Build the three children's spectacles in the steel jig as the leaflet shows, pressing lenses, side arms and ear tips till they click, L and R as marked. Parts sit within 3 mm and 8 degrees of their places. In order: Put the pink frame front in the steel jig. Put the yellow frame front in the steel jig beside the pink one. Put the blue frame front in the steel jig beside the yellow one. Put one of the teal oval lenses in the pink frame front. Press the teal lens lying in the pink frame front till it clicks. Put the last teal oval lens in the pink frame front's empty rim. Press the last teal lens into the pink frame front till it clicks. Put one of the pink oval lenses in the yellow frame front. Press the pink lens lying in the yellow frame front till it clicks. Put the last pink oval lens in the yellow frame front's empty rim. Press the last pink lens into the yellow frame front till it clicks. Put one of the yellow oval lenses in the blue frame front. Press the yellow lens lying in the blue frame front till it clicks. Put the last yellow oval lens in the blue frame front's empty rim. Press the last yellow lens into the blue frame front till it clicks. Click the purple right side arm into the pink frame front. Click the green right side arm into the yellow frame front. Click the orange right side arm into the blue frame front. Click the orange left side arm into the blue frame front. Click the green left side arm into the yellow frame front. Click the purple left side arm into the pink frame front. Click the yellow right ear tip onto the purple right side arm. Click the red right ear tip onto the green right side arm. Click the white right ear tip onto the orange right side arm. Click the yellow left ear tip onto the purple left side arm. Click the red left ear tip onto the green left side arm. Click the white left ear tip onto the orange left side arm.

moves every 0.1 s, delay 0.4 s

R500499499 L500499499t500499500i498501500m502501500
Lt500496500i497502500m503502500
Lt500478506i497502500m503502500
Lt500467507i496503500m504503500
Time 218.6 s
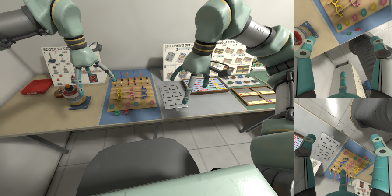C547 R544569330500600500401500484142t500418647i571541647m429541647e608534315 L442569341500600500599500516142t500582647i571459647m429459647e391521292 E491548

Lt500467505i495503500m505503500
Lt500467501i494503500m506503500
Lt500474498i494503500m506503500
Lt500480497i495503500m505503500
Lt500488496
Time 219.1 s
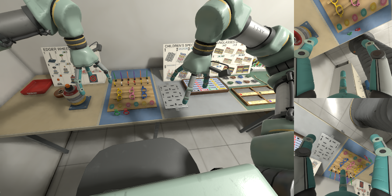C547 R544569330500600500401500484142t500418647i571541647m429541647e608534315 L442569341500600500599500516129t500563652i567462647m433462647e392521292 E491548

Lt500490495
Lt500494496
hold
hold
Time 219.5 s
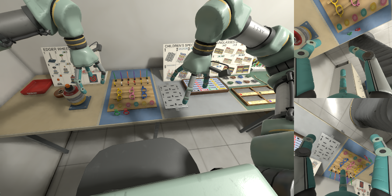C547 R544569330500600500401500484142t500418647i571541647m429541647e608534315 L442569341500600500599500516092t500525651i559466647m441466647e392521292 E491548

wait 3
L499498497
hold
hold
L500498498
hold
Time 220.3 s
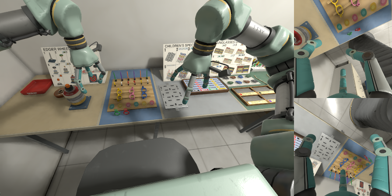C547 R544569330500600500401500484142t500418647i571541647m429541647e608534315 L442569341500600500599500516085t500517647i558466647m442466647e392521292 E491548

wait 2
B502499496
B506496486
R500499499 B511491472
B516486458
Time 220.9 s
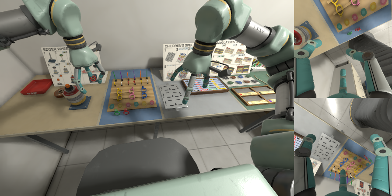C547 R544569330500600500401500484142t500418647i571541647m429541647e608534315 L442569340500600500599500516085t500517647i558466647m442467647e391520292 E491548

B521482446
B525479436
B528477429
B529475425
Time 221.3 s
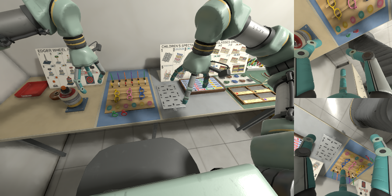C547 R544569330500600500401500484142t500418647i571541647m429541647e609534316 L442568341500600500599500516085t500517647i558466647m442467647e393520293 E491548

B529475424
B528476427
B527477431
B524480439
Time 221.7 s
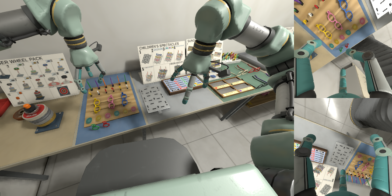C548 R544569330500600500401500484142t500418647i571541647m429541647e608534315 L442569340500600500599500516085t500517647i558466647m442467647e392520292 E491548

B520483449
B515488461
B510492475
hold
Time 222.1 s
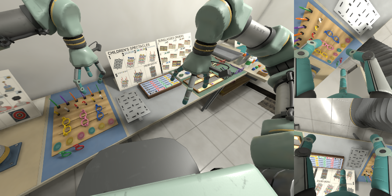C548 R544569329500600500401500484142t500418647i571541647m429541647e608534315 L442569340500600500599500516085t500517647i558467647m442467647e391520292 E491548

hold
hold
hold
hold
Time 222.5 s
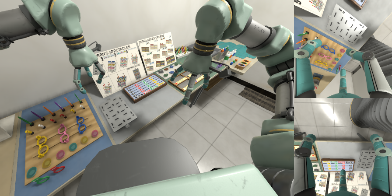C548 R544569329500600500401499484142t500418647i571541647m429541647e607534314 L442569339499600500599501516085t500517647i558467647m442467647e390520291 E491548

hold
hold
hold
hold
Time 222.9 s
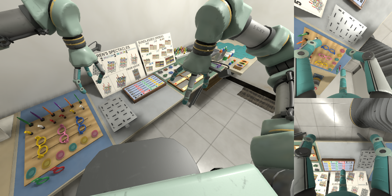C547 R544569330500600500401500484142t500418647i571541647m429541647e609534316 L442568340500600500599500516085t500517647i558467647m442467647e392520293 E491548

E502500
E519501
E548503
E583505
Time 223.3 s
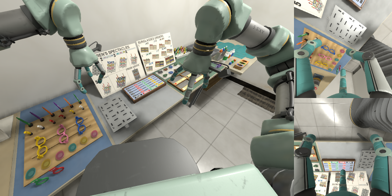C548 R544569330500600500401500484142t500418647i571541647m429541647e608534315 L442569340500600500599500516085t500517647i558467647m442467647e391520292 E491548

E609507
E619508
E609507
E581505
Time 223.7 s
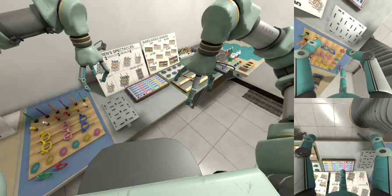C548 R551569327500600500400500491142t500418647i571541647m429541647e613534308 L449568344500600500600500509085t500517647i558467647m442467647e396520299 E495548

hold
hold
hold
hold
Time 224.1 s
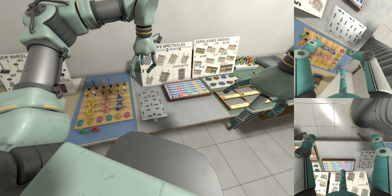C549 R584568299500600500405500531142t500418647i571541647m429541647e635534257 L498568356500600500595500469085t500517647i558467647m442467647e431520336 E518549

hold
hold
hold
L490506500500498500500
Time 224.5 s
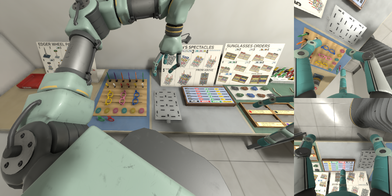C550 R597568280500600500414500551142t500418647i571541647m429541647e637534229 L525568354500600500586500449085t500517647i558467647m442467647e455520349 E530550

L480514502500495500500
L468524505500492500500
L460530506500491500500
L455533507500490500500
L453535506500489500500
L453535507500488500500
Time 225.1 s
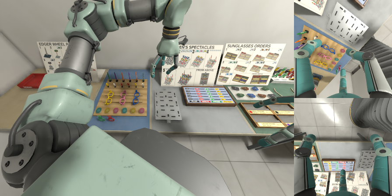C550 R597568280500600500414500551142t500418647i571541647m429541647e637534228 L521571354500600500588500452085t500517647i558467647m442467647e453521349 E531550

L453536507500488500500
L453535507500489500500
L453535507500489500500
L453535506500489500500
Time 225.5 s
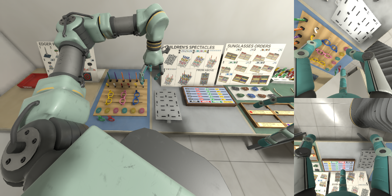C550 R597568280500600500414500551142t500418647i571541647m429541647e637534228 L506583357500600500593500464085t500517647i558467647m442467647e438529350 E531550

L454535506500489500500
L454535506500489500500
L454534507500488500500
L456533506501489500500
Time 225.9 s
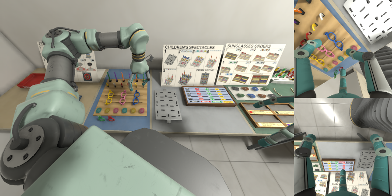C550 R597568280500600500414500551142t500418647i571541647m429541647e637534228 L489596360500600500597500477085t500517647i558467647m442467647e422538347 E531550

L460530505501490500500
L467525504500492501500
L474520503500494501500
L484515502500496500500
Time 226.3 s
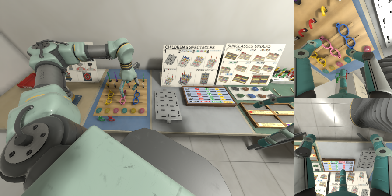C550 R597568280500600500414500551142t500418647i571541647m429541647e637534228 L473609362500600500600499491085t500517647i558467647m442467647e408546340 E531550

L493512500
L498507499
L500504499
hold
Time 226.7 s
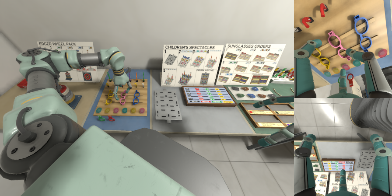C550 R597568280500600500414500551142t500418647i571541647m429541647e638534228 L462619364500600500600500501085t500517647i558467647m442467647e399550334 E531550

hold
hold
hold
hold
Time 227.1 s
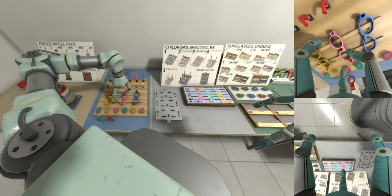C550 R597568280500600500414500551142t500418647i571541647m429541647e637534228 L460622364500600500600500502085t500517647i558467647m442467647e398552333 E531550

hold
L502498498
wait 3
L500506499
L500513498
L500519498
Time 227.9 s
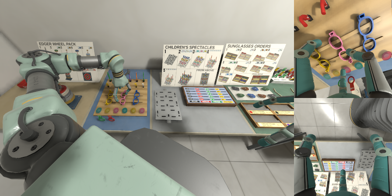C550 R597568280500600500414500551142t500418647i571541647m429541647e637534228 L461622364500600500600500502085t500517647i558467647m442467647e398552333 E531550

L500520498
L500517498
L500512499501500500500
L500506499
hold
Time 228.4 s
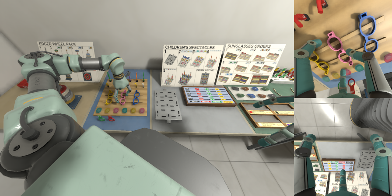C550 R597568280500600500414500551142t500418647i571541647m429541647e637534228 L461626364500600500600500502085t500517647i558467647m442467647e399553333 E531550

hold
hold
Lt500495500i492504501m508504501
hold
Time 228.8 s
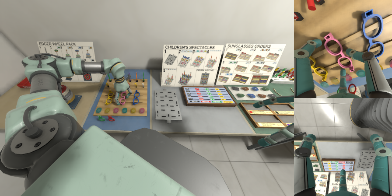C550 R597568280500600500414500551142t500418647i571541647m429541647e637534228 L461631364500600500600500502085t500517647i558467647m442467647e399555334 E531550

Lt500495500i493504501m507504501
Lt500493499i495503500m505503500
Lt500493498
Lt500492498i497502500m503502500
Lt500492497i496503500m504503500
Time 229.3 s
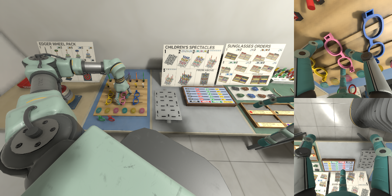C550 R597568280500600500414500551142t500418647i571541647m429541647e637534228 L461631364500600500600500502075t500514647i553469648m447469648e399555334 E531550

Lt500492497i495505500m505505500
Lt500490495i494507500m506507500
Lt500489494i495508500m505508500
Lt500488493i495509500m505509500
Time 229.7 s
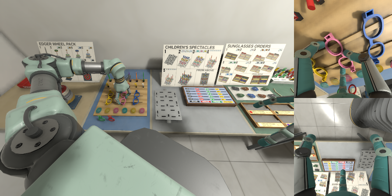C550 R597568280500600500414500551142t500418647i571541647m429541647e637534228 L461631364500600500600500502068t500509647i550470648m450470648e399555334 E531550

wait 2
L502487498500499500500
L507477496500498500500
L519475492500492500500
L531482487500486501500
L535489486500481501500
L533494487500478500500
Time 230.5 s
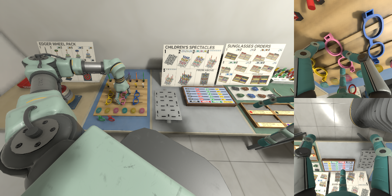C550 R597568280500600500414500551142t500418647i571541647m429541647e637534228 L461631364500600500600500502067t500507646i550470647m450470647e399555334 E531550

L532498486500477500500
L534499485500477500500
L537499484500478500500
L539498484500477499500e534505517
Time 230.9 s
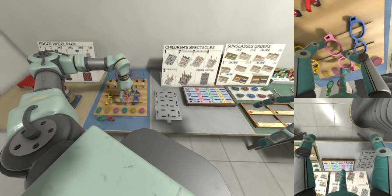C550 R597568280500600500414500551142t500418647i571541647m429541647e638534228 L470624361500600500599500517067t500507646i550470647m450470647e404553338 E531550

L539498484500477500500
L539498485500477500500
L538499484500477500500
L538499484500477499500
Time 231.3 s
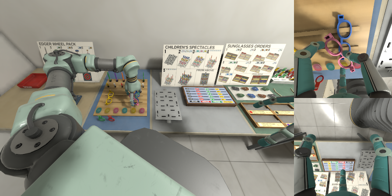C550 R597568280500600500414500551142t500418647i571541647m429541647e637534228 L480624357500600500591500540067t500507646i550470647m450470647e413556343 E531550

L538499484500477499500
L538498485500477500500
L538499484500477500500
L539499484500478500500
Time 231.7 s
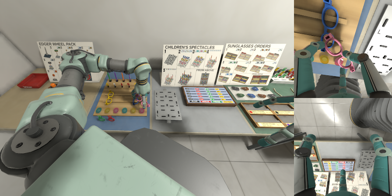C550 R597568280500600500414500551142t500418647i571541647m429541647e637534228 L496623351499600500574500567067t500507646i550470647m450470647e426558349 E531550

L538499484500478500500
L538499485500477500500
L538499484501477500500
L538499485501477499500
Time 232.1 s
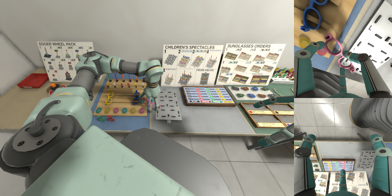C550 R597568280500600500414500551142t500418647i571541647m429541647e637534228 L510623345500600500552500585067t500507646i550470647m450470647e440561352 E531550

L535498486501479499500
L530499487500482500500
L519503491500488500500
L508506495
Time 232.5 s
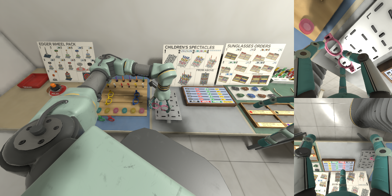C550 R597568280500600500414500551142t500418647i571541647m429541647e637534228 L523624340499600500526500597067t500507646i550470647m450470647e454565353 E531550

L501507499
L499504500
L498502500
hold
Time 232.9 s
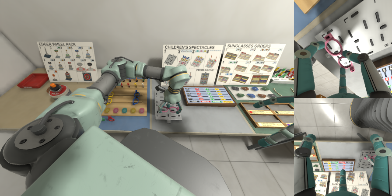C550 R597568280500600500414500551142t500418647i571541647m429541647e637534228 L535624336499600500504500600067t500507646i550470647m450470647e467568352 E531550

hold
hold
hold
hold
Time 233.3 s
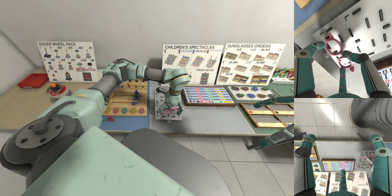C550 R597568280500600500414500551142t500418647i571541647m429541647e637534228 L535626335500600500502500600067t500507646i550470647m450470647e467569351 E531550

hold
L498499500
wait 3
L498502499500501500500
L496506499
L496509499
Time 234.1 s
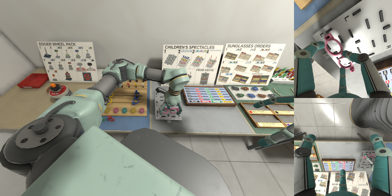C550 R597568280500600500414500551142t500418647i571541647m429541647e637534228 L535626336500600500502500600067t500507646i550470647m450470647e466569351 E531550

L497510500
L499509500
L499507500
L500504499
L499502499
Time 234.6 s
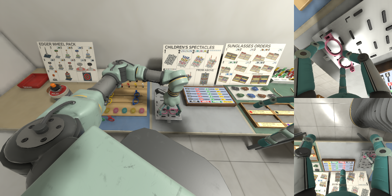C550 R597568280500600500414500551142t500418647i571541647m429541647e637534228 L534629336500600500503500600067t500507646i550470647m450470647e466570351 E531550

L499501499
hold
hold
hold
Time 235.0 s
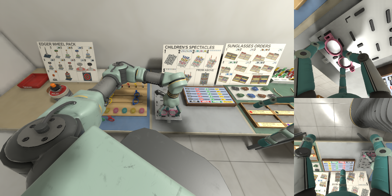C550 R597568280500600500414500551142t500418647i571541647m429541647e637534228 L534631336500600500503500600067t500507646i550470647m450470647e466572351 E531550

Lt500504499i506497499m494497499
Li507496499m493496499
Li507496499m493496499
Lt500505500i505497499
Lt500506501i503499500m497499500
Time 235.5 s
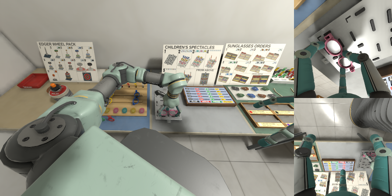C550 R597568280500600500414500551142t500418647i571541647m429541647e637534228 L534632336500600500503500600067t500507646i550470647m450470647e466573351 E531550

Lt500505501i501500500m499500500
Lt500503501
Lt500502501m500501500
hold
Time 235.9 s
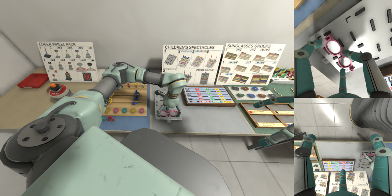C550 R597568280500600500414500551142t500418647i571541647m429541647e637534228 L534632336500600500503500600080t500511645i557466646m443466646e466573351 E531550

hold
L496487500
L492477502
L484474504500495499500
L476481506500489500500
L465489509499482500500
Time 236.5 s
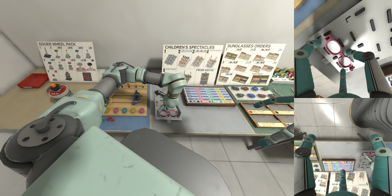C550 R597568280500600500414500551142t500418647i571541647m429541647e637534228 L534632336500600500503500600086t500517646i558466646m442466646e466573351 E531550

L456494512499479500500
L450497513500477500500
L449497514500477500500
L449496514500477500500
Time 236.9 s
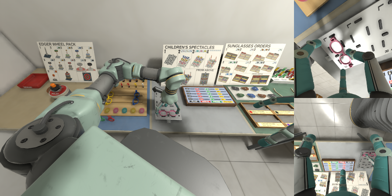C550 R597568280500600500414500551142t500418647i571541647m429541647e637534228 L529625337500600500498500600086t500517646i558466646m441466646e461569352 E531550

L449496513500477500500
L450496513500477501500
L450497513500477501500
L450496514500477501500
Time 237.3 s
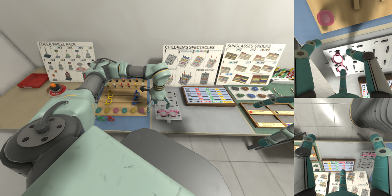C550 R597568280500600500414500551142t500418647i571541647m429541647e637534228 L513623342500600500471500596086t500517646i558466646m441466646e444569351 E531550

L449496514500477500500
L450496513500477500500
L450496513500477500500
L450496513500477500500
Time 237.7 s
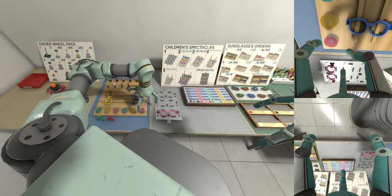C550 R597568280500600500414500551142t500418647i571541647m429541647e637534228 L496622347500600500445500583086t500517646i558466646m441466646e425568347 E531550

L450496513500477500500
L450496513500477500500
L450496514500477500500
L450496514500477501500
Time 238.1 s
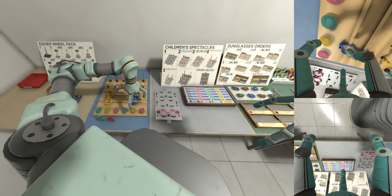C550 R597568280500600500414500551142t500418647i571541647m429541647e637534228 L480622351500600500426500567086t500517646i558466646m441466646e409565339 E531550

L450496513500477501500
L451496513500477500500
L451496513501478500500
L457496511501480500500
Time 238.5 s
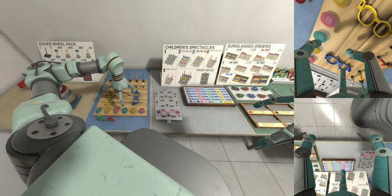C550 R597568280500600500414500551142t500418647i571541647m429541647e637534228 L462621356501600500410501543086t500517646i558466646m441466646e395561329 E531550

L464497509500483501500
L478502505500489500500
L490506502
L498507499
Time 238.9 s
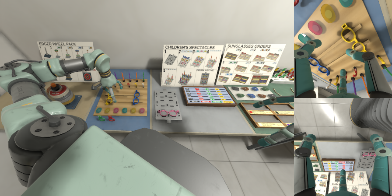C550 R597568280500600500414500551142t500418647i571541647m429541647e638534228 L442620362501600500401501512086t500517646i558466646m441466646e386555320 E531550

L500504498
hold
hold
hold
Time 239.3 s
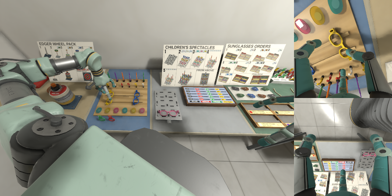C550 R597568280500600500414500551142t500418647i571541647m429541647e638534228 L433620365501600500400501497086t500517646i558466646m441466646e383552316 E531550

hold
hold
L501499499
L502498499
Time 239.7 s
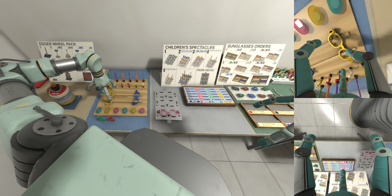C550 R597568280500600500414500551142t500418647i571541647m429541647e638534228 L433622365501600500400501497086t500517646i558466646m441466646e382552316 E531550

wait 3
L500506497
L500514495
L500520494500500501500
L500520496
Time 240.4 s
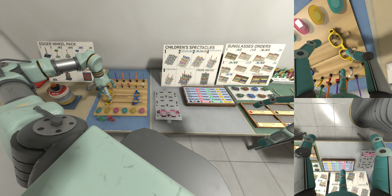C550 R597568280500600500414500551142t500418647i571541647m429541647e638534228 L433622365500600500400500497086t500517646i558466646m441466646e383552316 E531550

L500517497
L500513498
hold
hold
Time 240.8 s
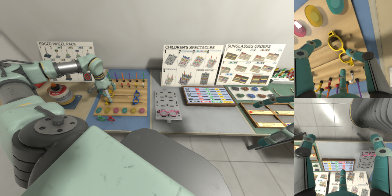C550 R597568280500600500414500551142t500418647i571541647m429541647e638534228 L433627364500600500400500497086t500517646i558466646m441466646e383553316 E531550

hold
hold
Lt500495500i493505501m508504501
L500499499
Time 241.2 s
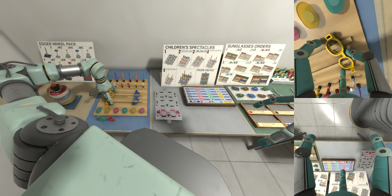C550 R597568280500600500414500551142t500418647i571541647m429541647e638534228 L433632364500600500400500497086t500517646i558466646m441466646e383554317 E531550

Lt500495500i493505501m508504501
Lt500494499i494503500m506503500
Lt500493498i495503500m504503500
Lt500493498i495503500m504503500
Lt500493498i493504500m505504500
Li493505500m506506500
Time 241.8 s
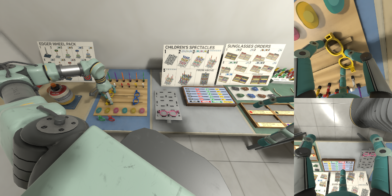C550 R597568280500600500414500551142t500418647i571541647m429541647e638534228 L433632364500600500400500497072t500513646i552470647m449470647e383554317 E531550

Lt500493498
Lt500492497i494507500m506507500
Lt500491496i495508500
hold
hold
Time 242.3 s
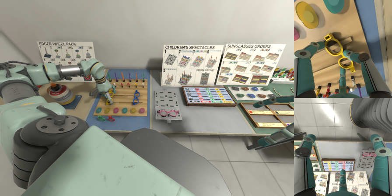C550 R597568280500600500414500551142t500418647i571541647m429541647e638534228 L433632364500600500400500497067t500509647i550470647m450470647e383554317 E531550

L505488498
L511479498
L520478497500507500500
L527485497500514500500
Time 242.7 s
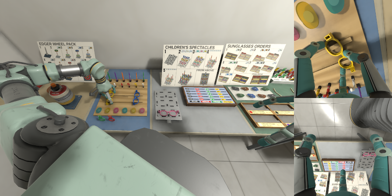C550 R597568280500600500414500551142t500418647i571541647m429541647e638534228 L433632364500600500400500497067t500509647i550471647m450471647e383554317 E531550

L536492496500519500500
L544495496500521500500
L549497495500522500500
L550497494500523500500
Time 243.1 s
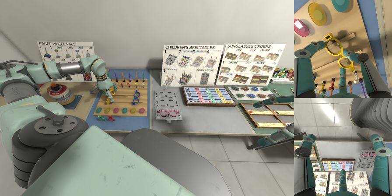C550 R597568280500600500414500551142t500418647i571541647m429541647e638534228 L436627363500600500400500498067t500509647i550471647m450471647e384554318 E531550

L550497494500523500500e534514529
L549497494500523500500
L550497495500523500500
L550497495500523500500
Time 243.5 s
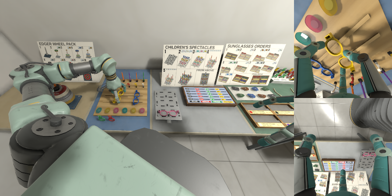C550 R597568280500600500414500551142t500418647i571541647m429541647e638534228 L450625362500600500403500523067t500509647i550471647m450471647e391560325 E531550

L550497495500523499500
L549497494500522499500
L548497494500522500500
L548497495501522500500
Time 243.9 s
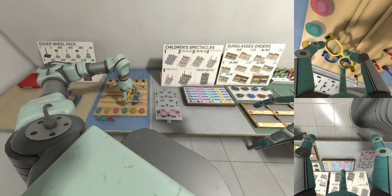C550 R597568280500600500414500551142t500418647i571541647m429541647e637534228 L468624361500600500413500550067t500509647i550471647m450471647e403565335 E531550

L549497495501523500500
L550498494500523499500
L550498494500523499500
L550498495500522499500
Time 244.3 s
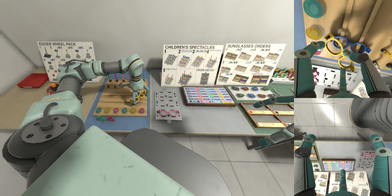C550 R597568280500600500414500551142t500418647i571541647m429541647e637534228 L486624359500600499431500572067t500509647i550471647m450471647e417567343 E531550

L550498495501523500500
L549498495501523500500
L549498495500523500500
L547499495500521500500
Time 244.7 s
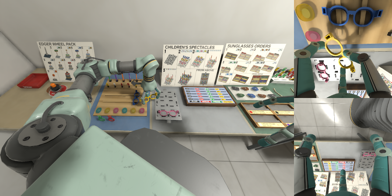C550 R597568280500600500414500551142t500418647i571541647m429541647e637534228 L504624358500600500454500589067t500509647i550471647m450471647e434568349 E531550

L542499495500519499500
L534499496500516499500
L521502497500510499500
L509506499
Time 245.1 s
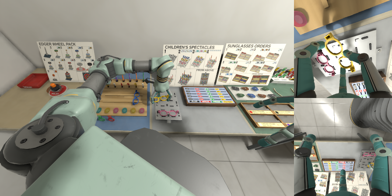C550 R597568280500600500414500551142t500418647i571541647m429541647e637534228 L524623356500600500484500599067t500509647i550471647m450471647e451566352 E531550

L501507499
L498505500
hold
L499500499
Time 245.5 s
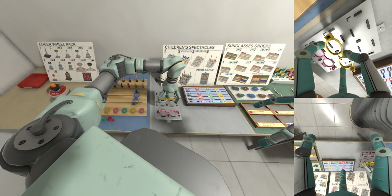C550 R597568280500600500414500551142t500418647i571541647m429541647e637534228 L535624355500600500502500600067t500509647i550471647m450471647e464565352 E531550

hold
hold
hold
hold
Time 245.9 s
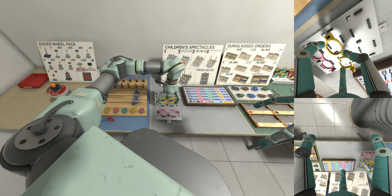C550 R597568280500600500414500551142t500418647i571541647m429541647e637534228 L535626355500600500502500600067t500509647i550471647m450471647e464567352 E531550

L498499500
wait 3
L498502500500501500500
L498506500500502501500
L498510500
L499510500
L499509500
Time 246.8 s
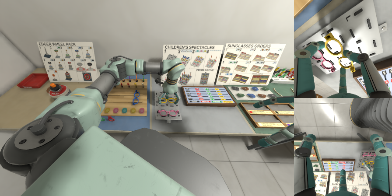C550 R597568280500600500414500551142t500418647i571541647m429541647e637534228 L535626355500600500502500600067t500509647i550471647m450471647e464567352 E531550

L499506500
L499504499
L499502499
hold
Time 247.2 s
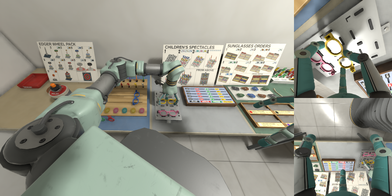C550 R597568280500600500414500551142t500418647i571541647m429541647e637534228 L535629355499600500504500600067t500509647i550471647m450471647e464568352 E531550

hold
hold
Lt500504499i507496499m493496499
hold
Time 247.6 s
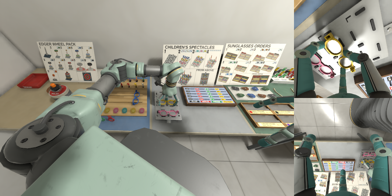C550 R597568280500600500414500551142t500418647i571541647m429541647e637534228 L534632355499600500504500600067t500509647i550471647m450471647e464570352 E531550

Li507496499m493496499
Lt500504499i505497499m495497499
Lt500506500i503499500m497499500
Lt500505501
Lt500502501i500500501
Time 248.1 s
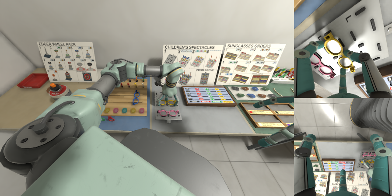C550 R597568280500600500414500551142t500418647i571541647m429541647e637534228 L534632355499600500504500600071t500510647i552470647m448469647e464570352 E531550

hold
hold
L497488500
L493477500500499499500
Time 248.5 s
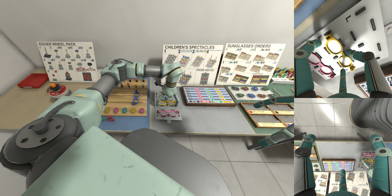C550 R597568280500600500414500551142t500418647i571541647m429541647e637534228 L534632355499600500504500600086t500517646i559466646m442466646e464570352 E531550

L488475501501494499500
L483481502500488500500
L479489502500482500500
L476493503500479500500
L474496503500478500500
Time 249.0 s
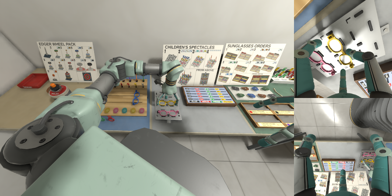C550 R597568280500600500414500551142t500418647i571541647m429541647e637534228 L534629355500600500503500600085t500517647i558466647m441466646e463568352 E531550

L472496504500477500500
L471496504500477500500
L471496504500477500500
L471496504500477500500
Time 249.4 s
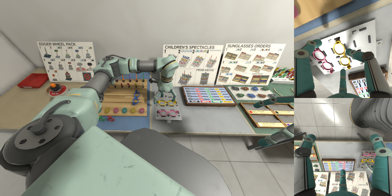C550 R597568280500600500414500551142t500418647i571541647m429541647e637534228 L526624357500600500481500598085t500517647i558466647m441466646e457566353 E531550

L471496504500477500500
L471496504500478500500
L470496504500478500500
L470497504500477500500
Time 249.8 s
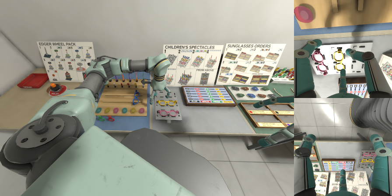C550 R597568280500600500414500551142t500418647i571541647m429541647e637534228 L516623358500600500454500589085t500517647i558466647m441466646e447567352 E531550

L471496504500477500500
L471496503500477500500
L471496503500478500500
L471496504500478500500
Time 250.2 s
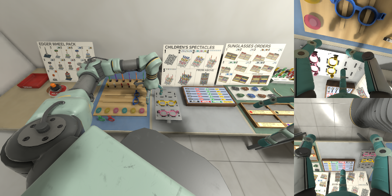C550 R597568280500600500414500551142t500418647i571541647m429541647e637534228 L506622360500600500431500573085t500517647i558466647m441466646e437568350 E531550

L471496504500478500500
L472496504500477500500
L472496504500477500500
L472496503500478500500
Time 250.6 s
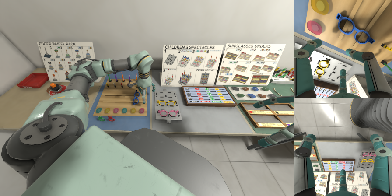C550 R597568280500600500414500551142t500418647i571541647m429541647e637534228 L496621362500600501414500550085t500517647i558466647m441466646e428568348 E531550

L474497503500480500500
L482501501500486500500
L491506500
L498507499
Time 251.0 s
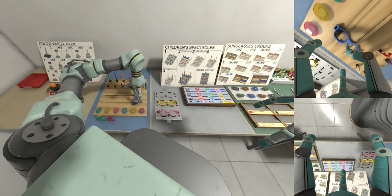C550 R597568280500600500414500551142t500418647i571541647m429541647e637534228 L486620364501600501403500524085t500517647i558466647m441466646e419568344 E531550

L500504500
hold
L500500499
hold
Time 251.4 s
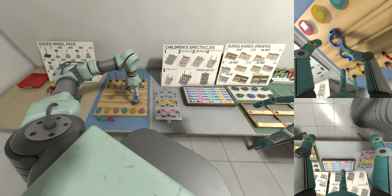C550 R597568280500600500414500551142t500418647i571541647m429541647e637534228 L480621364501600501400500509085t500517647i558466647m441466646e413568341 E531550

hold
hold
hold
hold
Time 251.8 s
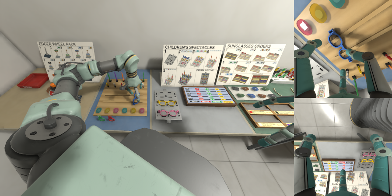C550 R597568280500600500414500551142t500418647i571541647m429541647e637534228 L480622364500600501400500509085t500517647i558466647m441466646e413569341 E531550

hold
L501498499
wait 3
L499506497
L499514496499499500500
L499520496
L500520497
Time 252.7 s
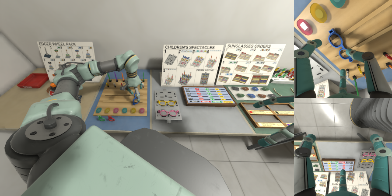C550 R597568280500600500414500551142t500418647i571541647m429541647e637534228 L480622364500600501400500509085t500517647i558466647m441466646e413569341 E531550

L500517498
L500513498
L500507499
hold
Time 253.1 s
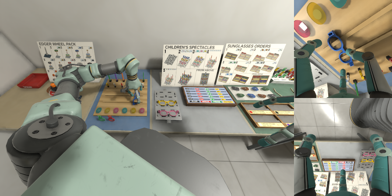C550 R597568280500600500414500551142t500418647i571541647m429541647e637534228 L480627364500600500400500508085t500517647i558466647m441466646e413571341 E531550

hold
hold
Lt500495500i493504501m507504501
hold
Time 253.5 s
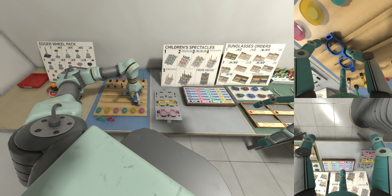C550 R597568280500600500414500551142t500418647i571541647m429541647e637534228 L480632363500600500400500508085t500517647i558466647m441466646e413574340 E531550

Lt500494500i493504501m507504501
Lt500493498i495503500m506504500
Lt500492498i496502500m505503500
Lt500492497m505503500
Lt500492497i495503500m507504500
Lt500491496i495505500m507505500
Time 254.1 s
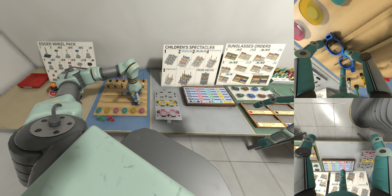C550 R597568280500600500414500551142t500418647i571541647m429541647e637534228 L480632363500600500400500508072t500512647i552470648m448470647e414574340 E531550

Lt500491496i494507500m506506500
Lt500491495i495509500m505508500
Lt500490495m505509500
hold
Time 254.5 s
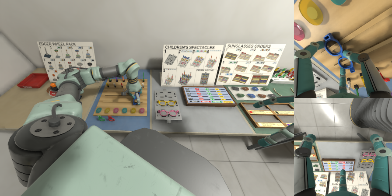C550 R597568280500600500414500551142t500418647i571541647m429541647e637534228 L480632363500600500400500508068t500508646i551469648m450470647e413574340 E531550

hold
L500487499
L503475499500501500500
L510468501501507500500
L518470502500513500500
L524478504500519501500
L526486505500521501500
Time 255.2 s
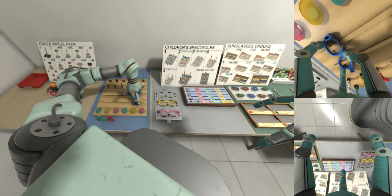C550 R597568280500600500414500551142t500418647i571541647m429541647e637534228 L480631363500600500400500508067t500507646i551470647m449470647e413574340 E531550

L527492505500522500500
L528494505500522500500
L530495505500523500500
L531496505501523500500
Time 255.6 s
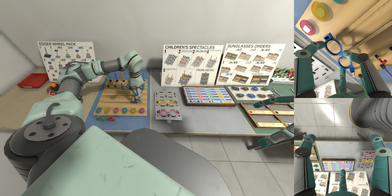C550 R597568280500600500414500551142t500418647i571541647m429541647e637534228 L485621364500600500402500521067t500507646i551470647m449470647e418569344 E531550

L529498505501523500500
L527500504500522499500
L526501504500522499500
L526502504500522500500
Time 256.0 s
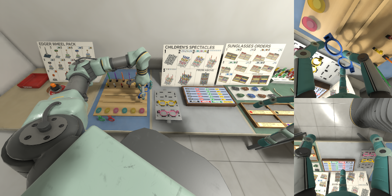C550 R597568280500600500414500551142t500418647i571541647m429541647e637534228 L495619367500600500412500547067t500507646i551470647m449470647e428567348 E531550

L528502505501523500500
L528503505501522500500
L528503505500522499500
L528503505500522499500
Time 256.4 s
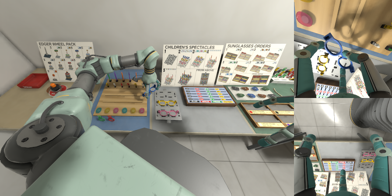C550 R597568280500600500414500551142t500418647i571541647m429541647e637534228 L505619369500600500428500570067t500507646i551470647m449470647e437566351 E531550

L528502505500523500500
L528503505501523500500
L528502505501522500500
L528503505501522500500
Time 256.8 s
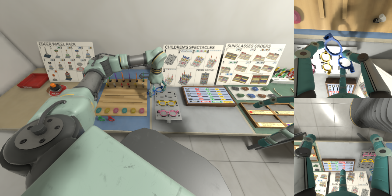C550 R597568280500600500414500551142t500418647i571541647m429541647e637534228 L514621370500600500447500585067t500507646i551470647m449470647e447564352 E531550

L527502505500522500500
L525503504500520499500
L516505503500513499500
L507508500
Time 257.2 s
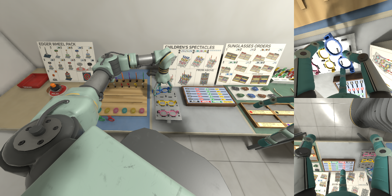C550 R597568280500600500414500551142t500418647i571541647m429541647e637534228 L525622372500600500474500596067t500507646i551470647m449470647e458563353 E531550

L500507500501502500500
L499505499
hold
hold
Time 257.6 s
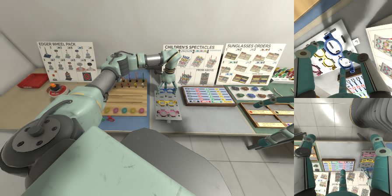C550 R597568280500600500414500551142t500418647i571541647m429541647e637534228 L535624375500600500501500600067t500507646i551470647m449470647e467562352 E531550

hold
L500503500499500500500
L500508501499501500500
L500511501
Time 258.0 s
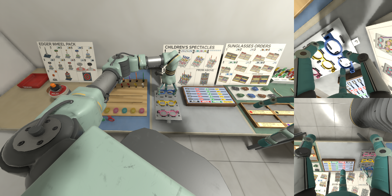C550 R597568280500600500414500551142t500418647i571541647m429541647e637534228 L535626375500600501503499600067t500507646i551470647m449470647e468564352 E531550

L499511500
L499509500
L498507499
L499504499
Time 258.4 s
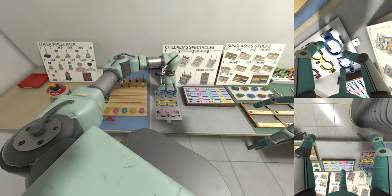C550 R597568280500600500414500551142t500418647i571541647m429541647e637534228 L536628375500600500503500600067t500507646i551470647m449470647e469564352 E531550

L499502499
hold
hold
hold
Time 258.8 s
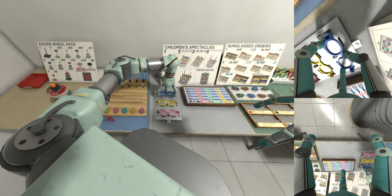C550 R597568280500600500414500551142t500418647i571541647m429541647e637534228 L536632375500600500503500600067t500507646i551470647m449470647e469567352 E531550

hold
hold
L498500499
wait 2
Lt500494497
Lt500491495
Lt500489493
Lt500503499i505497500m495497500
Lt500503499i507496499m493496499
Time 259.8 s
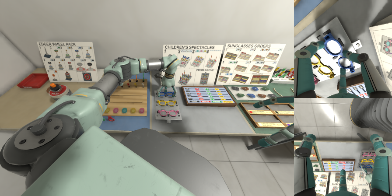C550 R597568280500600500414500551142t500418647i571541647m429541647e637534228 L535632375500600500503500600067t500507646i551470647m449470647e469567352 E531550

Lt500503499i507496499m493496499
Lt500503499i507496499m493496499
Lt500506501i504498500m495497499
Lt500506502i501500501m497498500
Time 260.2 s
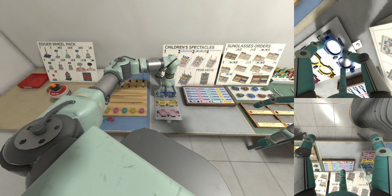C550 R597568280500600500414500551142t500418647i571541647m429541647e637534228 L535632375500600500503500600068t500508646i551470647m449470647e469567352 E531550

Li498501501m500500501
Lt500504501i496502501m502501501
L499499500t500505501i497501500m503502501
Lt500505501i497502500
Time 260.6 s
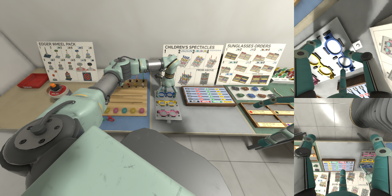C550 R597568280500600500414500551142t500418647i571541647m429541647e637534228 L535633375500600500503500600084t500513645i559465647m441465646e469567351 E531550

Li497502500
Lt500502501i499501500
Lt500499501i501500500
Lt500497501i501499500
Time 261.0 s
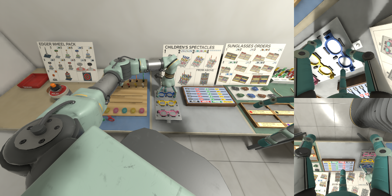C550 R597568280500600500414500551142t500418647i571541647m429541647e637534228 L535632375500600500503500600085t500518646i557466647m441466647e469567352 E531550

L499498499t500508500i498501499m502502499
L497489498t500510499i492505499m509505499
L494479497t500510500i491506500m510506500
L486474495500504500500i490506500m511506500
L477478492500510500500i490506500m511506500
L464486488500516500500i490506500m510506500
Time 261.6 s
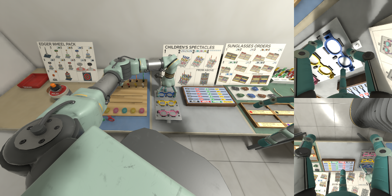C550 R597568280500600500414500551142t500418647i571541647m429541647e637534228 L535632376500600500503500600083t500519647i556467647m443467647e469567352 E531550

L455490485500519499500i490506500m510506500
L449493483500521500500i490506500m510506500
L447494482499522500500i489506500m510506500
L448494482499522500500i489506500m510506500
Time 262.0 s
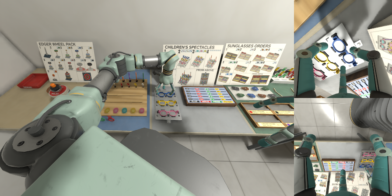C550 R597568280500600500414500551142t500418647i571541647m429541647e637534228 L530625374500600500511500599069t500528647i543475647m457475646e464563353 E531550

L448494482499522500500t500497499i497502499m503501499
L448493482500522500500t500491496i490506496m510506496
L447493482500522501500t500500499i499501500m502501500
L447493482500522501500t500496498i491505497m508505498
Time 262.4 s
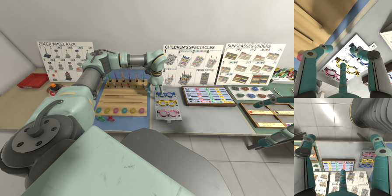C550 R597568280500600500414500551142t500418647i571541647m429541647e637534228 L513623368500600500536500593051t500529647i531482647m468482647e446560353 E531550

L448494482499522500500t500492497i487508495m513507496
L448494482499522500500t500502501i500500501m499500501
L448494481499521500500t500507503i506496503
L448494481500521500500
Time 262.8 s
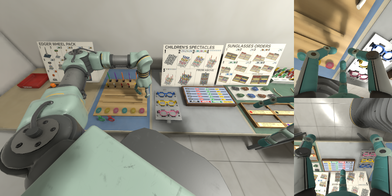C550 R597568280500600500414500551142t500418647i571541647m429541647e637534228 L494621362500600501560499580038t500524645i524486645m475486645e427557349 E531550

L448494482500522500500m497498502
L448493482500522501500m499499501
L448493482500522501500
L448494481500522501500
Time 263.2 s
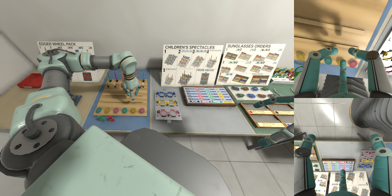C550 R597568280500600500414500551142t500418647i571541647m429541647e637534228 L475619355500600500579500561036t500526646i522487646m477487646e409554341 E531550

L448494482500522500500
L449494482500522500500
L449493482500522500500
L449493481500522500500
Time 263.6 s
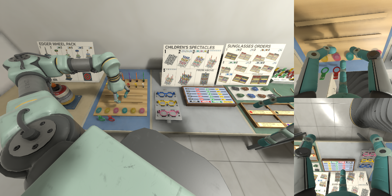C550 R597568280500600500414500551142t500418647i571541647m429541647e637534228 L457617349500600500593500537041t500528647i525486646m475486647e392552328 E531550

L450494482500521500500
L458500485500518501500
L468506488500515501500
L481515493
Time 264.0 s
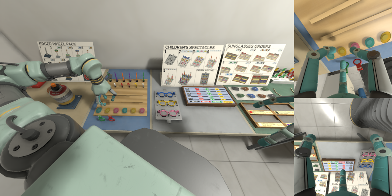C550 R597568280500600500414500551142t500418647i571541647m429541647e638534228 L438615343500600500599499511041t500528647i525486646m475486647e379551310 E531550

L490521496
L496521498500501500500
L499515498
L500509498
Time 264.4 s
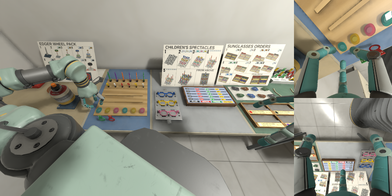C550 R597568280500600500414500551142t500418647i571541647m429541647e638534229 L424616339500600500599500489041t500528647i525485646m475486647e371549294 E531550

L500504499
L500501499
hold
hold
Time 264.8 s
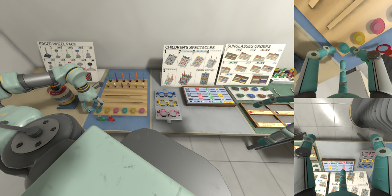C550 R597568280500600500414500551142t500418647i571541647m429541647e638534228 L422623338500600500599500488041t500528647i525485646m475486647e370549293 E531550

hold
hold
L501498499
L502498498
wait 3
L500506498
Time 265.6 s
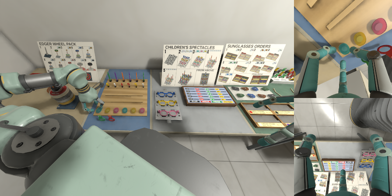C550 R597568280500600500414500551142t500418647i571541647m429541647e638534228 L422624338500600500599500488041t500528647i525485646m475486647e370549293 E531550

L501513497e501505506
L501517497
L501514498500500500500
L500508498
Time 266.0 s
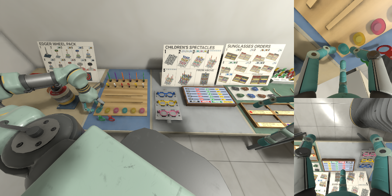C550 R597568280500600500414500551142t500418647i571541647m429541647e638534228 L423624338500600500599500488041t500528647i525485646m475486647e370549293 E531550

hold
hold
hold
Lt500495500i497502500m504502500
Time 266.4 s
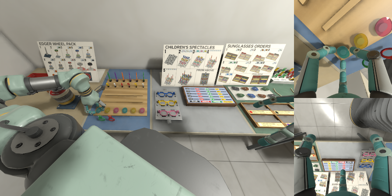C550 R597568280500600500414500551142t500418647i571541647m429541647e638534228 L423630338500600500599500488041t500528647i525485646m475486647e371550294 E531550

Lm505503500
Lt500494500i496502500
Lt500494500i496502500m505503500
Lt500494500i496502500m505503500
Lt500498499i499501500m502501499
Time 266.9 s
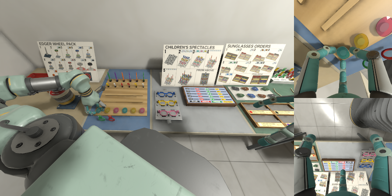C550 R597568280500600500414500551142t500418647i571541647m429541647e638534228 L423630337500600500599500488038t500526647i524486646m476486647e371550295 E531550

Lt500497498i496503498m505503497
Lt500493497i492505497m509505496
Lt500492497i491506496m510506496
Lt500493498i490506496
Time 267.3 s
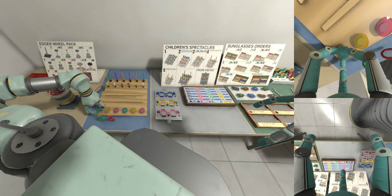C550 R597568280500600500414500551142t500418647i571541647m429541647e638534229 L423630337500600500599500488027t500520647i520488647m481489647e371550295 E531550

Lt500493497i489506495m511506495
hold
hold
L501489499
L504478499500499500500
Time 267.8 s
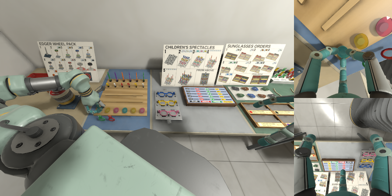C550 R597568280500600500414500551142t500418647i571541647m429541647e638534229 L423630337500600500599500488023t500517646i519489646m482490646e371550295 E531550

L512472498500495500500
L522475498500490501500
L534483497500484501500
L542490498500480500500
L547494497500479500500
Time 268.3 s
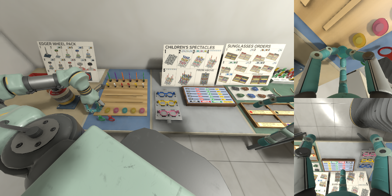C550 R597568280500600500414500551142t500418647i571541647m429541647e638534228 L424626337500600500599500488023t500517646i519489646m482490646e371550294 E531550

L548496497500478500500
L550496496500478500500
L551496496500478499500
L549498496500478499500
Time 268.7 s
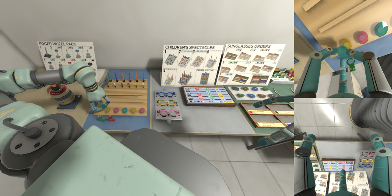C550 R597568280500600500414500551142t500418647i571541647m429541647e638534229 L434620337500600500600500505023t500517646i519489646m482490646e374550302 E531550

L546499496500478500500e539502544
L545501496500478500500e540501541
L546501497500478500500
L547502497500478499500
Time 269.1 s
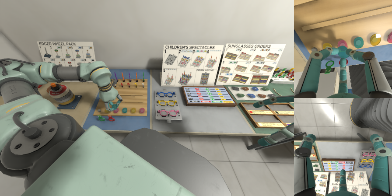C550 R597568280500600500414500551142t500418647i571541647m429541647e638534228 L451619336500600500595500531023t500517646i519489646m482490646e384552318 E531550

L547502497500478500500
L547502496501478500500
L547501496501478500500
L548501496501478499500
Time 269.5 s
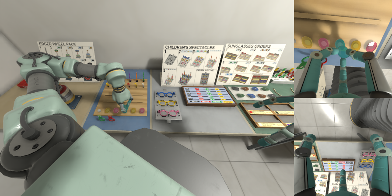C550 R597568280500600500414500551142t500418647i571541647m429541647e637534228 L470620335500600500581500558023t500517646i519489646m482490646e398553333 E531550

L548501497500478499500
L548502497500478499500
L547502497500478500500
L547502496500478500500
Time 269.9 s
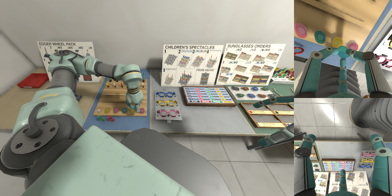C550 R597568280500600500414500551142t500418647i571541647m429541647e637534228 L487621334500600500563500578023t500517646i519489646m482490646e416556344 E531550

L547502496500478500500
L547502497501478499500
L545502497501479500500
L540501497500481500500
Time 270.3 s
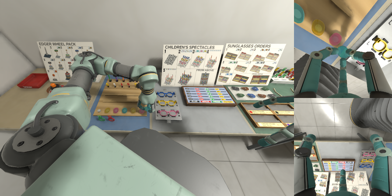C550 R597568280500600500414500551142t500418647i571541647m429541647e637534228 L504622333500600500539500592023t500517646i519489646m482490646e434560351 E531550

L533501497500485500500
L520504498500490499500
L509507499
L501507500
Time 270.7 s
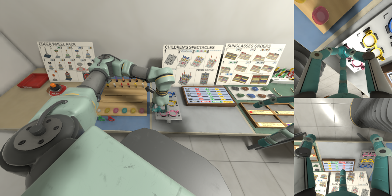C550 R597568280500600500414500551142t500418647i571541647m429541647e637534228 L521623333500600500513500599023t500517646i519489646m482490646e452564353 E531550

L499505500
hold
hold
hold
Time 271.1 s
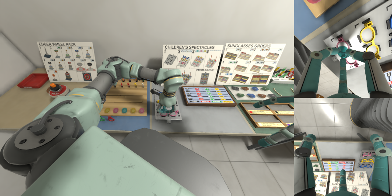C550 R597568280500600500414500551142t500418647i571541647m429541647e637534228 L527625332500600500501500600023t500517646i519489646m482490646e460567352 E531550

hold
hold
L498499499
hold
L498499500
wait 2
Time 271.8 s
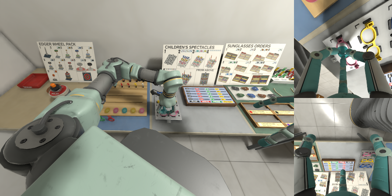C550 R597568280500600500414500551142t500418647i571541647m429541647e637534228 L528627332500600500501500600023t500517646i519489646m482490646e460568352 E531550

hold
L499502499500502500500
L499506499500503501500
L499509499
L499509499500501500500
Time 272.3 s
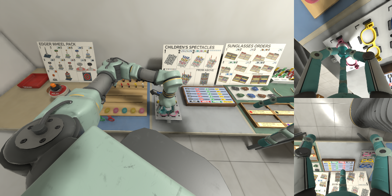C550 R597568280500600500414500551142t500418647i571541647m429541647e637534228 L527627332500600500501500600023t500517646i519489646m482490646e460568352 E531550

L499508499
L498506500
L499504500
L499502500
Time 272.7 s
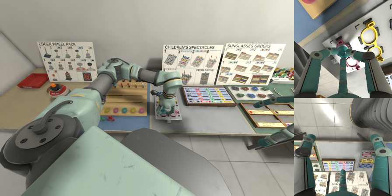C550 R597568280500600500414500551142t500418647i571541647m429541647e637534228 L527629332499600500504500600023t500517646i519489646m482490646e460569352 E531550

hold
hold
L499499500
hold
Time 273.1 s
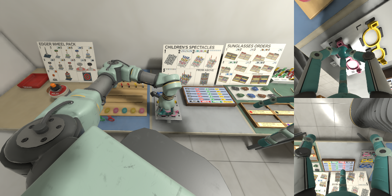C550 R597568280500600500414500551142t500418647i571541647m429541647e637534228 L527631332500600500504500600023t500517646i519489646m482490646e460570352 E531550

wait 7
Lt500494498i490505496m510505496
L499501499t500500499i496502498m503501498
Lt500507501i501499500m497498500
Lt500508501i503498501m495497501
Lt500509501m495496501
L500501500t500507501i504497501m495496501
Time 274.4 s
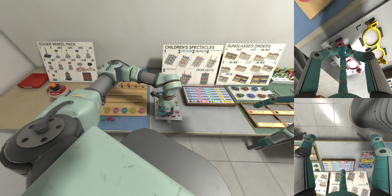C550 R597568280500600500414500551142t500418647i571541647m429541647e637534228 L527631332500600500504500600023t500517646i519489646m483490646e460570352 E531550

Lt500503500i505497501m495496501
Lt500499500i505497501m495497501
Lm497499501
Li505497502
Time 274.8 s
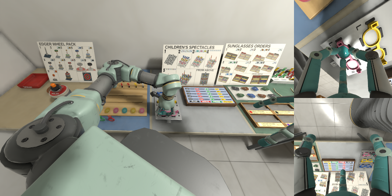C550 R597568280500600500414500551142t500418647i571541647m429541647e637534228 L527631332500600500504500600031t500525646i519489646m480489646e460571352 E531550

L499499498
L499498498
L499497498i505497502
Li504498502m498500501
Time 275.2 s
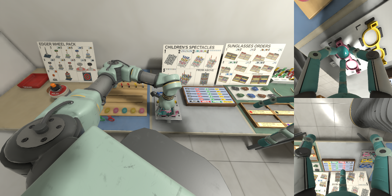C550 R597568280500600500414500551142t500418647i571541647m429541647e637534228 L527631333500600500504500600034t500526647i521488645m478487646e460571352 E531550

Li500501500
Li497502499
L499499500
hold
Lm500500501
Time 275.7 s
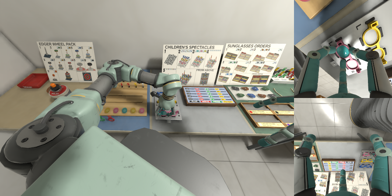C550 R597568280500600500414500551142t500418647i571541647m429541647e637534228 L527631332500600500504500600038t500525647i526485648m477487647e460570352 E531550

Lt500495500i495502500m505503500
L498497501t500488500i489506500m511506500
L497496502t500488500m512507499
Lt500499499i499501499m503501498
Lt500494497i491505496m511506495
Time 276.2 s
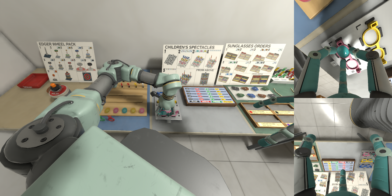C550 R597568280500600500414500551142t500418647i571541647m429541647e637534228 L527631332500600500504500600036t500525647i523487647m477487647e460570352 E531550

Lt500493497i490506495m510506495
Lt500497501i497502501m502501501
Li502499502
L499500499t500496498i494503497m506503497
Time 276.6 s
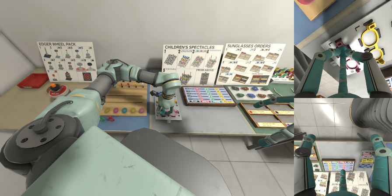C550 R597568280500600500414500551142t500418647i571541647m429541647e637534228 L527630333500600500504500600016t500516646i514492646m486492646e459570352 E531550

L499502499t500501501i501499501m499499501
L499504499t500494497i492504496m507504496
L499505500t500490495i487507492m512507492
L499505500t500502501i502499501m498499501
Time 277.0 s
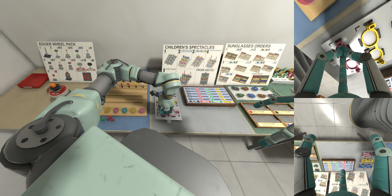C550 R597568280500600500414500551142t500418647i571541647m429541647e637534228 L527630333500600500504500600006t500512646i509495645m491495645e459570352 E531550

L499506500i504497503m496498503
L499507499t500505503
L499510499t500504502i502499501m498499501
L499512499t500500501i498501499m502501499
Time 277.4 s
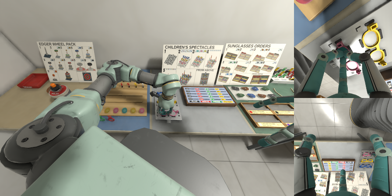C550 R597568280500600500414500551142t500418647i571541647m429541647e637534228 L527632333500600500504500600000t500508644i506497644m494497644e459571352 E531550

L499512500t500497499i494503497m506503497
L499499500500500500500t500495498i491505496m508505496
L499499499t500495498i491506495m509506495
hold
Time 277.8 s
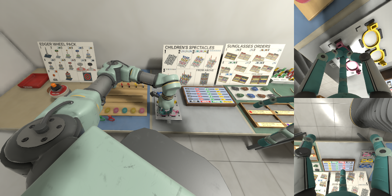C550 R597568280500600500414500551142t500418647i571541647m429541647e637534229 L527632334500600501504499600000t500508644i507496644m493496644e459571352 E531550

Lt500494497i491505494
hold
hold
L496488499499500501500t500507503i507496503m493496503
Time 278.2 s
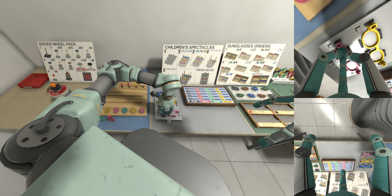C550 R597568280500600500414500551142t500418647i571541647m429541647e637534228 L527632333500600501504499600000t500507644i506496644m494496644e459571352 E531550

L492477499499501501500t500516503i514492503m486492503
L487474500500506500500t500521502i518489502m482489502
L481481500500512500500m486492501
L473489501500518500500
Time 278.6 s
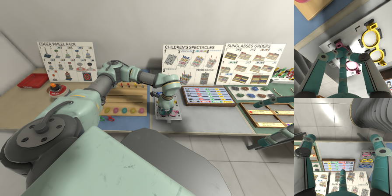C550 R597568280500600500414500551142t500418647i571541647m429541647e637534228 L527632333500600501504499600000t500507644i506497644m494496644e459571352 E531550

L468494501499522500500t500502500
L464496502499523500500
L463497502500523500500
L463496502500523500500
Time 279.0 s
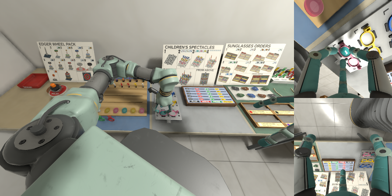C550 R597568280500600500414500551142t500418647i571541647m429541647e637534228 L522625333500600500513500599037t500528647i522487646m477487647e456566353 E531550

L463496502500523500500
L463496501500523500500
L463497501500523500500
L463497501500523500500
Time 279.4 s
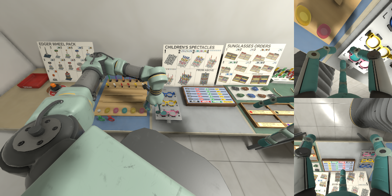C550 R597568280500600500414500551142t500418647i571541647m429541647e637534228 L510623334500600500540500592041t500529647i524485646m475486647e444562352 E531550

L463497502499523500500
L463497502499523500500
L463496502500523500500
L463497501500523500500
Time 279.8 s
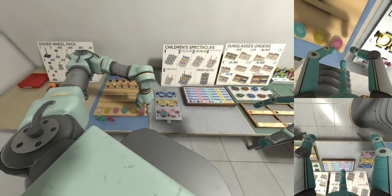C550 R597568280500600500414500551142t500418647i571541647m429541647e637534228 L497622335500600500565500576041t500529647i525485646m475486647e430558350 E531550

L463497501500524501500
L464497501500524501500
L464496501500523500500
L465496501500522500500
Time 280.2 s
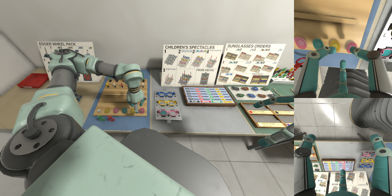C550 R597568280500600500414500551142t500418647i571541647m429541647e637534228 L485622336500600499582500558041t500529647i525485646m475486647e416555345 E531550

L468498501500520500500
L479502500500513500500
L490506500500506500500
L498506500
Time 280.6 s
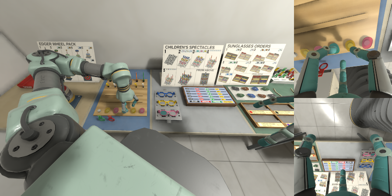C550 R597568280500600500414500551142t500418647i571541647m429541647e637534228 L471621337500600499596500528041t500529647i525485646m475486647e403552337 E531550

L500505500
hold
L500500498
hold
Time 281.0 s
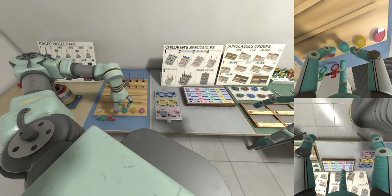C550 R597568280500600500414500551142t500418647i571541647m429541647e638534228 L464622337500600499599500514041t500529647i525485646m475486647e395552330 E531550

hold
hold
hold
hold
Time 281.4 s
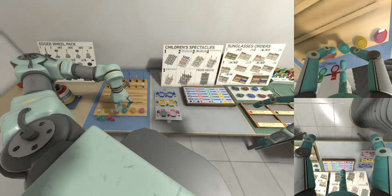C550 R597568280500600500414500551142t500418647i571541647m429541647e637534228 L464623337500600499599500514041t500529647i525485646m475486647e395552330 E531550

hold
L501499499
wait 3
L500507498500501500500
L501514498501502500500
L501517498
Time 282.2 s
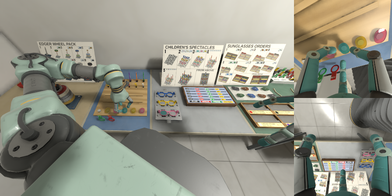C550 R597568280500600500414500551142t500418647i571541647m429541647e637534228 L464623337500600499599500514041t500529647i525485646m475486647e395552331 E531550

L501514499
L500508499
hold
hold
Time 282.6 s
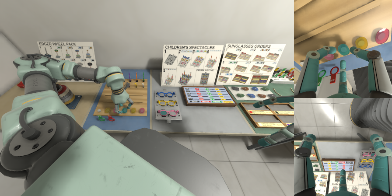C550 R597568280500600500414500551142t500418647i571541647m429541647e637534228 L464627337500600500599500512041t500529647i525485646m475486647e396553331 E531550

hold
Lt500495500i497502500m504502500
L500499499m505503500
Lt500495500i497502500
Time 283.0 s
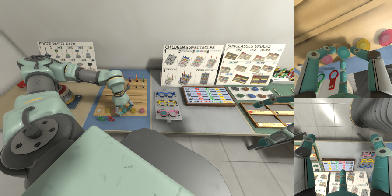C550 R597568280500600500414500551142t500418647i571541647m429541647e637534228 L465630337500600500599500512041t500529647i525485646m475486647e396555332 E531550

Lt500495500i496502500m505503500
Lt500495500i496502500m505503500
Lt500495500i496502500m505503500
Lt500494500i496503501m505503500
Li499501500m506503499
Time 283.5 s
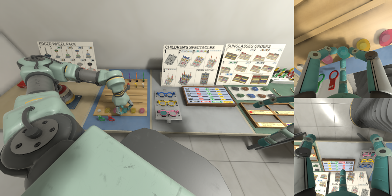C550 R597568280500600500414500551142t500418647i571541647m429541647e637534228 L465630337500600500599500512032t500523647i522487646m480488647e396555332 E531550

Lt500495500i501500500m503502500
Lt500497498i495503497m505503497
Lt500494497i491506496m509506495
Lt500491495i487508494m513508492
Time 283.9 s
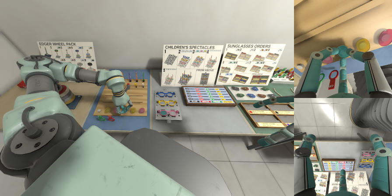C550 R597568280500600500414500551142t500418647i571541647m429541647e637534228 L465630337500600500599500512023t500517647i519489647m484490648e396555332 E531550

hold
hold
L504490498
L509481498500499500500
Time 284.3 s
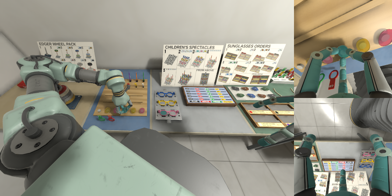C550 R597568280500600500414500551142t500418647i571541647m429541647e637534228 L465630337500600500599500512023t500517647i519489647m484490647e396555332 E531550

L516480498500494500500
L521486498500488500500
L528493497500482500500e529500521
L535497497500479500500e536502525
L540498497500478500500e543502527
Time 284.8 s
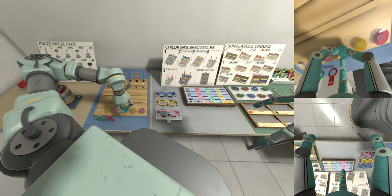C550 R597568280500600500414500551142t500418647i571541647m429541647e638534228 L466627337500600500599500512023t500517647i519489647m484490647e397554332 E531550

L541499496500478500500e545505525
L541498496500479500500e544506522
L541497496500479500500e544509519
L541499496500478500500e545509517
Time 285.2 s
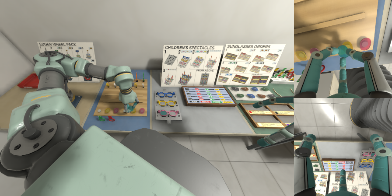C550 R597568280500600500414500551142t500418647i571541647m429541647e638534228 L475624336500600500595500531023t500517647i519489647m484490647e406554339 E531550

L541499496500478500500e544509515
L540499496500478500500e544510512
L540498497500478499500
L541498497501478499500
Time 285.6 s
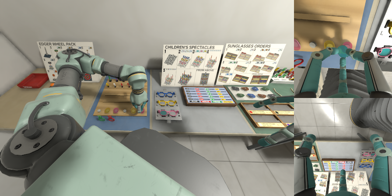C550 R597568280500600500414500551142t500418647i571541647m429541647e637534228 L491624335499600499582501558023t500517647i519489647m484490647e421556347 E531550

L540499496500479500500
L540499496500479500500
L540498496500479500500
L540498496501478500500
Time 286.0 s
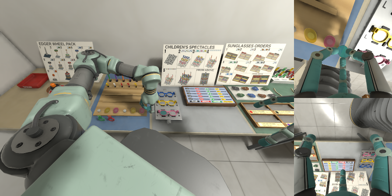C550 R597568280500600500414500551142t500418647i571541647m429541647e637533228 L506623334500600499563501578023t500517647i519489647m484490647e437559352 E531550

L540498496501478500500
L540498497501478499500
L540499497500479499500
L536499497500480499500
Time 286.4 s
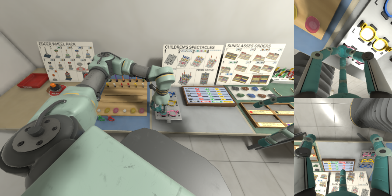C550 R597568280500600500414500551142t500418647i571541647m429541647e637533228 L519623333499600499543501590023t500517647i519489647m484490647e452562353 E531550

L531500497500483500500
L519503498500489500500
L509506499
L501506499
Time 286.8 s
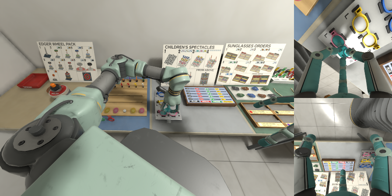C550 R597568280500600500414500551142t500418647i571541647m429541647e637533228 L535623332500600499514501599023t500517647i519489647m484490647e466564352 E531550

L499504500
L498502500
hold
hold
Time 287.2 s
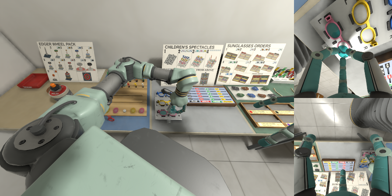C550 R597568280500600500414500551142t500418647i571541647m429541647e637533228 L542625332499600499501501600023t500517647i519489647m484490647e474567351 E531550

hold
hold
hold
hold
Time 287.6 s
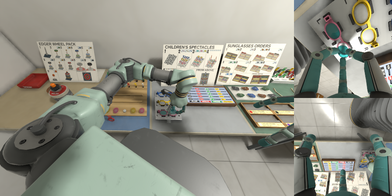C550 R597568280500600500414500551142t500418647i571541647m429541647e637533228 L542626332500600499501501600023t500517647i519489647m484490647e474568351 E531550

L498498500
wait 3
L500503499
L500507499501500500500
L500510499
L499510499
L499508499
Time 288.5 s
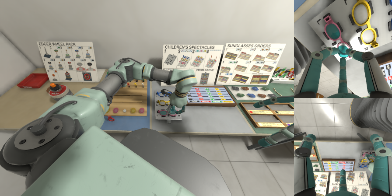C550 R597568280500600500414500551142t500418647i571541647m429541647e637534228 L542626332500600499502501600023t500517647i519489647m484490647e474567351 E531550

L499506499
L499504500
hold
hold
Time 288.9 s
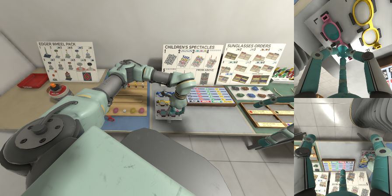C550 R597568280500600500414500551142t500418647i571541647m429541647e637533228 L542629332500600500502500600023t500517647i519489647m484490647e474569350 E531550

hold
L499499500
hold
hold
hold
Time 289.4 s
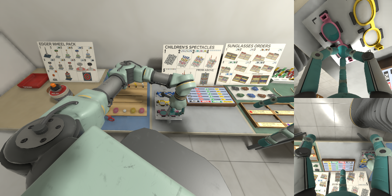C550 R597568280500600500414500551142t500418647i571541647m429541647e637534228 L542631332500600500502500600023t500517647i519489647m484490647e475571350 E531550

hold
L499500499t500493496i489506495m510506495
L498501499t500501499i496502498m502502498
Lt500507499i501499499m496498499
Lt500508500i503498500m494497500
L499501500i504497500m494496500
Li504497501m494496501
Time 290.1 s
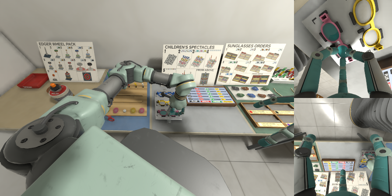C550 R597568280500600500414500551142t500418647i571541647m429541647e637534228 L542631332500600500502500600023t500518647i519489647m484490647e475570350 E531550

Li504497501m494497501
Lm497498501
Li504497501m501500500
Lm502501500
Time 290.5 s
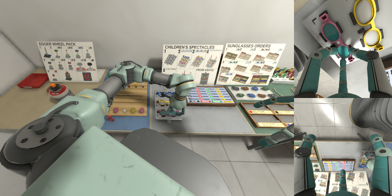C550 R597568280500600500414500551142t500418647i571541647m429541647e637534228 L542631332500600500502500600030t500525646i520489646m481489646e474571350 E531550

L499498499i504497502
L499497499
L499496499t500500501i501499501
Li499501500
Li498502499
hold
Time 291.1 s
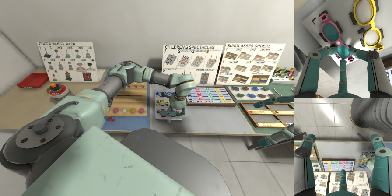C550 R597568280500600500414500551142t500418647i571541647m429541647e637534228 L542631332500600500502500600036t500525646i523487646m478487647e475571350 E531550

Lt500500499
Lt500496499i497501500m502501500
L497498501t500488500i490505500m509506500
L496497503t500488500i490506500m510506500
L496497503t500495500
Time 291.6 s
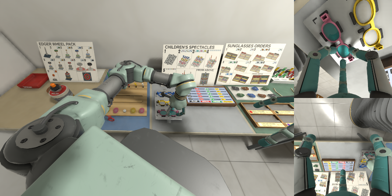C550 R597568280500600500414500551142t500418647i571541647m429541647e637533228 L542630332500600500502500600035t500525647i523487647m478487647e475570350 E531550

Lt500494497i491505496m509505496
Lt500498500i497502500m503502500
Lt500493497i492504496m508504496
Lt500488494i485508491m515508491
Lt500501501i501499501m499499501
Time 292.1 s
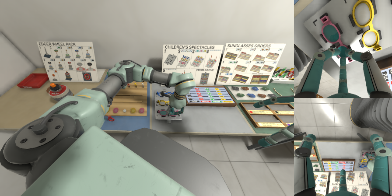C550 R597568280500600500414500551142t500418647i571541647m429541647e637533228 L542630332500600500502500600016t500514647i515492647m486492647e474570350 E531550

L499500500t500497499i496503498m505503498
L499503500t500502501i501499501m499500501
L499505499t500502502i503498502m497498502
L499506499t500503502
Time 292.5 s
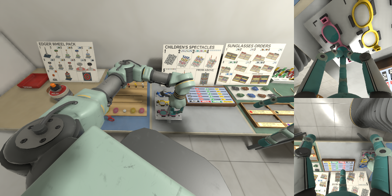C550 R597568280500600500414500551142t500418647i571541647m429541647e637533228 L541630333500600500502500600000t500508644i506496644m494496644e473570350 E531550

L499505499
L498508499
L498510499t500503501m498499501
L498512499m497498502
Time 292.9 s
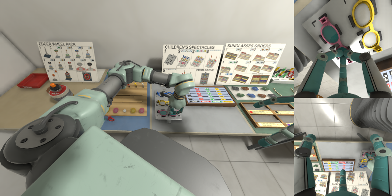C550 R597568280500600500414500551142t500418647i571541647m429541647e637533228 L541631333500600500502500600002t500510645i508496645m492496645e474570350 E531550

L499512499i502499502
Lt500504502m496498502
L499499500500500500500i503498503
Lt500504503m495497503
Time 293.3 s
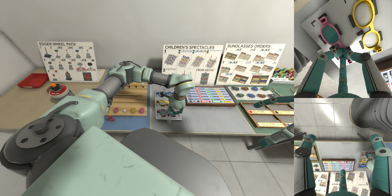C550 R597568280500600500414500551142t500418647i571541647m429541647e637534229 L542632333500600500502500600004t500510645i509495645m492495645e474571351 E531550

Lt500504503
Lt500503502i503498502
hold
hold
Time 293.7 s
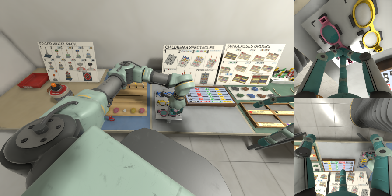C550 R597568280500600500414500551142t500418647i571541647m429541647e637534229 L542631333500600500502500600006t500511646i509495646m490495646e474571351 E531550

L495490499t500508501i508495501m493496501
L492480500499501501500t500518500i517490500m484491500
L488477501500507500500t500521498i517490499m485491499
L484482500500513500500t500510499i509495499m491495499
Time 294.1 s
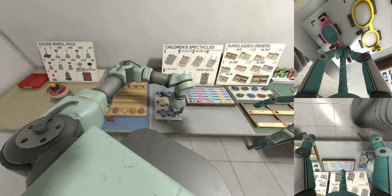C550 R597568280500600500414500551142t500418647i571541647m429541647e637534228 L542631333500600500502499600009t500513648i510494647m489494647e473570350 E531550

L481490500500519500500t500501499m498498499
L481494501500521500500i499501500m501500500
L479496502500523500500
L478497501500523500500t500499500
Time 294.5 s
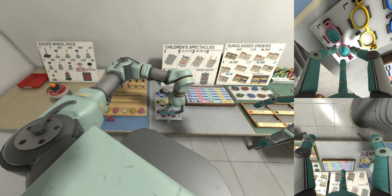C550 R597568280500600500414500551142t500418647i571541647m429541647e637533228 L539625333500600500506500600043t500531647i525485647m475486647e472567351 E531550

L476497501499523500500
L476497501499523500500
L475497501500523500500
L475497502500523500500
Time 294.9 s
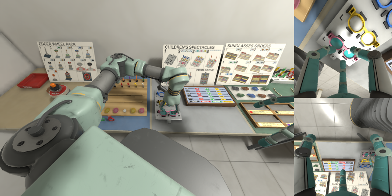C550 R597568280500600500414500551142t500418647i571541647m429541647e637533228 L533624333500600500529500596043t500530647i525485647m475485647e466563353 E531550

L475497501500523500500
L476497501500523500500
L476497501500523500500
L476497501500522500500
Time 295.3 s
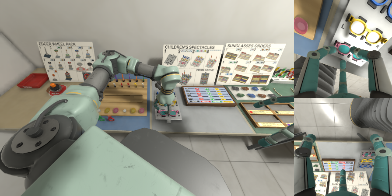C550 R597568280500600500414500551142t500418647i571541647m429541647e637534228 L524623334500600500558500582042t500529647i525486647m475485647e458560354 E531550

L475498501500522500500
L476497502500523500500
L476497502500523501500
L476497501500523500500
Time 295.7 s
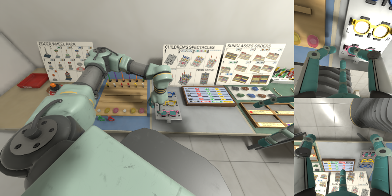C550 R597568280500600500414500551142t500418647i571541647m429541647e637534228 L516622335500600500578500562042t500529647i525486647m475485647e449557354 E531550

L476497501500523500500
L476497501500523500500
L476497501500523500500
L476497501500522500500
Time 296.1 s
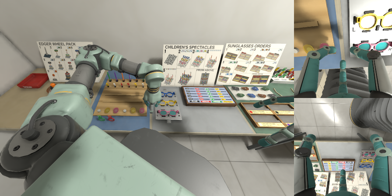C550 R597568280500600500414500551142t500418647i571541647m429541647e637534228 L507622336500600500593500537042t500529647i525486647m475485647e441554353 E531550

L476497501500522500500
L477498501500521501500
L484502500500515501500
L492506499
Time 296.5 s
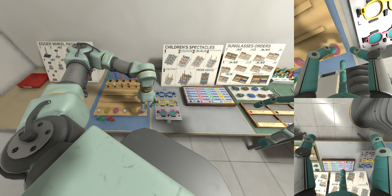C550 R597568280500600500414500551142t500418647i571541647m429541647e637534228 L500621336500600500599500513042t500529647i525486647m475485647e432551351 E531550

L498507500500502500500
L500505500
hold
hold
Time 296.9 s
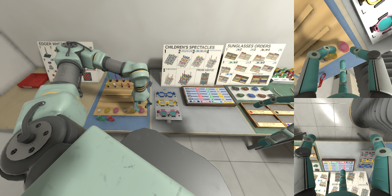C550 R597568280500600500414500551142t500418647i571541647m429541647e637534228 L492621337499600500599501487042t500529647i525486647m475485647e424549348 E531550

hold
hold
hold
L500499499
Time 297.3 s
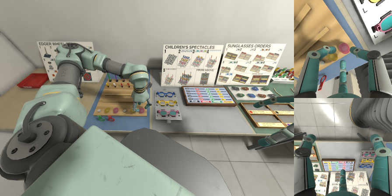C550 R597568280500600500414500551142t500418647i571541647m429541647e637534228 L492623337499600500599501486042t500529647i525486647m475485647e424550348 E531550

L501499498
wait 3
L500507499
L501514498500499499500
L501517498
L500514498500499500500
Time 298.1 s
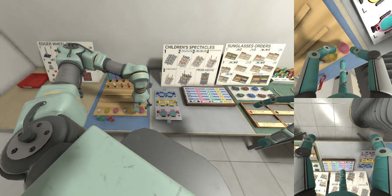C550 R597568280500600500414500551142t500418647i571541647m429541647e637534228 L492623337499600500599501486042t500529647i525486647m475485647e424550348 E531550

L500508499
hold
hold
L499499499
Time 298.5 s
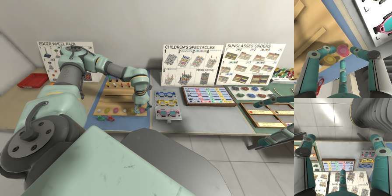C550 R597568280500600500414500551142t500418647i571541647m429541647e637534228 L492628336500600500599500487042t500529647i525486647m475485647e425553348 E531550

hold
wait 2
Lt500495500i495503500m505503500
hold
Lt500495500i495503500m505503500
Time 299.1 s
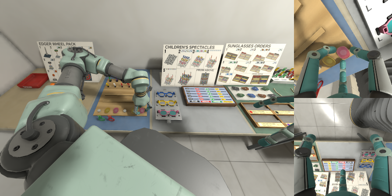C550 R597568280500600500414500551142t500418647i571541647m429541647e637534228 L492630336500600500599500487042t500529647i525486647m475485647e425554349 E531550

Lt500495500i495503500m505503500
Lt500495500i495503500m505503500
Lt500495500i499501500m501501500
Lt500494500i499500499
L500500499t500494500
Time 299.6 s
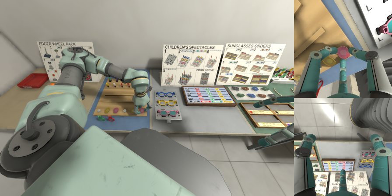C550 R597568280500600500414500551142t500418647i571541647m429541647e637534228 L492630336500600500599500487033t500525647i521488647m479488647e425554349 E531550

Lt500495500
Lt500498498i496503498m505503498
Lt500495497i491505497m509506496
Lt500492495i487508494m514508493
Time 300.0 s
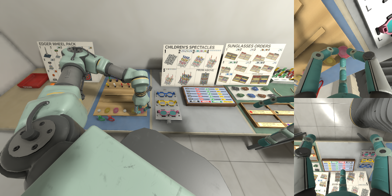C550 R597568280500600500414500551142t500418647i571541647m429541647e637534228 L492630336500600500599500487024t500518647i518490647m482489647e425554349 E531550

Lm513508494
hold
hold
L505492501
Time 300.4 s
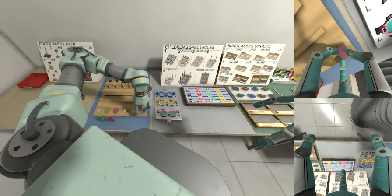C550 R597568280500600500414500551142t500418647i571541647m429541647e637534228 L492630336500600500599500487023t500516647i518489647m481489647e425554349 E531550

L510484504500498500500
L512484505500491500500
L510490504500484500500
L509495503500480500500
L510497503500478500500
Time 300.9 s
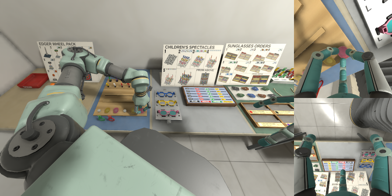C550 R597568280500600500414500551142t500418647i571541647m429541647e637534228 L492630336500600500599500487023t500516646i518490647m482490647e426554349 E531550

L512497504500478500500
L514498505500478500500
L515498506500478500500
L517498507501478499500
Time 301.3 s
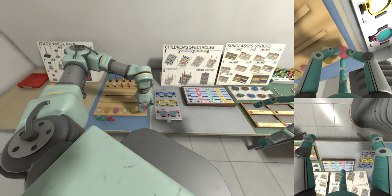C550 R597568280500600500414500551142t500418647i571541647m429541647e637534228 L497625338500600499600501503022t500516646i518490647m482490647e429553350 E531550

L516498507501478500500
L516497506500478500500
L516497506500478500500
L516497506500478500500i494503497
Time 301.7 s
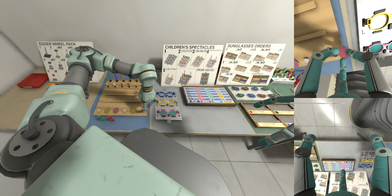C550 R597568280500600500414500551142t500418647i571541647m429541647e637533228 L502625340500600499595501530022t500516646i518490647m482490647e433554351 E531550

L516498506500478500500t500498500m503501499
L513498506500481500500t500503504i504498505m497498505
hold
L502499501t500500503i502499504m498499504
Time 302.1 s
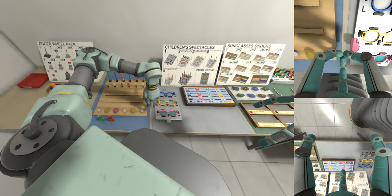C550 R597568280500600500414500551142t500418647i571541647m429541647e637533228 L508624343500600499584501555001t500509643i508496642m492496642e438556352 E531550

Lt500497501i498501501m503502501
L499499499500500500500t500495500i496502500m505503500
Lt500499500i499500500m501501500
L498499502500495500500t500506500i503498500m496498499
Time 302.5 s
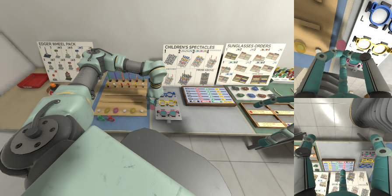C550 R597568280500600500414500551142t500418647i571541647m429541647e637533228 L512624345500600499569501573006t500511646i510495646m491495646e443558353 E531550

L497500505500488500500
L496501508500482500500
L495502509501480500500
L495502509501480500500
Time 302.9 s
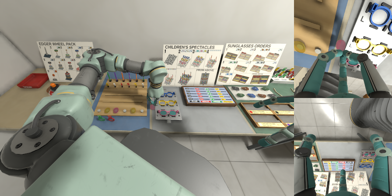C550 R597568280500600500414500551142t500418647i571541647m429541647e637533228 L512624345500600499568501573001t500508647i508495647m493496647e443558353 E531550

L495502509501480500500
L495501510500480500500
L495501510500480500500
L495501509500479500500
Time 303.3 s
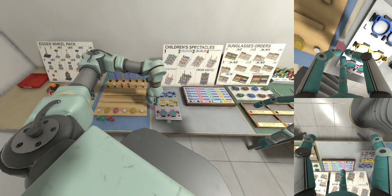C550 R597568280500600500414500551142t500418647i571541647m429541647e637534228 L512624347500600499557501582011t500514647i512493647m489494646e441559352 E531550

L496502508501479500500
L496504508501481500500
L496507507501484500500
L496511507500489500500
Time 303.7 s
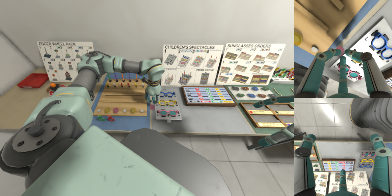C550 R597568280500600500414500551142t500418647i571541647m429541647e637534228 L510626352500600499531501595011t500514647i512493647m488493646e440561352 E531550

L498515505500494500500
L499513503
L499507500
hold
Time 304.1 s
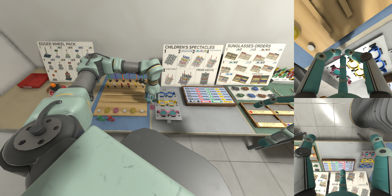C550 R597568280500600500414500551142t500418647i571541647m429541647e637534228 L509627354500600500510500599011t500514647i512493647m488493646e438563351 E531550

hold
hold
hold
L500501499
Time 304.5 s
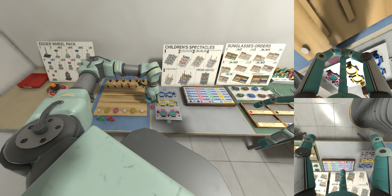C550 R597568280500600500414500551142t500418647i571541647m429541647e637534228 L508632356500600500503500600011t500514647i512493647m488493646e438566351 E531550

L500502499
L500503499
L500503500
L499503500
L499503499
L499502499
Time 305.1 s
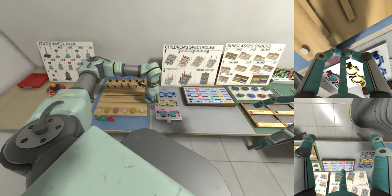C550 R597568280500600500414500551142t500418647i571541647m429541647e637534228 L508633356500600500503500600011t500514647i512493647m488493646e438566351 E531550

L500502499
hold
L500499499
Lm499499501
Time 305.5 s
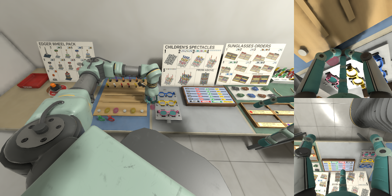C550 R597568280500600500414500551142t500418647i571541647m429541647e637534228 L508634356500600500503500600011t500514647i512493647m488493646e438567351 E531550

hold
hold
hold
Li500499500
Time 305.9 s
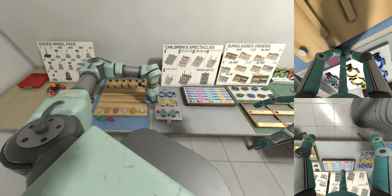C550 R597568280500600500414500551142t500418647i571541647m429541647e637534228 L508634357500600500503500600011t500514647i512494646m488494646e439567351 E531550

hold
L499498498
L499497496501500499500
L499497491
L499498487
L499499483
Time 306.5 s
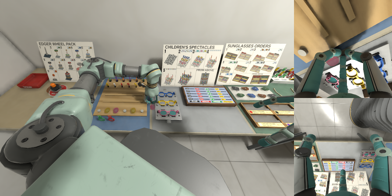C550 R597568280500600500414500551142t500418647i571541647m429541647e637534228 L508634356500600500503500600011t500514647i512493646m489493646e438567351 E531550

L499499482
L500499482
L500499482
L499499481
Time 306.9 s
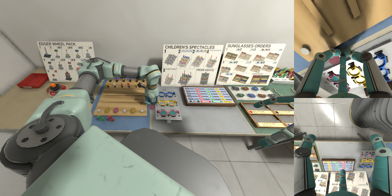C550 R597568280500600500414500551142t500418647i571541647m429541647e637534228 L508634353501600501503499600012t500514647i512493646m488493647e438567350 E531550

L499499481
L499499481
L499499482
L499499482
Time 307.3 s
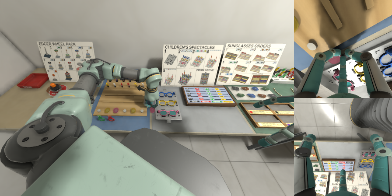C550 R597568280500600500414500551142t500418647i571541647m429541647e637533228 L508634348501600501503499600012t500514647i512493646m488493647e437568350 E531550

L499499482
L499499482
L499498481
L499498481
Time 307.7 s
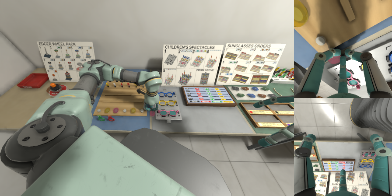C550 R597568280500600500414500551142t500418647i571541647m429541647e637534228 L508634341501600501503499600012t500514647i512493646m488493647e438569350 E531550

L499499481
L499499482
L499499482
L499499483
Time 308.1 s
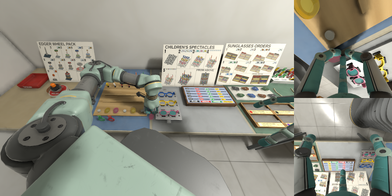C550 R597568280500600500414500551142t500418647i571541647m429541647e637534228 L508634334501600501503499600012t500514647i512493646m488493647e439570350 E531550

L499499485
L499499490
hold
hold
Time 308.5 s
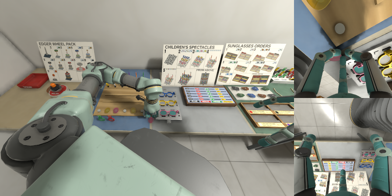C550 R597568280500600500414500551142t500418647i571541647m429541647e637534228 L507634328501600501503499600012t500514647i512493646m488493647e440572350 E531550

hold
L499489497500501500500t500505500i505498500m495497500
L498480494500503500500t500514500i512493500m488493500
L499480494500510500500t500514500i512493500m488493500
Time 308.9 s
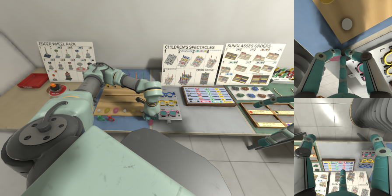C550 R597568280500600500414500551142t500418647i571541647m429541647e637534228 L507634325501600501503499600012t500514647i512493646m488493647e442573350 E531550

L499488495500517500500i509495500
L499495497500521500500
L499497498500523500500
L499497498500523500500
L499497498500523500500
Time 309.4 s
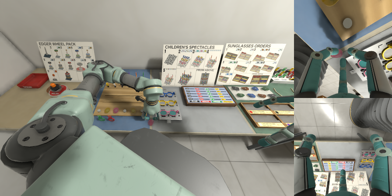C550 R597568280500600500414500551142t500418647i571541647m429541647e637534228 L507629324501600501507499600033t500525647i520488646m479488647e442570351 E531550

L499498498500523500500
L499497498500523500500
L499497497500523500500
L499497497500523500500
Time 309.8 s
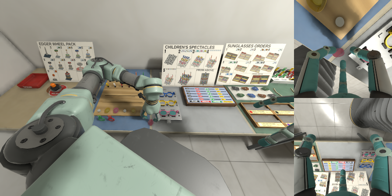C550 R597568280500600500414500551142t500418647i571541647m429541647e637534228 L507628323501600501534499594041t500529647i525486646m475486647e443567352 E531550

L499497497500523500500
L499498498500523500500
L500497498500523500500
L499497498500523500500
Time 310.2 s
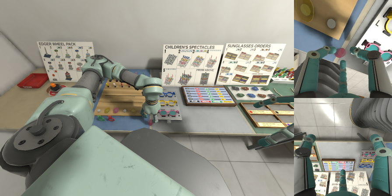C550 R597568280500600500414500551142t500418647i571541647m429541647e637534228 L507627323501600500559499581042t500529647i525486646m475486647e443564352 E531550

L499497497500523500500
L499497497500523500500
L499498497500523500500
L499498497500523500500
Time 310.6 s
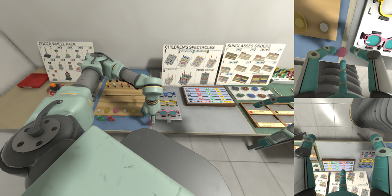C550 R597568280500600500414500551142t500418647i571541647m429541647e637534228 L507627322501600500579499561042t500529647i525486646m475486647e444561353 E531550

L499497497500523500500
L498497497500523500500
L499497497500523500500
L499498497500523500500
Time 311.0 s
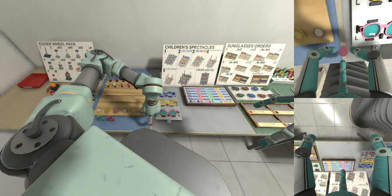C550 R597568280500600500414500551142t500418647i571541647m429541647e637534228 L507626321501600500593500535042t500529647i525486646m475486647e445558353 E531550

L499498497500523500500
L499497497500523500500
L499497497500523500500
L499498496500523500500
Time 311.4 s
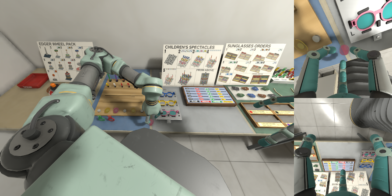C550 R597568280500600500414500551142t500418647i571541647m429541647e637534228 L506626320500600500600500507042t500529647i525486646m475486647e445555353 E531550

L499498497500523500500
L498498497500522500500e504491501
L499502498500515500500
L499506498
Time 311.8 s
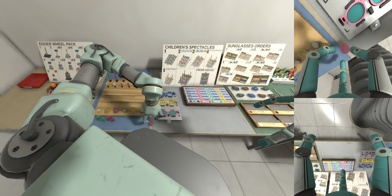C550 R597568280500600500414500551142t500418647i571541647m429541647e637534228 L506625320500600500598500479042t500529647i525486646m475486647e446553354 E531550

L499507499
L499505499
hold
hold
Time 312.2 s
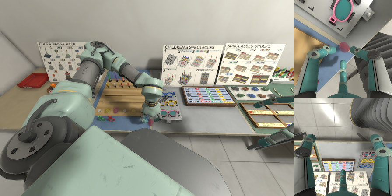C550 R597568280500600500414500551142t500418647i571541647m429541647e637534228 L506625319500600500590500456042t500529647i525486646m475486647e447550354 E531550

hold
L500504499
L501509498
L501512498
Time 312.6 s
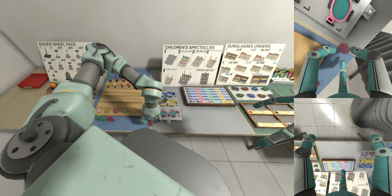C550 R597568280500600500414500551142t500418647i571541647m429541647e637534228 L506628319500600500588500453042t500529647i525486646m475486647e448552354 E531550

L500511498
L500507499
hold
hold
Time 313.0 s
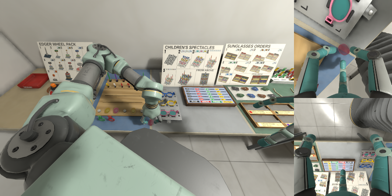C550 R597568280500600500414500551142t500418647i571541647m429541647e637534228 L506630318500600500588500453042t500529647i525486646m475486647e448553354 E531550

hold
hold
L499500499
L499502500
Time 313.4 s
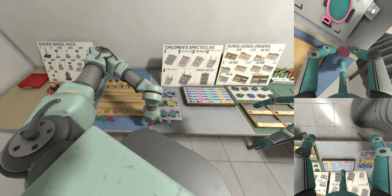C550 R597568280500600500414500551142t500418647i571541647m429541647e637534228 L506633318500600500588500453042t500529647i525486646m475486647e449555354 E531550

L499504500501501500500
L499505500
L499505499
L499504499
L499499499
hold
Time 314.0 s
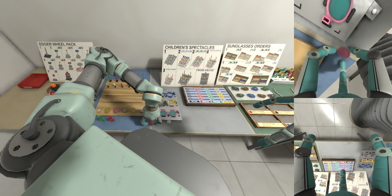C550 R597568280500600500414500551142t500418647i571541647m429541647e637534228 L506634318500600500588500452042t500529647i525486646m475486647e449556354 E531550

hold
hold
hold
hold
Lt500495500i497502500m504503500
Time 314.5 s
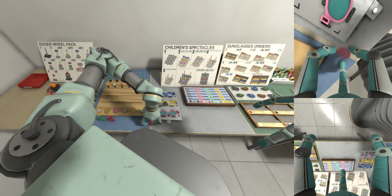C550 R597568280500600500414500551142t500418647i571541647m429541647e637534228 L506635318500600500588500452041t500529647i525486646m475485647e449556354 E531550

Li496502500
Lt500494500i496502500m505503500
Lt500495500i496502500m505503500
Lt500495500i496502500m505503500
Lt500494500i496503500m505503500
Lt500500499i496503500m501500499
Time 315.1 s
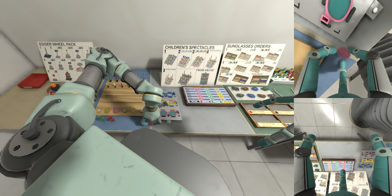C550 R597568280500600500414500551142t500418647i571541647m429541647e637534228 L506634318500600500588500452036t500525647i523487646m477487647e449556354 E531550

Lt500502500i496503500m500500499
Lt500498499i498501499m504502498
L500500499t500493498i495503497m508505497
Lt500492498i494503497m510505497
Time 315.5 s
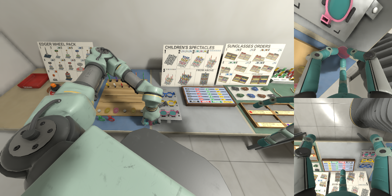C550 R597568280500600500414500551142t500418647i571541647m429541647e637534228 L506634318500600500588500452028t500521647i519489647m480489647e449556354 E531550

Lm509505497
hold
hold
L501491503500498500500
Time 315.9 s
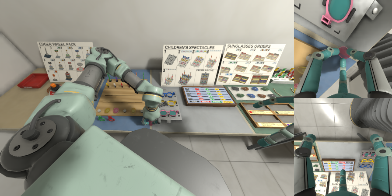C550 R597568280500600500414500551142t500418647i571541647m429541647e637534228 L506634318500600500588500452023t500518646i517490646m482489647e449556354 E531550

L503483507500496500500
L505482509500490499500t500495498i495503498m507505497
L505487508500484500500
L505492508500479500500
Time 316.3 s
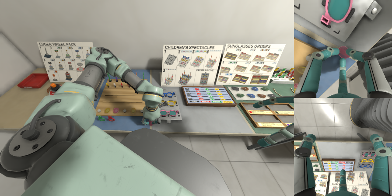C550 R597568280500600500414500551142t500418647i571541647m429541647e637534228 L507634318500600500588500452023t500518647i517490646m482489647e449556354 E531550

L506493509500478500500t500496498i496502498m506504497
L506493511500477500500
L508493512500477500500
L508493514500477500500
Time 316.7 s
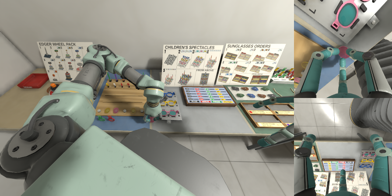C550 R597568280500600500414500551142t500418647i571541647m429541647e637534228 L508629322500600500594500465023t500518647i517490647m482489647e448553354 E531550

L509494514500477500500
L509495514501478500500
L508495513501478500500
L507496512501478500500
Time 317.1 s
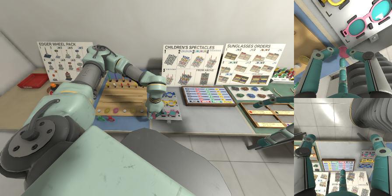C550 R597568280500600500414500551142t500418647i571541647m429541647e637534228 L511627325500600500599500489023t500518646i517490646m483489647e448554354 E531550

L507497511500477499500
L507498511500477499500
L507498511500477500500
L507497512500478500500
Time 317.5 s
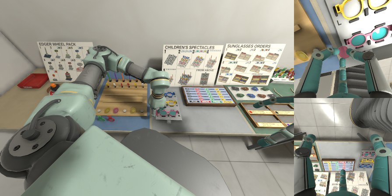C550 R597568280500600500414500551142t500418647i571541647m429541647e637534228 L514625331500600500598500520023t500518646i517490646m483489647e449555354 E531550

L507497512500478500500
L507497513500477500500
L508498513500477500500
L508498513500477500500
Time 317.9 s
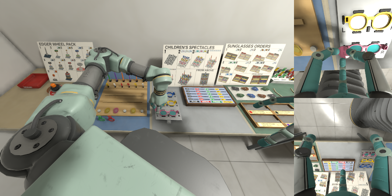C550 R597568280500600500414500551142t500418647i571541647m429541647e637534228 L517625335500600500588500547023t500518646i517490646m483489647e450557354 E531550

L508498513500478500500
L508497512501478500500
L508497512501478500500
L507497512500477500500
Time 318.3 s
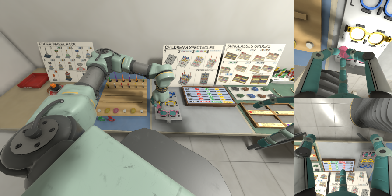C550 R597568280500600500414500551142t500418647i571541647m429541647e637534228 L519624339500600500574500567023t500518646i517490646m483489647e451558354 E531550

L507498513500477500500
L508498513500477499500
L508498513500478499500
L507497513500478500500
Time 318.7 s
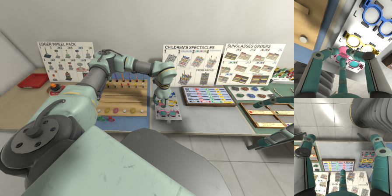C550 R597568280500600500414500551142t500418647i571541647m429541647e637534228 L523624345500600500549500587023t500518646i517490646m483489647e453559354 E531550

L507498512500479500500
L505502508501485500500
L502506503
L500507500
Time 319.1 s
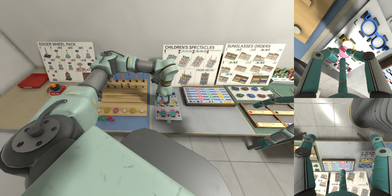C550 R597568280500600500414500551142t500418647i571541647m429541647e637534228 L526624350500600499523501597023t500518646i517490646m483489647e455561353 E531550

L499505499
L499502499500500500500
hold
hold
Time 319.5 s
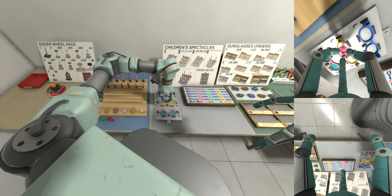C550 R597568280500600500414500551142t500418647i571541647m429541647e637534228 L528625352500600500506500600023t500518646i517490646m483489647e457562353 E531550

L499503498
L498507498500499500500
L498509498
L498509498
L499508499
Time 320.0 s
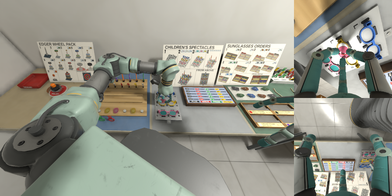C550 R597568280500600500414500551142t500418647i571541647m429541647e637534228 L528626352500600500506500600023t500518646i517490646m483489647e457563353 E531550

L499506499
L500504500
L499502499
L499501499
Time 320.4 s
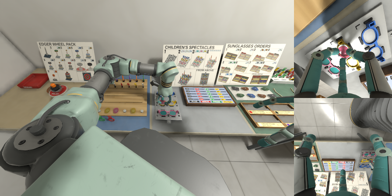C550 R597568280500600500414500551142t500418647i571541647m429541647e637534228 L527629352500600500506500600023t500518646i517490646m483489647e457565353 E531550

Lt500495498i495503497m506505497
Li494503497m507505497
Lt500494498i493503497
hold
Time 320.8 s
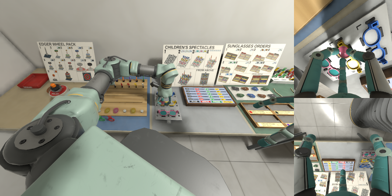C550 R597568280500600500414500551142t500418647i571541647m429541647e637534228 L528631352500600500505500600023t500518646i518490646m483489647e457567353 E531550

hold
Lt500496498i495502498m505504498
Lt500501499i499500499m500501499
Lt500504500i502498500m497499500
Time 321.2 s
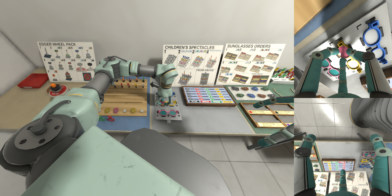C550 R597568280500600500414500551142t500418647i571541647m429541647e637534228 L528631352500600500505500600023t500518647i518490646m483489647e457567353 E531550

Lt500505500i503498500
Li503498501m496499501
Lt500505501m496498501
L499499500t500505501i502498501
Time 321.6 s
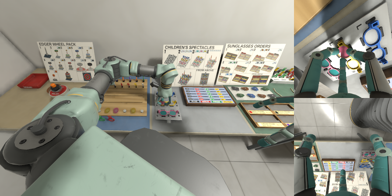C550 R597568280500600500414500551142t500418647i571541647m429541647e637534228 L528631352500600500505500600023t500519646i517490646m483489646e457567353 E531550

hold
L499498499t500500501i502499501m497499501
L499496499t500498500i502499501
Li502499501
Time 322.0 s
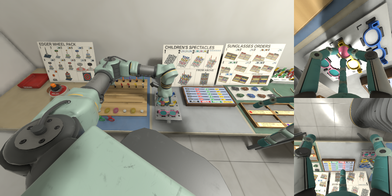C550 R597568280500600500414500551142t500418647i571541647m429541647e637534228 L527631352500600500505500600029t500523646i519489646m481489646e457567353 E531550

Li500501500m501500500
hold
hold
L500498501t500491500i492504500m507504500
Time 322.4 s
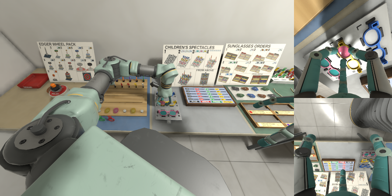C550 R597568280500600500414500551142t500418647i571541647m429541647e637534228 L527631352500600500505500600033t500524647i521488647m478488647e457566353 E531550

L499497502t500495499i497502499m503502499
L499496503t500491496i488507494m512507494
Lt500495500i495503500m505503500
Lt500497501i498501501m502501501
Li500500503m499500503
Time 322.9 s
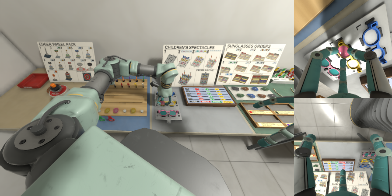C550 R597568280500600500414500551142t500418647i571541647m429541647e637534228 L527631352500600500505500600025t500519647i518490647m482489647e457566353 E531550

Lt500499500i499500500m501501500
Lt500492496i489506494m511506494
L500500499t500498500i498501500m503501500
L500503499t500495498i493504497m507504497
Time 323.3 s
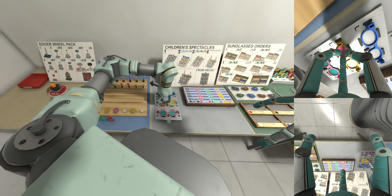C550 R597568280500600500414500551142t500418647i571541647m429541647e637534228 L527630353500600500505500600013t500514646i513493647m487492646e457566353 E531550

L499505499t500490495i486508492m513507492
L499506499t500499500i498501500m501501500
L499506500t500504502i504497502m496498502
L499506500i504497502m496497503
L499508499t500504502i504497502
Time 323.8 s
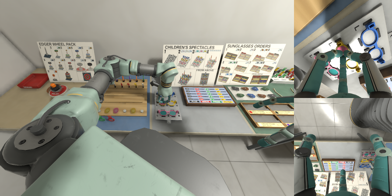C550 R597568280500600500414500551142t500418647i571541647m429541647e637534228 L527630353500600500505500600002t500510645i508496645m492495645e457566353 E531550

L499510499i504498502
L498511499t500505503i505497503m496498503
Li505497503
Lt500506503i506497503m495498503
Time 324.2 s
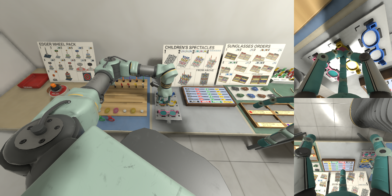C550 R597568280500600500414500551142t500418647i571541647m429541647e637534228 L528632353500600500505500600001t500509645i507496645m492496645e457567353 E531550

Lt500507504i506497504
Lt500508504i507496504m494497504
Lm493497504
L498504498t500519504i517491504m484492504
L498493498t500531503i527485503m474486503
L493483498499498500500t500532502i528484502m472485502
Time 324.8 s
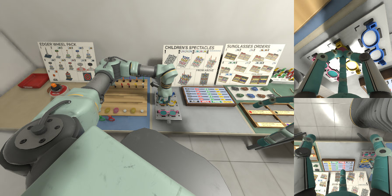C550 R597568280500600500414500551142t500418647i571541647m429541647e637534229 L528632354501600500505500600001t500508645i507496645m493495645e457567353 E531550

L486476498500494500500t500528501i523487500m477487500
L479476495500489500500t500500499i502498499m496497499
L475483493500484500500t500489499i492504499m507503499
L472491493500480500500t500487499i489506499m510505499
L469496493500478500500m508504500
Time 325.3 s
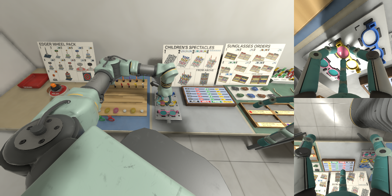C550 R597568280500600500414500551142t500418647i571541647m429541647e637534229 L528631353500600500505500600036t500527647i523487648m478488648e457566353 E531550

L467497493500478500500t500497500m504502500
L466497493500478500500
L466497493500478500500
L466497492500478500500
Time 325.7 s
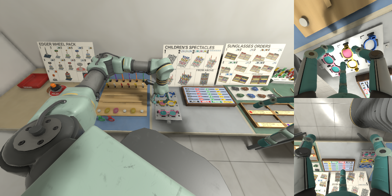C550 R597568280500600500414500551142t500418647i571541647m429541647e637534228 L521624352500600500491500600053t500533647i530483647m470482647e449563353 E531550

L466496492500478500500
L466496492499478500500
L466497493499478500500
L466497492499478501500
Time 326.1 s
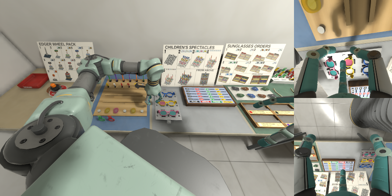C550 R597568280500600500414500551142t500418647i571541647m429541647e637534228 L508623349501600500461500592042t500529647i525485646m475485647e437565351 E531550

L466497492500478501500
L467497492500478500500
L467497492500478500500
L466497492500478500500
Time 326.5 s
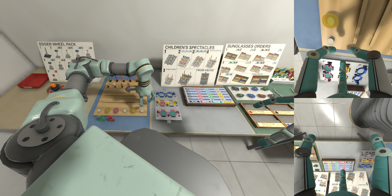C550 R597568280500600500414500551142t500418647i571541647m429541647e637534228 L496622347501600500437501578042t500529647i525485646m475485647e425565347 E531550

L466496492500478500500
L466497492500478500500
L467496493500478500500
L467497492500478501500
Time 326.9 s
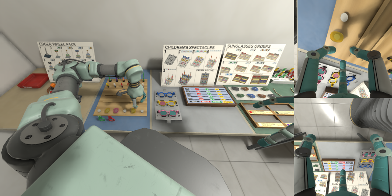C550 R597568280500600500414500551142t500418647i571541647m429541647e637534228 L485622344501600500420500560042t500529647i525485646m475485647e413565342 E531550

L467497492500478501500
L466497492500478500500
L469497493500478500500
L474497494500478500500
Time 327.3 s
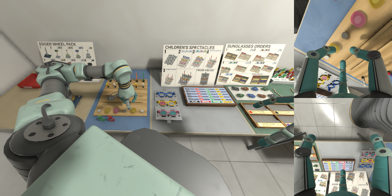C550 R597568280500600500414500551142t500418647i571541647m429541647e637534228 L473621342501600500407501536042t500529647i525485646m475485647e401563335 E531550

L479499494499482500500
L479502495500487500500
L483505496500493500500
L489508497
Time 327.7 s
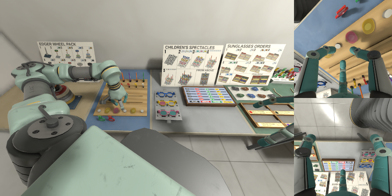C550 R597568280500600500414500551142t500418647i571541647m429541647e637534228 L461620340500600500400500510042t500529647i525485646m475485647e391559326 E531550

L496508498
L499506499
L500503499
hold
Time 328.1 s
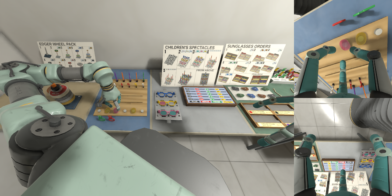C550 R597568280500600500414500551142t500418647i571541647m429541647e638534228 L453621338500600500401500488042t500529647i525485646m475485647e385555319 E531550

hold
hold
L500507497500501500500
L500514495500502500500
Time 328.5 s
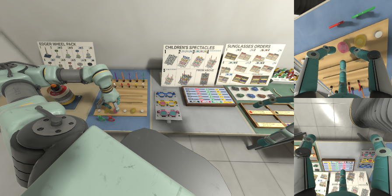C550 R597568280500600500414500551142t500418647i571541647m429541647e638534228 L451624338500600500401500487042t500529647i525485646m475485647e384554319 E531550

L500518495
L500514497
L500508498
L500503499
hold
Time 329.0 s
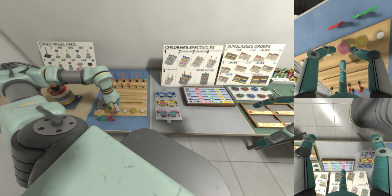C550 R597568280500600500414500551142t500418647i571541647m429541647e638534228 L451625337500600500401500488042t500529647i525485646m475485647e384555319 E531550

hold
hold
Lt500495500i496502500m505503500
hold
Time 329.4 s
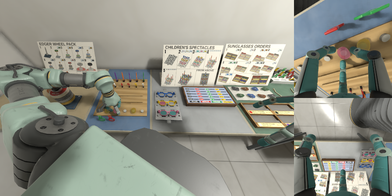C550 R597568280500600500414500551142t500418647i571541647m429541647e638534228 L452630336500600500401500489042t500529647i525485646m475485647e385556319 E531550

Lt500495500m505503500
Lt500495500i496502500m505503500
Lt500495500i496502500m505503500
Lt500500499m501501500
Lt500498499i499501499m503502498
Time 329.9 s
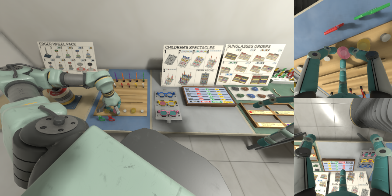C550 R597568280500600500414500551142t500418647i571541647m429541647e638534228 L451630337500600500401500489035t500525647i523487646m478487647e385556319 E531550

Lt500495498i495503498m507504497
Lt500492498i492505497m510506496
Lt500493498i491505497m510506496
Lt500493497i490506495m510506495
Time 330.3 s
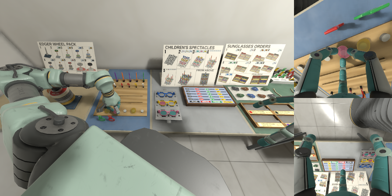C550 R597568280500600500414500551142t500418647i571541647m429541647e638534228 L451630337500600500401500489027t500521647i519488646m482489647e385556319 E531550

Lm511506495
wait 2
L500488499
L502477499500501500500
L509469500500504500500i491505496m509505495
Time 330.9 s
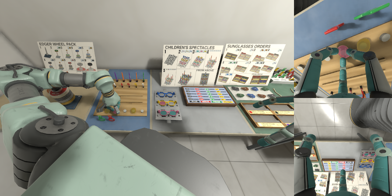C550 R597568280500600500414500551142t500418647i571541647m429541647e637534228 L451630337500600500401500489023t500519646i519489646m484491646e385556319 E531550

L518472501500508500500t500495498i493504497m507504496
L527481503500513500500
L532491505500518500500
L537498506500521500500e535517532
L540500505500522500500e538514533
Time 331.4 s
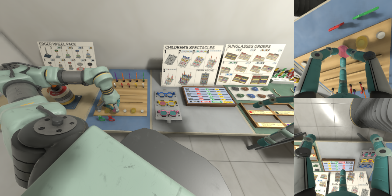C550 R597568280500600500414500551142t500418647i571541647m429541647e638534228 L452624337500600500400500491023t500519646i519489646m484491646e385555319 E531550

L541500505500522500500e542513532
L542501505500522500500
L542501506500523500500
L542501506501523500500
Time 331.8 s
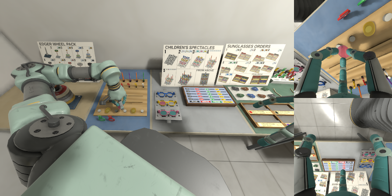C550 R597568280500600500414500551142t500418647i571541647m429541647e638534228 L463620339500600500401500510023t500519646i519489646m484491646e393560328 E531550

L541500506501522500500
L541500506501522500500
L542501506500522499500
L542501506500522499500
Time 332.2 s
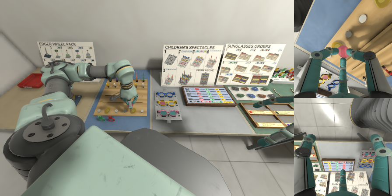C550 R597568280500600500414500551142t500418647i571541647m429541647e637534228 L478621341500600499407500537023t500519646i519489646m484491646e408565339 E531550

L542501506500522499500
L541500506501522500500
L541500506501522500500
L541500506500522500500
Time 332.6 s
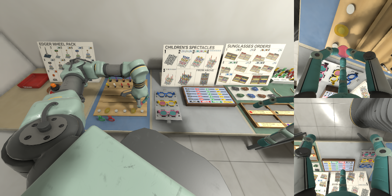C550 R597568280500600500414500551142t500418647i571541647m429541647e637534228 L493621343500600500421500561023t500519646i519489646m484491646e423566346 E531550

L541501506500523499500
L541501506500523499500
L541500506501522499500
L541500506501522500500
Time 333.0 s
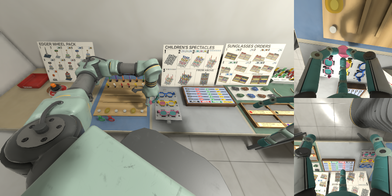C550 R597568280500600500414500551142t500418647i571541647m429541647e637534228 L508622346500600500441500581023t500519646i519489646m484491646e438566351 E531550

L541500506501522500500
L541501506500522500500
L537501505500520499500
L532501504500517499500
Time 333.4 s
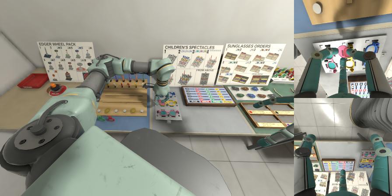C550 R597568280500600500414500551142t500418647i571541647m429541647e637534228 L521623348500600499463501593023t500519646i519489646m484491646e452565353 E531550

L520503502500511499500
L509506501
L501507500
L498505500
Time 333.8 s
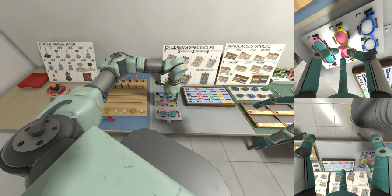C550 R597568280500600500414500551142t500418647i571541647m429541647e637534228 L537623351500600500492500600023t500519646i519489646m484491646e467562353 E531550

hold
hold
L499499499
hold
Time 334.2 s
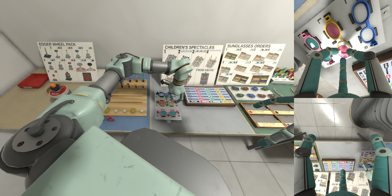C550 R597568280500600500414500551142t500418647i571541647m429541647e637534228 L543625352500600499502501600023t500519646i519489646m484491646e472563352 E531550

hold
L500503499501501500500
L501507498
L500510498
L499509499
L499508499
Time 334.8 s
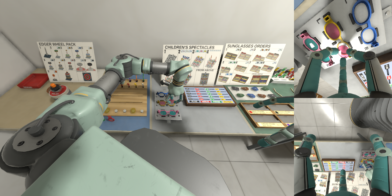C550 R597568280500600500414500551142t500418647i571541647m429541647e637534228 L543626352500600499502501600023t500519646i519489646m484491646e472564352 E531550

L499506499
L499504499
L499502500
hold
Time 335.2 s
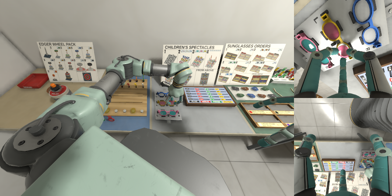C550 R597568280500600500414500551142t500418647i571541647m429541647e637534228 L543629351500600500503500600023t500519646i519489646m484491646e472565351 E531550

Lt500494498i492504497m508505497
Lt500493497i491505496m510505495
Lt500492497i490506495m511506495
hold
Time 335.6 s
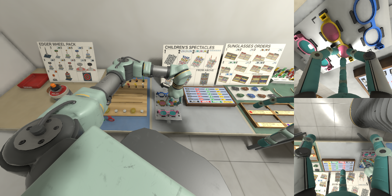C550 R597568280500600500414500551142t500418647i571541647m429541647e637534228 L543631351500600500503500600023t500519646i519490646m484491646e473567351 E531550

L499499500
hold
hold
hold
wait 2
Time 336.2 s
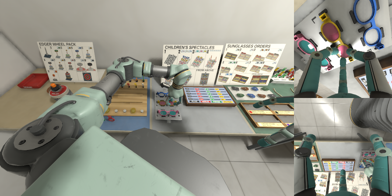C550 R597568280500600500414500551142t500418647i571541647m429541647e637534228 L543631351500600500503500600023t500519646i519490646m484491646e473567351 E531550

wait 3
Lt500494497i491505496m509505496
L499500499t500499499i496502498m503502498
L499501499t500504500i501499500m497498500
Lt500506501i503498501m495497501
Lt500507501m494496501
Lt500506501i503497501m494496501
Lt500503500i504497501m495497501
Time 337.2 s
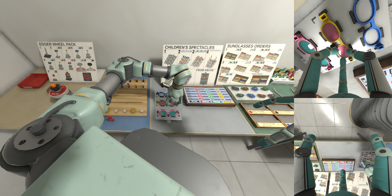C550 R597568280500600500414500551142t500418647i571541647m429541647e637534228 L543631351500600500503500600023t500519646i519490646m484491646e473567351 E531550

Lt500501500m499500500
L499499499t500500501m501501500
L498497499i504497502
Lt500499500i504497502
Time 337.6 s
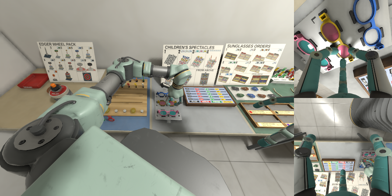C550 R597568280500600500414500551142t500418647i571541647m429541647e637534228 L543631351500600500503500600031t500525647i519489646m480488646e473567351 E531550

hold
Li499501500
hold
Li498502499
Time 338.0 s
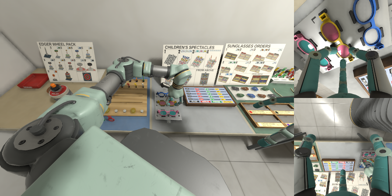C550 R597568280500600500414500551142t500418647i571541647m429541647e637534228 L543631351500600500503500600035t500526647i522487646m478487647e473566351 E531550

Lt500499500i498501499m501501500
L499497501t500491500i491505499m508505500
L498496502t500488500i489506500m511506500
L497495503t500489500i490506500
L497496502t500495498i493504497m508504497
Lt500498500i497502500m503502500
Lt500494497i493504496m507504496
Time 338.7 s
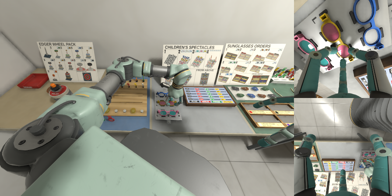C550 R597568280500600500414500551142t500418647i571541647m429541647e637534228 L543631351500600500503500600033t500524647i522488647m479488647e472566351 E531550

Lt500488494i486508491m515509491
Lt500498500i497502499m503502499
L499500499t500504503i504498503m496498503
L499502499t500504502
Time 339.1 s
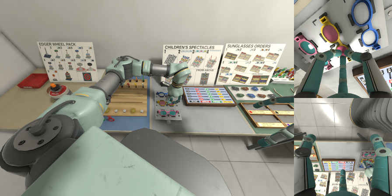C550 R597568280500600500414500551142t500418647i571541647m429541647e637534228 L542630352500600500503500600008t500512646i510494645m490494646e472565351 E531550

L499504499t500502501
L499505500
L499505500
L498506500
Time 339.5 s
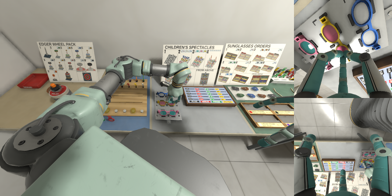C550 R597568280500600500414500551142t500418647i571541647m429541647e637534228 L542630352500600500503500600002t500510646i508496645m493496645e472565351 E531550

L498508500500500501500
L498510500
L498512500m498499500
L498512499
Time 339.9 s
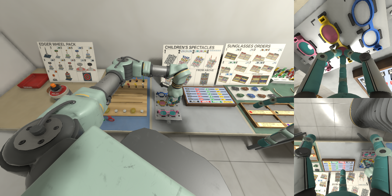C550 R597568280500600500414500551142t500418647i571541647m429541647e637534228 L543631353500600500503500600006t500511646i510494646m491495647e472566351 E531550

Lt500502501i501499501m497499501
L498511499
L499500500500500500500t500502501
Lt500498499i497502498m503503498
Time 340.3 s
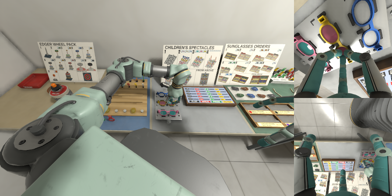C550 R597568280500600500414500551142t500418647i571541647m429541647e637534229 L543632353500600501503499600005t500511646i510495646m491494646e473567352 E531550

Lt500494497i493505496m507505496
L498500499t500492496i490506494m510506494
hold
Lt500495498i493504496m507504496
Lt500506503i505497503m495497503
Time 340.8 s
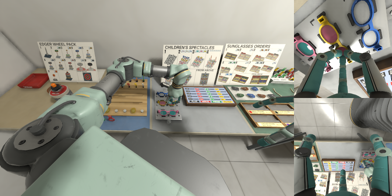C550 R597568280500600500414500551142t500418647i571541647m429541647e637534229 L543632353500600501503499600005t500510646i509495646m491494646e473567352 E531550

L497492499499500500500t500514503i513493503m487493503
L495482499t500521502i518490502m482490502
L489476499499503500500t500519501
L482478497500508500500t500510499
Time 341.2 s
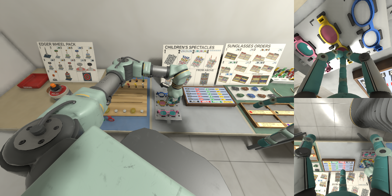C550 R597568280500600500414500551142t500418647i571541647m429541647e637534228 L543632353500600501503499600000t500507644i506496644m494496644e472567351 E531550

L470484495500513500500t500503500
L459491493500518500500
L452494493500520500500t500499500i501499500
L449496493500521500500
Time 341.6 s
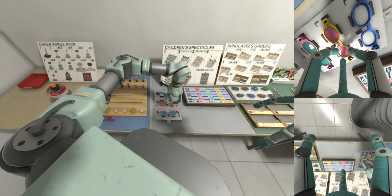C550 R597568280500600500414500551142t500418647i571541647m429541647e637534228 L541628352500600500503500600034t500526647i521488646m479488646e471564352 E531550

L449497493500522500500
L449497492499522500500
L449496492499522500500
L448496492499521501500
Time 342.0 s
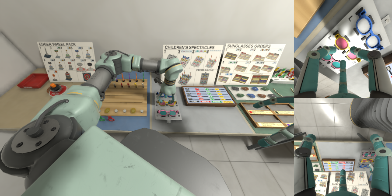C550 R597568280500600500414500551142t500418647i571541647m429541647e637534228 L529624351500600500523500597041t500529647i525486646m475486646e458560354 E531550

L448496492500521501500
L449497492500521500500
L449497492500522500500
L449496492500522500500
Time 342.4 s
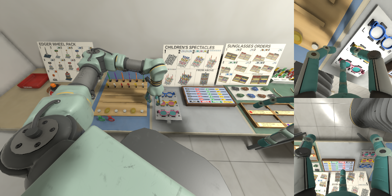C550 R597568280500600500414500551142t500418647i571541647m429541647e637534228 L511623348500600500548500588041t500529646i525486646m475486646e440557352 E531550

L449496492500522501500
L449496492499521500500
L449496492499521500500
L449497492500521500500
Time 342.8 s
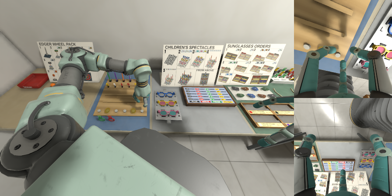C550 R597568280500600500414500551142t500418647i571541647m429541647e637534228 L495622346500600500567500574041t500529646i525486646m475486646e422554347 E531550

L449497492500522501500
L449496492500522501500
L450496492500522500500
L450496491500522500500
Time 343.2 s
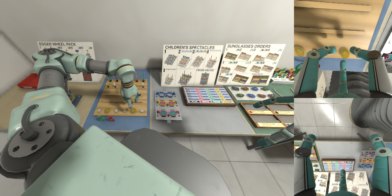C550 R597568280500600500414500551142t500418647i571541647m429541647e637534228 L477621343500600500584500554041t500529646i525486646m475486646e404552338 E531550

L453497492500522500500
L459497493500521501500
L467499495500517501500
L473502495500511501500
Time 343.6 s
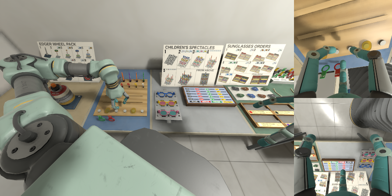C550 R597568280500600500414500551142t500418647i571541647m429541647e638534228 L456620341500600500597500526041t500529646i525486646m475486646e388551324 E531550

L481505496
L489508497500502500500
L496508499
L499506499
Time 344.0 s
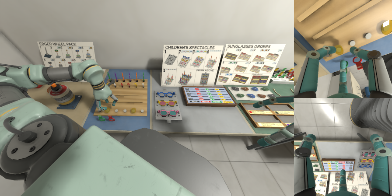C550 R597568280500600500414500551142t500418647i571541647m429541647e638534228 L441620339500600500600500501041t500529646i525486646m475486646e378552309 E531550

hold
L501500499
hold
hold
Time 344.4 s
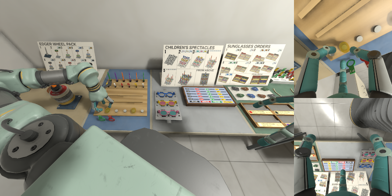C550 R597568280500600500414500551142t500418647i571541647m429541647e638534228 L436622338500600499600500496041t500529646i525486646m475486646e375552304 E531550

L500500499500501500500
L501507498500505500500
L503514498500509500500
L503517498500508500500
L502515498
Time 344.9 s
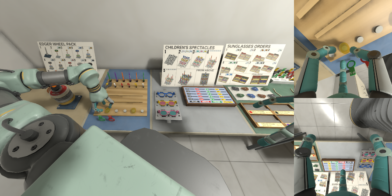C550 R597568280500600500414500551142t500418647i571541647m429541647e638534228 L436623338500600499600500496041t500529646i525486646m475486646e375552305 E531550

L500509498
hold
hold
hold
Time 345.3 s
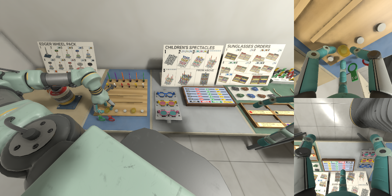C550 R597568280500600500414500551142t500418647i571541647m429541647e638534228 L437628338500600499599500488041t500529646i525486646m475486646e376552306 E531550

Lt500496500i497502500m503502500
Li496502500m504502500
Lt500496500i496502500
Lt500496500i496502500m504502500
Lt500496500i496502500m504502500
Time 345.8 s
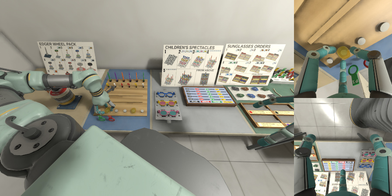C550 R597568280500600500414500551142t500418647i571541647m429541647e638534228 L437630337500600499599500487041t500529646i525486646m475486646e377552307 E531550

Lt500496500i496502500m504502500
Lt500496500i496502500m504502500
Lt500496500i496503500m504502500
Lt500495500i496503500m504503500
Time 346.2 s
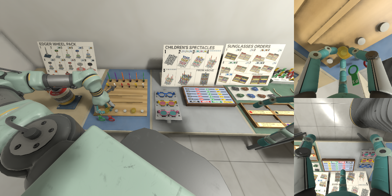C550 R597568280500600500414500551142t500418647i571541647m429541647e638534228 L437630337500600499599500487033t500524646i522487646m479488646e376552307 E531550

Lt500496500i500501500m500500499
Lt500499499i497502498m503502498
Lt500496497i493504496m508504496
Lt500493496i489507495m512507495
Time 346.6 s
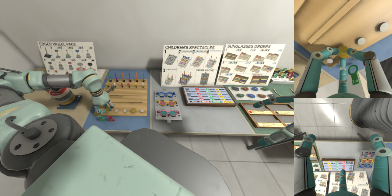C550 R597568280500600500414500551142t500418647i571541647m429541647e638534228 L437630338500600499599500487025t500520646i518489647m482490647e376552307 E531550

Lt500491496i488507494m513507494
hold
hold
L501488499
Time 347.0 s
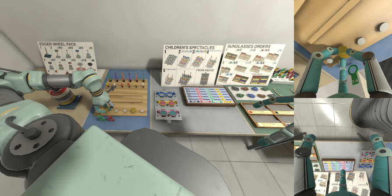C550 R597568280500600500414500551142t500418647i571541647m429541647e638534228 L437630338500600499599500487023t500518646i517490647m482490647e376552307 E531550

L503477500
L510471503501497500500
L518474505500492500500
L527483509500486500500
L534492512500481500500
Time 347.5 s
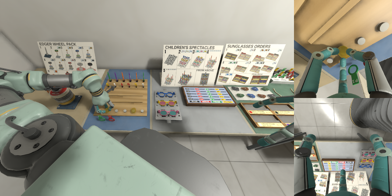C550 R597568280500600500414500551142t500418647i571541647m429541647e638534228 L437629338500600499599500487023t500518646i518490647m482490647e376552307 E531550

L538498514500479500500
L541500514500478500500
Re500501501 L542500514500478500500e536497541
L543500514500478500500
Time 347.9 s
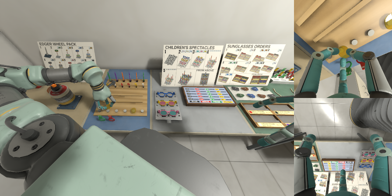C550 R597568280500600500414500551142t500418647i571541647m429541647e638534229 L442621340500600500600500495023t500518646i518490647m482490647e379551311 E531550

L542499515501478500500
L542500515500478500500
L542500515500478499500
L542500515500478499500
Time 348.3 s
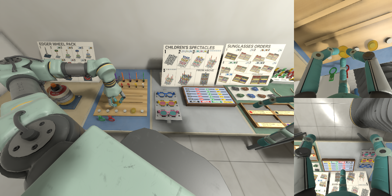C550 R597568280500600500414500551142t500418647i571541647m429541647e638534228 L456621345500600499598500522023t500518646i518490647m483490647e389552325 E531550

L542500514501478500500
L542500514501478500500
L542500514501478500500
L542500515500478500500
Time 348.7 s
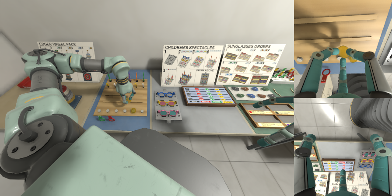C550 R597568280500600500414500551142t500418647i571541647m429541647e637534228 L471621351500600499588501548023t500518646i518490647m483490647e403551337 E531550

L542500515500478500500
L542500515500478500500
L542500515501478499500
L542500515501478499500
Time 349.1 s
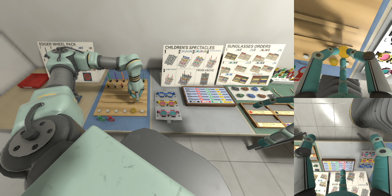C550 R597568280500600500414500551142t500418647i571541647m429541647e637534228 L484622355500600499574500567023t500518646i518490647m483490647e417553345 E531550

L541500514501478499500
L541500514500478500500
L541500515500478500500
L541500515500478500500
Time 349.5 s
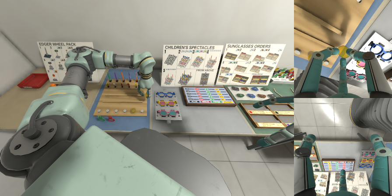C550 R597568280500600500414500551142t500418647i571541647m429541647e637534228 L501622362500600499550501587023t500518646i518490647m483490647e432555351 E531550

L537500513501480500500
L531500510501484500500
L519503506501490500500
L508506503
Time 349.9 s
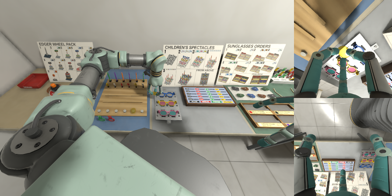C550 R597568280500600500414500551142t500418647i571541647m429541647e637534228 L514623367500600499528501596023t500518646i518490647m483490647e447558353 E531550

L501507501
L499505499500500499500
L499502499
hold
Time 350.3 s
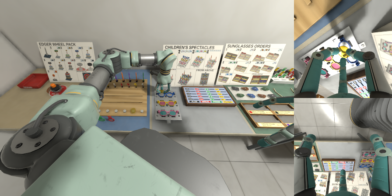C550 R597568280500600500414500551142t500418647i571541647m429541647e637534228 L527623371500600499505500600023t500518646i518490647m483490647e460559353 E531550

hold
L499503499501500500500
L498507498
L498510498501500501500
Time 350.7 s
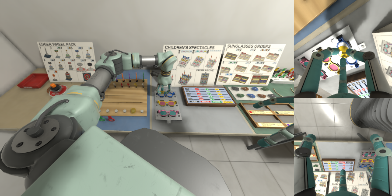C550 R597568280500600500414500551142t500418647i571541647m429541647e637534228 L529626372501600500502500600023t500518646i518490647m483490647e460561353 E531550

L498509499
L499507499
L499506499
L499504499
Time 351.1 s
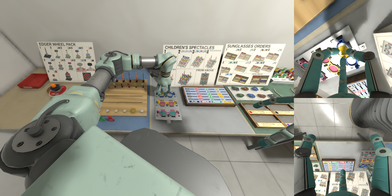C550 R597568280500600500414500551142t500418647i571541647m429541647e637534228 L528627372501600500502500600023t500518646i518490647m483490647e460561353 E531550

hold
L499500499
hold
hold
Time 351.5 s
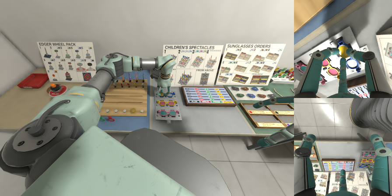C550 R597568280500600500414500551142t500418647i571541647m429541647e637534228 L528631372500600501502499600023t500518646i518490647m483490647e460563353 E531550

Lt500492497i489506495m511506495
Lt500497498i494503497m506503497
Lt500503500i500499499m499499499
Lt500505500i503498500m497498500
Lt500505500
Lt500504501
Lt500501500i503498500m497498500
hold
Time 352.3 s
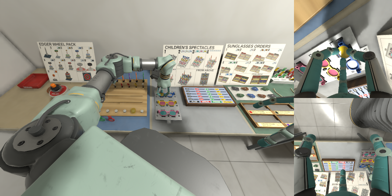C550 R597568280500600500414500551142t500418647i571541647m429541647e637534228 L528631372500600501502499600023t500519646i518490646m482490646e460564353 E531550

L500498500m498499501
L500496500i500500501
L499495499m501500500
L499496499i499501500
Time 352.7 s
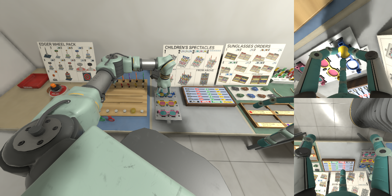C550 R597568280500600500414500551142t500418647i571541647m429541647e637534228 L528631372500600501502499600030t500524647i520489646m480489646e460564353 E531550

hold
hold
Lt500497500i496502500m503502500
L498497501t500489500i490506500m510506500
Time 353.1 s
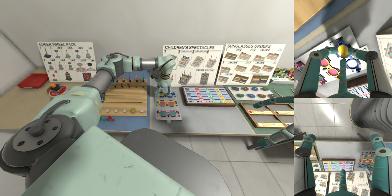C550 R597568280500600500414500551142t500418647i571541647m429541647e637534228 L528631372500600501502499600032t500523646i521488647m479488647e460563353 E531550

L498497503t500489500m510506500
Lt500495498i493504497m507504497
Lt500498500i497501500m502502500
Lt500495498i493504497m506504497
Lt500487495i485508492m515509492
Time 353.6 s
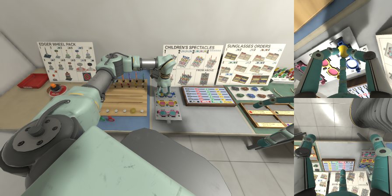C550 R597568280500600500414500551142t500418647i571541647m429541647e637534228 L528630372500600501502499600019t500517647i515491647m484491647e460563353 E531550

Lt500501500i499500500m501500500
L499499499t500496498i493504496m507504496
L499501499t500505502i504498502m496497502
L499503499t500499500i498501499m502501499
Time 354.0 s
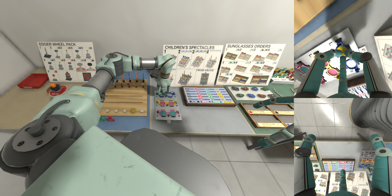C550 R597568280500600500414500551142t500418647i571541647m429541647e637534228 L528630373500600501502499600008t500513646i510494646m489494646e460563353 E531550

L499505499t500501500i500499500m500499500
L499505499t500494497i493504496m507504496
L499505499t500490495i487507492m513507492
L499506499t500490495i487507491m513507492
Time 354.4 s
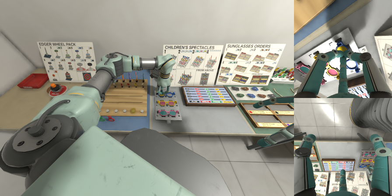C550 R597568280500600500414500551142t500418647i571541647m429541647e637534228 L528631373500600501502499600002t500511645i507496645m492496644e460563353 E531550

L499508499i488507492
L499509498t500493496i489506493m511506493
L499509498t500493497m510505494
Lt500494497
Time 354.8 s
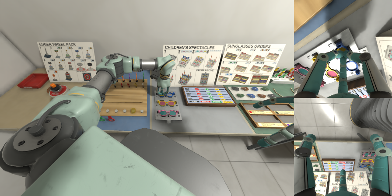C550 R597568280500600500414500551142t500418647i571541647m429541647e637534228 L528632373500600501502499600000t500508644i506497644m494497644e460564353 E531550

Lt500493497
hold
Lm511506494
L498507498m510505494
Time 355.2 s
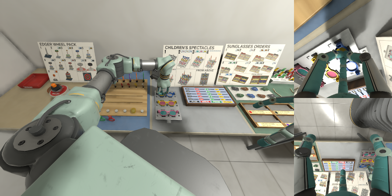C550 R597568280500600500414500551142t500418647i571541647m429541647e637534229 L528633374500600501502499600000t500507643i505497643m494497643e461565353 E531550

L498497498t500500499i496502497m504502497
L497486497499501500500t500512502i509494501m491494501
L492477494499504500500t500520503i518489503m482489503
L486472490500508500500t500518503i518489503m482489503
L480479486500514500500
L478488484500518500500
L476495482499521500500
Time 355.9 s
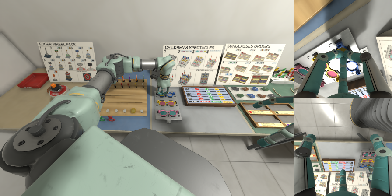C550 R597569280500600500414500551142t500418647i571541647m429541647e637534228 L528632373500600501503499600001t500510644i507497643m493496643e460564353 E531550

L475497481499522500500
L473496481500522500500
L472496480500522500500
L472497480500522500500
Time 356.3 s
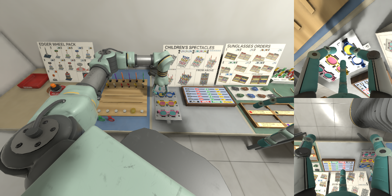C550 R597568280500600500414500551142t500418647i571541647m429541647e637534228 L522624369500600501517499599040t500528647i524486646m476486646e453559354 E531550

L473497479499522500500
L473497480500521500500
L473497480500521500500
L473497480500522500500
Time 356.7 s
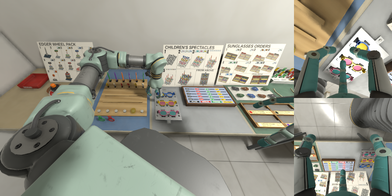C550 R597568280500600500414500551142t500418647i571541647m429541647e637534228 L513623362500600501543499590041t500528647i525486646m475486646e443557353 E531550

L473497480499522501500
L473497480499522501500
L473497480500522500500
L473497480500522500500
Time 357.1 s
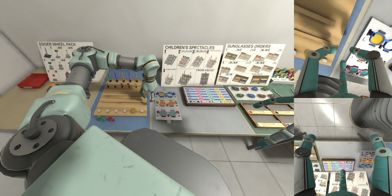C550 R597568280500600500414500551142t500418647i571541647m429541647e637534228 L503623355501600501565499576041t500528647i525486646m475486646e433555351 E531550

L472497480500521500500
L473497480500521500500
L473497480500521500500
L474497481500521500500
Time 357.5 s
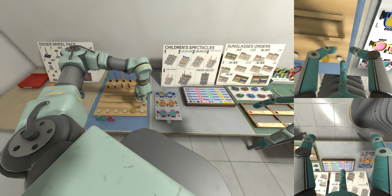C550 R597568280500600500414500551142t500418647i571541647m429541647e637534228 L494622349500600500584500555041t500528647i525486646m475486646e424553348 E531550

L477498482499519500500
L484502487499513501500
L492506493
L498507498
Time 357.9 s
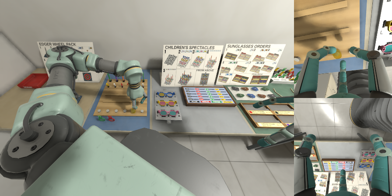C550 R597568280500600500414500551142t500418647i571541647m429541647e637534228 L484621342501600500595499531041t500528647i525486646m475486646e415552344 E531550

L500505500500500500500
hold
L500500499
hold
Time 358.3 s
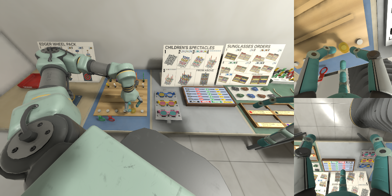C550 R597568280500600500414500551142t500418647i571541647m429541647e638534228 L478622337500600500599500514041t500528647i525486646m475486646e409551341 E531550

hold
hold
L500506498
L500514498500501500500e504505502
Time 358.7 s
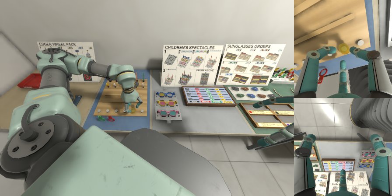C550 R597568280500600500414500551142t500418647i571541647m429541647e637534228 L478624337500600500599500513041t500528647i525486646m475486646e409552341 E531550

L500517497e505504503
L500515498e503505502
L500509499e504503502
Le502502501
hold
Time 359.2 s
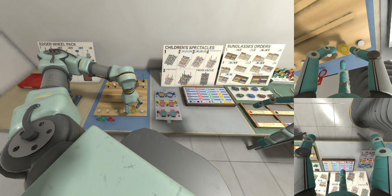C550 R597569280500600500414500551142t500418647i571541647m429541647e637534228 L478626337500600500599500513041t500528647i525486646m475486646e409553341 E531550

hold
hold
Lt500495500i497502500m503502500
Li496502500m504502500
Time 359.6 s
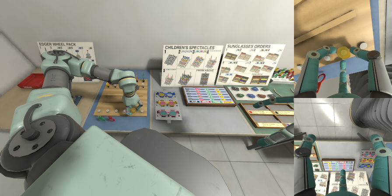C550 R597568280500600500414500551142t500418647i571541647m429541647e637534228 L478630337500600500599500512041t500528647i525486646m475486646e410554342 E531550

Lt500495500i496502500
Lt500495500i496502500m504502500
Lt500495500i496502500m504502500
Lt500495500i496502500m504502500
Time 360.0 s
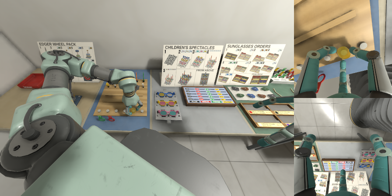C550 R597568280500600500414500551142t500418647i571541647m429541647e637534228 L478630337500600500599500512040t500527647i524486646m475486646e410554341 E531550

Lt500500499i496503500m504502500
Lt500501500i496503500m504503500
Li496503500m500501500
Lt500497499i497502498m503502498
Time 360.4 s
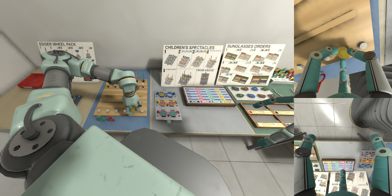C550 R597568280500600500414500551142t500418647i571541647m429541647e637534228 L478630337500600500599500512028t500520647i519489647m480488646e410554341 E531550

Lt500493498i492504496m508504496
Lt500490496i489506494m512506494
hold
hold
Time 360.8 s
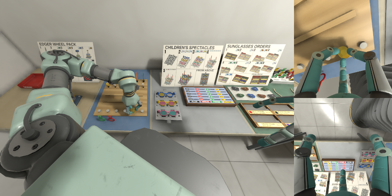C550 R597568280500600500414500551142t500418647i571541647m429541647e637534228 L478630337500600500599500512025t500520647i518490647m481490647e410554342 E531550

L506491502
L512484506500498500500
L519483509501491500500
L521489510501484500500
L526495513500479500500
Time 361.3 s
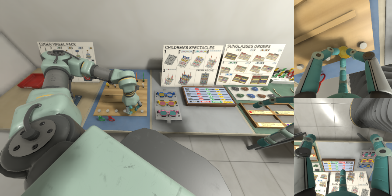C550 R597568280500600500414500551142t500418647i571541647m429541647e637534228 L478630337500600500599500512023t500518646i517491646m482489646e410554342 E531550

L531497516500477500500
L535497518500477500500
L537497519500477500500
L537497519500477499500
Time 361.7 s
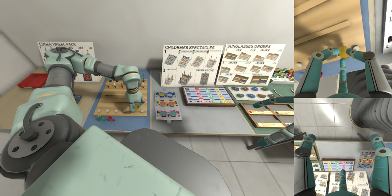C550 R597568280500600500414500551142t500418647i571541647m429541647e637534228 L483626339500600500598500518023t500518646i517491646m482489646e415553344 E531550

L537497519501477499500
L536497519501477499500
L536498519501477500500
L536498519500477500500
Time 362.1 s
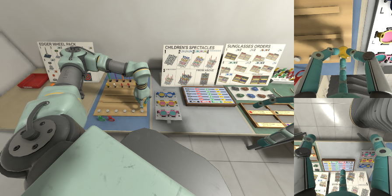C550 R597568280500600500414500551142t500418647i571541647m429541647e637534228 L495625346500600500588500548023t500518646i517491646m482489646e426554349 E531550

L536497519500477500500
L536497519500477499500
L536497519501477500500
L536498519501477500500
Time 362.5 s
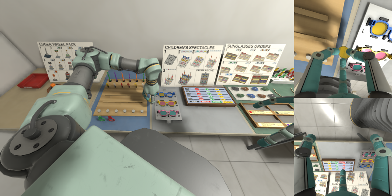C550 R597568280500600500414500551142t500418647i571541647m429541647e637534228 L509625353500600500570500571023t500518646i517491646m482489646e439556352 E531550

L536497519501477500500
L536497519501477499500
L535497518501477499500
L533497517501478499500
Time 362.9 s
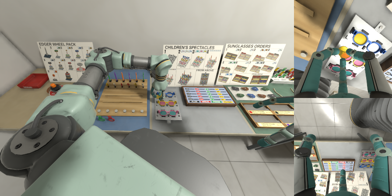C550 R597568280500600500414500551142t500418647i571541647m429541647e637534228 L522624360500600500547500588023t500518646i517491646m482489646e452557354 E531550

L529498515500481500500
L518502510500488500500
L508506504
L500507501
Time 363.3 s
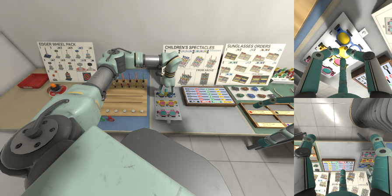C550 R597568280500600500414500551142t500418647i571541647m429541647e637534228 L535624367500600500520500598023t500518646i517491646m482489646e465558353 E531550

L499504499501500499500
hold
L499500499
hold
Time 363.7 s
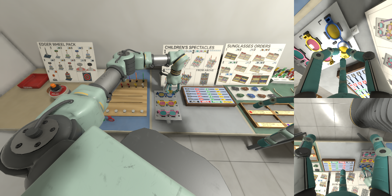C550 R597569280500600500414500551142t500418647i571541647m429541647e637534228 L543624372500600500503500600023t500518646i517491646m482489646e475559352 E531550

hold
hold
hold
hold
L498498499
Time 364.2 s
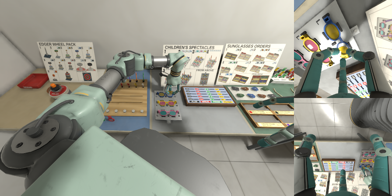C550 R597568280500600500414500551142t500418647i571541647m429541647e637534228 L543626372501600501503499600023t500518646i517491646m482489646e475561351 E531550

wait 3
L498503498499501501500
L498508498
L499511497
L499510498
L499507499
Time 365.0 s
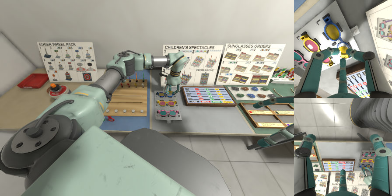C550 R597568280500600500414500551142t500418647i571541647m429541647e637534228 L543626372501600501503499600023t500518646i517491646m482489646e474561352 E531550

L499505499
L499504499
hold
L499501500
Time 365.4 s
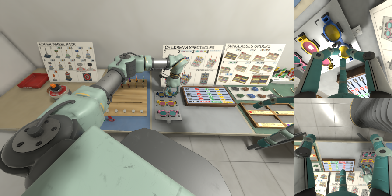C550 R597568280500600500414500551142t500418647i571541647m429541647e637534228 L543630371500600500504500600023t500518646i517491646m482489646e475562351 E531550

hold
hold
hold
Lt500495497i493504496m508505496
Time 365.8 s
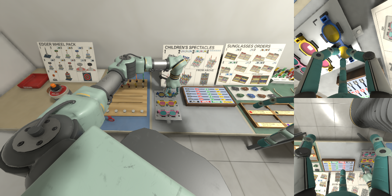C550 R597568280500600500414500551142t500418647i571541647m429541647e637534228 L543631371500600500504500600023t500518646i517491646m482489646e475564351 E531550

Lt500501499i499500499m502501499
Lt500505500i503497500m497499500
Lt500506501i504497501
Li505496501m496498501
Lt500505501m496498501
Lt500502500i504497501
L498499499t500501500i504498501
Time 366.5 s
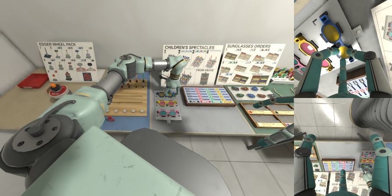C550 R597568280500600500414500551142t500418647i571541647m429541647e637534228 L543632371500600500504500600024t500520646i517491646m482489646e475564351 E531550

L498498499i501500500m497498501
L498496499t500499500i500501500
hold
Lm500500501
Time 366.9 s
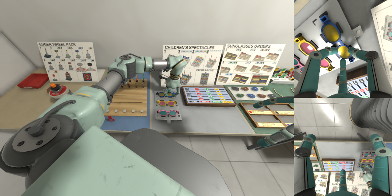C550 R597568280500600500414500551142t500418647i571541647m429541647e637534228 L543631371500600500504500600033t500525647i521487647m480488646e475564351 E531550

Li499500500m501501500
Lm502501500
hold
Lt500496500i497502500m505503499
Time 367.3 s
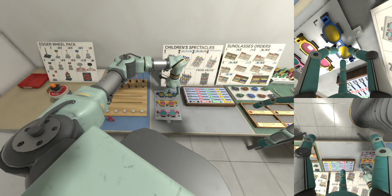C550 R597568280500600500414500551142t500418647i571541647m429541647e637534228 L542631371500600500504500600035t500524646i522488647m477487647e475563351 E531550

L500497501t500488500i490506500m511507499
L500496503i490506500m511506500
Lt500497499i496502498m504502498
L499498501t500491495i487507493m513507493
Lt500498500i497502499m503502499
Lt500491497i489506495m511506495
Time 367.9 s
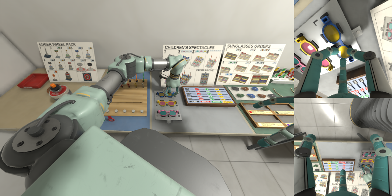C550 R597568280500600500414500551142t500418647i571541647m429541647e637534228 L543631372500600500504500600020t500517647i516491647m484491647e475563351 E531550

Lt500487494i484509490m516509490
L499499499t500502502i503498503m497498503
L499501499t500502502i502498502m498499502
L499503499t500504502i505497503m496497503
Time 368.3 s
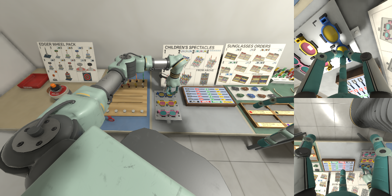C550 R597568280500600500414500551142t500418647i571541647m429541647e637534228 L543630372500600500504500600002t500510645i508496644m493496644e476563351 E531550

L499505499t500502501i502499502
L499506499
L499506499
L499508499
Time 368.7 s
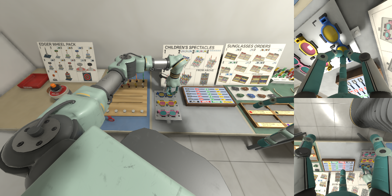C550 R597568280500600500414500551142t500418647i571541647m429541647e637534228 L543631372500600500504500600003t500510646i508495645m492496645e476563351 E531550

L499511499
L498513499m498499501
Li502499501
L498512499t500502501
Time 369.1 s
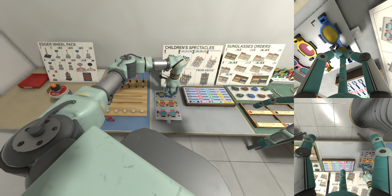C550 R597568280500600500414500551142t500418647i571541647m429541647e637534228 L543632373500600500504500600006t500511646i509495646m491495646e476564351 E531550

hold
Lm497500502
L499500500t500503502i503499502
Lm496500502
L499500500500500500500t500503502
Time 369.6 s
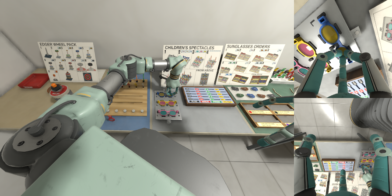C550 R597568280500600500414500551142t500418647i571541647m429541647e637534229 L543632373500600500504500600005t500510646i509495646m491494646e477564352 E531550

hold
hold
Lt500502501
L497500498t500511501i510495501m490494501
L497499498t500517500i515492500m485491500
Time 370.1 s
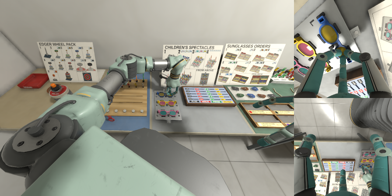C550 R597569280500600500414500551142t500418647i571541647m429541647e637534228 L543632373500600500504500600007t500511647i510494647m490494647e476564351 E531550

L497498499t500518500i515491500m485491500
L498497500t500515500i512493500m488492500
L498496499t500501500i508495500m493495500
L499495499t500495500i502499500m501500500
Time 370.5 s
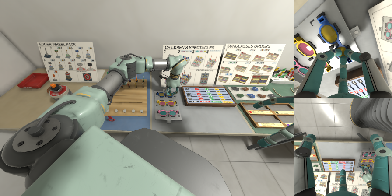C550 R597568280500600500414500551142t500418647i571541647m429541647e637534228 L543632373500600500504500600011t500513647i512494647m488494647e476564351 E531550

L497490500t500493500i499500500m506503500
L494482502i495503500
L484476507i494503500m505503500
L470475514
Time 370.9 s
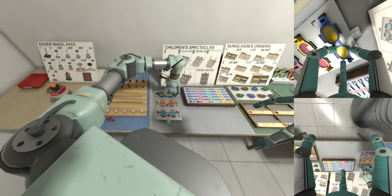C550 R597568280500600500414500551142t500418647i571541647m429541647e637534228 L543631372500600500504500600045t500530647i526486646m473485647e476563351 E531550

L458478520
L451480524
L448482524
L448483525
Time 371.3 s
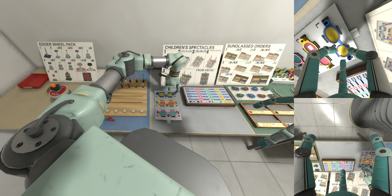C550 R597568280500600500414500551142t500418647i571541647m429541647e637534228 L541626373500600500504500600034t500524647i523487646m478488647e473560352 E531550

L448483525
L448483525500499501500
L448483525
L448483525
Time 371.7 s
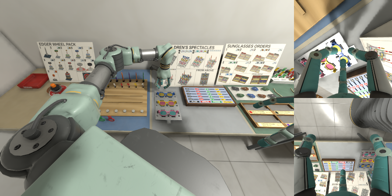C550 R597568280500600500414500551142t500418647i571541647m429541647e637534228 L525619381500600500504500600031t500524647i521488646m480488647e460555354 E531550

L449483525
L448483525500499500500
L448484524
L448486525
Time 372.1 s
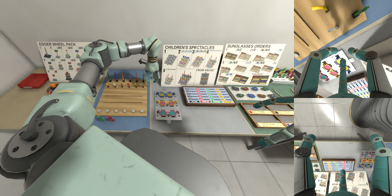C550 R597568280500600500414500551142t500418647i571541647m429541647e637534228 L507614391500600500503500600031t500524647i521488646m480489647e446551353 E531550

L450488524
L453491522
L458493519
L466494516
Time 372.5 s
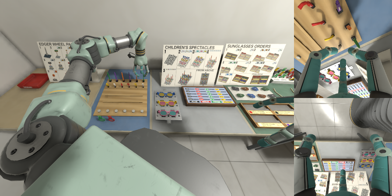C550 R597568280500600500414500551142t500418647i571541647m429541647e637534228 L491609399500600500502500600031t500524647i521488646m480489647e436547352 E531550

L476498511
L488503505
L496506500
L500506498
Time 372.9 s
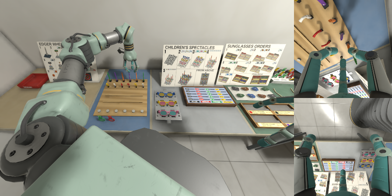C550 R597568280500600500414500551142t500418647i571541647m429541647e637534228 L472605409500600500502500600031t500524647i521488646m480489647e431545350 E531550

L500503498
hold
hold
hold
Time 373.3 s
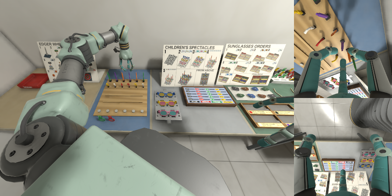C550 R597568280500600500414500551142t500418647i571541647m429541647e637534228 L465605412500600500502500600031t500524647i521488646m480489647e430545350 E531550

hold
hold
L501498498
L502498498
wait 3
L500507498500499500500t500496500i497502500m504502500
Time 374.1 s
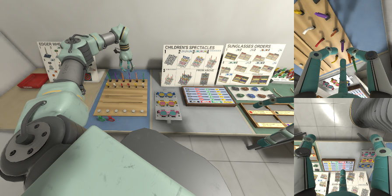C550 R597568280500600500414500551142t500418647i571541647m429541647e637534228 L465607412500600500502500600031t500524647i521488646m480489647e430546350 E531550

L499517498t500495500i496502500
L499527498500498500500t500495500i496502500m505502500
L499530498t500495500i496502500m505503500
L500527498t500495500i496502500m505503500
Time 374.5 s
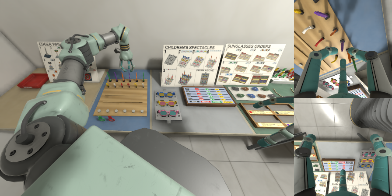C550 R597568280500600500414500551142t500418647i571541647m429541647e637534228 L466607412500600500502500600031t500523647i521488646m480489647e430546350 E531550

L500521498t500495500i496502500m505503500
L500511498t500495500i496503500m505503500
L500504498t500495500i496503500m505503500
Lt500495500i496503500m505503500
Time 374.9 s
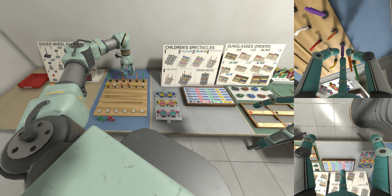C550 R597568280500600500414500551142t500418647i571541647m429541647e637534228 L466617412500600500500500600019t500517647i516491646m485491647e430550350 E531550

Lt500495500i496502500m505503500
Li495502500
Lt500496497i494503496m507504495
Lt500491495i488507492m513507491
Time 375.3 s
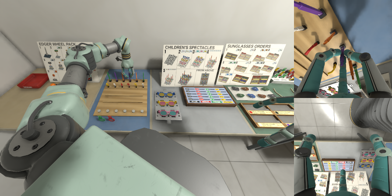C550 R597568280500600500414500551142t500418647i571541647m429541647e637534228 L466621411500600500500500600007t500511647i512494647m491495647e431553350 E531550

Lt500487492i484510488m518510487
Lt500488493i484509490m516509489
hold
hold
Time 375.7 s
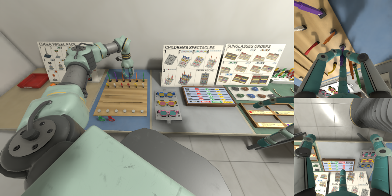C550 R597568280500600500414500551142t500418647i571541647m429541647e637534228 L466621411500600500500500600003t500509647i510494648m492496648e431553350 E531550

L500495498t500490494
L500492498
L500489499
L500487499
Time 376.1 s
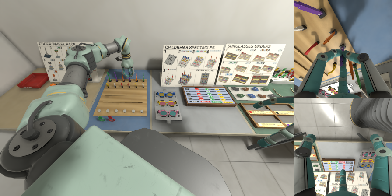C550 R597568280500600500414500551142t500418647i571541647m429541647e637534228 L466621411500600500500500600001t500507646i509495646m493497646e431553350 E531550

L500484498
L501482497
L504478494
L511477489
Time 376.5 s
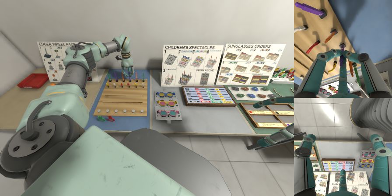C550 R597568280500600500414500551142t500418647i571541647m429541647e637534228 L466619411500600500500500600001t500507646i509495646m493497646e430552350 E531550

L522478479
L533482469
L540485462
L543487459499500500500i485508490m516508489
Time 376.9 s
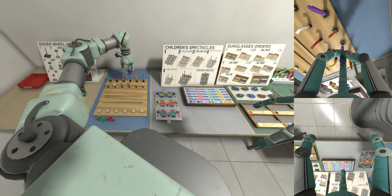C550 R597568280500600500414500551142t500418647i571541647m429541647e637534228 L467613410500600500500500600001t500507646i509495646m493497646e430549350 E531550

L543490458
L544493458
L544496458499501499500
L545498458
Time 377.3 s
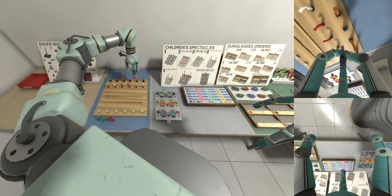C550 R597568280500600500414500551142t500418647i571541647m429541647e637534228 L476607402500600500500500600001t500507646i509495646m493497646e428546349 E531550

L544500458
L544502458
L543504458
L543505458
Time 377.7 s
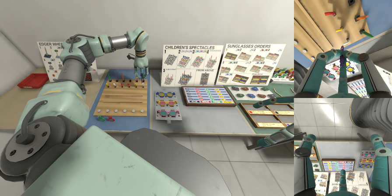C550 R597568280500600500414500551142t500418647i571541647m429541647e637534228 L494605386500600500501500600000t500507646i509495646m494497646e432545350 E531550

L544505459
L544505458
L544505459
L543505459i484507490m517507489
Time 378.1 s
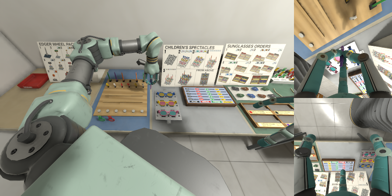C550 R597568280500600500414500551142t500418647i571541647m429541647e637534228 L510606371500600500501500600000t500507646i509495646m494497646e440547352 E531550

L543505459
L543504459
L541504461500501499500
L537504464e543510493
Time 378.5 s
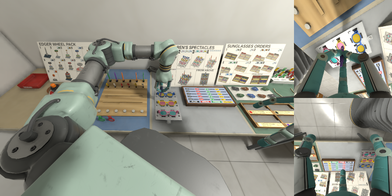C550 R597568280500600500414500551142t500418647i571541647m429541647e637534228 L525608357500600499501501600000t500507646i509495646m494497646e453549354 E531550

L530503470e535510493
L524503476e529509493
L514505486
L506507493
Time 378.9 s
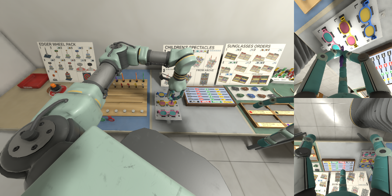C550 R597568280500600500414500551142t500418647i571541647m429541647e637534228 L541610343500600499502501600000t500507645i509495646m494496646e469552353 E531550

L500507498
L498505499
hold
hold
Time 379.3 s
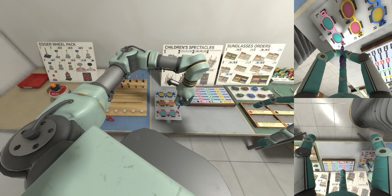C550 R597568280500600500414500551142t500418647i571541647m429541647e637534228 L549612335501600499502501600000t500507645i509495646m494496646e479555351 E531550

hold
hold
hold
L498499500
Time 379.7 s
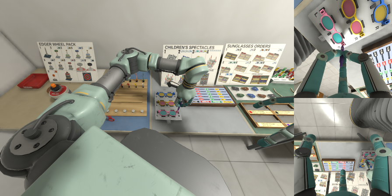C550 R597568280500600500414500551142t500418647i571541647m429541647e637534228 L549614335501600499502501600000t500507645i509495646m494496646e480557351 E531550

L498499501
hold
L498499500
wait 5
L499500500
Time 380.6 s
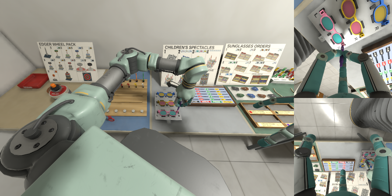C550 R597568280500600500414500551142t500418647i571541647m429541647e637534228 L549614335501600499502501600000t500507645i509495646m494496646e479557351 E531550

L499502500499501499500
L500504501498501498500
L499505501
L499506500
L499506500
L499506499
L499506499
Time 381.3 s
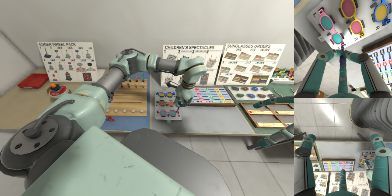C550 R597568280500600500414500551142t500418647i571541647m429541647e637534228 L549616335502600498503502600000t500507645i509495646m494496646e479558351 E531550

L499506499
L499506500
L499505500t500490495m517506489
L498505500
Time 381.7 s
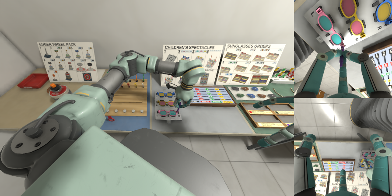C550 R597568280500600500414500551142t500418647i571541647m429541647e637534228 L549618335502600497503503600000t500507645i509495646m494496646e479560351 E531550

L498507499
L498509499
L498511499
hold
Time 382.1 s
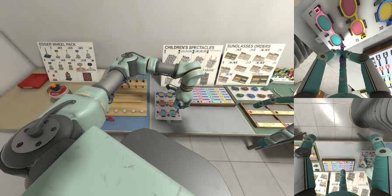C550 R597568280500600500414500551142t500418647i571541647m429541647e637534228 L549620335503600497503502600000t500507645i509495646m494496646e479561351 E531550

L497510500499500501500t500490494i486508491m516509490
L498499500500500500500
hold
L498499499500500500500
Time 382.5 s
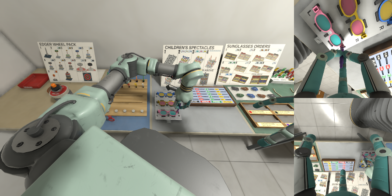C550 R597568280500600500414500551142t500418647i571541647m429541647e637534229 L550621336503600498503502600000t500507645i509495645m494496646e479562351 E531550

hold
hold
hold
L497499499499500501500t500495498i492504496m509505495
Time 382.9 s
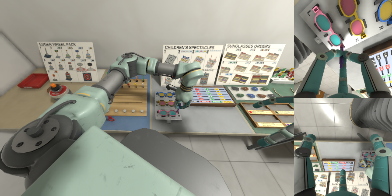C550 R597569280500600500414500551142t500418647i571541647m429541647e637534228 L550621336503600498503502600000t500506645i509496645m493497646e479561351 E531550

L497497499t500499500i499500500m501500500
L497496499t500501500i501499500m499499500
L498496500t500502499i502499499m498499499
L498495500t500504499i503498499m498499499
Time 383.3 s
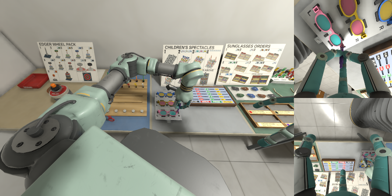C550 R597568280500600500414500551142t500418647i571541647m429541647e637534228 L549621335503600498503502600000t500506645i509496645m493497646e478561351 E531550

L498493500t500509500i507496500m493496500
L499485499t500513501i510494501m489493500
L498475500t500511502i507495502
L495463505t500507501m494496500
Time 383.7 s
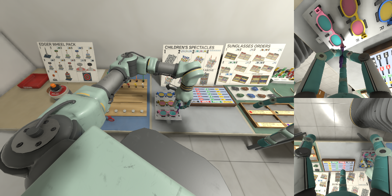C550 R597568280500600500414500551142t500418647i571541647m429541647e637534228 L549620335502600497503503600004t500508645i510494645m491495646e478561351 E531550

L490457512m497498501
L480466525i501500500
L471481537501500500500
L464494546
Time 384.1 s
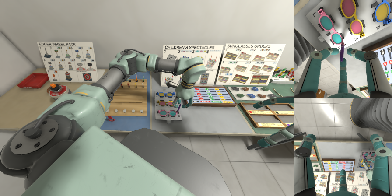C550 R597568280500600500414500551142t500418647i571541647m429541647e637534228 L549614335502600497503503600027t500521646i519489646m481490646e479558351 E531550

L462498549
L462499549500499501500
L463499548
L464499547501499501500
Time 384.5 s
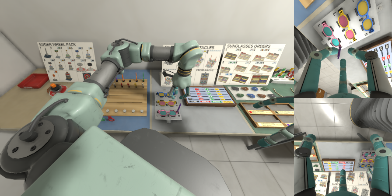C550 R597568280500600500414500551142t500418647i571541647m429541647e637534228 L543604343502600497503503600031t500523646i520489646m479488647e472549353 E531550

L463499547
L463499548
L463499548501500501500
L463499548
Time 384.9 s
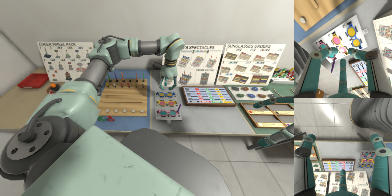C550 R597568280500600500414500551142t500418647i571541647m429541647e637534228 L529604363502600497502503600031t500523646i520489646m479488647e459547354 E531550

L463499548
L463499548
L464499547501500501500
L466498544
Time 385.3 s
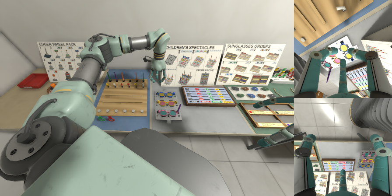C550 R597568280500600500414500551142t500418647i571541647m429541647e637534228 L516604380501600498502502600031t500523646i520489646m479488647e451546354 E531550

L468498540502499501500
L473498534
L479499527
L487503516
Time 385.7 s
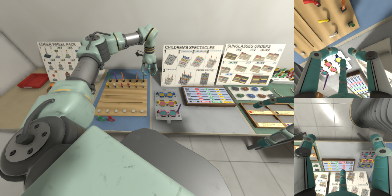C550 R597568280500600500414500551142t500418647i571541647m429541647e637534228 L503604398500600498502502600031t500523646i520489646m479488647e448544353 E531550

L494507506
L499507500
L500504498
hold
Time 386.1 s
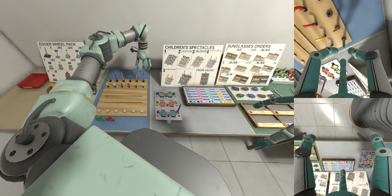C550 R597568280500600500414500551142t500418647i571541647m429541647e637534228 L494604410500600499501501600031t500523646i520489646m479488647e451544353 E531550

hold
hold
hold
hold
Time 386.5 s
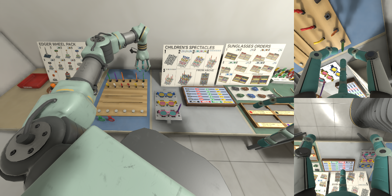C550 R597568280500600500414500551142t500418647i571541647m429541647e637534228 L493607411499600499501501600031t500523646i520489646m479488647e452545354 E531550

L500499498
L500499497
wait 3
L500508498t500497500i497502500m504502500
L500518498t500496500i496502500m505502500
L499527498500499500500t500496500i496502500m505503500
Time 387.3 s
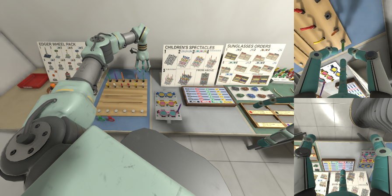C550 R597568280500600500414500551142t500418647i571541647m429541647e637534228 L493607411499600500501500600031t500523646i520489646m479488647e452546354 E531550

L499529499t500496500i496502500m505503500
L499527499t500496500i496502500m505503500
L500521498t500496500i496502500m505503499
L500511498t500496500i496502500m505503499
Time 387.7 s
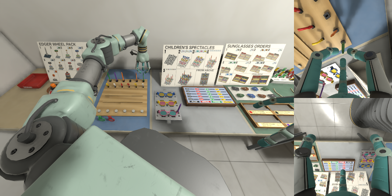C550 R597568280500600500414500551142t500418647i571541647m429541647e637534228 L493610411499600499501501600026t500521646i518490646m482489647e452547354 E531550

Lt500496500i496502500m505503500
Lt500496500i496502500
Lt500496500i496503500m504502500
Lt500496500i495503500m505503500
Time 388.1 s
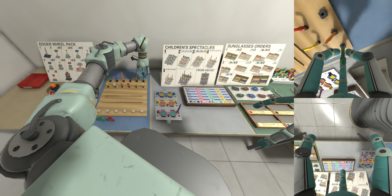C550 R597568280500600500414500551142t500418647i571541647m429541647e637534228 L493620411499600499500501600015t500516646i514492647m487493647e452553354 E531550

Lt500500499i498501499m502501499
Lt500496497i493504495m508504495
Lt500491495i487507491m513507491
Lt500487494i483509489m517509489
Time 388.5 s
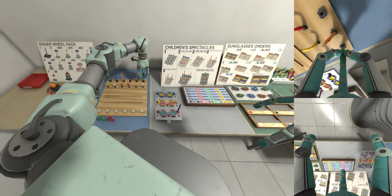C550 R597568280500600500414500551142t500418647i571541647m429541647e637534228 L493621411499600499500501600006t500511647i510494647m492495647e452554354 E531550

Lt500488494i484508490
hold
hold
L499496498
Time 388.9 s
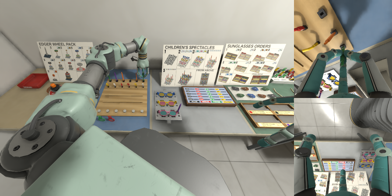C550 R597568280500600500414500551142t500418647i571541647m429541647e637534228 L493621411499600499500501600003t500510646i509496646m493497646e452554354 E531550

L499493498
L499489499
L499487499
L500484498
L501482497
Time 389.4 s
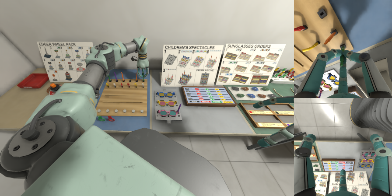C550 R597568280500600500414500551142t500418647i571541647m429541647e637534228 L493621411499600499500501600002t500509645i509496646m493496646e452554354 E531550

L505480493
L510481488
L521486477
L531492467
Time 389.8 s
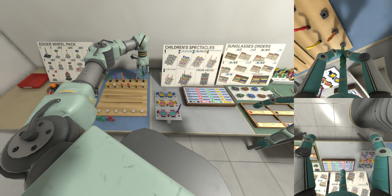C550 R597568280500600500414500551142t500418647i571541647m429541647e637534228 L493616411499600500500500600002t500509645i509496646m493496646e452552354 E531550

L538497460
L540499458499501499500
L541500457
L541500457i484507490e518508501
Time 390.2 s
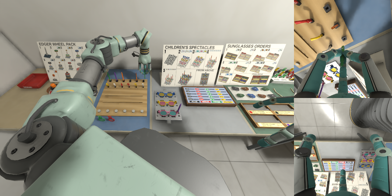C550 R597568280500600500414500551142t500418647i571541647m429541647e637534228 L497611407499600500500500600002t500509645i509496646m493496646e451548354 E531550

L542500457
L541500458
L541499457
L541500457
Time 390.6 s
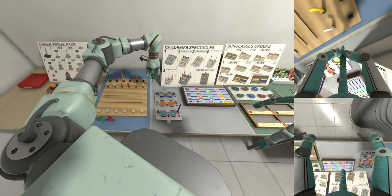C550 R597568280500600500414500551142t500418647i571541647m429541647e637534228 L513611391500600499501501600002t500509645i509496646m493496646e452548354 E531550

L541500457
L541500458499501499500
L538499460
L534499464
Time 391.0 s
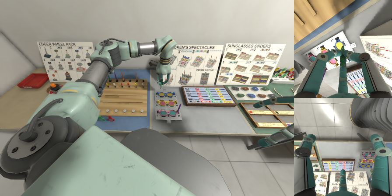C550 R597568280500600500414500551142t500418647i571541647m429541647e637534228 L526611378500600499501501600002t500509645i509495646m493496646e459550354 E531550

L529499470
L522500476
L513503485
L505507493
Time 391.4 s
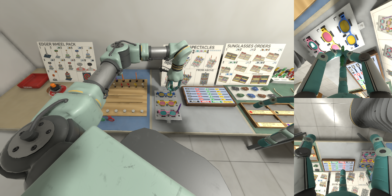C550 R597568280500600500414500551142t500418647i571541647m429541647e637534228 L542611362500600498502502600002t500509645i509495646m493496646e470551353 E531550

L500507498
L498505500
hold
hold
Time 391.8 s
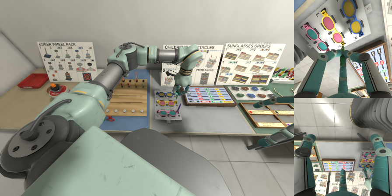C550 R597568280500600500414500551142t500418647i571541647m429541647e637534228 L549612355500600498502502600002t500509645i509495646m493496646e478552351 E531550

L499499499
hold
hold
hold
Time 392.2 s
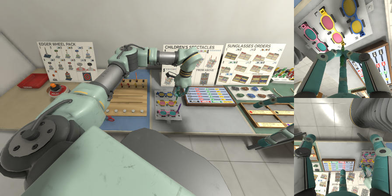C550 R597568280500600500414500551142t500418647i571541647m429541647e637534228 L550614354501600498502502600002t500509645i509495646m493496646e479554351 E531550

hold
L498498500
L498498501
Lt500490495i484506491m517508489
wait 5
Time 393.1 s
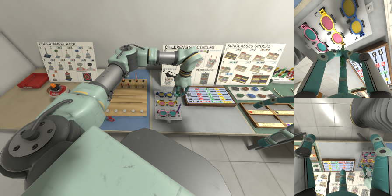C550 R597568280500600500414500551142t500418647i571541647m429541647e637534228 L550614355501600498502502600002t500509645i509495646m493496646e479553351 E531550

L499500499
L499503498
L499505498501501500500
L499506498
L499505499
L498506499
L498506500
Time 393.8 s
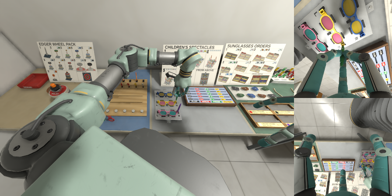C550 R597568280500600500414500551142t500418647i571541647m429541647e637534228 L550615355501600498502502600002t500509645i509495646m493496646e479554351 E531550

L498506500
L499506500
L499505499
L499506499
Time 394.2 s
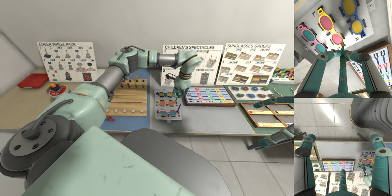C550 R597568280500600500414500551142t500418647i571541647m429541647e637534228 L550617354501600499503501600002t500509645i509495646m493496646e479555351 E531550

L499506499
L498508499
L498510500
L498512500
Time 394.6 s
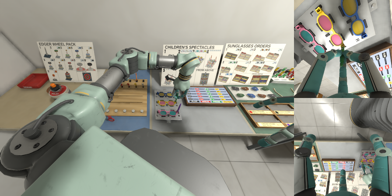C550 R597568280500600500414500551142t500418647i571541647m429541647e637534228 L550620354501600499503501600002t500509645i509495646m493496646e479557351 E531550

hold
Li485509491m516509490
L498499500500500500500
hold
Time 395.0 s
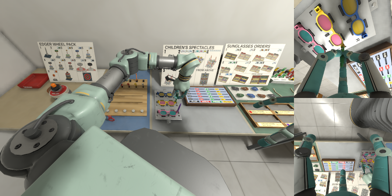C550 R597568280500600500414500551142t500418647i571541647m429541647e637534229 L550620355501600499503500600001t500508645i508495646m493496646e479558351 E531550

hold
hold
hold
hold
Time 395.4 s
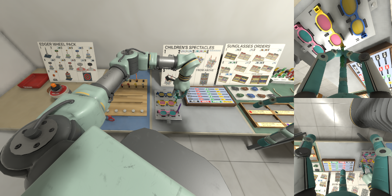C550 R597568280500600500414500551142t500418647i571541647m429541647e637534229 L550620355501600500503500600001t500509645i508496645m493497646e479558351 E531550

L498501499
L497500499t500493497i489505494m511505494
L497499498499500500500t500498499i497501499m503501499
L498498499t500501500i501500500m499500500
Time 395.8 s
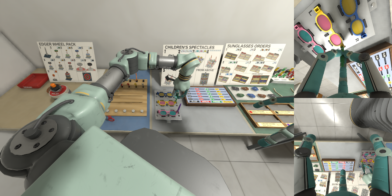C550 R597568280500600500414500551142t500418647i571541647m429541647e637534228 L550620355501600500503500600001t500509645i509496646m493497646e479557351 E531550

L498497499t500502500i502499500m498499500
L498496499t500503499i503498499m497498499
L498495499t500506500i504497500m494496500
L499491499t500512501i510494501m489493500
L499481500i508495501
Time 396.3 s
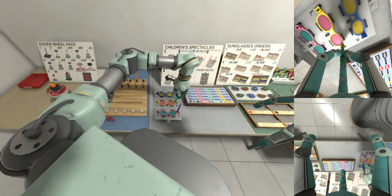C550 R597568280500600500414500551142t500418647i571541647m429541647e637534228 L550620355501600499503501600004t500510646i510495646m492496647e478557351 E531550

L497470501
L490461507
L480460515i501499500
L466472526
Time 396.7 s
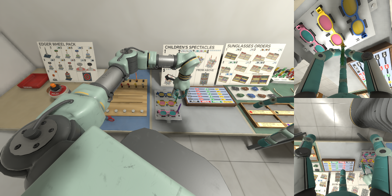C550 R597568280500600500414500551142t500418647i571541647m429541647e637534228 L550619354501600499503501600012t500514646i513493646m488494646e478556351 E531550

L455487534
L449497539500500501500
L448499540
L448499540
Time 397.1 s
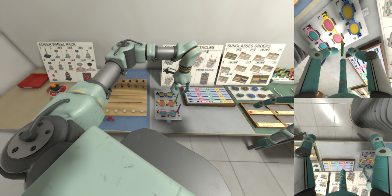C550 R597568280500600500414500551142t500418647i571541647m429541647e637534228 L547607357501600499503501600030t500523647i520489647m480489647e475548352 E531550

L449499539
L449499539
L449499539501499500500
L449499540
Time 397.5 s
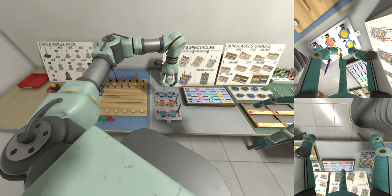C550 R597568280500600500414500551142t500418647i571541647m429541647e637534228 L531604370501600499503501600030t500523647i520488647m479489647e462545354 E531550

L449499540
L449498540500500501500
L450498539
L452499536
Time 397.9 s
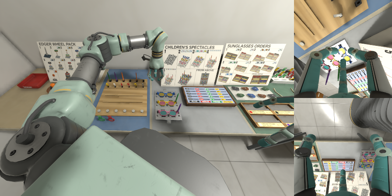C550 R597568280500600500414500551142t500418647i571541647m429541647e637534228 L515604382501600499503501600030t500523647i520488647m479489647e449544353 E531550

L456499533
L463499527
L472499521
L484503511
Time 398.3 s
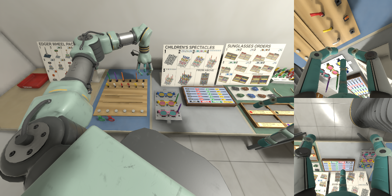C550 R597568280500600500414500551142t500418647i571541647m429541647e637534228 L495604399500600499502501600030t500523647i520488647m479489647e442544352 E531550

L494506504
L499507499
L500504498
hold
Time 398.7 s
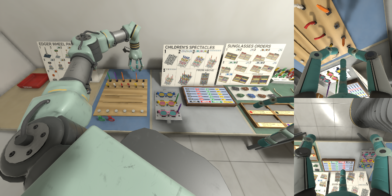C550 R597568280500600500414500551142t500418647i571541647m429541647e637534228 L482604409500600498502502600030t500523647i520488647m479489647e440544352 E531550

hold
hold
hold
hold
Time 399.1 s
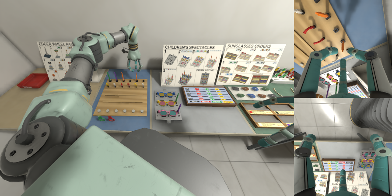C550 R597568280500600500414500551142t500418647i571541647m429541647e637534228 L479607411500600499502501600030t500523647i520488647m479489647e440545352 E531550

L501498498
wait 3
L500508498501500500500t500498500i498501500m502500500
L500518498t500495500i495503500m504502500
L500527498t500495500m504502500
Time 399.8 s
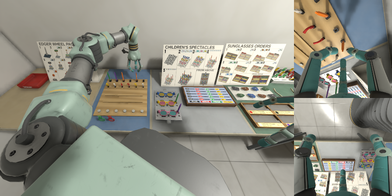C550 R597568280500600500414500551142t500418647i571541647m429541647e637534228 L479607411500600499502501600030t500523647i520488647m479489647e440545352 E531550

L500529499t500495500i495503500m504503500
L500526499t500495500i495503500m504503500
L499521498t500495500i495503500m504503500
L500512498t500495500i495503500m505502500
Lt500495500i495503500m505502500
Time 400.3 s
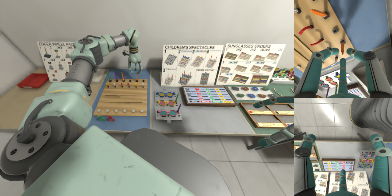C550 R597568280500600500414500551142t500418647i571541647m429541647e637534228 L480612411500600500502500600023t500519647i517490647m482490647e440548352 E531550

Lt500495500i495503500m505502500
Lt500495500i495503500m505503500
Lt500498500i498501499m501501499
Lt500495497i492504495m507504496
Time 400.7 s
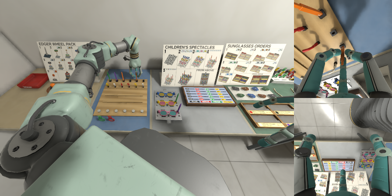C550 R597568280500600500414500551142t500418647i571541647m429541647e637534228 L480620411500600500502500600013t500514647i512493647m486493647e441553352 E531550

Lt500491494i486508490m513508491
Lt500488492i483510488m517510489
hold
Lt500489494m516508490
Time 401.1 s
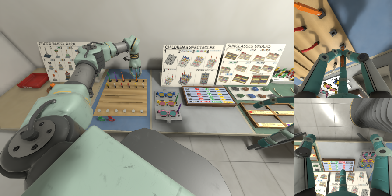C550 R597568280500600500414500551142t500418647i571541647m429541647e637534228 L480621411500600500502500600004t500509647i508495648m490494648e441553353 E531550

Li484508490
hold
L499495498
L499492498
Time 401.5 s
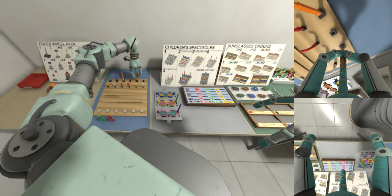C550 R597568280500600500414500551142t500418647i571541647m429541647e637534228 L480621411500600500502500600001t500508645i507497646m491495646e441553352 E531550

L499489499
L500487499
L500484499
L501482498
L506480495
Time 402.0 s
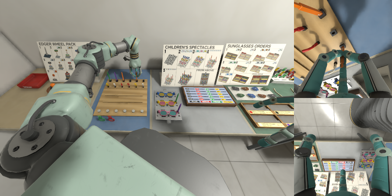C550 R597568280500600500414500551142t500418647i571541647m429541647e637534228 L480620411500600500502500600001t500508645i507496646m491495646e440552352 E531550

L514481491
L527486484
L539493478
L548497474
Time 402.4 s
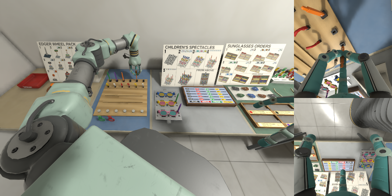C550 R597568280500600500414500551142t500418647i571541647m429541647e637534228 L480615411500600500502500600001t500508645i507496646m491495646e440550352 E531550

L551499472
L552500471
L552500471499500499500
L552499471
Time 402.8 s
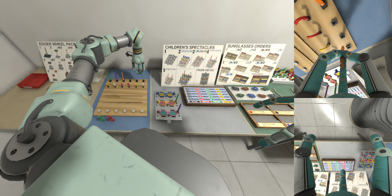C550 R597568280500600500414500551142t500418647i571541647m429541647e637534228 L486611408500600500502500600001t500508645i507496646m491495646e442547353 E531550

L552499472
L552500472
L551500472
L551500472500499499500
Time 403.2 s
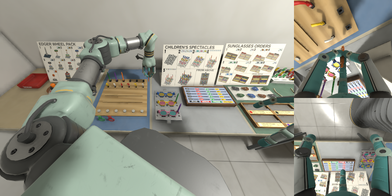C550 R597568280500600500414500551142t500418647i571541647m429541647e637534228 L506611397500600500502500600001t500508645i507496646m491495646e450547354 E531550

L550500472
L548500473m517507490
L544500475e541507492
L537499479
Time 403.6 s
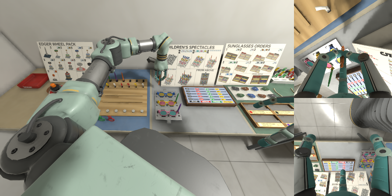C550 R597568280500600500414500551142t500418647i571541647m429541647e637534228 L525611388500600499502501600001t500508645i507496646m491495646e463548354 E531550

L528500484
L516503490
L506507495
L500507498
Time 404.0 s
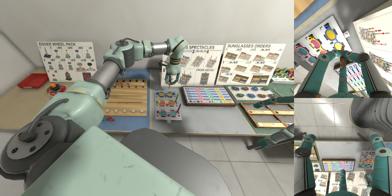C550 R597568280500600500414500551142t500418647i571541647m429541647e637534228 L543612378501600499501501600001t500507645i507496646m491495646e477549352 E531550

L498505500
hold
hold
hold
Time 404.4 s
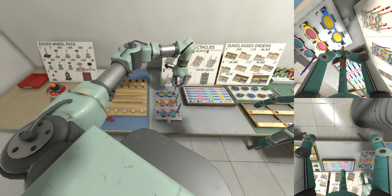C550 R597568280500600500414500551142t500418647i571541647m429541647e637534228 L550612374501600499501501600001t500507645i507496646m491495646e483550350 E531550

L499498499
hold
Lt500490495i483507490
hold
L498499499
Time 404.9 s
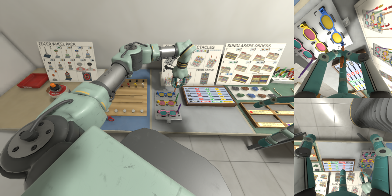C550 R597568280500600500414500551142t500418647i571541647m429541647e637534228 L550614374501600499501501600001t500507645i507496646m491495646e483551350 E531550

hold
L497499500
hold
hold
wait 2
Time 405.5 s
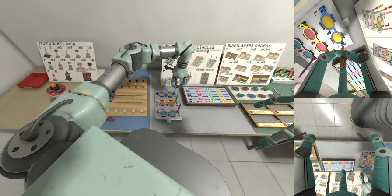C550 R597568280500600500414500551142t500418647i571541647m429541647e637534228 L550614374501600499501501600001t500507646i507496646m491495646e483551350 E531550

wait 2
L499500499499501499500
L498502499498502499500
L497504500498502498500
L497505500
L498506499
L499506499
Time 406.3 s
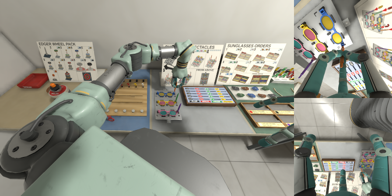C550 R597568280500600500414500551142t500418647i571541647m429541647e637534228 L550614375501600499501501600001t500507646i507496646m491495646e483552350 E531550

L499506499
L499505499
L499506499
L499506499
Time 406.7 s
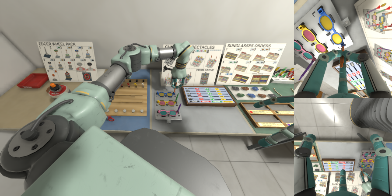C550 R597568280500600500414500551142t500418647i571541647m429541647e637534228 L550616375503600497503503600001t500507646i507496646m491495646e482553350 E531550

L498506499
L498507499
L498509499
L498511499
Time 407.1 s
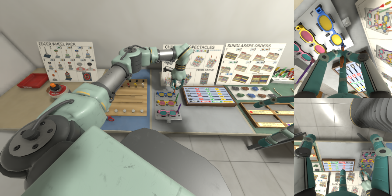C550 R597568280500600500414500551142t500418647i571541647m429541647e637534228 L550619375503600497503503600001t500507646i507496646m491495646e482555350 E531550

L498512499
hold
L499499500500500500500t500490494i485509490m515509490
L498499499
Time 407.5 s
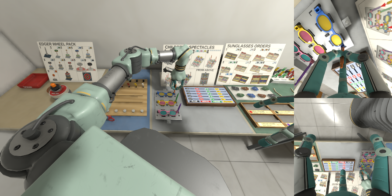C550 R597568280500600500414500551142t500418647i571541647m429541647e637534229 L550620375503600497503503600001t500507646i507496646m491495646e483556350 E531550

hold
hold
hold
hold
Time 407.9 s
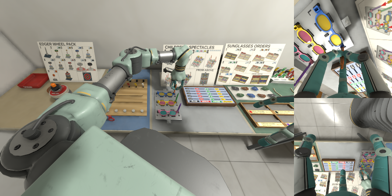C550 R597568280500600500414500551142t500418647i571541647m429541647e637534229 L551620375504600497503503600000t500507645i506496646m491495646e483556351 E531550

L498501499500500501500i485508490m515508491
L498500499t500495497i493504496m507504496
L498498499t500501500i500500501m500500501
L498497499t500502500i501499500m499499500
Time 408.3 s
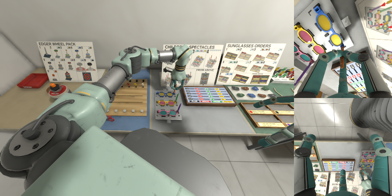C550 R597568280500600500414500551142t500418647i571541647m429541647e637534228 L550620375504600497503503600000t500507645i507497646m491495646e482555350 E531550

L498496499t500503500i502499500m498499500
L498496499t500503500i503498499m497498499
L498493499t500509500i509494499m492495499
L499485499t500512501i511493500m490494500
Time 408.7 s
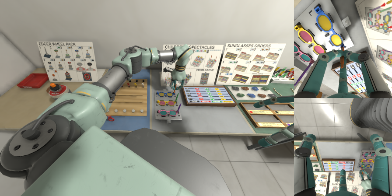C550 R597568280500600500414500551142t500418647i571541647m429541647e637534228 L550620375503600497503503600002t500508646i507496646m490495646e483555350 E531550

L498474500m493495501
L493462502
L484458505t500502500
L468467510
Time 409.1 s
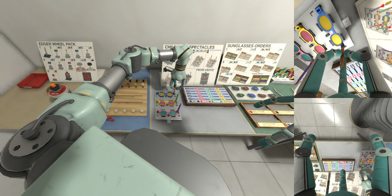C550 R597568280500600500414500551142t500418647i571541647m429541647e637534228 L550619375503600497503503600011t500513646i511494646m487493646e482554350 E531550

L454482516
L444494520500500501500
L442498521
L442498520
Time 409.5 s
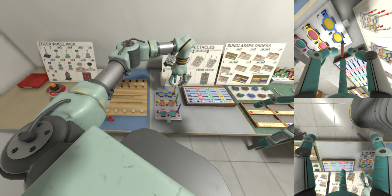C550 R597568280500600500414500551142t500418647i571541647m429541647e637534228 L548608376503600498503502600030t500523647i520489646m480488647e480547351 E531550

L442498520
L442498520500500501500
L442498520501500501500
L443499521
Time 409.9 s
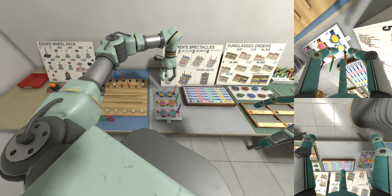C550 R597568280500600500414500551142t500418647i571541647m429541647e637534228 L531603382502600498503502600030t500523646i520489646m480488647e465544353 E531550

L443499521
L443499520500499501500
L443498520
L443498520
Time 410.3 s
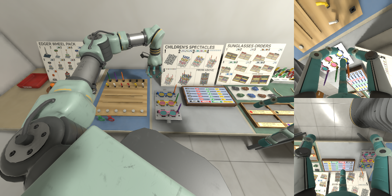C550 R597568280500600500414500551142t500418647i571541647m429541647e637534228 L513603389502600498503502600030t500523646i520489646m480488647e449543353 E531550

L443498520501500501500
L443498520
L443498520
L447498519501500501500
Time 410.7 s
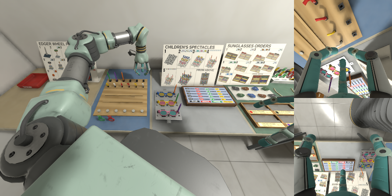C550 R597568280500600500414500551142t500418647i571541647m429541647e637534228 L490603397501600498502502600030t500523646i520489646m480488647e436543351 E531550

L451498517
L459498514
L467499511501499501500
L480502506
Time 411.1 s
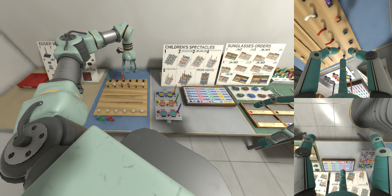C550 R597568280500600500414500551142t500418647i571541647m429541647e637534228 L470603405500600499502501600030t500523646i520489646m480488647e427543349 E531550

L491506502
L498506499
L500504498
L501501498
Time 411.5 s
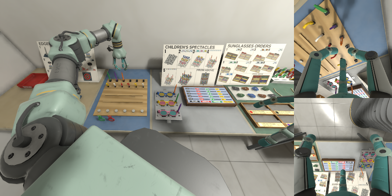C550 R597568280500600500414500551142t500418647i571541647m429541647e637534228 L455603411500600499502501600030t500523646i520489646m480488647e424543347 E531550

hold
hold
hold
hold
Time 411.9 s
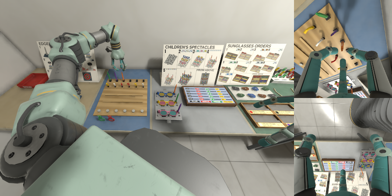C550 R597568280500600500414500551142t500418647i571541647m429541647e637534228 L452605412499600500502500600030t500523646i520489646m480488647e423544347 E531550

hold
L501498498
hold
hold
L501498498
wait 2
L499508498t500496500i497502500m504502500
L499518498i496502500m504503500
L498528497t500495500i496502500m505503500
L499531498500500499500t500495500i496502500m505503500
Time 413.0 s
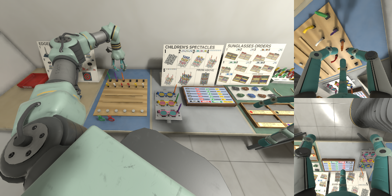C550 R597568280500600500414500551142t500418647i571541647m429541647e637534228 L452606412499600500502500600030t500523646i520489646m480488647e423544347 E531550

L499528498t500496500i496502500m505503500
L499522498t500495500i496502500m505503500
L500511498t500495500i496502500m505503500
L500504498t500495500i496502500m505503500
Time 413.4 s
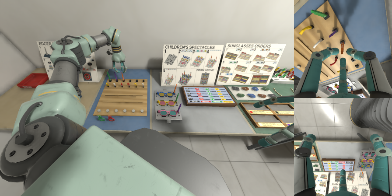C550 R597568280500600500414500551142t500418647i571541647m429541647e637534228 L452610412499600500502500600024t500520646i518490646m483490647e423547348 E531550

Lt500495500i496503500m505503500
Lt500495500i496503500m505503499
Lt500495500i499500500m501501499
Lt500496498i494503497m507504496
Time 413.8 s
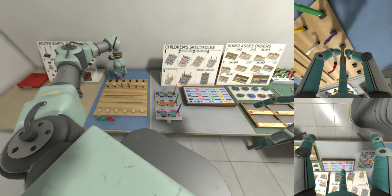C550 R597568280500600500414500551142t500418647i571541647m429541647e637534228 L452620412500600499502501600011t500513646i513492647m489494647e423551347 E531550

Lt500492495i487507492m513508492
Lt500489493i482510488m518510488
Li483509489
Lt500490494
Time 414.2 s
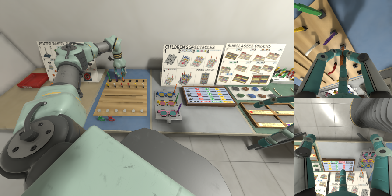C550 R597568280500600500414500551142t500418647i571541647m429541647e637534228 L452621412500600500502500600004t500509647i511494647m492495648e423552348 E531550

Lm516507490
hold
L500495499
L500492499
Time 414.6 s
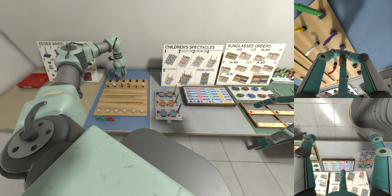C550 R597568280500600500414500551142t500418647i571541647m429541647e637534228 L452621412500600500502500600000t500507646i509495646m494497646e423552347 E531550

L500488499
L500487498
L500484498
L501482498
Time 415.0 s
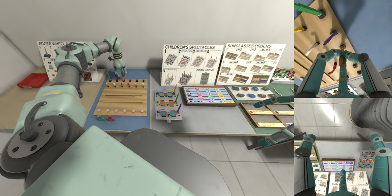C550 R597568280500600500414500551142t500418647i571541647m429541647e637534228 L451620412500600500502500600000t500507645i509495646m494497646e423551347 E531550

L506479495
L513479491
L527482484
L539486478
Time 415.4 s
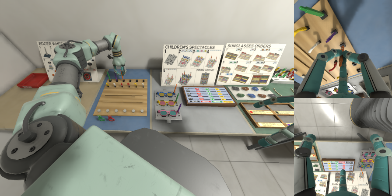C550 R597568280500600500414500551142t500418647i571541647m429541647e637534228 L451617412500600500502500600000t500507645i509495646m494497646e423550347 E531550

L548490474i483507489m517506489
L551491472
L552492471
L552492471499501499500
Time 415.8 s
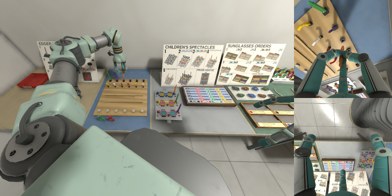C550 R597568280500600500414500551142t500418647i571541647m429541647e637534228 L456610409500600500501500600000t500507645i509495646m494497646e422546347 E531550

L552493471
L552493471
L552494471
L551497471
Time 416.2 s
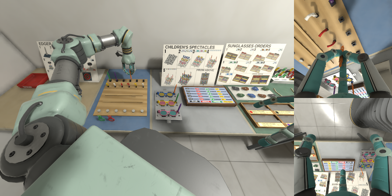C550 R597568280500600500414500551142t500418647i571541647m429541647e637534228 L471607402500600500501500600000t500506645i509495646m494497646e425545348 E531550

L551503472
L550509472499500499500
L547512474
L542512476
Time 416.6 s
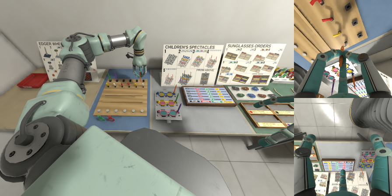C550 R597568280500600500414500551142t500418647i571541647m429541647e637534228 L492605390500600499502501600000t500506645i509495646m494497646e433544351 E531550

L535511480
L527509484
L515509490
L506509495500501499500t500492495i482507489m517505490
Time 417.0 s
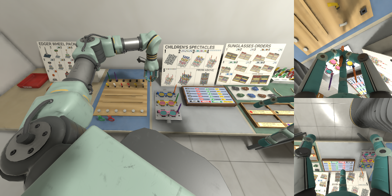C550 R597568280500600500414500551142t500418647i571541647m429541647e637534228 L508607382500600499502501600000t500506645i509495646m494497646e444546353 E531550

L501507499
L499504500
hold
L499500499
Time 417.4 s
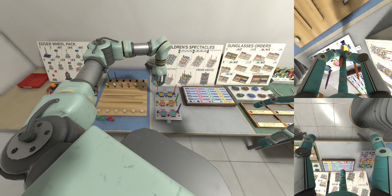C550 R597568280500600500414500551142t500418647i571541647m429541647e637534228 L520611375501600498502502600000t500506645i509495646m494497646e453549354 E531550

hold
hold
hold
hold
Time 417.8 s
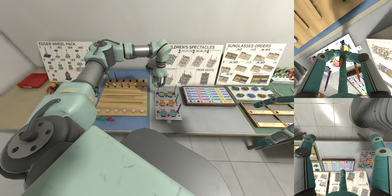C550 R597568280500600500414500551142t500418647i571541647m429541647e637534228 L521614375501600498503502600000t500506645i509495646m494497646e453550354 E531550

hold
L498499500
hold
hold
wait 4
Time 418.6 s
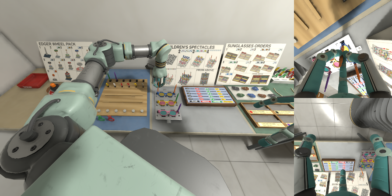C550 R597568280500600500414500551142t500418647i571541647m429541647e637534228 L520614375501600498503502600000t500506645i509495646m494497646e452551354 E531550

L500499499500500501500
L501500500499500503500
L502501501498501504500t500493496m518505489
L503502501497501504500
L503503500497501503500
L501504500
L499506499
L499506499
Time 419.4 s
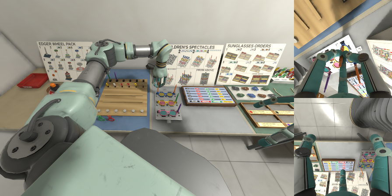C550 R597568280500600500414500551142t500418647i571541647m429541647e637534228 L521615375499600497503503600000t500507645i509495646m494497646e455550354 E531550

L499506499
L500505499i481507488
L500506499
L499506499
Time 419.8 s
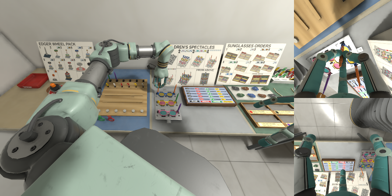C550 R597568280500600500414500551142t500418647i571541647m429541647e637534228 L521617376496600494504506600000t500507645i509495646m494496646e458551354 E531550

L499506499
L498507499i482506489
L498509499500500501500
L498511499
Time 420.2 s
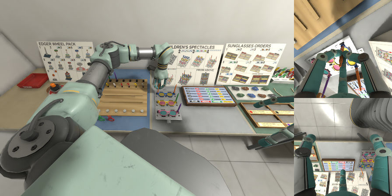C550 R597568280500600500414500551142t500418647i571541647m429541647e637534228 L522619376496600494504506600000t500507645i509495646m494496646e458552354 E531550

L498512499
hold
Lt500491495i485509491m515509490
L498499500500500500500
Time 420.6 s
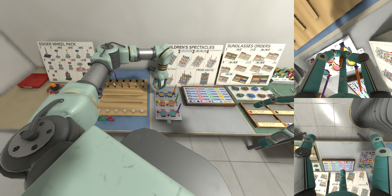C550 R597568280500600500414500551142t500418647i571541647m429541647e637534229 L522620376496600495504505600000t500506645i509495645m494497646e458553354 E531550

hold
hold
hold
hold
hold
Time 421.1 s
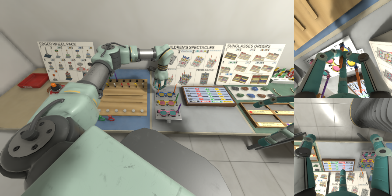C550 R597568280500600500414500551142t500418647i571541647m429541647e637534229 L522620377496600495504505600000t500506645i509496645m494497645e459553355 E531550

L498499498t500495497i491504495m509505495
L498498498t500499500i499500500m501500500
L498497499t500501500i501499500m499499500
L499496499t500502500i502499500m498499500
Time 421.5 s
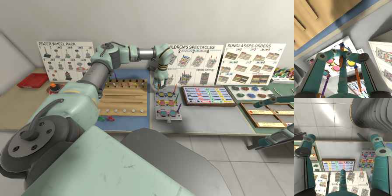C550 R597568280500600500414500551142t500418647i571541647m429541647e637534228 L522620376496600495504505600000t500506645i509496645m494497645e459553354 E531550

L500495499t500504499i503499499m497498499
L500493499t500508500i506496500m492495500
L499485499t500513501i510494500m488493500
L498475499t500511502i508494501m490494501
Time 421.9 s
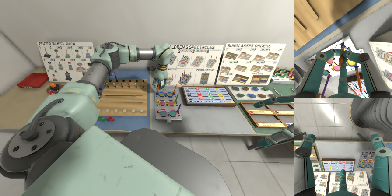C550 R597568280500600500414500551142t500418647i571541647m429541647e637534228 L521620376496600495504505600003t500508645i511495646m493497646e458552354 E531550

L493463501t500507501i504497501m494496501
L485458504t500503501
L469467510
L455481515
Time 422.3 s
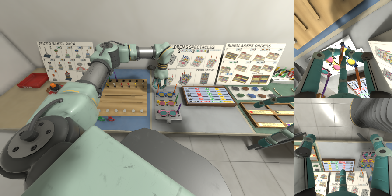C550 R597568280500600500414500551142t500418647i571541647m429541647e637534228 L522618376496600495504505600017t500516645i516491645m486493646e458551354 E531550

L445494519500499500500
L443498520501499499500
L442499520
L443499519
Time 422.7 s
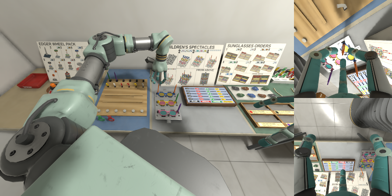C550 R597568280500600500414500551142t500418647i571541647m429541647e637534228 L517605378496600495504505600030t500523647i521488646m480489647e453543354 E531550

L443499519501500500500
L443499519
L443498520501499499500
L443498520501499499500
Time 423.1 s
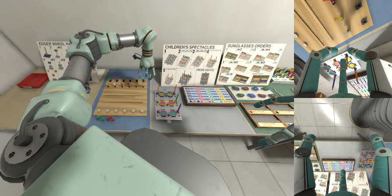C550 R597568280500600500414500551142t500418647i571541647m429541647e637534228 L498604385497600496503504600030t500523647i521488646m480489647e438542352 E531550

L443498519
L443499519501500500500
L444498519502500500500
L444498519
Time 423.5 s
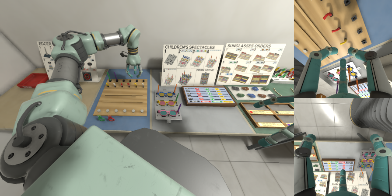C550 R597568280500600500414500551142t500418647i571541647m429541647e637534228 L477604392497600497503503600030t500523647i521488646m480489647e425542348 E531550

L443498519502499500500
L444499519
L447499518
L452498516501500499500
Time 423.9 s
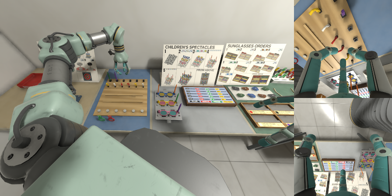C550 R597568280500600500414500551142t500418647i571541647m429541647e637534228 L457604400499600497503503600030t500523647i521488646m480489647e416543344 E531550

L459498513
L468499510
L480502506
L492506502
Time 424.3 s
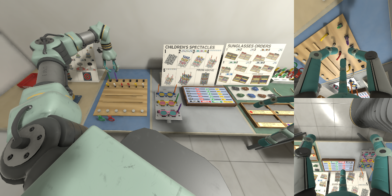C550 R597568280500600500414500551142t500418647i571541647m429541647e638534228 L437604407499600499502501600030t500523647i521488646m480489647e411543342 E531550

L499506499
L501504498
L500501498
hold
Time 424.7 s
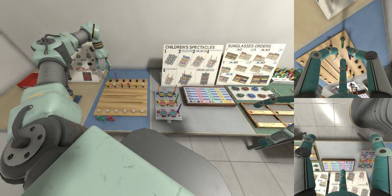C550 R597568280500600500414500551142t500418647i571541647m429541647e638534228 L425604411500600499502501600030t500523647i521488646m480489647e412544342 E531550

hold
hold
hold
hold
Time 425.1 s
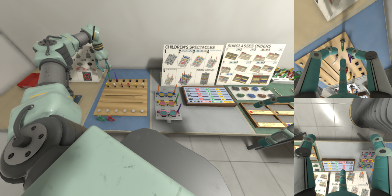C550 R597568280500600500414500551142t500418647i571541647m429541647e637534228 L424606412500600499502501600030t500523647i521488646m480489647e412545342 E531550

L502497497
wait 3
L500508498t500495500i497502500m504502500
L500518498i496502500
L500527498t500494500i496502500m504502500
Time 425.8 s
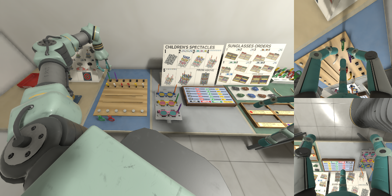C550 R597568280500600500414500551142t500418647i571541647m429541647e637534228 L424606412500600499502501600030t500523647i521488646m480489647e412545342 E531550

L500529499501500500500t500495500i496502500m504502500
L501526499t500495500i496502500m504502500
L501520499t500495500i496502500m504503500
L501511498t500495500i496502500m505503500
Lt500495500i496502500m505503500
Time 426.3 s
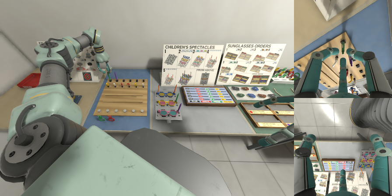C550 R597568280500600500414500551142t500418647i571541647m429541647e637534228 L424612411500600499502501600022t500518647i517490646m483491647e412547342 E531550

L500499498t500495500i496502500m505503500
Lt500495500i496503500m505503500
Lt500495500i495503500m505503500
Lt500497498i497502498m504502498
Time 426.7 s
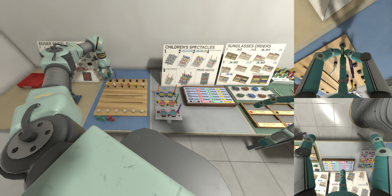C550 R597568280500600500414500551142t500418647i571541647m429541647e638534228 L424620412500600500502500600011t500512647i513492647m488493647e412551342 E531550

Lt500493495i490505494m510506493
Lt500488492i485508489m516509488
Lt500487492i484509489m517509488
Lt500489493m516508489
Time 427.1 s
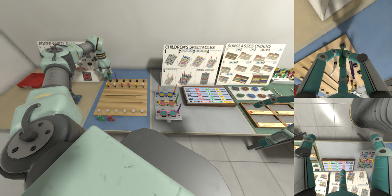C550 R597568280500600500414500551142t500418647i571541647m429541647e637534228 L424621412500600500502500600004t500508647i510494647m492495648e412551342 E531550

Lt500489494
hold
L500495498
L500492498
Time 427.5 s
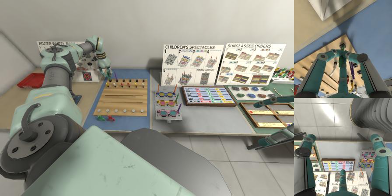C550 R597568280500600500414500551142t500418647i571541647m429541647e638534228 L424621412500600500502500600000t500506646i509495646m493497646e412551342 E531550

L500489498
L501487498
L501484499
L502481498
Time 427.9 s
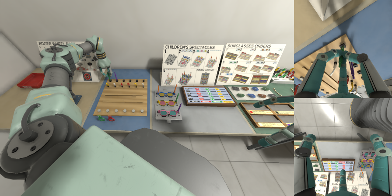C550 R597568280500600500414500551142t500418647i571541647m429541647e637534228 L424620412500600500502500600000t500506646i509495646m493497646e412551342 E531550

L506477495
L514474490
L528475482
L541480474
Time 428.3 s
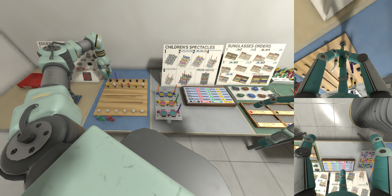C550 R597568280500600500414500551142t500418647i571541647m429541647e638534228 L424617411500600500502500600000t500506646i509495646m493497646e411550342 E531550

L551486468
L556491466
L556494465
L557495465500500500500i484507490
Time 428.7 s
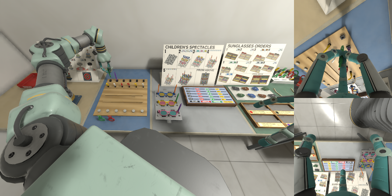C550 R597568280500600500414500551142t500418647i571541647m429541647e638534228 L429609409500600500502500600000t500506646i509495646m493497646e409546341 E531550

L556496465
L556496465
L556498466e523498513
L556501466e528498515
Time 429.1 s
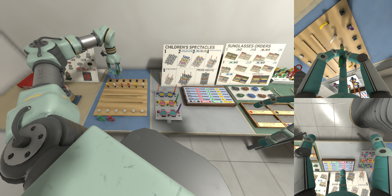C550 R597568280500600500414500551142t500418647i571541647m429541647e637534228 L450605396499600501502499600000t500506646i509495646m493497646e407545339 E531550

L557503466500500500500
L556506465
L556506466
L555507466
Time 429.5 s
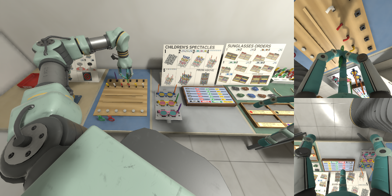C550 R597568280500600500414500551142t500418647i571541647m429541647e637534228 L470605385499600501502499600000t500505646i509495646m493497646e412544342 E531550

L556507466
L555507466
L553507467500500500500
L549506470
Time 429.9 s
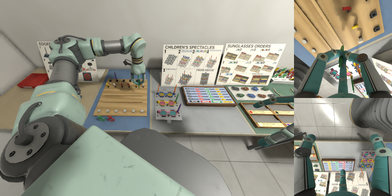C550 R597568280500600500414500551142t500418647i571541647m429541647e637534228 L490607373499600501502499600000t500505646i509495646m493497646e423545347 E531550

L541505474
L532504480
L518506487t500490495m517507489
L508507494
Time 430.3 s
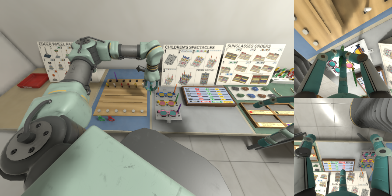C550 R597568280500600500414500551142t500418647i571541647m429541647e637534228 L510610361498600501502499600000t500505646i509495646m493497646e438547352 E531550

L501507498
L499505500
hold
hold
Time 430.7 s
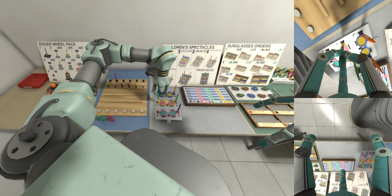C550 R597568280500600500414500551142t500418647i571541647m429541647e637534228 L520613355498600501501499600000t500505646i509495646m493497646e450549354 E531550

hold
hold
hold
L498499499
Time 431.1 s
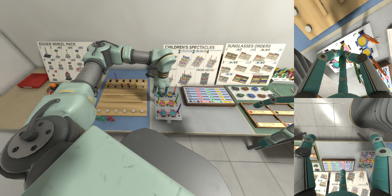C550 R597568280500600500414500551142t500418647i571541647m429541647e637534228 L520615355499600501502499600000t500505646i509495646m493496646e451551354 E531550

L498499500
L498499500
hold
hold
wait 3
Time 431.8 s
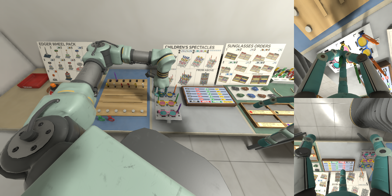C550 R597568280500600500414500551142t500418647i571541647m429541647e637534228 L520615355499600501502499600000t500505646i509495646m493496646e450551354 E531550

hold
L499499500499500501500
L500501501498501501500
L501502502497501502500
L502503502496502502500
L502503501
L501504500
L500505500
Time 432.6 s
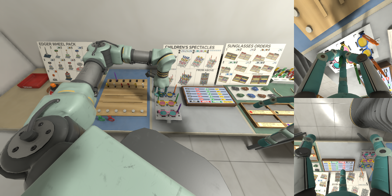C550 R597568280500600500414500551142t500418647i571541647m429541647e637534228 L520615355498600500502500600000t500505646i509495646m493496646e451551354 E531550

L499506500i483507490m517507489
L499506500
L499506499
L499506499
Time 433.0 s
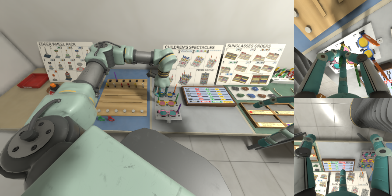C550 R597568280500600500414500551142t500418647i571541647m429541647e637534228 L521617356496600496504504600000t500505646i509495646m493496646e453552354 E531550

L499506499
L499505499
L499507499
L499509499
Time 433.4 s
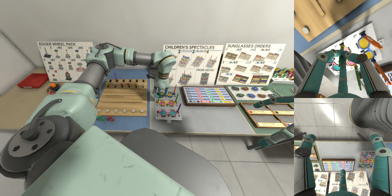C550 R597568280500600500414500551142t500418647i571541647m429541647e637534228 L521619356496600496503504600000t500505646i509495646m493496646e453553354 E531550

L498511499
L498511499
L499499500500500500500t500489494i485509491m515509490
L498499500
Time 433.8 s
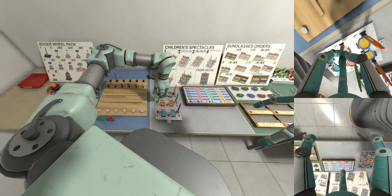C550 R597568280500600500414500551142t500418647i571541647m429541647e637534229 L521620356496600497503504600000t500505646i509495646m494496646e453554354 E531550

hold
hold
hold
hold
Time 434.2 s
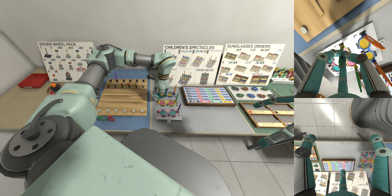C550 R597568280500600500414500551142t500418647i571541647m429541647e637534229 L521620357496600497503503600000t500505646i509495646m493496646e453554354 E531550

Lt500490494i485508491m515508491
L499499499499500500500t500495497i493504496m507504496
L499498498t500501500i500500501m500499500
L499497499t500502500i501499500m499499500
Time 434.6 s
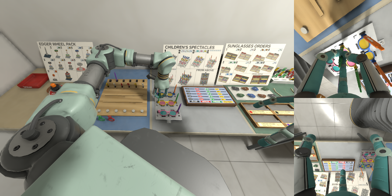C550 R597568280500600500414500551142t500418647i571541647m429541647e637534228 L521620356496600497503504600000t500505646i509495646m493497646e453554354 E531550

L499496499t500502500i502499500m498499500
L499495499t500503499i503498499m497498499
L499493499t500510500i508495499m492495499
L499484499t500515501i511493500m489493500
L498473500i508495501
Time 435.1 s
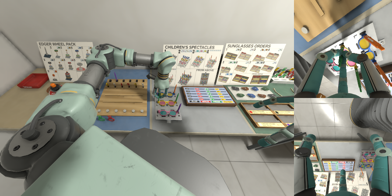C550 R597568280500600500414500551142t500418647i571541647m429541647e637534228 L521620356496600496503504600003t500507646i510494647m492496646e453554354 E531550

L492462504i503498501
L484458510t500503500
L469468520
L457483528501500500500
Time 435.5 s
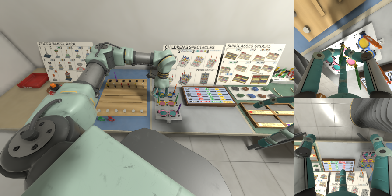C550 R597568280500600500414500551142t500418647i571541647m429541647e637534228 L521618356496600496503504600019t500516646i517490646m485492645e453552354 E531550

L448495533
L446499535
L446499535501500499500
L447499535
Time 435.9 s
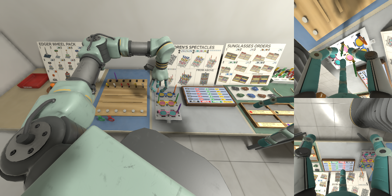C550 R597568280500600500414500551142t500418647i571541647m429541647e637534228 L516605360497600496503504600031t500523647i520488647m480488646e447544354 E531550

L447498534
L447499534501499500500
L447499534
L447499535
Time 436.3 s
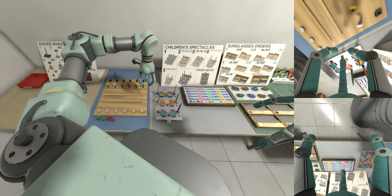C550 R597568280500600500414500551142t500418647i571541647m429541647e637534228 L498604372497600497503503600031t500524647i520488647m480488646e433543350 E531550

L447498535501500500500
L447498534501500499500
L447498534
L447499534501499500500
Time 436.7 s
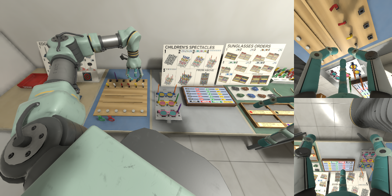C550 R597568280500600500414500551142t500418647i571541647m429541647e637534228 L481604383498600497503503600031t500524647i520488647m480488646e421543347 E531550

L450499533502499500500
L454499530
L461498524
L470499519501500500500
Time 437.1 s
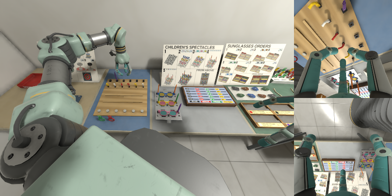C550 R597568280500600500414500551142t500418647i571541647m429541647e637534228 L460604397499600498503502600031t500524647i520488647m480488646e415543344 E531550

L482502511
L492506504
L498506499
L500504498
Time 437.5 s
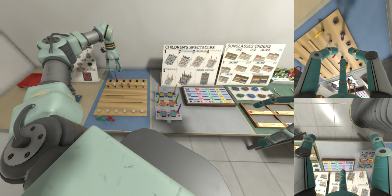C550 R597568280500600500414500551142t500418647i571541647m429541647e637534228 L443604409500600499502501600031t500524647i520488647m480488646e416543344 E531550

hold
hold
hold
hold
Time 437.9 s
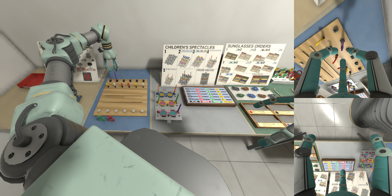C550 R597568280500600500414500551142t500418647i571541647m429541647e637534228 L438606412500600499502501600031t500524647i520488647m480488646e417544345 E531550

hold
L501498498
L502498498
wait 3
L500507497t500496500i496502500m503502500
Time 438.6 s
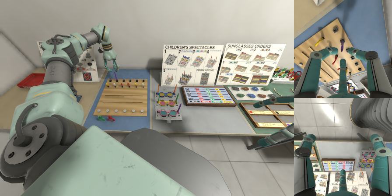C550 R597568280500600500414500551142t500418647i571541647m429541647e637534228 L438607412500600499502501600031t500524647i520488647m480488646e417545345 E531550

L499517497t500495500
L499527497500499500500t500495500i495503500m503502500
L499529497t500495500i495503500m503502500
L499526498t500495500i495503500m503502500
L500520498t500495500i495503500m503502500
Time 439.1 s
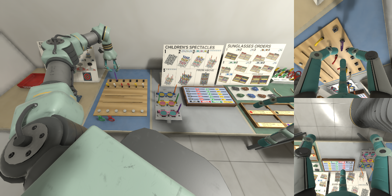C550 R597568280500600500414500551142t500418647i571541647m429541647e637534228 L439607412500600499502501600030t500523647i519489647m480488646e417545345 E531550

L500511498t500495500i495503500m504502500
Lt500495500i495503500
Lt500495500i495503499m504502500
Lt500495500i495503499m504502500
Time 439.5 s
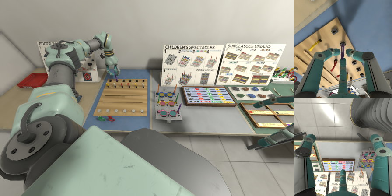C550 R597568280500600500414500551142t500418647i571541647m429541647e637534228 L438617412500600499501501600018t500516647i514492647m484491646e417550345 E531550

Lt500495500i495503500m504502500
Lt500498498i497502498m503502498
Lt500493496i491506494m509505495
Lt500489493i485509489m514508491
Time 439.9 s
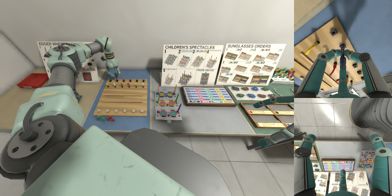C550 R597568280500600500414500551142t500418647i571541647m429541647e637534228 L438621412500600499501501600007t500510647i508495647m488493646e417551345 E531550

Lt500488493i484509488m515509490
Lm514508491
hold
hold
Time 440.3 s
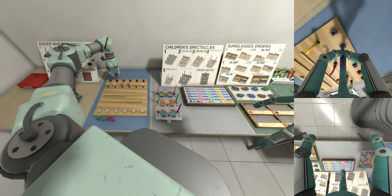C550 R597568280500600500414500551142t500418647i571541647m429541647e637534228 L438621412500600499501501600003t500508646i507496647m489494646e417551345 E531550

L501495498
L501492498
L500489498
L500487498
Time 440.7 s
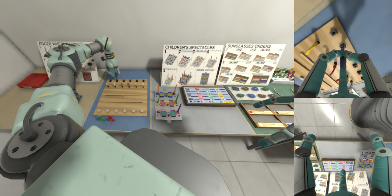C550 R597568280500600500414500551142t500418647i571541647m429541647e637534228 L438621412500600499501501600001t500507646i506496646m490495645e417551345 E531550

L500484498
L502481498
L506478493
L513476487
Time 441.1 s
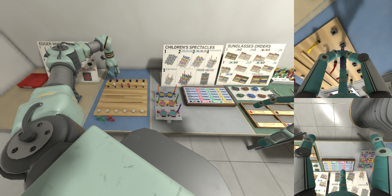C550 R597568280500600500414500551142t500418647i571541647m429541647e637534228 L438619411500600499501501600001t500507646i506497646m490495645e417551345 E531550

L525477475
L536480465
L543484458
L546488455500500500500
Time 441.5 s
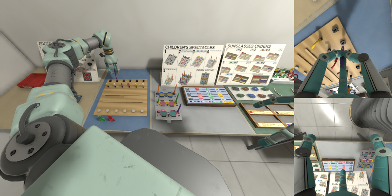C550 R597568280500600500414500551142t500418647i571541647m429541647e637534228 L439613411500600499501501600000t500507646i506497646m490495645e416548344 E531550

L547491454
L548494454i485508490m515507491
L548497454
L547500454e515497508
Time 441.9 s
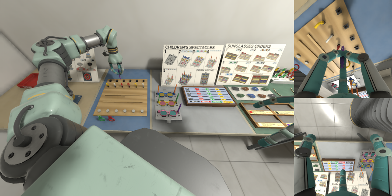C550 R597568280500600500414500551142t500418647i571541647m429541647e638534228 L452606399499600500501500600000t500507645i506497646m490495645e411545342 E531550

L547502454500501500500e519498510
L547504455e523502512
L547505454e529504514
L547506455499500500500e533506515
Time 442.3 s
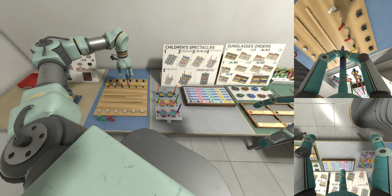C550 R597568280500600500414500551142t500418647i571541647m429541647e637534228 L469605383499600500501500600000t500507645i506497646m490494645e411544342 E531550

L547506454
L547506455
L547506454500500500500
L546505455
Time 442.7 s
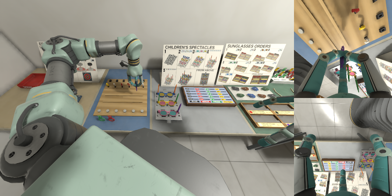C550 R597568280500600500414500551142t500418647i571541647m429541647e637534228 L483606369499600501502499600000t500507645i506497646m490494645e418544345 E531550

L545505457
L541505460
L535504466
L527503473
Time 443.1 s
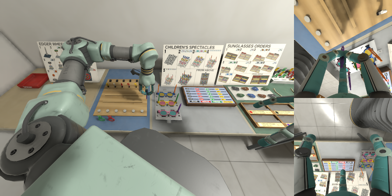C550 R597568280500600500414500551142t500418647i571541647m429541647e637534228 L502609351498600500502500600000t500507645i506497646m490494645e431547350 E531550

L516505483
L506508492
L500507498
L499505500
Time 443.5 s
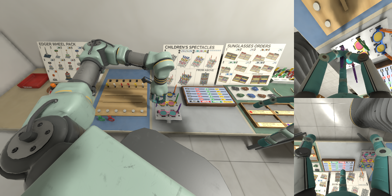C550 R597568280500600500414500551142t500418647i571541647m429541647e637534228 L517611338498600500502500600000t500507645i506497646m490494645e448549354 E531550

hold
hold
hold
hold
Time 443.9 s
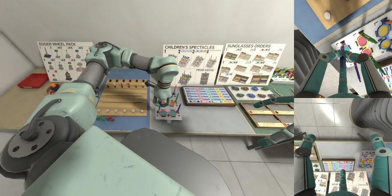C550 R597568280500600500414500551142t500418647i571541647m429541647e637534228 L520613335498600500502500600000t500507645i506497646m490494645e453552354 E531550

hold
L498499500
L497499500
hold
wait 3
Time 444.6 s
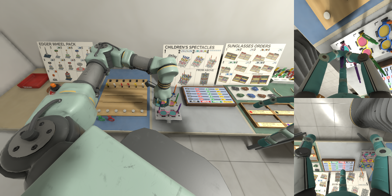C550 R597568280500600500414500551142t500418647i571541647m429541647e637534228 L520614335498600500502500600000t500507645i506497646m490494645e453552354 E531550

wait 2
L500500500
L500501501498501500500i484507490m515507491
L500503502497501499500
L500503502497501498500
L500504501497501498500
L500504500
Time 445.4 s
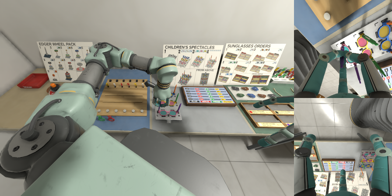C550 R597568280500600500414500551142t500418647i571541647m429541647e637534228 L519614335498600500502500600000t500507645i506497646m490494645e453552354 E531550

L500505499
L500505499
L500506499
L499506499
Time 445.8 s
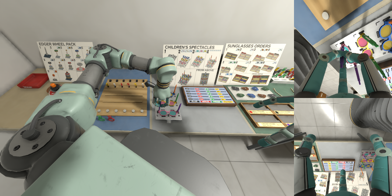C550 R597568280500600500414500551142t500418647i571541647m429541647e637534228 L519616336499600497503503600001t500507645i506496646m490494645e451554354 E531550

L499506499
L499506499
L499506500
L499507500
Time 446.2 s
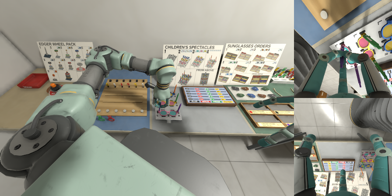C550 R597568280500600500414500551142t500418647i571541647m429541647e637534228 L520618336500600496503504600001t500507645i506496646m490494645e451556354 E531550

L499509500
L498511499t501491495m515506492
L498511499
L499499500500500500500t500490495i485509491m514508492
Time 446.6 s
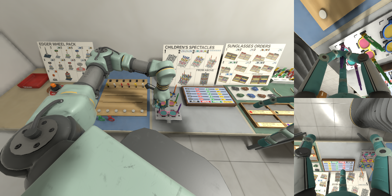C550 R597568280500600500414500551142t500418647i571541647m429541647e637534228 L520620336500600496504504600001t500507645i506496646m491494645e451557354 E531550

hold
hold
hold
hold
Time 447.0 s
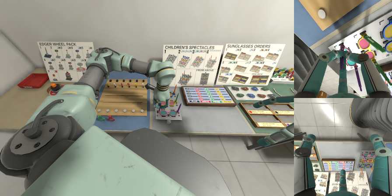C550 R597568280500600500414500551142t500418647i571541647m429541647e637534229 L520621337501600496504504600000t500506645i506497645m491494645e451557354 E531550

hold
L499499498500500501500t500491495i486508490m513507492
L499498498t500496498i493504496m506503497
L499497498t500501500i501500500m500499500
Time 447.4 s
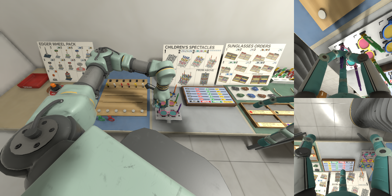C550 R597568280500600500414500551142t500418647i571541647m429541647e637534228 L520620336501600496504504600000t500506645i506497646m490495645e451557354 E531550

L499496499t500502500i501499500m499499500
L499495499t500503500i502499500m498499500
L499493499t500504500i503498500m497498500
L500485499t500510500i510494500m491495500
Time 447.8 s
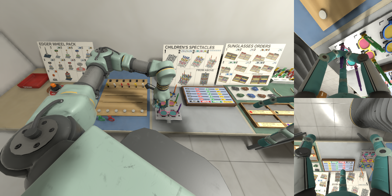C550 R597568280500600500414500551142t500418647i571541647m429541647e637534228 L520620336500600496503504600000t500506645i506497646m490495645e451557354 E531550

L499475500t500518501i517490500m484491501
L496463505t500517501i515491500m487492501
L490459512501501500500m493496500
L481469526t500505500
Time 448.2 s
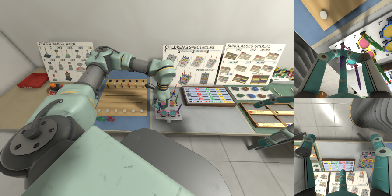C550 R597568280500600500414500551142t500418647i571541647m429541647e637534228 L520619336500600496503504600006t500510646i509495646m488493646e451556354 E531550

L472485538501502500500
L466498546501502500500
L465503549501503500500
L465506549501503500500
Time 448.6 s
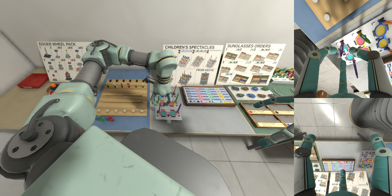C550 R597568280500600500414500551142t500418647i571541647m429541647e637534228 L519608338500600496504504600041t500528647i524486646m474485647e450549354 E531550

L465509548
L466510547501502500500
L466510547502502500500
L466510547502503500500
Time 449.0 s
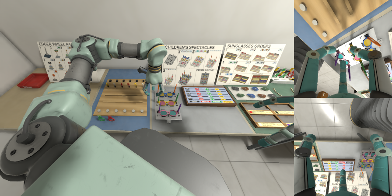C550 R597568280500600500414500551142t500418647i571541647m429541647e637534228 L508605353500600497506503600043t500530646i526485646m474485646e438545352 E531550

L466510547
L467510544502502501500
L471509540502502501500
L475507533
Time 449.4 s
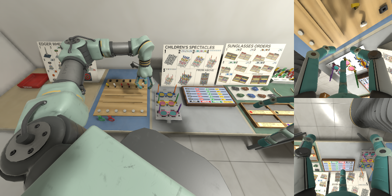C550 R597568280500600500414500551142t500418647i571541647m429541647e637534228 L498608368500600497509503600043t500530646i526485646m474485646e429546350 E531550

L481505526501502500500
L488506516
L495507506
L499507500501500500500
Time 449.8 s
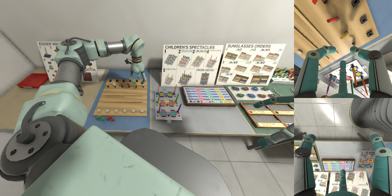C550 R597568280500600500414500551142t500418647i571541647m429541647e637534228 L486612385499600499512501599043t500530646i526485646m474485646e426547349 E531550

L501504499
hold
L500499499
hold
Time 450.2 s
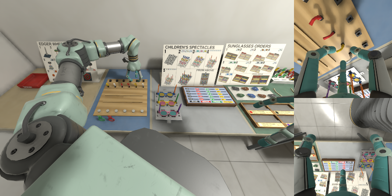C550 R597568280500600500414500551142t500418647i571541647m429541647e637534228 L480615394499600499514501599043t500530646i526485646m474485646e426549349 E531550

hold
hold
hold
L501498498
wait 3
L499506499t500496500i497502500m503501500
L499515498t500495500i496502500m503502500
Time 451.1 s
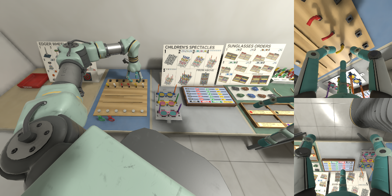C550 R597568280500600500414500551142t500418647i571541647m429541647e637534228 L480617394499600500514500599043t500530646i526485646m474485646e426549349 E531550

L499523498i496502500m503502500
L499524499t500495500i496502500m503502500
L499522499t500495500i496502500m503502500
L499517499i496502500m503502500
L500509499t500495500i496502500m503502500
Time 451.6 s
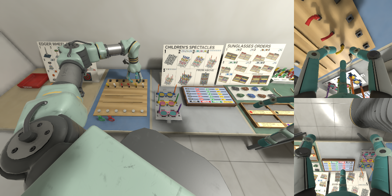C550 R597568280500600500414500551142t500418647i571541647m429541647e637534228 L480619394499600500514500599039t500527646i524486646m476486646e426551349 E531550

L500503498500501500500t500495500i496502500m504502500
Li496502500
Lt500495500i496503500m504502500
Lt500495500i496503500m504502500
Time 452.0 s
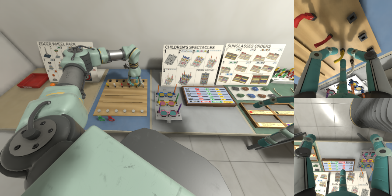C550 R597568280500600500414500551142t500418647i571541647m429541647e637534228 L479627394499600500514500599030t500522646i520488647m479488646e427555349 E531550

Li496503500
Lt500495500i495502500m504502500
Lt500495500i495502500m504502500
Lt500495500i495502500
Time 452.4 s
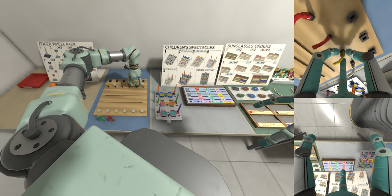C550 R597568280500600500414500551142t500418647i571541647m429541647e637534228 L480629394499600500515500599019t500516646i515491647m483490646e427555349 E531550

Lt500501500i497502500m504502500
Lt500499499i498501499m501500500
Lt500493496i492505495m507504496
L500499499t500488494i487508491m512507492
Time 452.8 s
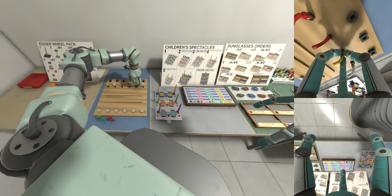C550 R597568280500600500414500551142t500418647i571541647m429541647e637534228 L479629394499600500515500599010t500511647i511494647m487492646e427555349 E531550

Li488507492m511506493
Lt500491496
Lm510505495
L500495498
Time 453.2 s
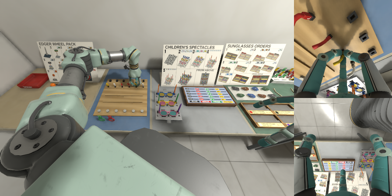C550 R597568280500600500414500551142t500418647i571541647m429541647e637534228 L479629394499600500515500599007t500510647i509495647m488493647e427555349 E531550

L500492499
L500489499
L500487498
L500484498
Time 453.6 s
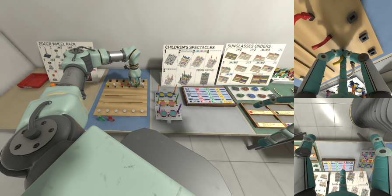C550 R597568280500600500414500551142t500418647i571541647m429541647e637534228 L479629394499600500515500599003t500508646i509495646m490495645e427555349 E531550

L500482498
L504478495
L511477490
L523477480
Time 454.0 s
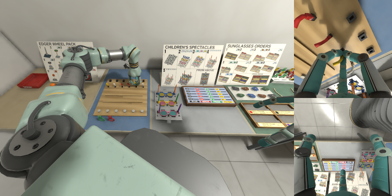C550 R597568280500600500414500551142t500418647i571541647m429541647e637534228 L480626394499600500515500599003t500508646i508495646m490494646e426554349 E531550

L534479471
L541481464
L544482462
L545483461499500499500
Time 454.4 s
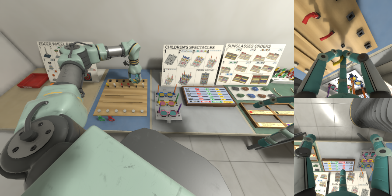C550 R597568280500600500414500551142t500418647i571541647m429541647e637534228 L480620393499600500515500599003t500508646i508495646m490494646e426551349 E531550

L545483461
L545483461
L544483461
L545483461
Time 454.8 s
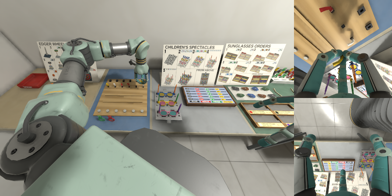C550 R597568280500600500414500551142t500418647i571541647m429541647e637534228 L494613381499600500515500599003t500508646i508495646m490494646e431548350 E531550

L545485460
L545488460
L545490460499499499500
L545491461
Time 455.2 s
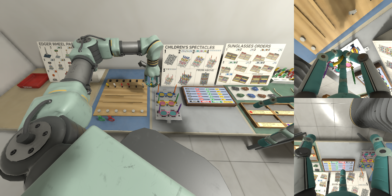C550 R597568280500600500414500551142t500418647i571541647m429541647e637534228 L510607368500600500515500599003t500507646i508495646m490494646e441546353 E531550

L545492461
L543492463
L539493465
L532494471
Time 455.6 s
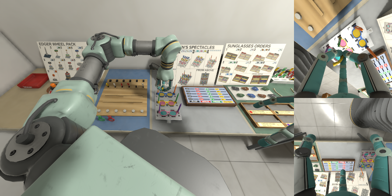C550 R597568280500600500414500551142t500418647i571541647m429541647e637534228 L527603354500600500514500599003t500507646i508495646m490494646e456544354 E531550

L525495477
L514500486
L505505494
L500507499
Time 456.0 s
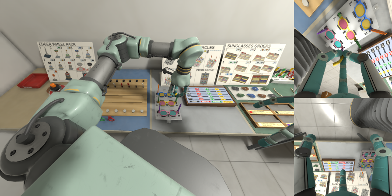C550 R597568280500600500414500551142t500418647i571541647m429541647e637534228 L541601342500600499514501599003t500507646i508495646m490494646e472543352 E531550

L498505500
hold
L499500499
hold
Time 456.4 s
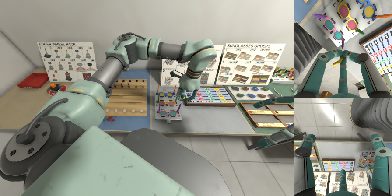C550 R597568280500600500414500551142t500418647i571541647m429541647e637534228 L549600335501600499514501599003t500507646i508495646m490494646e480544351 E531550

hold
hold
L498499500
hold
L497499500i488506493m511504494
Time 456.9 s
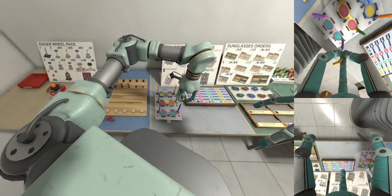C550 R597568280500600500414500551142t500418647i571541647m429541647e637534228 L549602335501600499514501599003t500507646i508495646m490494646e480545351 E531550

L498499500
hold
hold
hold
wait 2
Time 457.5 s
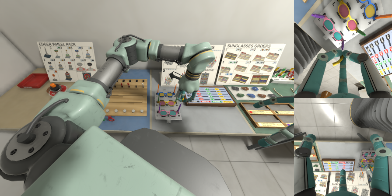C550 R597568280500600500414500551142t500418647i571541647m429541647e637534228 L549602335501600499514501599003t500507646i508495646m490494646e480545351 E531550

L499500499
L499502499500499501500
L499505499499497501500
L499506499499497501500
L499506499499497501500
L499505499499497502500
L499506499499497502500
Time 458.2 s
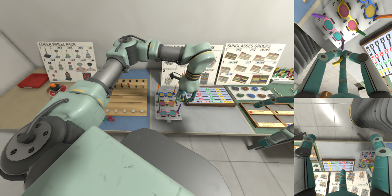C550 R597568280500600500414500551142t500418647i571541647m429541647e637534228 L549603335500600499513501599003t500507646i509495646m490494646e480545351 E531550

L499506499
L499506500500499500500
L498506500
L498506500
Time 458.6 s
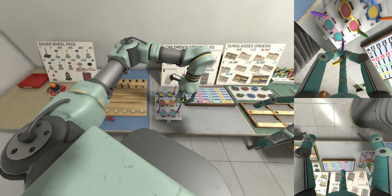C550 R597568280500600500414500551142t500418647i571541647m429541647e637534228 L549605335499600497510503599003t500507646i509495646m490494646e481547351 E531550

L498506500
L499507500t500491495i487506492m511506493
L498508500t500490494i485507491m513507492
L498508499t500489493i483508490m515508491
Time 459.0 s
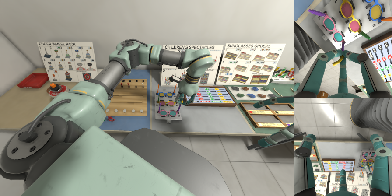C550 R597568280500600500414500551142t500418647i571541647m429541647e637534228 L549608335498600497508503600003t500507646i509495646m490494646e481548350 E531550

L498509499
L498510499t500490494
hold
hold
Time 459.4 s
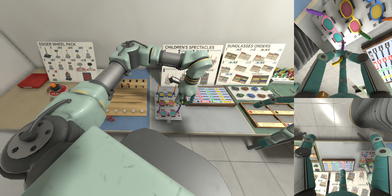C550 R597568280500600500414500551142t500418647i571541647m429541647e637534228 L550609335498600497508503600003t500507646i508495646m490494645e481550351 E531550

Lt500491495i485508491m514507492
L498504500t500495498i492504496m507504497
L498502500t500501500i500500501m500500501
L498501500t500502500i501499500m499499500
L498500499t500503500i502499500m498498500
L498497499t500504500i503498499m497497499
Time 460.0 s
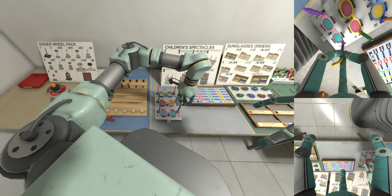C550 R597568280500600500414500551142t500418647i571541647m429541647e637534229 L550611335498600497508503600002t500506645i508495646m490494645e482551351 E531550

L498493499t500511501i508495500m492494500
L498484499t500519501i515491500m484490501
L498474500t500517501m487493501
L493464503t500511500m493496501
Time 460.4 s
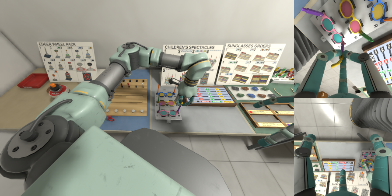C550 R597568280500600500414500551142t500418647i571541647m429541647e637534228 L549612335498600497508503600005t500508645i510494647m488494646e481551351 E531550

L486461508t500505500
L472473518i502499500
L460490526500501500500
L452504532500501500500
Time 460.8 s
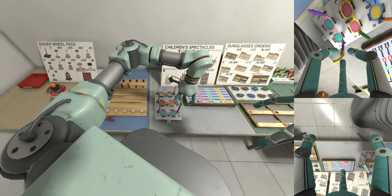C550 R597568280500600500414500551142t500418647i571541647m429541647e637534228 L549608335498600497508503600031t500522646i519489646m478487646e481548351 E531550

L450509534501501499500
L450511534501501499500
L451511533
L451510533500501500500
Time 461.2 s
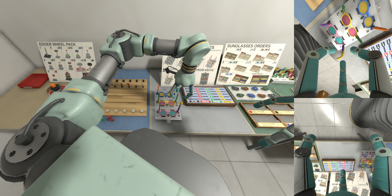C550 R597568280500600500414500551142t500418647i571541647m429541647e637534228 L543597339498600497508503600044t500530646i526485646m474485647e472541352 E531550

L451510533501501500500
L451510533501501500500
L451510533501501500500
L451510533
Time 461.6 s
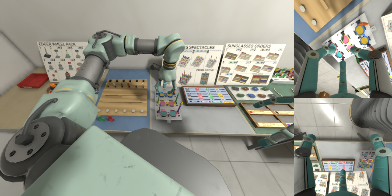C550 R597568280500600500414500551142t500418647i571541647m429541647e637534228 L524601353499600498509502600044t500530646i526485646m474485647e454543354 E531550

L451509533501501500500
L451509533
L451509533501501500500
L451510532501501500500
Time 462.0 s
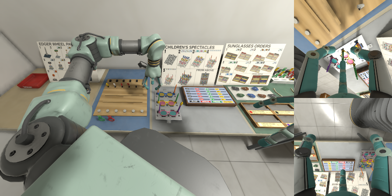C550 R597568280500600500414500551142t500418647i571541647m429541647e637534228 L509605363499600498510502599044t500530646i526485646m474485647e438544352 E531550

L452510532
L454509530501501500500
L458508528
L465506524501501500500
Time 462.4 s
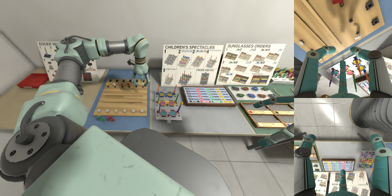C550 R597568280500600500414500551142t500418647i571541647m429541647e637534228 L489609377500600499512501599044t500530646i526485646m474485647e425546349 E531550

L472506519
L483506511
L493508504
L499506499
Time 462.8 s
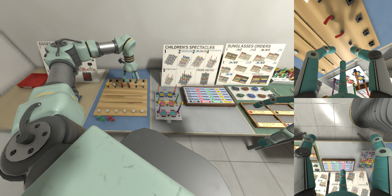C550 R597568280500600500414500551142t500418647i571541647m429541647e637534228 L473613389500600499513501599044t500530646i526485646m474485647e418548345 E531550

L500504498
hold
L500500499
hold
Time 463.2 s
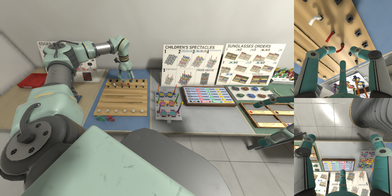C550 R597568280500600500414500551142t500418647i571541647m429541647e637534228 L466616394500600500514500599044t500530646i526485646m474485647e416549344 E531550

hold
hold
hold
hold
L502498498
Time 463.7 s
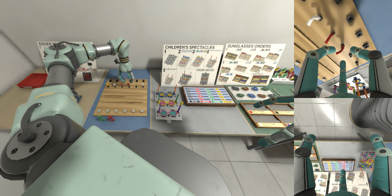C550 R597568280500600500414500551142t500418647i571541647m429541647e637534228 L466618394500600500513500599044t500530646i526485646m474485647e416550344 E531550

hold
hold
L500498498
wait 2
L499506499t500497500i497502500m503502500
L499514499500501500500t500496500i496502500m504503500
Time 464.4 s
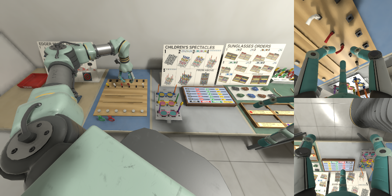C550 R597568280500600500414500551142t500418647i571541647m429541647e637534228 L466617394500600500514500599044t500530646i526485646m474485647e416550344 E531550

L499521499t500496500i496502500m504503500
L499523499t500496500i496502500m504503500
L499521499t500496500i496503500m504502500
L500516499t500496500i496503500m504502500
L500508499t500496500i496503500m505502500
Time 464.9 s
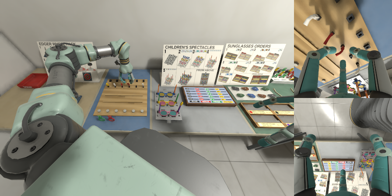C550 R597568280500600500414500551142t500418647i571541647m429541647e637534228 L466621394500600500514500599038t500527646i523486646m477487647e416551345 E531550

L500503499t500496500i496502500m504503500
Lt500496500i496502500m504503500
Lt500496500i496502500m505503500
Lt500496500i496502500m505502500
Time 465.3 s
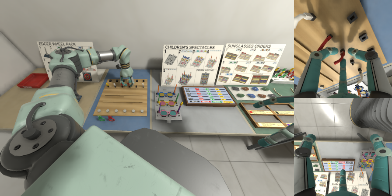C550 R597568280500600500414500551142t500418647i571541647m429541647e637534228 L466628394500600500514500599028t500522646i519489646m481489647e417554345 E531550

Lt500496500i496502500m505502500
Lt500496500i496503500m505503500
Lt500496501i496503500m501501500
Lt500496500i496503500
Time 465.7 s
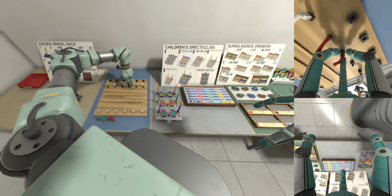C550 R597568280500600500414500551142t500418647i571541647m429541647e637534228 L465629394500600500514500599018t500517646i515491647m486492647e417555345 E531550

Lt500495500i495502500m500500499
Lt500495500i499500500
Lt500495500
Lt500496498i493504496m508504496
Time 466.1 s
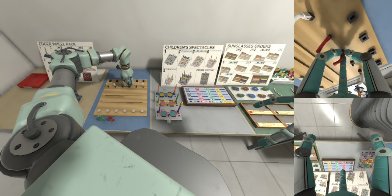C550 R597568280500600500414500551142t500418647i571541647m429541647e637534228 L465629394500600500514500599010t500513646i511494647m489494648e417555345 E531550

Lt500493495i486509491m515508492
Lt500491493i483510489m517509490
Lt500493495i487507492m512506493
Lt500493496i487505493m512505494
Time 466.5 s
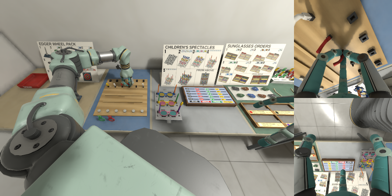C550 R597568280500600500414500551142t500418647i571541647m429541647e637534228 L465629394500600500514500599007t500508647i510494647m488493647e417555345 E531550

hold
hold
L500495498
L500492498
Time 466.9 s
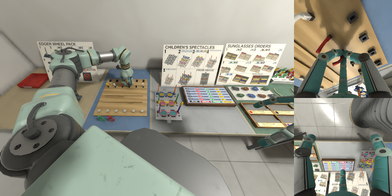C550 R597568280500600500414500551142t500418647i571541647m429541647e637534228 L465629394500600500514500599003t500508645i509497646m490495646e417555345 E531550

L500489499
L500487499
L500484499
L501482498
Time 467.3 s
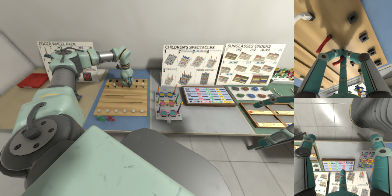C550 R597568280500600500414500551142t500418647i571541647m429541647e637534228 L465628394500600500514500599003t500508645i508496646m490495646e417555345 E531550

L506478496
L514477492
L529477486
L542480480
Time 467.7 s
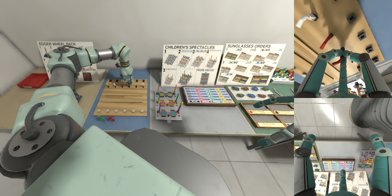C550 R597568280500600500414500551142t500418647i571541647m429541647e637534228 L465625394500600500514500599003t500508645i509496646m490495646e416553345 E531550

L551482476
L553483474499500499500
L554483473e534492512
L554483473i486504493m513504494e538491512
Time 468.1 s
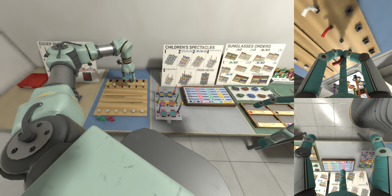C550 R597568280500600500414500551142t500418647i571541647m429541647e638534228 L472617391500600500514500599003t500508645i509496646m490495646e417550345 E531550

L554483473
L554484473499500500500
L554483473
L555484474
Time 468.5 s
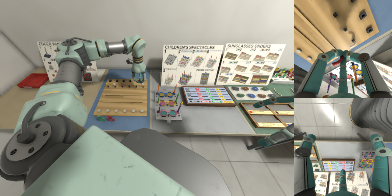C550 R597568280500600500414500551142t500418647i571541647m429541647e637534228 L491611382501600499514501599003t500508645i509496646m490495646e426547349 E531550

L554486474499499499500
L555489473
L555490473
L555491473
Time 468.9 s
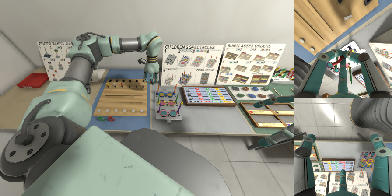C550 R597568280500600500414500551142t500418647i571541647m429541647e637534228 L510605373500600499514501599003t500508645i508496647m490494647e440544352 E531550

L551491474
L547492476
L539493480
L531495485499500499500
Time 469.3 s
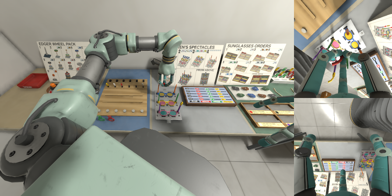C550 R597568280500600500414500551142t500418647i571541647m429541647e637534228 L528602365501600498514502599003t500508645i509496647m490494647e457542354 E531550

L518500491t500495497i485505492m513505493
L507505496500500499500
L500507499
L498505500
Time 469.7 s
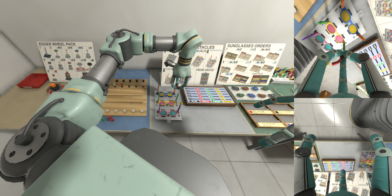C550 R597568280500600500414500551142t500418647i571541647m429541647e637534228 L545599357501600498514502599003t500508645i509496647m490494647e474541352 E531550

hold
hold
hold
hold
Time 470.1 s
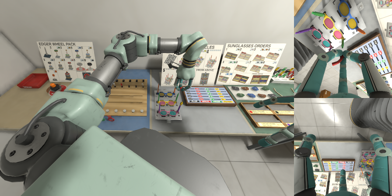C550 R597568280500600500414500551142t500418647i571541647m429541647e637534228 L550601355502600497514502599003t500508645i508496647m490494647e479542351 E531550

hold
L498499500
L497499500
hold
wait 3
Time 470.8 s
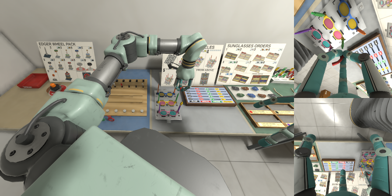C550 R597568280500600500414500551142t500418647i571541647m429541647e637534228 L550601355502600497514502599003t500508645i508496647m490494647e478543351 E531550

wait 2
L499500499499499501500
L499503499499498501500
L498505500498497502500t501495498i484505491m514505492
L498506500498496502500
L499505500498495502500
L499506500498495502500
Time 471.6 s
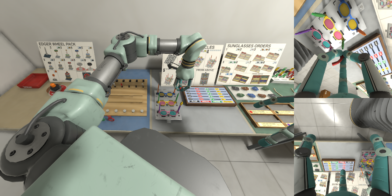C550 R597568280500600500414500551142t500418647i571541647m429541647e637534228 L550602355501600497513503599003t500508645i508496647m490494647e478543351 E531550

L499506500498496502500
L499506500498497502500
L499506499
L498506499
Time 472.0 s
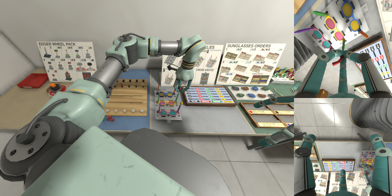C550 R597568280500600500414500551142t500418647i571541647m429541647e637534228 L549604355499600494508506600003t500508646i508496647m490495646e479544351 E531550

L498506499
L498505500
L498506500
L498507500t501493496i482506489m516505491
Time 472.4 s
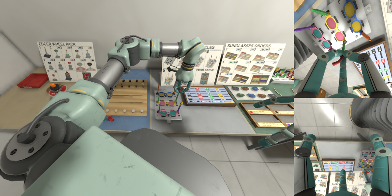C550 R597568280500600500414500551142t500418647i571541647m429541647e637534228 L550607355497600492504508600003t500508646i508496647m490495646e481545350 E531550

L498509500t501492495i480506488m517506490
L498509500m518507490
L498510500t501492496
L498510499
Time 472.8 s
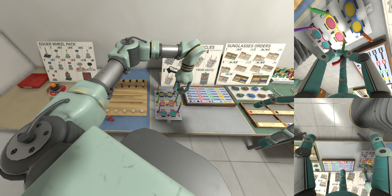C550 R597568280500600500414500551142t500418647i571541647m429541647e637534228 L549609355497600492504508600003t500508646i508496646m490495646e481547351 E531550

Lm518506490
hold
hold
L498504500t500496498i490503495m509503495
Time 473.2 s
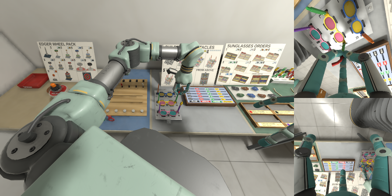C550 R597568280500600500414500551142t500418647i571541647m429541647e637534228 L550611355497600492504508600002t500507645i508496646m490495646e481548351 E531550

L498502500t500500499i499500500m501500500
L498501499t500502500i501499500m499499500
L498500499t500503500i502499500m498499500
L498497499t500504501i503498500m497498500
L498493499t500509501i508495500m493496500
L498484499t500517501i515491500m486491500
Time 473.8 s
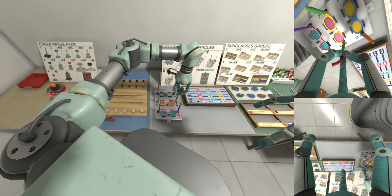C550 R597568280500600500414500551142t500418647i571541647m429541647e637534229 L550611355497600492504508600003t500507645i508495646m489494646e481548351 E531550

L498475500t500517501i514491500
L493465504i510494500m492495500
L485462509t500506500
L471474518501501499500
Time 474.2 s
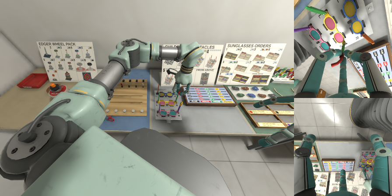C550 R597568280500600500414500551142t500418647i571541647m429541647e637534228 L549611355497600492504508600010t500511645i511494646m487493646e481548350 E531550

L460491525501502499500t500501500
L452505531502502499500
L450509533502503499500
L450510533
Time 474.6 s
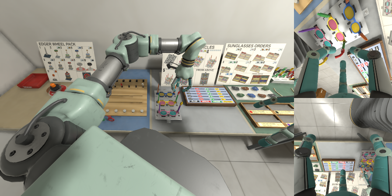C550 R597568280500600500414500551142t500418647i571541647m429541647e637534228 L547600356497600492504508600043t500529646i526485646m474485646e479541351 E531550

L451510533502503500500
L451510532502502500500
L452511532502503499500
L452514531502502499500
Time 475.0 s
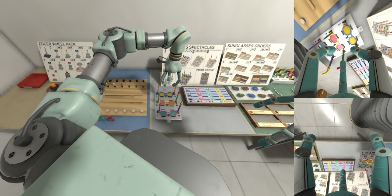C550 R597568280500600500414500551142t500418647i571541647m429541647e637534228 L535599365498600494506506600044t500530646i526485646m474485646e465540353 E531550

L453518530502502499500
L457519528502502500500
L461519525502502500500
L468516521
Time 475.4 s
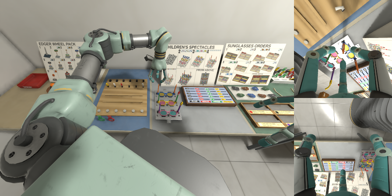C550 R597568280500600500414500551142t500418647i571541647m429541647e637534228 L516604379499600497510504599044t500530646i526485646m474485646e451542353 E531550

L475514516502501500500
L485511509
L493510503
L499507500
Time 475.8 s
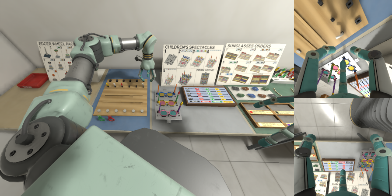C550 R597568280500600500414500551142t500418647i571541647m429541647e637534228 L500611389499600498513502599044t500530646i526485646m474485646e441545352 E531550

L500504499
hold
hold
hold
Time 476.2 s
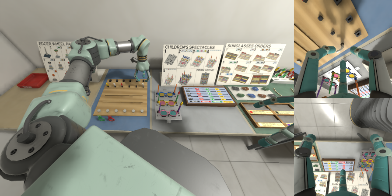C550 R597568280500600500414500551142t500418647i571541647m429541647e637534228 L493616394499600500514500599044t500530646i526485646m474485646e437548352 E531550

hold
L500499499
L500503499t500496500i496502500m504502500
L499510498500501499500
L499518498t500496500i496502500
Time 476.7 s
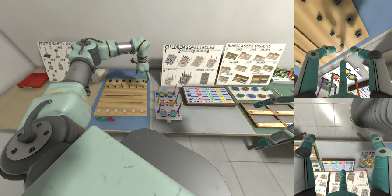C550 R597568280500600500414500551142t500418647i571541647m429541647e637534228 L493617394499600500514500599044t500530646i526485646m474485646e437549352 E531550

L498523498t500496500i496502500m504502500
L499523499t500496500i496502500m504502500
L499519499t500496500i496502500m504502500
L500513498t500496500i496503500m504502500
Lt500496500i496503500m504502500
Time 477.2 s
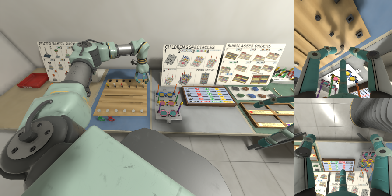C550 R597568280500600500414500551142t500418647i571541647m429541647e637534228 L493620394500600500514500599036t500526646i523487646m478487646e437551352 E531550

Lt500496500i496503500m504502500
Lt500496500i496502500m504503500
Lt500496500i496502500m504503500
Lt500496500i495502500m504503500
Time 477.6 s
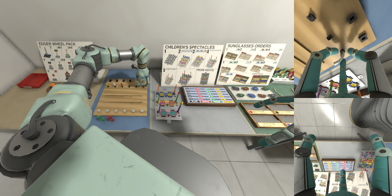C550 R597568280500600500414500551142t500418647i571541647m429541647e637534228 L493628394500600500514500599028t500522646i519489647m481489646e438555352 E531550

Lt500496500i495502500m504502500
Lt500496500i495503500m504502500
Lt500496500i495503500m501500500
Lt500496500i499501499m500500499
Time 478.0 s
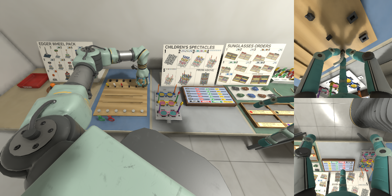C550 R597568280500600500414500551142t500418647i571541647m429541647e637534228 L493629394500600500515500599016t500516646i514492647m486492646e437555352 E531550

Lt500496500i500500499m500500499
Lt500499500i498501499m502501499
Lt500496498i491505496m508504497
Lt500493495i486508492m513507493
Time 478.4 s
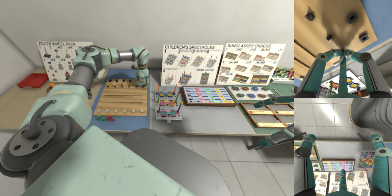C550 R597568280500600500414500551142t500418647i571541647m429541647e637534228 L493629394500600500514500599008t500511646i510494647m488493647e437555352 E531550

Lm513507493
Lt500493496i487506493
Lm512505494
hold
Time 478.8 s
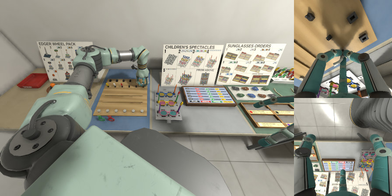C550 R597568280500600500414500551142t500418647i571541647m429541647e637534228 L493629394500600500514500599006t500509646i509495647m488494647e437555352 E531550

L501498499
hold
hold
hold
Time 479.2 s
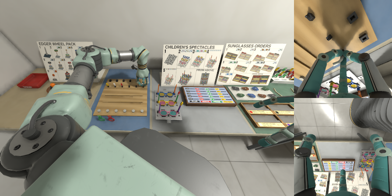C550 R597568280500600500414500551142t500418647i571541647m429541647e637534228 L493629394500600500515500599003t500508645i508496646m489495646e437555352 E531550

L500496499i486506492m513505493
L500492499t500493496
L500489499t500492496i485506492m513506493
L500486499
L500484499i485506491m514506492
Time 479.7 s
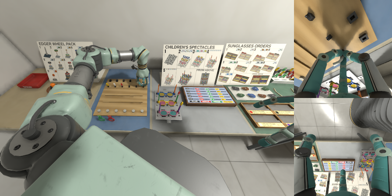C550 R597568280500600500414500551142t500418647i571541647m429541647e637534228 L493629394500600500514500599003t500508645i508496647m490495646e438555352 E531550

L501482498
L506478496
L513475494
L528473490
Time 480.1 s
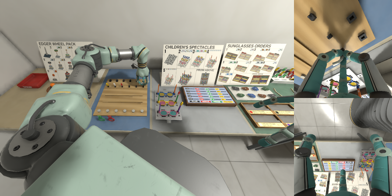C550 R597568280500600500414500551142t500418647i571541647m429541647e637534228 L493626394500600500515500599003t500508645i508496647m489495646e437554352 E531550

L542475485
L552475481
L555476480
L556477480
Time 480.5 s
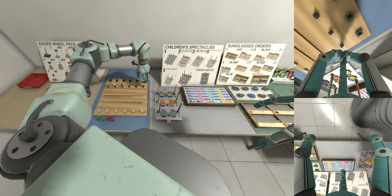C550 R597568280500600500414500551142t500418647i571541647m429541647e637534228 L495619393500600500514500599003t500508645i508496646m489495646e438550352 E531550

L556479480499500500500
L557481479
L557483479i484505492m515506492
L555485480500500499500
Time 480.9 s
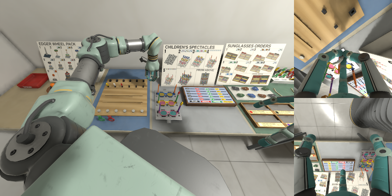C550 R597568280500600500414500551142t500418647i571541647m429541647e637534228 L512610388500600500515500599003t500508645i508496646m489495646e450545354 E531550

L550486482
L541488484
L532491487
L519497492
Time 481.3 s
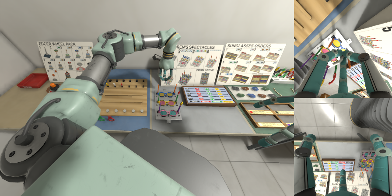C550 R597568280500600500414500551142t500418647i571541647m429541647e637534228 L530604382500600499514501599003t500508645i508496646m489495646e467542353 E531550

L507504497
L500507499
L498505500
hold
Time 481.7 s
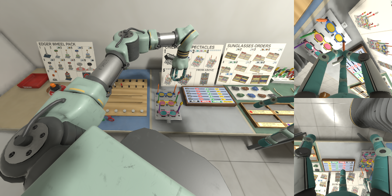C550 R597568280500600500414500551142t500418647i571541647m429541647e637534228 L548600375500600499515501599003t500508645i508496647m489495646e482540350 E531550

hold
Li484505490m516505491
L498499499
hold
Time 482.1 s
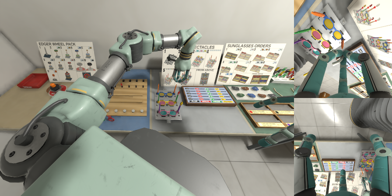C550 R597568280500600500414500551142t500418647i571541647m429541647e637534228 L551602374501600499515501599003t500508645i508496647m489495646e484541349 E531550

hold
L498501499499499501500
L498504499499497502500
L499506499499496502500
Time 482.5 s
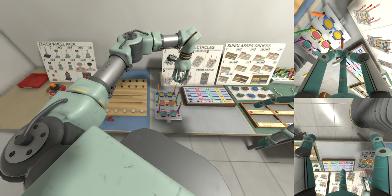C550 R597568280500600500414500551142t500418647i571541647m429541647e637534228 L551602374501600499515501599003t500508645i508496647m490494646e484541349 E531550

L499506499499496502500
L498506500499496502500
L498505499498495503500
L498506499
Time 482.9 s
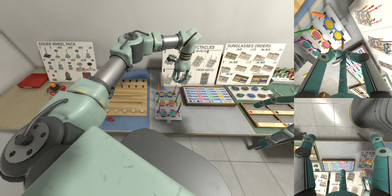C550 R597568280500600500414500551142t500418647i571541647m429541647e637534228 L551602374500600498513502599003t500508645i508496646m490494646e485541349 E531550

L498505499499497501500
L498506499
L498505500
L498506499500500500500
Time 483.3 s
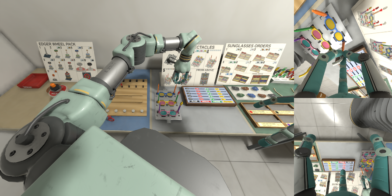C550 R597568280500600500414500551142t500418647i571541647m429541647e637534228 L550605375497600497508503600003t500508645i508496646m490494646e487543348 E531550

L498506499
L499507499i482505490m517506491
L499508499t500492496i481506489m518506490
L499509499
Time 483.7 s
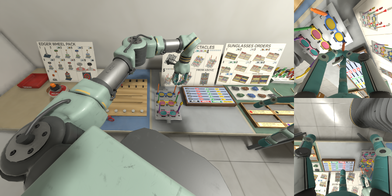C550 R597568280500600500414500551142t500418647i571541647m429541647e637534228 L550608375496600496505504600003t500508645i508496646m490494646e488544348 E531550

L498510499
L498511499
hold
hold
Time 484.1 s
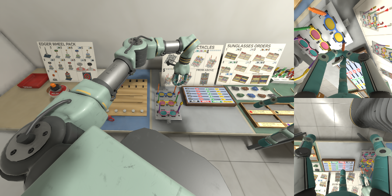C550 R597568280500600500414500551142t500418647i571541647m429541647e637534228 L551609375496600496505504600002t500507645i508495646m490494646e488545348 E531550

hold
L497505499t500496498i490503495m509503496
L497504499t500499500i499500500m501500500
L497502499t500502500i501499500m499499500
L498501499t500503500i502499500m498499500
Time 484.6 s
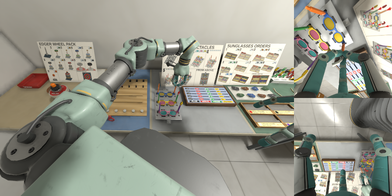C550 R597568280500600500414500551142t500418647i571541647m429541647e637534229 L551611375496600496505504600002t500507645i508496646m490494646e489546348 E531550

L499497499t500505500i503498500m497498500
L499493498t500509501i508495500m493496500
L498484498t500517501i515491500m486491500
L497474499t500517501i514491500m488493500
L490463501i510494500
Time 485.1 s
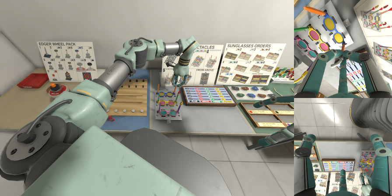C550 R597568280500600500414500551142t500418647i571541647m429541647e637534228 L550612375496600496505505600006t500509645i510495647m488494646e488547348 E531550

L481460502500499500500
L464472504
L450489506500498500500t500501500e452498512
L440503509500498499500
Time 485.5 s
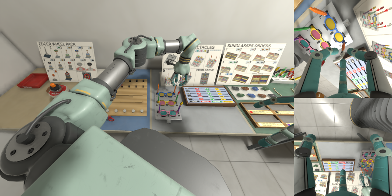C550 R597568280500600500414500551142t500418647i571541647m429541647e637534228 L550607375496600496505504600034t500524646i521488647m477487646e488544348 E531550

L437507509500498499500
L438508509500498499500
L439508508501498500500
L439508508501498500500
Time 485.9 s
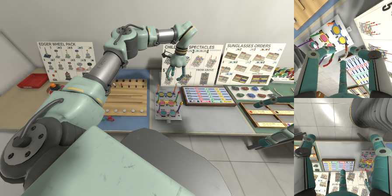C550 R597568280500600500414500551142t500418647i571541647m429541647e637534228 L542597376496600496504504600044t500530646i526485647m474485646e477537351 E531550

L439508508501498500500
L439508509500497500500
L439508509
L439508509500498500500
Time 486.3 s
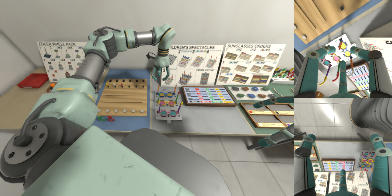C550 R597568280500600500414500551142t500418647i571541647m429541647e637534228 L519600380497600497501503600044t500530646i526485647m474485646e455540353 E531550

L439508508501498499500
L439508508501498499500
L439508508501497500500
L440508508
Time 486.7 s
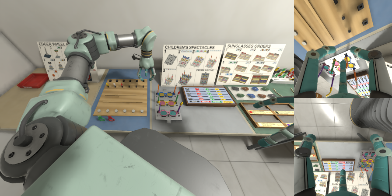C550 R597568280500600500414500551142t500418647i571541647m429541647e637534228 L497604383498600497498502600044t500530646i526485647m474485646e436542351 E531550

L440508508500498500500
L440507508500498499500
L440507508501497499500
L440507508
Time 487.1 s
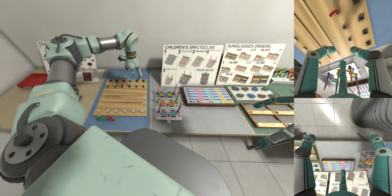C550 R597568280500600500414500551142t500418647i571541647m429541647e637534228 L478607386499600498496502600044t500530646i526485647m474485646e419544346 E531550

L440508509501498500500
L443507508501498500500
L447506507501498500500
L456505506
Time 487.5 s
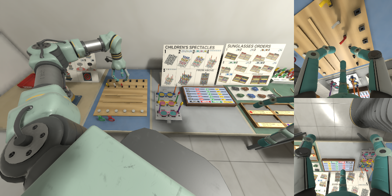C550 R597568280500600500414500551142t500418647i571541647m429541647e637534228 L454610390500600498493502600044t500530646i526485647m474485646e406546339 E531550

L465504504
L479506502500499500500
L490507500
L498506499
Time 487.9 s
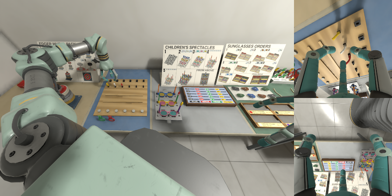C550 R597568280500600500414500551142t500418647i571541647m429541647e638534228 L433614393500600500491501600044t500530646i526485647m474485646e398548332 E531550

L501504499
hold
hold
hold
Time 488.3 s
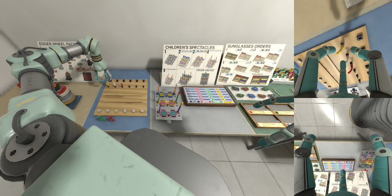C550 R597568280500600500414500551142t500418647i571541647m429541647e638534228 L424616395501600499489501599044t500530646i526485647m474485646e395549331 E531550

L500498498
hold
L500502498501499501500t500496500i496503500m504502500
L500509498501498501500
L499517498500497500500t500496500i496503500m504502500
L499521498500497500500t500496500i495502500m504502500
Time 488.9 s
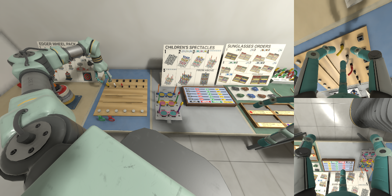C550 R597568280500600500414500551142t500418647i571541647m429541647e638534228 L424618395500600499489501599044t500530646i526485647m474485646e396550331 E531550

L499521499t500496500i495502500m504502500
L500518498t500496500i495502500m504502500
L500512499t500496500i495503500m504502500
Lt500496500i496503500m504502500
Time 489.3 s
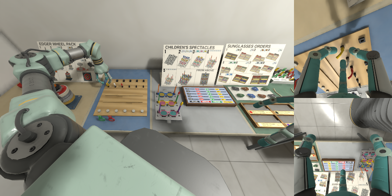C550 R597568280500600500414500551142t500418647i571541647m429541647e638534228 L423621395500600500487500599036t500526646i523487647m477487646e395551331 E531550

Lt500496500i495503500m504502500
L500498498t500496500i495503500m504502500
Lt500496500i495503500m504503500
Lt500496500i495503500m504503500
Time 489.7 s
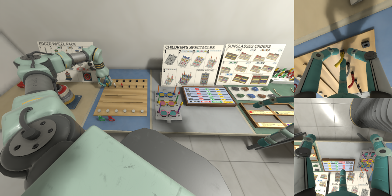C550 R597568280500600500414500551142t500418647i571541647m429541647e638534228 L423628395500600500486500599026t500522646i517490647m481489646e396553331 E531550

Lt500496500i495503500m504503500
Lt500496500i495503500m504502500
Lt500496500i499501499m501500499
Lt500496500m500500499
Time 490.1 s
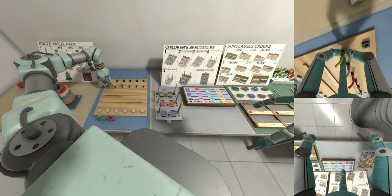C550 R597568280500600500414500551142t500418647i571541647m429541647e638534228 L423629395500600500486500599014t500516646i511494647m486492647e396553331 E531550

Lt500496500
Lt500495500
Lt500497498i493503497m507503497
Lt500495496i489506494m511506494
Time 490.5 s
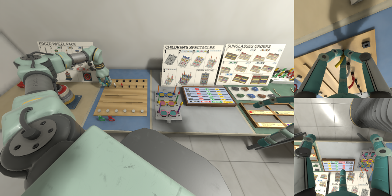C550 R597568280500600500414500551142t500418647i571541647m429541647e638534228 L423629395500600500486500599007t500511646i509495648m488493647e396553331 E531550

Lm511506494
Lt500494496i489505494m512506494
hold
Li489504494
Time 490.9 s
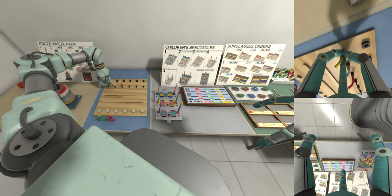C550 R597568280500600500414500551142t500418647i571541647m429541647e638534228 L423629395500600500486500599005t500508646i508496646m488493646e396553331 E531550

L500495499t500494497m512505494
L500492499
L500489499
L500487499
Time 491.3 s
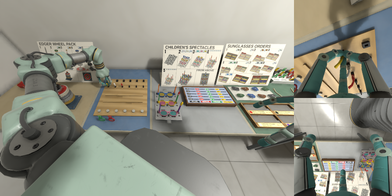C550 R597568280500600500414500551142t500418647i571541647m429541647e638534228 L423629395500600500486500599003t500508645i507497646m489494646e396553331 E531550

L501484499
L502481498
L506478495
L512476491
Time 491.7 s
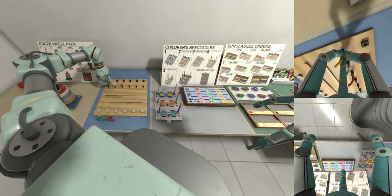C550 R597568280500600500414500551142t500418647i571541647m429541647e638534228 L423627395500600500486500599003t500508645i507497646m489494646e396553331 E531550

L525477484
L538481476i488503494
Re500501501 L547485470500501500500e504493504
L550487468
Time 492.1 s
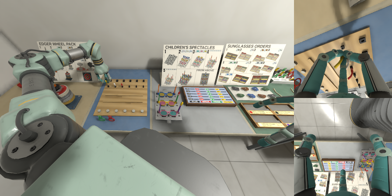C550 R597568280500600500414500551142t500418647i571541647m429541647e638534228 L424620394500600500486500599003t500508645i507497646m489494646e395551330 E531550

L551488467499501500500
L551489467499501501500t500494497m513506493
L552490468t500493496i486504492m515507491
L551490467t500494497i487503493m513506492
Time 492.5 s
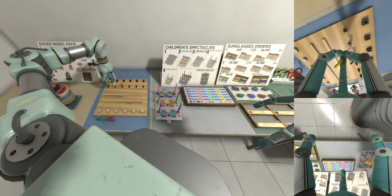C550 R597568280500600500414500551142t500418647i571541647m429541647e638534228 L437614386500600501486499599003t500508645i507497646m489494646e394549330 E531550

L551490467i488503494m513505493
L551489467499501500500
L551490467t500495497
L551489468
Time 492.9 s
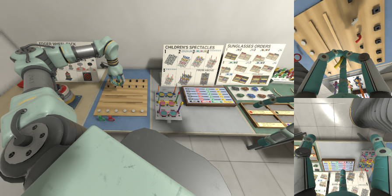C550 R597568280500600500414500551142t500418647i571541647m429541647e638534228 L456611375498600500487500599002t500507645i507497646m489494646e398547333 E531550

L551490468500501500500e537494521
L551489468e542493521
L551490467e545493520
L551489467499501500500
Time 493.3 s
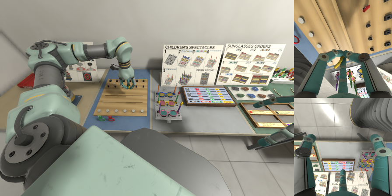C550 R597568280500600500414500551142t500418647i571541647m429541647e637534228 L474608364498600500488500599003t500508645i507497646m489494646e407546339 E531550

L551490467
L551490468
L548491469
L544491472500501500500
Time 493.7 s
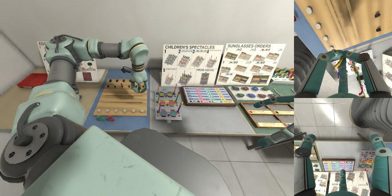C550 R597568280500600500414500551142t500418647i571541647m429541647e637534228 L490604354498600500489500599003t500508645i507497646m489494646e421544347 E531550

L536492476
L529494480
L517499488
L507505494
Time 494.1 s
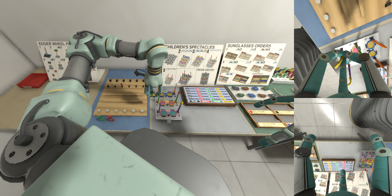C550 R597568280500600500414500551142t500418647i571541647m429541647e637534228 L510601341498600499490500599003t500508645i507497646m489494646e439542352 E531550

L501507499499500499500
L499505500t500496498m514505492
hold
hold
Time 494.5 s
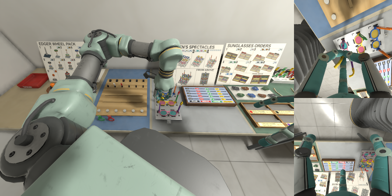C550 R597568280500600500414500551142t500418647i571541647m429541647e637534228 L519600335497600500490500600003t500508645i507497646m489494646e453541354 E531550

L499499499
hold
hold
hold
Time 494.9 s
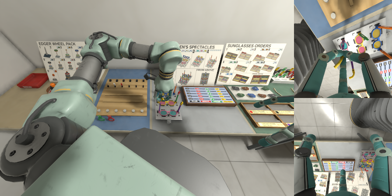C550 R597568280500600500414500551142t500418647i571541647m429541647e637534228 L520602335498600499490501600003t500508645i507497646m489494646e453543354 E531550

hold
L498499500
L498499500501500500500
hold
L499499499
Li487502493m514506492
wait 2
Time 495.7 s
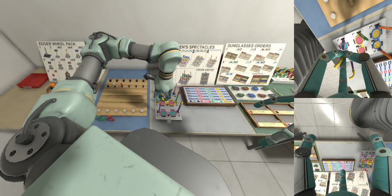C550 R597568280500600500414500551142t500418647i571541647m429541647e637534228 L519602335498600499490501600003t500508645i507497646m489494646e453543354 E531550

hold
hold
hold
L499500499500501500500
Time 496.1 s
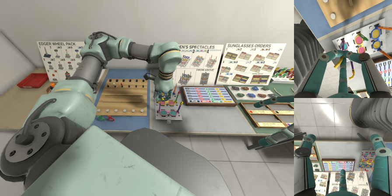C550 R597568280500600500414500551142t500418647i571541647m429541647e637534228 L519602335498600499490500600003t500508645i507497646m489494646e453543354 E531550

L499503499499502501500
L500505500499502501500
L500506500499503501500
L500505500499503501500
L499506500499503501500
L499506499499502501500
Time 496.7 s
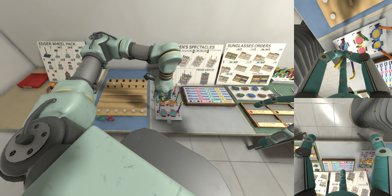C550 R597568280500600500414500551142t500418647i571541647m429541647e637534228 L519603335497600499492501600003t500508645i507497646m489495646e453543354 E531550

L499506499499502501500
L499506499
L499506499t499496499i487502494m515505492
L499506499
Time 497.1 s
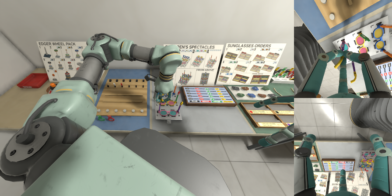C550 R597568280500600500414500551142t500418647i571541647m429541647e637534228 L519605336496600498495502600003t500508645i507497646m489495646e454544354 E531550

L499506499t499496498m516506491
L499507500t499494497i485503492m517507490
L499507500t499493496i483504491m519507489
L499508500t499493496i482504490m519508489
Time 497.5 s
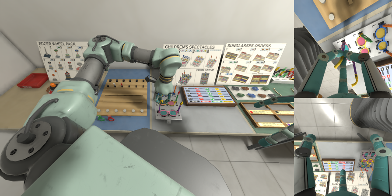C550 R597568280500600500414500551142t500418647i571541647m429541647e637534228 L519607336495600497497503600003t500508645i507497646m489494646e454546354 E531550

L499509499m518507489
L499510499m518507490
L499507499
hold
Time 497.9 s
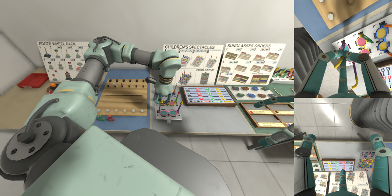C550 R597568280500600500414500551142t500418647i571541647m429541647e637534228 L520609336495600497497503600002t500507645i507497646m490494645e454547354 E531550

hold
L499504499t500495498i488503494m513505493
L499503499t500499499i496501498m504502498
L499501499t500501500i501500500m499500500
L498500499t500502500i502499500m498499500
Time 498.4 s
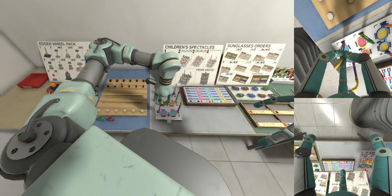C550 R597568280500600500414500551142t500418647i571541647m429541647e637534229 L520610336495600497497503600002t500507645i507497646m490494645e454548354 E531550

L499499499t500503500i502498500m497498500
L499495499t500505500i504497500m497497500
L499484499t500515501i513491500m488492501
L498472500t500518501i516490500m486491501
L491464507t500515501i513492501m490494501
L481464515501499500500i507495501
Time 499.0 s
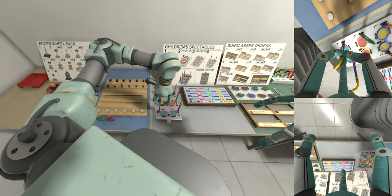C550 R597568280500600500414500551142t500418647i571541647m429541647e637534228 L519611336495600497497503600007t500509645i510496646m487494645e454548354 E531550

L468478526501499499500
L458495534
L452509540500498499500
L450512542t500501500
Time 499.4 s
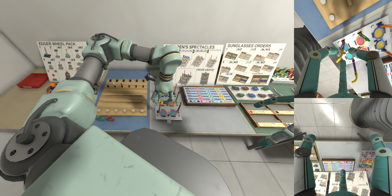C550 R597568280500600500414500551142t500418647i571541647m429541647e637534228 L519603336495600497497503600039t500527646i523487646m475486646e453543354 E531550

L450513541501498499500
L451512540
L452512540501499499500
L452512540501499499500
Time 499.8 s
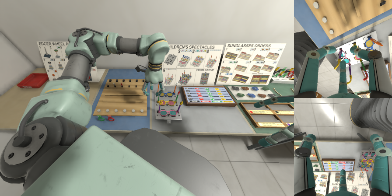C550 R597568280500600500414500551142t500418647i571541647m429541647e637534228 L506599348496600498495502600043t500529646i526485647m474485646e438540352 E531550

L451512540501498499500
L451512540
L451512540501498500500
L452512540
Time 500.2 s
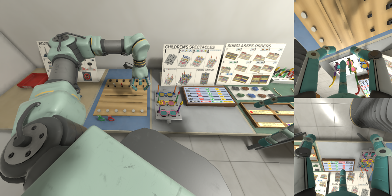C550 R597568280500600500414500551142t500418647i571541647m429541647e637534228 L491604361497600498494502600044t500530646i526485647m474485646e422543347 E531550

L454511538502498499500
L458510536
L464508530
L472507523501499500500
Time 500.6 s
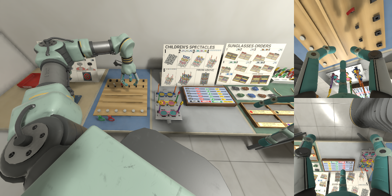C550 R597568280500600500414500551142t500418647i571541647m429541647e637534228 L471609377499600498492502600044t500530646i526485647m474485646e412545342 E531550

L483507513
L492508505
L499506501
L500504499e503499501
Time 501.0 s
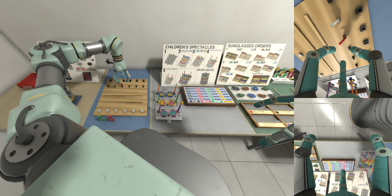C550 R597568280500600500414500551142t500418647i571541647m429541647e637534228 L456613391500600499490501599044t500530646i526485647m474485646e408548340 E531550

hold
hold
hold
hold
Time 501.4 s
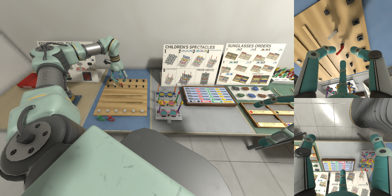C550 R597568280500600500414500551142t500418647i571541647m429541647e637534228 L451617395500600499489501599044t500530646i526485647m474485646e408549340 E531550

hold
hold
L501498498
L502498498
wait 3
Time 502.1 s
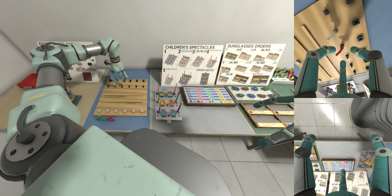C550 R597568280500600500414500551142t500418647i571541647m429541647e637534228 L452618395500600500489500599044t500530646i526485647m474485646e408549340 E531550

L499505498t500497500i496502500m503502500
L499513498t500496500m504502500
L499521497i495503500m504502500
L499523498t500496500i495503500m504502500
L500521498t500496500i496503500m504502500
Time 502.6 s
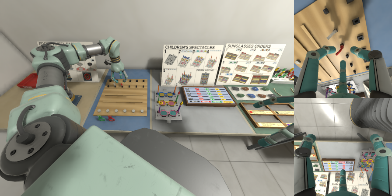C550 R597568280500600500414500551142t500418647i571541647m429541647e637534228 L452618394500600500489500599044t500530646i526485647m474485646e408549340 E531550

L500516498t500496500i495503500m504502500
L501508498t500496500i495503500m504502500
L500503498t500496500i495503500m504503500
L500499499t500496500i495503500m504503500
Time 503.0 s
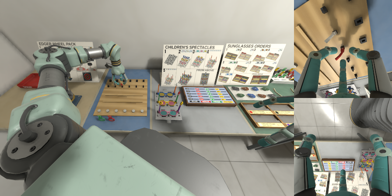C550 R597568280500600500414500551142t500418647i571541647m429541647e637534228 L452623394500600500489500599035t500527646i522487647m478487646e408551340 E531550

Lt500496501i495503500m504503500
Lt500496501i495503500m504502500
Lt500495500i495503500m504502500
Lt500494500i495503500m504502500
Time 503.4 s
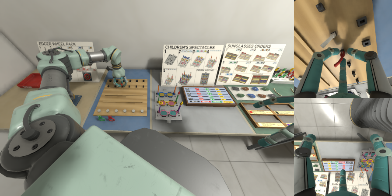C550 R597568280500600500414500551142t500418647i571541647m429541647e637534228 L452629394500600500489500599023t500521646i515491647m483490647e408553340 E531550

Lt500494500i499500499m504503500
Lt500495500m505503500
Lt500494500m500500499
Lt500497498i494503497m505502497
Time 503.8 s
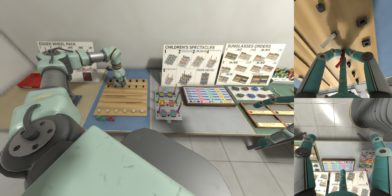C550 R597568280500600500414500551142t500418647i571541647m429541647e637534228 L451629394500600500489500599012t500516647i510494647m487493647e408553340 E531550

Lt500493495i487507493m511506493
Lt500489493i482511489m517509490
Lt500490495i484509491m515508491
Lt500493496i487506493m512506493
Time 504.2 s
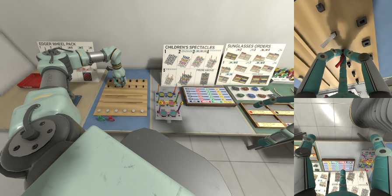C550 R597568280500600500414500551142t500418647i571541647m429541647e637534228 L452629394500600500489500599007t500511647i511494647m489494648e408553340 E531550

hold
L501495499m512505493
L501492499
L501489499
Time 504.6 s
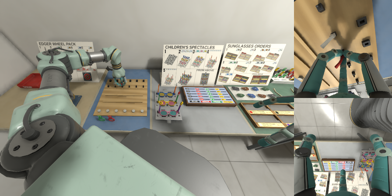C550 R597568280500600500414500551142t500418647i571541647m429541647e637534228 L452629394500600500489500599003t500509646i509496646m490496646e408553340 E531550

L500487498
L500484498
L501481498500499500500
L505478496
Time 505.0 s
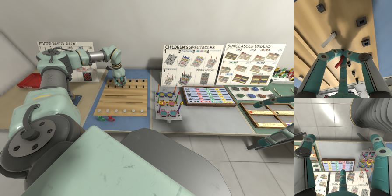C550 R597568280500600500414500551142t500418647i571541647m429541647e637534228 L452628394500600500489500599003t500509646i509496646m490496646e408553340 E531550

L512477492i487505493m513504493
L525479485
L538481478499501500500
L547483472498501500500
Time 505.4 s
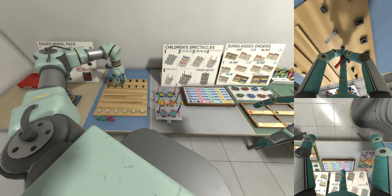C550 R597568280500600500414500551142t500418647i571541647m429541647e637534228 L452623394500600500489500599003t500509646i509496646m490495646e408551340 E531550

L551484471498501501500
L551485470498500501500
L551485470498500500500
L551485470498500500500
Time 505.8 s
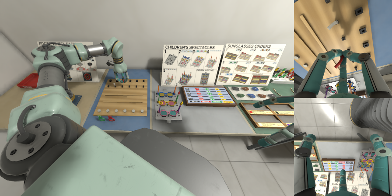C550 R597568280500600500414500551142t500418647i571541647m429541647e638534228 L459616390500600500488500599003t500509646i509496646m490495646e409549341 E531550

L551484470498501500500e535490514
L551484471498501500500
L550485471498501500500
L551485470498500500500
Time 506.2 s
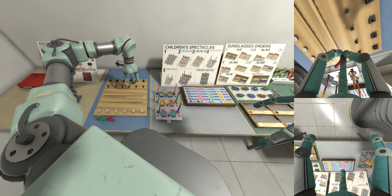C550 R597568280500600500414500551142t500418647i571541647m429541647e637534228 L475612381499600498489502599003t500509646i509496646m490495646e417547345 E531550

L550485471498500500500
L547486472498500500500
L543487474498501500500
L536489478
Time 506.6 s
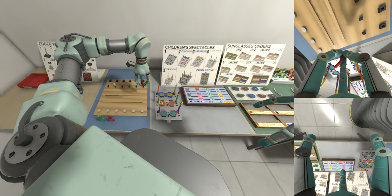C550 R597568280500600500414500551142t500418647i571541647m429541647e637534228 L493607371499600495490504599003t500509646i509496646m490495646e429543350 E531550

L528491483
L517498490t500493497i486505493m514504493
L507504495
L500507498
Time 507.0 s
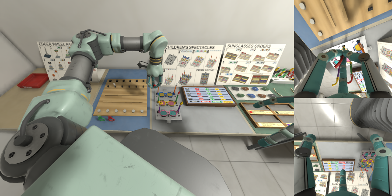C550 R597568280500600500414500551142t500418647i571541647m429541647e637534228 L512601360498600493490507599003t500509646i509496646m490495646e444541353 E531550

L499505499
hold
hold
L499499499
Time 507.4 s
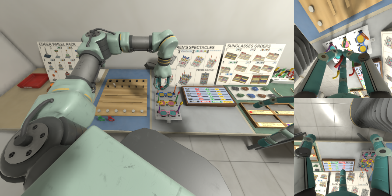C550 R597568280500600500414500551142t500418647i571541647m429541647e637534228 L520600355498600492491507599003t500508646i509495647m490495646e451541354 E531550

hold
hold
Lt500494497i485505492
hold
L498499500
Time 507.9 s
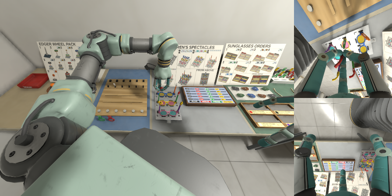C550 R597568280500600500414500551142t500418647i571541647m429541647e637534228 L520602355498600492491507599003t500508646i509495647m490495646e451542354 E531550

hold
hold
hold
L499499499
hold
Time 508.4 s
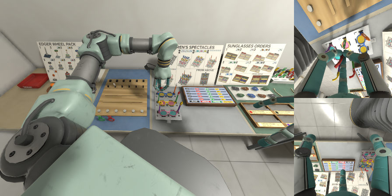C550 R597568280500600500414500551142t500418647i571541647m429541647e637534228 L520602355498600492491508599004t500508646i509495647m490495646e451542354 E531550

hold
L499500499500501500500
L499503500500502500500
L499505500500504500500
L500506500500505500500
L500506500500505500500t500495497i484506491m515504492
L500506500501505501500
L499506500501505501500
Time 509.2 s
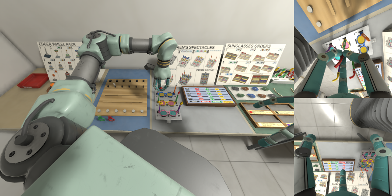C550 R597568280500600500414500551142t500418647i571541647m429541647e637534228 L520603355498600492492508599004t500508646i509495647m490495646e450542354 E531550

L499505499
L499506499
L500506498
L500506499
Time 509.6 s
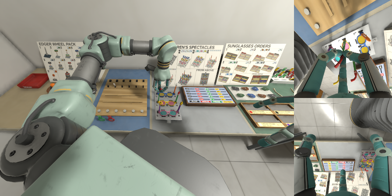C550 R597568280500600500414500551142t500418647i571541647m429541647e637534228 L520605356498600492497508600004t500508646i509495647m490495646e451543354 E531550

L499506499
L499507499t500494497i483506490m516505491
L499508499t500493497i481507489m518505490
L499508499t500491496i480507488m520506489
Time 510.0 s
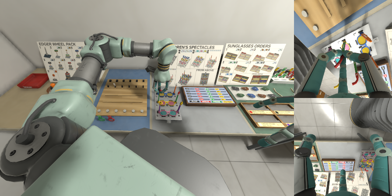C550 R597568280500600500414500551142t500418647i571541647m429541647e637534228 L520608356496600493501507600004t500508646i509495647m490495646e452545354 E531550

L499509500m519506489
L498510499
hold
hold
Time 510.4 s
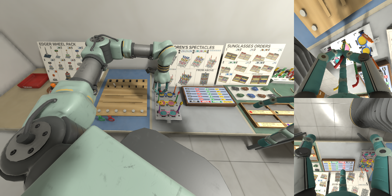C550 R597568280500600500414500551142t500418647i571541647m429541647e637534228 L520609356497600493501507600003t500508645i508495646m491495646e452546354 E531550

L499505499
hold
hold
hold
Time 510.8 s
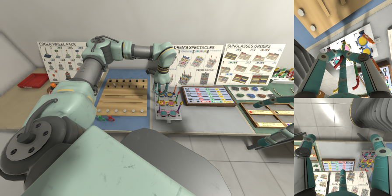C550 R597568280500600500414500551142t500418647i571541647m429541647e637534229 L520611356497600493501507600002t500507646i508495646m491495646e452547354 E531550

L498504499t500495497i487504493m513504494
L498503499t500499500i497501499m503501499
L498501499t500501500i501500500m499500500
L498500499t500502500i502499500m498499500
L499498499t500504500i502498500m497498500
L499494499t500506500i504496500m496497500
L499485499t500515501i512492500m488492500
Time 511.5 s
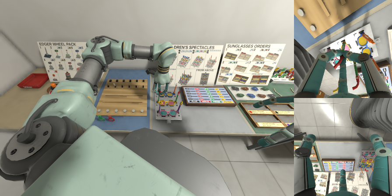C550 R597568280500600500414500551142t500418647i571541647m429541647e637534229 L520611356497600493501507600003t500508646i509495647m491494646e452547354 E531550

L498475499t500518501i515491500m486492500
L493464502i512493500m489494501
L485460506500499499500m494497500
L471473513
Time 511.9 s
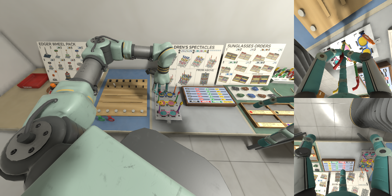C550 R597568280500600500414500551142t500418647i571541647m429541647e637534228 L520611356496600493501507600011t500512646i512493647m487493646e452546354 E531550

L457491519501498499500
L448506523501498500500
L445510524502498500500
L446511524501498500500
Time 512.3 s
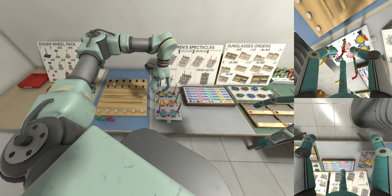C550 R597568280500600500414500551142t500418647i571541647m429541647e637534228 L518600357497600493500507600043t500529647i525485647m475486647e449540353 E531550

L446511523501498500500
L447511523501497500500
L446512523502498500500
L446512524502498500500
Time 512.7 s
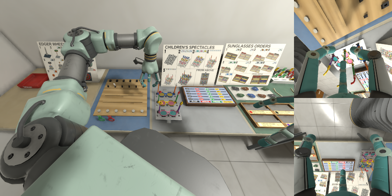C550 R597568280500600500414500551142t500418647i571541647m429541647e637534228 L502600364498600494498506600044t500530647i526485647m474485646e434540351 E531550

L446512524502498500500
L447511524502498499500
L447511524502498499500
L447511523501498500500
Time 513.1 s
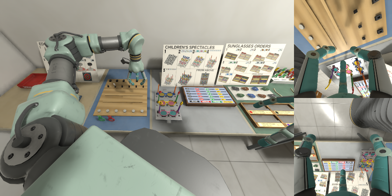C550 R597568280500600500414500551142t500418647i571541647m429541647e637534228 L483604373498600496495504600044t500530647i526485647m474485646e420542346 E531550

L447511523501498500500
L450510522502498500500
L454509520502498500500
L462507516502498500500
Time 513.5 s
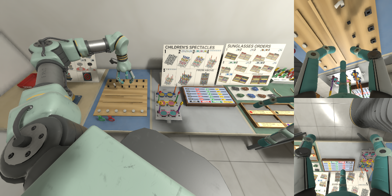C550 R597568280500600500414500551142t500418647i571541647m429541647e637534228 L466608381499600497493503600044t500530647i526485647m474485646e408545340 E531550

L470506512
L482506507
L492508503
L499507500
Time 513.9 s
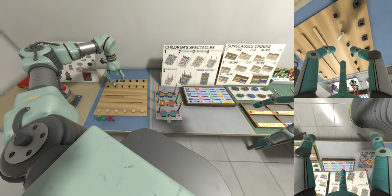C550 R597568280500600500414500551142t500418647i571541647m429541647e638534228 L448613390500600498491502600044t500530647i526485647m474485646e402547336 E531550

L501504499
hold
hold
hold
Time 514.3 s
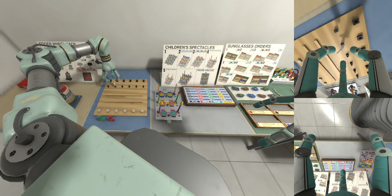C550 R597568280500600500414500551142t500418647i571541647m429541647e638534228 L438616395500600499489501599044t500530647i526485647m474485646e401549335 E531550

hold
hold
L501498498
hold
hold
L501498498
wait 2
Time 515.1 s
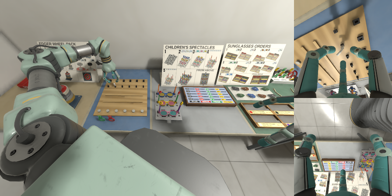C550 R597568280500600500414500551142t500418647i571541647m429541647e638534228 L438618395500600500489500599044t500530647i526485647m474485646e401549335 E531550

hold
L500506499500499500500t500495500i495503500m504502500
L499513499500498500500
L499521499500498500500t500495500i495503500
L499522499501498500500t500495500i495503500m504502500
L499520498t500495500i495503500m504502500
L500515498t500495500i495503500m504502500
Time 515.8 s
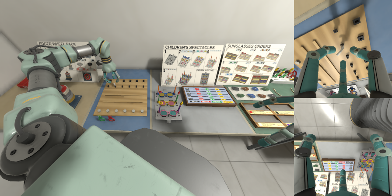C550 R597568280500600500414500551142t500418647i571541647m429541647e638534228 L438619394500600500489500599040t500527647i525486647m475486646e401549335 E531550

L500508498500500500500t500495500i495503500m504502500
Lt500495500i495503500m504502500
Lt500495500i495503500m504502500
Lt500495500i495503500m504502500
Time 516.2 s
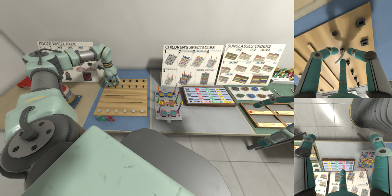C550 R597568280500600500414500551142t500418647i571541647m429541647e638534228 L437627394500600500486500599028t500521647i519489647m480488646e401552335 E531550

Lt500495500i495503499m504502500
Lt500495500i495503499m504503500
Lt500495500i495503500m504503500
Lt500495500i499500500m504503500
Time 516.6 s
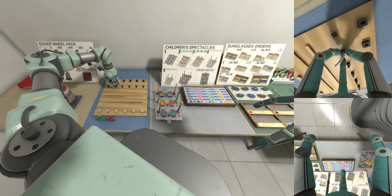C550 R597568280500600500414500551142t500418647i571541647m429541647e638534228 L437629394500600500486500599016t500515647i513492647m484490646e401553335 E531550

Lt500499499i499501499m501500499
L501499499t500495497i492504495m506504496
Lt500491495i487508492m511506493
Lt500491495
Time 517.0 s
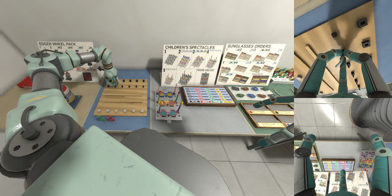C550 R597568280500600500414500551142t500418647i571541647m429541647e638534228 L437629394500600500487500599008t500510647i509495647m488493647e401553335 E531550

Lm511506494
Li488506493
hold
hold
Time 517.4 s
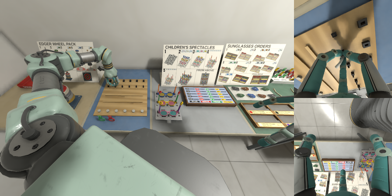C550 R597568280500600500414500551142t500418647i571541647m429541647e638534228 L437629394500600500486500599004t500508646i508495646m489494646e402553336 E531550

L501495499
L501492499
L501488499
L500486498t500491496i486507492m512506494
L500483498t500492496i488506493m510505495
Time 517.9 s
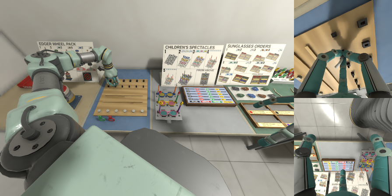C550 R597568280500600500414500551142t500418647i571541647m429541647e638534228 L437629394500600500487500599004t500508646i508496646m489494646e402553336 E531550

L501482498
Re500501501 L507478497m511505494e503490503
L516477495
L532478492
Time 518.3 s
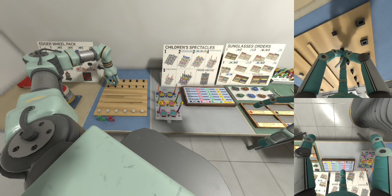C550 R597568280500600500414500551142t500418647i571541647m429541647e638534228 L438625394500600500487500599003t500508646i508496646m489494646e401552335 E531550

L547481488500501500500
L557483486
L560484485499501501500
L561485485
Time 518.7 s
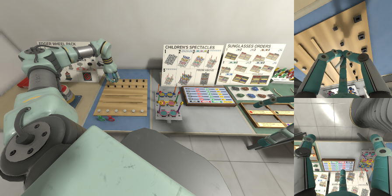C550 R597568280500600500414500551142t500418647i571541647m429541647e638534228 L441618394500600500486500599003t500508646i508496646m489494646e401549335 E531550

L562485485499501500500
L561485485
L561485485500501500500
L561485485500501500500
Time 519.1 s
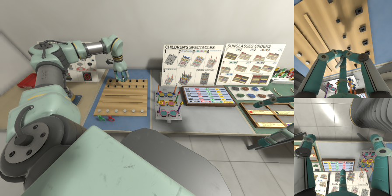C550 R597568280500600500414500551142t500418647i571541647m429541647e637534228 L460613389499600499488500599003t500508646i508496646m489494646e408547340 E531550

L561484485
L561485485500501500500
L560485485t500493496m512504494
L557486485500501500500
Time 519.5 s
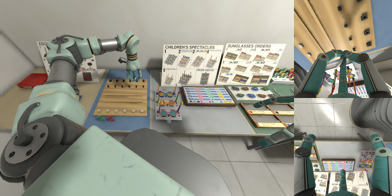C550 R597568280500600500414500551142t500418647i571541647m429541647e637534228 L482608384499600499489501599003t500508646i508496646m489494646e421545347 E531550

L553486486
L545488488
L535491491
L521498494
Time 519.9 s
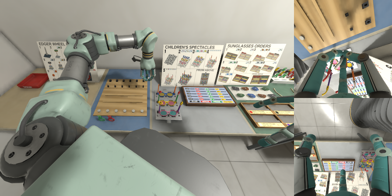C550 R597568280500600500414500551142t500418647i571541647m429541647e637534228 L501604380499600499490501599003t500508646i508496646m489494646e437542352 E531550

L508504497
L501507499
L499505500
L499502499500501500500
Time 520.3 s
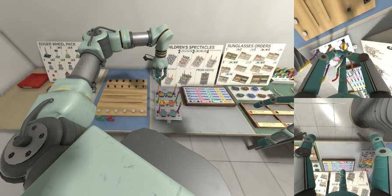C550 R597568280500600500414500551142t500418647i571541647m429541647e637534228 L519600376499600499490501600003t500508646i508496646m489494646e452540353 E531550

hold
L499499499i487505493
hold
hold
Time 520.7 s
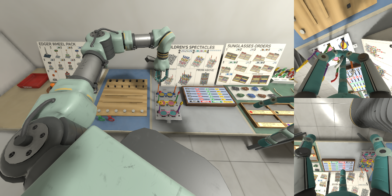C550 R597568280500600500414500551142t500418647i571541647m429541647e637534228 L521602375499600499490501600003t500508646i508496646m489494646e454541353 E531550

hold
hold
L498499499
hold
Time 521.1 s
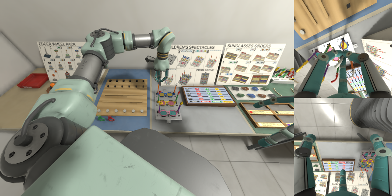C550 R597568280500600500414500551142t500418647i571541647m429541647e637534228 L521602376499600499491501600003t500508646i508495646m489494646e454541354 E531550

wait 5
L499500500
L499502500500502500500
L499505500501503501500
L500506499501504501500
L500506499501504501500
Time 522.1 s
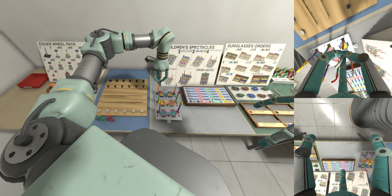C550 R597568280500600500414500551142t500418647i571541647m429541647e637534228 L520602376499600499491501600003t500508646i508495646m489494646e454541353 E531550

L500505499501504501500
L499505499501504501500
L499506499
L499506499
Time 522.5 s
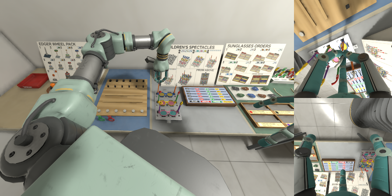C550 R597568280500600500414500551142t500418647i571541647m429541647e637534228 L520604376498600500494500600003t500508646i508495646m489494646e455542354 E531550

L500506499
L500506499
L499506499
L499507499i485507491m514505492
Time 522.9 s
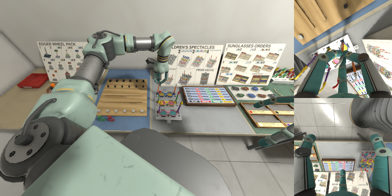C550 R597568280500600500414500551142t500418647i571541647m429541647e637534228 L520606376497600500498499600003t500508646i508495646m489494646e455543354 E531550

L499508499t500492496i484507490m516506491
L499508499t500490495i482508488m517506490
L499509499
L498510499i483507489m516506491
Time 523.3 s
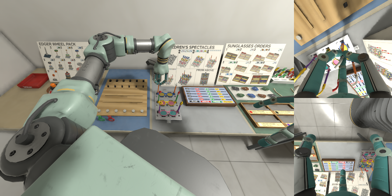C550 R597568280500600500414500551142t500418647i571541647m429541647e637534228 L521608376497600501499499600003t500507646i508495646m489494646e455544354 E531550

L498509500t500491495
hold
hold
hold
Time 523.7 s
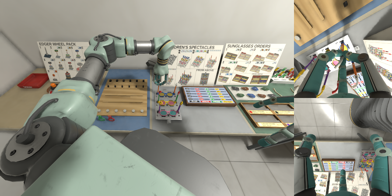C550 R597568280500600500414500551142t500418647i571541647m429541647e637534229 L521610376497600501499499600002t500507646i508496646m490494645e456545354 E531550

L499504499t500493496i485506491m514505493
L499503499t500497499i493503497m506502498
L499502499t500501500i501500500m499500500
L498501499t500502500i501499500m498499500
L498499499t500503500i502499500m498499500
L499495499t500504500i503498500m497498500
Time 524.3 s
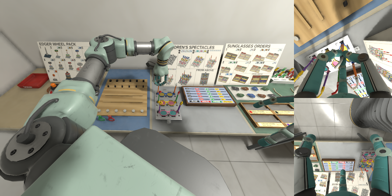C550 R597568280500600500414500551142t500418647i571541647m429541647e637534229 L521611376497600501499499600003t500507645i508495646m490494645e456546354 E531550

L499484498t500512500i510494500m490494500
L499473497t500520501i516490500m483490501
L499459494t500524501i520488501m480489501
L500450488m487493501
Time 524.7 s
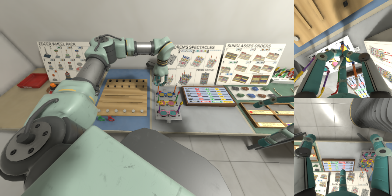C550 R597568280500600500414500551142t500418647i571541647m429541647e637534228 L520611376497600501499499600008t500510646i510495646m487493645e455546354 E531550

L501449476500501499500m494497500
L501453464499502499500t500503500
L501457455499502499500
L502459453499502499500
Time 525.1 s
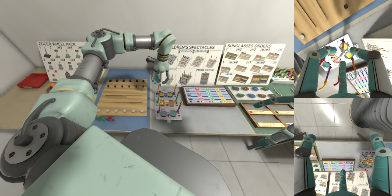C550 R597568280500600500414500551142t500418647i571541647m429541647e637534228 L520604375497600501498499600042t500528647i524486646m473485646e455541353 E531550

L502461454
L501465458499501498500
L501471464
L500478472499501499500
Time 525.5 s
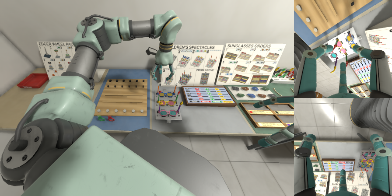C550 R597568280500600500414500551142t500418647i571541647m429541647e637534228 L521587365498600501500499600058t500537647i532482647m468482646e453531352 E531550

L500490483
L500500492
L500506498
L499505499
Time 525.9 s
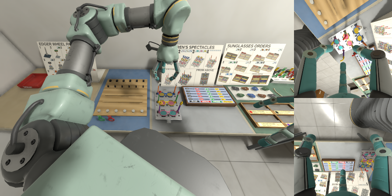C550 R597568280500600500414500551142t500418647i571541647m429541647e637534228 L522573349500600500502500600059t500537647i532482647m468482646e452525350 E531550

hold
hold
L499499499
hold
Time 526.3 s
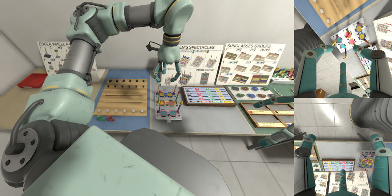C550 R597568280500600500414500551142t500418647i571541647m429541647e637534228 L522573346500600499502501600059t500537647i532482647m468482646e453524350 E531550

hold
hold
hold
hold
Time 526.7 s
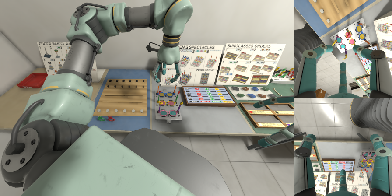C550 R597568280500600500414500551142t500418647i571541647m429541647e637534228 L522573345500600499502501600059t500537647i532482647m468482646e453524350 E531550

hold
hold
hold
hold
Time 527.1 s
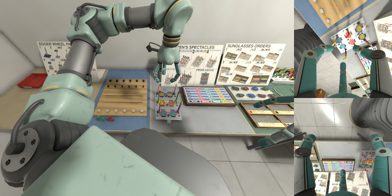C550 R597568280500600500414500551142t500418647i571541647m429541647e637534228 L522573345500600499502501600059t500537647i532482647m468482646e453524350 E531550

done
